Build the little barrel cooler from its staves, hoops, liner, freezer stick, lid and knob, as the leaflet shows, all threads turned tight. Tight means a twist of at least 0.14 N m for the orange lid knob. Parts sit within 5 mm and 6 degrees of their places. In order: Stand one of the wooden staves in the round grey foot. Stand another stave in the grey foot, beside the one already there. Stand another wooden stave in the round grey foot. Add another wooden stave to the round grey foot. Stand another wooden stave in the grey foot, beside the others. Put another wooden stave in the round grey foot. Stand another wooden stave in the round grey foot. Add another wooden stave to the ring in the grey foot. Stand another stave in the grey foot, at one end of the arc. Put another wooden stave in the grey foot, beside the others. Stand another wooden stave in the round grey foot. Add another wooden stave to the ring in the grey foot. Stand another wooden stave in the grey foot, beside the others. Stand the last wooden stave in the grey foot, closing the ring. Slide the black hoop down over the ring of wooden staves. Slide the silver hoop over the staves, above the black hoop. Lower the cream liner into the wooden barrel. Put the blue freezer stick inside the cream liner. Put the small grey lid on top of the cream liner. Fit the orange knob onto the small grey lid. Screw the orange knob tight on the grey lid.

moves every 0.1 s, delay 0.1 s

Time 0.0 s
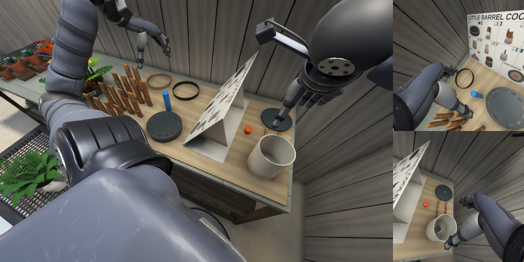C554 R556561309500600500572500569096t515488623i521606624m504606625r487607622l472604602e600514240 L463562372500600500428500431096t515512623i521394624m504394625r487393622l472396602e402571323 E546554

hold
R500498500 L500498500
R500494500e500494500 L500494500e500494500
R500488500e500488500 L500488500e500488499
R500483499e500483500 L500483499e500483499
R500479499e500480500 L500479499e500480501
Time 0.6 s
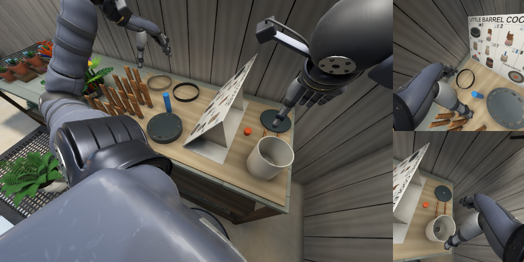C554 R556561310500600500572500569096t515488623i521606624m504606625r487607622l472604602e600514240 L463561372500600500428500431096t515512623i521394624m504394625r487393622l472396602e402571323 E546554

R500474499e499478499 L500474500e501477503
R500476500e499479499 L500476500e501478502
R500482500e500481500 L500481499e500481500
R500483500e500482500 L500482499e500482499
R500482500e500482500 L500482500e500482499
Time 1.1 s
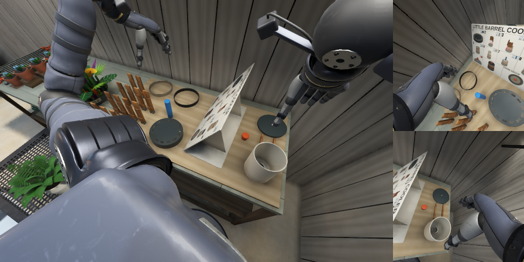C554 R556559309500600500572500569096t515488623i521606624m504606625r487607622l472604602e600514240 L463560372500600500428500431096t515512623i521394624m504394625r487393622l472396602e403570323 E546554

R500481500e500481500 L500481500e500481500
R500481499e500481500 L500482500e500481500
R500480499e500481500 L500481500e500481500
R500481500e500481500 L500481500e500481500
R501482500e500481500 L501481499e500481500
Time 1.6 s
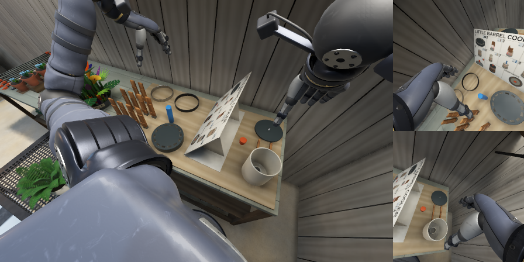C554 R556559309500600500572500569096t515488623i521606624m504606625r487607622l472604602e600514240 L463560372500600500428500431096t515512623i521394624m504394625r487393622l472396602e403570323 E546554

R501481500e500481500 L501481499e500481500
R500481500e500481500 L500481500e500481500
R500482499e500482500 L500481500e500482500
R500482499e500482500 L500482500e500482500
R500482500e500482500 L500482500e500482499
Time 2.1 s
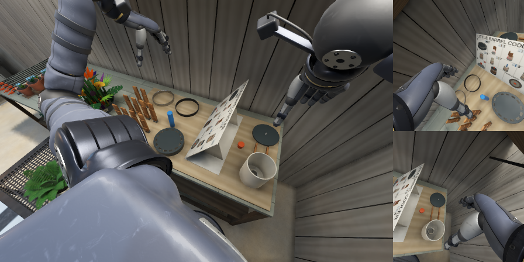C554 R556559309500600500572500569096t515488623i521606624m504606625r487607622l472604602e600514240 L463560372500600500428500431096t515512623i521394624m504394625r487393622l472396602e403570323 E546554

R500481500e500481501 L500481499e500481499
R500483500e501481501 L500483499e499482498
R500488500e501484501 L500488500e499486497
R500494500e501491500 L500494500e499492498
hold
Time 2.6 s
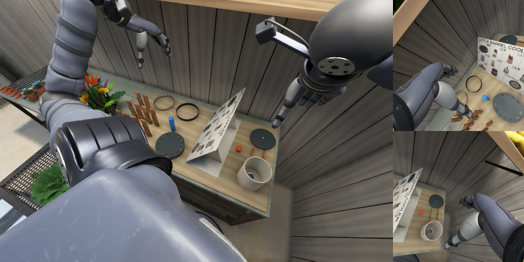C554 R556561310500600500572500569096t515488623i521606624m504606625r487607622l472604602e600514240 L463562372500600500428500431096t515512623i521394624m504394625r487393622l472396602e402571323 E546554

hold
hold
hold
R500499499
B500500502
B500500506
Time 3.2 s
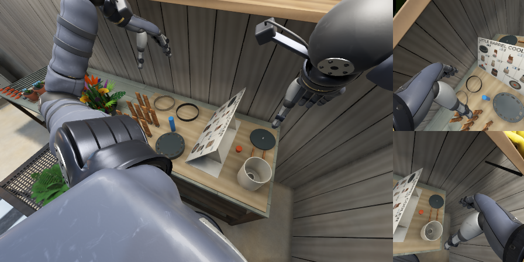C554 R556561310500600500572500569096t515488623i521606624m504606625r487607622l472604602e600513240 L463562372500600500428500431096t515512623i521394624m504394625r487393622l472396602e402571322 E546554

B500500513
B500500520
B500500527
L498500500 B500500534
B500500540
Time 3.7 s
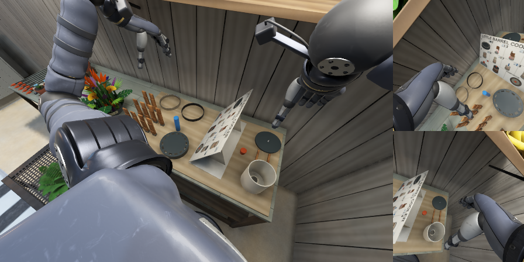C554 R556561309500600500572500569096t515488623i521606624m504606625r487607622l472604602e600513240 L463562372500600500428500431096t515512623i521394624m504394625r487393622l472396602e402570322 E546554

R499500500 B500500545
L499499499 B500500550
B500500556
R499499500 B500500561
B500500565
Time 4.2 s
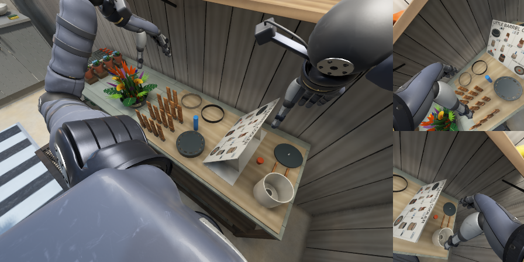C554 R556561310500600500572500569096t515488623i521606624m504606625r487607622l472604602e600513240 L463562372500600500428500431096t515512623i521394624m504394625r487393622l472396602e402571322 E546554

L499500500 B500500569
B500500572
B500500575
B500500578
B500500580
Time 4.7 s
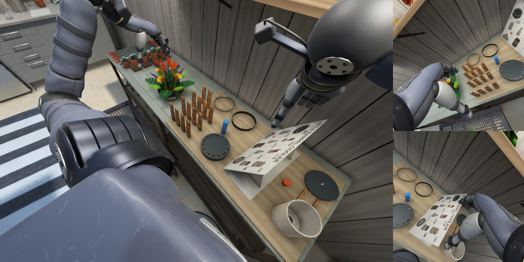C554 R556561310500600500572500569096t515488623i521606624m504606625r487607622l472604602e600513240 L463562372500600500428500431096t515512623i521394624m504394625r487393622l472396602e402571322 E546554

B500500582
L499500499 B500500583
B500500583
B500500582
B500500581
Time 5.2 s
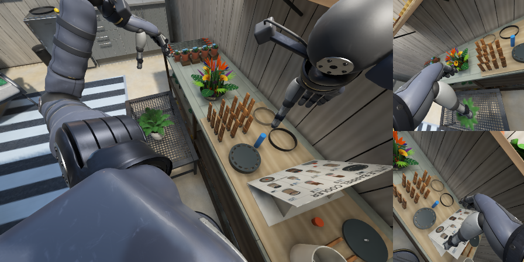C554 R556561310500600500572500569096t515488623i521606624m504606625r487607622l472604602e600513240 L463562372500600500428500431096t515512623i521394624m504394625r487393622l472396602e402571322 E546554

B500500580
B500500578
B500500576
B500500573
B500500569
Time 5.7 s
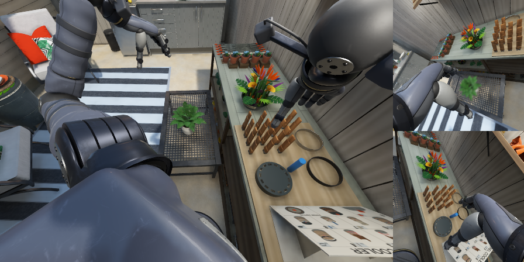C554 R556561310500600500572500569096t515488623i521606624m504606625r487607622l472604602e600513243 L463562372500600500428500431096t515512623i521394624m504394625r487393622l472396602e399571320 E546554

L501499499 B500500564
B500500560
B500500555
B500500550
B500500544
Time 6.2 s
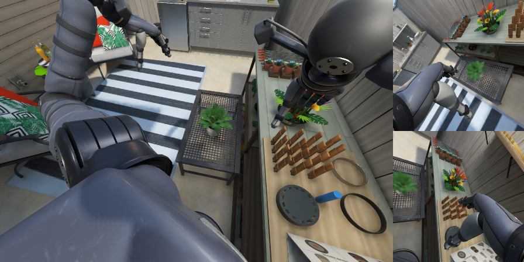C554 R556561310500600500572500569096t515488623i521606624m504606625r487607622l472604602e600513240 L463562372500600500428500431096t515512623i521394624m504394625r487393622l472396602e402571322 E546554

L501500500 B500500539
R501500499 B500500533
B500500526
L501499499 B500500519
L502499499 B500500513
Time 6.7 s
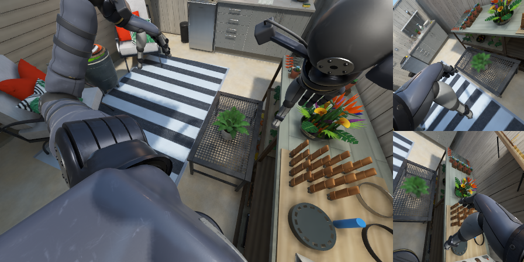C554 R556561310500600500572500569096t515488623i521606624m504606625r487607622l472604602e600513240 L463562372500600500428500431096t515512623i521394624m504394625r487393622l472396602e402571322 E546554

R502500499
B500500501
L501500500 B500500501
B500500503
B500500505
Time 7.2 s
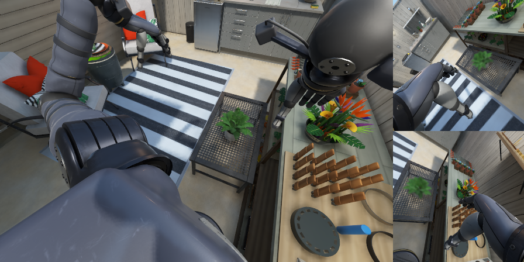C554 R556561309500600500572500569096t515488623i521606624m504606625r487607622l472604602e600513240 L463562372500600500428500431096t515512623i521394624m504394625r487393622l472396602e402571322 E546554

B500500507
B500500508
B500500509
B500500510
B500500511
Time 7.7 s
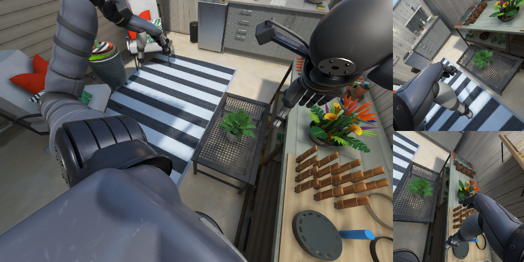C554 R556561309500600500572500569096t515488623i521606624m504606625r487607622l472604602e601513240 L463562372500600500428500431096t515512623i521394624m504394625r487393622l472396602e402571322 E546554

B500500513
B500500514
B500500514
B500500515
B500500516
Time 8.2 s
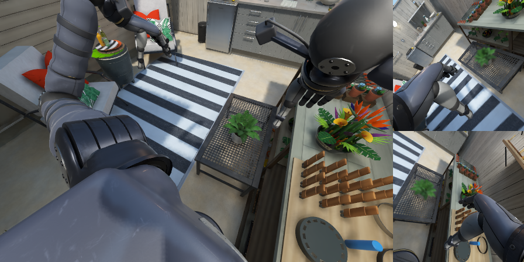C554 R556561309500600500572500569096t515488623i521606624m504606625r487607622l472604602e600513240 L463562372500600500428500431096t515512623i521394624m504394625r487393622l472396602e402571322 E546554

B500500517
B500500517
B500500517
B500500517
B500500517
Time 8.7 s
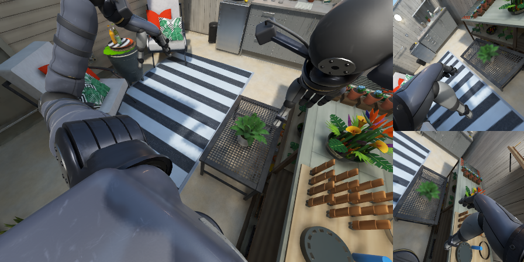C554 R556561309500600500572500569096t515488623i521606624m504606625r487607622l472604602e600513240 L463562372500600500428500431096t515512623i521394624m504394625r487393622l472396602e402571322 E546554

B500500517
B500500517
B500500517
B500500516
B500500515
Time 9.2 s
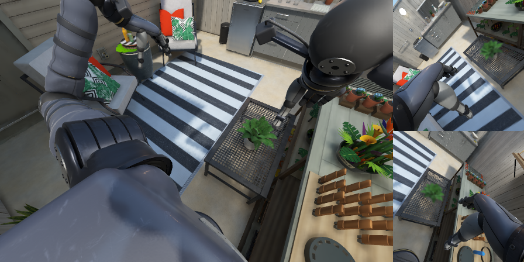C554 R556561309500600500572500569096t515488623i521606624m504606625r487607622l472604602e600513240 L463562372500600500428500431096t515512623i521394624m504394625r487393622l472396602e402571322 E546554

B500500514
B500500514
B500500513
B500500512
B500500510
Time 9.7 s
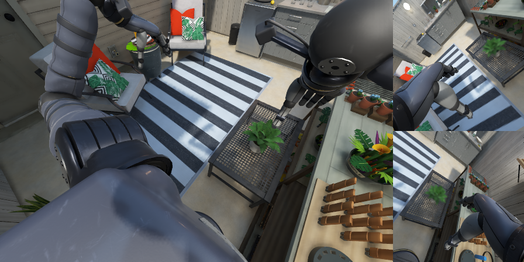C554 R556561309500600500572500569096t515488623i521606624m504606625r487607622l472604602e600513240 L463562372500600500428500431096t515512623i521394624m504394625r487393622l472396602e402571322 E546554

B500500509
B500500508
B500500507
B500500505
B500500504
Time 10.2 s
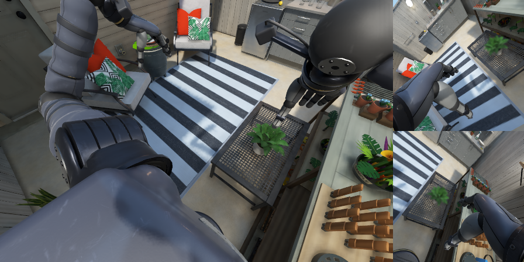C554 R556561309500600500572500569096t515488623i521606624m504606625r487607622l472604602e600513240 L463562372500600500428500431096t515512623i521394624m504394625r487393622l472396602e402571322 E546554

hold
hold
hold
hold
hold
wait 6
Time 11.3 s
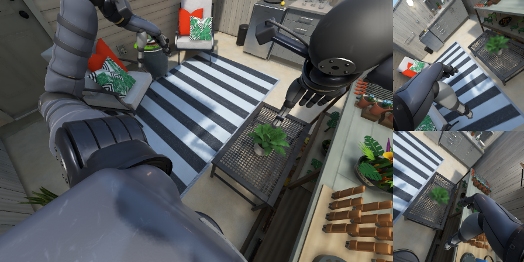C554 R556561309500600500572500569096t515488623i521606624m504606625r487607622l472604602e600513240 L463562372500600500428500431096t515512623i521394624m504394625r487393622l472396602e402571322 E546554

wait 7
B500500502
B503500512
B508500529
L499500501 B512500546
R499500502 B517501564
L498500499 B521501574
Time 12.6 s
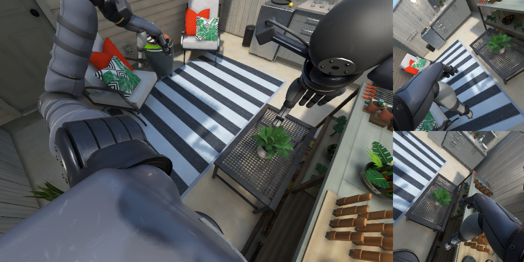C554 R556561309500600500572500569096t515488623i521606624m504606625r487607622l472604602e600513240 L463562372500600500428500431096t515512623i521394624m504394625r487393622l472396602e402571323 E546554

L498500499 B524501575
B522499566
B508499530
R503501500 L504500501 B505498509
R499498492 L500497493 B514498499
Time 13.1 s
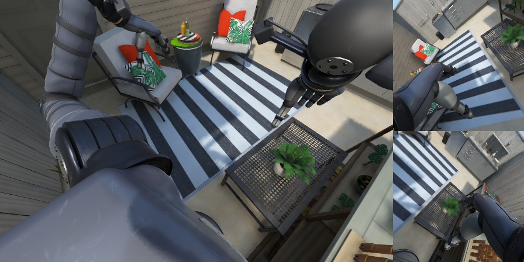C554 R556561309500600499572501569096t515488623i521606624m504606625r487607622l472604602e599513238 L463562372500600499428500431096t515512623i521394624m504394625r487393622l472396602e402571320 E546554

B528498499
R505501500 B540499505
B550499507
B556500507
B558500507
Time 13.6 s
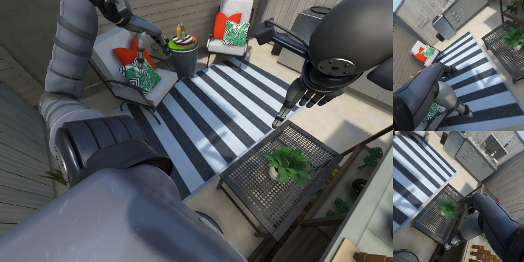C554 R556561310500600501572499569096t515488623i521606624m504606625r487607622l472604602e601514242 L463561372500600501428501431096t515512623i521394624m504394625r487393622l472396602e403571324 E546554

B554500507
B545500506
B534501506
B521501506
hold
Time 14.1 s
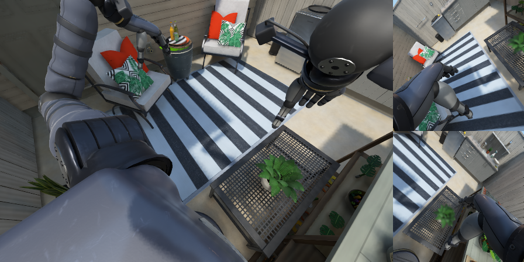C554 R556561309500600500572500569096t515488623i521606624m504606625r487607622l472604602e599513240 L463562372500600500428500431096t515512623i521394624m504394625r487393622l472396602e401571322 E546554

L495499498 B500501498
B499501489
B500501482
B500501477
B500501472
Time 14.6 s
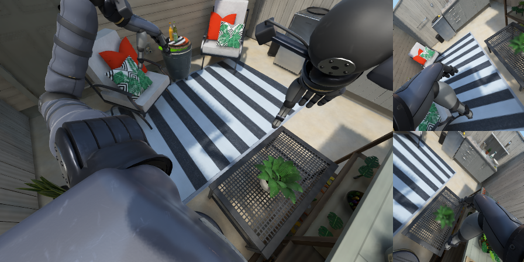C554 R556561310500600500572500569096t515488623i521606624m504606625r487607622l472604602e602514241 L463562372501600500428501431096t515512623i521394624m504394625r487393622l472396602e404571323 E547554

R503501501 L503501502 B500501468
B500501464
L498499498 B500501460
B500501455
B500501450
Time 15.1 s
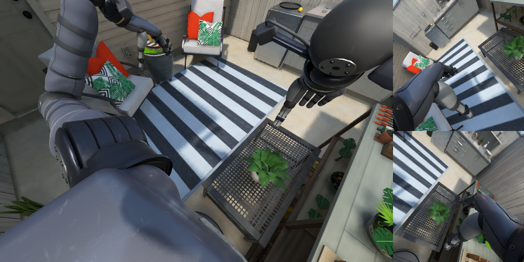C554 R556561309500600500572500569096t515488623i521606624m504606625r487607622l472604602e601514240 L463562372500600500428500431096t515512623i521394624m504394625r487393622l472396602e403570322 E546554

B500501445
L502500500 B500501441
B500501438
R500499498 B500501435
L500499499 B500501431
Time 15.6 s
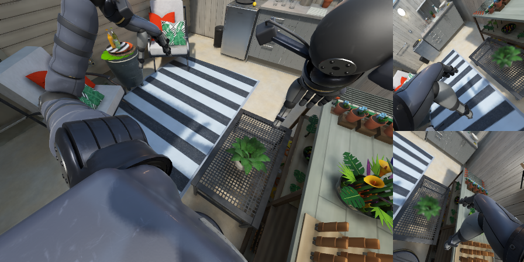C554 R556561309500600500572500569096t515488623i521606624m504606625r487607622l472604602e600513240 L464562372500600500428500431096t515512623i521394624m504394625r487393622l472396602e402570322 E546554

B500501428
B500501425
R501500500 B500501423
B500501421
B500501419
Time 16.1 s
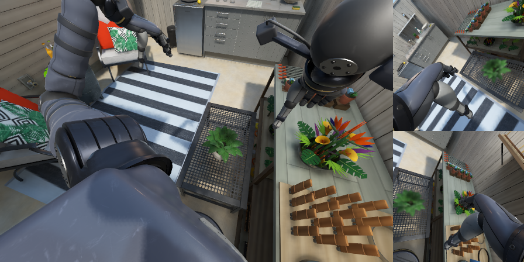C554 R556561309500600500572500569096t515488623i521606624m504606625r487607622l472604602e601513240 L464562372500600500428500431096t515512623i521394624m504394625r487393622l472396602e402570322 E546554

B500501418
B500501417
L501500499 B501501416
B501501416
B501501416
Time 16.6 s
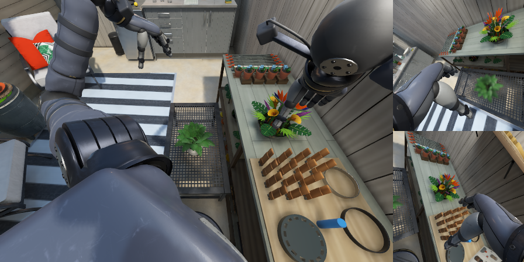C554 R556561309500600500572500569096t515488623i521606624m504606625r487607622l472604602e601514240 L464562372500600500428500431096t515512623i521394624m504394625r487393622l472396602e402570323 E546554

B500501416
B500501417
B501501419
B501501421
B501501422
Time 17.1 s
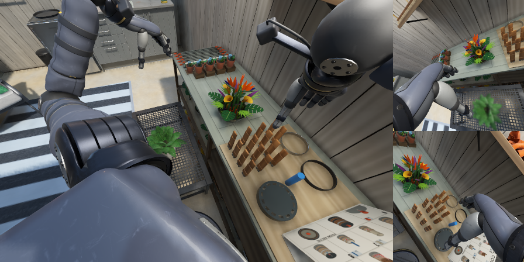C554 R556561309500600500572500569096t515488623i521606624m504606625r487607622l472604602e601514240 L464562372500600500428500431096t515512623i521394624m504394625r487393622l472396602e402570323 E546554

B501501424
B501501427
B500501430
L499499499 B500501433
B501501437
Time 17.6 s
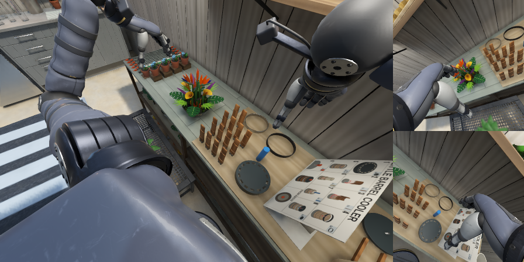C554 R556561309500600500572500569096t515488623i521606624m504606625r487607622l472604602e600514240 L464562372500600500428500431096t515512623i521394624m504394625r487393622l472396602e402570322 E546554

B501501441
B501501444
B501501448
B501501453
L499500499 B501501458
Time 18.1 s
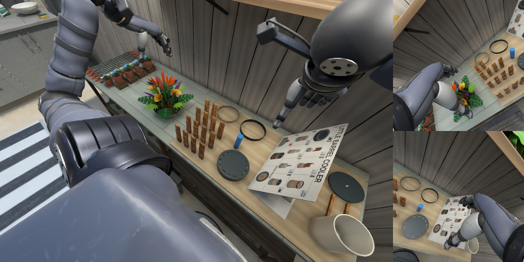C554 R556561309500600500572500569096t515488623i521606624m504606625r487607622l472604602e601514240 L464562372500600500428500431096t515512623i521394624m504394625r487393622l472396602e402570323 E546554

R499500500 B501501463
B501501468
L499500500 B500501473
B500501478
B501501484
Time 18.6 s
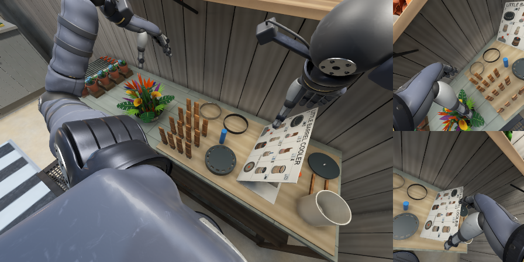C554 R556561309500600500572500569096t515488623i521606624m504606625r487607622l472604602e600514240 L463562372500600500428500431096t515512623i521394624m504394625r487393622l472396602e402570323 E546554

L499499499 B501501490
R499500500 B500501494
L499500500
hold
hold
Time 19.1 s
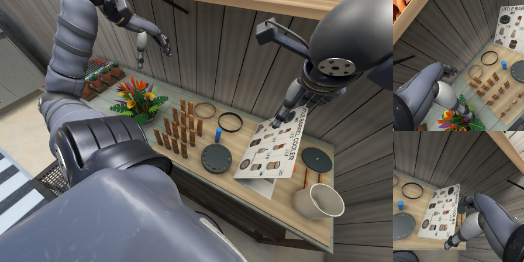C554 R556561309500600500572500569096t515488623i521606624m504606625r487607622l472604602e600514240 L463562372500600500428500431096t515512623i521394624m504394625r487393622l472396602e402571322 E546554

hold
hold
B500500500
Lr500502501
Li501500500m501500500r500525500l501510505
Li502500500m502500500r501555484l504540505
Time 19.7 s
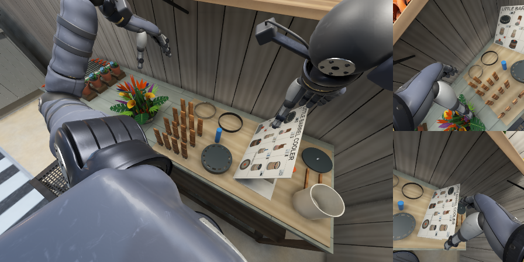C554 R556561309500600500572500569096t515488623i521606624m504606625r487607622l472604602e600514240 L463562372500600500428500431096t515512623i521394624m504394625r487394622l472396602e402571322 E546554

Lr502560458l507562484
Li502500500r502540445l506553458
Lr501514461l503527455
Lr501502483l500505472
Lr501500496l500500492
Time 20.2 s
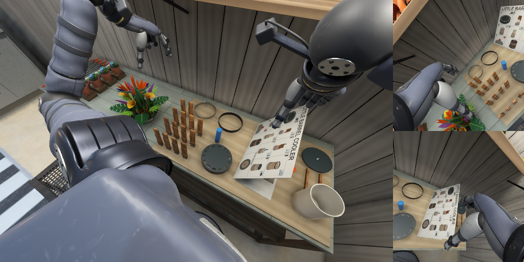C554 R556561309500600500572500569096t515488623i521606624m504606625r487607622l472604602e600514240 L463562372500600500428500431096t515512623i524395624m506394625r489460569l478462566e402571322 E546554

R502501498 L501502499t500495501i500508501m500505500l501499496
R510505491 L505512497t500488501i500515501m500512500r500500499
R520510482 L510525495i500514501m500512500
R532514473 L515538493t500487500i500511500m500512500
R540516467 L518547492t500487500i500511500m500512500
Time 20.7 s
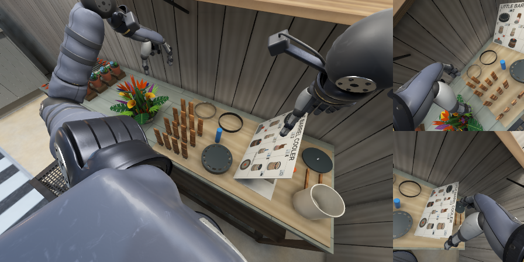C554 R562564304500600500572500569096t515488623i521606624m504606625r487607622l472604602e605515235 L466570371500600500428500431079t515501624i524409626m506405625r490460566l479461560e402574320 E546554

R543517465e529514452 L519550492t500486500i500511500m500512500
R543517466e525514449 L519551493t500487500i500511500m500512500
R542517466e521517447 L518552494t500488500i500512500m501512500
R541517466e517519444 L517552494501499500500t500490500i500512500m501512500
R541518466e512520443 L518551492502496501500t500491500i500506500m500512500
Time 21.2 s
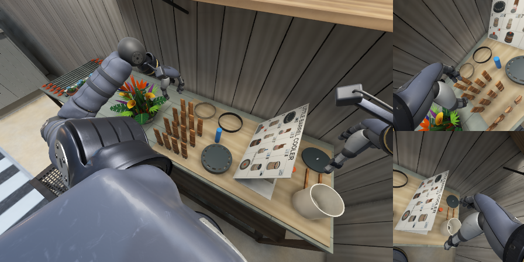C554 R586574285500600500572500569096t515488623i521606624m504606625r487607622l472604602e620524209 L476599367500600500428500431042t515482624i524426626m506424625r490460566l479461560e400584310 E546554

R540518464e507520441 L520551489504493502500t500492500i500506500m500505500
R540517463e501519441 L522550487507489504500t500498500m500505500
R539517462 L523548485508487505500t500497500
R537518461 L524545482508486505500t500497499i500503499m500503499l500500499
R536519461 L523542481508486506500t501489497i499506498m499506498r500500497l500500498
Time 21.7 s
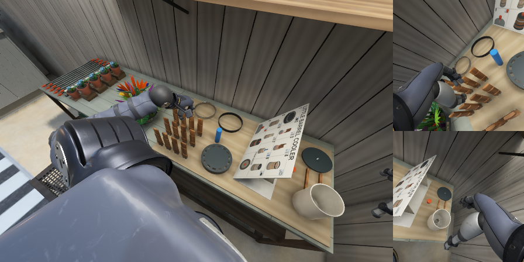C554 R608584265500600500572500569096t515488623i521606624m504606625r487607622l472604602e622535176 L488626361492599509441503419026t515474624i524434626m507434625r490460566l479461560e402591306 E546554

R535518460 L518532484506490505500t500499500i500499500m500501500r500499500l500500499
R533519459 L512521488503494503500i500498501m500499501
R531519457 L505511493r500500501l500500501
R529519456 L501503498501499500500i500499500
R527519456 L499500500
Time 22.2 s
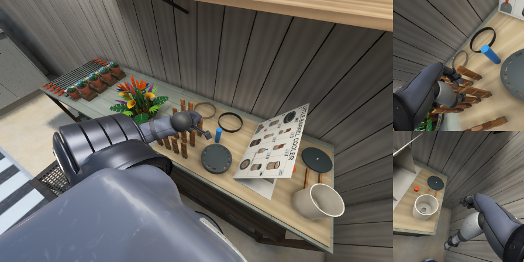C554 R626594242500600500572500569096t515488623i521606624m504606625r487607622l472604602e610545146 L495639354484598515453506412023t515472624i524434626m506435625r490460566l479461559e413604305 E546554

R525518457
R521515464
R514511475
R507506488
R502502497
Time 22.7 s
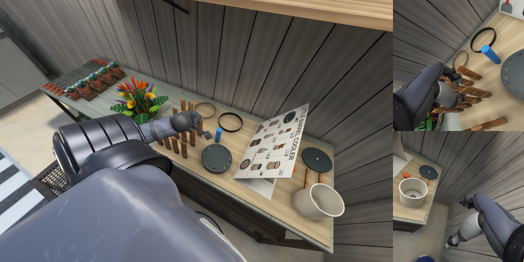C554 R638603223500600500572500569096t515488623i521606624m504606625r487607622l472604602e596548130 L495639354485598515453506412023t515472624i524434625m506434625r490460566l479461560e413604304 E546554

hold
hold
L500509500t500497500i500503500m500503500
L500518500t500496499i500502499m500502499
L500518500t500497500i500503500m500504500
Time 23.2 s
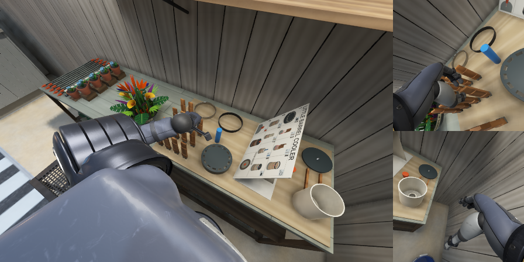C554 R638603223500600500572500569096t515488623i521606624m504606625r487607622l472604602e595548129 L495642355485598515453506412021t515471624i524436625m506436626r490460566l479461560e413604304 E546554

L500513500t500496500i500504500m500505500
L500507500i500503501
L500502500t500497500i500504500m500505500
Lt500497500i500505500m500505500
Lt500497500i500506500m500505500
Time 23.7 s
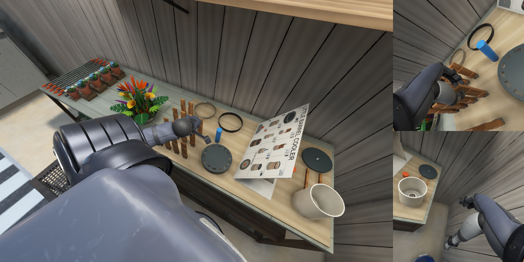C554 R638603223500600500572500569096t515488623i521606624m504606625r487607622l472604602e596548129 L495646354485598515453506412010t515466624i524440625m506442625r490460566l479461560e413606301 E546554

Lt500496500i500505500m500506500
Lt500501500i500506500m500500499
L499499500t500496499i500502499m500502499
L499497500t501491497i499503498m500503497r500500498l500499498
L500491500t501486496i499503498m499506498r500500497l501500497
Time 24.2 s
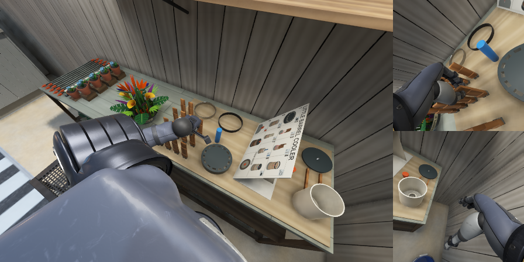C554 R638603223500600500572500569096t515488623i521606624m504606625r487607622l472604602e595548129 L495646354485598515453506412007t515467625i524446626m507445625r490460566l479461560e413606301 E546554

L500485500l501499497
L500479500i499505498m499506498r500500497l501499497
L501477500499503500500i498506498r500500497
L505481500499514500500m500506497l500500498
L509487500500525500500r500500497l500500498
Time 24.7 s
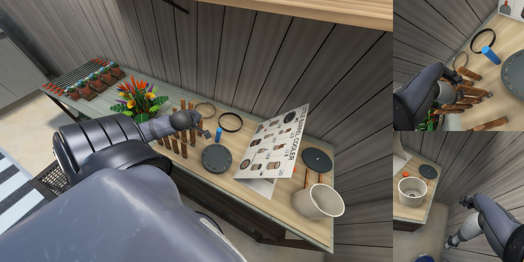C554 R638603223500600500572500569096t515488623i521606624m504606625r487607622l472604602e595548129 L495636355486598515449506414005t515464624i524445626m506445626r490460561l479460555e413603305 E546554

L513492500500533500500
L516495500500537500500r500499497l500499498
L517497500500538500500
L517499499500538499500e495444536
L515499498499535499500r499499499l500499498
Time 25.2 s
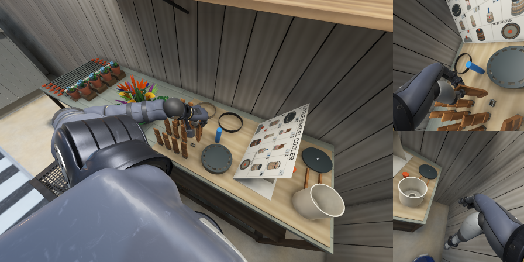C554 R638603223500600500572500569096t515488623i521606624m504606625r487607622l472604602e596548129 L505633354499598522405505470005t515464624i523445626m506445625r490459558l479459552e404576322 E546554

L514500498499532499500
L512500499500530500500
L509499501500527500500r500499499
L509499500500527499500
L511500498500531499500
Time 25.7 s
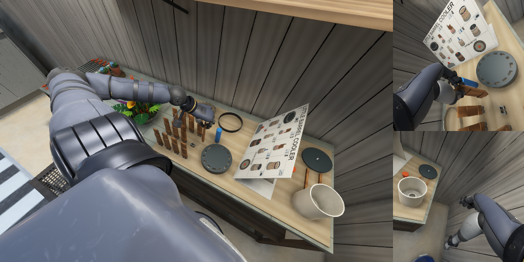C554 R638603223500600500572500569096t515488623i521606624m504606625r487607622l472604602e595548129 L511633354509598520402505520005t515464624i523445626m506445625r490458556l478458551e409560334 E546554

L513500497499535500500
L515499496499538500500
L515499496500539499500
L515499496500539500500
L514499496500539500500
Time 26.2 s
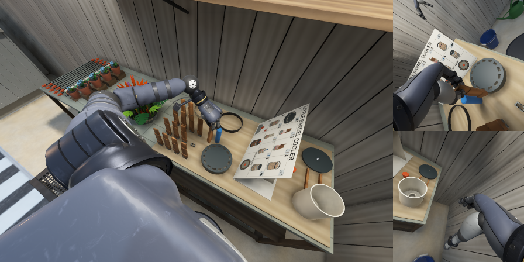C554 R638603223500600500572500569096t515488623i521606624m504606625r487607622l472604602e595548129 L519633352520598508438506578005t515464624i523445626m506445625r490458556l478458551e423582336 E546554

L514499496500538500500
L514500495500538501500e549506514
Re499503500 L514500495501538501500
L515500495501538500500e547496512
L515500493500538500500e545484514
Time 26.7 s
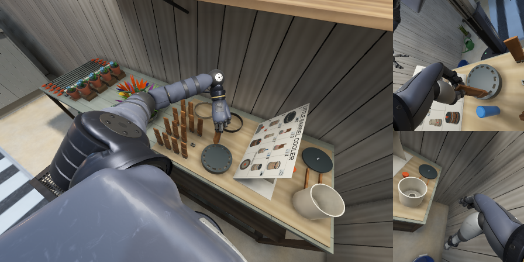C554 R638602223500600500572500569096t515488623i521606624m504606625r487607622l472604602e596548129 L527632348521598493507506600005t515464624i523445626m506445625r490458556l478458551e450589343 E546554

L515499493500538500500e543475515
L515500492500537500500e543474513
L516501491500537500500e544473509
L516502490500538500500e544471505
L516504489501537500500e544472501
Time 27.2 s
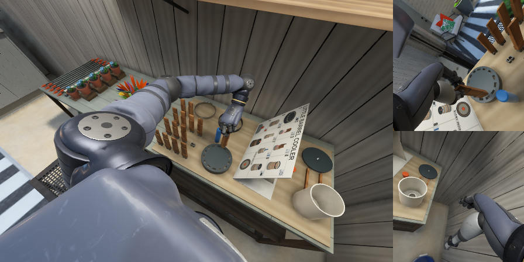C554 R638603223500600500572500569096t515488623i521606624m504606625r487607622l472604602e596548129 L535633343511597480572506570005t515464624i523445626m506445625r490458556l478458551e474577350 E546554

L515506488501528500500e536481497
L514507488500516500500e526491495
L509506492500507500500
hold
hold
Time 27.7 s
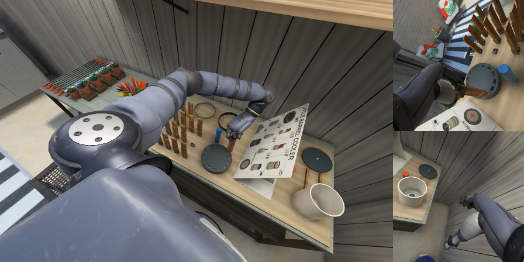C554 R638603223500600500572500569096t515488623i521606624m504606625r487607622l472604602e595548129 L542635338503598479592506539005t515464624i523445626m506445625r490458556l478458551e491568349 E546554

hold
L500502499
L500504498
L500505498
L499504499
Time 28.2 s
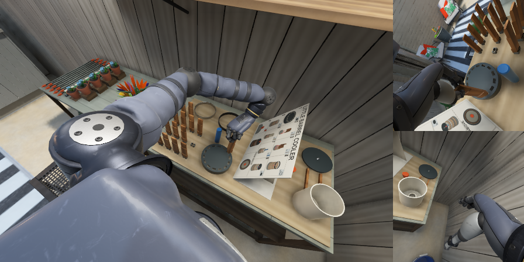C554 R638603223500600500572500569096t515488623i521606624m504606625r487607622l472604602e595548129 L542637338503598479592506539005t515464624i523445626m506445625r490458556l478458551e491569349 E546554

L499504500
L499505500
hold
hold
hold
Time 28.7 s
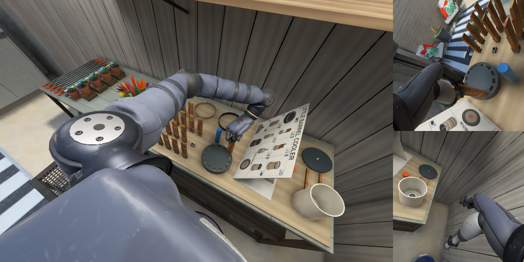C554 R638603223500600500572500569096t515488623i521606624m504606625r487607622l472604602e596548129 L542639338503598479592506539005t515464624i523445626m506445625r490458556l478458551e491570348 E546554

hold
L500497500
L500493500500501500500
L500494501499504500500
L499498502499507499500e503494501
L499500501499505499500
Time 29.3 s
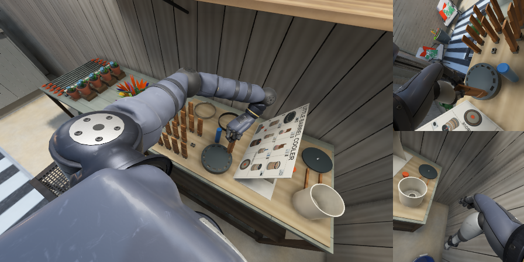C554 R638603223500600500572500569096t515488623i521606624m504606625r487607622l472604602e595548129 L542637338502597478593506535005t515464624i523445626m506445625r490458556l478458551e491569348 E546554

hold
hold
L499501501
L499503501t500489496m500505498r500499500
L500504501
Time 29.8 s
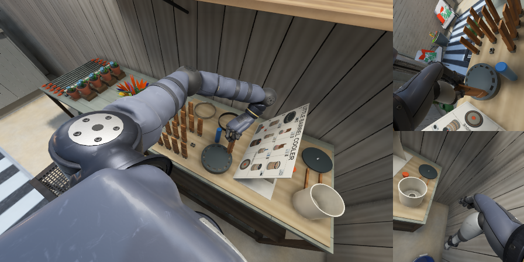C554 R638603223500600500572500569096t515488623i521606624m504606625r487607622l472604602e595548129 L541637338502597477594505533005t515464624i523445626m506445625r490458556l478458551e492568349 E546554

L500503500
L500504500
L500504500
L500503500
hold
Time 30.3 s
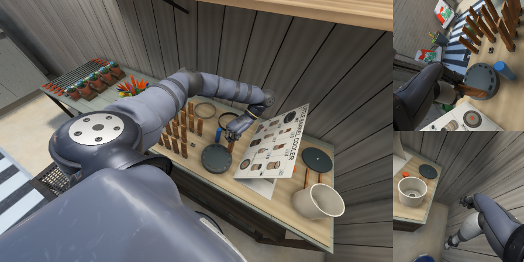C554 R638603223500600500572500569096t515488623i521606624m504606625r487607622l472604602e596548129 L542639339502597477594505533004t515464624i523445626m507445626r490457556l478458551e492569348 E546554

hold
L500498500
L500493500
L500494499
L501497498501501501500
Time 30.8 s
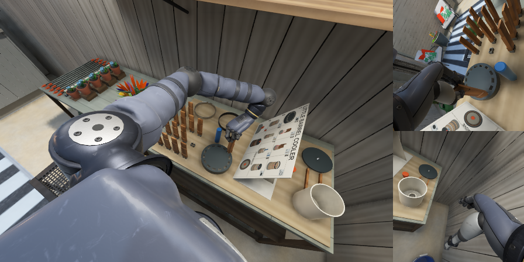C554 R638603223500600500572500569096t515488623i521606624m504606625r487607622l472604602e595548129 L541637338502597477594505533005t514464624i523445626m507445626r490457556l478458551e492569348 E546554

hold
hold
hold
hold
L499502499
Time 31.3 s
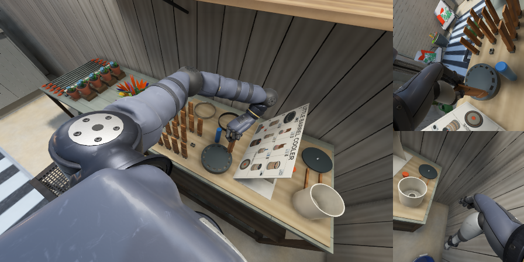C554 R638603223500600500572500569096t515488623i521606624m504606625r487607622l472604602e595548129 L542637338501598478595506532005t514464624i523445626m507445626r490457556l478458551e493568348 E546554

L498503498
L499504498
L500504499
L500504500
L499504500
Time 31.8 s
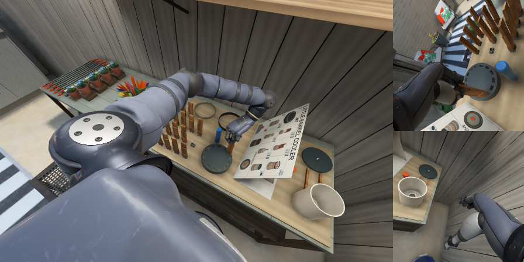C554 R638603223500600500572500569096t515488623i521606624m504606625r487607622l472604602e595548129 L542639337501598478595506532005t514464624i523445626m507445626r490457556l478458551e493569348 E546554

L499503500t502489497i500505498m499506497
hold
hold
L501504501499498500500
L501509503497496501500
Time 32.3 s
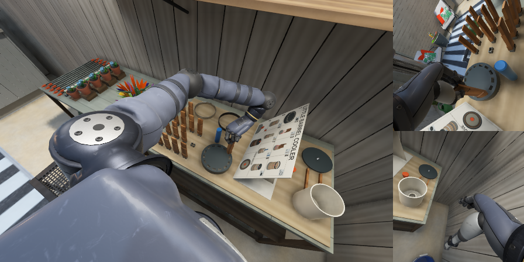C554 R638603223500600500572500569096t515488623i521606624m504606625r487607622l472604602e595548129 L541640338501597478594506532005t515464624i524445625m506445626r490457556l478458551e493570348 E546554

L501510502
L501507501t501492498i499504499m499505498
L500503500t500497499i500501499m500502499
Lt500501500i500499500m500499500
Lt500502500i500498500m500498500
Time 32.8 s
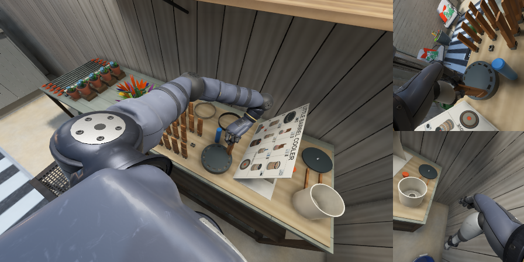C554 R638603223500600500572500569096t515488623i521606624m504606625r487607622l472604602e595548129 L542643338501597475593508535006t515465624i524444625m506445626r490457556l478458551e494572347 E546554

L500498500t500503500i500497500m500496500
L500487500t500504500i500496500m500496500e498490504
L498475502500499500500t500507500i500491500m500491500r500502503l500502504
L485476507502495501500t500504500r500501503l500501503
L470483513503491502500i499495500m500495499r500502507l501502506
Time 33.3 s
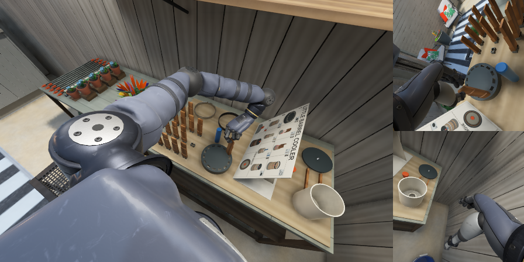C554 R638603223500600500572500569096t515488623i521606624m504606625r487607622l472604602e595548129 L541636339502597476593508536019t515471624i524437625m506437626r490458558l478459552e492569348 E546554

L457491519503487502500l500501503
L450497521504485503500r500500504l500500503
L447501520505483504500r500500502l500500502e447492507
L446502518505482505500r500500502e449490504
L447503516504482505500l501500502e451492500
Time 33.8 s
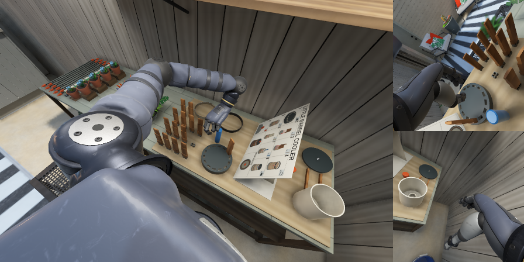C554 R638603223500600500572500569096t515488623i521606624m504606625r487607622l472604602e596548129 L515634349502599485579508561023t515472624i524434625m506434625r490459564l478460557e468565354 E546554

L447504516504483505500e454493497
L447506517503484505500r500501501
L451507518502485505500l500501501
L462508516502489504500
L475508512502493503500
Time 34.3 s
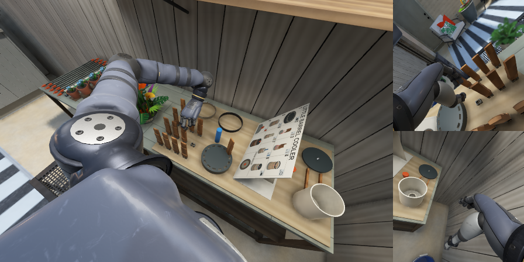C554 R638602223500600500572500569096t515488623i521606624m504606625r487607622l472604602e596548129 L487637359496599490555510583023t515472624i524434625m506434625r490460566l479461559e443561352 E546554

L488505506
hold
L501500500500500500500
hold
L500501500t500497500i500503500m500503500
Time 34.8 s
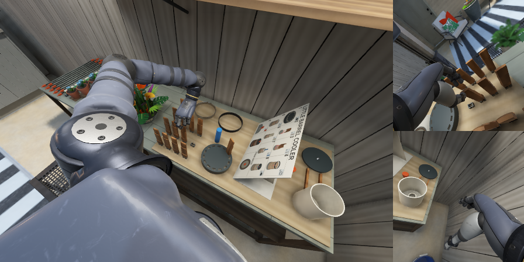C554 R638603223500600500572500569096t515488623i521606624m504606625r487607622l472604602e595548129 L482638361495599491551510585023t515472624i524434625m506434625r490460566l478461560e439561351 E546554

L500509500i500502500m500501500
L501517499i500503500m500502500
L501517499t500496500i500505500m500504500
L501513500t500496500i500505500
L500507500t500496500i500505500m500504500
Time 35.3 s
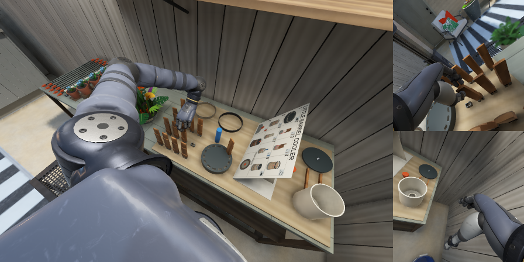C554 R638603223500600500572500569096t515488623i521606624m504606625r487607622l472604602e595548129 L482645361495599491551510585015t515468624i524439626m506438625r490460566l478461560e441563351 E546554

Lt500496500i500506500m500505500
Lt500496500i500505500
Lt500496500i500506500m500505500
Lt500501500i500501499m500505500
Lt500498499i500503499m500501500
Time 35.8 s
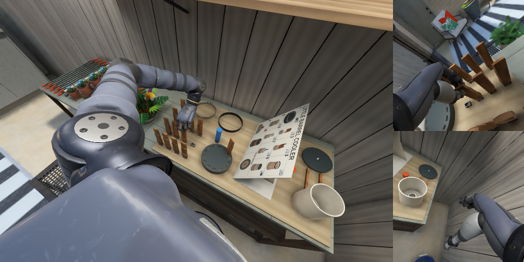C554 R638602223500600500572500569096t515488623i521606624m504606625r487607622l472604602e596548129 L482646361495599491551510585006t515465625i524445626m506444626r490460566l478461560e442564351 E546554

L500499500t501492498i499504499m500501499r500499499l501500499
L499497500t501487496i499506498m500502498r500500497l501500497
L500491500t501486495i498507497m499504497
L500484500t501487496i498507497m499505497r500500497
L500479500i498508497m499506497r500500497l501500497
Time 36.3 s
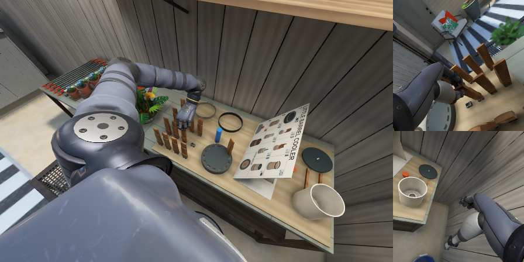C554 R638602223500600500572500569096t515488623i521606624m504606625r487607622l472604602e596548129 L482643361495600491551510585004t515464624i524445626m506444625r490460563l479461557e441563351 E546554

L502477498500498500500r500500497e494489500
L515481491500489500500r500500497e499492501
L529487483500478500500t502487496i498507498m500505498r500500497l500500498e502497501
L537488477499470500500
L538486473499465499500
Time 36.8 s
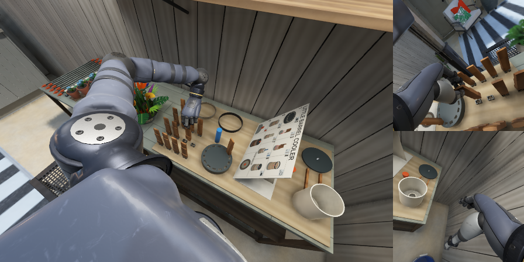C554 R638603223500600500572500569096t515488623i521606624m504606625r487607622l472604602e596548129 L491634356497600491530510595004t514464624i524446626m506444625r491460559l479461554e440560351 E546554

L536484471500463499500r499499498l500499499
L533483470500462499500
L531483470500462499500
L531484471500462499500r500499499l500499499
L533489472500462499500
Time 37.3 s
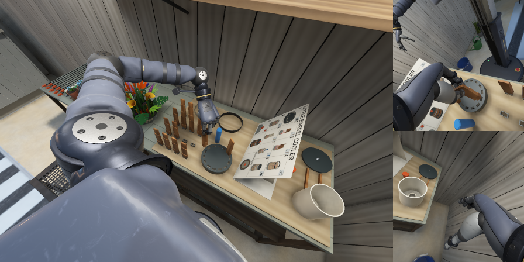C554 R638603223500600500572500569096t515488623i521606624m504606625r487607622l472604602e596548129 L511625340504600492462509592004t514464624i524446626m506444625r490460557l479460552e432557349 E546554

L534495473500463499500e490494496
L533503478500466499500r500498499l500499499e500497500
L531509483500469499500
L530513487501472499500
L529516491501475499500
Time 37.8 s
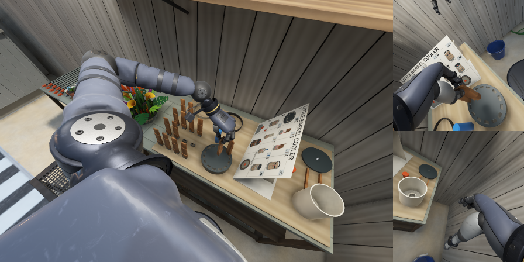C554 R638603223500600500572500569096t515488623i521606624m504606625r487607622l472604602e596548129 L528625328508600496414509550004t514464624i524446626m506444625r490457556l478458551e429556348 E546554

L528519494501477499500
L526519496500478499500e519521504
L522516502500481498500e515524500
L516512506501486499500
L508506505501492499500
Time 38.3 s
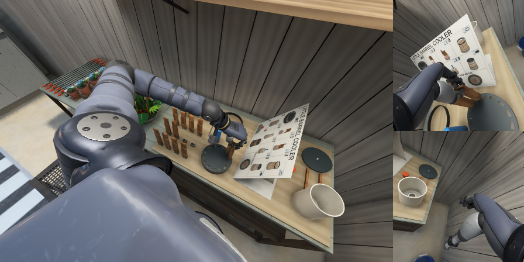C554 R638603223500600500572500569096t515488623i521606624m504606625r487607622l472604602e595548129 L542634327510600500401510513004t514464624i524446626m506444625r490457556l478458551e439565350 E546554

hold
hold
hold
hold
L500501502498494501500
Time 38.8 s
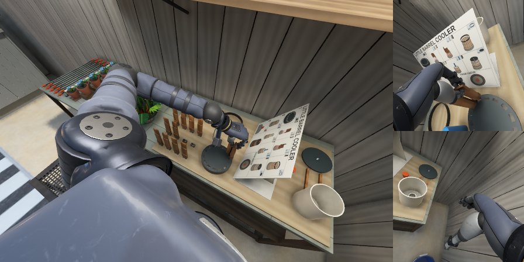C554 R638603223500600500572500569096t515488623i521606624m504606625r487607622l472604602e596548129 L544635328511599501401510509004t514464624i524446626m506444625r490457556l478458551e440567350 E546554

L499502505497489501500
L499502505498493501500
L499501504499498500500
hold
hold
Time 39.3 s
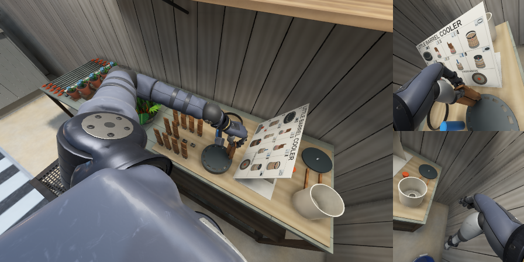C554 R638603223500600500572500569096t515488623i521606624m504606625r487607622l472604602e596548129 L543636330510600498400510498004t514464624i524446626m506444625r490457556l478458551e440568350 E546554

hold
L500501501
L500502501
L500503500
L500503500t503487496i499508497
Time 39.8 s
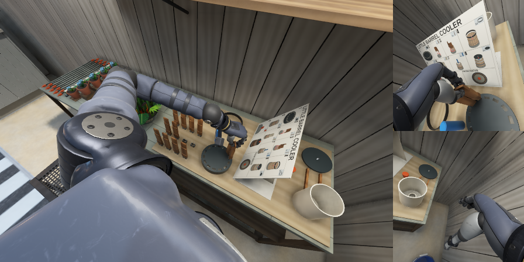C554 R638603223500600500572500569096t515488623i521606624m504606625r487607622l472604602e596548129 L543637330510600499400510498004t514464624i524446626m506444625r490457556l478458551e440568350 E546554

L500504500
L500504500
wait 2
L500500500
hold
L500501500
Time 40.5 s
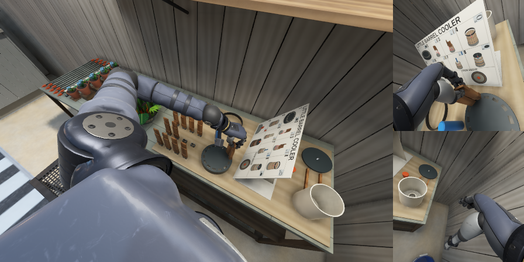C554 R638603223500600500572500569096t515488623i521606624m504606625r487607622l472604602e596548129 L543639330510600499400510498004t515464624i525446626m506444625r490457556l478458551e440569349 E546554

L500504501499500500500
L500508503498500500500
L500509503
L500508501499500500500t503490497i498506498m500504498
Lt501497499i499502499m500501499
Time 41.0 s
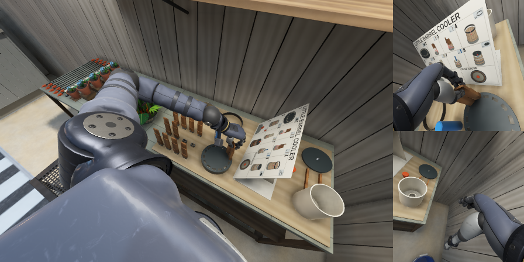C554 R638603223500600500572500569096t515488623i521606624m504606625r487607622l472604602e595548129 L543642331510599497400510498004t515464624i525446626m506444625r490457556l478458551e440570349 E546554

Lt500501500i500499500m500499500
Lt500502500i500498500m500498500
L500498500t500503500i500497500m500497500
L500486500t500504500i500496500m500496500
L499474501500501500500t500508499i500489499m500492500r500500503l500501504
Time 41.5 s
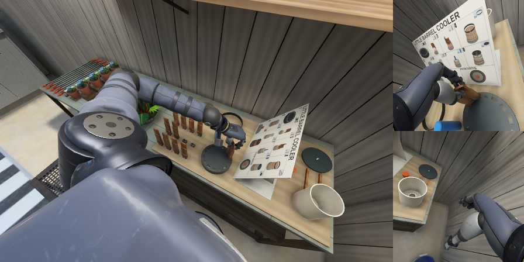C554 R638603223500600500572500569096t515488623i521606624m504606625r487607622l472604602e595548129 L543641331509599496400509498010t515467625i525443626m506441625r490457556l478458551e441570349 E546554

L494471503500510500500t500505500i499491500r500501504l500501503
L489472505501520501500r500502507l501502506
L486475509501524500500r500501504l500500503
L483481511500524500500r500499503l500500503
L481485512499524500500r500500502l500500502
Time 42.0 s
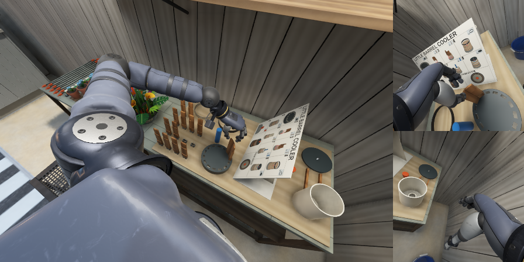C554 R638603223500600500572500569096t515488623i521606624m504606625r487607622l472604602e595548129 L538627334508600495404509527024t515473625i524434626m506434625r490459562l478460556e436560350 E546554

L479488514500527500500
L475494519500533500500e499506499
L473501523500537499500r500500502l501500501e508508502
L474507525499539499500r500500502
L476511527500539500500r500501501
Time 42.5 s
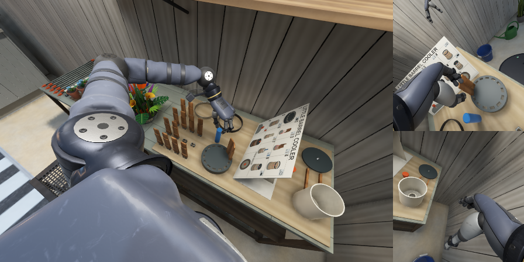C554 R638603223500600500572500569096t515488623i521606624m504606625r487607622l472604602e596548129 L525623344505600492436509576024t515473625i524434626m506434625r490459565l479460559e435559350 E546554

L478515527500539500500r500501501l500501501
L480516528500539500500
L480517529501539500500e537505507
L480518530501539500500e537502506
L480518533501539501500e536504503
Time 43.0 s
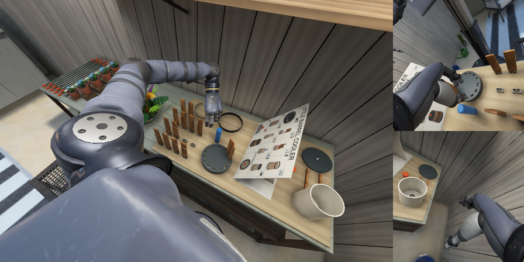C554 R638603223500600500572500569096t515488623i521606624m504606625r487607622l472604602e595548129 L513631360500599490504510599024t515473625i524434626m506434625r490460566l479461560e450564353 E546554

L482517532501535501500e532505501
L486514526501526501500
L490511518501517501500
L495506508501508501500
hold
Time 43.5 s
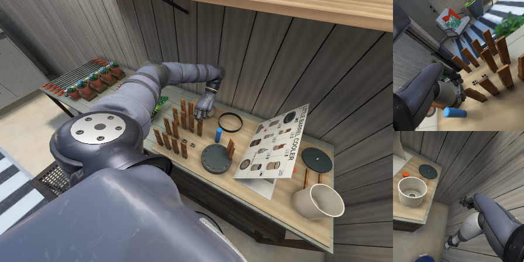C554 R638603223500600500572500569096t515488623i521606624m504606625r487607622l472604602e595548129 L505639373496599490550510586024t515473625i524434626m506434625r490460566l479461560e465566354 E546554

hold
hold
L500509501501501500500t500498499i500502499
L500518501t501493499i500505499m500502500r500500499l500500499
L500518500t500496500m500503500r499500500l501500500
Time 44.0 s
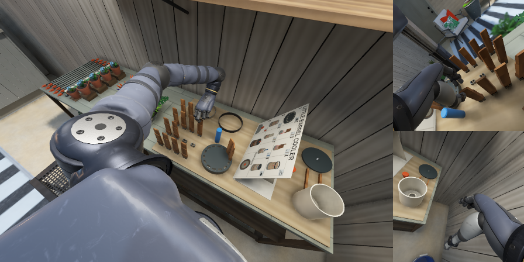C554 R638603223500600500572500569096t515488623i521606624m504606625r487607622l472604602e596548129 L505641373495600492552510585022t515471624i524435625m506434625r490460566l479461560e466567354 E546554

L500513500t500497500i500504500m500504500
L499507500t500497500i500504500m500504500
L500502499i500504500m500504500
Lt500497500i500504500m500505500
Lt500497500i500504500m500505500
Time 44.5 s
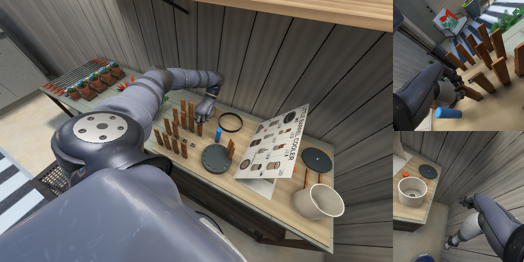C554 R638603223500600500572500569096t515488623i521606624m504606625r487607622l472604602e596548129 L505646373495600492552510585010t515466624i524442625m506440625r490460566l479461560e468570353 E546554

Lt500497500i500504500m500505500
Lt500501500i500505500m500505500
L500499500t500499500i500501500m500501500
L500497500t500493498i499502499m500501499r500500499l500500499
L500491500t501487496i499502498m500502498r501500497l500500497
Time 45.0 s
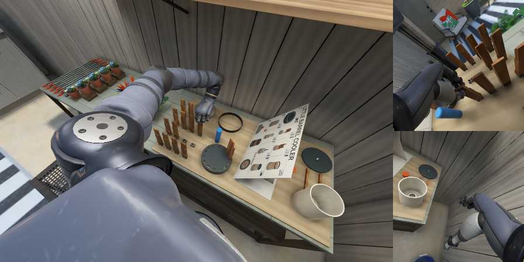C554 R638603223500600500572500569096t515488623i521606624m504606625r487607622l472604602e595548129 L505646373495600492552510585007t515466625i524445626m506444626r490460566l479461560e467570353 E546554

L500484500t501487496i499504498m500504498l501500497
L499479500i499506498m499506497r500500497
L501477498500498500500r500500497l501499497
L508481486500490500500t501490497r500500497e488490502
L514487472500481500500r500500497e483494501
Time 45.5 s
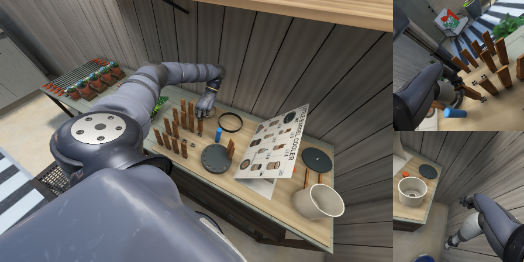C554 R638603223500600500572500569096t515488623i521606624m504606625r487607622l472604602e596548129 L506636372496600492549509587004t515463624i524444625m506444625r490460562l479461555e464566354 E546554

L518490462499474500500r500500497l500500498e477498499
L521490458499469499500e473499498
L520491456500466499500m500505498r500499497l500500498e467498496
L520491456500464499500e466496495
L520493456499464499500e468495494
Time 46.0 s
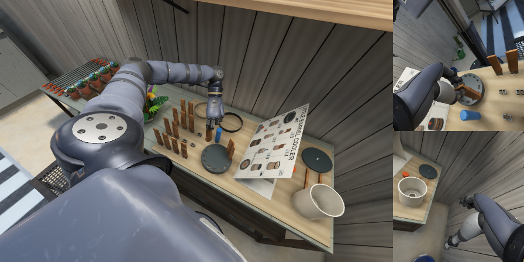C554 R638603223500600500572500569096t515488623i521606624m504606625r487607622l472604602e595548129 L516631350501600492497508600004t515464624i524445625m506444625r491460558l479460553e451564353 E546554

L520494457499464499500r499499499l500499499
L522497457500464499500
L524501458500464499500
L528508463500466498500r500498499l500499499
L532515471500469498500
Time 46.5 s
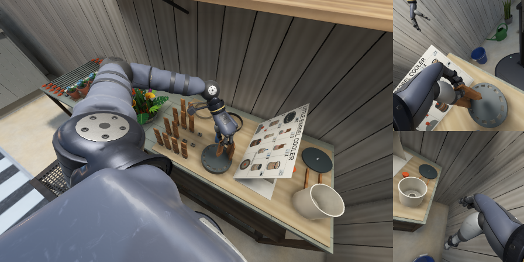C554 R638603223500600500572500569096t515488623i521606624m504606625r487607622l472604602e596548129 L529629327506600494435508575004t515464624i524445625m506444625r490459557l478459551e437562350 E546554

L529516483500477499500
L521513493500485499500e514506503
L511508498500492499500e508502502
Le502499501
hold
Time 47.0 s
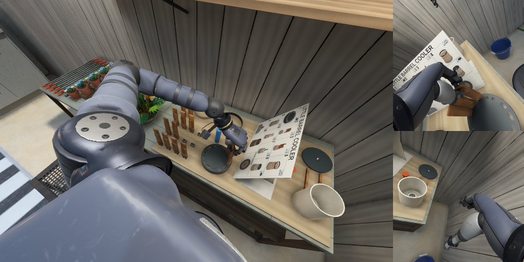C554 R638603223500600500572500569096t515488623i521606624m504606625r487607622l472604602e595548129 L540635321508600497415509551004t515464624i524445625m506444625r490457556l478458551e442565351 E546554

hold
L502501503
L504502506
L503502505
L501502503
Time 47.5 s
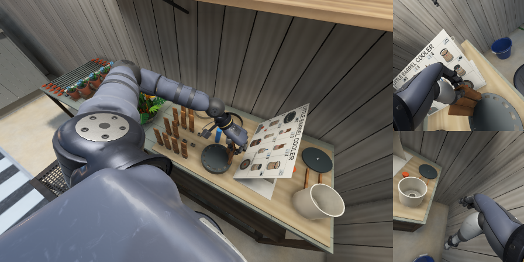C554 R638603223500600500572500569096t515488623i521606624m504606625r487607622l472604602e595548129 L541636322509600497415509552004t515464624i524445625m506444625r490457556l478458551e443565351 E546554

L500503501
L500503500
L500504500
L500504500
L500503500
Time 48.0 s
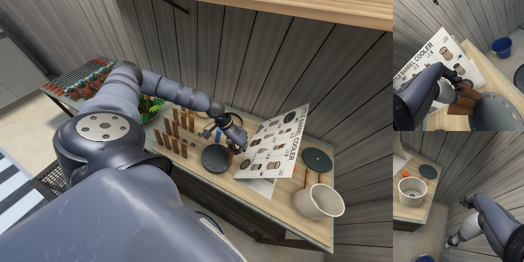C554 R638603223500600500572500569096t515488623i521606624m504606625r487607622l472604602e596548129 L541638323509600497415509552004t515464624i524445625m506444625r490457556l478458551e444566351 E546554

hold
hold
hold
L500505501499496500500
L500509503498493500500
L500509502
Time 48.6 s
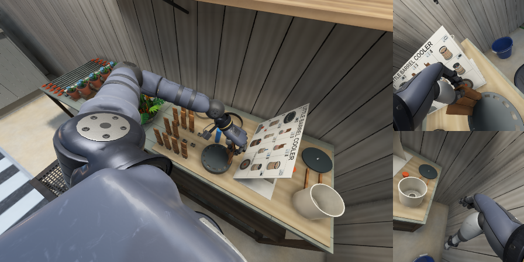C554 R638603223500600500572500569096t515488623i521606624m504606625r487607622l472604602e595548129 L541639323509600496414510549004t515464624i524445625m506444625r490457556l478458551e444566351 E546554

L500508501t501492497i499505498m500504498
L500504500500499501500t500497499i500502499m500501499
Lt500501500i500499500m500499500
L500500500500500500500t500502500i500497500m500498500
L500498500t500503500i500496500m500497500
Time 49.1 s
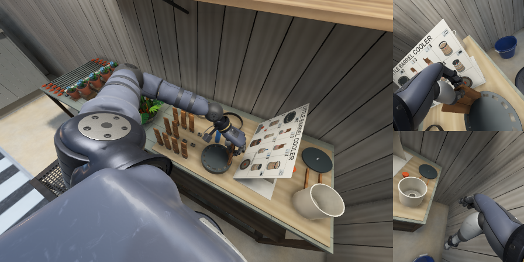C554 R638603223500600500572500569096t515488623i521606624m504606625r487607622l472604602e596548129 L541642324508600496411509545006t515464624i524444625m506443625r490457556l478458551e444568351 E546554

L500487500t500504500i500496500m500496500
L498475502500502500500t500506500i500492500m500492500r500502504l500501504
L489475513500510500500r500501504l500501503
L478482525500519501500r500502507l501502506
L469487533500526500500l500501503
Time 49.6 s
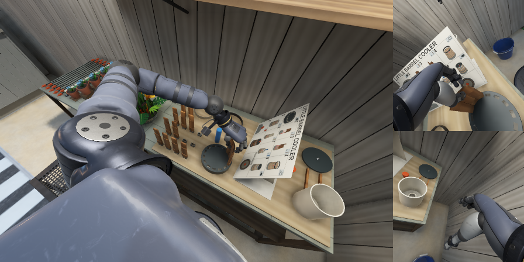C554 R638603223500600500572500569096t515488623i521606624m504606625r487607622l472604602e595548129 L539634326508600495415509551020t515471624i524436625m506436625r490459559l478459553e441564351 E546554

L464491537500531500500r500500504
L462496538499534500500r500500502l500500502
L461501537499537500500r500500502e511499504
L462505537500538501500
L465507539501537501500r500500502l501500502
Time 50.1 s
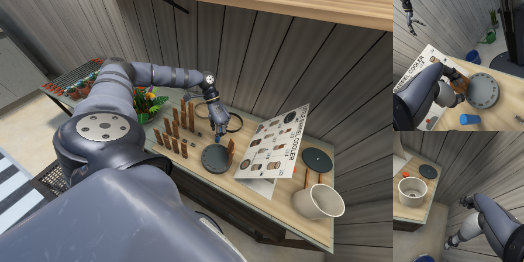C554 R638603223500600500572500569096t515488623i521606624m504606625r487607622l472604602e596548129 L519630345505599491458510590023t515472624i524434625m506434625r490459564l478461558e439562351 E546554

L466510541500537501500
L466511543500537501500
L467511545501535502500e529502505
L470510545502533502500e529499505
L477509536501526501500
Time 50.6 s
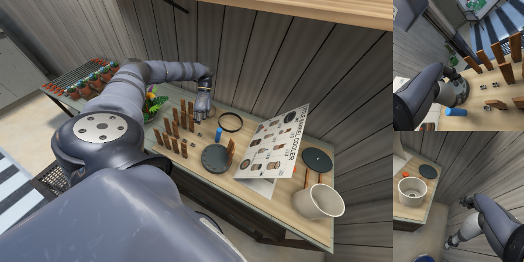C554 R638603223500600500572500569096t515488623i521606624m504606625r487607622l472604602e596548129 L500635368499599490525510596023t515472624i524434625m506434625r490459566l479461559e452565353 E546554

L484509524501517501500
L491506513501509502500
L496503505
L500501501501501501500
hold
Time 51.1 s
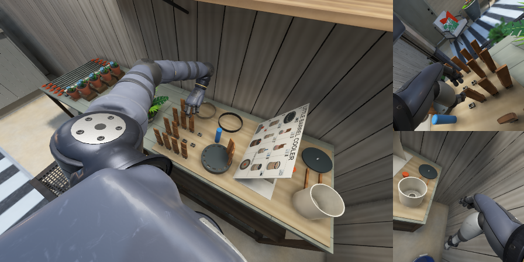C554 R638603223500600500572500569096t515488623i521606624m504606625r487607622l472604602e595548129 L492638380495599491551510585023t515472624i524434625m506434625r490459566l479461559e459565354 E546554

L500500500
hold
L500504500
L500513500501500500500t501495499i499502499m500502499r500500499l500500499
L500518500t500496500i500504500m500505500l500501500
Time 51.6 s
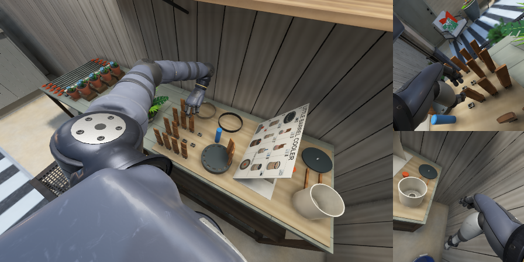C554 R638603223500600500572500569096t515488623i521606624m504606625r487607622l472604602e595548129 L493639380495599491551510585023t515472624i524434625m506434625r490459566l479461559e459566354 E546554

L500516500m500504500
L500511500t500498501m500503501l500500501
L500505500t500498500i500504500m500504500
Lt500497500i500504500m500504500
Lt500496500i500505500m500505500
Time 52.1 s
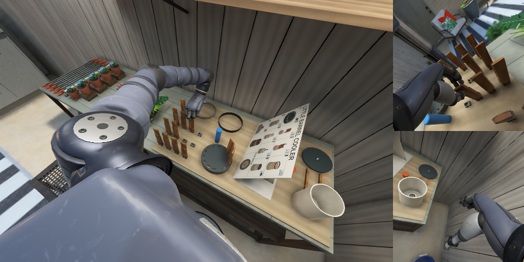C554 R638603223500600500572500569096t515488623i521606624m504606625r487607622l472604602e595548129 L493646380495600492551509585012t515467624i524440625m506440625r490459566l479461560e462569353 E546554

Li500505500m500505500
Lt500496500i500505500m500505500
Lt500501500m500501500
L500499500t500495498i499501499m500501499l500500499
L500495500t501490497i499502499m500503498r500500498l500500497
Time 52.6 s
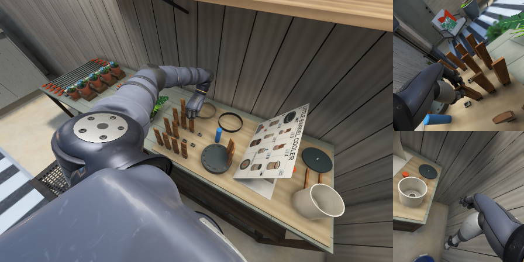C554 R638603223500600500572500569096t515488623i521606624m504606625r487607622l472604602e595548129 L493646380495600492551509585006t515465625i524444626m506445626r490459566l479461560e462569353 E546554

L500488500t501486495i499503498m500505497r500500497l501500497
L500482500t501488496i499505498
L500477500i499506498r500500497l501499497
L502477493500497500500t501490497m499506497r500500497
L508482480500489500500
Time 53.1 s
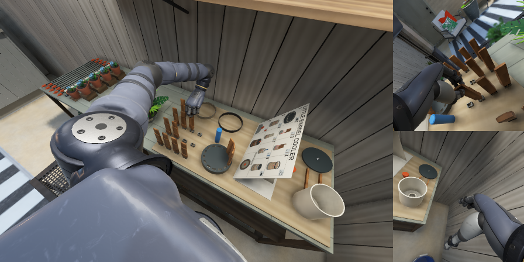C554 R638603223500600500572500569096t515488623i521606624m504606625r487607622l472604602e595548129 L493639380495600492551509585004t515463624i524444625m507444625r490459563l479461556e459566354 E546554

L513486468499482499500r500500497l500500498e478492499
L516489460499476499500
L518490457499472499500
L520492456499471499500m500505498r500499498l500499498
L522495456499470499500
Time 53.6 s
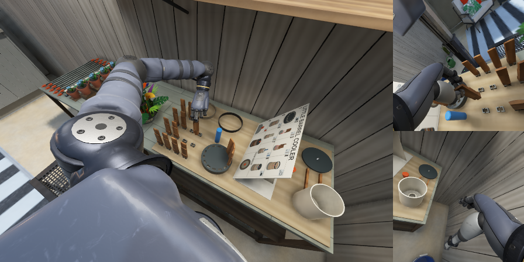C554 R638603223500600500572500569096t515488623i521606624m504606625r487607622l472604602e595548129 L500631363499600491518509598004t515463624i524444625m506444625r490459559l479460553e446562353 E546554

L523497456500469499500
L524499457500470499500r499499498l500499499e477494493
L526501458499472498500e482495494
L528503459499475498500e490500496
L529506460500480499500e502503500
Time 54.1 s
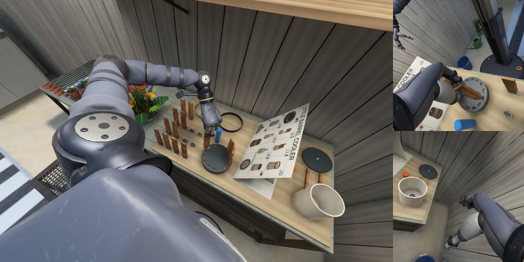C554 R638603223500600500572500569096t515488623i521606624m504606625r487607622l472604602e596548129 L513629339505600492464509593004t515463624i524444625m507444625r490458556l478458551e433560349 E546554

L531509462500487499500
L533511465
L530511471
L523509480
L514506488
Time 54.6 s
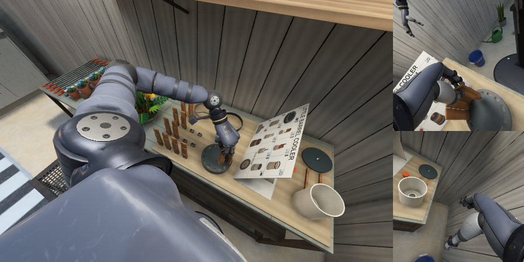C554 R638603223500600500572500569096t515488623i521606624m504606625r487607622l472604602e595548129 L530634319507600494446509584004t515463624i524444625m507444625r490458556l478458551e441565351 E546554

L506502495
hold
hold
hold
L502501503
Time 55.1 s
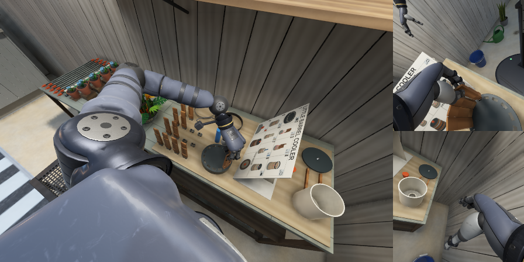C554 R638603223500600500572500569096t515488623i521606624m504606625r487607622l472604602e596548129 L534635316507600494446509584004t515463624i524444625m507444625r490458556l478458551e446567351 E546554

L504502504
L503502503
L501502502
L500502501
L500503500
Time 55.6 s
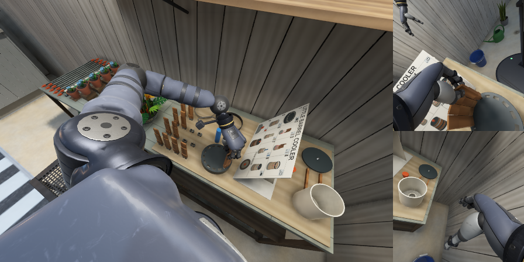C554 R638603223500600500572500569096t515488623i521606624m504606625r487607622l472604602e595548129 L535636318507600493446509584004t515463624i524444625m507444625r490458556l478458551e446568352 E546554

L500504500
L500505500
hold
hold
hold
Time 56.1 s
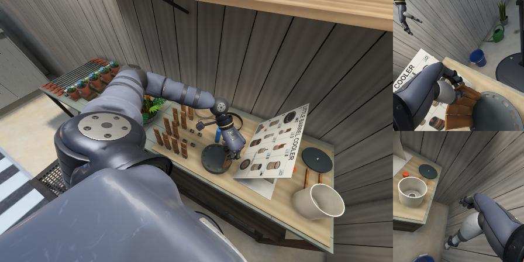C554 R638603223500600500572500569096t515488623i521606624m504606625r487607622l472604602e595548129 L535638318507600493446509584004t515463624i524444625m507444625r490458556l478458551e447569351 E546554

L502505501499497501500
L503510503498495502500
L502510502499497502500
L501507501t501492497i499504498m499504498r500499500
Lt500497499i500501499m500501499
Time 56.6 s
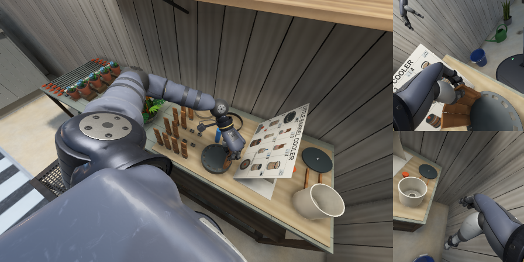C554 R638603223500600500572500569096t515488623i521606624m504606625r487607622l472604602e595548129 L536642318505600492442510581004t515463624i524444625m507444625r490458556l478458551e448570351 E546554

Lt500501500i500499500m500499500r500501500
Lt500502500i500498500m500498500r500501500
L500498500t500503500i500497500m500497500
L500487500t500504500i500496500m500496500
L498475502t500507500i500492500m500492500r500500503l501502502e495485503
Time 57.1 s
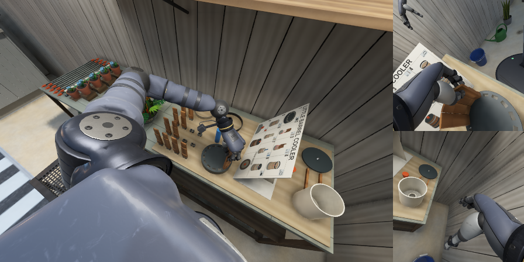C554 R638603223500600500572500569096t515488623i521606624m504606625r487607622l472604602e595548129 L536642318505600492442509581009t515466624i524442625m506442625r490458556l478458551e448570351 E546554

L488476510500505500500t500505500r500501504l501503503
L477484519500511500500r500501507l500501504
L468490528499516500500l500501503
L462494533499519500500r500500504
L459497534500521500500r500500502l500500502
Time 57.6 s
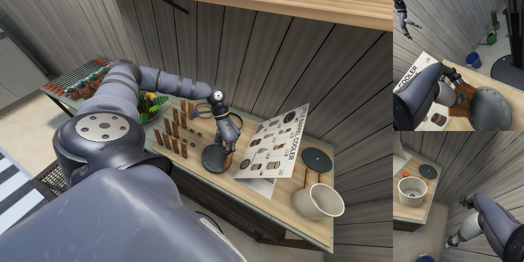C554 R638603223500600500572500569096t515488623i521606624m504606625r487607622l472604602e595548129 L527632326504600492455509589022t515472624i524434625m506434625r490460562l478460555e442564351 E546554

L459499534500523501500r500500502
L459502534500523501500r500500502l501500502e496493500
L459504533500524500500l501500502
L458506532500524501500
L457508532501524501500l500500502
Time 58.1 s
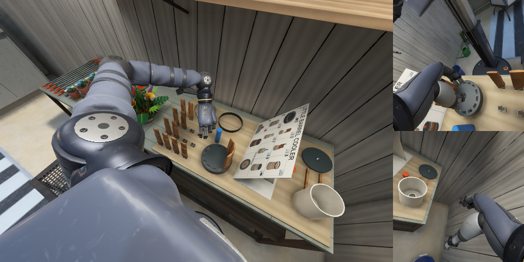C554 R638603223500600500572500569096t515488623i521606624m504606625r487607622l472604602e595548129 L504632345501600490496510599023t515472624i524434625m506434625r490460566l479461558e437561350 E546554

L457508532501523501500
L457508531500522501500
L457509529500521501500
L459509527501519501500
L468508521501514501500
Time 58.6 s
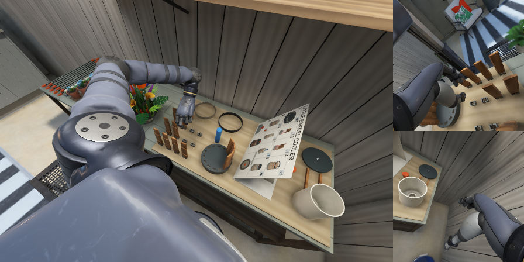C554 R638603223500600500572500569096t515488623i521606624m504606625r487607622l472604602e595548129 L480636362497599490537510592023t515472624i524434625m506434625r490460566l478461560e435561349 E546554

L478507514501510501500e499498500
L488504507e499498500
Le499497500
hold
hold
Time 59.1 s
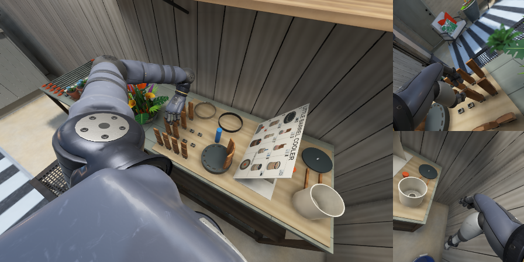C554 R638603223500600500572500569096t515488623i521606624m504606625r487607622l472604602e596548129 L470639368495600492551510585023t515472624i524434625m506434625r490460566l478461560e433560349 E546554

L501510500t500497500i499503500m500503500
L501519500i499501500m500501500l500500499
L500518500t500498500i500502500m500503500l501500500
L500513500t500497500i500504500m500505500
L500507499t500497500
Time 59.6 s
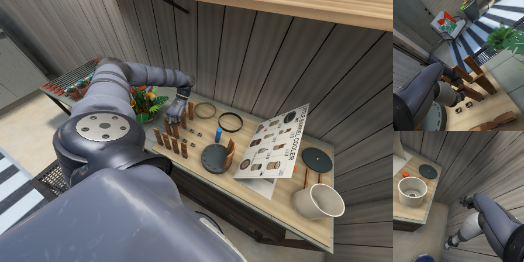C554 R638603223500600500572500569096t515488623i521606624m504606625r487607622l472604602e596548129 L470644368495600492551510586019t515469624i523436625m506436625r490460566l478461559e435562349 E546554

L500502499i500504500m500505500
Lt500497500i500504500m500505500
Lt500497500i500504500m500505500
Lt500497500i500504500m500505500
Lt500499500i500505500m500505500
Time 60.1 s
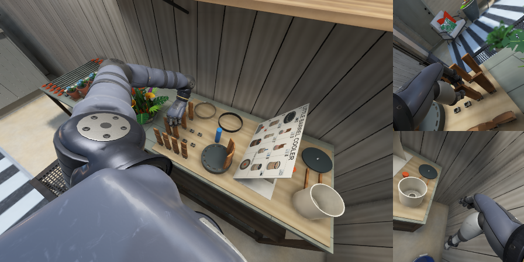C554 R638603223500600500572500569096t515488623i521606624m504606625r487607622l472604602e596548129 L470646368495600492551509586007t515465624i524443625m506444625r490460566l479461560e436563350 E546554

L500499500t500501500i500505500m500500499
L500497500t500496499i500501500m500502499
L500491500t501490497i499501499m500503498r500500498l500500498
L500484500t501486496i499502498m499505498r500500497
L500479499i499504498l501500497
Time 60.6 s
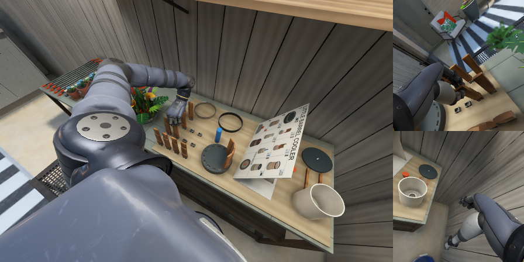C554 R638603223500600500572500569096t515488623i521606624m504606625r487607622l472604602e595548129 L470644368495600492551509586006t515466624i524445626m507446625r490460566l479461559e435562349 E546554

L502477498i499506498m499506498r500500497l501500497
L512481491m500506497r500500497
L525488481l500500498
L534491474r500500497l500500498
L537493469
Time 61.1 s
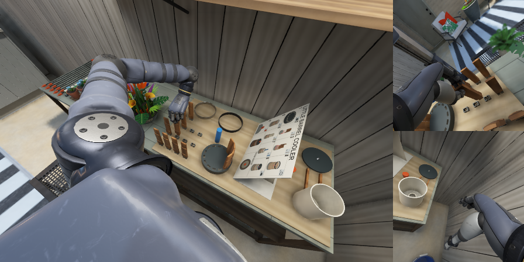C554 R638603223500600500572500569096t515488623i521606624m504606625r487607622l472604602e596548129 L476634364495600492551509586004t515464624i524445625m506446625r490460561l479461555e434560349 E546554

L535494467r500499497l500499498e515502505
L534495465499499500500e516502505
L533496464499493499500e512504503
L532497464499487499500r499499498l500499498e509504502
L532498464499482499500
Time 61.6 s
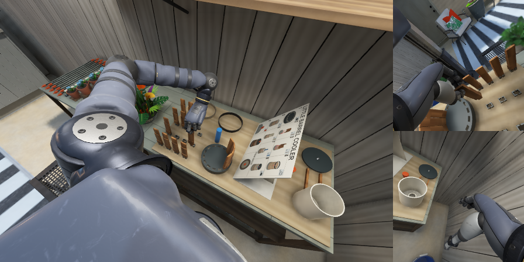C554 R638603223500600500572500569096t515488623i521606624m504606625r487607622l472604602e595548129 L495631345495600492547509588004t515464624i524445625m506446625r490459558l479460553e441562352 E546554

L532500464500479499500
L532502463500477499500r500498499l500499499
L532504464499477498500
L533507466499478498500
L533510470500480499500e513507501
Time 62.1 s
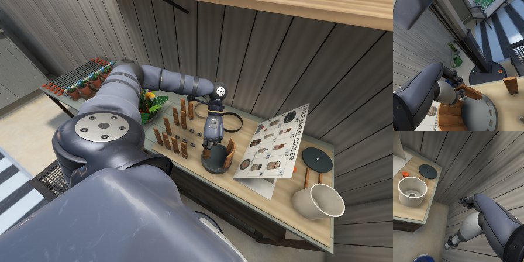C554 R638603223500600500572500569096t515488623i521606624m504606625r487607622l472604602e595548129 L513631325500600491511509599004t515464624i524445625m506446625r490457556l478458551e445565352 E546554

L528509479500485499500e513506501
L521507487500491499500
L511504495500495499500
hold
hold
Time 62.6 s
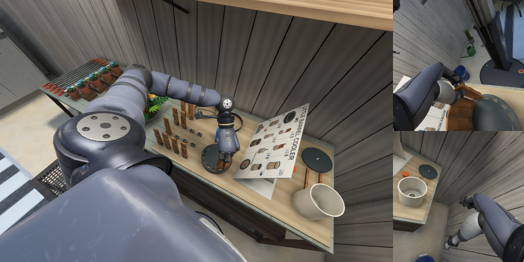C554 R638603223500600500572500569096t515488623i521606624m504606625r487607622l472604602e595548129 L526635314503600491487509599004t515464624i524445625m506446625r490457556l478458550e451569352 E546554

L499500500
L501500500
L504501501
L507501502
L506502501
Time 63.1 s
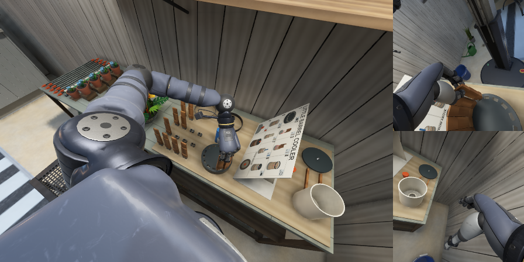C554 R638603223500600500572500569096t515488623i521606624m504606625r487607622l472604602e596548129 L527636315503600491487510599004t515464624i524445625m506446625r490457556l478458550e451569352 E546554

L504502501
L501503500
L500503500
L500504500
L500504500
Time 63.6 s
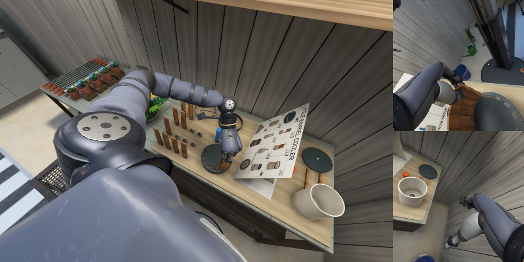C554 R638603223500600500572500569096t515488623i521606624m504606625r487607622l472604602e595548129 L529637315503600491487510599004t515464624i524445625m506446625r490457556l478458550e453570352 E546554

L500503500
hold
hold
hold
L500505500500501500500
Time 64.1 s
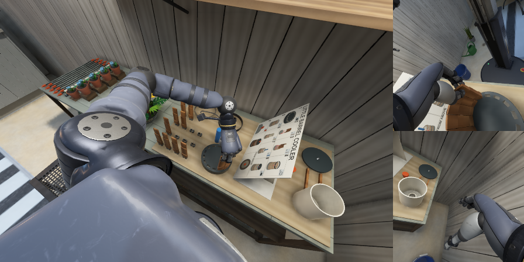C554 R638603223500600500572500569096t515488623i521606624m504606625r487607622l472604602e595548129 L529638315503600491487510599004t515464624i524445625m506446625r490457556l478458550e454571352 E546554

L501509500500502501500
L501510500500502501500
L501508501t501492497i499504498m500504498
Lt500497499i500501499m500501499
Lt500501500i500499500m500499500
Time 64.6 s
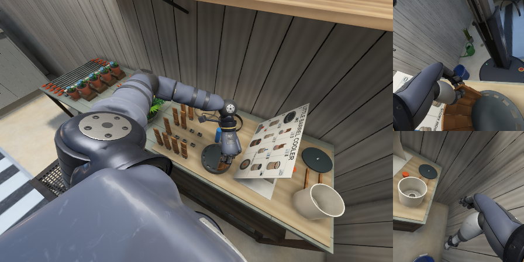C554 R638603223500600500572500569096t515488623i521606624m504606625r487607622l472604602e595548129 L530642315502600491489510599004t515464624i524445625m507446625r490457556l478458550e455573352 E546554

L499500500t500502500i500498500m500498500
L500498500t500503500i500497500m500497500
L500487500t500504500i500496500m500496500
L498475501500501500500t500507500i500492500m500491500r500502504l500502504
L486476508500505500500t500504500r500501504l500501503
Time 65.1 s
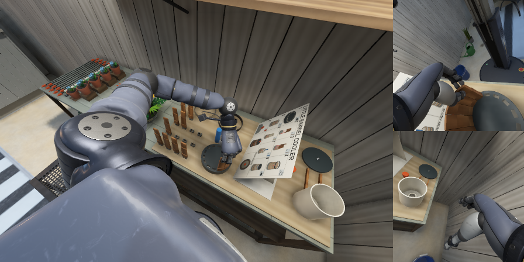C554 R638603223500600500572500569096t515488623i521606624m504606625r487607622l472604602e595548129 L529638315502600491489509599013t515468624i524440625m507441625r490457556l478458550e455572352 E546554

L471483515500511500500t500503500r500502507l501502506e483486501
L459491520500516500500r500500504l501501502e480485500
L452497523499520501500r500500504l501502503
L449504522500522501500r500500502l501501503
L449509520500522501500r500500502
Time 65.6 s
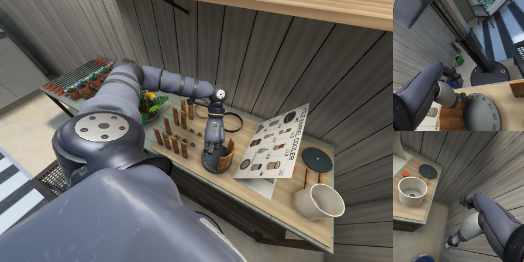C554 R638603223500600500572500569096t515488623i521606624m504606625r487607622l472604602e596548129 L510632325500600490517510598023t515472624i524435625m507435625r490459563l479461556e445565352 E546554

L450511519500522501500r500500502
L453512520500520501500r500501501l500500501
L463511517500515501500r500501501
L475510512501510501500r500501501
L488506507501505501500
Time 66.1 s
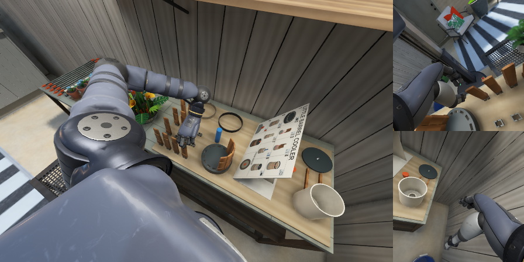C554 R638603223500600500572500569096t515488623i521606624m504606625r487607622l472604602e596548129 L485638335496600492550509586023t515472624i524435625m507435625r490460566l479461559e433562348 E546554

L497502502
hold
hold
L500509499t500497500i500503500m500503500
L500518499i500501500m499502500
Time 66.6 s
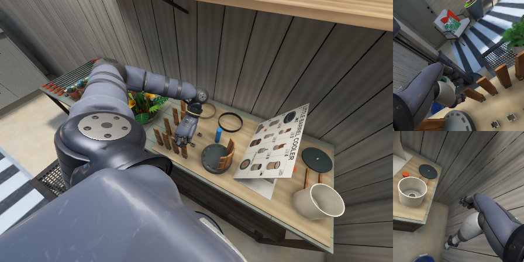C554 R638603223500600500572500569096t515488623i521606624m504606625r487607622l472604602e595548129 L484639336495600492551509585023t515472624i524435625m507435625r490460566l479461559e432562348 E546554

L500518500t500493499i499503500m499503499r500500498l500499499e507504502
L500513501t500496500i500504500m500505500r499500500l500500501
L501506500r500500501
Lt500498501i500504500r500500501l500500501
Lt500497500i500504500m500505500
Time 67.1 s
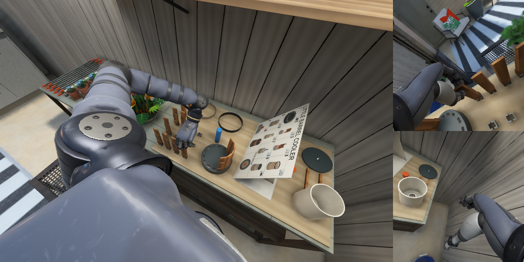C554 R638603223500600500572500569096t515488623i521606624m504606625r487607622l472604602e595548129 L484646336495600492551510585012t515467624i524440625m507441625r490460566l479461560e435564349 E546554

Lt500496500i500505500m500505500
Lt500496500i500505500m500505500
Lt500501500i500505500m500501500
L500499500t500496499i499501499m500502499
L500497500t501491497i499502499m499503498r500500497l501500498
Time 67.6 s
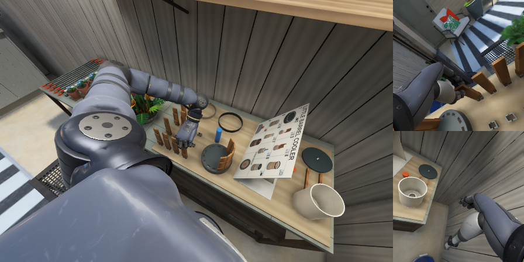C554 R638603223500600500572500569096t515488623i521606624m504606625r487607622l472604602e595548129 L484646336495600492551509585007t515466625i524445626m507445626r490460566l478461560e435564349 E546554

L500491500t501486495i499502498m499505497
L500485500t501488496i499504498r500500497l501499497
L499479500i499506498m500506498r500500497l501500497
L501477499r500500497
L512482493500498500500r500500497l500500498
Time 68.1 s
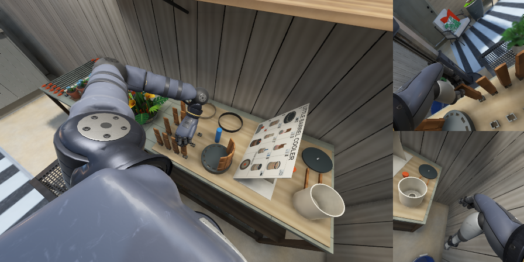C554 R638603223500600500572500569096t515488623i521606624m504606625r487607622l472604602e595548129 L484638336495600492551509585004t516463624i524444625m506445625r490460562l479461556e433562348 E546554

L524488486499495500500m499506497r500500497l500500498
L532490480499494500500
L535491477500493499500r500499497l500499498
L536495476500492499500e523505506
L537500477499492499500
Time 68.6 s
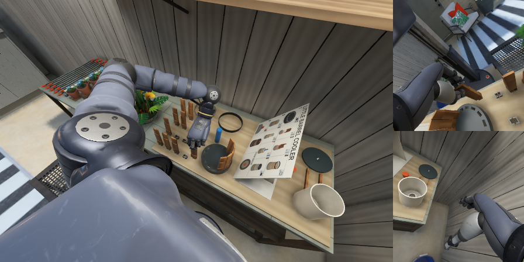C554 R638603223500600500572500569096t515488623i521606624m504606625r487607622l472604602e595548129 L499632326497600491542509590004t515464624i524444625m506445625r490460558l479460553e439563351 E546554

L538505479499492499500r500499499l500499499
L536509482500493499500
L529508488500496499500
L519505493500498499500t500489497r499499499l500499499
L509502496
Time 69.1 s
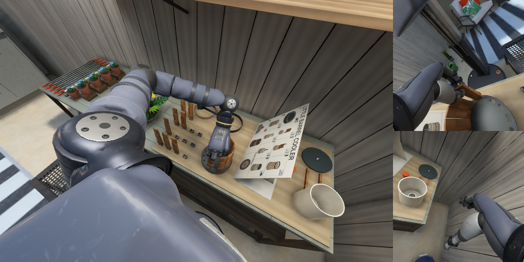C554 R638603223500600500572500569096t515488623i521606624m504606625r487607622l472604602e595548129 L518635317499600490532510594004t515464624i524444625m506445625r490459557l478459552e454569352 E546554

hold
hold
hold
L504501501
L508501501
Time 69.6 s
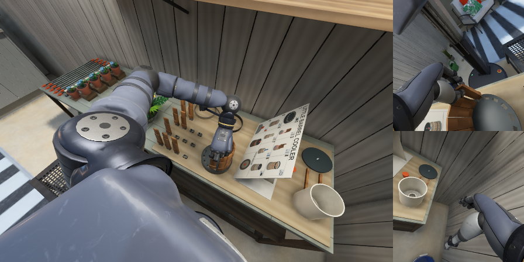C554 R638603223500600500572500569096t515488623i521606624m504606625r487607622l472604602e596548129 L519636316499600490531509594004t515464624i524444625m506445625r490458556l478458551e457570353 E546554

L507501500
L503502500
L500503500
L499503500
L500504500
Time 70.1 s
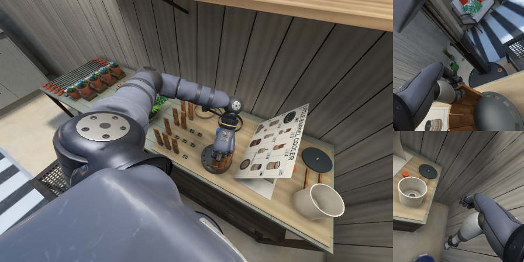C554 R638603223500600500572500569096t515488623i521606624m504606625r487607622l472604602e595548129 L522637316499600490531509594004t515464624i524444625m506445625r490458556l478458551e459571352 E546554

L501505500
hold
hold
hold
L500505498501500501500
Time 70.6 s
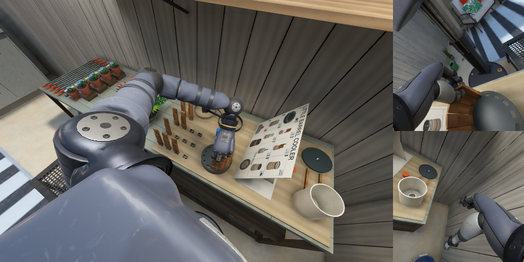C554 R638603223500600500572500569096t515488623i521606624m504606625r487607622l472604602e595548129 L522638316499600490531509594004t515464624i524444625m506445625r490458556l478458551e459572352 E546554

L501510498501501501500e508501500
L502510499
L501507500t500491497i499504498m500504498
Lt500497499i500501499m500501499
Lt500501500i500499500m500499500
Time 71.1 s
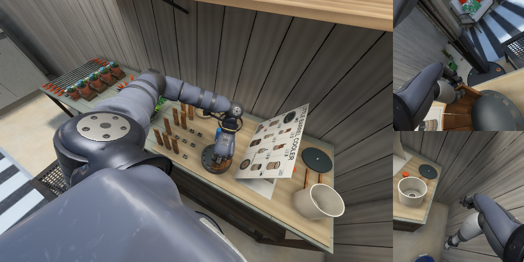C554 R638603223500600500572500569096t515488623i521606624m504606625r487607622l472604602e595548129 L522642316498600491532509594005t515464624i524444625m506445625r490458556l478458551e461573352 E546554

Lt500502500i500498500m500498500
L500498500t500503500i500497500m500497500
L500486500t500504500i500496500m500496500
L498475502t500507500i500492500m500491500r500500503l501502502
L487477508500501501500t500505500r500501504l500501503
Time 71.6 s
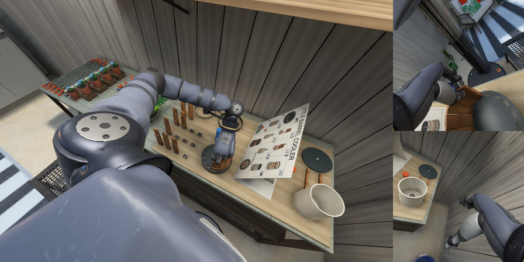C554 R638603223500600500572500569096t515488623i521606624m504606625r487607622l472604602e595548129 L522638316498600491532509594013t515468624i524440625m506441625r490458556l478458551e461572352 E546554

L475485515500503501500r500502507l501502506
L464491522500505500500l500501503
L457495525500505500500r500501505l501502503
L454499525500505501500r500500502l501501503
L454503523500506501500r500500502e468486494
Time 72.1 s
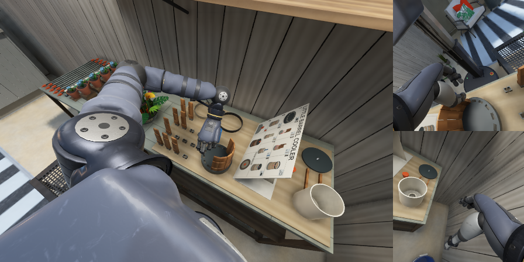C554 R638603223500600500572500569096t515488623i521606624m504606625r487607622l472604602e596548129 L505632326497600492539509592023t515472624i524434625m506434625r490460564l478461557e447565352 E546554

L455507522500506501500
L456509522500506500500r500500501
L456510521500506500500
L458510520500505501500
L468509517500503501500
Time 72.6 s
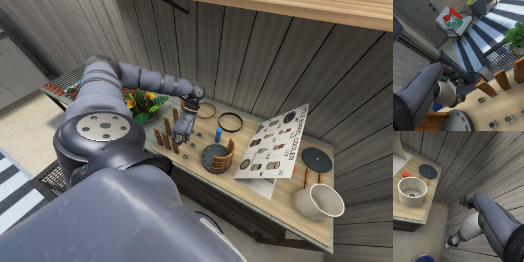C554 R638603223500600500572500569096t515488623i521606624m504606625r487607622l472604602e595548129 L480636338496600492549509587023t515472624i524434625m506434625r490460566l479461559e429559347 E546554

L479507512500502501500
L490504506
hold
hold
hold
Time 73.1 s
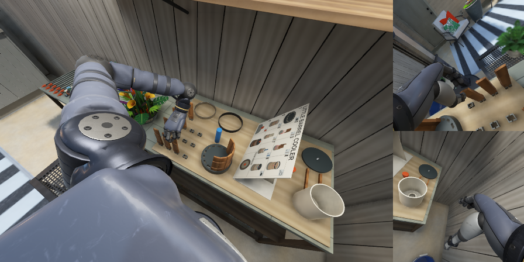C554 R638603223500600500572500569096t515488623i521606624m504606625r487607622l472604602e595548129 L471639343495600492551510586023t515472624i524434625m506434625r490460566l479461559e424558345 E546554

L501509500t500497500i500503500m500504500
L501518499500501500500t500496499i500501500m500502499
L500518499t501492498i499503499m500504498r500500498l500499499
L501513500t500496500i500504500m500505500r501500500l500500501
L500507500m500503501r500500501l500500501
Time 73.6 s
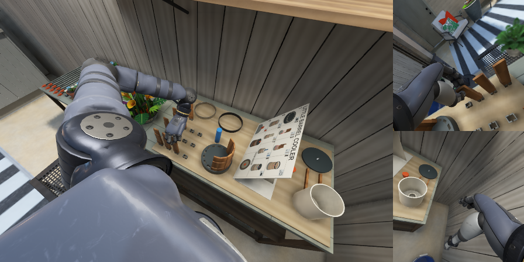C554 R638603223500600500572500569096t515488623i521606624m504606625r487607622l472604602e595548129 L472645342495599492552510585015t515467623i523437625m506437624r490460565l479461559e427560346 E546554

Lm500503501r500500501
Lt500497500i500504500m500504500
Lt500496500i500504500m500505500
Lt500496500i500504500m500505500
Lt500501500i500505500m500505500
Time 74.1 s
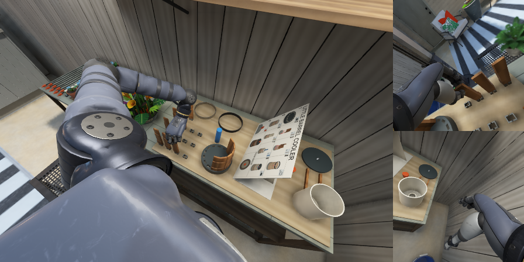C554 R638603223500600500572500569096t515488623i521606624m504606625r487607622l472604602e596548129 L472646343495600492552510585007t515464624i524442625m506443626r490460566l479461560e427561346 E546554

L500499501t500498499i500501500m500501499
L500497500t501492497i499502499m500502498r500500498l500500498
L500491500t501486496i499502499m500503498r500500497l501500497
L500484500i499504498m500504498
L500479500i499505498m500505498r500500497l501499497
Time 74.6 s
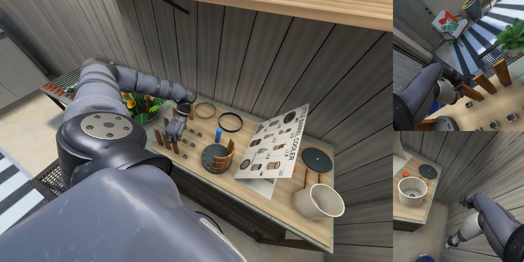C554 R638603223500600500572500569096t515488623i521606624m504606625r487607622l472604602e596548129 L472644343495600492552510585005t516463624i524443626m506444625r490460564l479461558e427560346 E546554

L503477498i499506498m500506497r500500497
L515481493500502500500l501500498
L528486487500505499500r500500497l500500498
L538490480499507499500e528507512
L544492477499508500500r500499497l500500498e536509514
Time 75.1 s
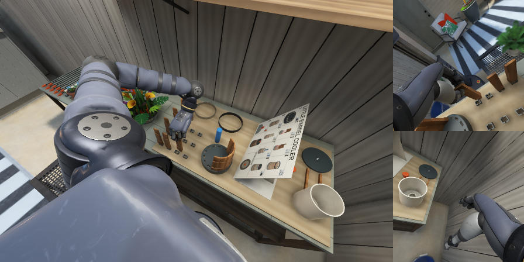C554 R638603223500600500572500569096t515488623i521606624m504606625r487607622l472604602e596548129 L481634339496600492556509582004t515463624i524443625m507444625r490460560l479461554e428559347 E546554

L544495475500509500500e541512513
L543499475500509499500r500499498l500499498e543514510
L543504476499507499500e545515507
L541509478499505499500e545515504
L533509483r499499499l500499499
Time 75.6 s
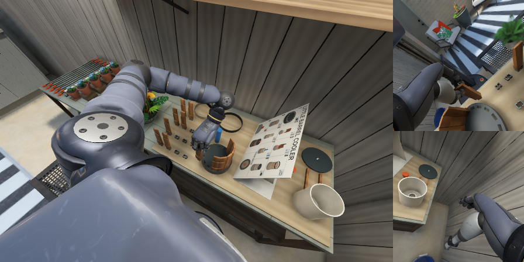C554 R638603223500600500572500569096t515488623i521606624m504606625r487607622l472604602e596548129 L505633325495600492568510573004t515463624i524443625m507444625r490459557l478460552e451566353 E546554

L523506489500501500500
L511503495
L502501499500500499500r500498499
hold
hold
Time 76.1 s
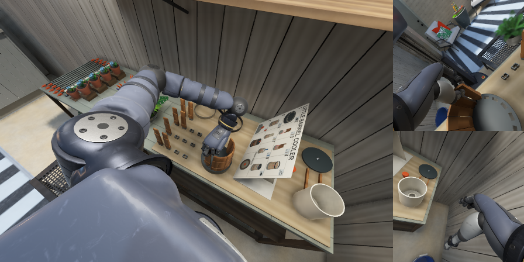C554 R638603223500600500572500569096t515488623i521606624m504606625r487607622l472604602e595548129 L513635321495600492569509572004t515463624i524443625m507444625r490458556l478459551e462570353 E546554

L503501498
L506502496
L504502497
L502502499
L500503500
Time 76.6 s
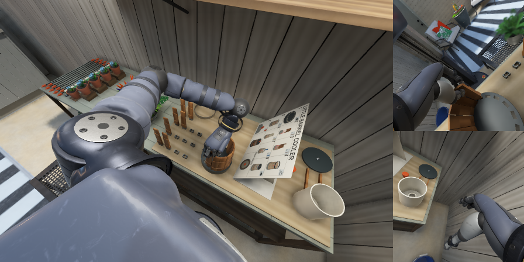C554 R638603223500600500572500569096t515488623i521606624m504606625r487607622l472604602e595548129 L515636320495600492569509572004t515463624i524443625m507444625r490457556l478459551e463570353 E546554

L499503500
L500504500
L500504500
L500503500
hold
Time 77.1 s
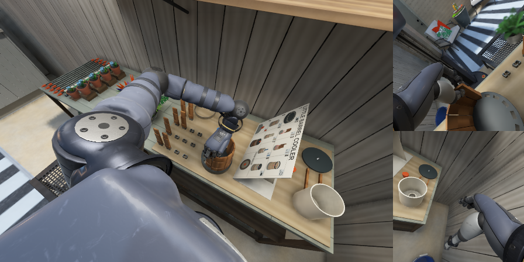C554 R638603223500600500572500569096t515488623i521606624m504606625r487607622l472604602e595548129 L515638320495600492569509572004t515463624i524443625m507444625r490457556l478459551e464571353 E546554

hold
hold
L502504499501500502500
L504509498501501503500
L504510498
L502508500t501492497i499504498m499504498
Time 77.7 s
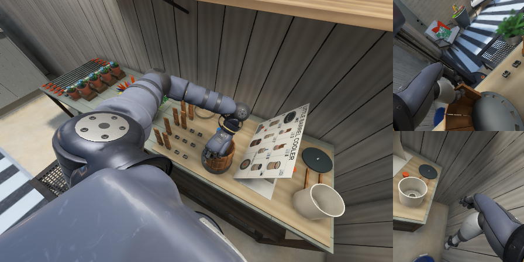C554 R638603223500600500572500569096t515488623i521606624m504606625r487607622l472604602e596548129 L516640319493599493569510571004t515463624i524443625m507444625r490457556l478459551e467573352 E546554

Lt500497499i500501499m500501499
L499500500t500501500i500499500m500499500
Lt500502500i500498500m500498500
L500497500t500503500i500497500m500497500
L500486500t500504500i500496500m500496500
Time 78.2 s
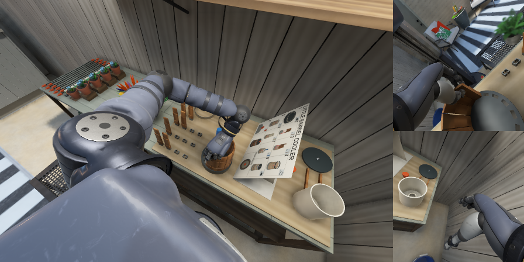C554 R638603223500600500572500569096t515488623i521606624m504606625r487607622l472604602e596548129 L516642319493599493570510571007t515464624i524442625m507443625r490457556l478459551e468574352 E546554

L498475502t500507500i500493500m500492500r500502504l500500503
L486477510500498500500r500501503l500501503
L471485519500497500500r500502507l501502506e468485503
L460492526500496500500r500500504l500501504e458483501
L453497528500495500500r500500504l500500503e452484497
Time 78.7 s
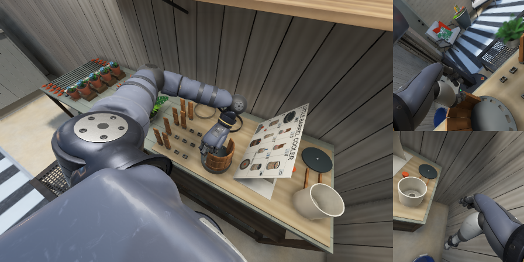C554 R638603223500600500572500569096t515488623i521606624m504606625r487607622l472604602e595548129 L507633325493600493567510573023t515472624i524434625m507434625r490459561l478460555e453566353 E546554

L450500527500494500500r500500502l500500502e451484493
L450503526500493500500r500500502
L450506524500493500500
L449508523500494501500r500500502l501500501
L449509523500494501500r500501501
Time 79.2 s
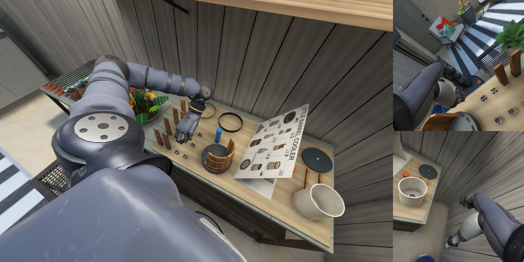C554 R638603223500600500572500569096t515488623i521606624m504606625r487607622l472604602e596548129 L483634338495600492559510580023t515472624i524434625m507434625r490459564l478460558e432560349 E546554

L452510522500495500500r500501501
L463509518501496500500l500500501
L476507513
L489504507500499500500
hold
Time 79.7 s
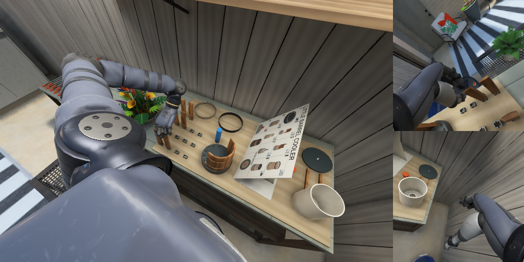C554 R638603223500600500572500569096t515488623i521606624m504606625r487607622l472604602e596548129 L460638349495600492552510585023t515472624i524434625m507434625r490460566l479461559e419555342 E546554

hold
hold
L500509500t500497500i500503500m500504500
L500517500i499501500m500502500
L501517500t500493499i499503500m500503499r500500498l501500498
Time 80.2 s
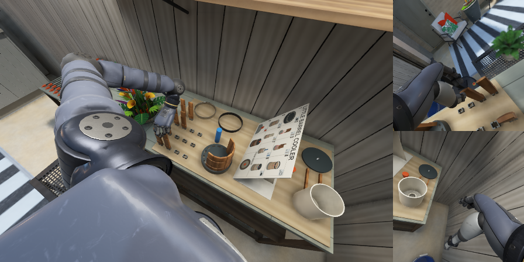C554 R638603223500600500572500569096t515488623i521606624m504606625r487607622l472604602e596548129 L460640350495600492551510585022t515472624i524435625m507435625r490460566l478460560e419555342 E546554

L501513500t500497500i500504500m500505500r500500501l500501500
L500507500t500497500r500500501
Li500504500l500500501
Lt500498500i500504500m500505500
Lt500497500i500504500m500505500
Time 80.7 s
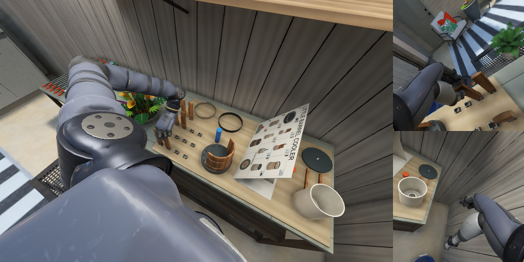C554 R638603223500600500572500569096t515488623i521606624m504606625r487607622l472604602e595548129 L460646350495600491551510585011t515466624i524440625m506441625r490460566l478461560e421558343 E546554

L500500500i500505500m500505500
Lt499501500i500505500m500505500
L500499500t499500500i500501500m500501500
L500497500t500494498i499501499m499502498r500500499l500500499
L500491500t501488497i499501499m499503498r500500497l500500497
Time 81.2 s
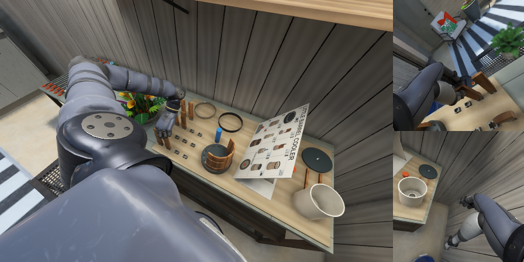C554 R638603223500600500572500569096t515488623i521606624m504606625r487607622l472604602e595548129 L460646350495600492551510585007t515467624i524445626m507446626r490460566l479461560e421558343 E546554

L500485500t502487496i499503498m499505497l501500497
L500479500t501489497i499505498r500500497
L502477498500501500500i499506498m500506497r500500497l501499498
L514482493500504501500l501500498
L528488487500508500500r500500497l500500498
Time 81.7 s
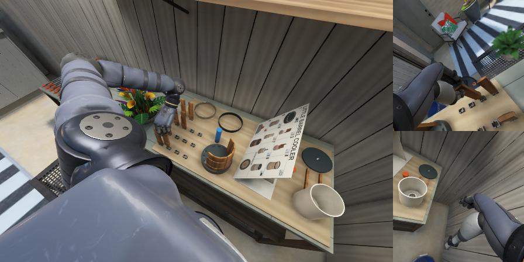C554 R638603223500600500572500569096t515488623i521606624m504606625r487607622l472604602e596548129 L460637349495600492552509585004t515464624i523444625m506446625r490460563l479461556e418555342 E546554

L537491481500512500500r500500497l500500498
L540491476499515500500e529507515
L541492475499518500500r500499497l500499498e535509516
L542494477500519499500
L543499480499519499500
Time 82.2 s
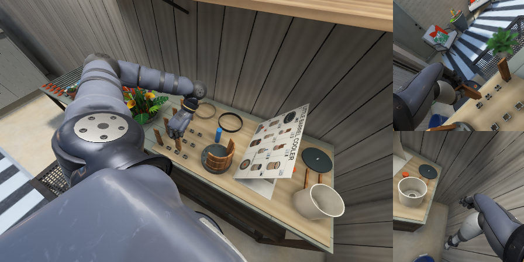C554 R638603223500600500572500569096t515488623i521606624m504606625r487607622l472604602e595548129 L479632339493600493571510569004t515464624i523444625m506446625r490460559l479460553e431559348 E546554

L545503483499519500500r499499498l500499499
L546507486499518500500e558507510
L544510489499516499500e558495508
L534508492500511499500r500498499l500499499e545497503
L521506492500507500500e528501500
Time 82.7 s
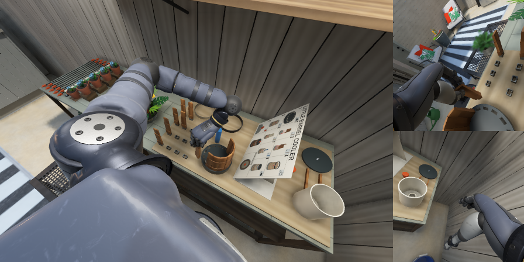C554 R638603223500600500572500569096t515488623i521606624m504606625r487607622l472604602e595548129 L504634330492599494591510541004t515464624i523444625m506446625r490458556l478459552e461564354 E546554

L509503495e513503499
L502501499500501499500
hold
hold
L503500497
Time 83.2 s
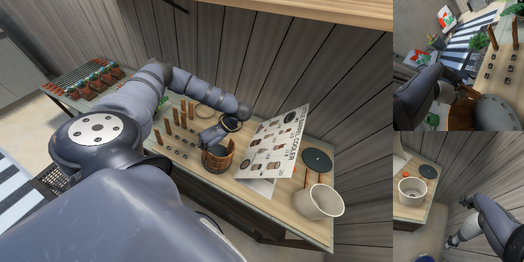C554 R638603223500600500572500569096t515488623i521606624m504606625r487607622l472604602e596548129 L510636328492599495593510534004t515464624i523444625m506446625r490457556l478458551e469565354 E546554

L505501495e508497500
L504501496e508493501
L502502498e506494501
L500503499
L499503500
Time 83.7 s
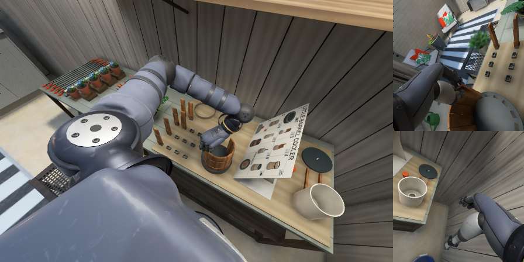C554 R638603223500600500572500569096t515488623i521606624m504606625r487607622l472604602e595548129 L511636326492600495593510534004t515464624i523444625m506446625r490457556l478458551e471563355 E546554

L499504500
L500504500
L500503500
L500501500
hold
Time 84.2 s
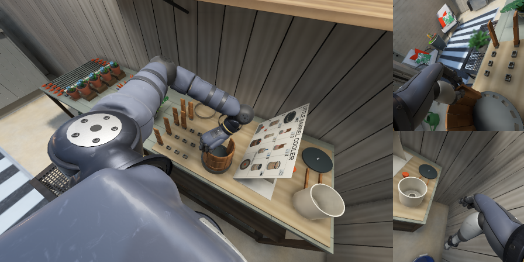C554 R638603223500600500572500569096t515488623i521606624m504606625r487607622l472604602e595548129 L511638326492600495593510534004t515464624i523444625m506446625r490457556l478458551e472563354 E546554

hold
L500505497502501500500
L500509495503503500500
L500509497
L500507499t500492498i499504499m500504499
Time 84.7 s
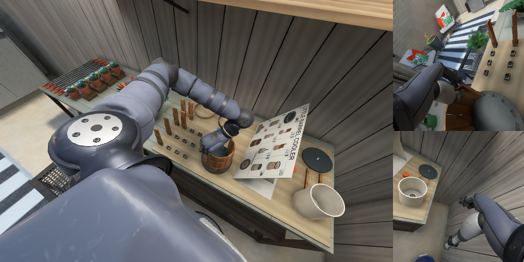C554 R638602223500600500572500569096t515488623i521606624m504606625r487607622l472604602e595548129 L511641325492600497594509532004t515464624i523444625m506446625r490457556l478458551e473564354 E546554

L499504500t500497499i500501499m500501499
Lt500501500i500499500m500499500
Lt500502500i500498500m500498500
L500498500t500503500i500497500m500497500
L501486500t500504500i500496500m500496500
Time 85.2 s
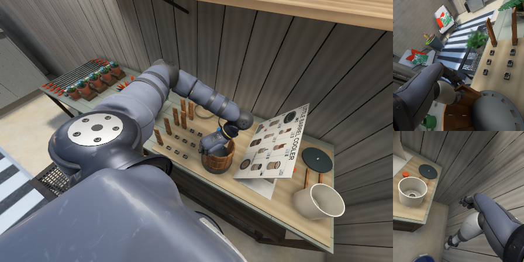C554 R638602223500600500572500569096t515488623i521606624m504606625r487607622l472604602e596548129 L511642325492600497594509532008t515466624i524443625m507444626r490457556l478458551e473565354 E546554

L498475502t500507500i500492500m500491500r500502504l501502503
L487476508501496500500t500505500l501503504
L475483516503492501500r500502507l500502504
L464489523504489502500r500500504l501502504e460485502
L457494526504486502500r500500502
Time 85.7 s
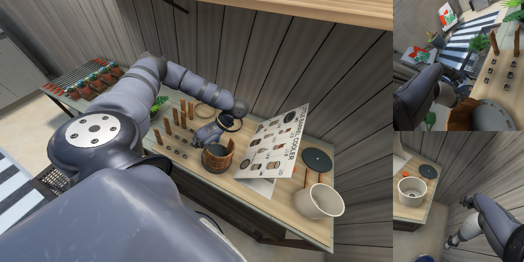C554 R638603223500600500572500569096t515488623i521606624m504606625r487607622l472604602e595548129 L504632330491600500591508540023t515472624i524434625m507435626r490459561l478460555e465560355 E546554

L454499526505485503500r500500502l501501503
L453502525505484504500r500500502
L453503523505484504500
L453505521505484504500r500500502l500500501
L452508520504484505500
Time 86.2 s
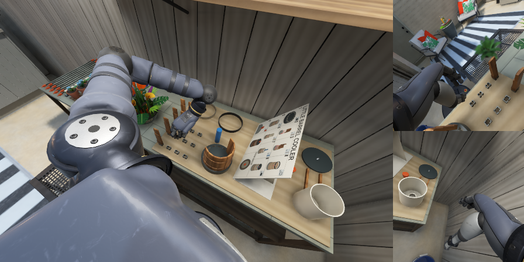C554 R638603223500600500572500569096t515488623i521606624m504606625r487607622l472604602e595548129 L478632344485599505575508566023t515473624i524434625m507434626r490459564l479462558e439555352 E546554

L452510519504484505500r500501501l500499501
L453510518504485505500r500501501
L455510517503487504500
L466509514502491503500
L478508510502494502500
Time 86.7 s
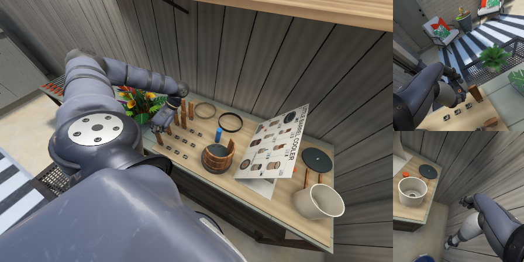C554 R638603223500600500572500569096t515488623i521606624m504606625r487607622l472604602e596548129 L452638354475597505553509585023t515473624i524434625m507434626r490460566l479461559e422553344 E546554

L490505506501497501500
L497501502
hold
hold
L500509499t500496500i500503500m500503500
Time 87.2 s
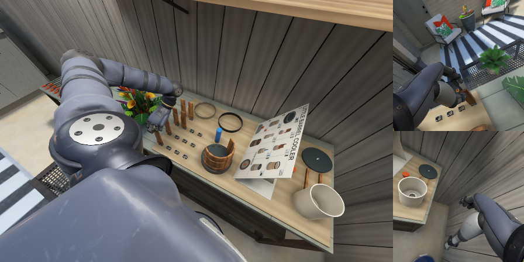C554 R638603223500600500572500569096t515488623i521606624m504606625r487607622l472604602e595548129 L447639356473596505549509587023t515473624i524434625m507434626r490460566l479461559e419553343 E546554

L500518499i500502500m500503499
L501518500t500498500i500503500m500504500
L501513501t500496500i500505500m500505500
L500507500m500505500e506499504
Lt500496500i500505500m500505500e503498502
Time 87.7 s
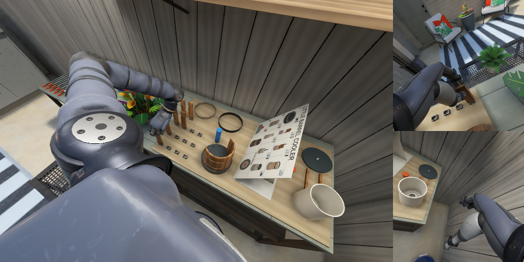C554 R638603223500600500572500569096t515488623i521606624m504606625r487607622l472604602e595548129 L447647356473596505549509587014t515468624i524439625m507440626r490460566l479461559e423555344 E546554

L500499500500500500500t500496500i500505500m500505500
Lt500496500i500505500m500505500
Lt500496500i500505500m500506500
Lt500498499i500501499m500501499
L500499500t500493498i499502499m499502498r500500499l500500499
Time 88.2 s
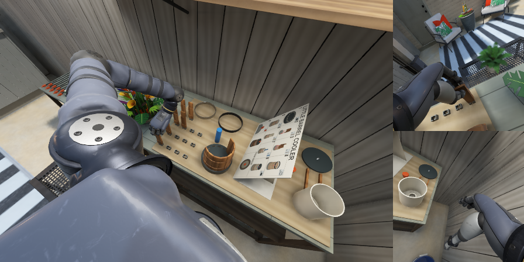C554 R638603223500600500572500569096t515488623i521606624m504606625r487607622l472604602e596548129 L448647356473596505549509587006t515466625i524445626m507446626r490460566l479461559e423555345 E546554

L500497500t501489496i499504498m499504497r500500497l500500497
L500491500t501488496i499505498m499506497l501500497
L500484500i499506498r500500497
L500479499r500500497l501499498
L501477497500498500500l501500498
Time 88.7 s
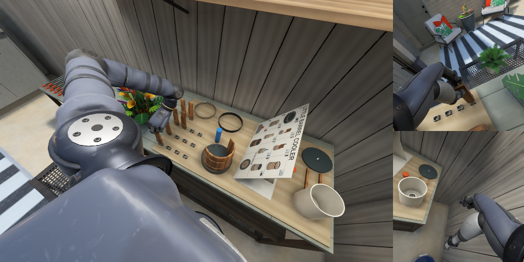C554 R638603223500600500572500569096t515488623i521606624m504606625r487607622l472604602e596548129 L448641356473596505549509586004t515464624i524444625m506445625r490460563l479461556e422554344 E546554

L507483486500488500500r500500497l500500498
L514490474500476501500r500500497l500500498
L524494471500468501500
L532496473500464500500r500499497l500499498
L537496479500463500500
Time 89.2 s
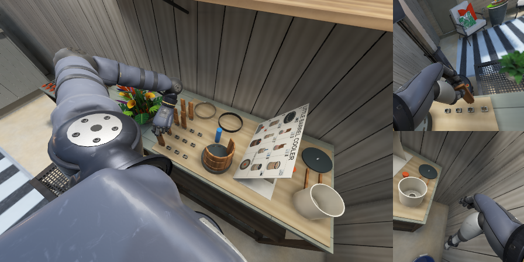C554 R638603223500600500572500569096t515488623i521606624m504606625r487607622l472604602e596548129 L456634345473596495513508599004t515464624i524444625m506445625r490460559l479460553e417552341 E546554

L539495485499462500500
L539494491499462500500r499499499l500499499
L538494495500462500500
L538495497500462499500
L538496499500462499500r500498499
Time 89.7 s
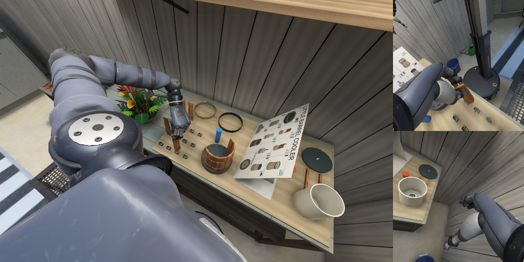C554 R638603223500600500572500569096t515488623i521606624m504606625r487607622l472604602e595548129 L479631338483596477439509579004t515464624i524444625m506445625r490459557l478459551e414551339 E546554

L538497501500463500500
L537498503500462500500
L537499505501462499500
L537499505501463499500
L534501505500466500500
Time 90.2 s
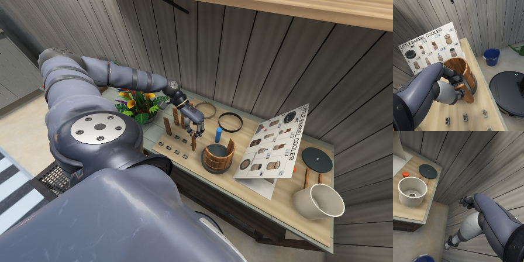C554 R638603223500600500572500569096t515488623i521606624m504606625r487607622l472604602e596548129 L501630339502596471403508521004t515464624i524444625m506445625r490457556l478459551e411550337 E546554

L530502506500470500500
L527502506501474499500
L522502505501479499500
L518503503500483500500
L516503503500485500500
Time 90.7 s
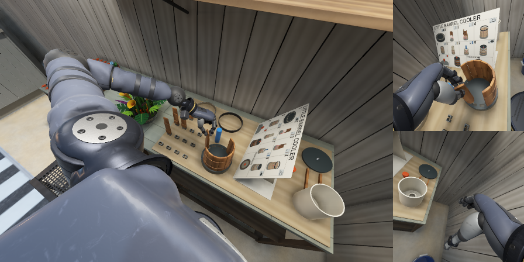C554 R638603223500600500572500569096t515488623i521606624m504606625r487607622l472604602e595548129 L514631342514596475403508479004t515464624i524444625m506445625r490457556l478459551e413551338 E546554

L516502503500485500500e510502508
L517502504500484500500
L519503505500483499500
L520505505500483499500
L521505506501482500500e516520507
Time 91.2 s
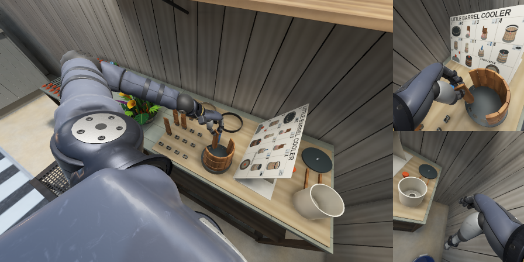C554 R638603223500600500572500569096t515488623i521606624m504606625r487607622l472604602e595548129 L524633344521596479413508451004t515464624i524444625m506445625r490457556l478459551e419554343 E546554

L522505505501482500500e517524506
L522506503500482500500
L520505502500484499500
L512503501500491499500
hold
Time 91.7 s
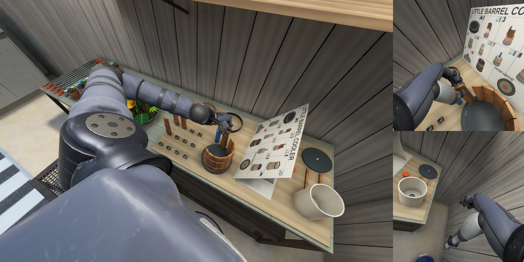C554 R638603223500600500572500569096t515488623i521606624m504606625r487607622l472604602e595548129 L535636346527595487432509427004t515464624i524444625m506445625r490457556l478459551e429565346 E546554

hold
hold
hold
L503501498
L505502495
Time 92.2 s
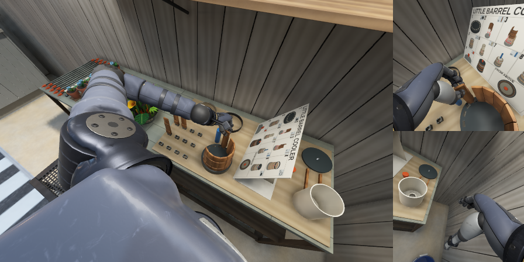C554 R638603223500600500572500569096t515488623i521606624m504606625r487607622l472604602e596548129 L536636346527595487433509426004t515464624i524444625m506445625r490457556l478459551e431566347 E546554

L504502496
L502502498
L500503499t500489497i498507498
L499503500
L500504500
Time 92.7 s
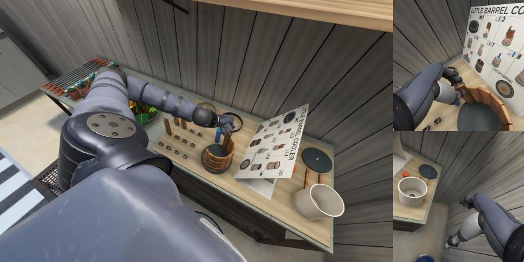C554 R638603223500600500572500569096t515488623i521606624m504606625r487607622l472604602e596548129 L537638345527595487433509427004t515464624i523445626m506445625r490457556l478459551e432567347 E546554

L500504500
L500504500
L499504500
hold
hold
L499498500
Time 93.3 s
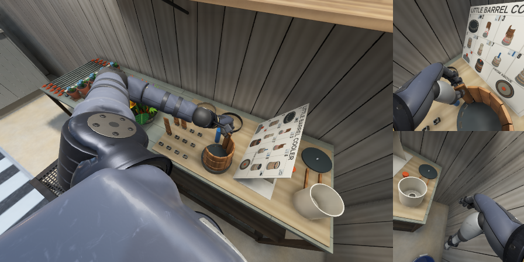C554 R638603223500600500572500569096t515488623i521606624m504606625r487607622l472604602e596548129 L537638345527595487433509427004t515464624i523445626m506445625r490457556l478459551e432568347 E546554

L499494500
L499494500
L498497500500500499500
hold
hold
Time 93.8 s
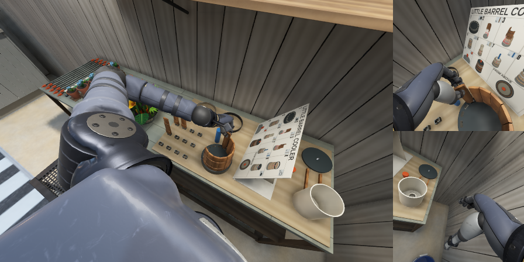C554 R638603223500600500572500569096t515488623i521606624m504606625r487607622l472604602e595548129 L537637345527595487433509427004t515464624i523445626m506445625r490457556l478459551e431567347 E546554

L500500500t501488496m500505498
hold
hold
L501500498
L501501497
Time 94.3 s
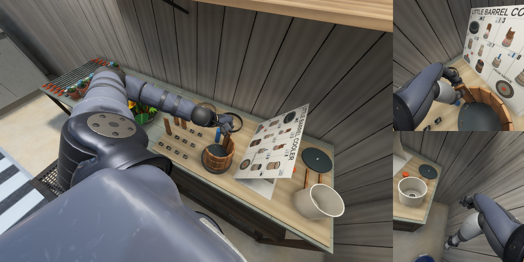C554 R638603223500600500572500569096t515488623i521606624m504606625r487607622l472604602e595548129 L536637345528595487433509427004t515464624i523445626m506445625r490457556l478459551e431567346 E546554

L501502498
L501502499
L500502499
L500503500
L500505500
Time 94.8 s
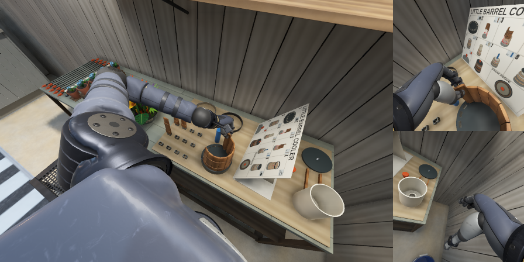C554 R638603223500600500572500569096t515488623i521606624m504606625r487607622l472604602e595548129 L537638344528595487433510427004t515464624i523445626m506445625r490457556l478459551e432568347 E546554

L500505500
hold
hold
hold
L501505500500499500500
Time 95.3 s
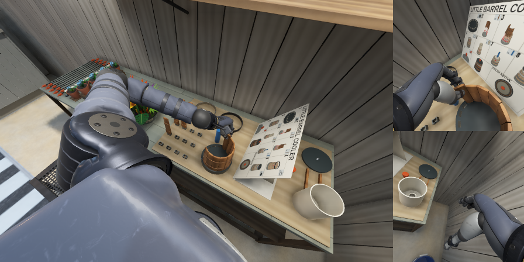C554 R638603223500600500572500569096t515488623i521606624m504606625r487607622l472604602e595548129 L537639344528595487433509426004t515464624i523445626m506445625r490457556l478459551e432569346 E546554

L501509501499498501500
L501509501
L500508501t501491497i500505498m500504498
Lt500497499i500502499m500501499
Lt500501500i500499500m500499500
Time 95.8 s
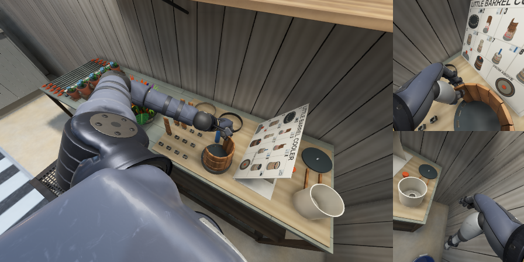C554 R638603223500600500572500569096t515488623i521606624m504606625r487607622l472604602e595548129 L538643344527595487434508425004t515464624i524445626m507445625r490457556l478459551e434571346 E546554

Lt500502500i499498500m500498500
L500498500t500503500i500497500m500497500
L500486500t500504500i500496500m500496500
L498475502t500507500i500491500m500491500r500502503l500501502
L489477513501499502500t500505500r500503504l500502505
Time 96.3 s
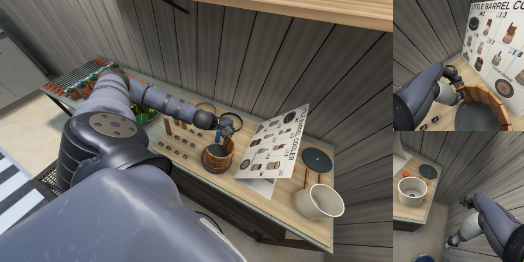C554 R638603223500600500572500569096t515488623i521606624m504606625r487607622l472604602e595548129 L537639344527595487434508425013t515468624i523441626m507441625r490457556l478459551e433570346 E546554

L480483526502497503500r500501505l500501504
L472488537503495504500r500501503
L468493543503495505500i501500500r500500502l501500502
L467496545503495505500r500500502
L467498546504494505500r500500502l500500502
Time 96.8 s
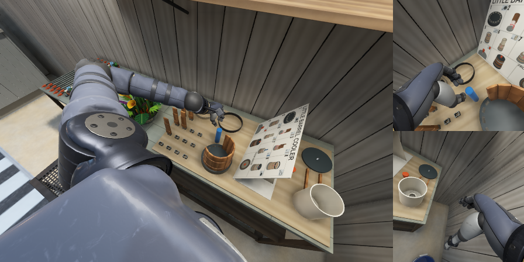C554 R638603223500600500572500569096t515488623i521606624m504606625r487607622l472604602e596548129 L524632362521598493439507421024t515473624i524434626m507434625r490460562l478460556e424560344 E546554

L468501546504493506500r500500502l500500502
L468503545504493506500r500500502
L468505545504494506500r500500502
L467508545504494506500r500500502l501500501
L467509543503495506500
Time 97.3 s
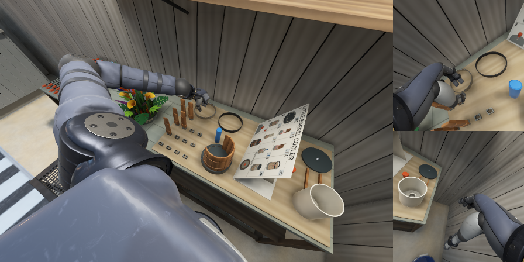C554 R638603223500600500572500569096t515488623i521606624m504606625r487607622l472604602e595548129 L505634388510599502448507415024t515473624i524434626m507434625r490459565l478460559e418555341 E546554

L468510540502495505500l500501501
L474510531502496503500
L482509520502498502500
L491505510
Ll501500500
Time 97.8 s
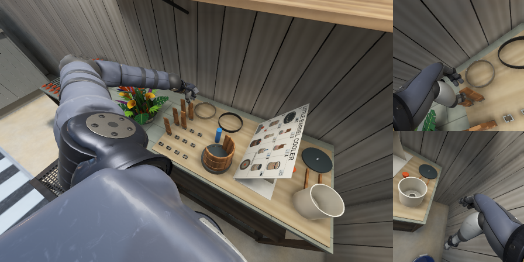C554 R638603223500600500572500569096t515488623i521606624m504606625r487607622l472604602e596548129 L491639405503600506454506412024t515473624i524434626m507434625r490460566l478461560e418556341 E546554

hold
hold
L500509500t500498500i500502500m500501500
L500518500t501494499i499504499m499503499r500500499l500500499
L500518500500500501500t500495500i500506500m500505500r500501500l500499500
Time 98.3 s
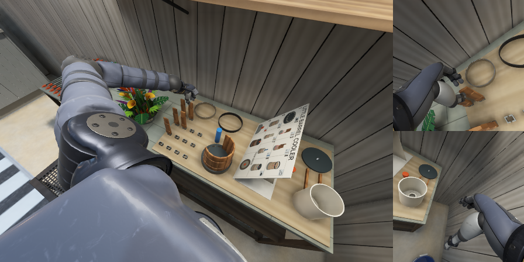C554 R638603223500600500572500569096t515488623i521606624m504606625r487607622l472604602e596548129 L491642405503600506454507412022t515472624i524435626m507434625r490460566l479461560e418556342 E546554

L501513500t500496500i500505500m500505500l500499500
L500507499t500497500i500504500m500504500r500500501l500500501
Lt500496500i500505500m500505500
Li500505500m500505500l500501500
Lt500496500i500505500m500505500
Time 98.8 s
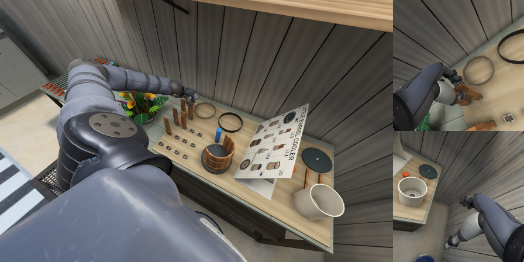C554 R638603223500600500572500569096t515488623i521606624m504606625r487607622l472604602e596548129 L491646405503600506454506412008t515465624i524443626m506441625r490460566l479461560e420559342 E546554

Lt500501500i500503500m500505500
Lt500496499i499502499m500501499r500500499
L500499501t501491497i499503498m500502498r500500497l500499498
L500497500t501486496i499504498m499503498l501500497
L500491500t501488496m499504498r500500497l501499497
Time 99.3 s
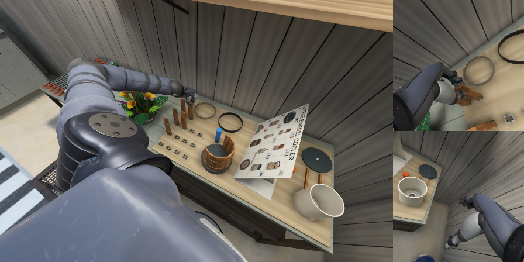C554 R638603223500600500572500569096t515488623i521606624m504606625r487607622l472604602e596548129 L491646405502600506454506412006t515465624i524445625m507444625r490460565l478461559e420559342 E546554

L500484500i499506498m499505498r500500497l501499497
L500479500r500500497
L501477497500501500500r500500497l500500498
L506481483500507500500r500500497l500500498
L512488468499513500500
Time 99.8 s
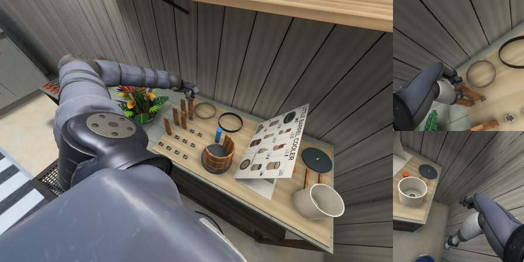C554 R638603223500600500572500569096t515488623i521606624m504606625r487607622l472604602e596548129 L491636404503600506452507413005t515464624i524445625m506444625r490460560l479460555e417555341 E546554

L515493458499518499500r500499497l500499498
L516495452499522499500
L515496450499524500500
L515497450499525500500r499499499l500499498
L515498450499526499500
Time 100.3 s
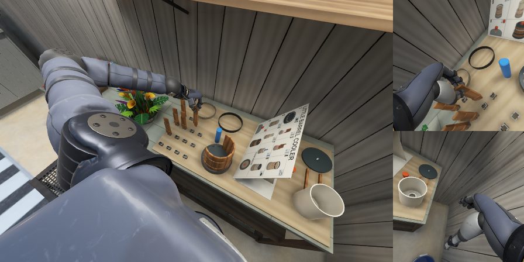C554 R638603223500600500572500569096t515488623i521606624m504606625r487607622l472604602e596548129 L500633379505600504422506437005t515464624i524445625m506444625r490459557l479459552e412550337 E546554

L513499450499526499500
L513500449499525500500r500499499
L512502449499525500500
L511505449499524500500
L510506452499521500500
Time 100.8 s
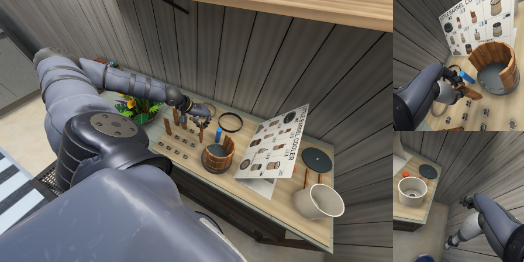C554 R638603223500600500572500569096t515488623i521606624m504606625r487607622l472604602e596548129 L507633351506600500402506481005t515464624i524445625m506444625r490458556l478458551e410549336 E546554

L508507461499516500500
L505507473499511500500
L503504487
L501501496
hold
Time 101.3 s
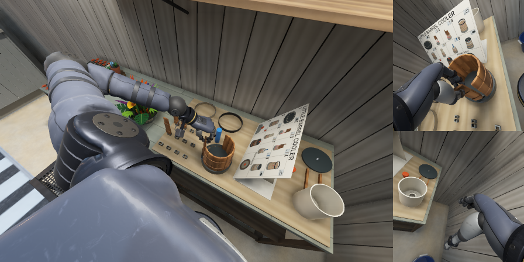C554 R638603223500600500572500569096t515488623i521606624m504606625r487607622l472604602e595548129 L510636336506600498400506503005t515464624i524445625m506444625r490458556l478458551e413552338 E546554

hold
L500501498
L501501495
L501502495
L501502498
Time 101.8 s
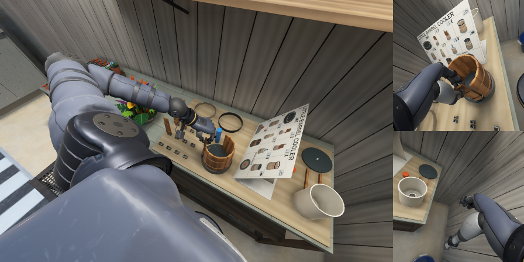C554 R638603223500600500572500569096t515488623i521606624m504606625r487607622l472604602e596548129 L510636334506600498400506503005t515464624i524445625m506444625r490458556l478458551e413553338 E546554

L500503500
L500504500
L500504499
L500504500
hold
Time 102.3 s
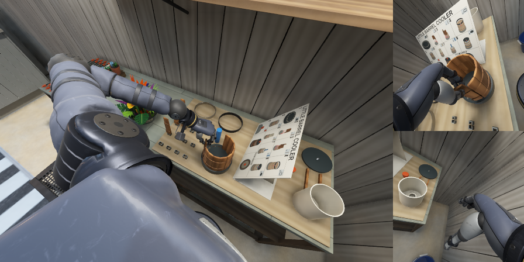C554 R638603223500600500572500569096t515488623i521606624m504606625r487607622l472604602e596548129 L511638334506600497400506503005t515464624i524445625m506444625r490458556l478458551e414554338 E546554

L500501500
hold
hold
L499505498502499499500
L498509496503498499500
L498509496502499499500
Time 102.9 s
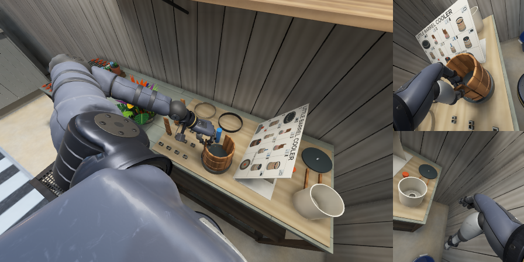C554 R638603223500600500572500569096t515488623i521606624m504606625r487607622l472604602e596548129 L510640334506600499400506502005t515464624i524445625m506444625r490458556l478458551e414554338 E546554

L499507499t500492498i499505498m500504498r500499500
Lt500497499i500502499m500501499r500499500
Lt500501500i500499500m500499500r500501500
L500500500t500502500i500497500m500498500r500501500
L500498500t500503500i500496500m500496500
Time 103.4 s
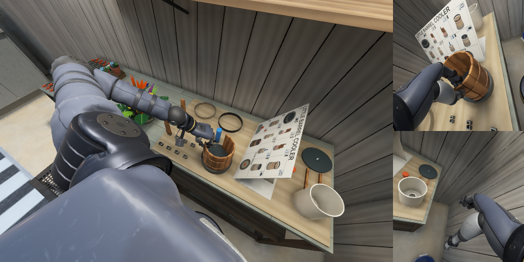C554 R638603223500600500572500569096t515488623i521606624m504606625r487607622l472604602e596548129 L510643333507600501400507501007t515465624i524444625m506443625r490458556l478458551e414555339 E546554

L500486500t500504500i500496500m500495500
L499475503500498500500t500506500i500492500m500493500r500500503l500502504
L493476515500492500500r500501503l500501503
L487483528500485500500r500501507l501502506
L481489540500479500500l501501503
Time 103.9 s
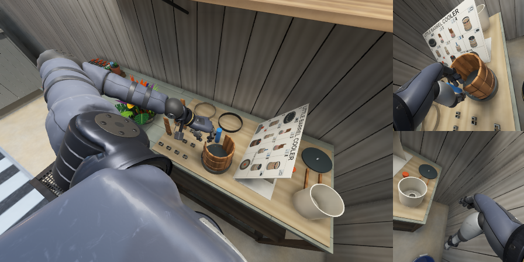C554 R638603223500600500572500569096t515488623i521606624m504606625r487607622l472604602e595548129 L508634337507600501401507493022t515471624i524435625m506435625r490459559l478460554e411550337 E546554

L478494548500474500500l500500502
L477499550500471500500i499500500r500500502l500500502
L477503550500470500500r500500502l500501502
L476506549500469500500r500500502l501501503
L475509548500470500500
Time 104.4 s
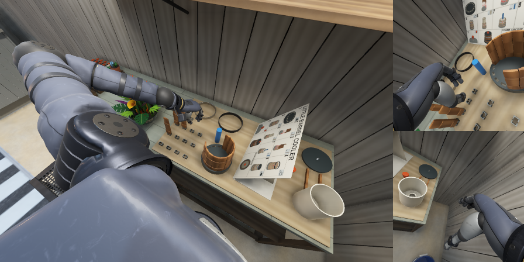C554 R638603223500600500572500569096t515488623i521606624m504606625r487607622l472604602e596548129 L494633366505600504421507439023t515472624i523434625m506435625r490459565l479461558e406544332 E546554

L473511546500472500500r500500501
L473511542500474500500
L477511531500480500500
L483509520500488500500
L491505509500494501500
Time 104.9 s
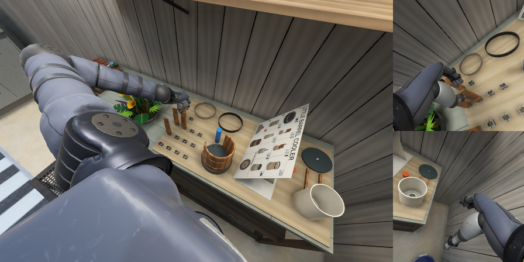C554 R638603223500600500572500569096t515488623i521606624m504606625r487607622l472604602e596548129 L482638385504600506451507413023t515472624i523434625m506435625r490459566l479461559e407546333 E546554

hold
hold
hold
hold
hold
L500509500t500499500
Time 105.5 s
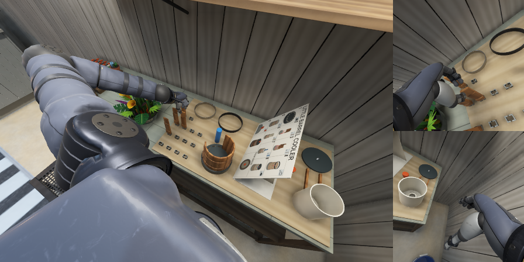C554 R638603223500600500572500569096t515488623i521606624m504606625r487607622l472604602e595548129 L480639387503600506454506411023t515472624i523434625m506435625r490459566l479461559e408546334 E546554

L501518500t501494499i500502499m500502499r500500499l500499499
L500518500t500496500i500504500m500505500r500501500l500499500
L500513500t500496500m500504500
L499507500t500498501m500504501r500500501l500500501
Lt500497500i500504500m500504500
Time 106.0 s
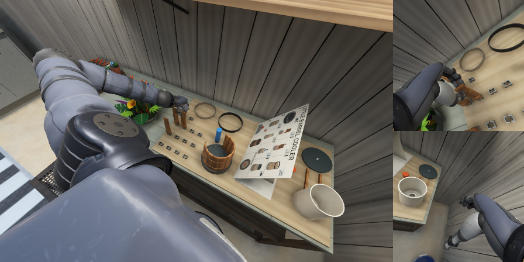C554 R638603223500600500572500569096t515488623i521606624m504606625r487607622l472604602e595548129 L481646387503600506454506412015t515468624i523437625m506438625r490460566l479460559e410550336 E546554

Lt500497500i500504500m500505500
Lt500496500i500504500m500505500
L501500500t500496500i500505500m500505500
Lt500501500i500505500m501500500
L500499500i500503500
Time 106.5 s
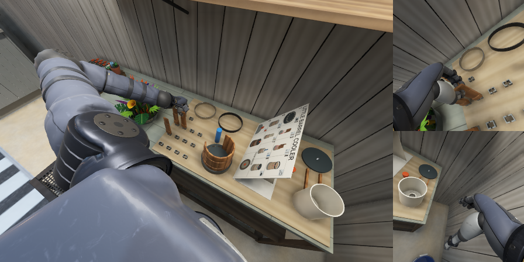C554 R638603223500600500572500569096t515488623i521606624m504606625r487607622l472604602e596548129 L480646387503600506454506411007t515465625i523442625m506444626r490460566l479461560e410550336 E546554

L500497500t500494498i500501499m500503498r500500499l500500499
L500491500t501488497i499501499m499505498r500500497l500500498
L500484500t501485496i499503499m499507498l501500497
L499479500t501487496i499505498r500500497
L501477499500502500500t501489496r500500497l501499497
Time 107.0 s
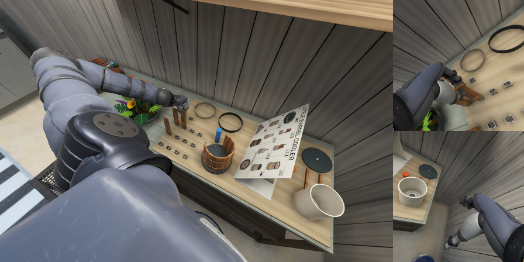C554 R638603223500600500572500569096t515488623i521606624m504606625r487607622l472604602e596548129 L481642387503600506454506412005t515463624i523443626m506444625r490460564l479461558e409548335 E546554

L510478497500511500500m500507497r500500497
L520482495500521500500r500500497l500500498
L521486493500524500500r500500497l500500498
L517490492500525500500
L515491491500525500500m499506497r500499497l500499498
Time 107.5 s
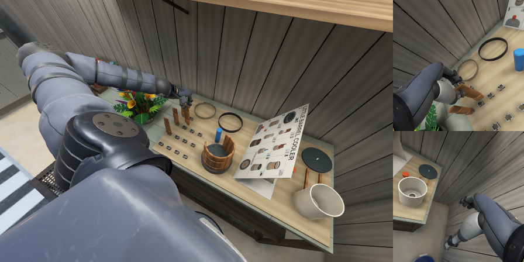C554 R638603223500600500572500569096t515488623i521606624m504606625r487607622l472604602e596548129 L487632385504600505433506426005t516463624i524444625m507444626r490460560l479460554e407545333 E546554

L514491489500524500500
L513492488500524500500
L513493488500525500500t500489497r499499499l500499498
L514493487500527500500
L515492484500531499500
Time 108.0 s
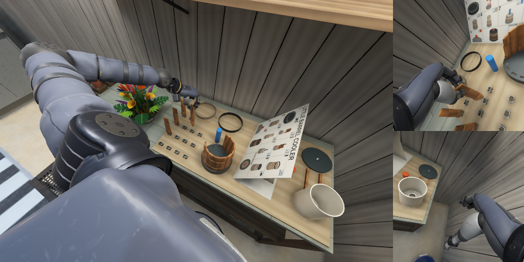C554 R638603223500600500572500569096t515488623i521606624m504606625r487607622l472604602e596548129 L496627378505600503405506469005t516464624i524444625m506445626r490459557l478459552e409546335 E546554

L516493482500534499500r500499499
L517494480500536500500
L517496479500537500500
L516498479500538500500
L516501480500538500500
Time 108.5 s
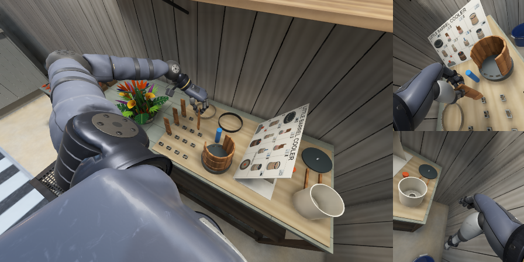C554 R638603223500600500572500569096t515488623i521606624m504606625r487607622l472604602e596548129 L504624369507600499404507528005t515464624i524444625m506445626r490458556l478458551e415553339 E546554

L516504480500537500500
L517506481500537500500
L517510481500537500500
L518512482500537500500
L519514483500537500500
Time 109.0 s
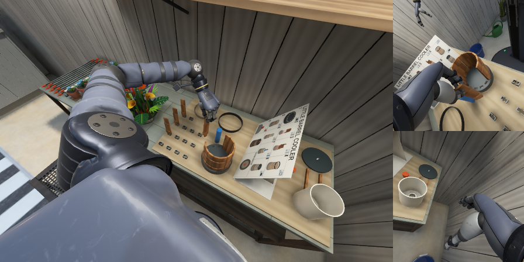C554 R638603223500600500572500569096t515488623i521606624m504606625r487607622l472604602e596548129 L513627358505600495447507584005t515464624i524444625m506445626r490458556l478458551e433566347 E546554

L522515485500537500500e550514509
L524516487500536500500e555509508
L524513490501532500500
L520508492501524500500
L513503495500515500500
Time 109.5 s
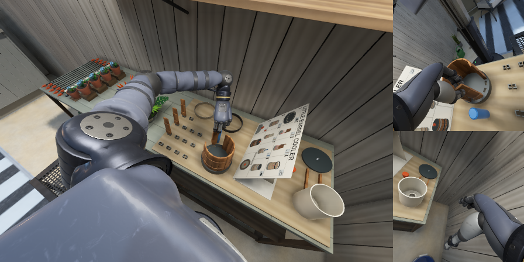C554 R638603223500600500572500569096t515488623i521606624m504606625r487607622l472604602e595548129 L525635350501600493512507599005t515464624i524444625m506445626r490458556l478458551e460574351 E546554

hold
L500500500
hold
hold
L504501499
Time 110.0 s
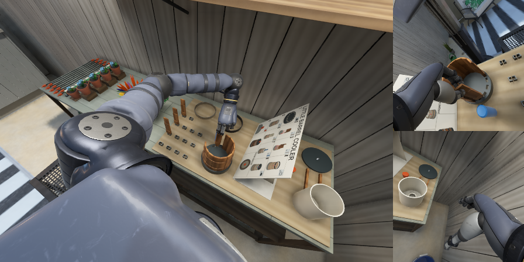C554 R638603223500600500572500569096t515488623i521606624m504606625r487607622l472604602e596548129 L529636349500600493525507596005t515464624i524444625m506445626r490458556l478458551e467575351 E546554

L507501498
L507501499
L504501500
L502501500
L502502499
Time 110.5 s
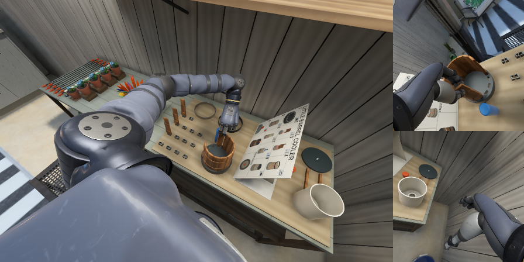C554 R638603223500600500572500569096t515488623i521606624m504606625r487607622l472604602e595548129 L531636348500600493525507597005t515464624i524444625m506445626r490458556l478458551e469576351 E546554

L501503499
L500503500
L500504500
L500505500
L500503500
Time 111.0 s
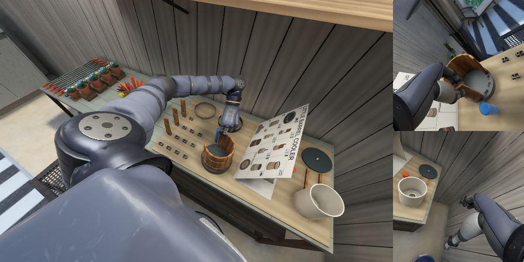C554 R638603223500600500572500569096t515488623i521606624m504606625r487607622l472604602e595548129 L532638348500600493525507597005t515464624i524444625m506445626r490458556l478458551e470577351 E546554

hold
hold
L500504499501505499500
L499509498502508499500
L499510498502506500500t499489496r500499500
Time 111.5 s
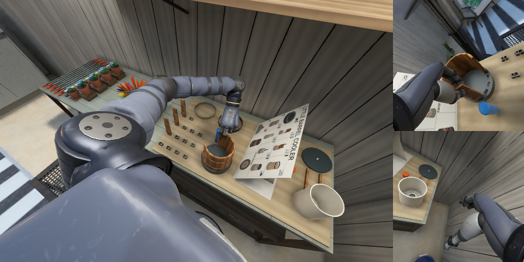C554 R638603223500600500572500569096t515488623i521606624m504606625r487607622l472604602e596548129 L532639348501600493528506596005t515464624i524444625m506445626r490458556l478458551e470577350 E546554

L500507499t499492498i499503499m500505498
Lt500497499i500501499m500502499r499500500
Lt500501500i500499500m500499500r500501500
Lt500502500i500498500m500498500
L500499500t500503500i500497500m500496500
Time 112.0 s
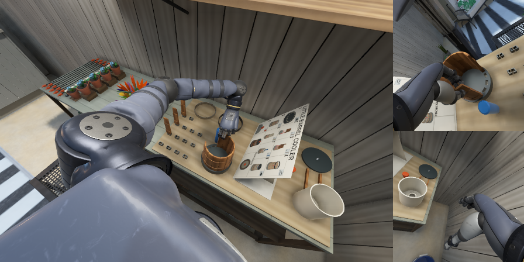C554 R638603223500600500572500569096t515488623i521606624m504606625r487607622l472604602e596548129 L532642347501600495533504594007t515465625i524443625m507444626r490458556l478458551e472578350 E546554

L500487500t500504500i500495500m500496500
L498475500500498500500t500506500i500493500m500491500r500501504l500502504
L487477502500488500500m500493500l500501503e474489505
L475486504499476500500r500501507l501502506e456489504
L466494508499468500500r500501505
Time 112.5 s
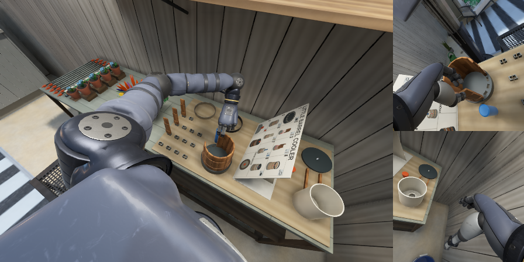C554 R638603223500600500572500569096t515488623i521606624m504606625r487607622l472604602e595548129 L528634348501600496521504598022t515471625i524435625m507435626r490459560l478460554e465575351 E546554

L463498511500464500500r500501504l500500503
L464499512500462500500r500500502l500500502
L467498512499462500500r500500502l500500502
L470498512499462500500
L471499512500462500500
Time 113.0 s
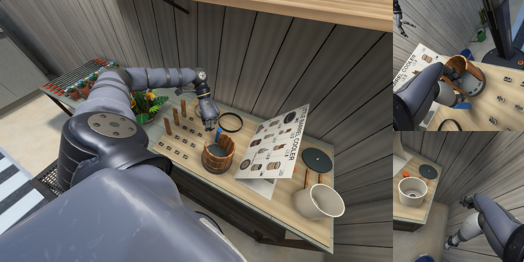C554 R638603223500600500572500569096t515488623i521606624m504606625r487607622l472604602e596548129 L509633354504600496452505588023t515472625i524435625m507434626r490460565l479461559e434568347 E546554

L471500513500462499500l500500501
L470500514500463499500
L471500514500463500500
L472501513500462500500
L472502513500462499500
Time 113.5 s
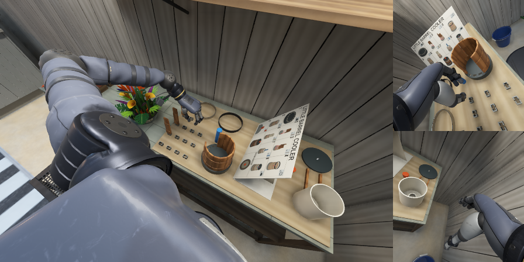C554 R638603223500600500572500569096t515488623i521606624m504606625r487607622l472604602e596548129 L492633362505600500404505526023t515472625i524435625m507434626r490460566l478461560e409547335 E546554

L472501513500462499500e482472481
L471502513500462500500e486475483
L471503513500464500500e494474489
L474504511500470500500
L480503509501476500500
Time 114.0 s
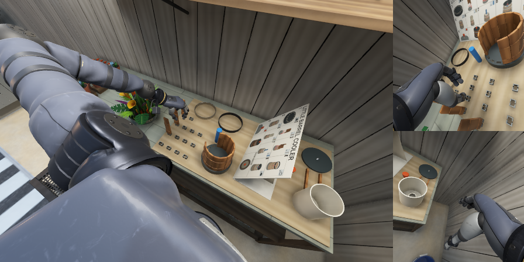C554 R638603223500600500572500569096t515488623i521606624m504606625r487607622l472604602e596548129 L477634369505600502407505464023t515472625i524435625m507434626r490460566l478461560e404534328 E546554

L483503507501479500500
L480504508500476500500
L472506510500469499500
L469509510500468500500
L474509508500475500500
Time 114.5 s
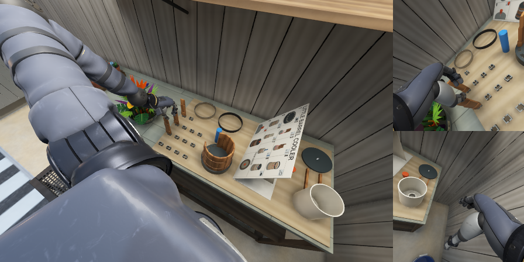C554 R638603223500600500572500569096t515488623i521606624m504606625r487607622l472604602e595548129 L464637373504600505437506423023t515472625i524435625m507434626r490460566l478461560e412521332 E546554

L482507505500484500500
L492503502500493500500
L498501500
hold
hold
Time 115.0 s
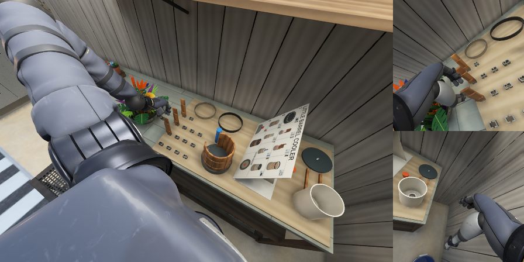C554 R638603223500600500572500569096t515488623i521606624m504606625r487607622l472604602e596548129 L458639375503600505454506412023t515472625i524435625m507434626r490460566l478461560e415521334 E546554

L500509499t500498499m500502499
L500518499t501493499i500502500m499504499r500500499l501500499
L500518500t500496500m500504500r500500501l501500500
L500513501t500497500i500504500m500504500
L500507500t500497500i500504500m500504500r500500501
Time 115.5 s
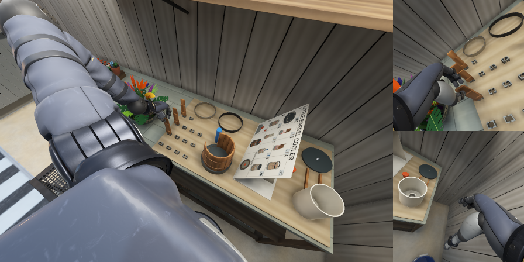C554 R638603223500600500572500569096t515488623i521606624m504606625r487607622l472604602e596548129 L458645375503600505453506412016t515467624i524436625m506437625r490460566l479461559e414527335 E546554

Li500504500m500505500
Lt500497500i500504500m500505500
Lt500497500i500504500m500505500
Lt499497500i500504500m500505500
Lt499501500i500504500m500500499
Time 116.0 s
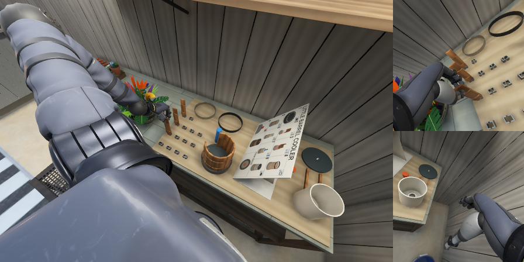C554 R638603223500600500572500569096t515488623i521606624m504606625r487607622l472604602e595548129 L458646375503600505453506412007t515465624i524442625m506443626r490460566l479461560e413528336 E546554

L500499500t500499499i500501500m500501499
L500497500t501494498i500501499m500503498r500500499l500500499
L500491500t501488497i499502499m499505499r500500497l500500497
L500484499t501487496i499504498m499506498
L500479499r500500497
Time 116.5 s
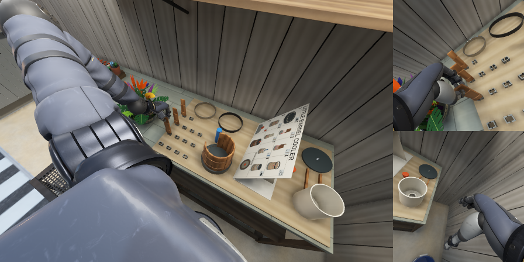C554 R638603223500600500572500569096t515488623i521606624m504606625r487607622l472604602e596548129 L458643375503600506453506412005t515464624i524443625m506444625r490460565l479461558e414526335 E546554

L502477498500501501500i499506498m500507497r500500497l500500498
L512483489500509500500t501490497l501500498
L524490479500519500500r500500497l501499498
L532493474500527500500m499506497r500500497l500499498
L537493474499532499500
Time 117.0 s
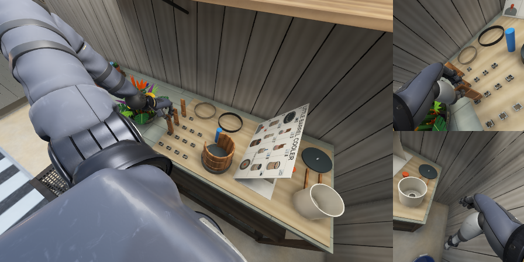C554 R638603223500600500572500569096t515488623i521606624m504606625r487607622l472604602e596548129 L467634367504600505432506427005t516464624i524444625m506445625r491460560l479460554e415517333 E546554

L540493476499534499500t501489496i499505498r500499497l500500498
L541493479499534500500
L541495482499535500500m500505498l500499498
L542498484499535500500e485546502
L544501482499535499500r499499499e499551511
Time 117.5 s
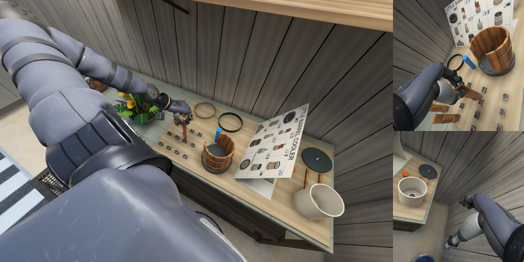C554 R638603223500600500572500569096t515488623i521606624m504606625r487607622l472604602e595548129 L487631357505600501403505477005t516464624i524444625m506445625r491459557l479459552e409526331 E546554

L544504480499534499500
L543507479499533500500
L539508478499530500500r500499499
L529507481499523500500
L518506485500515500500
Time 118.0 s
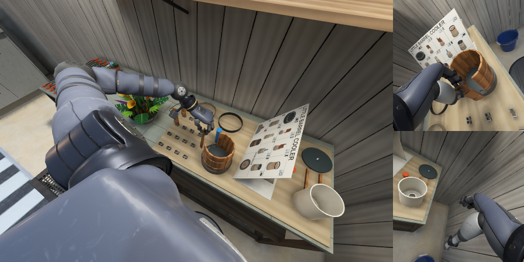C554 R638603223500600500572500569096t515488623i521606624m504606625r487607622l472604602e595548129 L510634345505600496408506538005t516464624i524444625m506445625r490458556l478459551e414558338 E546554

L508503491500507500500
L502501496
hold
hold
L499500499501505498500
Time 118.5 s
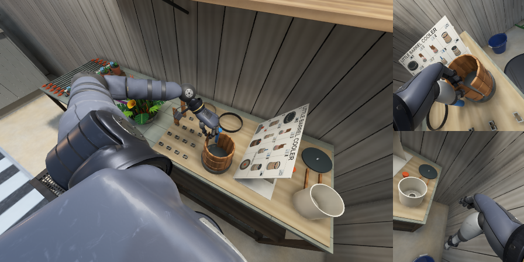C554 R638603223500600500572500569096t515488623i521606624m504606625r487607622l472604602e596548129 L513636342504600495412506546005t516464624i524444625m506445625r490458556l478459551e418567339 E546554

L499501497501510496500
L498502496501507497500
L498501496
hold
hold
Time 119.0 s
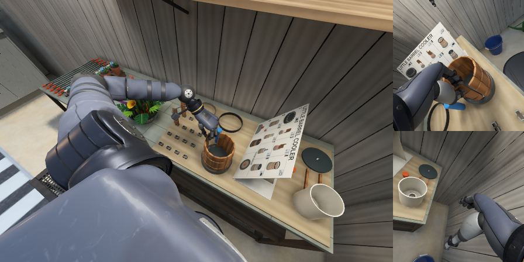C554 R638603223500600500572500569096t515488623i521606624m504606625r487607622l472604602e596548129 L513636341508600497417508555005t516464624i524444625m506445625r490458556l478459551e418567339 E546554

hold
L499501500
L498502499
L499502499
L500503500
L500504500
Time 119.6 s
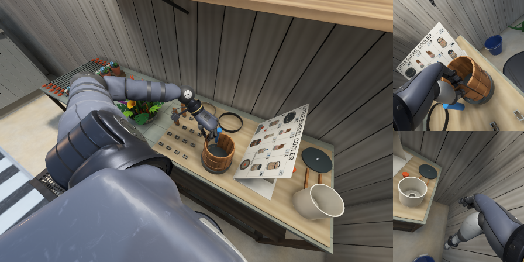C554 R638603223500600500572500569096t515488623i521606624m504606625r487607622l472604602e596548129 L512637341508600496417508554005t516464624i524444625m506445625r490458556l478459551e418567339 E546554

L500504500
L500503500
hold
hold
hold
L500504498501500500500
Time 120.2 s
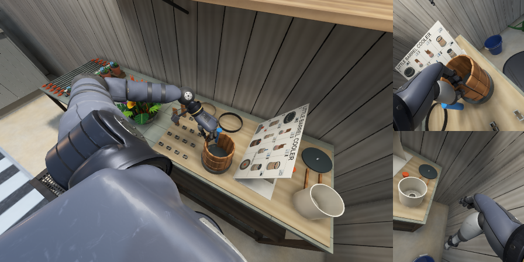C554 R638603223500600500572500569096t515488623i521606624m504606625r487607622l472604602e596548129 L512639341508600496417508554005t516464624i524444625m506445625r490458556l478459551e418568339 E546554

L500509497502500500500t500489497m500506497r500499500l500500499
L499510498502500500500
L500507499t500492498i499504499m500504498
Lt500497499i500501499m499501499l500500501
Lt500501500i500499500m499499500r500501500
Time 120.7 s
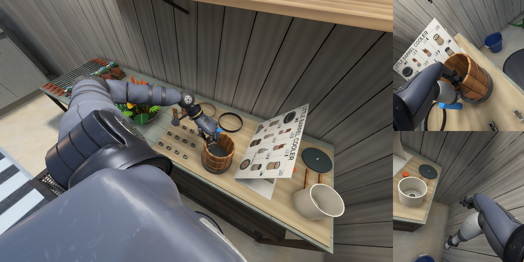C554 R638603223500600500572500569096t515488623i521606624m504606625r487607622l472604602e596548129 L512642340508600499417507555005t515464624i524444625m507445625r490457556l478459551e418569338 E546554

Lt500502500i500498500m500498500
L499498501t500503500i500497500m500497500
L499487500t500504500i500495500m500496500
L500475502500499500500t500506500i500493500m500491500r500502503l501502502
L500476515501492499500m500493500r500502506l500501503
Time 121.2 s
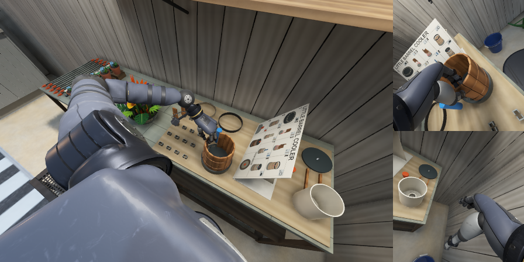C554 R638603223500600500572500569096t515488623i521606624m504606625r487607622l472604602e595548129 L512640340508600499416507555012t515467624i524440625m506441625r490458556l478459552e418568338 E546554

L500482530502484499500r500500505l501502504
L498489542502478499500r500500503l501501505
L496493551502473499500r500500502
L493496553503470499500r500500502l500500504
L491498553504468500500r500500502l500500502
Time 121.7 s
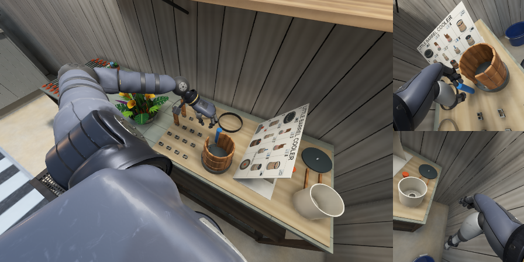C554 R638603223500600500572500569096t515488623i521606624m504606625r487607622l472604602e596548129 L511631358508600504403507525023t515472624i524435625m506434625r490459562l479461557e415560338 E546554

L488500551504467500500r500500502
L485502550504466501500r500500502
L480504549504466501500
L476506548504466502500
L471508545504467502500
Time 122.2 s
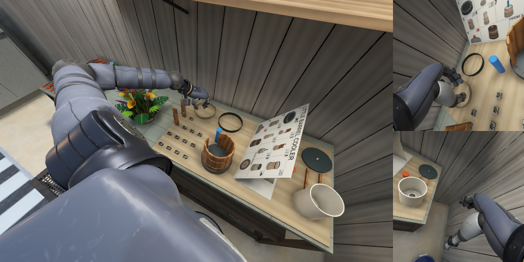C554 R638603223500600500572500569096t515488623i521606624m504606625r487607622l472604602e595548129 L503632387502599514407507463023t515472624i524435625m506434625r490459565l479461559e414557338 E546554

L467509542504468502500
L464510537503470503500
L463511532503473503500
L469512523502480503500
L479511513501487502500
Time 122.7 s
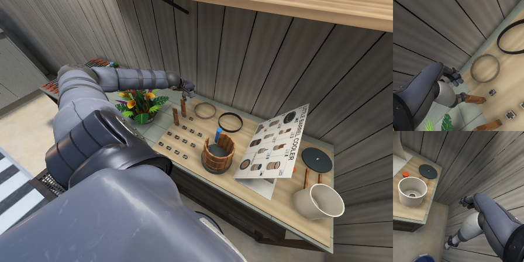C554 R638603223500600500572500569096t515488623i521606624m504606625r487607622l472604602e596548129 L485636409489598517442507419023t515472624i524435625m506434625r490459565l479461559e415561338 E546554

L489506506501493501500
hold
hold
hold
hold
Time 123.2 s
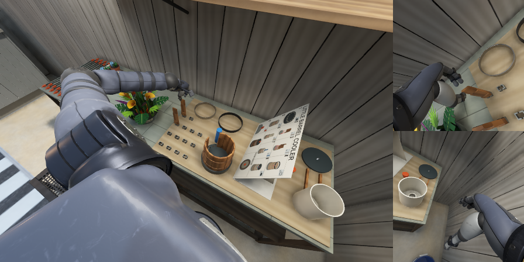C554 R638603223500600500572500569096t515488623i521606624m504606625r487607622l472604602e596548129 L479639412485598516453507412023t515472624i524435625m506434625r490459565l479461559e415563338 E546554

L500510500t500497500i500503500m500503500
L501519499t500496499i500501500m500502499
L501519499t500497500i500502500m500503500
L500513500t500496500i500504500m500505500
L500507500
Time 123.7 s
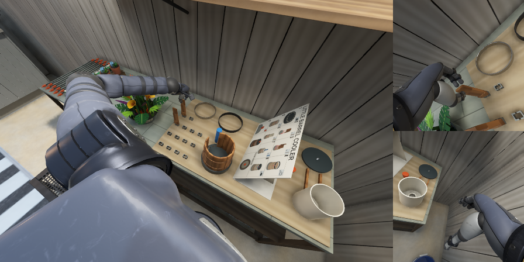C554 R638603223500600500572500569096t515488623i521606624m504606625r487607622l472604602e596548129 L479645412485598516453507412018t515469624i524436625m506437625r490459565l479461559e416567338 E546554

Lt500497500i500504500m500505500
Lt500496500i500504500m500505500
Li500504500m500505500
Lt500496500i500504500m500505500
Lt500501500i500505500m500500499
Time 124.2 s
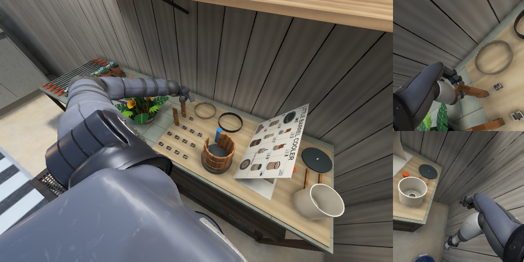C554 R638603223500600500572500569096t515488623i521606624m504606625r487607622l472604602e596548129 L479647412485598516453507412007t515465624i524442625m506443626r490459565l479461559e417568338 E546554

L500499500t500498499i500501500m500502499
L500497500t500493498i499501499m500503498r500500499l500500499
L500491500t501487496i499502498m500506498r500500497l501500497
L500484500t501487496i499504498
L499479500r500500497
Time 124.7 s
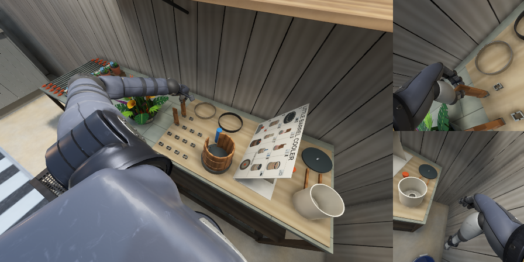C554 R638603223500600500572500569096t515488623i521606624m504606625r487607622l472604602e596548129 L479645412485598516453507412006t515464624i523444625m507445625r490459564l479461558e416567338 E546554

L501475498499502500500m499506497r499500497l501500497
L511473490499513500500
L520472482500525501500r500500497
L525475477500532501500r500499497l500500498
L528479475500535500500
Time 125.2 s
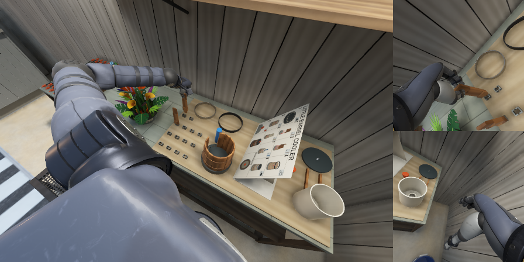C554 R638603223500600500572500569096t515488623i521606624m504606625r487607622l472604602e596548129 L484631408487597518436506423005t516464624i524444625m506445625r490460560l479461554e413556337 E546554

L527483474500535499500
L526487474500535499500r500499498l500499499
L525492473500535500500
L525496471500536500500
L523499468499538499500r499499499l500499499
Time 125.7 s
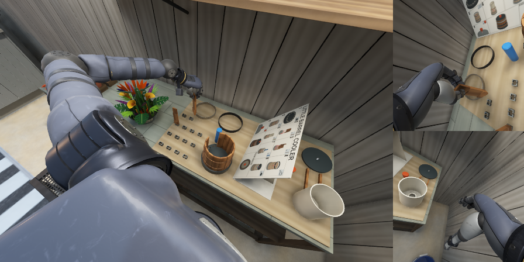C554 R638603223500600500572500569096t515488623i521606624m504606625r487607622l472604602e596548129 L499623394501597523403506478005t516464624i524444625m506445625r490458557l479460552e412552337 E546554

L522503466499539499500
L520507466500539500500
L518510465500539500500
L516512464500539499500
L515514463500539499500e525527507
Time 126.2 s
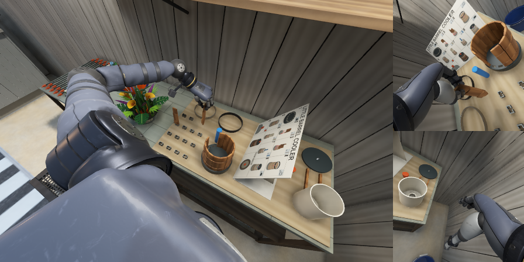C554 R638603223500600500572500569096t515488623i521606624m504606625r487607622l472604602e596548129 L511625375516597516413506549005t516464624i524444625m506445625r490457556l478459551e419566340 E546554

L514516461500539500500
L514517459500539500500
L512516461499534500500
L510512470500526500500
L507508481500516500500
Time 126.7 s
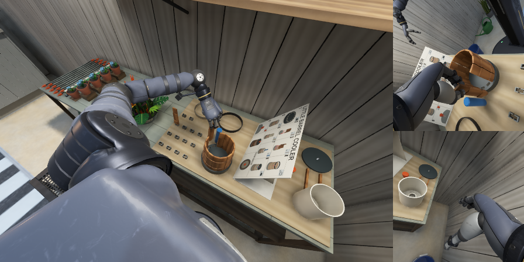C554 R638603223500600500572500569096t515488623i521606624m504606625r487607622l472604602e595548129 L519635351524597500473507596005t516464624i524444625m506445625r490457556l478459551e436582343 E546554

L503504491500507501500
hold
hold
hold
L502501500500506499500
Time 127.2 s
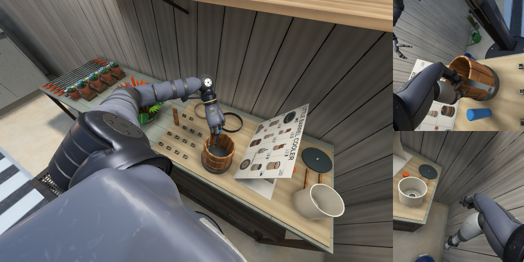C554 R638603223500600500572500569096t515488623i521606624m504606625r487607622l472604602e596548129 L521636348523597498483506598005t516464624i524444625m506445625r490457556l478459551e438583343 E546554

L504501500500511498500
L505501500500507499500
L504502501500502500500
L502501500
hold
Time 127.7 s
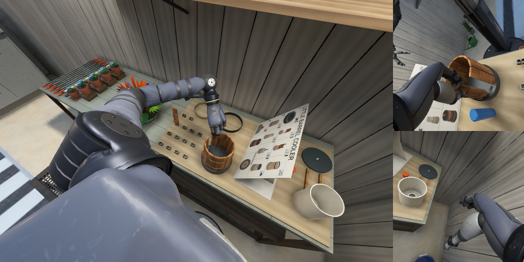C554 R638603223500600500572500569096t515488623i521606624m504606625r487607622l472604602e595548129 L522637348525597495493507600005t516464624i524444625m506445625r490457556l478459551e442585344 E546554

hold
hold
L501500501
L501501501
L500502500
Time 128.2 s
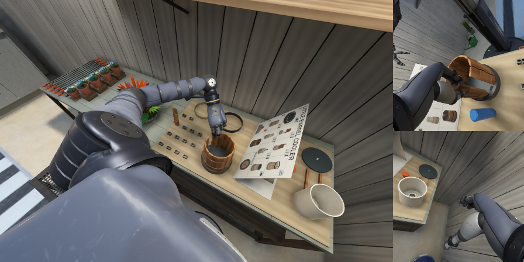C554 R638603223500600500572500569096t515488623i521606624m504606625r487607622l472604602e596548129 L523637348525597495493507600005t516464624i524444625m506445625r490457556l478459551e442585344 E546554

L500503500
L500504500
L500505500
Lt499489496i499505498m500505498l500499499
hold
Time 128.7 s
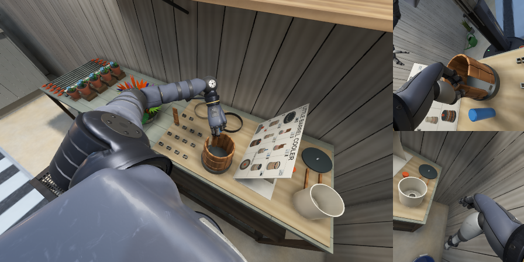C554 R638603223500600500572500569096t515488623i521606624m504606625r487607622l472604602e596548129 L523639348525597495493507600005t516464624i524444625m506445625r490457556l478459551e443586343 E546554

hold
L501505500500500501500
L503509500500500502500
L503509499
L501508500500500501500t500492498i499503499m499504498
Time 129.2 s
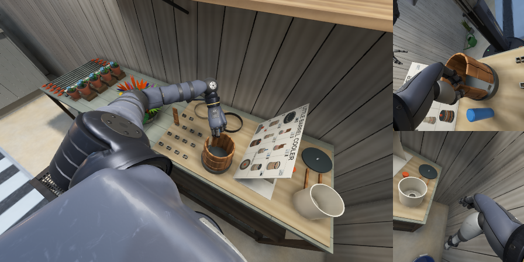C554 R638603223500600500572500569096t515488623i521606624m504606625r487607622l472604602e596548129 L524641348523597495493507600005t515464624i523444625m507445625r489457556l478458551e445587343 E546554

Lt500497499i500501499m500501499
L499500500t500501500i500499500m500499500
Lt500502500i500498500m500498500
L500498500t500503500i500497500m500497500
L500487500t500504500i500496500m500496500
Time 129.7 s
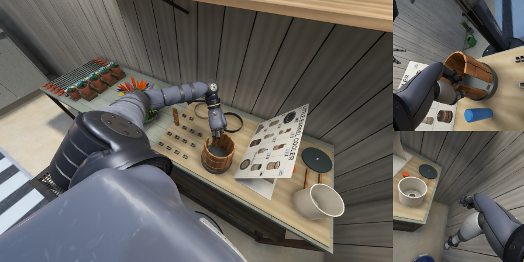C554 R638603223500600500572500569096t515488623i521606624m504606625r487607622l472604602e596548129 L524643348522597495493507600008t515466624i523443625m507443626r489457556l478458551e445587343 E546554

L499475501500498500500t500506500i500494500m500492500r500500503l501502504
L491474509500489501500i500494501m500493500r500501504l500501503e482483503
L482479517499478502500r500502507l501502506e469479500
L476484523499469502500l500501502e461476496
L474486525499465502500r500500504l501502503
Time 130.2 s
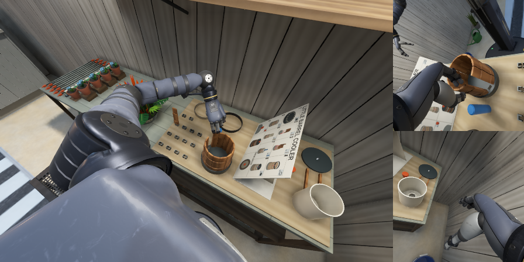C554 R638603223500600500572500569096t515488623i521606624m504606625r487607622l472604602e595548129 L520633352521598499475506597022t515472624i523435625m506435625r490459560l478460554e437581344 E546554

L474487526498464502500r500500502l501501503
L475489524498464502500r500500502
L476492523498464502500
L476493523497464502500r500500501l500499501
L476495523497464501500
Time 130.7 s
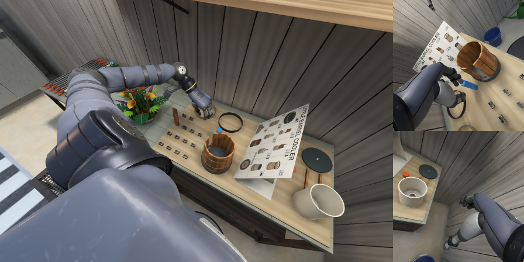C554 R638603223500600500572500569096t515488623i521606624m504606625r487607622l472604602e596548129 L505626366514599508419507558023t515472624i523435626m506434625r490459565l479462559e416562339 E546554

L475497523497464501500
L475500522497464500500r500501501
L474501522498464500500
L473504522498464500500
L474506521498465499500
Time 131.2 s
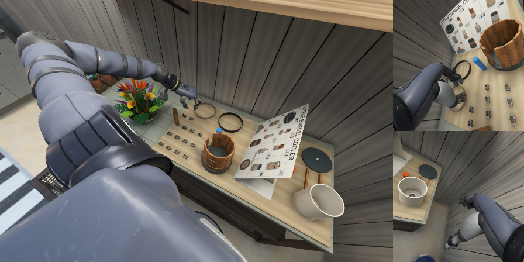C554 R638603223500600500572500569096t515488623i521606624m504606625r487607622l472604602e596548129 L491625379506599509401507492023t515472624i523435626m506434625r490460566l478461559e410538335 E546554

L476508519498468499500
L478509516498472499500
L479511515498473499500e534470515
L478515515499472498500e542475519
L478519513499471498500e540488519
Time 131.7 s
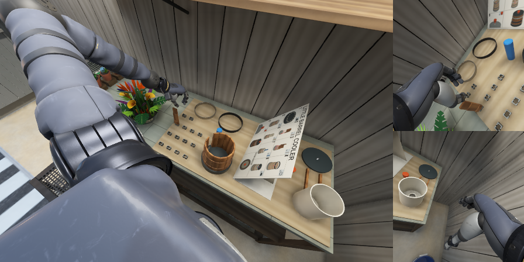C554 R638603223500600500572500569096t515488623i521606624m504606625r487607622l472604602e596548129 L477630389503600507423507437023t515472624i523435626m506434625r490460566l478461559e419522338 E546554

L480520510499475499500e528499515
L484518508499481499500e520505512
L490511504500489499500e511504507
hold
hold
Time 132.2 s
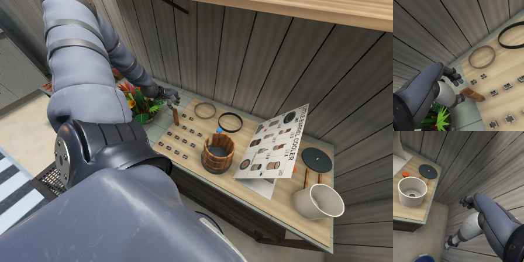C554 R638603223500600500572500569096t515488623i521606624m504606625r487607622l472604602e595548129 L468639394504600506454507412023t515472624i523435626m506434625r490460566l478461559e433521345 E546554

hold
hold
hold
L500509500t500499500i500501500m500501500
L500518500t501495499i500503499m500503499r500500498l501500499
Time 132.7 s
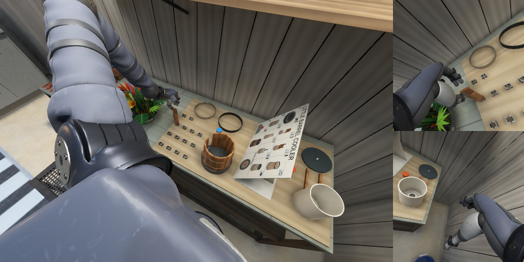C554 R638603223500600500572500569096t515488623i521606624m504606625r487607622l472604602e595548129 L468639394504600507454508412023t515472624i523435626m506434625r490460566l478461559e433522346 E546554

L500518500t500497500i500504500m500504500r500499500l501500500
L500513500t500496500i500505500m500505500
L500507500m500504500r500500501l500500501
Lt500497501i500505500m500505500
Lt500497500i500505500m500505500
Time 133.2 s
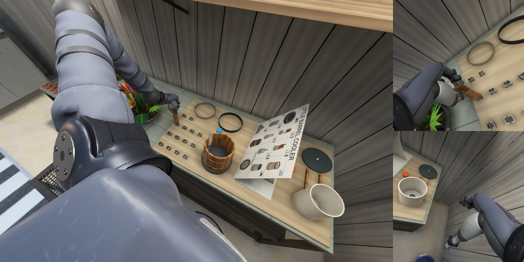C554 R638603223500600500572500569096t515488623i521606624m504606625r487607622l472604602e596548129 L468647393504600507454507412013t515468624i523440625m506439625r490459566l479461559e432528347 E546554

Lt500496500i500505500m500505500
Lt500495500i500506500m500505500
Lt500499500m500501500
L500499500t500495499i499502499m500502499r500500499
L500497500t501491497i499503498m499504498r500500497l500500498
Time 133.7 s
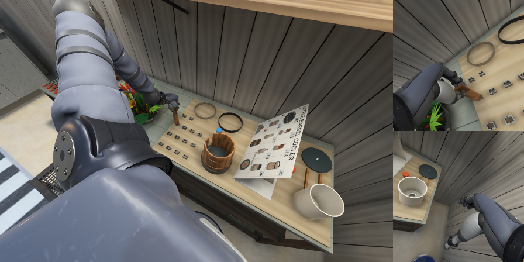C554 R638603223500600500572500569096t515488623i521606624m504606625r487607622l472604602e596548129 L468646394504600507454508412006t515466625i524445626m507445626r490460566l479461560e432528347 E546554

L500491500t502487495i499504497m499505497l501500497
L500484500r500500497
L500479499t501488496i499507498m500507497r500500497l501499497
L503477499500502500500r500500497
L515479498500512500500r500500497l500500498
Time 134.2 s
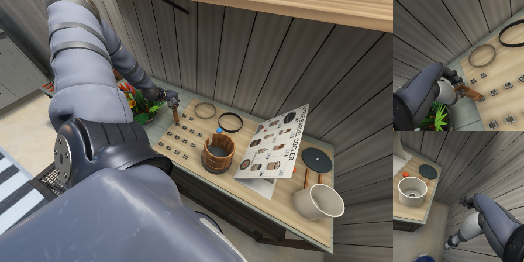C554 R638603223500600500572500569096t515488623i521606624m504606625r487607622l472604602e596548129 L468640394504600507454508412005t515464624i524445625m506445625r490460563l479460556e433522346 E546554

L528482496500524500500r500500497l500500498
L535487491500531500500
L535491486500534499500r500499497l500499498
L530495482500533499500e456554484
L528498479501532499500e475548490
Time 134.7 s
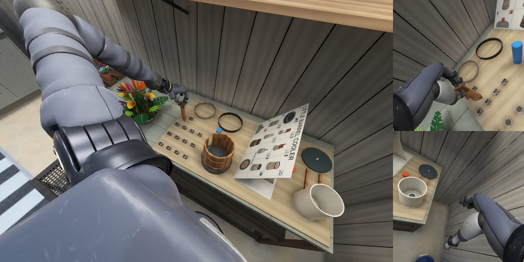C554 R638603223500600500572500569096t515488623i521606624m504606625r487607622l472604602e595548129 L482631390506600505420508440005t515465624i524446626m507445625r490460559l478460553e417528339 E546554

L526500476500533498500r500499499l500499498e489540496
L527502473500535498500
L524504471500536499500
L520507470500536499500r500499499
L519508469499536499500
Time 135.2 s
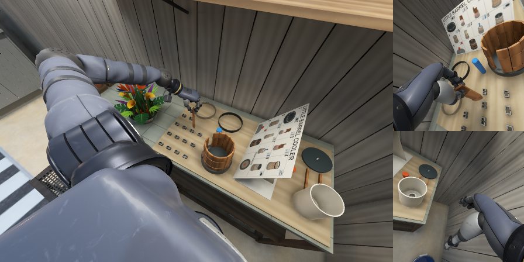C554 R638603223500600500572500569096t515488623i521606624m504606625r487607622l472604602e595548129 L497632375510599500401510501005t515465624i524446626m507445625r490459557l478458551e411552336 E546554

L520507467499536499500
L522505466499536499500
L524505465499536500500
L522503468499530500500
L516501475499522500500
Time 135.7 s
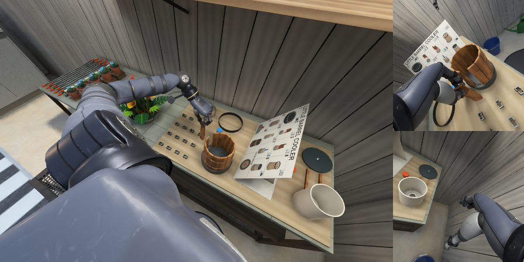C554 R638603223500600500572500569096t515488623i521606624m504606625r487607622l472604602e596548129 L509635357509599492425512565005t515465624i524446626m507445625r490458556l478458551e423578338 E546554

L509500484499513500500
L503500494500505500500
hold
hold
hold
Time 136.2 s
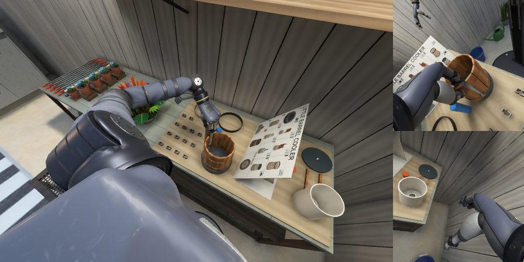C554 R638603223500600500572500569096t515488623i521606624m504606625r487607622l472604602e596548129 L514636350507599490441512580005t515465624i524446626m507445625r490458556l478458551e431583340 E546554

L502500497
L504500494
L505501494
L504501495
L503501496t502487496r499499499
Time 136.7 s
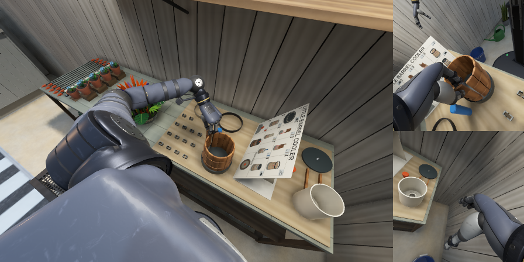C554 R638603223500600500572500569096t515488623i521606624m504606625r487607622l472604602e596548129 L516636348507599490441513580005t515465624i524446626m507445625r490458556l478458551e431584340 E546554

L502502497
L501503499
L500503500
L499504500
L499504499
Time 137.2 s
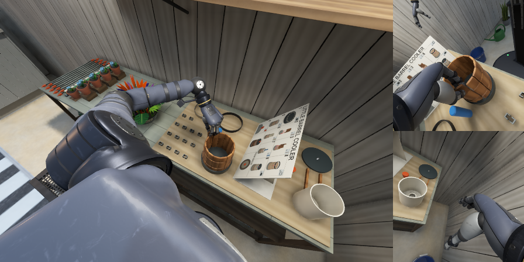C554 R638603223500600500572500569096t515488623i521606624m504606625r487607622l472604602e595548129 L516637347507599490441513580005t515465624i524446626m507445625r489457556l478458551e431585339 E546554

L500503499
hold
hold
hold
L502504497502501501500
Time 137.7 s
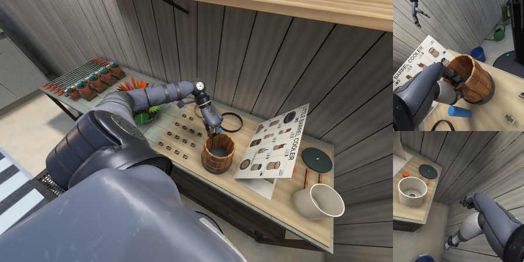C554 R638603223500600500572500569096t515488623i521606624m504606625r487607622l472604602e595548129 L516639346507599490441513580005t515465624i524446626m507445625r489457556l478458551e432585339 E546554

L503509495504501502500
L502510496503501502500i498507497m499505497
L501508498t501490497i498505498m499504498
Lt501497499i499502499m500501499
Lt500501500i500499500m500499500
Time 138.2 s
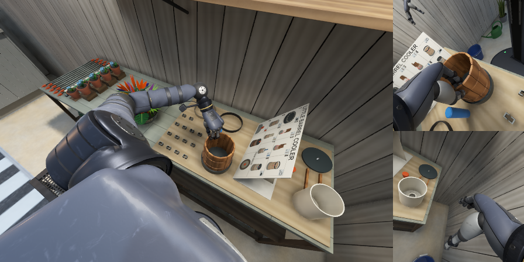C554 R638603223500600500572500569096t515488623i521606624m504606625r487607622l472604602e595548129 L517643345505600493442508581005t515465624i524446626m506445625r489457556l478458551e433587339 E546554

Lt500502500i501498500m501498500
L500497501t500503500i500497500m500497500
L500486500t500504500i500496500m500496500
L500476500t500507500i500490500m500491500r500502504l500501504
L500482500t500504500m500492500r500501503l500501503
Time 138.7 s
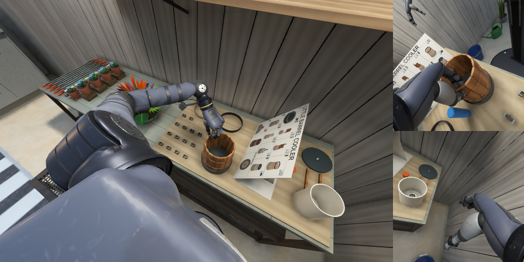C554 R638603223500600500572500569096t515488623i521606624m504606625r487607622l472604602e595548129 L517637345505600494442508581016t515470624i524440626m507440625r490458556l478459551e432585340 E546554

Li500494500r500502507l501502506
Lr500501504l501501502
Ll501502503
Lr500500503l500500502
Lt500504501i500494501m500498500r500501503
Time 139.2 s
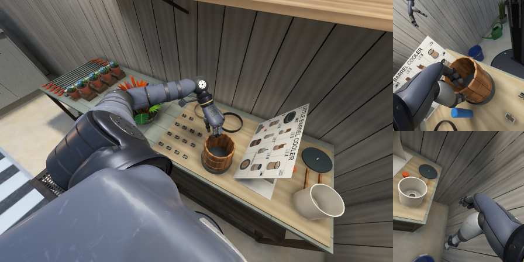C554 R638603223500600500572500569096t515488623i521606624m504606625r487607622l472604602e595548129 L517635345505600493442508581024t515473624i524434626m507434625r490460563l478461557e432584340 E546554

Lt499516502i499481502m499488502r500503514l501501504
Lt500529501i498470501m499473502r499489542l501501525
Lt500534498i497470498m498468501r497459555l498480547
Lt501526497i498479497m498476500r498433543l493443543
Li499488497m498483498r499449519l492435520
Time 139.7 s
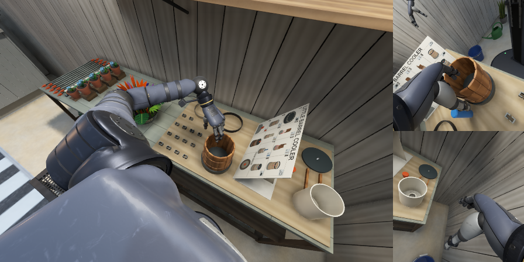C554 R638603223500600500572500569096t515488623i521606624m504606625r487607622l472604602e595548129 L517635345505600494442508581085t515504625i522402626m505405628r488440615l479455595e432584340 E546554

Lr500474501l495455499
Lr500488498l499482494
R499500502500499500500t500504501i500496501m500496500r500496500l500497502 L500499502500499500500t499496501i500507501m500503499r500499498l501515504
R493499512499495499500t500512501i500488501m500488500r500488500l500491505 L504495513499493498500t500488501i500512501m500512499r500509499l501507504e500495502
R485497525498491498500t500511501i500488501m500488500r500488500 L509492526498486496500t500484502i500513501r500510499l500506503
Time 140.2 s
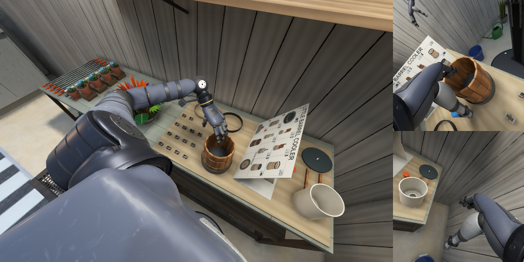C554 R637603224500600500571500570096t515490624i521603625m504604625r488604622l472603603e596548130 L518635346506600493440509580096t515510623i521398625m504396625r488398622l472407607e432584340 E546554

R477497538497485497500t500513500i500488500m500488500r500488500l501491504 L514501538497478494500t500487500i500512500m500512500r500511500l500504501
R470497547497481496500t500512500i500489500m500488500r500488500l501490503 L517515547497471492500t500489500i500512500m500512500r500512500l500511501
R466497550497478495500t500512500i500489500m500488500r500488500l501491502 L516528547498467491500t500489500i500512500m500512501r500512500l500511501
R463498548497476495500t500514500i500489500m500488500r500488500l500488501 L515537544499465490500t500488500i500512500m500512500r500512500l500512500
R460501544498476494500t500512500i500489500m500488500r500488500l500487500 L514540541501465490500t500489500i500512500m500512500r500512500l500512500
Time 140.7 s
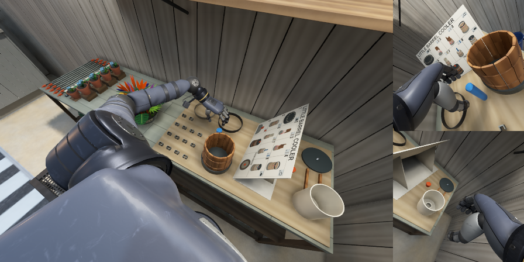C554 R620601249510599495539501592055t515512624i521582626m504582625r488582622l473585609e612547148 L527644371524597496409524534055t515488625i521420625m504417626r488419622l472420609e433590336 E546554

R458503541499475494500t500510500i500488500m500488500r500488500l500488500e524498543 L514541540502468490500t500491500i500512500m500512500r500512500l500511500
R456505539499474494500t500509500i500487500m500488500r500488500l500488500e521497544 L514541540502477493500t500491500i500507500m500512500r500510500l500505500
R455507537500474493500t500509500i500487500m500488500r500488500l500488500e517499547 L513540539502486496500t500491500i500505500m500505500r500505500l500503500
R453510534500473493500t500510500i500494500m500490500r500495500l500490500 L512534531502493498500t500497500i500503500m500505500r500503500
R452512531501473493500t500509500i500494500m500494500r500494500l500495500 L508525519t500496500i500503500
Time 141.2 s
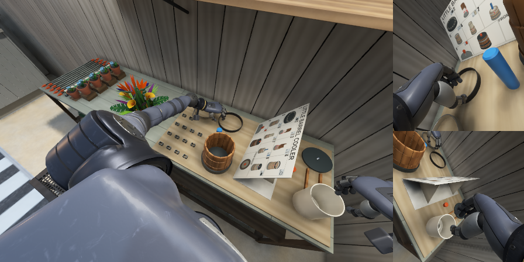C554 R599603269523597501496500600025t515525625i521565626m504566626r488566622l473567609e621546169 L534663391534594509406534500029t515475625i521431626m504431625r488432622l472430609e445601332 E546554

R450514528502473493500t500504500m500497500l500498500 L504513508t500497499i500503499m500503499
R449515524503472494500t500499500i500498500 Lt500498500i500501500m500501500
R449517522504472494500t500505498i500496498m500497499
R450520521504473494500t500502500i500500499m500499500e497511546
R450522521505473495500
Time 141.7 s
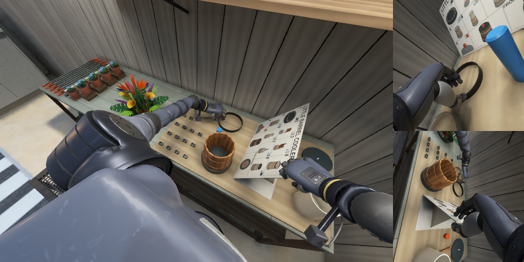C554 R571612284530593520445500584012t515532624i521559625m504560625r488562622l473564609e625552195 L536668394534594510406534500025t515473625i521434625m504434625r488433622l472431609e454604333 E546554

R451523520505473495500i500502501m500501500
R451525517505474496500
R451525516506475497500
R452526516506476497500
R453527516506476498500
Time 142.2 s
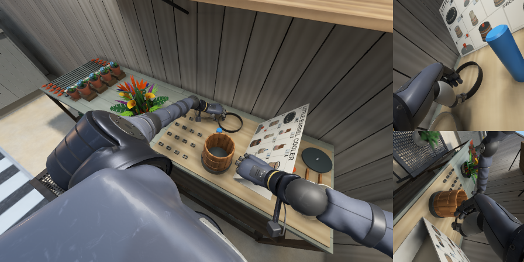C554 R543626295523588542412500547013t515533625i521561625m504561625r488562622l473564609e619561220 L535669394534594510406534500025t515473625i521434626m504434626r488433622l472431609e454604332 E546554

R453528516506477499500e477512539
R455527515506480499500e475510538
R463523512504484499500e476510531
R473517509503489500500e481507522
R486508504502494501500e490503511
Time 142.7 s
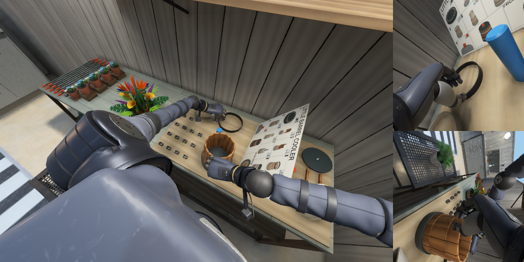C554 R519640304507583556401500511013t515533625i521561625m504561625r488562622l473564609e606568240 L536669394534594510406534500025t515473625i521434626m504434626r488433622l472431609e454604332 E546554

R496502500
R501500499500500500500
hold
hold
Rt500495501i500506502m500503501r500499499
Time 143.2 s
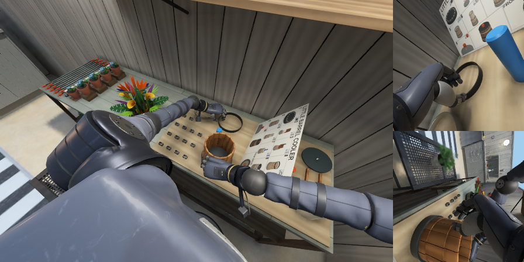C554 R516641305504582557400500508013t515533625i521561625m504561625r488562622l473564609e603569244 L535669394534594510406534500025t515473625i521434626m504434626r488433622l472431609e454604332 E546554

Rt500482502i501521503m500514503r501489492l501495498
Rt500466501i502535501m501530503r502477473l506481487
Rt500462498i503537497m502534501r502479457l508474469
Rt500471496m502532497r501492457l505481458
Ri501512497r500500471l501494467
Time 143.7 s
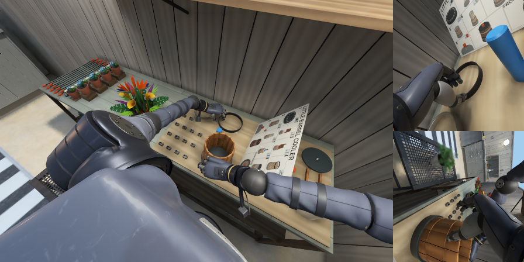C554 R517641305505582557400500508083t515498626i523599626m505592628r490538587l479540588e603569243 L535669394534594510406534500025t515473625i521434626m504434626r488433622l472431609e454604332 E546554

Rr500501491l499502483
Rr500500498l500501495
Rr500500498l501500498
Rr500500498l500500498
Rr500500498l500500498
Rl500500498
Rr500501499
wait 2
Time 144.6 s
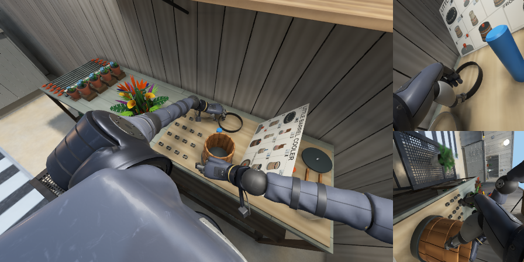C554 R517641305505582557400500508096t515488623i524604625m506606625r490540566l479539560e603569243 L535669394534594510406534500025t515473625i521434626m504434626r488433622l472431609e454604332 E546554

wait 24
Rt500506501i500497500m500497500 L500508500
Rt500517501i500489500m500489500 L499516500t500499500i500501500m500501500r500503500l500503500
Rt500517501i500489500m500487500 L500518499t500493498i500503499m500502499
Rt500514500i500492499m500488500 L500516500t500496500i500504500m500504500r500503500l500503500
Rt500514500i500491499m500488500 L500512500t500495500i500505500m500505500r500505500l501505500
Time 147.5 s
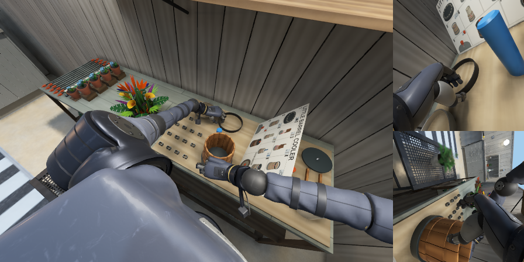C554 R517641305505582557400500508075t515504624i524593626m506595625r490540566l479539560e603569243 L535675394534593510406534500020t515470624i521436625m504435625r488435622l472433609e458606331 E546554

Rt500515500i500488500m500488500 L500506500r500505500l501505500
Rt500516500i500488500m500488500 L500502500t500497500i500505500m500505500r500505500l500505500
Rt500512500i500488500m500488500 Lt499496500i500505500m500505500r500505500l500505500
R500500501t500509500i500488500m500488500 Li500505500m500505500r500505500l500505500
Rt500508500i500488500m500488500 Lt500496500i500506500m500505500r500505500l500505500
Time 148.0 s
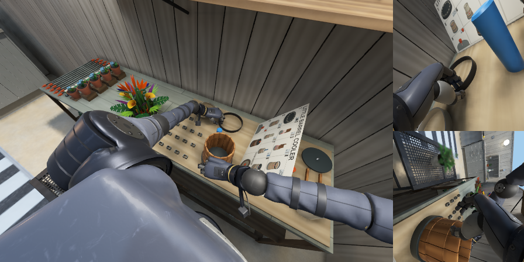C554 R517641305505582557400500508038t515524624i524577625m506577625r490540566l479539560e603569244 L535678394534593510406534500008t515465624i521442626m504442626r488442622l472440609e462606332 E546554

Rt500508500i500488500m500488500 Lt500496500i500500499m500505500r500499500l500505500
Rt500501500i500495500m500495500 Lt500496500i500499500m500505500l500504500
Rt501504499i500497499m500497499r500500499l500500499 Lt500497499i500503499m500501499r500502499l500505500
Rt500501500i500497500m500497500r501500500l501500500 L500500500t501490496i499509498m500503498r500502499
Rt500503499m500497499r500500499 L500493500t502483493i499513496m501505496r500503499
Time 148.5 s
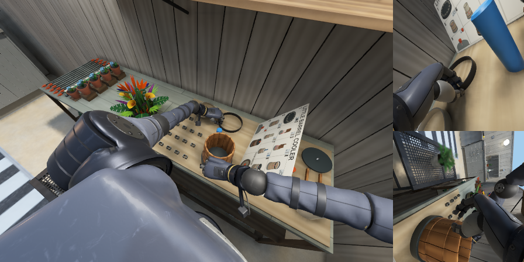C554 R516641305505582557400500508019t515531624i524565625m506565625r490540566l478539559e603569244 L535678394534594510406534500001t515462624i521444626m504446626r487443622l472448609e462606331 E546554

Rt501510497i499494499m500495498r500500498l500501498 L500484500500501500500t503480492i499512496m501506497r500503499
Rt500501500i500498500m500498500r499500500l500501500 L500473500500509500500l500501500
Rt500502500i500498499m500499500 L499463499500519499500i499512495e500480518
Rt500506498i500496499m500497499r500500498l500500499 L500455498500526499500m500506497
Rt500498500i500500501m500501500r500500501l500499500 L500452496500531500500t501482492
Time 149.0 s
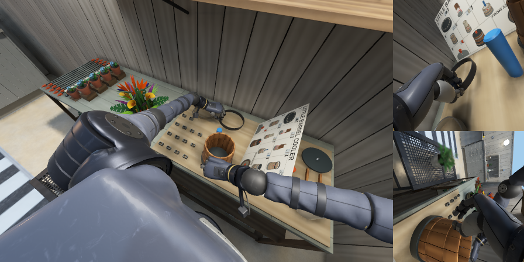C554 R517641305505582557400500508010t515535623i523560625m506561624r490540566l479540559e603569244 L535664394535593504408534518000t516460624i522446626m505447625r487444621l472450609e459602335 E546554

Rt501505499i500497500m500497500r500500499l500500499 L501451492500534500500
Rt500496502i500502501m500502502r500500502l500500501 L501452488499535500500
Rt500506499i499497498m500497499r500500499l501500499 L501454484499536500500
Rt499494502i500503501m500501501r500500501l501500501 L501456480499536500500
L501459476499536500500
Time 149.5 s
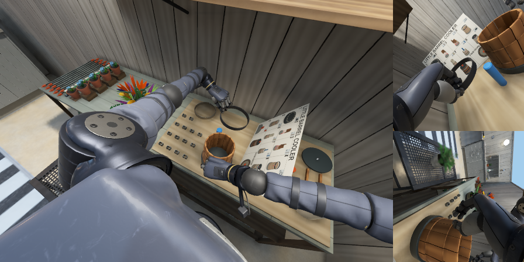C554 R516641305505582557400500508004t515539623i523557624m506559624r490540565l479539558e603569243 L535637386529594480442534574000t516460623i522446626m504447625r487444622l472450609e480579348 E546554

Rl500500501 L501463473499534500500
L501472476500527500500
L500481480500520500500e498495504
L500486482499517500500e495488505
L500488483499516500500e496485505
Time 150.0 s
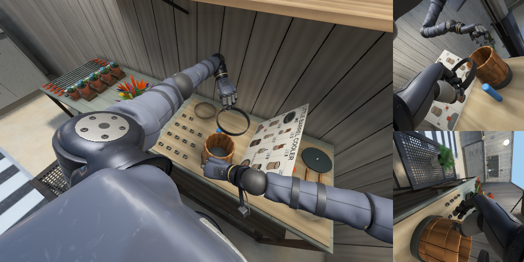C554 R516641305505582557400500508013t515533624i523561626m506560625r490540566l479539559e603569244 L535624375517594470480533592000t516460623i522446626m504447625r487444622l472450609e485574349 E546554

L501488476499520500500e496485505
L500487463499528500500e493481506
L499496456499532500500e498485504
L497511457499531500500e506494500
L498521468499526500500e514501496
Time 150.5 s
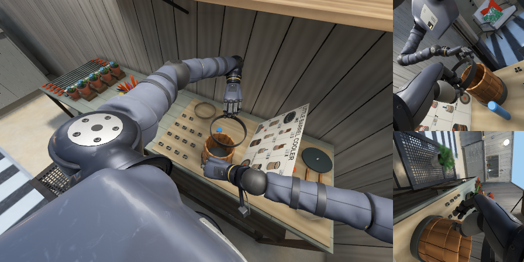C554 R516641305505582557400500508013t515533624i523561626m506560625r490540566l479539559e603568244 L534620357501594465525534591000t516460623i522446626m504447625r487444622l472450609e482565352 E546554

L500523484499518500500e520502494
L501517495500511500500t500482493i498513495r501503499e517502495
L501507499e508501498
hold
hold
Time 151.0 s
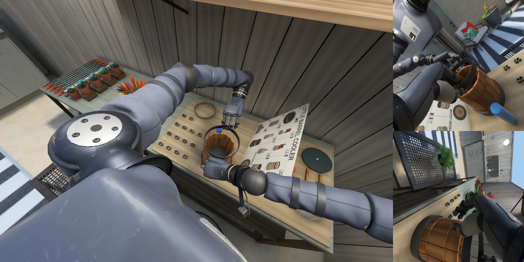C554 R516641305504582557400500508013t515533624i523561626m506560625r490540566l479539559e603569243 L533629350492594465547534582000t515460624i521446626m504447625r488445621l472450609e489566350 E546554

hold
hold
R504498502500498500500 L498503500
R507495505500496500500 L496506499499500500500
R506495507500497500500 L497509499
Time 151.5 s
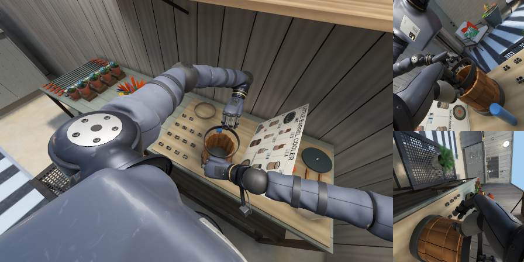C554 R517641306503582557400500506013t515533624i523561626m506560625r490540566l479539559e603567244 L533630350492594465547534582000t515460624i521446626m504447625r488445621l472450609e489566350 E546554

R503498507 L499512500
R502500507 L500512500
R503502506 L500511499
R503502506 L500507499
R502502506 L500504499t500486495i499510496m500503498r500502499
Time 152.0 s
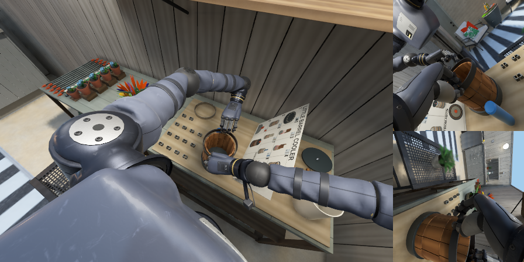C554 R519640309502582557400500504013t515533624i523561626m506560625r490540566l479539559e602561247 L532636350492593465547535581000t515460624i521446626m504448625r488445621l472450609e490570349 E546554

R501501505 L499501497t500495499i500503499m500501500r500501500
R501500503 L497499494t500500499i500499500m500499500r500499500l500499500
L496498493t500501499i500497500m500497500r500497500l500497500
Rt496497501 L497498494t500500499i500495500m500495500r500495500l500496500
L498498494t500498498i500494500m500495500r500495500l500495500
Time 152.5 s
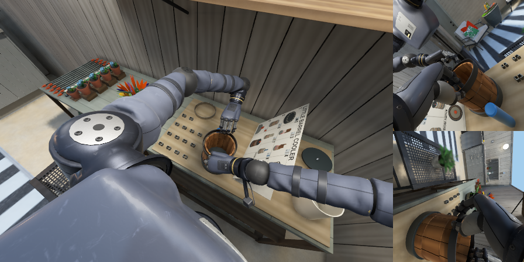C554 R519641310502582557400500504012t517535624i523561626m506562626r490540566l479539559e601560248 L532636349493593465547534582008t515469625i521446625m504446625r488444621l472448609e489570349 E546554

L498499495t501504498i500488500m500488500r500490500l500485500
Rt495496500 L498500495t500503498l500487500
Rt495496500 L498500496
Rt495497500 Lt500498499m500497501l501494500
Rt495497501
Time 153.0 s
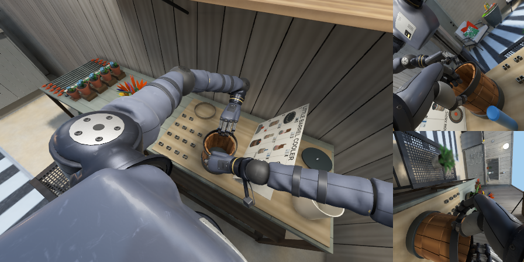C554 R520641310502582557400500504013t516533624i523561626m506561625r490540566l479539559e601560248 L531635347492593465547534582031t515479624i521433625m504434625r488433621l472434609e487569350 E546554

Lt500495500
Rt495498500 Lt499493500
Rt494498500 Lt499492500
Lt499491499
R501500501501500501500t494498500 L500500498501500500500t499491499
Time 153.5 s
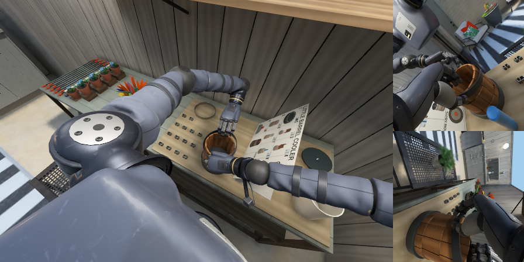C554 R520641310502582557400500504013t516532625i523561626m506561625r490540566l479539559e601560248 L531635347492593465547534582031t515479625i521433625m504433626r488433621l473431609e486569350 E546554

R502503502503500508500 L500504498503498498500t499490499
R503507503506500515500 L500509498505496496500
R505513503507500516500 L499515497509494494500t499490498e479496506
R505517503506500513500 L499519496511493492500t499489498e473497506
R503518502504500507500 L498520496508494494500e481502503
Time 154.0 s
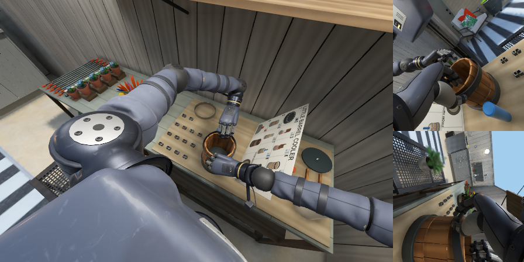C554 R520645311486577563402479503013t515533625i523561626m506561625r490540566l479539559e604571241 L531640348502597476542521588030t515477625i521433625m504433626r488433621l473430609e481568352 E546554

R501518502 L498520497504497497500t500489498e494505500
R501520503500500500500 L498520498t500488498
R502520503t498498500m500499500 L500520498t501488497
R503519503t500499500 L500520498
R502519503t501499500 L499519498
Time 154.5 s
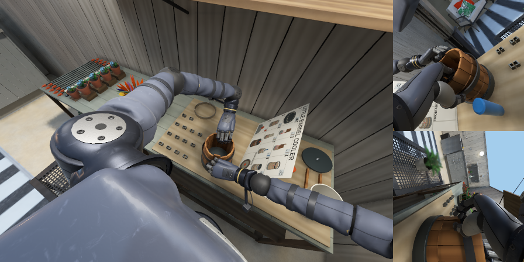C554 R520655311482575564403475502013t512533624i523561626m506562625r490540566l479539559e603580238 L532651347507598482540514591026t513474624i521433625m504433626r488433621l473430609e477571352 E546554

R501516503 L499515498t503491498l499501500
R501512503t501494500i500504499m500503500 L499512499t503496499i500496500m500495500r500495500l499496500
R501506503i500504500m500504500 Lt503500499i500493500m500492500r500492500l499493500
R501502502t501493501 Lt504502499m500493500l499492500
R500501501t500494501m500504501 L499501499t503502500l499493499
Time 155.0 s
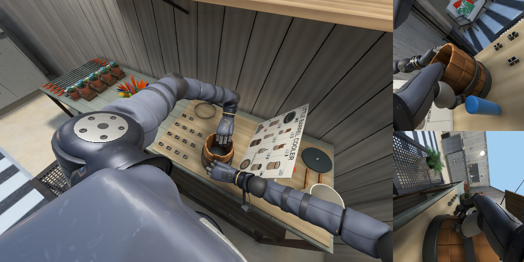C554 R520661311483575564403475502018t515531624i523564625m507563625r490540566l479539559e600584238 L531657347507598482540514591033t514476624i521428625m504428626r488427621l473425609e480575350 E546554

R500501499 Lt502503500l500498499
R499500497 Lt501503500l500501500
R498500495m500499500 Lt499502501
R498500495 Lt498502501
Rt499501500
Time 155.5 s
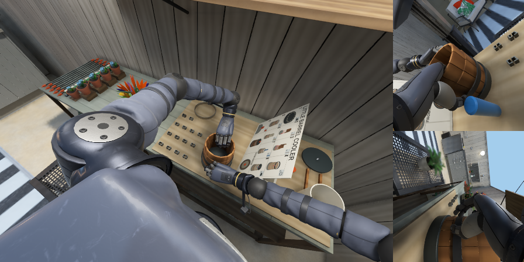C554 R520661309483575564403476503025t515526625i523565626m507566625r490540566l479539559e600585236 L531657347507598482540514591039t516480624i521426625m504425626r488425621l472422609e480575350 E546554

Rt500503500
hold
R501498500t500505500i500496500m500496500
R503490497499497497500t500504499i500497499m500498499
R505480493498494493500t501511497i500493498m499494498r500500498l500500498 L500498499
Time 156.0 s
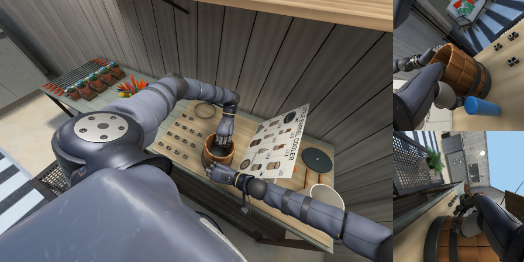C554 R520660309483575564403476502018t515530625i523563626m507563625r490540566l479539559e601585236 L531657347507598482540514591040t515481625i521426625m504425626r488425621l472423609e480575350 E546554

R506468489497489489500t500503499i500498499m500498499r501500500l501500500 L500491499
R508461488496487485500t501508498i500495499m500496499r500500499l501500499 L500483500
R506466492497489486500t501513496i499493498m500494498r500500497l501500498 L499477501
R503475495498492491500t500497501i500502501m500501501r500500501l500500501 L499474501e492483506
R502486498498496495500t500499501i500501501m500500501r500500501l500500501 L500473499
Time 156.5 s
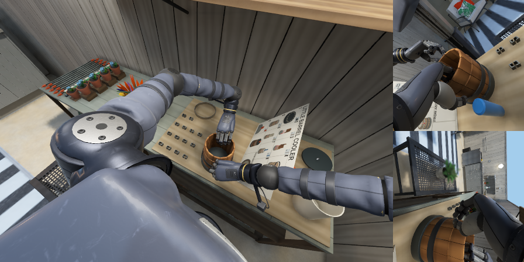C554 R523644304489581558401497484000t516543621i523555623m506557623r490540564l479539557e602553249 L531649347507598482540514591040t515481625i521426625m504425626r488425621l472423609e477572351 E546554

R501495499t499490503i501506502m500504502 L500473499
Rm500502501r500500501l500500501 L501474499
L502474501500498500500t500495500i500504500m500505500r500504500l500504500
L504471506499487500500i500505500m500506500l500505500
L508470512498475501500t500495500i500505500r500504500l500505500e484486504
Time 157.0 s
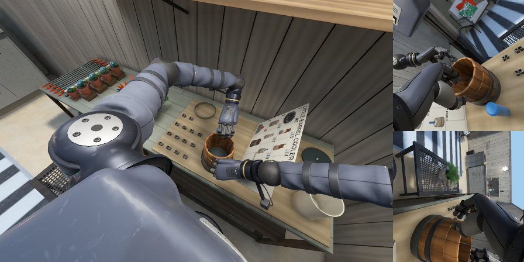C554 R524641304490582556402500482012t515533624i524561625m506560625r490540566l479539560e599545252 L532634347508598482536514592036t515479625i521428625m504428626r488427621l472425609e472564354 E546554

L514478522497467501500t500495500i500505500m500505500r500504500l500505500
L518489531497463500500t500495499i500503499m500502499r500504500
L516500536497462500500t500498500i500502500m500502500r500502500
L511508537497461500500t500494498i500503499m500502499r500502500
L502514535497461499500t500501500i500500501m500501500e476505498
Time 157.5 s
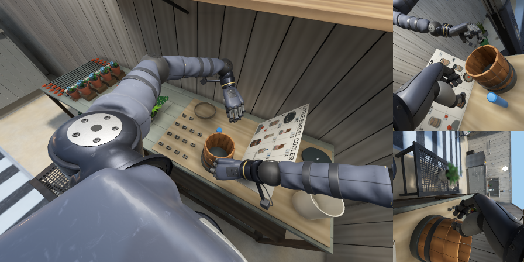C554 R524641304490582556402500482013t515533624i524561626m506560625r490540566l479539560e599545252 L540626362517597485472519594024t515472624i521433625m504433625r488432621l472430609e466562355 E546554

L495516533498461498500e470503498
L489517531498461498500
L485519528498461498500
L483521525499461498500
L481521523500461498500e460508488
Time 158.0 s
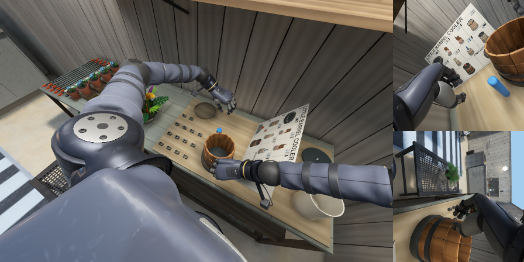C554 R524641304490582556402500482013t515533624i524561626m506560625r490540566l479539560e599545252 L536636381527596497416525548024t515473624i520433626m504434625r488433621l472431609e450565353 E546554

L478522522500461497500e462508486
L477522521500461497500e469507487
L476523520500461497500e475505488
L476524519501462497500
L476525518502463497500
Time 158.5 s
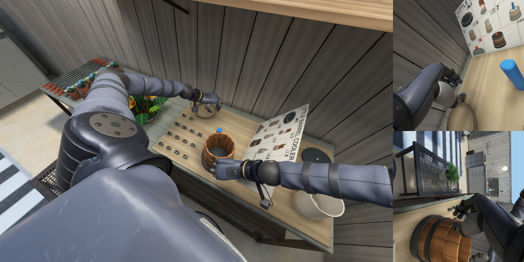C554 R524641304490582556402500482013t515533624i524561626m506560625r490540566l479539560e599545252 L524648394526595516407530478024t515473624i520434626m504434625r488433621l472431609e432568346 E546554

L475526519502465498500
L470530521501471499500
L467535522501478500500
L471532518502488500500
L479525513501496500500
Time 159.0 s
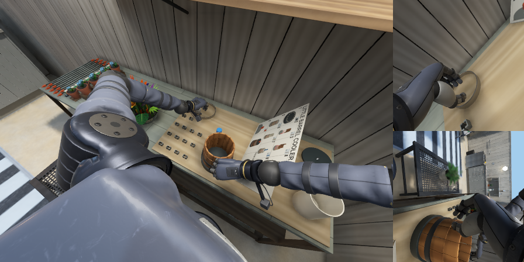C554 R524641304490582556402500482013t515533624i524561626m506560625r490540566l479539560e599545252 L508664406517594530433533434024t515473624i520434626m504434625r488433621l472431609e433570346 E546554

L488515507
hold
hold
L501500499
L500501500
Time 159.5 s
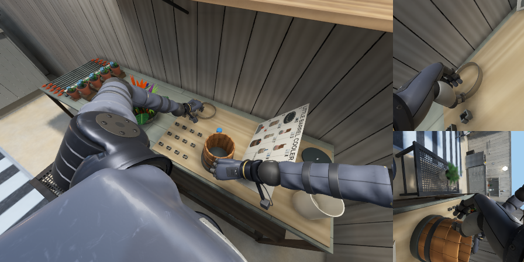C554 R524641304490582556402500482013t515533624i524561626m506560625r490540566l479539560e599545252 L503669409516594531434534433024t515473624i520434626m504434625r488433621l472431609e433576345 E546554

L500507500
L501514498t500499500i501503499m500502500r500502500l500503500
L501517498t500498500i500504499m500501500
L500517500t500500501r500501500l500502500
L500513499t500497500i500504500m500505500r500504500l500505500
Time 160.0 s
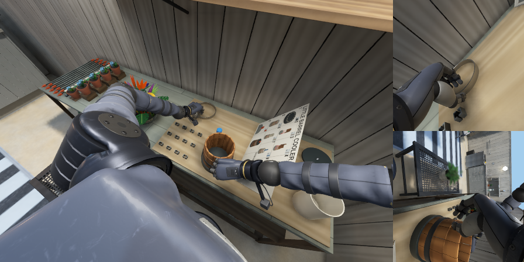C554 R524641304490582556402500482013t515533624i524561626m506560625r490540566l479539560e599545252 L504675408516594531434534433021t515472624i521436625m504435625r488435621l472433609e436580344 E546554

L500507499t500496500l500505500
L500504500t500495500i500504500r500504500l500505500
Lt500496500i500504500m500505500r500504500l500506500
Lt500496500i500504500m500505500r500504500l500505500
Lt500495500i500499500r500504500l500506500
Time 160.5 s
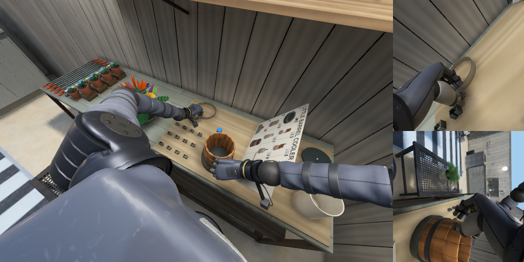C554 R524641304490582556402500482013t515533624i524561626m506560625r490540566l479539560e599545252 L504677409516594531434534433012t515468624i521441625m504442625r488440621l472440609e437583343 E546554

Lm500505500r500504500l500506500
Lt500496500m500505500r500504500
Lt500495500m499500500r500499500
Lt500495500m500499499
L500496500t501498499i500501500m500502499r500501500
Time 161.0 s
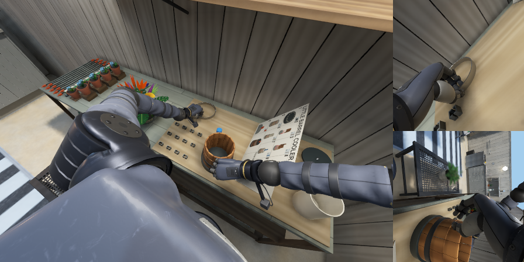C554 R524641304490582556402500482013t515533624i524561626m506560625r490540566l479539560e599545252 L504678408516594531434534433005t514463625i521440625m504446626r488443622l472447609e437583343 E546554

L500488500t502491496i500505498m500505498r500501500
L501484499501503500500t502484493i500509497m500508497r500502499
L501485497501507500500t501489496i500506498m500505498r500502499
L500486495500509500500m501506498
L501486494500509499500t500490496i499506498m501506497
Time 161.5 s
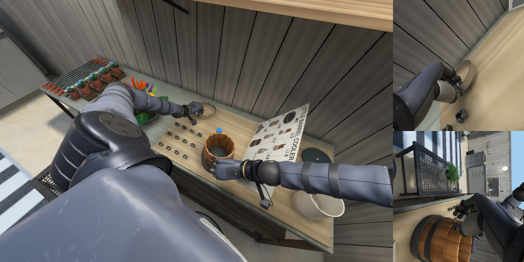C554 R524641304490582556402500482013t515533624i524561626m506560625r490540566l479539560e599545252 L504671407518593531429534438000t516459623i521442625m503446626r487444621l472447609e434579343 E546554

L501486496500509499500t500488496i499507498m501507497e487500494
L501487496500509500500t500486494i499509497r500501500e490497496
L501486495500511500500t500484494m500508496e496484504
L504482492500514500500t500485494i500510496e502475511
L504481490500516500500m501509495r500501500e503473511
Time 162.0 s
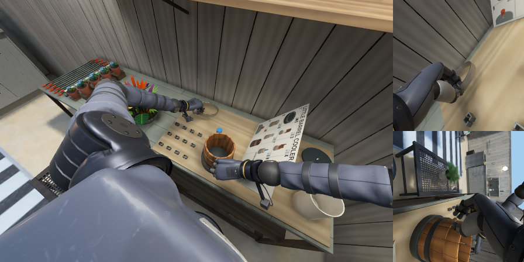C554 R524641304490582556402500482013t515533624i524561626m506560625r490540566l479539560e599545252 L505664405524593526419534453000t516458623i520442625m504446626r487446621l472447609e429575342 E546554

L504481489500517499500i500511496
L505481488500519499500
L509474485500526500500
L513468482499533500500
L515467480499537500500
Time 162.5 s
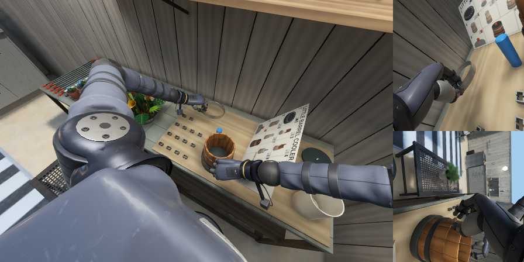C554 R524642304490582556402500482013t515533624i524561626m506560625r490540566l479539560e599545252 L509651397533593515407535490000t516458623i521442625m505446626r487446621l472447609e432562348 E546554

L517469479499538501500
L519471480500537501500
L521472479500537500500t499485494m500510495r501502499
L522473478499538499500
L523475476499538499500
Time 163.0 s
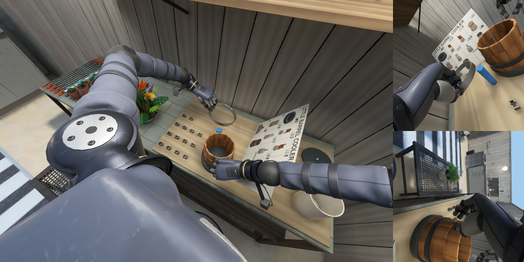C554 R524641304490582556402500482013t515533624i524561626m506560625r490540566l479539560e599545252 L518635385533594490422533553000t516458623i521442625m505446626r488446621l472447609e445555353 E546554

L524477472499538499500r500501500
L523480468499538499500
L520483463500537499500
L515488459500537499500
L509495455499537500500t498486494
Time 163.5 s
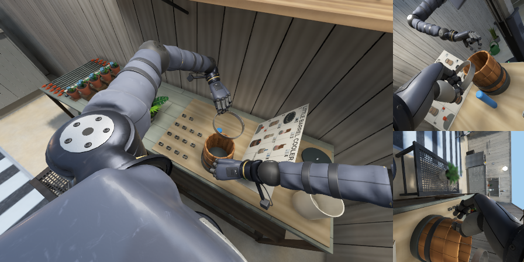C554 R524642304490582556402500482013t515533624i524561626m506560625r490540566l479539560e599545252 L528625367518594471476533591000t516459623i521443625m504447626r488447621l472447609e467553356 E546554

L503503455499535500500
L500511468499527500500
L499515483499518500500
L499510493499509500500
L500503498
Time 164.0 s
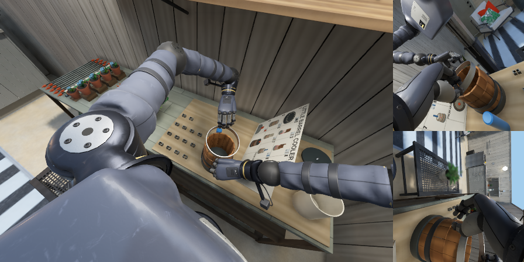C554 R524641304490582556402500482013t515533624i524561626m506560625r490540566l479539560e599545252 L528629351501594465524534591000t515459623i521443625m504447626r488447621l472447609e480553355 E546554

hold
hold
hold
hold
hold
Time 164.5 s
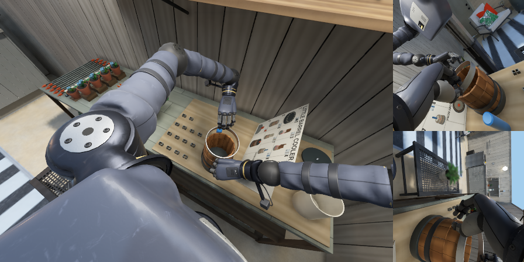C554 R524641304490582556402500482013t515533624i524561626m506560625r490540566l479539560e599545252 L529629350501593464524534591000t515459623i521443625m504447626r488447621l472447609e481554354 E546554

hold
R505499503501494500500 L496503500495500497500
R510497506501490500500 L492507500490500494500
R508497508500493500500e491486507 L494511500492500496500
R502499508e495497504 L498513500t497486494m500510494
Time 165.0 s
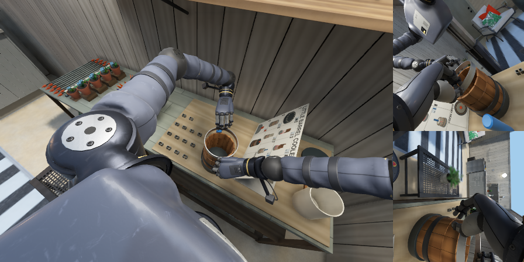C554 R526641306485582556404500473013t515533624i524561626m506560625r490540566l479539560e596541254 L527631350506590456526541588000t515459623i521443625m504447626r488447621l472447609e480557354 E546554

R501500507e495500504 L501513499
R501501506e495502504 L501511499
R501502506500500500500e498504502 L500507499e504502498
R500503507e497505503 L499504499t499489496i500506497m502507496
Re498502502 L499501497t500496499i500502499m501502499
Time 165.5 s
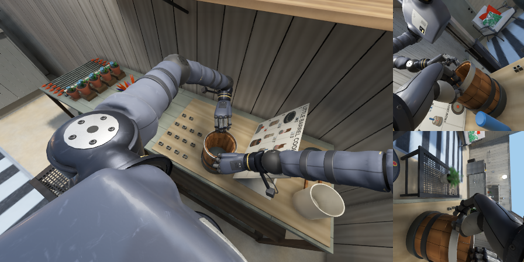C554 R527641310484582555404500472011t518535624i524561626m506561625r490540566l479539560e594541256 L527637350506590456526541587000t515460623i521444624m503448625r488447621l472447609e483561353 E546554

Rt497498501 L498499494t500500499i500498500m500499500r500499500l500499500
Rt496497501 L498497493t500501499i500497500m499497500r500497500l500497500
Rt495496502 L499497492t500500499i500495501m499495500r500495500l500496500
Rt494495501 L499498493t500499499i500495501m499494500r500495500l500495500
L499499494t500503499i500491501m500487500r500489501l500486500
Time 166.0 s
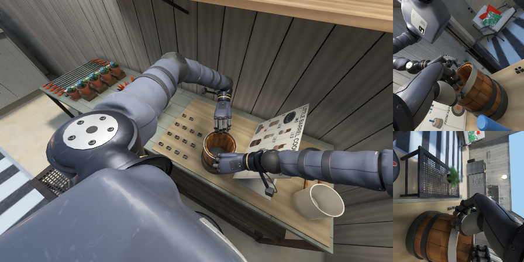C554 R526642310484582555404499472010t518536624i524561626m507561625r490540566l479539560e594541256 L526636348506590456526541587012t515470625i521440624m503444625r488444621l472444609e481560353 E546554

Rt493494501 L499499495t500503499i500494500m500490500r500494500l500488500
Rt492494501 L499499496t499501499i500496500r500493501l500490500
Lm501498500r500496500
R500499502t492496500 L500500497l500499500
Rt492496500 Lt499494499
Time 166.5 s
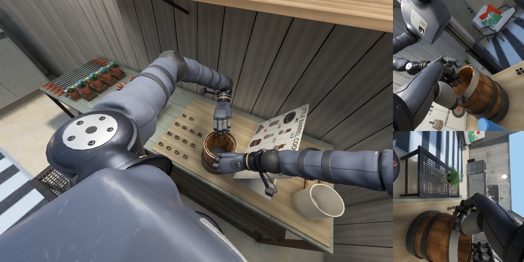C554 R527642310484582555404500472013t517533625i524561626m506561625r490540566l479539560e594541256 L526635347506590456526541587031t515479625i521434625m503434625r488433621l472431609e480559354 E546554

Lt499492498
Rt491496500 L500501498500500500500t499491498
R500503502501500502500t491497499 L500503497504498500500t499489498
R500508502501500504500e507517495 L500507495508495499500
R501511503501500505500e507523495 L500511494512492499500t498488499
R501510503501500505500e507522494 L500515493514490500500
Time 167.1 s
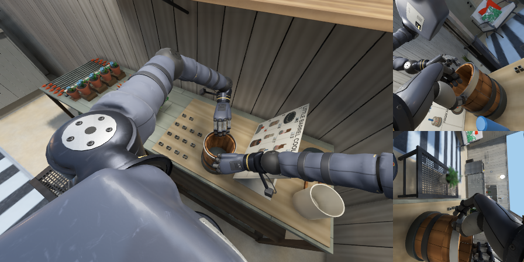C554 R526644310481581555404496472012t515534624i524561626m506561625r490540566l479539560e596547255 L526637347509593465521533592030t515478624i521434625m504433625r488433621l472431609e474555355 E546554

R501506502e504514496 L501513493513492500500t499487498e480496502
R501502502t492491501i500503500m500504500e501506499 L501509494509494500500t499493498i500494500m500494500r500494500l500494500
Rt492490501e500503500 L500505496505497499500t500495498i500492500m500492500r500493500l500492500
R500499502t491489501m500503500 Lt500496498
R500499501t492491500
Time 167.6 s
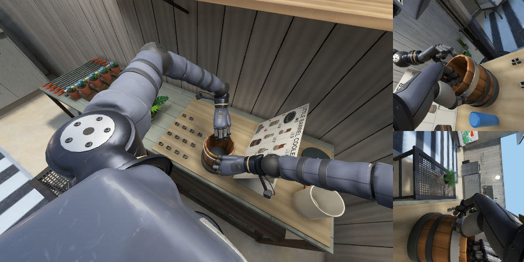C554 R526646310478580555404492472017t515531624i524563625m506563625r490540566l479539560e597551253 L526643347512598483510515598036t514479625i521429625m504429625r488428621l472426610e468554356 E546554

R501500500e502503498 L501500497499500500500t500494499
R501499498e504503496
R500499495t494496500
Rt496498501
hold
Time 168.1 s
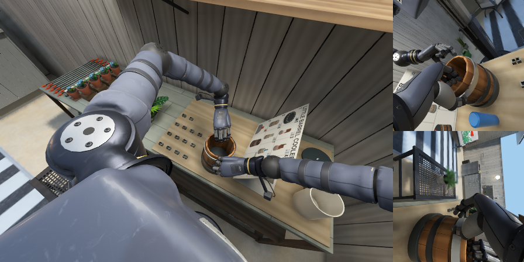C554 R526647308478580555404492473024t511525624i524564626m506564625r490540566l479539560e599552252 L526643346513598483510516598039t515480624i521426625m504425625r488426621l472423609e468555356 E546554

Rt499500500
Rt499501500 Lt500496499
Rt500501500
Rt500501500 Lt500498500
Rt500501500
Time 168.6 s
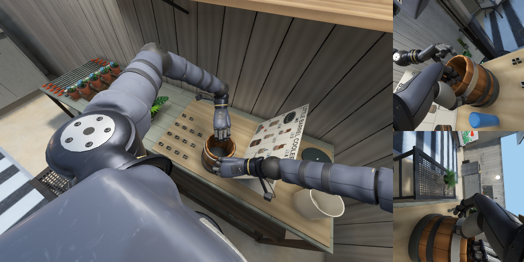C554 R526647308478580555404493472022t512527625i524564626m506564625r490540566l479539560e599552251 L526643346513598483510516598038t515478624i521426625m504425625r488426621l472423609e468555356 E546554

Rt500501500
R500500499 Lt500499500
R500500496
R500500494t500500499
R500500495t501501500 Lt500501500
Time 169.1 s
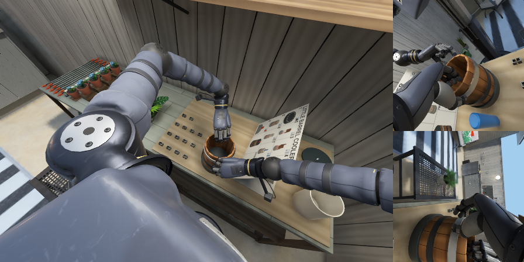C554 R526647307478580556404493472021t513529625i524564626m506564625r490540566l479539560e600552251 L526643346513598483511516598038t515479624i521426625m504425625r488426621l472423609e468555356 E546554

Lt500502500
Rt501500500
Rt501500500
R501498499t501498500i500502500m500502500
R508490496
R517480492i500502500 L500498500
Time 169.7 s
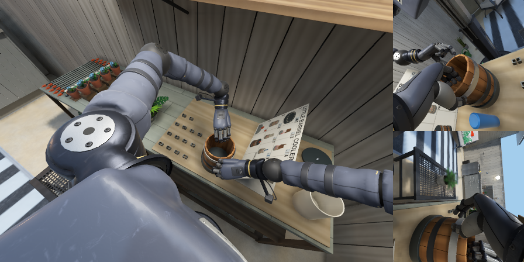C554 R527646306478580555404493472021t515529625i524565626m506565625r490540566l479539560e600552250 L526643346513598483511516598040t515480624i521426625m504425625r488426621l472423609e468555356 E546554

R526470488499501500500 L500492499
R532462486498503499500e518459475 L500485499
R535459486496507496500e513452474 L500481500
R536460486494511495500e507448474 L498479501500498501500
R538462488492513494500e500447475 L490475507502489502500
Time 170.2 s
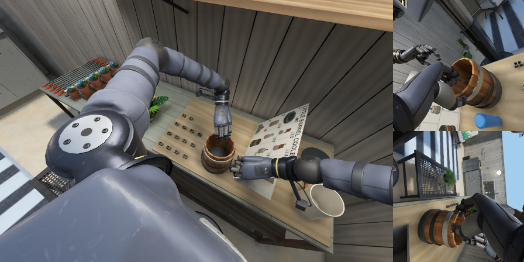C554 R543627299485583554402495480024t515527625i524566626m506566625r490540566l479539560e608533240 L526636346512598483510516598040t515480624i521426625m504425625r488426621l472423609e465552356 E546554

R540464490491514494500 L481472514503479503500
R542468491490515494500 L475470518503472503500
R545472492489516494500e486456482 L472469519503468504500e440491488
R548478493489516494500e495474479 L472469520503466506500e442495483
R552485493489516495500e505490475 L475469520503465507500
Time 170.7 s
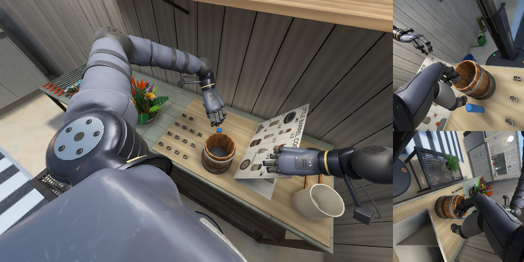C554 R569609293508592538401505509024t515527625i524566626m506566625r490540566l479539560e605506227 L515621355511599494463509592040t515480624i521426625m504425625r488426621l472423609e442544353 E546554

R555494492488516496500e511502478 L477469520501465507500
R556503492488517496500e513510485 L477469520500467506500
R553515493488517497500e514518493 L479473518500473505500
R548525494488516497500e513524500 L483480515500481504500
R541534495488516498500e512528507 L490490509499490503500
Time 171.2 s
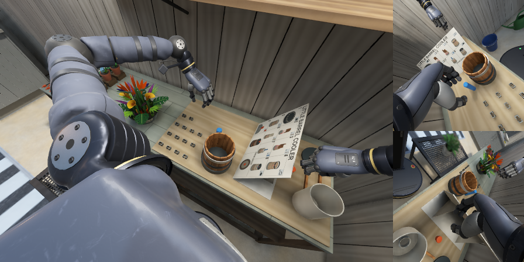C554 R598611288523597512408517537024t515527625i524566626m506566625r490540566l479539560e611508217 L501604366502600500417501556040t515480624i521426625m504425625r488426621l472423609e418544342 E546554

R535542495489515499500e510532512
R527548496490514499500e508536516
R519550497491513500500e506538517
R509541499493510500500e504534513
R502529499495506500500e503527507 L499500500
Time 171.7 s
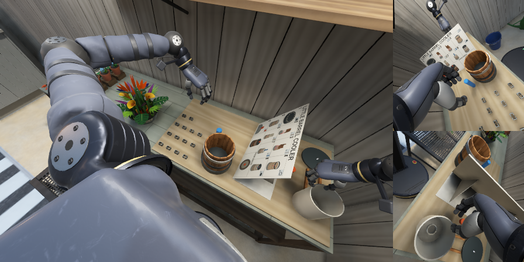C554 R614636285523596486421527555024t515527625i524566626m506566625r490540566l479539560e616527223 L499603367500600499414500551040t515480624i521426625m504425625r488426621l472423609e415545340 E546554

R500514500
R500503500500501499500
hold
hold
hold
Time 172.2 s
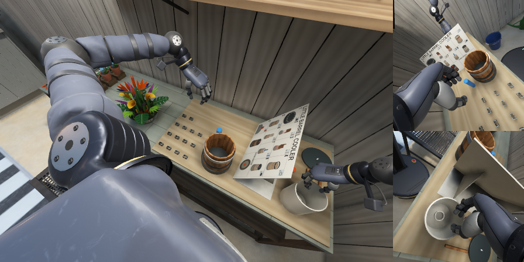C554 R615641285523596482424529558024t515527625i524566626m506566625r490540566l479539560e617534225 L500603367500600499414500551040t515480624i521426625m504425625r488426621l472423609e416545340 E546554

hold
hold
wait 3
R496496497500492500500e503503494
R492492494500483500500e505504489
R489489490500475500500e507507485
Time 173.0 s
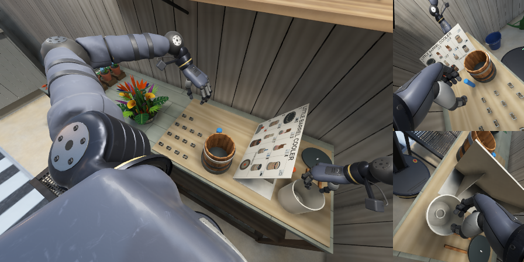C554 R614640284524596484421529554024t515527625i524566626m506566625r490540566l479539560e617534224 L500603367500600499414500551040t515480624i521426625m504425625r488426621l472423609e416545340 E546554

R487488488500469500500e508511482
R486490486500467500500e507513485
R486493486500466500500e506516486
R486499486500466500500
R486504486499466500500
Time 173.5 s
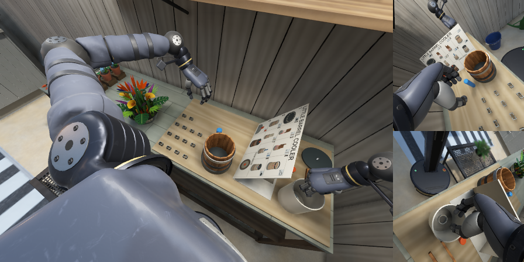C554 R607635278530596500404530502024t515527625i524566626m506566625r490540566l479539560e621540215 L500603367500600499414500551040t515480624i521426625m504425625r488426621l472423609e416545340 E546554

R486508487499466500500
R486512489500468500500
R490512492500475501500
R494510495499483501500
R497506497499491500500
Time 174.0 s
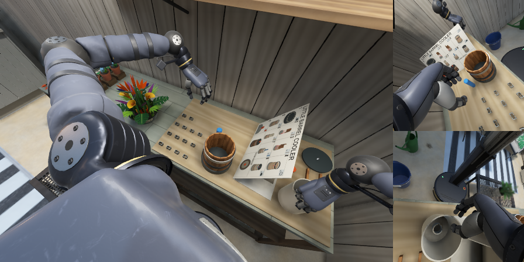C554 R599640272523596517422529445024t515527625i524566626m506566625r490540566l479539560e621544218 L500603367500600499414500551040t515480624i521426625m504425625r488426621l472423609e416545340 E546554

hold
hold
hold
R500507500
R501515500t500502500i500499500
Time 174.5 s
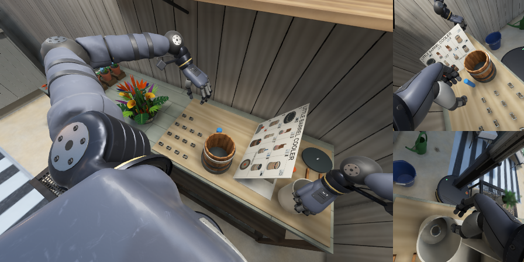C554 R599641272523596518425529441024t515527625i524566626m506566625r490540566l479539560e620544219 L500603367500600499414500551040t515480624i521426625m504425625r488426621l472423609e416545340 E546554

R501519499t500506498i499497499m500497499r500500499l500500499
R500517500t500504500i500496500m500496500r499500500l501500500
R499512500t500505500i500495500m500495500
R500506500t500502500m500496500r500500501
Rt500504500i500495500m500495500
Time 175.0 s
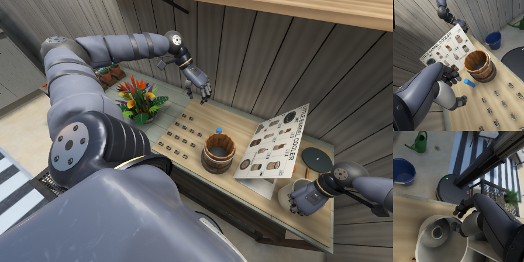C554 R599649272523596518425529441014t515533624i524562625m506562625r490540566l479539559e619549221 L500603367500600499414500551040t515480624i521426625m504425625r488426621l472423609e416545340 E546554

R500501499t500504500i500495500m500495500
Ri500495500m500495500
Rt500504500i500494500m500495500
Rt500504500i500494500m500495500
Rt500504500i500495500m500495500
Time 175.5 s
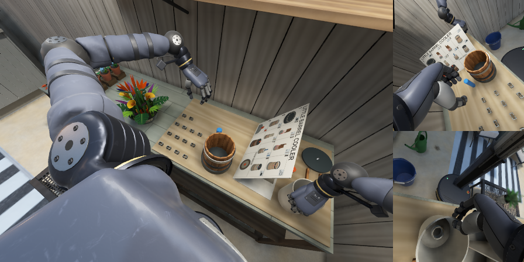C554 R599650272523596518425529441002t515538624i524555626m506555625r490540566l479539560e620550221 L500603367500600499414500551040t515480624i521426625m504425625r488426621l472423609e416545340 E546554

Rt500501499i499498499m500499499
R500498500t501512495i498494497m499495497r500501498l500500499
R500493500t503524489i497489495m499490494r500500497l500500497
R501484500t504530485i496485493m499487492
R504472497t504529486r500500497
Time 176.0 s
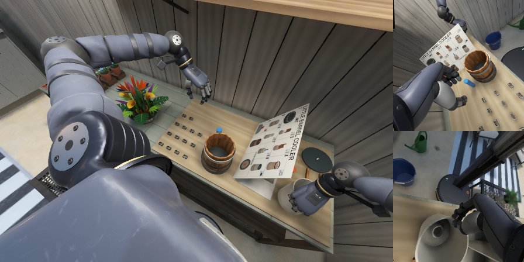C554 R599648272523596518425529441000t515539624i524552625m506553625r490540564l479539558e620549220 L500603367500600499414500551040t515480624i521426625m504425625r488426621l472423609e416545340 E546554

R506461495r500500497l501500497
R508454494r500500497e503470484
R508450494r500500497
R506449496r500500497l500500498
R504449498
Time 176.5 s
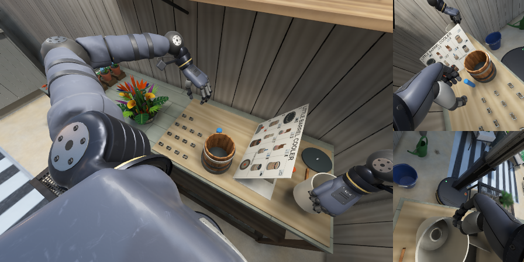C554 R603625269522596518425529441000t515539624i521551625m508552624r491540560l479539554e621536212 L500603367500600499414500551040t515480624i521426625m504425625r488426621l472423609e416545340 E546554

R501448500
R498449502i499487494m496487493r499501498l500501498
R494449506500497499500e493474498
R490450509500493499500e491474504
R484454513500485500500e490479511
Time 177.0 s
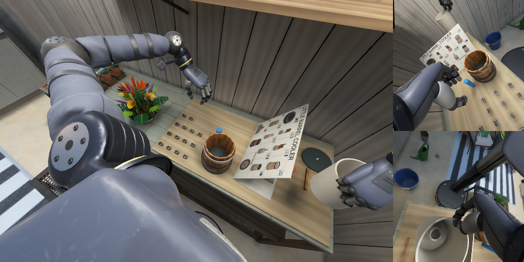C554 R602596271522596519427529438000t515539624i520551625m509552625r490540557l479540552e619522207 L500603367500600499414500551040t515480624i521426625m504425625r488426621l472423609e416545340 E546554

R480458518500478500500t504529486m496486492r500502499l500501499e487480519
R475464523500474499500
R469470526501472499500
R465480529500470500500
R463490531500469500500
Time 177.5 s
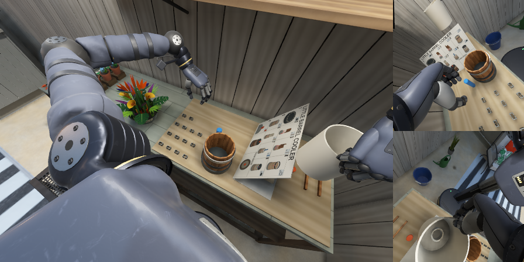C554 R588576282512596527462529412000t514539624i520551625m506552624r490542556l478541551e612511218 L500603367500600499414500551040t515480624i521426625m504425625r488426621l472423609e416545340 E546554

R462499532501469500500
R462505532501469500500
R463511531501469500500e474505539
R464516530501469500500e473507537
R465521529501469500500e474514535
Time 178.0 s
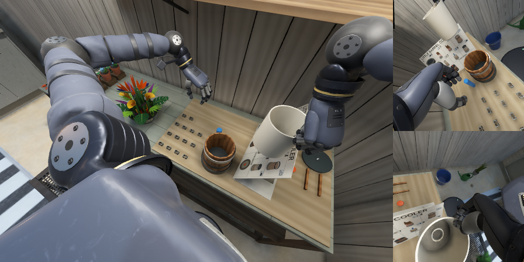C554 R566578300494596528519529406000t514539624i520551625m506552624r490542556l478541551e599512241 L500603367500600499414500551040t515480624i521426625m504425625r488426621l472423609e416545340 E546554

R466524528501469500500e479528534
R468526528501471500500e481537532
R469529527501473500500e480539528
R471532525501475500500e478536524
R473532523501478500500e478535520
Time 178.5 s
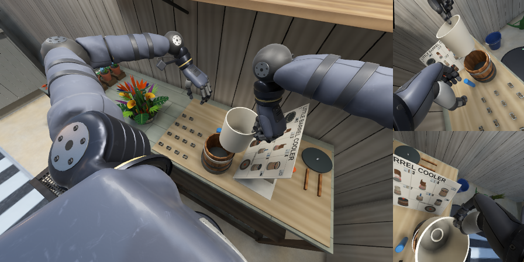C554 R547593316480596520566529431000t514539624i520551625m506552624r490542556l478541551e586528259 L500603367500600499414500551040t515480624i521426625m504425625r488426621l472423609e416545340 E546554

R479526517501487500500e482529514
R486519511e487521509
R495510505e494509504
R500503501501500501500
hold
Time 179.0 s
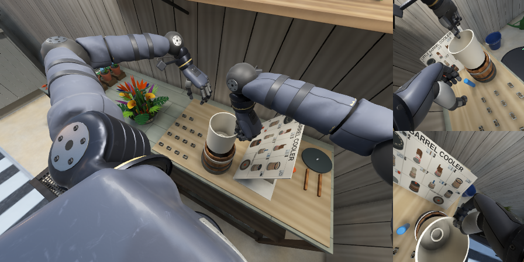C554 R539605323477596517576528442000t514539624i520551625m506552624r490542556l478541551e577542267 L500603367500600499414500551040t515480624i521426625m504425625r488426621l472423609e416545340 E546554

hold
R500499499501500500500
hold
R500500500500500499500
R500500500498500498500
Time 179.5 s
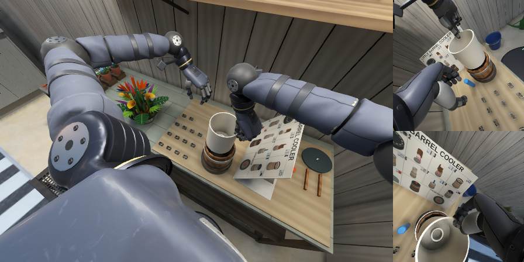C554 R539605323477596518577529443000t514539624i520551625m506552624r490542556l478541551e577541267 L500603367500600499414500551040t515480624i521426625m504425625r488426621l472423609e416545340 E546554

R500501499498500498500
R500505499t504529485i500487494r500501499l500501500
R500509500
R500514500500500500500e500517501
R500520499i499489496e500522501
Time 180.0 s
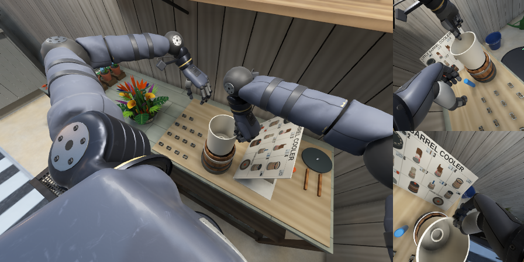C554 R539608323480597515577526442000t514540623i522551625m506552624r490543556l478542551e575543268 L500603367500600499414500551040t515480624i521426625m504425625r488426621l472423609e416545340 E546554

R500526499e500527500
R500529500t503529486i499490496e498529499 Le499500499
R500530500e497527499
R500530499e496526499
R500528499i498492496e496526498
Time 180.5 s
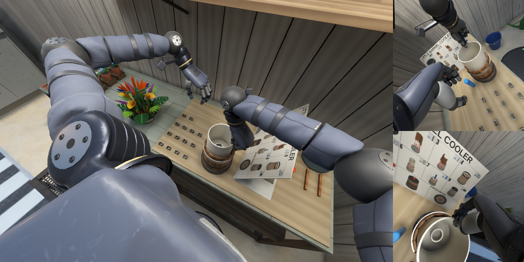C554 R538624323480597515578525442000t514540624i524551625m506552625r490543556l478542551e574557267 L500603367500600499414500551040t515480624i521426625m504425625r488426621l472423609e416545340 E546554

R500524500e496526496
R500520500e497520496
R500515499e498511498
R500509499e499506499
R500505499t502515494i499496498m499493496
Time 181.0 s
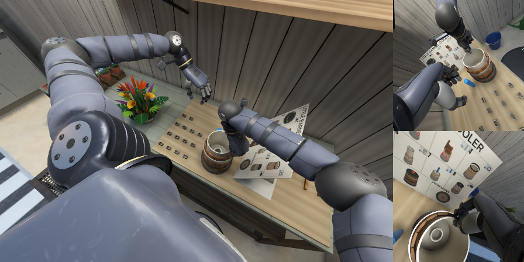C554 R538635323480597515578525442000t514540623i524552625m506552625r490543556l478542551e572568266 L500603367500600499414500551040t515480624i521426625m504425625r488426621l472423609e416545340 E546554

R500502500t500499500i500499500m500499500
Rt500498500i500501500m500501500
Rt500498500i500503500m500503500
Rt500498500i500504500m500505500
Rt500493500i501509500m500509500r500499502l500499501
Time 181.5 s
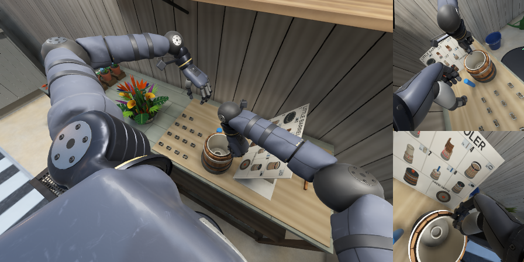C554 R538636323480597515577525442002t514537624i524554625m506554625r490543556l478542551e571569266 L500603367500600499414500551040t515480624i521426625m504425625r488426621l472423609e416545340 E546554

Ri500509500r500498506l501497503
Rt501495500r500499504l500499504
Rr500497504l501498504
Rr500499505l501499506
Ri500502501
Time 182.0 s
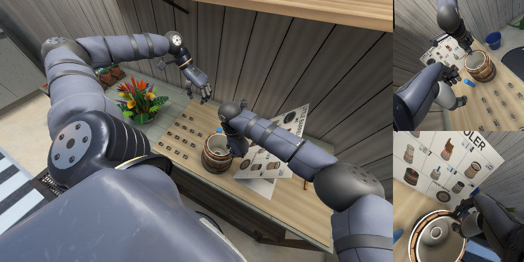C554 R538636323479597515577526442017t515531624i524562625m506563625r490540561l478540555e572569266 L500603367500600499414500551040t515480624i521426625m504425625r488426621l472423609e416545340 E546554

R500499499
R500497499r500500502
R500495500
R500495500
R500497500i500499499
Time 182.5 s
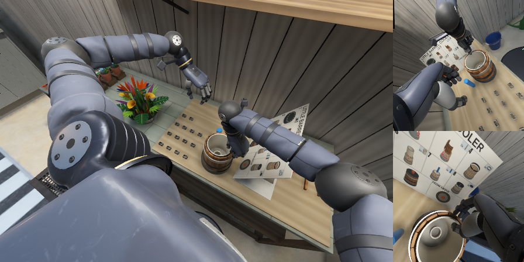C554 R538634323480597515577526442018t515530624i524564626m506563625r490540566l479539559e572569266 L500603367500600499414500551040t515480624i521426625m504425625r488426621l472423609e416545340 E546554

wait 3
Lt500501501i500498501
Lt500508501i501491502m501495501r500505498l500502500
Lt500519502i502482502m501485502r500519487l503516496
Lt500527499i502474499m502475501r502534464l506534481
Lt500524497m502474499r502529455l506536459
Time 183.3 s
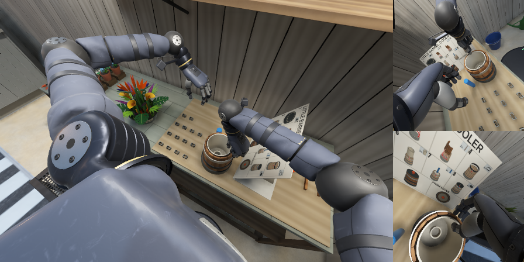C554 R538634323479597515577526442017t515530624i524563625m506563625r490540566l479539559e572568266 L500603367500600499414500551064t515493626i522412627m504416627r488439614l474433608e416545340 E546554

Li501487497m502482498r502515463l504521459
Ll501505470
hold
Lr500500498
Lr500499496l500500498
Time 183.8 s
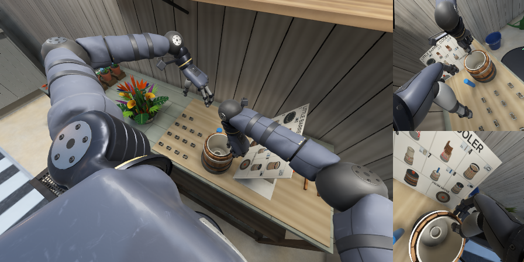C554 R538634323479597515577526442017t515530624i524563625m506563625r490540566l479539559e572568266 L500603367500600499414500551096t515512623i523395624m506394625r490461570l479461562e416545340 E546554

Lr500500498
Lr500500498
Lr500499499
Lr500499499
Lr500499499
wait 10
L508511498t500488502i500510501m500506500
R500499499 L518524497t500482502i500516501m500513500
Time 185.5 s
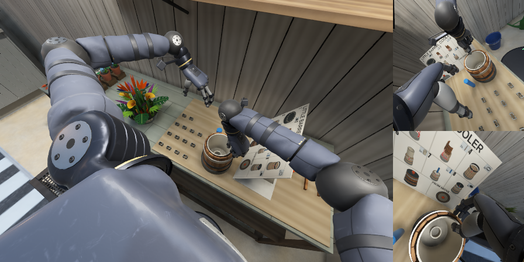C554 R538634323479597515577526442017t515530624i524563625m506563625r490540566l479539559e572568266 L500603367500600499414500551096t515512623i523395624m507394625r490460567l479461560e416545340 E546554

R500493500 L527536497501498500500m500513500
R503485499 L533544496501495500500t500488500i500512500m500512500
R512478492499496499500 L536548494500494500500t500489500i500512500m500512500
R523472484499491498500 L536548493500494499500t500494500i500512500m500512500
R534471476498487497500 L536547493501493499500t500495500i500505500m500512500
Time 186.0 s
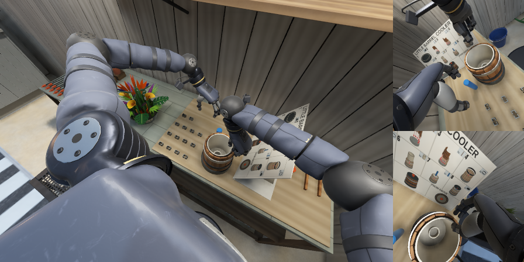C554 R541628321480597514579525444017t515530624i524563625m506563625r490540566l479539559e576565265 L514623365499600499411499546063t515491625i523415625m506411625r490460567l479461560e429545348 E546554

R540472470498485497500 L535545493501494500500t500497500i500503500m500505500
R542474468498484497500 L528536493500495499500m500504500
R543477468498482496500e541462470 L518526495501497499500t500497500
R543479467498482496500e538460466 L508513498t501496500i500503500m500503500r500500499
R542481465498482496500e535470461 L501504499t500498500i500501500m500501500
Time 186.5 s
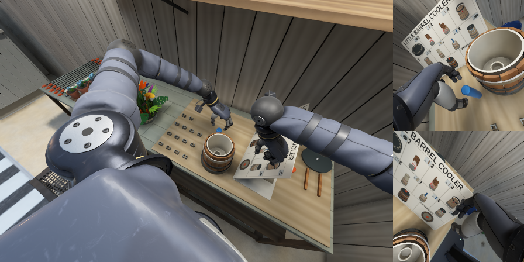C554 R562613306483598507593518469017t515530624i524563625m506563625r490540566l479539559e598550252 L530645362499600500407500538048t515485625i523422625m506422625r490460567l479461560e447552354 E546554

R542484464499481495500e534478454 L500500499500499499500
R543487463499481495500 Li500499500m500499500
R544489462499482496500 L500499500
R544491462500482496500
R542494460500482496500
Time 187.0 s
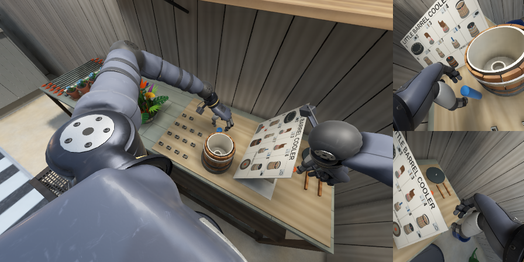C554 R586604285490600500599510504017t515530624i524563625m506563625r490540566l479539559e617537225 L531646362500600500407500537046t515483625i523423625m506423625r490460566l479461560e448552354 E546554

R541495459501482496500
R540498458501483496500
R539500456501485496500
R538500455501488497500e491506418
R537501454501491498500e482508421
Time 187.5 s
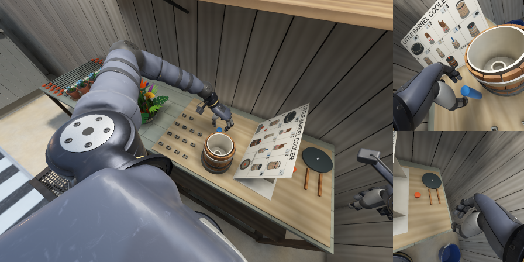C554 R610602263498600500593502536017t515530624i524563625m506563625r490540566l479539559e623537183 L531646362500600500407500537046t515483625i523423625m506423625r490460566l479461560e447553354 E546554

R535501452500495498500
R534501451
R533500451
R531500452500500500500
R525500460
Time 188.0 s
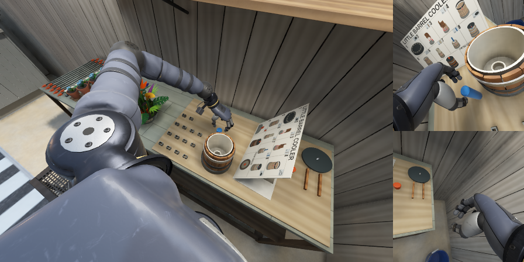C554 R629603236500600500590500544017t515530624i524563625m506563625r490540566l479539559e609545144 L531646362500600500407500537046t515483625i523423625m506423625r490460566l479461560e448553354 E546554

R518500470
R510500484
hold
hold
hold
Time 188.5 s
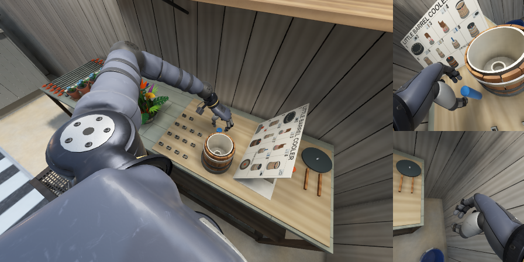C554 R637603223500600501589500545017t515530624i524563625m506563625r490540566l479539559e598549132 L531646362500600500407500537046t515483625i523423625m506423625r490460566l479461560e448553355 E546554

L500506500
L499513500t500498500i500502500m500502500
L499517500t500495499
L499516500t500496500i500503500m500503500
L500511500t500495500i500505500m500505500
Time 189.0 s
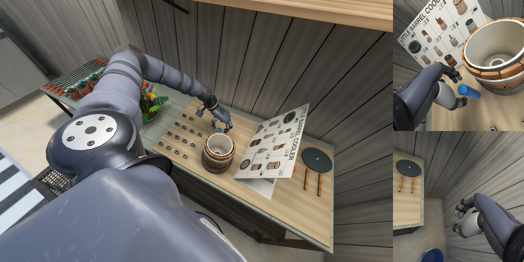C554 R637603223500600500590500545017t515530624i524563625m506563625r490540566l479539559e599549132 L530651362500600500407500537043t515482625i523424625m506424625r490460566l479461560e449556355 E546554

L500507500t500496500i500505500
Lt500496500i500505500m500505500
Lt500496500i500505500m500505500
Lt500496500i500505500m500505500
Lt500496500i500505500m500505500
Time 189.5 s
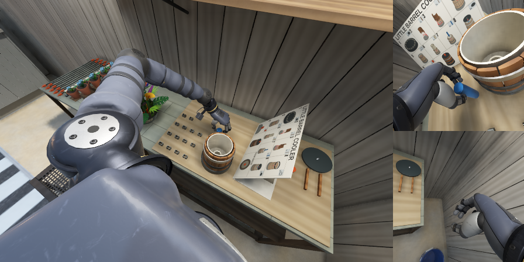C554 R637603223500600500590500545017t515530624i524563625m506563625r490540566l479539559e599549132 L531654362500600500407500537030t515476624i523431625m506431625r490460566l479461560e450558354 E546554

Lt500501500i500505500m500505500
Lt500497500i500501500m500501500
Lt501491498i500502499m500502499r500500499l500499498
L500499500t501484496i499504498m500503498r500500497l501500497
L500493500t501484496i499506498m500505498l501500497
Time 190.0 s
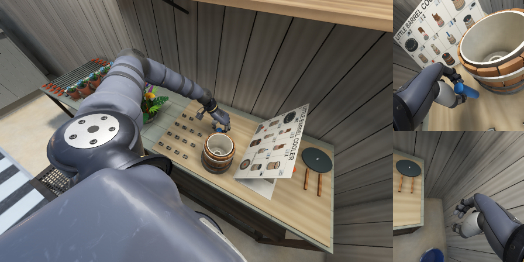C554 R637603223500600500590500545017t515530624i524563625m506563625r490540566l479539559e599549132 L530654362500600500407500537025t515474625i524434626m506434626r490460566l479461559e450558354 E546554

L500484500i499508498m500508497r500500497l501499497
L503473499500502500500r500500497l501500497
L506463498500505500500l500500498
L509455496500510500500r500500497l500500498
L511452495500515501500
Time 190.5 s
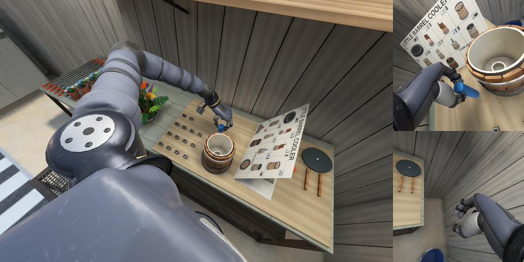C554 R637603223500600500590500545017t515530624i524563625m506563625r490540566l479539559e599549132 L532643362500600500408500540023t515472624i524435625m507434625r490460561l479461555e448552354 E546554

L512451494500518501500r500499497l500499498e508479501
L511451492500519500500
L507452486499519500500
L503455480499520500500t502486496r499499498l500499499
R499499499 L494465470500520500500
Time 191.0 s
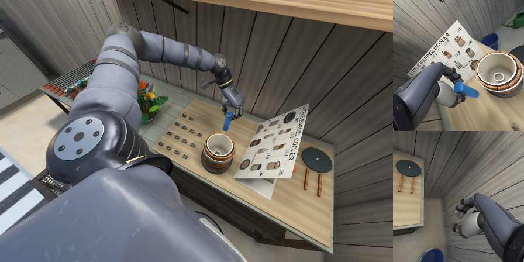C554 R637603223500600500590500545017t515530624i524563625m506563625r490540566l479539559e598549132 L537616357500600500427500568023t515472624i524435625m507434625r490459558l479460552e450542355 E546554

L486478461500519500500
L480492457500518500500r500498499l500499499
L478505459499516501500
L483517469499511501500
L490526481499507500500
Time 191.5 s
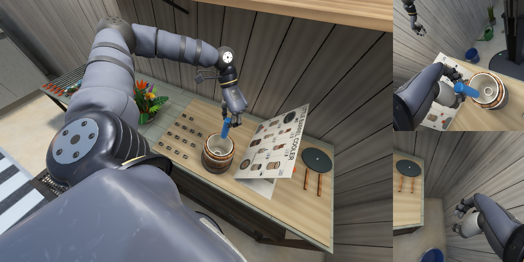C554 R637603223500600500590500545017t515530624i524563625m506563625r490540566l479539559e599549132 L530607337500600500455500589023t516472624i524435625m507434625r490457556l478458551e446539354 E546554

L495531492e506508502
Re500500500 L499534498
L500535500500500500500
L500534500e510511502
L500528500
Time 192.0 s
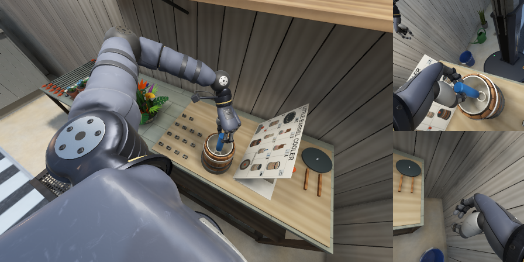C554 R637603223500600500590500545017t515530624i524563625m506563625r490540566l479539559e598549132 L527626331500600500461500592023t516472624i524435625m507434625r490457556l478458551e450546355 E546554

L500523500
L499513500
hold
hold
hold
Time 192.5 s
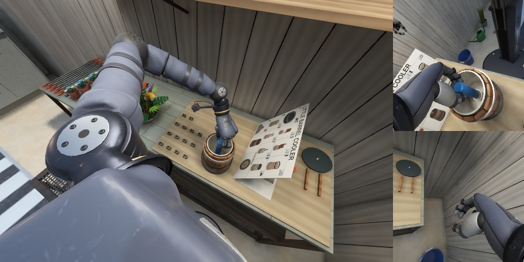C554 R637603223500600500590500545017t515530624i524563625m506563625r490540566l479539559e598549132 L527634332500600500461500592023t516472624i524435625m507434625r490457556l478458551e452548355 E546554

hold
hold
L500501500
L500503500
L500506500
L500508500
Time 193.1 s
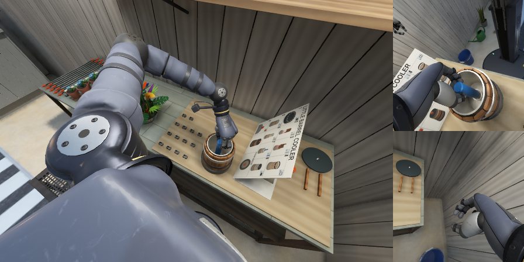C554 R637603223500600500590500545017t515530624i524563625m506563625r490540566l479539559e598549132 L527635332500600500461500592023t516472624i524435625m507434625r490457556l478458551e452548355 E546554

L500511500
L500513500
L500513500
L500512500
L500508500
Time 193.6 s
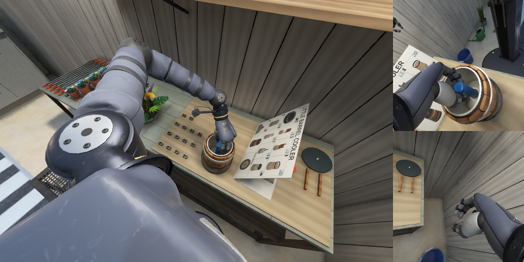C554 R637603223500600500590500545017t515530624i524563625m506563625r490540566l479539559e598549132 L527642332500600500461500592023t516472624i524435625m507434625r490457556l478458551e454551355 E546554

L500504500
hold
L500500500
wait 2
Lt500493498i499504499m500504499
Lt500501500i500501500m500501500
Lt500501500i500498500m500498500
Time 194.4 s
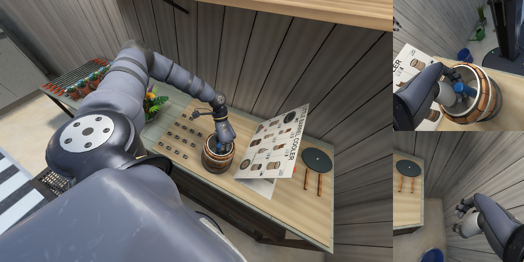C554 R637603223500600500590500545017t515530624i524563625m506563625r490540566l479539559e598549132 L527644332500600500461500592024t515473624i524435625m507434625r490457556l478458551e455553355 E546554

Lt500502500i500497500m500497500
Lt500503500i500496500m500496500
Lt500507500i500492500m500492500r500501502l500501501
Lr500503503l501502505
Lr500502506l500502503
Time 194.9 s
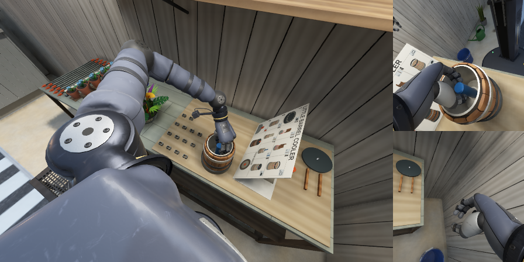C554 R637603223500600500590500545017t515530624i524563625m506563625r490540566l479539559e598549132 L527644332500600500461500592036t515479624i524428625m507427625r490458557l478458551e455553356 E546554

Lr500501504l501502506
Lm499499500
R500500500 Lr500500502l501501504
Lr500500502
L500494500r500500502l500500502
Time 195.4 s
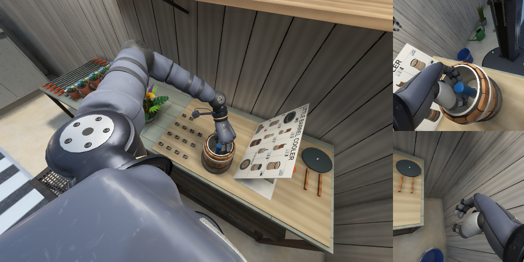C554 R637603223500600500590500545017t515530624i524563625m506563625r490540566l479539559e599549132 L527644332500600500461500592042t515482624i524425625m506425625r490459562l479461558e455553356 E546554

L500482500r500500502
L500473500r500500502
L500471500r500500502
L500478499
L500490500
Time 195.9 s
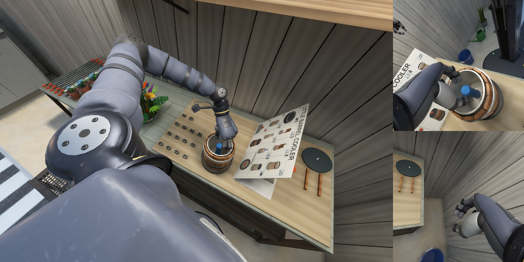C554 R637603223500600500590500545017t515530624i524563625m506563625r490540566l479539559e599549132 L527634332500600500461500592042t515482624i524425625m506424625r490459565l478461560e452548355 E546554

hold
hold
L500500500
hold
L501500499 B500500501
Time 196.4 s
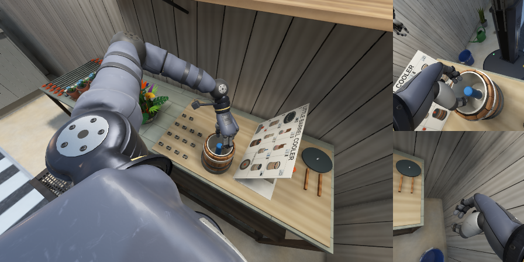C554 R637603223500600500590500545017t515530624i524563625m506563625r490540566l479539559e598549132 L527631332500600500461500592042t515482624i524425625m506424625r490459566l478461560e451547355 E546554

R500500501 B500500503
R500500503 L501500500 B500500505
R500500504500499500500 L502500500500501500500 B500500507
R500500504 L503500499 B500500508
R500500504500499500500 L504500498500501500500 B500500509
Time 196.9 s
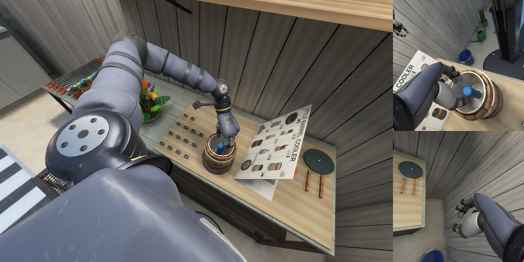C554 R637603224500600500589500545017t515530624i524563625m506563625r490540566l479539559e599549132 L528631332500600500462500592042t515482624i524425625m506424625r490459566l478461560e452547355 E546554

R500500503 L505500498500502500500 B500500510
R500500502 L507500497500502500500 B500500511
R500500503 L508500497500502500500 B500500513
R499499504500499500500 L508500497500502500500 B500500514
R499499504 L509500497500502500500 B500500516
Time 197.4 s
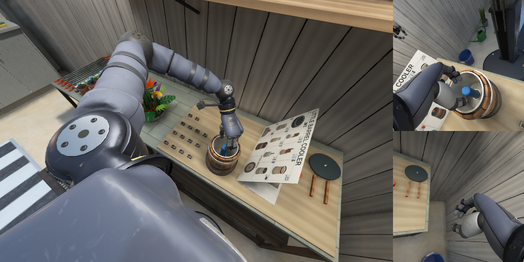C554 R637603226500600500589500546017t515530624i524563625m506563625r490540566l479539559e600548133 L531631330500600500465500594042t515482624i524425625m506424625r490459566l478461560e456547356 E546554

R500500503 L510500496500503500500 B500500517
R500500502 L511500495500503500500 B500500518
R500500502500499500500 L513500495500503500500e516497501 B500500518
R500500502 L514499494500503500500 B500500519
R500500502 L514499494500504499500 B500500520
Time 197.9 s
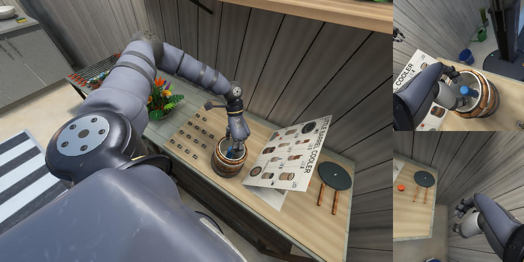C554 R637603227500600500588500547017t515530624i524563625m506563625r490540566l479539559e601548134 L538631328499600500470500595042t515482624i524425625m506424625r490459566l478461560e464547356 E546554

R499500502 L513500494500504500500 B500500521
R499500502 L513500493500504500500 B500500522
R499500502500499500500 L514500492500504500500 B500500522
R500499502 L515500492500504500500 B500500523
L516500491500504500500 B500500523
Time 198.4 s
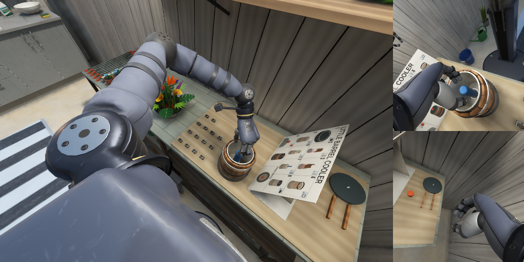C554 R637603228500600500588500548017t515530624i524563625m506563625r490540566l479539559e602547135 L545631324499600500478500597042t515482624i524425625m506424625r490459566l478461560e474548356 E546554

R500500501 L516500491500504500500 B500500524
L516500490500505499500 B500500524
R499500501 L516500490500505499500 B500500524
L516500490500505500500 B500500524
L516500489500505500500 B500500524
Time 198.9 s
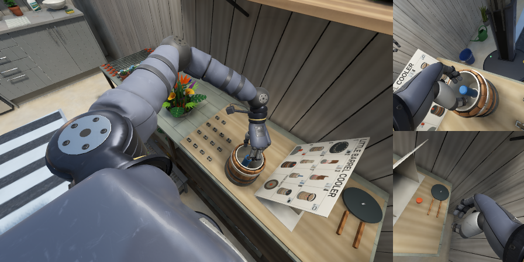C554 R637603229500600500588500548017t515530624i524563625m506563625r490540566l479539559e602547135 L555631318500600500486500599042t515482624i524425625m506424625r490459566l478461560e485549354 E546554

L516500489500505500500 B500500524
L515499489500504500500 B500500523
L515500488500504500500 B500500523
L514500488500505500500 B500500523
R500500499 L514500488500505500500 B500500523
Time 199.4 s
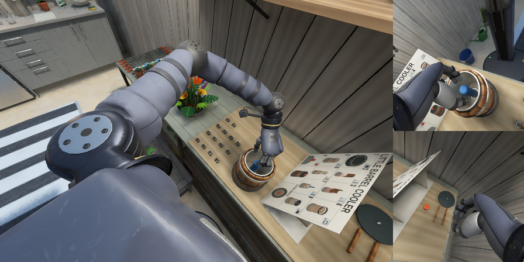C554 R637603229500600500588500548017t515530624i524563625m506563625r490540566l479539559e602547135 L563631312500600500496500600042t515482624i524425625m506424625r490459566l478461560e496551350 E546554

L514500489500504500500 B500500522
R500500499 L513500488500504500500 B500500521
R500500498 L513499488500504499500 B500500520
R500500498 L513500488500504499500 B500500519
R500499498500501500500 L511500488500504500500 B500500519
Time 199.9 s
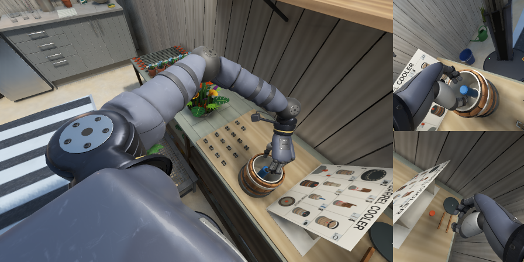C554 R637603228500600500588500548017t515530624i524563625m506563625r490540566l479539559e602547135 L571631305500600500504500600042t515482624i524425625m506424625r490459566l478461560e505553346 E546554

R500499498 L510500489500504500500 B500500518
R500500498 L510500490500504500500 B500500517
R500500498 L510500489500504500500 B500500515
R500500497 L509499490500503500500 B500500514
R500500497500501500500 L508499490500503500500 B500500513
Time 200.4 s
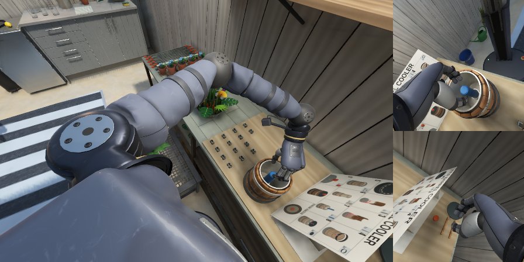C554 R637603227500600500588500547017t515530624i524563625m506563625r490540566l479539559e601548134 L577631299500600500512500599042t515482624i524425625m506424625r490459566l478461560e513554340 E546554

R499500497 L508500491501503500500 B500500512
R499500497 L507500492501503500500 B500500510
R500500497 L506500493500502500500 B500500509
R500499497500501500500 L505500494500502499500 B500500508
R500499497 L504500495500502499500 B500500506
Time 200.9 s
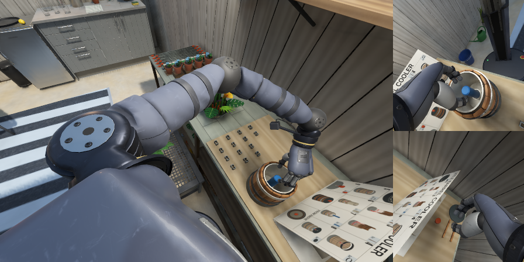C554 R637603225500600500589500546017t515530624i524563625m506563625r490540566l479539559e600548134 L581631295500600500517500599042t515482624i524425625m506424625r490459566l478461560e518555336 E546554

R500500497 L503500495 B500500504
R500500496 L503500495500501500500 B500500503
R500500496500501500500 L503500497
R500500497 L502500498500501500500
R500500498 L501500498
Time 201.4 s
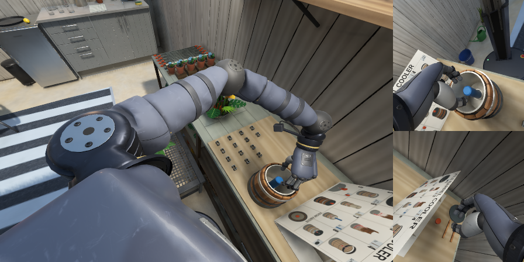C554 R637603223500600500589500545017t515530624i524563625m506563625r490540566l479539559e599549133 L583631293500600500519500598042t515482624i524425625m506424625r490459566l478461560e520555334 E546554

R500500498
hold
hold
hold
E493500
E473499
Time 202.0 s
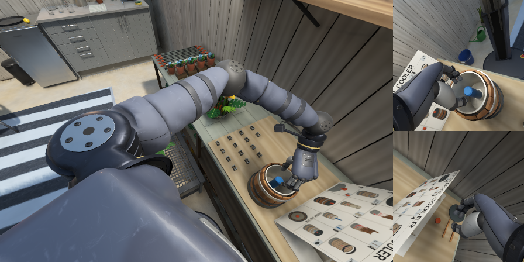C554 R637603223500600500589500545017t515530624i524563625m506563625r490540566l479539559e599549132 L583631292500600500519500598042t515482624i524425625m506424625r490459566l478461560e520555334 E546554

E443499
E410498
E381497
E362496
E353496
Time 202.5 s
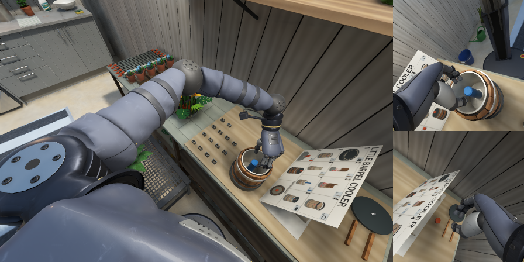C553 R632603269500600500569500572017t515530624i524563625m506563625r490540566l479539559e625549170 L557631316500600500485500599042t515482624i524425625m506424625r490459566l478461560e484556335 E527554

E355496
E368497
E392498
E425498
hold
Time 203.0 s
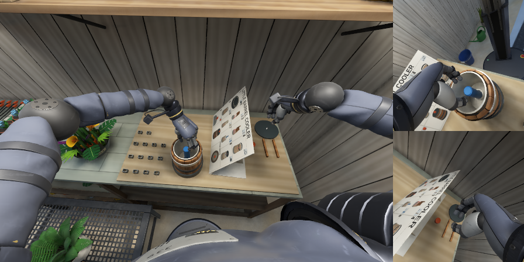C552 R569604348500600500501500600017t515530624i524563625m506563625r490540566l479539559e632549272 L482632332500600500422500562042t515482624i524425625m506424625r490459566l478461560e416556295 E484553

hold
hold
hold
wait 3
Rt500499501i500502501
Rt500492502i499510503m499495496
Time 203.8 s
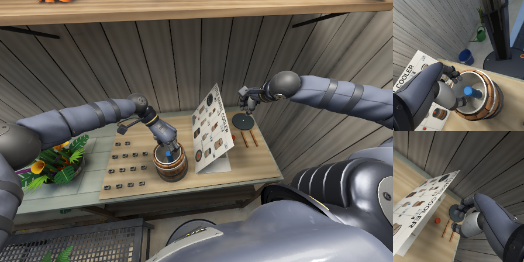C552 R551604357500600500487500599018t515530624i524563625m506563625r490540566l479539559e624550290 L468632328500600500414500550042t515482624i524425625m506424625r490459566l478461560e408556283 E476552

Rt500478503i498525503m499483480
Rt500466500i496534500m499482464
Rt500466497i493532496m502487461
Rt500477496m502497474
Ri495508497m500499488
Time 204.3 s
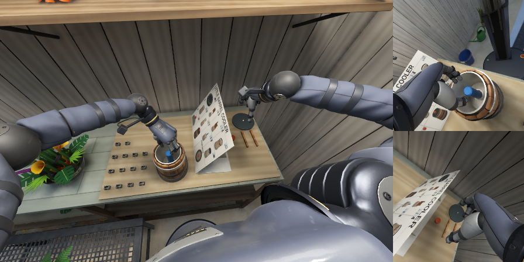C552 R551604357500600500487500599062t515495625i518601626m506543585r490540566l479539559e624550290 L468632328500600500414500550042t515482624i524425625m506424625r490459566l478461560e408556283 E476552

Rm500499494
Rm500500495
R502504503t500506501i499494501 L496499498
R506513510500502500500t500511501i500489501 L486496492
R509525518500506500500t500513501i500486501 L473492485
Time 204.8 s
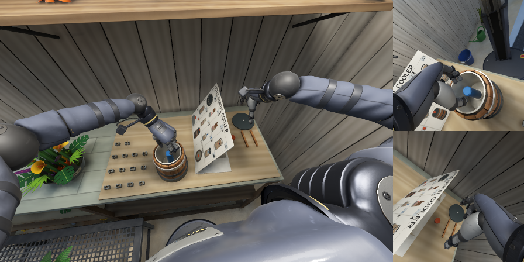C552 R552605358500600500487500599066t515491624i515602625m506543575r490540566l479539559e624550290 L466631327500600500414500550042t515482624i524425625m506424625r490459566l478461560e407556282 E476552

R513535526500512500500t500511498i500487494 L461488478
R516542531500516500500t500511492i500487487 L453487474500498500500
R518544533500519500500t501513483i501488483 L450487473500493500500
R519543534501521500500t501510485i502490488 L451486473499488500500
R518543534501522500500t501511489i502490494 L452485473499484500500
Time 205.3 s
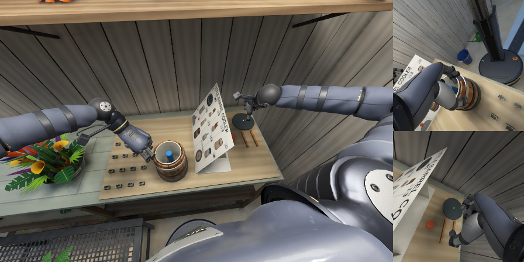C552 R561627374499600499515501599034t516512614i516579610m506543575r490540566l479539559e619549301 L443625314500600501410499544042t515482624i524425625m506424625r490459566l478461560e387549268 E476552

R518544534500522500500t501511496i501490499e470504537 L452486473499480500500
R518544535500522499500t501510498i501489500e466508536 L452486473500478500500
R518543535501522499500t501510499i500495500 L451486473500477500500e474489441
R517544533501521500500i500495500 L451486473499476499500e480491441
R516544533501520500500i500499500 L452487473499476499500e485495439
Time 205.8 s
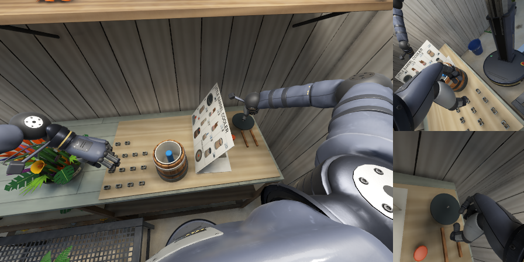C552 R571651393500600499553501585013t517527606i517566608m506543575r490540566l479539559e601553320 L416617299500600501400500505042t515482624i524425625m506424625r490459566l478461560e369543237 E476552

R516543531500516499500t499496500i501495499m500500499r500500499 L455488474500477500500e491497443
R514539529500512500500t500498500i500499500r500501500 L456487476500477501500e495500444
R510532522501507500500t500500499i501497499e465536507 L454486475499477500500
R506524514t501509497i501493496m500500498r500500498l500501498 L452486473499478500500
R504513506t500501500i500499500m499500500r500499500l500500501 L452486473500479500500
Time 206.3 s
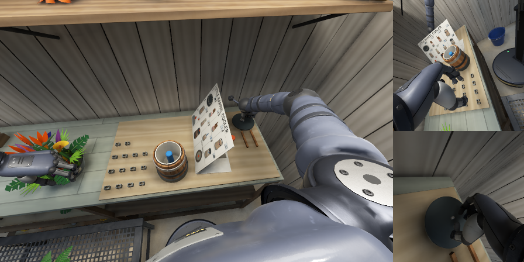C552 R578672408499600499571501570010t517528606i518562607m507543574r490541566l479539559e579571330 L390609285500600500408500460042t515482624i524425625m506424625r490459566l478461560e364543204 E476552

R501502502t500505499i500496499m500500499r500500499l500500499 L454486475500481500500
Rt500498502i499505503m500500502r500500502l500500501 L463489479499485500500
Rm500500501 L473492486499490501500
L486496494500495501500
hold
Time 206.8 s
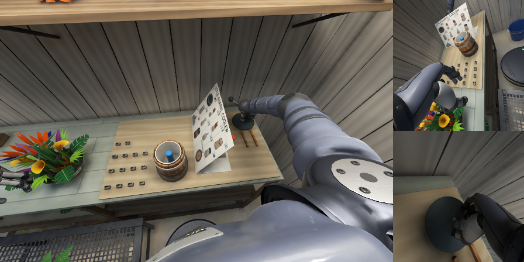C552 R578674409500600500571500570007t518531606i518563608m506543574r490540566l479539559e575575330 L370603274500600501423500436042t515482624i524425625m506424625r490459566l478461560e368547186 E476552

hold
hold
hold
hold
hold
L500501499
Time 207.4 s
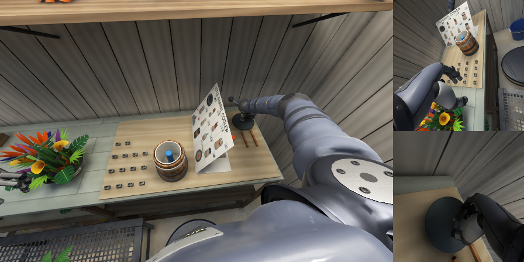C552 R579674409500600500571500570008t518530606i518563608m506543574r490540566l479539559e575575330 L370603274500600501424500435042t515482624i524425625m506424625r490459566l478461560e368547185 E476552

hold
hold
R501500500 L500499500
R502504501
R502508501
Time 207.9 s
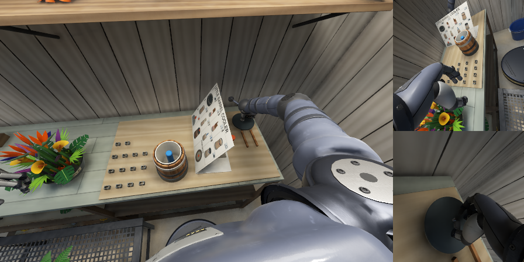C552 R579674409500600500571500571008t518530606i518563608m506543574r490540566l479539559e575575330 L370603274500600501424500436042t515482624i524425625m506424625r490459566l478461560e368547185 E476552

R501511501
R500512501t500504500i501495500
R500508500t500505500
R500504499i501495500
R501501500i500495500
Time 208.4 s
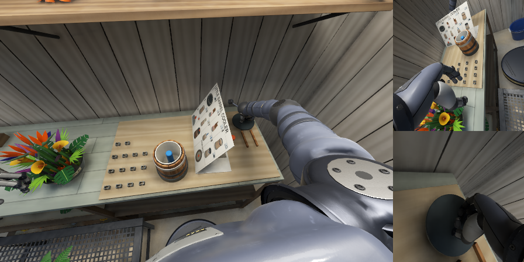C552 R579679409500600500571500571003t518534606i519559608m506543574r490540566l479539559e571580329 L370603274500600501424500436042t515482624i524425625m506424625r490459566l478461560e368547185 E476552

Rt500497500i500495500
R500501500i500495500 L500500500
Rt500498500i500499499
Rt500503499i500498498m500500499r500500499
Rt500506497i501496497m500500497r500500497l500500498
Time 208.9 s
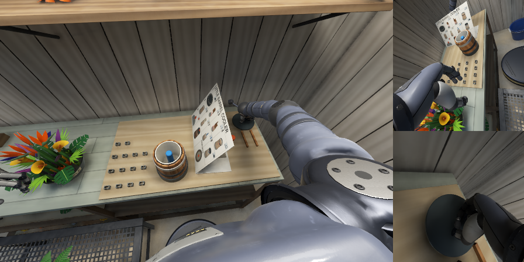C552 R579679410500600500571500570002t518532606i519554608m506543574r490540566l479539559e570581329 L370603274500600501424500436042t515482624i524425625m506424625r490459566l478461560e368547185 E476552

R500500500t500507497i501495497l501500497
Rm500500497r500500497
R500495500i501495498m500500497r500500497l501501497
R500489500t501506498m500500497r500500497
R501478499500499500500i501494497m500500497r500500497l500500498
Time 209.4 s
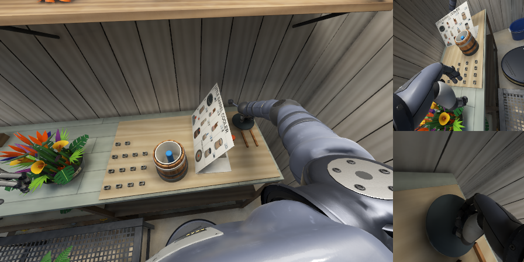C552 R579678409500600500571500571000t518535606i519553607m506543569r490540562l479540556e571580329 L370603274500600501424500436042t515482624i524425625m506424625r490459566l478461560e368547185 E476552

R501466496500497500500i501494497m500500497r500500497l500500498
R501456492500495500500
R499451488500493500500m500500497r500501497l500501498
R496449486499493500500
R494450485499493500500
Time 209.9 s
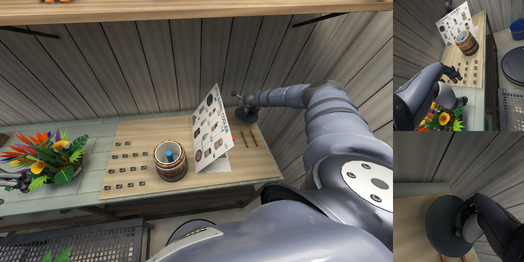C552 R579657406500600501565499576000t518535606i519553608m506543565r491541558l479541553e588563328 L370603274500600501424500436042t515482624i524425625m506424625r490459566l478461560e368547185 E476552

R491451484500492500500m500501498r499501499l500501499
R488452482500491500500
R485453481499491500500
R482455480499491500500i501493496m500501499r500501499l500500499
R478457478499491501500
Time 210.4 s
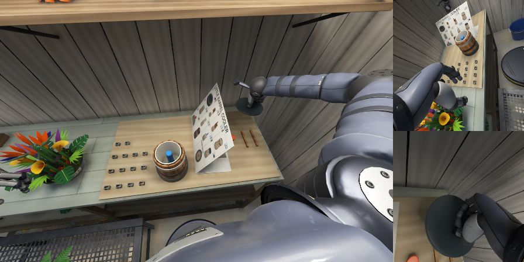C552 R571628395500600501551499586000t518535606i519553608m506545563r490542557l478542551e607548316 L370603274500600501424500436042t515482624i524425625m506424625r490459566l478461560e368547185 E476552

R474461477499491500500e512489487
R470465476499491500500e506490492
R467469475499491500500
R463473474499491500500
R460478473500491500500
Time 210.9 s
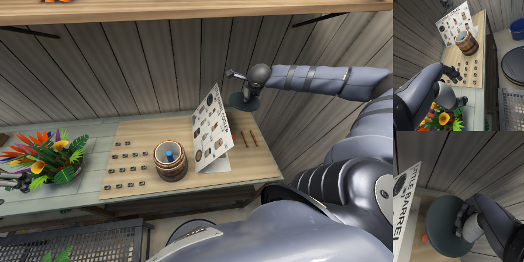C552 R557611382500600500537500593000t518535606i519553608m506545562r490542556l478542551e611544311 L370603274500600501424500436042t515482624i524425625m506424625r490459566l478461560e368547185 E476552

R459484473500490500500
R457488473499490500500
R456494473499491500500e484492516
R455498474500491501500e480491518
R455501474500491501500
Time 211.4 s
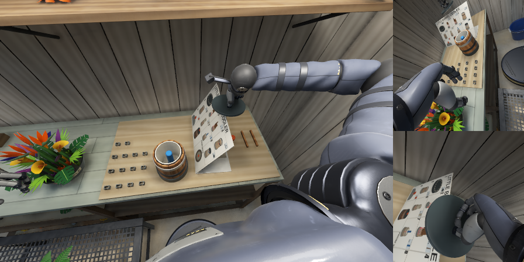C552 R533605367500600500520499598000t518535606i519553608m506545562r490542556l478542551e605542317 L370603274500600501424500436042t515482624i524425625m506424625r490459566l478461560e368547185 E476552

R456505473499491500500
R456509474499491500500
R457511475500491500500
R457513475500491500500
R457515475500491500500e459503520
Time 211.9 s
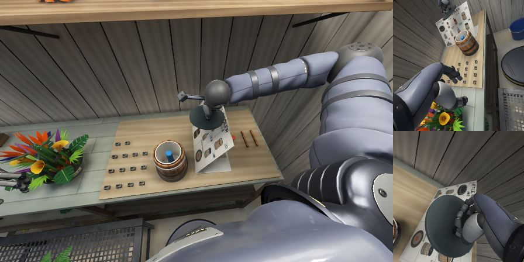C552 R509609353500600500502500600000t518535606i519553608m506545562r490542556l478542551e589540329 L370603274500600501424500436042t515482624i524425625m506424625r490459566l478461560e368547185 E476552

R458518475499491501500e457505517
R459520476499492501500
R460521477500492500500
R460522477500492500500
R462524477500493501500
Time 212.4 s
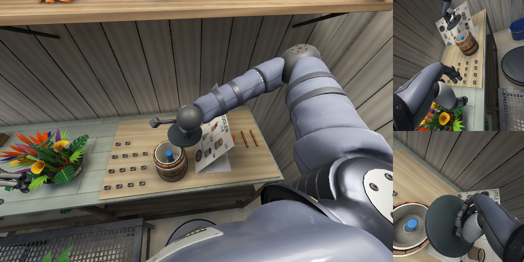C552 R486620339501600500486500599000t518535606i519553608m506545562r490542556l478542551e564545338 L370603274500600501424500436042t515482624i524425625m506424625r490459566l478461560e368547185 E476552

R463525477500493501500
R469523479500494500500
R478519485500495500500
R487512491
hold
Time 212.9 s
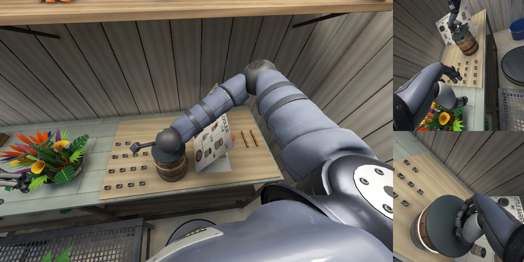C552 R469633329501600500475500597000t518535606i519553608m506545562r490542556l478542551e544554339 L370604274500600501424500436042t515482624i524425625m506424625r490459566l478461560e368547185 E476552

R500500500
hold
hold
R500500500504500501500
R500501499508500502500
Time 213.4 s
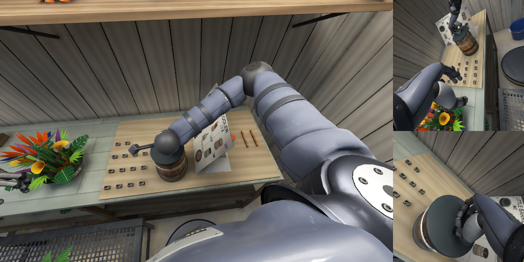C552 R468633329500600501475499597000t518535606i519553608m506545562r490542556l478542551e542555339 L370603274500600501424500436042t515482624i524425625m506424625r490459566l478461560e368547185 E476552

R501503499506500501500
R501505499
R501507500
R500507500
R500506500
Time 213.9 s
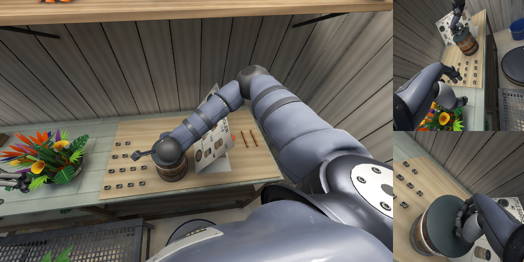C552 R468636329499600507475492597000t518535606i519553608m506545562r490542556l478542551e540558338 L370603274500600501424500436042t515482624i524425625m506424625r490459566l478461560e368547185 E476552

R500505500t500504498i501495496r500501500
Rt500501500i500498499r500501500
R501499500t500499500i500501500r500499500
Rt500498500i500502500r500499500
Rt500496501i499504500
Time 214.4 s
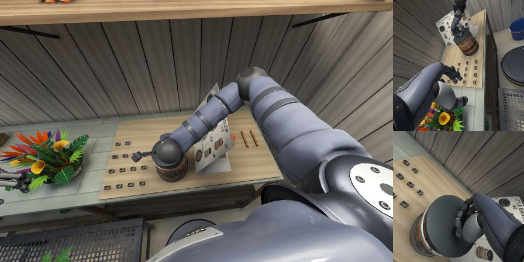C552 R468638329499600508475492597001t518534607i519554608m506545562r490542556l478542551e539559338 L370603274500600501424500436042t515482624i524425625m506424625r490459566l478461560e368547185 E476552

Rt500496500i499504500
Rt500495501i499509500m500499505r500500503l500499503
Rt500499499m500498507r500499503
Rm500499508r500499507l501498506
Rm500500506l501499503
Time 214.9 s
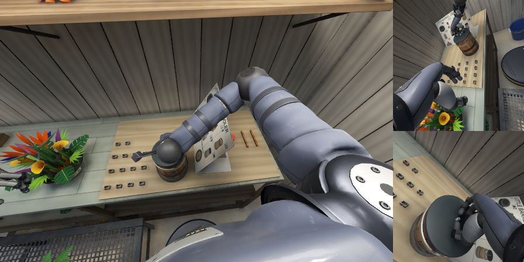C552 R468638329499600507475492597009t518529607i518563608m506543568r490541559l478541553e539559338 L370603274500600501424500436042t515482624i524425625m506424625r490459566l478461560e368547185 E476552

Rt500501500m500500505l500500502
R500499500r500499503l500500502
R500492500r500500502
R500485500m500500501r500500502
R500483500l500500502
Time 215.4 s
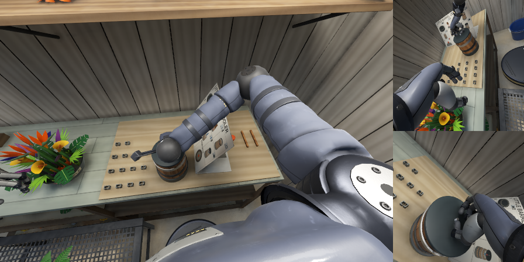C552 R468635329499600507475492597008t518530607i518564608m506543574r490540565l478539558e540558338 L370603274500600501424500436042t515482624i524425625m506424625r490459566l478461560e368547185 E476552

R500484499
R500490499
R500496500l501500501
hold
hold
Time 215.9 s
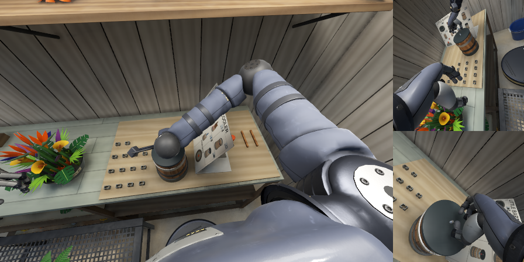C552 R468630329499600508475492597008t518530607i518564608m506543574r490541566l479539560e540554339 L370603274500600501424500436042t515482624i524425625m506424625r490459566l478461560e368547185 E476552

hold
Rt500497504i499504506m500500504
Rt500486514i499516515m499504522
Rt501471517i501530516m497527543
Rt499467513i504535509m499552545
Rt499472504i506522503m499554529
Rt497485499i505509500m503540509
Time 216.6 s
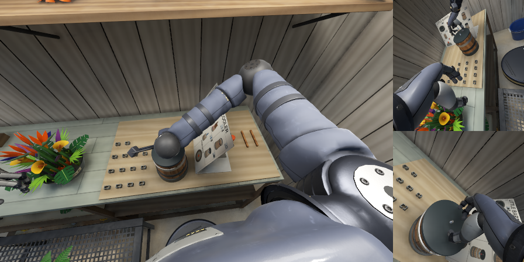C552 R468630329499600507475492597060t518504624i518594625m504565616r490541566l479539560e540554339 L370603274500600501424500436042t515482624i524425625m506424625r490459566l478461560e368547185 E476552

Rt498492498i504504499m502519500
Ri502503499
hold
Rm500501500
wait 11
R512498504t500511501i500494500m500494500
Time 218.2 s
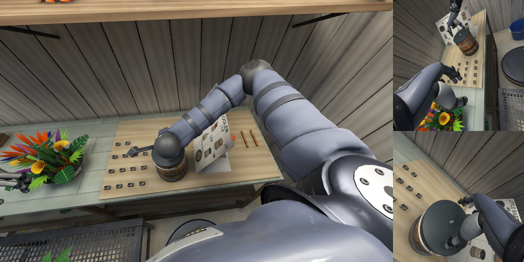C552 R468630329499600507475492597096t515488623i524604625m506607625r490541566l479539560e540554339 L370603274500600501424500436042t515482624i524425625m506424625r490459566l478461560e368547185 E476552

R526495509t500517501i500488500m500487500
R539491513500499500500i500488500
R548488515t500513500i500489500m500488500
R552485516499498500500t500514500i500487500m500488500
R552483517499497500500t500508500i500487500m500488500e568479484
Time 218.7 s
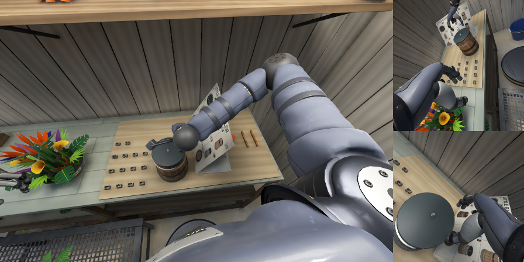C552 R484626334499600508474492596072t515505624i524591625m506593625r490541566l479539560e559549339 L370604274500600501424500436042t515482624i524425625m506424625r490459566l478461560e368547185 E476552

R550481516499497500500t500506500i500494500m500488500
R549479516499497500500t500503500i500495500m500495500
R549478517499497499500m500496500
R549479517499497499500t500503500m500499500l500500499
R549480518499496500500t500501500m500498500l500499500
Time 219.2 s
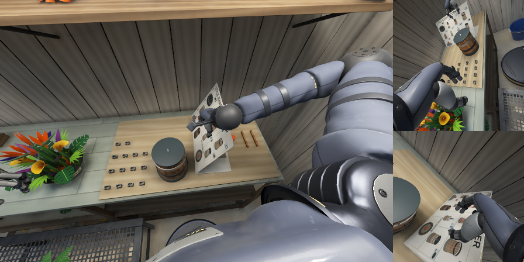C552 R512615343498600505468494595048t515515624i524578625m506579625r490541566l479539560e597541324 L370604274500600501424500436042t515482624i524425625m506424625r490459566l478461560e368547185 E476552

R549482519499496500500t500503500i500498500m500498500
R549489523499496499500t499500500i500501500m500499500
R548499526499496499500i500501500
R542514527499496499500t500499500i500501500
R535529527499496499500
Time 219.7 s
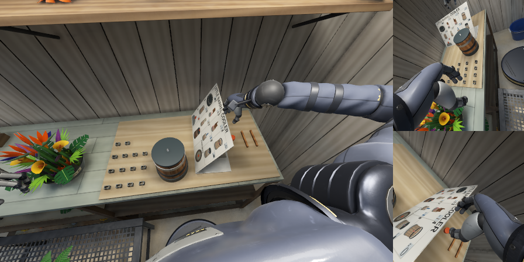C552 R539608355498600503461496592045t515517624i524577625m506577625r490540566l479539560e621548297 L370603274500600501424500436042t515482624i524425625m506424625r490459566l478461560e368547185 E476552

R526541525499496499500
R518548521499496499500
R512551518500497499500
R508552515500497499500e485503525 Le500499500
R505554512499497500500e481510526
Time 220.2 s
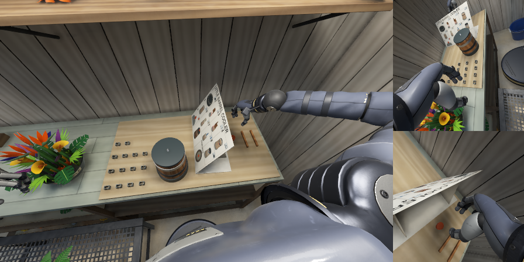C552 R552631368499600501455499589046t515516624i524577625m506577625r490540566l479539560e620549299 L370603274500600501424500436042t515482624i524425625m506424625r490459566l478461560e368547185 E476552

R503555511500497500500e480515526
R502554510500498500500
R500551507500499500500
R499540503e487527509
R500528501e493523502
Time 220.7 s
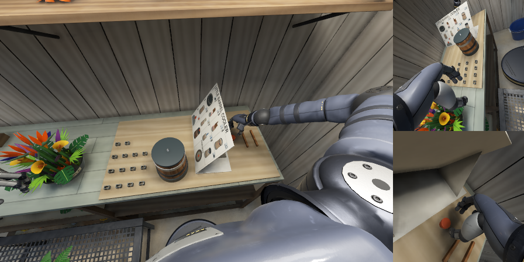C552 R554661374500600500451500587046t515516624i524577625m506577625r490540566l479539560e609558313 L370603274500600501424500436042t515482624i524425625m506424625r490459566l478461560e368546185 E476552

R501514500e496513501
Re500504499
hold
hold
hold
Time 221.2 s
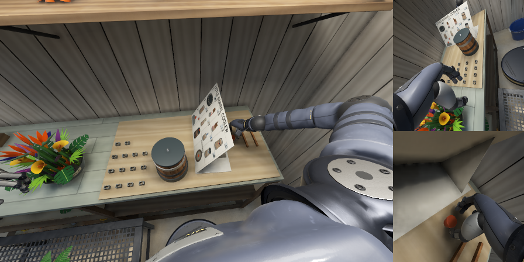C552 R554668374500600500451500587046t515516624i524577625m506577625r490540566l479539560e607564313 L370603274500600501424500436042t515482624i524425625m506424625r490459566l478461560e368546185 E476552

R500500500
R500505500
R500513500
R500518500t500502500i500499500m500499500e495517499
R499519501t500508499i500496499m500497499r500500499l500501499e495519498
R500516500t500505500i500495500m500495500r500500501l500501500e496516498
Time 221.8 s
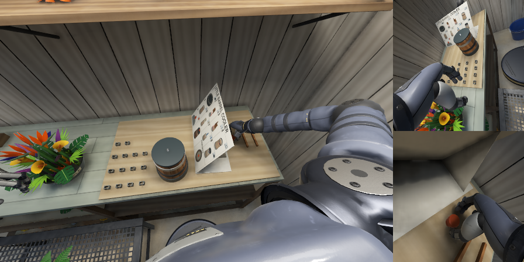C552 R554673374500600500451500587045t515517624i524577625m506577625r490540566l479539560e605568313 L370603274500600501424500436042t515482624i524425625m506424625r490459566l478461560e368546185 E476552

R500510500t500504500e498511497
R501505500t500502501i500497501m500496501r500500501e499506498
Rt500503500i500496500m500496500e500502499
Rt500503500i500495500m500495500
Rt500504500i500495500m500495500
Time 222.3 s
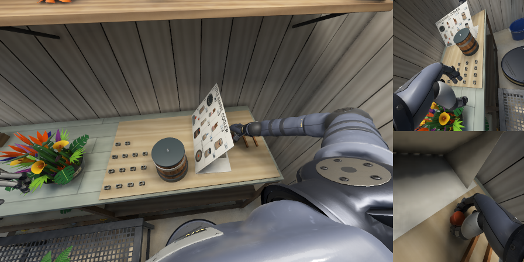C552 R554679374500600500451500587033t515523624i524571626m506571625r490540566l479540560e604573312 L370604274500600501424500436042t515482624i524425625m506424625r490459566l478461560e368546185 E476552

Rt500504500i500495500m500495500
Rt500504500i500495500m500495500
Rt500499500i500499500m500495500
Rt500501500i500499500m500499500
Rt500508498i499496499m500498499r500500499l500500499
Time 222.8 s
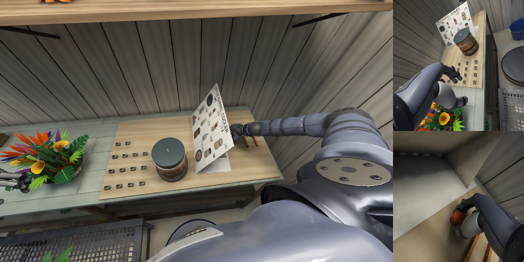C552 R554679374500600500451500587025t515525625i524566626m506564626r490540566l479540560e604573312 L370603274500600501424500436042t515482624i524425625m506424625r490459566l478461560e368546185 E476552

Rt501516496i499493498m500496498r500500497l500500497
R500496500t501517496i499492498m500494497
R500489500i499491497m500493497r500500497l501500497
R500478500r500500497l501501498
R501465499l501501498
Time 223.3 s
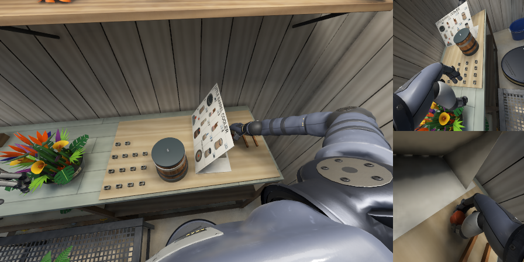C552 R554676374500600500451500587020t515529624i524565625m506564625r490540563l479540557e605572312 L370603274500600501424500436042t515482624i524425625m506424625r490459566l478461560e368546185 E476552

R502455498t502514496m500493497r500500497l500500498
R503449496t502515496i499491498r500500497l500500498
R504447494l500500498
R504447492r499501497l500501498
R501447490l500501498
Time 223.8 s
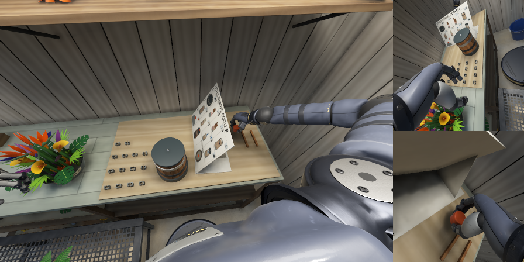C552 R556652373500600500451500587020t515529624i524565625m507563625r491540559l479540554e614557306 L370604274500600501424500436042t515482624i524425625m506424625r490459566l478461560e368546185 E476552

R498447488
R493449485499498500500t503515495r500501499l500501499
R486451483499497500500
R479455480500495500500
R472460478500492500500t502515496r500501499
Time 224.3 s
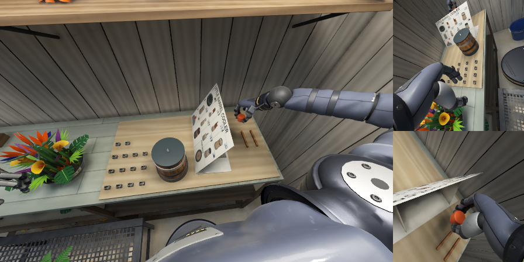C552 R553623365500600500449500586020t515529624i524565625m507563625r490542557l478542551e622549294 L370603274500600501424500436042t515482624i524425625m506424625r490459566l478461560e368546185 E476552

R466467477499490500500
R460474477499489500500
R455481477500488500500
R453487477500488500500
R451493478500488500500
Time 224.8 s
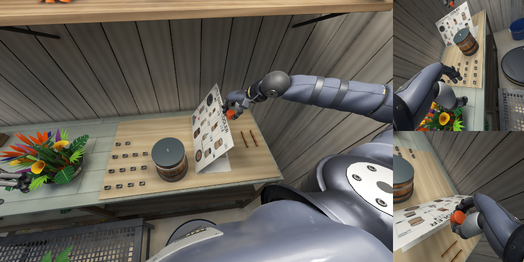C552 R533606352500600500433500575020t515529624i524565625m507563625r490542556l478542551e620549298 L370603274500600501424500436042t515482624i524425625m506424625r490459566l478461560e368546185 E476552

R450497479500488500500
R450503479499487500500e471505536
R450507480499487501500e467506535
R451512481500488501500e462507534
R451516482500488500500e458508533
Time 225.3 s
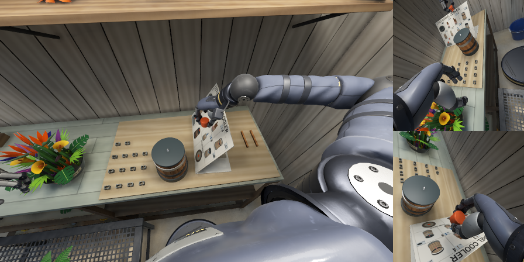C552 R505605340500600500417500556020t515529624i524565625m507563625r490542556l478542551e605552317 L370604274500600501424500436042t515482624i524425625m506424625r490459566l478461560e368546185 E476552

R452519484500488500500e458511529
R454523485500488501500e456512524
R456528486500489501500e457515520
R459531487500490501500e458520515
R466530489500491501500e465521509
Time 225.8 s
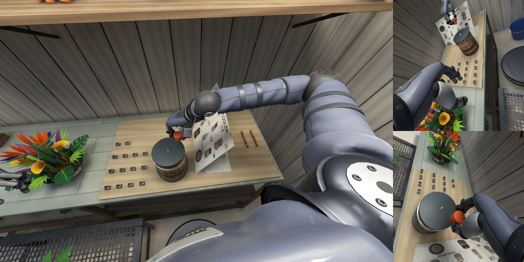C552 R479617331500600500407501536020t515529624i524565625m507563625r490542556l478542551e581558332 L370603274500600501424500436042t515482624i524425625m506424625r490459566l478461560e368546185 E476552

R477525493500493501500
R488517497
R496507499501499500500
Rt503515496i498490497m499493497
hold
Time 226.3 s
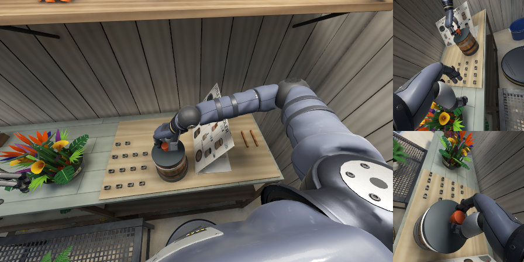C552 R467628328500600500403500526020t515529624i524565625m507563625r490542556l478542551e569565335 L370603274500600501424500436042t515482624i524425625m506424625r490459566l478461560e368546185 E476552

hold
R500500500
R500500500500500501500
R501502500502500503500
R502503500503500504500
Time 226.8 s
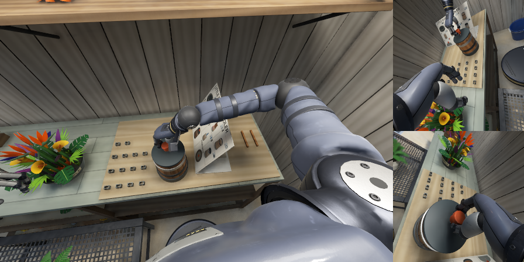C552 R468628328500600500403500526020t516529624i524565625m506563624r490542556l478542551e570565335 L370603274500600501424500436042t515482624i524425625m506424625r490459566l478461560e368546185 E476552

R502504500502500503500
R501504500
R500506500
R500507500
hold
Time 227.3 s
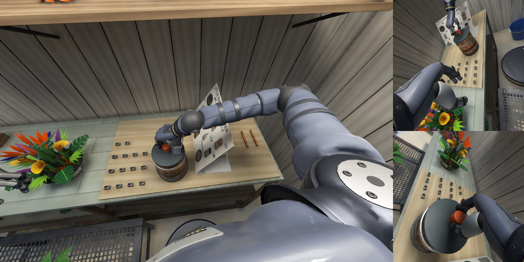C552 R468631328496600503404495526020t516529624i524565625m506563624r490542556l478542551e571568333 L370603274500600501424500436042t515482624i524425625m506424625r490459566l478461560e368546185 E476552

R500501500
hold
hold
R500503500500508500500t502517496i498489497
R500506500500518499500t502518495m500493498
R500505499500533499500
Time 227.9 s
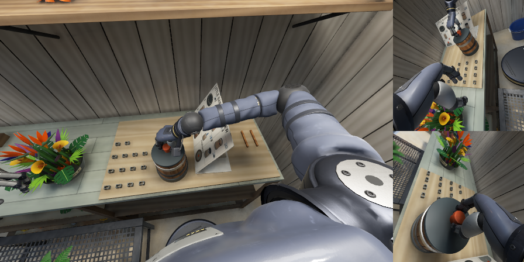C552 R468632328496600503405495531020t516529624i524565625m506562624r490542556l478542551e571570333 L370603274500600501424500436042t515482624i524425625m506424625r490459566l478461560e368546185 E476552

R500504499500547500500
R500504499500553500500
R500504499499554499500e450523496
R500504499499554499500e441503502
R500504499500553498500e439489504
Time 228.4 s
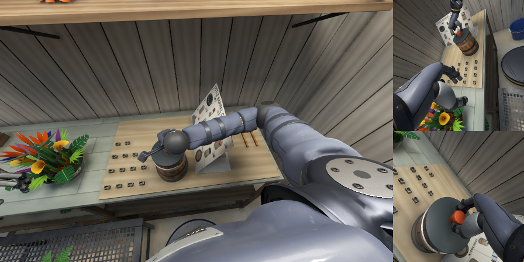C552 R468633328499600504459495591019t515529624i524564625m506562625r490542556l478542551e555584331 L370603274500600501424500436042t515482624i524425625m506424625r490459566l478461560e368546185 E476552

R500504499500548498500e445484502
R500504500500544499500e455481501
R500504500499547499500e454470501
R500504500499551499500e456466499
R500503500499553499500e463474495
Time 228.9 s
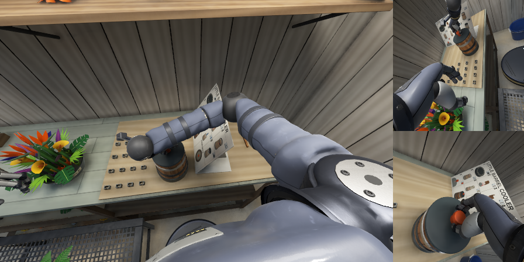C552 R468633328503600503548496587019t515530624i524564625m506562625r490542556l478542551e527573333 L370603274500600501424500436042t515482624i524425625m506424625r490459566l478461560e368546185 E476552

R500503500499554499500e471479494
R501504501499554499500e478478495
R501503501499554500500e482479496
R501503501499555500500e491485498
R501503501499555500500
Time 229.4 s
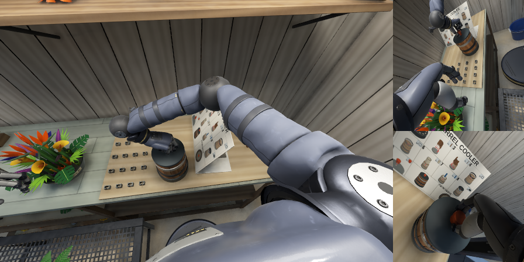C552 R468633328505600499600495505019t515529624i524564625m506562625r490542556l478542551e512560330 L370604274500600501424500436042t515482624i524425625m506424625r490459566l478461560e368546185 E476552

R501503501499554501500
R501503501499554501500
R502503500499554501500
R502503500499555500500
R501503500500555500500
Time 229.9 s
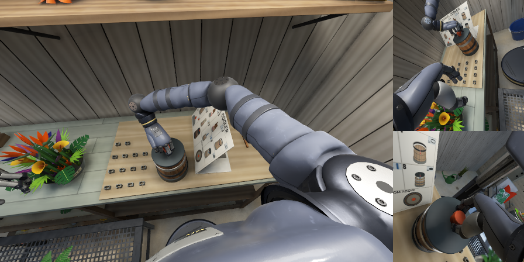C552 R467634328501600495556496417019t515529624i524564625m506562625r490542556l478542551e521563333 L370604274500600501424500436042t515482624i524425625m506424625r490459566l478461560e368546185 E476552

R501503501500554501500
R502503500500554501500
R502503500499554501500
R502503500499554501500
R501503500500553500500
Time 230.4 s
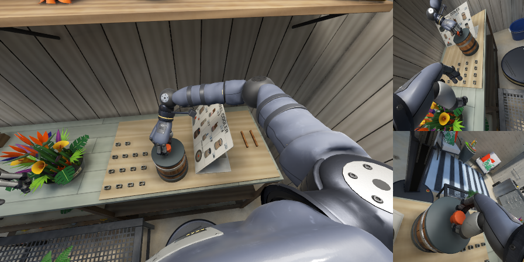C552 R467634328496600497458496409019t515529624i524564625m506562625r490542556l478542551e549565337 L370604274500600501424500436042t515482624i524425625m506424625r490459566l478461560e368546185 E476552

R501503500500547500500
R501503500500540501500t502517495e517471502
R501502500500531501500t501508498i499495499m500497499
R501501500499521500500t500499500i500501500m500501500
R500500500499512500500t500498500i500502500m500502500e498484501
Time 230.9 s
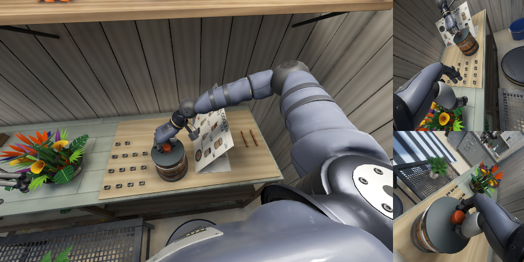C552 R467633329495600501405495468019t515529624i524564625m506562625r490542556l478542551e564553338 L369603274500600501424500436042t515482624i524425625m506424625r490459566l478461560e367546185 E476552

R500500500500505500500t500497500i500503500m500503500
Rt501497500i500504500m500504500
Rt501492500i500509500m500510500r500499502l500499502
Ri500508500m500510500r500499504
Rt500494500r500497505l501498505
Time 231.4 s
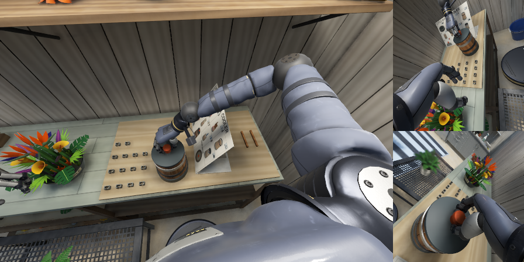C552 R468634328495600501403495478030t515524624i524570625m506568625r490542556l478542552e563550338 L370604274500600501424500436042t515482624i524425625m506424625r490459566l478461560e368546185 E476552

Rr500499506l500499504
Ri500501500l500500503
Rr500501503l500500503
Rr500500502
Rr500500502
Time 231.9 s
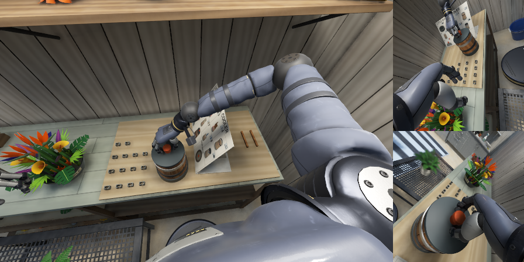C552 R468634328495600501403495478042t515518624i524576625m506575625r490541564l478540558e563550338 L370604274500600501424500436042t515482624i524425625m506424625r490459566l478461560e368546185 E476552

hold
Rl500499501
R500495500500498498500
R500487500499493495500
R499487500499483496500l501500500
R499494500500473498500e495521500
R500500500500463499500e487527500
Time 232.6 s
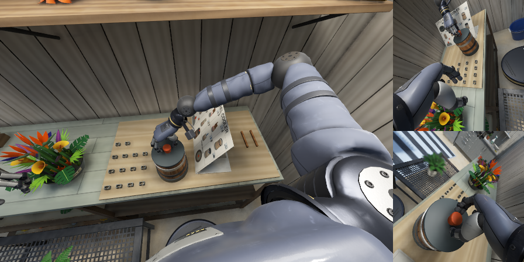C552 R468630328500600500406500466042t515518624i524576625m506575625r490540566l478539559e562550338 L370604274500600501424500436042t515482624i524425625m506424625r490459566l478461560e368546185 E476552

R500501500500454500500
R499500499500449501500
R499500498500446500500
R499500499500446500500
R500500499501446500500
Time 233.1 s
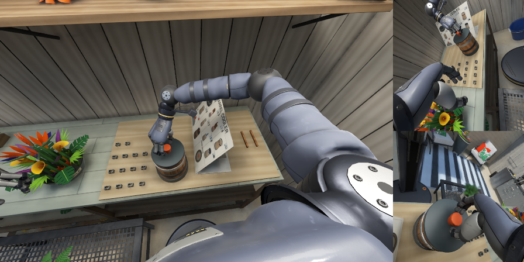C552 R467630328500600500466500406043t515518624i524576625m506575625r490540566l479539559e546560338 L370604273500600501424500436042t515482624i524425625m506424625r490459566l478461560e368546185 E476552

R501500500501446500500
R501500501501446499500
R501501501502446499500
R501500501502446500500
R501500501501446500500
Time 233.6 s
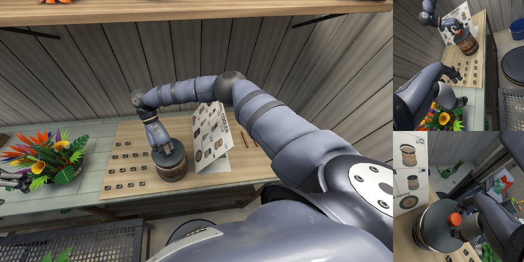C552 R467630327499600499563500422043t515518624i524576625m506575625r490540566l479539559e522559334 L370604274500600501424500436042t515482624i524425625m506424625r490459566l478461560e368546185 E476552

R501500501501446499500
R501500501502446500500e486481496
R501500501501446500500
R500500501500447500500
R500500500500447500500
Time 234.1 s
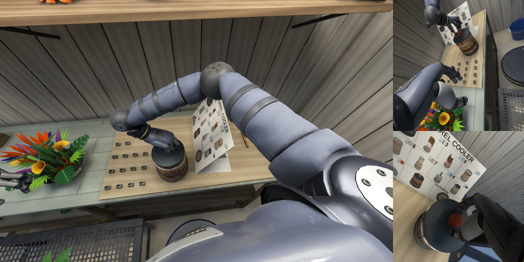C552 R468630328500600500597500525043t515518624i524576625m506575625r490540566l479539559e514549332 L370604274500600501424500436042t515482624i524425625m506424625r490459566l478461560e368546185 E476552

R501500500500447500500e511487505
R501500501500447500500
R500500500500447500500e522487508
R500500500500447500500e536503512
R500500500500447500500e544503513
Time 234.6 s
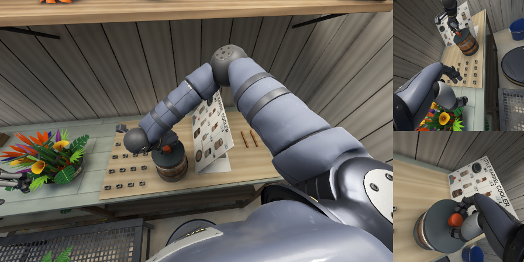C552 R467629328500600500538500592043t515518624i524576625m506575625r490540566l479539559e521543334 L370604274500600501424500436042t515482624i524425625m506424625r490459566l478461560e368546185 E476552

R500499501500447501500
R500499501500447501500
R500500500500447501500
R500500500500447501500e544492501
R500500501500447500500
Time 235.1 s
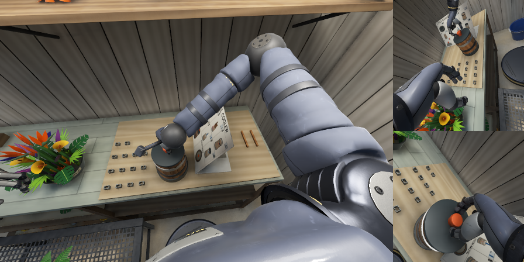C552 R467629328500600500441500581043t515518624i524576625m506575625r490540566l479539559e544538339 L370603274500600501424500436042t515482624i524425625m506424625r490459566l478461560e368546185 E476552

R501500501499449500500e516479496
R501500501499452500500e499472495
R499499502499464501500t500508501i500491500m500492501
R497498503500481502500t500511501i500488500m500489501
R498498502500493501500t500511500i500487500m500488500
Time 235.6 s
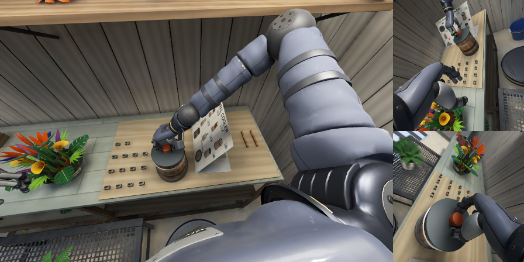C552 R468630327501600500400501503040t515519624i524574626m506574625r490540566l479539559e548526336 L369603273500600501424500436042t515482624i524425625m506424625r490459566l478461560e367546185 E476552

Rt500501500i500494500m500497500
Rt500509498i499497499m500497498
Rt501517495i498495497m500494496r500500497l500500498
R500500501t502521494i498494497m500492496
R499501500500504500500t501516496m500493497r500500497l501500497
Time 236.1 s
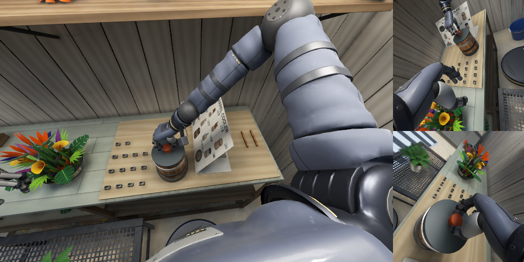C552 R467629328500600500400500497028t515524625i524567626m506568626r490540565l479539559e545522335 L370604274500600501424500436042t515482624i524425625m506424625r490459566l478461560e368546185 E476552

R499503500500510500500t501514496r500500497e522527507
R500504499500521500500r500500497l501501498e532543509
R502504500500536499500t502517496m500492498l500500498e528554507
R502503502500547500500t503520495i499491498m500490497r500500497l500500498e515550505
R501503503500553500500i499490498l500500498
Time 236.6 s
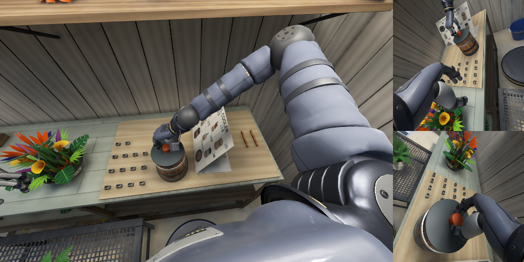C552 R467629328500600500404500529028t514525624i524567625m506568625r490540561l479540555e556538339 L370603274500600501424500436042t515482624i524425625m506424625r490459566l478461560e368546185 E476552

R500504502500555500500r500501497l500501498e473531502
R500503500500556500500l500501498e457519500
R500503501500556499500
R501504501500556499500r499501499l500501499
R502503500500556499500e456521491
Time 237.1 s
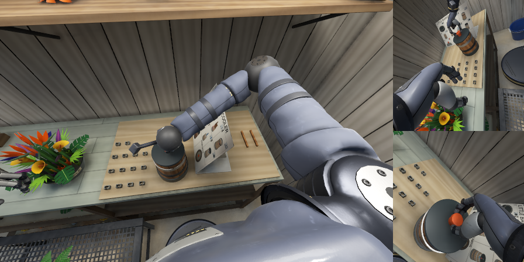C552 R467630329499600499475500597027t515525624i524566625m506568625r490541557l479541552e542553339 L370604274500600501424500436042t515482624i524425625m506424625r490459566l478461560e368546185 E476552

R502503500500556499500e457509490
R502504499500556499500t502521494r500501499l500501499e457494489
R502503499499556499500e462487489
R502503499499556499500e470487490
R503503499499555499500e479493492
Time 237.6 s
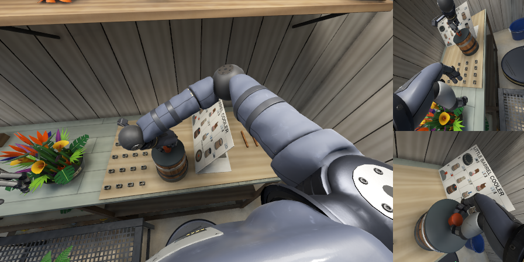C552 R468630329499600500573501569027t515525624i524566625m506568625r490542556l478542551e520555334 L370604274500600501424500436042t515482624i524425625m506424625r490459566l478461560e368546185 E476552

R502503498499555499500e487501494
R502503498500556500500 Le500500500
R501503498500556500500
R501503499499556500500
R501503498499556500500e519511507
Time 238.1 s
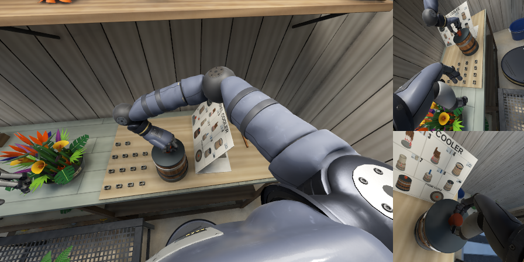C552 R468630328500600501596501471027t515525624i524566625m506568625r490542556l478542551e516556332 L370604274500600501424500436042t515482624i524425625m506424625r490459566l478461560e368546185 E476552

R501503498499556500500
R500503498500556500500
R500503498500556500500
R500503499499556501500e547510508
R499503499499556501500
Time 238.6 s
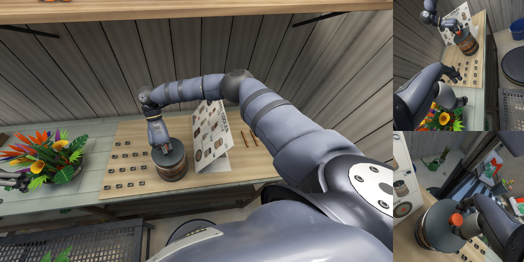C552 R468629328500600501521501402027t515525624i524566625m506568625r490542556l478542551e532560337 L370603274500600501424500436042t515482624i524425625m506424625r490459566l478461560e368546185 E476552

R499503499500556500500
R499503500500556500500
R499503500500553501500
R499503500499546501500
R498503500499540501500t503519495i498491497m500491497r500501500e514470501
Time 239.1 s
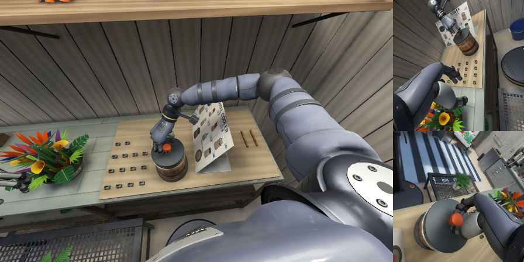C552 R467630328501600501427501432027t515525624i524566625m506568625r490542556l478542551e558559338 L370603274500600501424500436042t515482624i524425625m506424625r490459566l478461560e367546185 E476552

R499502501500532500500t501508498i499496499m500496499
R499501501500523500500t500499500i500501500m500501500r500499500e497472501
R500500500500513500500t500498500i500502500m500502500r500499500
Rt500498500i500503500m500503500
Rt500497500i500504500m500504500
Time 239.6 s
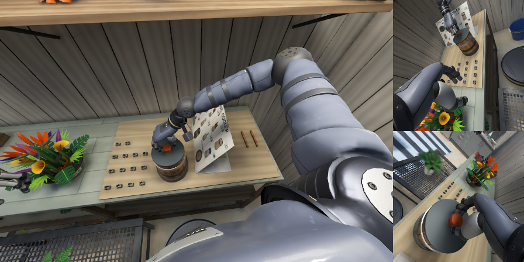C552 R467630328500600500402500478031t515523624i524568625m506569625r490542556l478542551e561546339 L370604274500600501424500436042t515482624i524425625m506424625r490459566l478461560e368546185 E476552

Rt500494500i500507500m500506500r500499502l500499501
Rt500496500r500499506l501498505
Rr500499506l500498504
Rl501498506
R500499500500497500500i499501500r500500502
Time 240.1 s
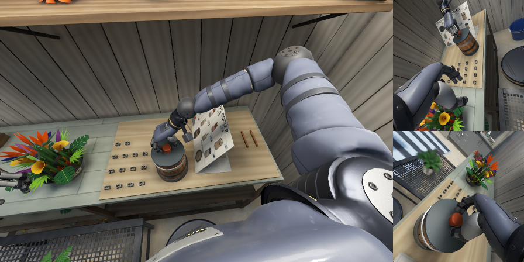C552 R467630328500600500402500478043t515518624i524575625m506576625r490541561l478540554e561546338 L370604274500600501424500436042t515482624i524425625m506424625r490459566l478461560e368546185 E476552

R500499500500492500500i499500500r500500502l501499504
R500500501500483500500r500500502l500500502e501518500
R500500501500472500500r500500502 Le500501500
R500499500499462500500r500500502
R499499500500454500500
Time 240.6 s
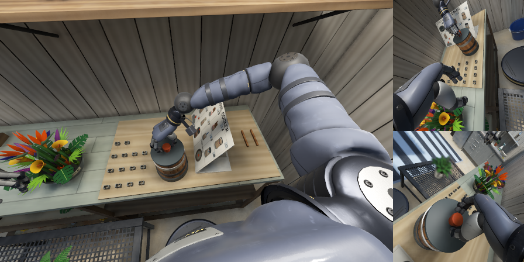C552 R467629328501600500411501454043t515518624i523576625m506576625r490541564l479539559e560551338 L370603274500600501424500435042t515482624i524425625m506424625r490459566l478461560e368546185 E476552

R500502500500450500500
R499500501500448500500
R499500500500446500500
R500500500500446500500
R501500501501446500500
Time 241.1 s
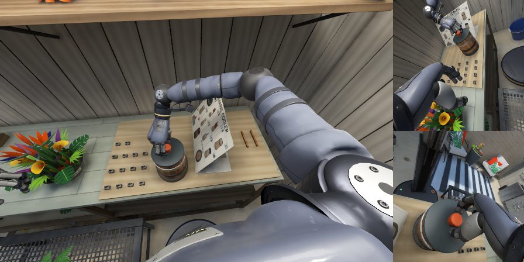C552 R467629328500600499486499401043t515518624i523576625m506576625r490541566l479539559e540559338 L370604274500600501424500436042t515482624i524425625m506424625r490459566l478461560e368546185 E476552

R501500501501446500500
R501500501501447500500
R501500501502447500500
R500500501502446500500
R500500501502446499500
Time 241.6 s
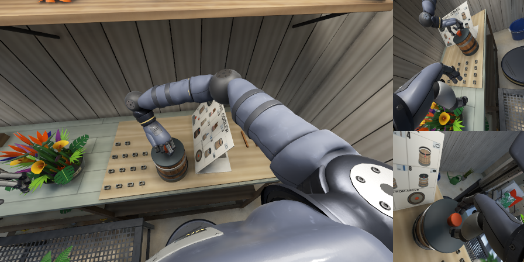C552 R467629328499600499577500436043t515518624i523576625m506576625r490541566l479539559e519558333 L370604274500600501424500436042t515482624i524425625m506424625r490459566l478461560e368546185 E476552

R501500501502446499500
R501500501501446500500
R501500501500447500500
R500499501500447500500
R500499501500447500500
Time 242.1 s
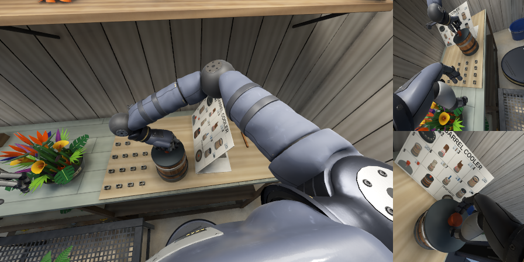C552 R467630328500600500594500534043t515518624i523576625m506576625r490541566l479539559e514550332 L370604274500600501424500436042t515482624i524425625m506424625r490459566l478461560e368546185 E476552

R500500500500447500500
R500500500500447500500e524490509
R501500500500448500500e537503513
R501500500500448500500e541503512
R500500501500447501500
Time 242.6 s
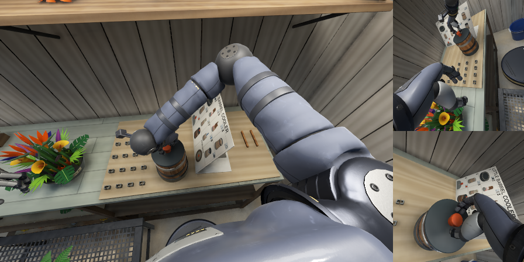C552 R467629329500600500520500598043t515518624i523576625m506576625r490541566l479539559e525544336 L370604274500600501424500436042t515482624i524425625m506424625r490459566l478461560e368546185 E476552

R500500501500447501500
R500500499500447500500
R500499499500447500500e546492502
R500499501499447501500
R500500502499449501500e521481497
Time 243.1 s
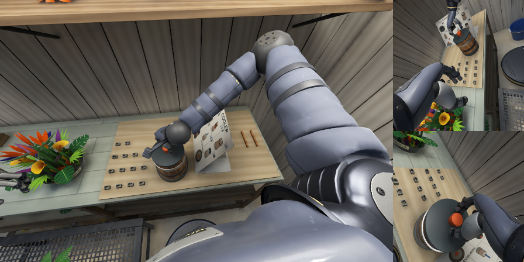C552 R467629328501600500426501568043t515518624i523576625m506576625r490541566l479539559e548538339 L370604274500600501424500436042t515482624i524425625m506424625r490459566l478461560e368546185 E476552

R500501501499452500500
R499500502500463501500t500508500i500492500m500492500e477464492
R497497503500480501500t500512500i500488500m500488500
R498498502500492500500t500512500i500488500m500488500
Rt500500499i500501500m500500499
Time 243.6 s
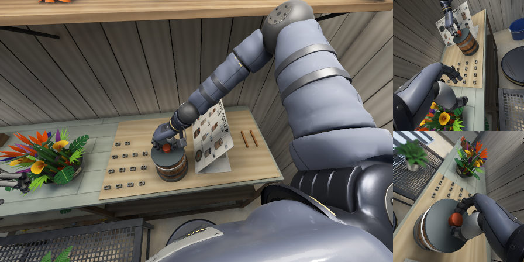C552 R467630328500600500400500499031t515523624i524569625m506570625r490541566l479539559e545523336 L370604274500600501424500436042t515482624i524425625m506424625r490459566l478461560e368546185 E476552

Rt501508498i500500499m500499498r500500499l500500499
Rt501516495i499496498m500496497r500500497l501500497
Rt501519495i499492498m500492497
R499500500500500500500i499492498r500500497
Rt501518496i499490498m499489497r500500497l501500498
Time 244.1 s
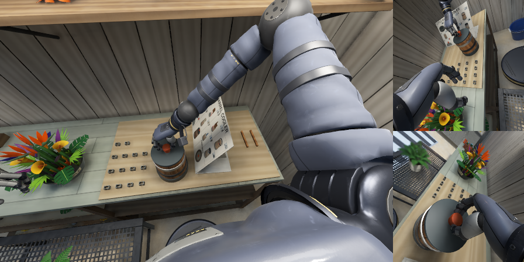C552 R467629328500600500400500497028t515526624i524568625m506569625r490541563l479539557e543522335 L370603273500600501424500436042t515482624i524425625m506424625r490459566l478461560e367546185 E476552

R499501500500504500500t501518495l500500498
R500503499500511500500r500500497l500500498e524527508
R501504499500520500500m500491497r500500497l500500498e540551511
R502504500499530500500e537556508
R502504501499536500500t504519495r500501497l500501498
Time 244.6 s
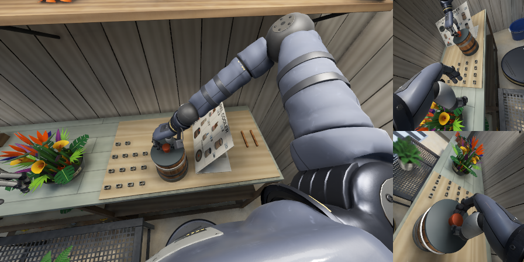C552 R467630328500600500401500513027t513525624i524566625m506568625r490540559l479539554e553533338 L370604274500600501424500436042t515482624i524425625m506424625r490459566l478461560e368546185 E476552

R501504501500543499500
R501504500500551499500
R501504500500555500500e464523501
R501504500500556500500r499501499l500501499e453517499
R501504500500556499500e451522495
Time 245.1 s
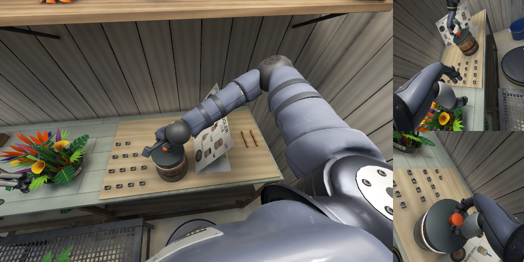C552 R467630328500600499445500583027t515525624i524567625m506568625r491541557l479540552e550552339 L370604274500600501424500436042t515482624i524425625m506424625r490459566l478461560e368546185 E476552

R502504500500556499500e455524492
R502504500500556499500e456510491
R502504500499556499500e456497490
R502504500499556499500e459490489
R502504500500556499500e464484489
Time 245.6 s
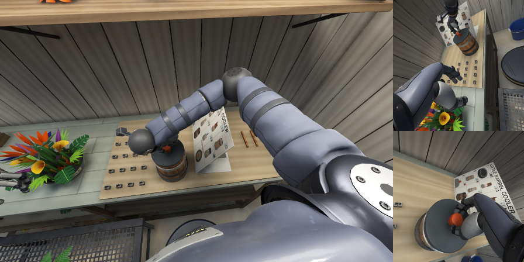C552 R467630329499600500546501589027t515525624i524567625m506568625r490542556l478541551e526558336 L370604274500600501424500436042t515482624i524425625m506424625r490459566l478461560e368546185 E476552

R502504500500556499500e472491490
R503504500499556499500e483497493
R503504500499556500500e491503496
R502504499499556500500
R502504499499556500500
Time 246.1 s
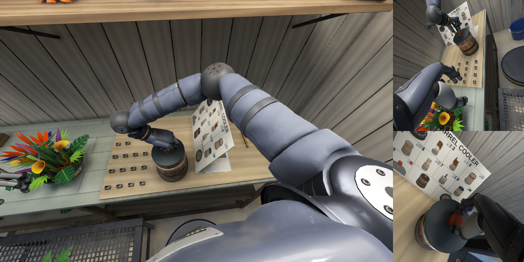C552 R468630329500600501600500504027t515525624i524567625m506568625r490542556l478541551e514553332 L370604274500600501424500436042t515482624i524425625m506424625r490459566l478461560e368546185 E476552

R502504499499556500500
R502504499500556500500
R502504499500556500500
R502504498499556500500
R502504498499556500500
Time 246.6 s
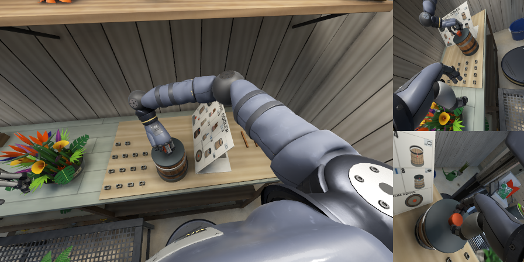C552 R468630329500600501552501415027t515525624i524566625m506568625r490542556l478541551e525560335 L370604274500600501424500436042t515482624i524425625m506424625r490459566l478461560e368546185 E476552

R502504499499556500500
R501504499499556500500
R501504499500556500500
R501504499500555500500
R501504499499550501500
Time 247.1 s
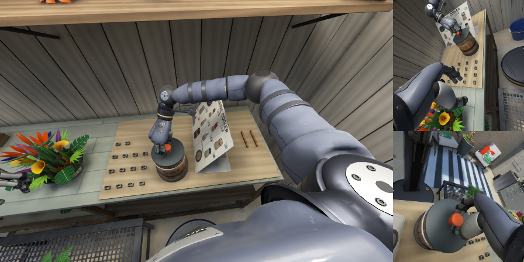C552 R468630328501600501451501413027t515525624i524566625m506568625r490542556l478541551e550561338 L370604274500600501424500436042t515482624i524425625m506424625r490459566l478461560e368546185 E476552

R500503499499543501500
R500503499500537500500t502513497i498494498m500494498r500501500e512469501
R501502499500528500500t501504499i500498499m500498499r500501500e501465502 Le500501500
R501501499499519500500t500499500i500501500m500501500r500499500
R500500499499510500500t500498500i500502500m500502500r500499500
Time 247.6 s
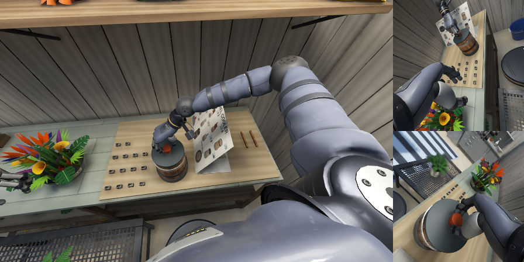C552 R467631328500600501405500470028t514525624i524567625m506569625r490543556l478541551e562550338 L370604274500600501424500436042t515482624i524425625m506424625r490459566l478461560e367546185 E476552

Rt501497500i500504500m500503500
Rt501496500i500506500m500504500
Rt501494500i500507500m500506500r500498503l501498502
R500500500t501496500m500504500r500499506l500498505
R500500500500499500500l500499504
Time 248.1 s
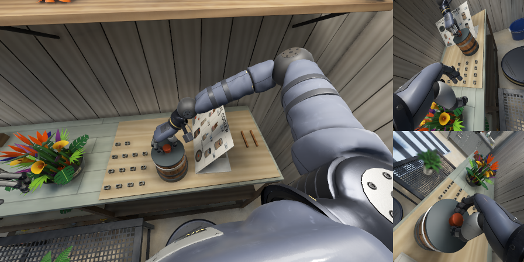C552 R468630327500600500402500478039t515520624i524573625m506574625r490541557l478541551e562547338 L370603274500600501424500436042t515482624i524425625m506424625r490459566l478461560e368546185 E476552

R500499500500495500500r500500504l500500503
R500499501500489500500l501500502
R500500501500478500500r500500502
R500500501500467500500r500500502l500500502
R500500500500458500500r500500502l500500502
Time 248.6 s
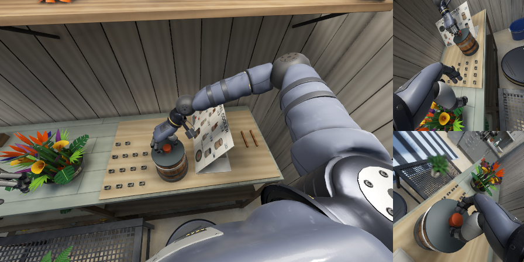C552 R468630328500600500408500460043t515517624i524576625m506576625r490540563l479539557e561551338 L370603274500600501424500436042t515482624i524425625m506424625r490459566l478461560e368546185 E476552

R499500500500452500500r500500502
R499500501500447500500r500500502l501500502
R499500501500445500500
R499500500501445500500
R500500500501444500500
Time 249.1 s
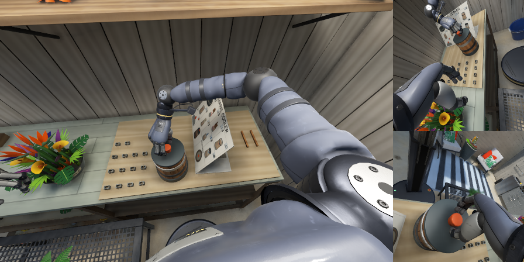C552 R468630328500600499476499403043t515517624i524576625m506576625r490540566l479539560e543560338 L370604274500600501424500436042t515482624i524425625m506424625r490459566l478461560e368546185 E476552

R501500501501444500500
R501500501501445500500
R501500501501445499500
R501500501502446499500t500503500i500497500m500497500
R501500502502457500500t500511500i500489500m500489500
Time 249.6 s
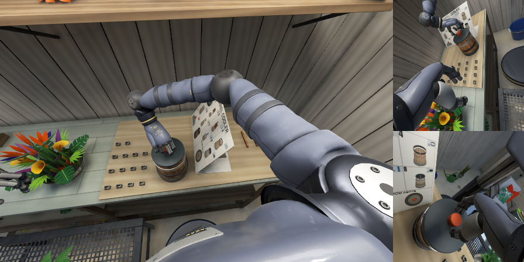C552 R468630328499600498573499431043t515517624i524576625m506576625r490540566l479539560e520558333 L370604274500600501424500436042t515482624i524425625m506424625r490459566l478461560e368546185 E476552

R501500502501471500500t500512500i500489500m500489500
R501501501501485500500t500510500i500489500m500489500
R500501501501495500500t500502500i499499500m500499500
R500501501t501513496i498494498m500495497r500500498l500500498
Rt502524492i498490496m500491495r500500497l500500497
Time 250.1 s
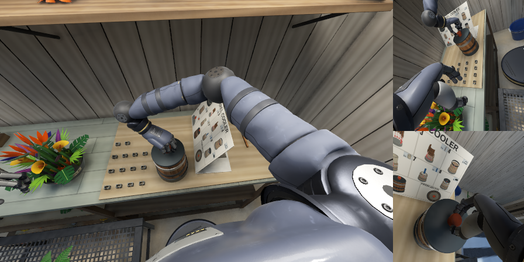C552 R468629328500600499596500473029t515523625i525567626m506567626r490540566l479539560e515555332 L370603274500600501424500436042t515482624i524425625m506424625r490459566l478461560e368546185 E476552

Rt502528491i498487496m500488495
R500502500500508500500r500500497l501500497
R501504500500519500500t502527491i498485496m500486495r500500497
R501505501500533500500l501501498
R501505501500544500500i498486496r500500497l500500498
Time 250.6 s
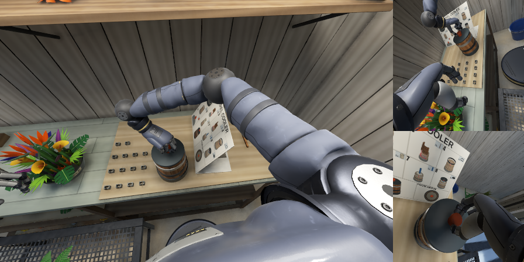C552 R468630328500600500592500460027t515525624i524567625m506567625r490540562l479539556e516557332 L370604274500600501424500436042t515482624i524425625m506424625r490459566l478461560e368546185 E476552

R502505501500544500500
R502506501499539500500t504527491r500501497l500500498
R502507501499535500500
R502507500500533500500
R502508500500532500500r500501498l500501498e525503506
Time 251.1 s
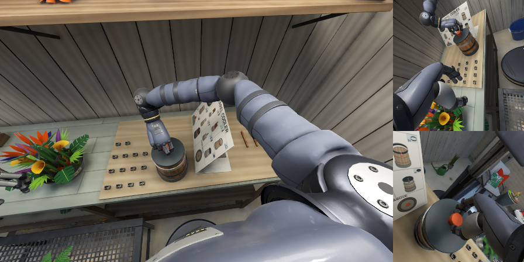C552 R468630328500600500540500408026t514525624i524566625m507567625r490541558l479540553e527561336 L370604274500600501424500436042t515482624i524425625m506424625r490459566l478461560e368547185 E476552

R502509500499531500500
R502509500500531500500
R502509500500531499500t505528491r499501499l500501499
R501509500499531499500
R501509500499531500500
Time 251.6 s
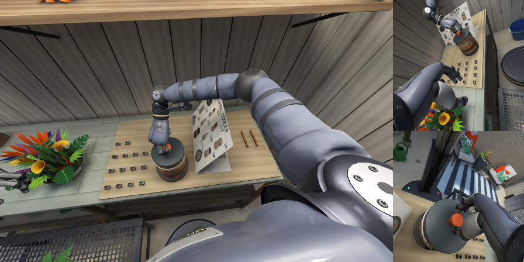C552 R468630328500600501483501401026t509525623i524565625m507567625r490542556l478541551e541560339 L370603274500600501424500436042t515482624i524425625m506424625r490459566l478461560e367547185 E476552

R500509500500532500500t511528491m498486495r500501500
R500509501500532500500
R501509501499532500500t511527492
R501509501499532499500
R501509501499532499500
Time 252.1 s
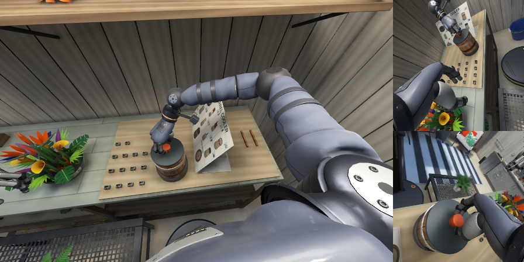C552 R467630328499600500432500427025t505526623i524563624m507568625r490543556l478541551e556559339 L370603274500600501424500436042t515482624i524425625m506424625r490459566l478461560e368547185 E476552

R501508501499531500500
R502508501499524500500
R502508501499516499500t516526492
R502508501500510499500
hold
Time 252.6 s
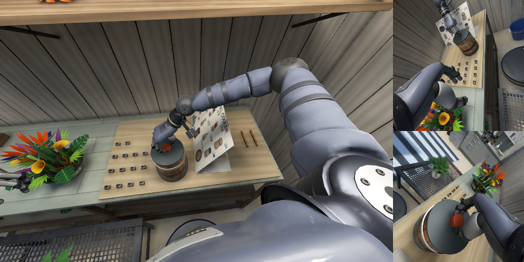C552 R467630328499600500406499465024t501526622i524562624m506568625r490543556l478541551e562552339 L370603274500600501424500436042t515482624i524425625m506424625r490459566l478461560e368547185 E476552

hold
R502508501499501499500t518526493m499485495
hold
hold
R502505501
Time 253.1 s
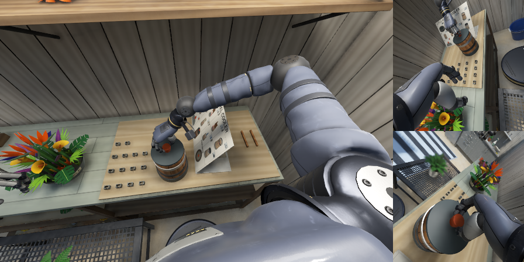C552 R467630328499600500405499468024t502526622i524562624m506568625r490543556l478541551e562551339 L370603274500600501424500436042t515482624i524425625m506424625r490459566l478461560e368546185 E476552

R502502501
R502501501
R502500501
Rt510528492i497487496
Rt507528491m500487495
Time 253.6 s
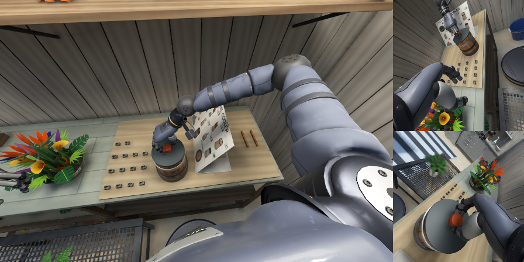C552 R468630328500600500405500468026t511525624i524565625m506567625r490543556l478541551e563551338 L370603274500600501424500436042t515482624i524425625m506424625r490459566l478461560e368546185 E476552

Rt504527491
hold
Rt503527491
hold
Rt502521494i498489496m500490496
R499500499t501507499i499496499m500496499
Rt500499500i500501500m500501500
R500500500t501498500i500502500m500502500
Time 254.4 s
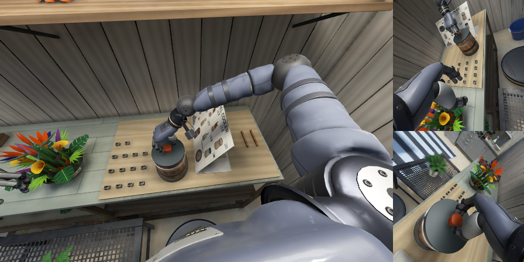C552 R468630328500600500405500469028t511524624i524566625m506568625r490543556l478541551e563550338 L370603274500600501424500436042t515482624i524425625m506424625r490459566l478461560e368546185 E476552

Rt501497500i500504500m500503500
Rt501496500i500504500m500504500
Rt502492500i500509500m500508500r500499502l500499503
Rt502495500r500498506
Rt502497500r500499504l501498506
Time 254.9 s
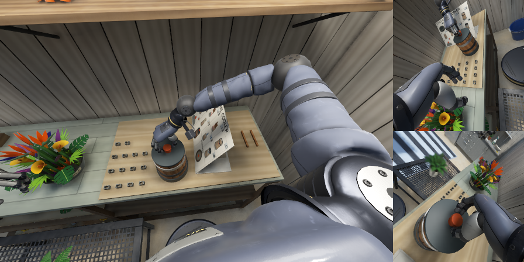C552 R468630328500600500405500469042t513517624i524574625m506575625r490542557l478541552e563551338 L370603274500600501424500436042t515482624i524425625m506424625r490459566l478461560e368546185 E476552

Rr500499503l501499503
Rt501500500r500498504l500500502
Rl500500502
R500498500
R500490500r500500502
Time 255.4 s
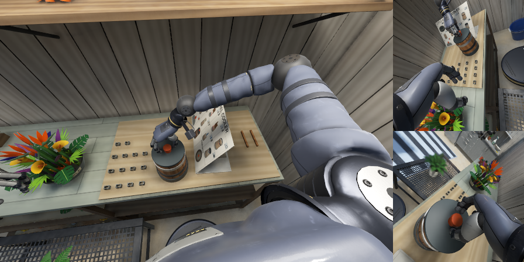C552 R468630328500600500405500469046t514516624i524577625m506577625r490539564l478540557e563551338 L370603274500600501424500436042t515482624i524425625m506424625r490459566l478461560e368546185 E476552

R503482501r500501501l500500502
R515479505500501500500r500501501
R530481510r500501501
R543482514500502500500l501500501e543490487 Le499500500
R550483516500503500500
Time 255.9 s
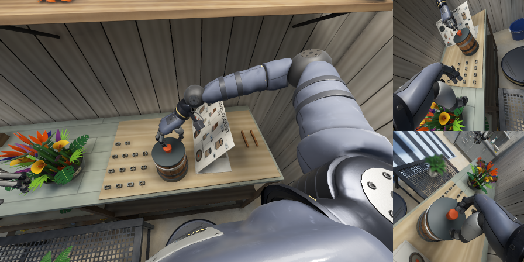C552 R477620331500600500405500470046t514516624i524577625m506578625r490540566l478539559e572547336 L370603274500600501424500436042t515482624i524425625m506424625r490459566l478461560e368546185 E476552

R552485517500503500500
R552486518500503500500
R551486518499503499500
R551487518499503499500
R551488519500503499500
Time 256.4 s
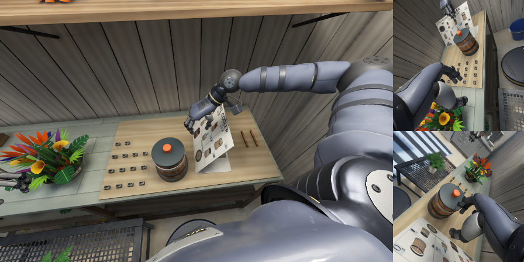C552 R508611342500600500403499477046t514516624i524577625m506578625r490540566l479539560e602545320 L370603274500600501424500436042t515482624i524425625m506424625r490459566l478461560e368547185 E476552

R552489519500503499500
R552490519500503500500
R552490519500503500500
R552492518500503499500
R550493518500502499500
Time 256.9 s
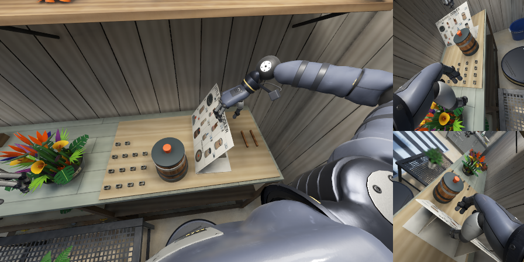C552 R535606351499600500402499482046t514516624i524577625m506578625r490540566l479539560e614547307 L370603274500600501424500436042t515482624i524425625m506424625r490459566l478461560e368547185 E476552

R541494515499502499500
R530495510
R516498505
hold
hold
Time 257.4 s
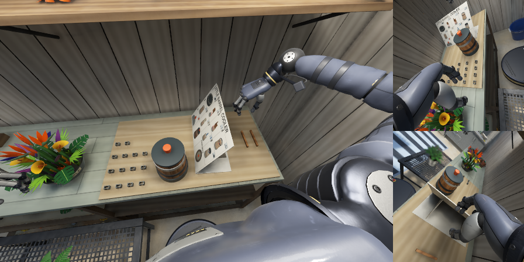C552 R551603357500600499401500484046t514516624i524577625m506578625r490540566l479539560e619547300 L370603274500600501424500436042t515482624i524425625m506424625r490459566l478461560e368547185 E476552

R499499500
hold
hold
hold
hold
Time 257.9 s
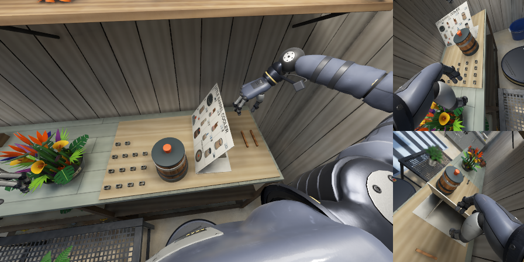C552 R551603357500600500401500484046t514516624i524577625m506578625r490540566l479539560e619547300 L370603274500600501424500436042t515482624i524425625m506424625r490459566l478461560e368547185 E476552

hold
hold
hold
hold
hold
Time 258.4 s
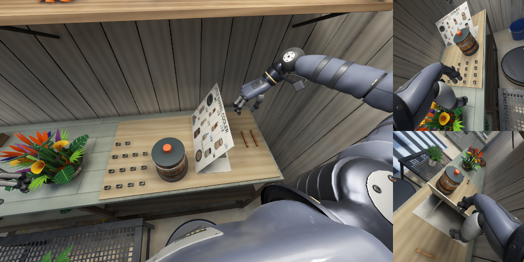C552 R551603357500600500401500484046t514516624i524577625m506578625r490540566l479539560e619547300 L370603274500600501424500436042t515482624i524425625m506424625r490459566l478461560e368547185 E476552

done
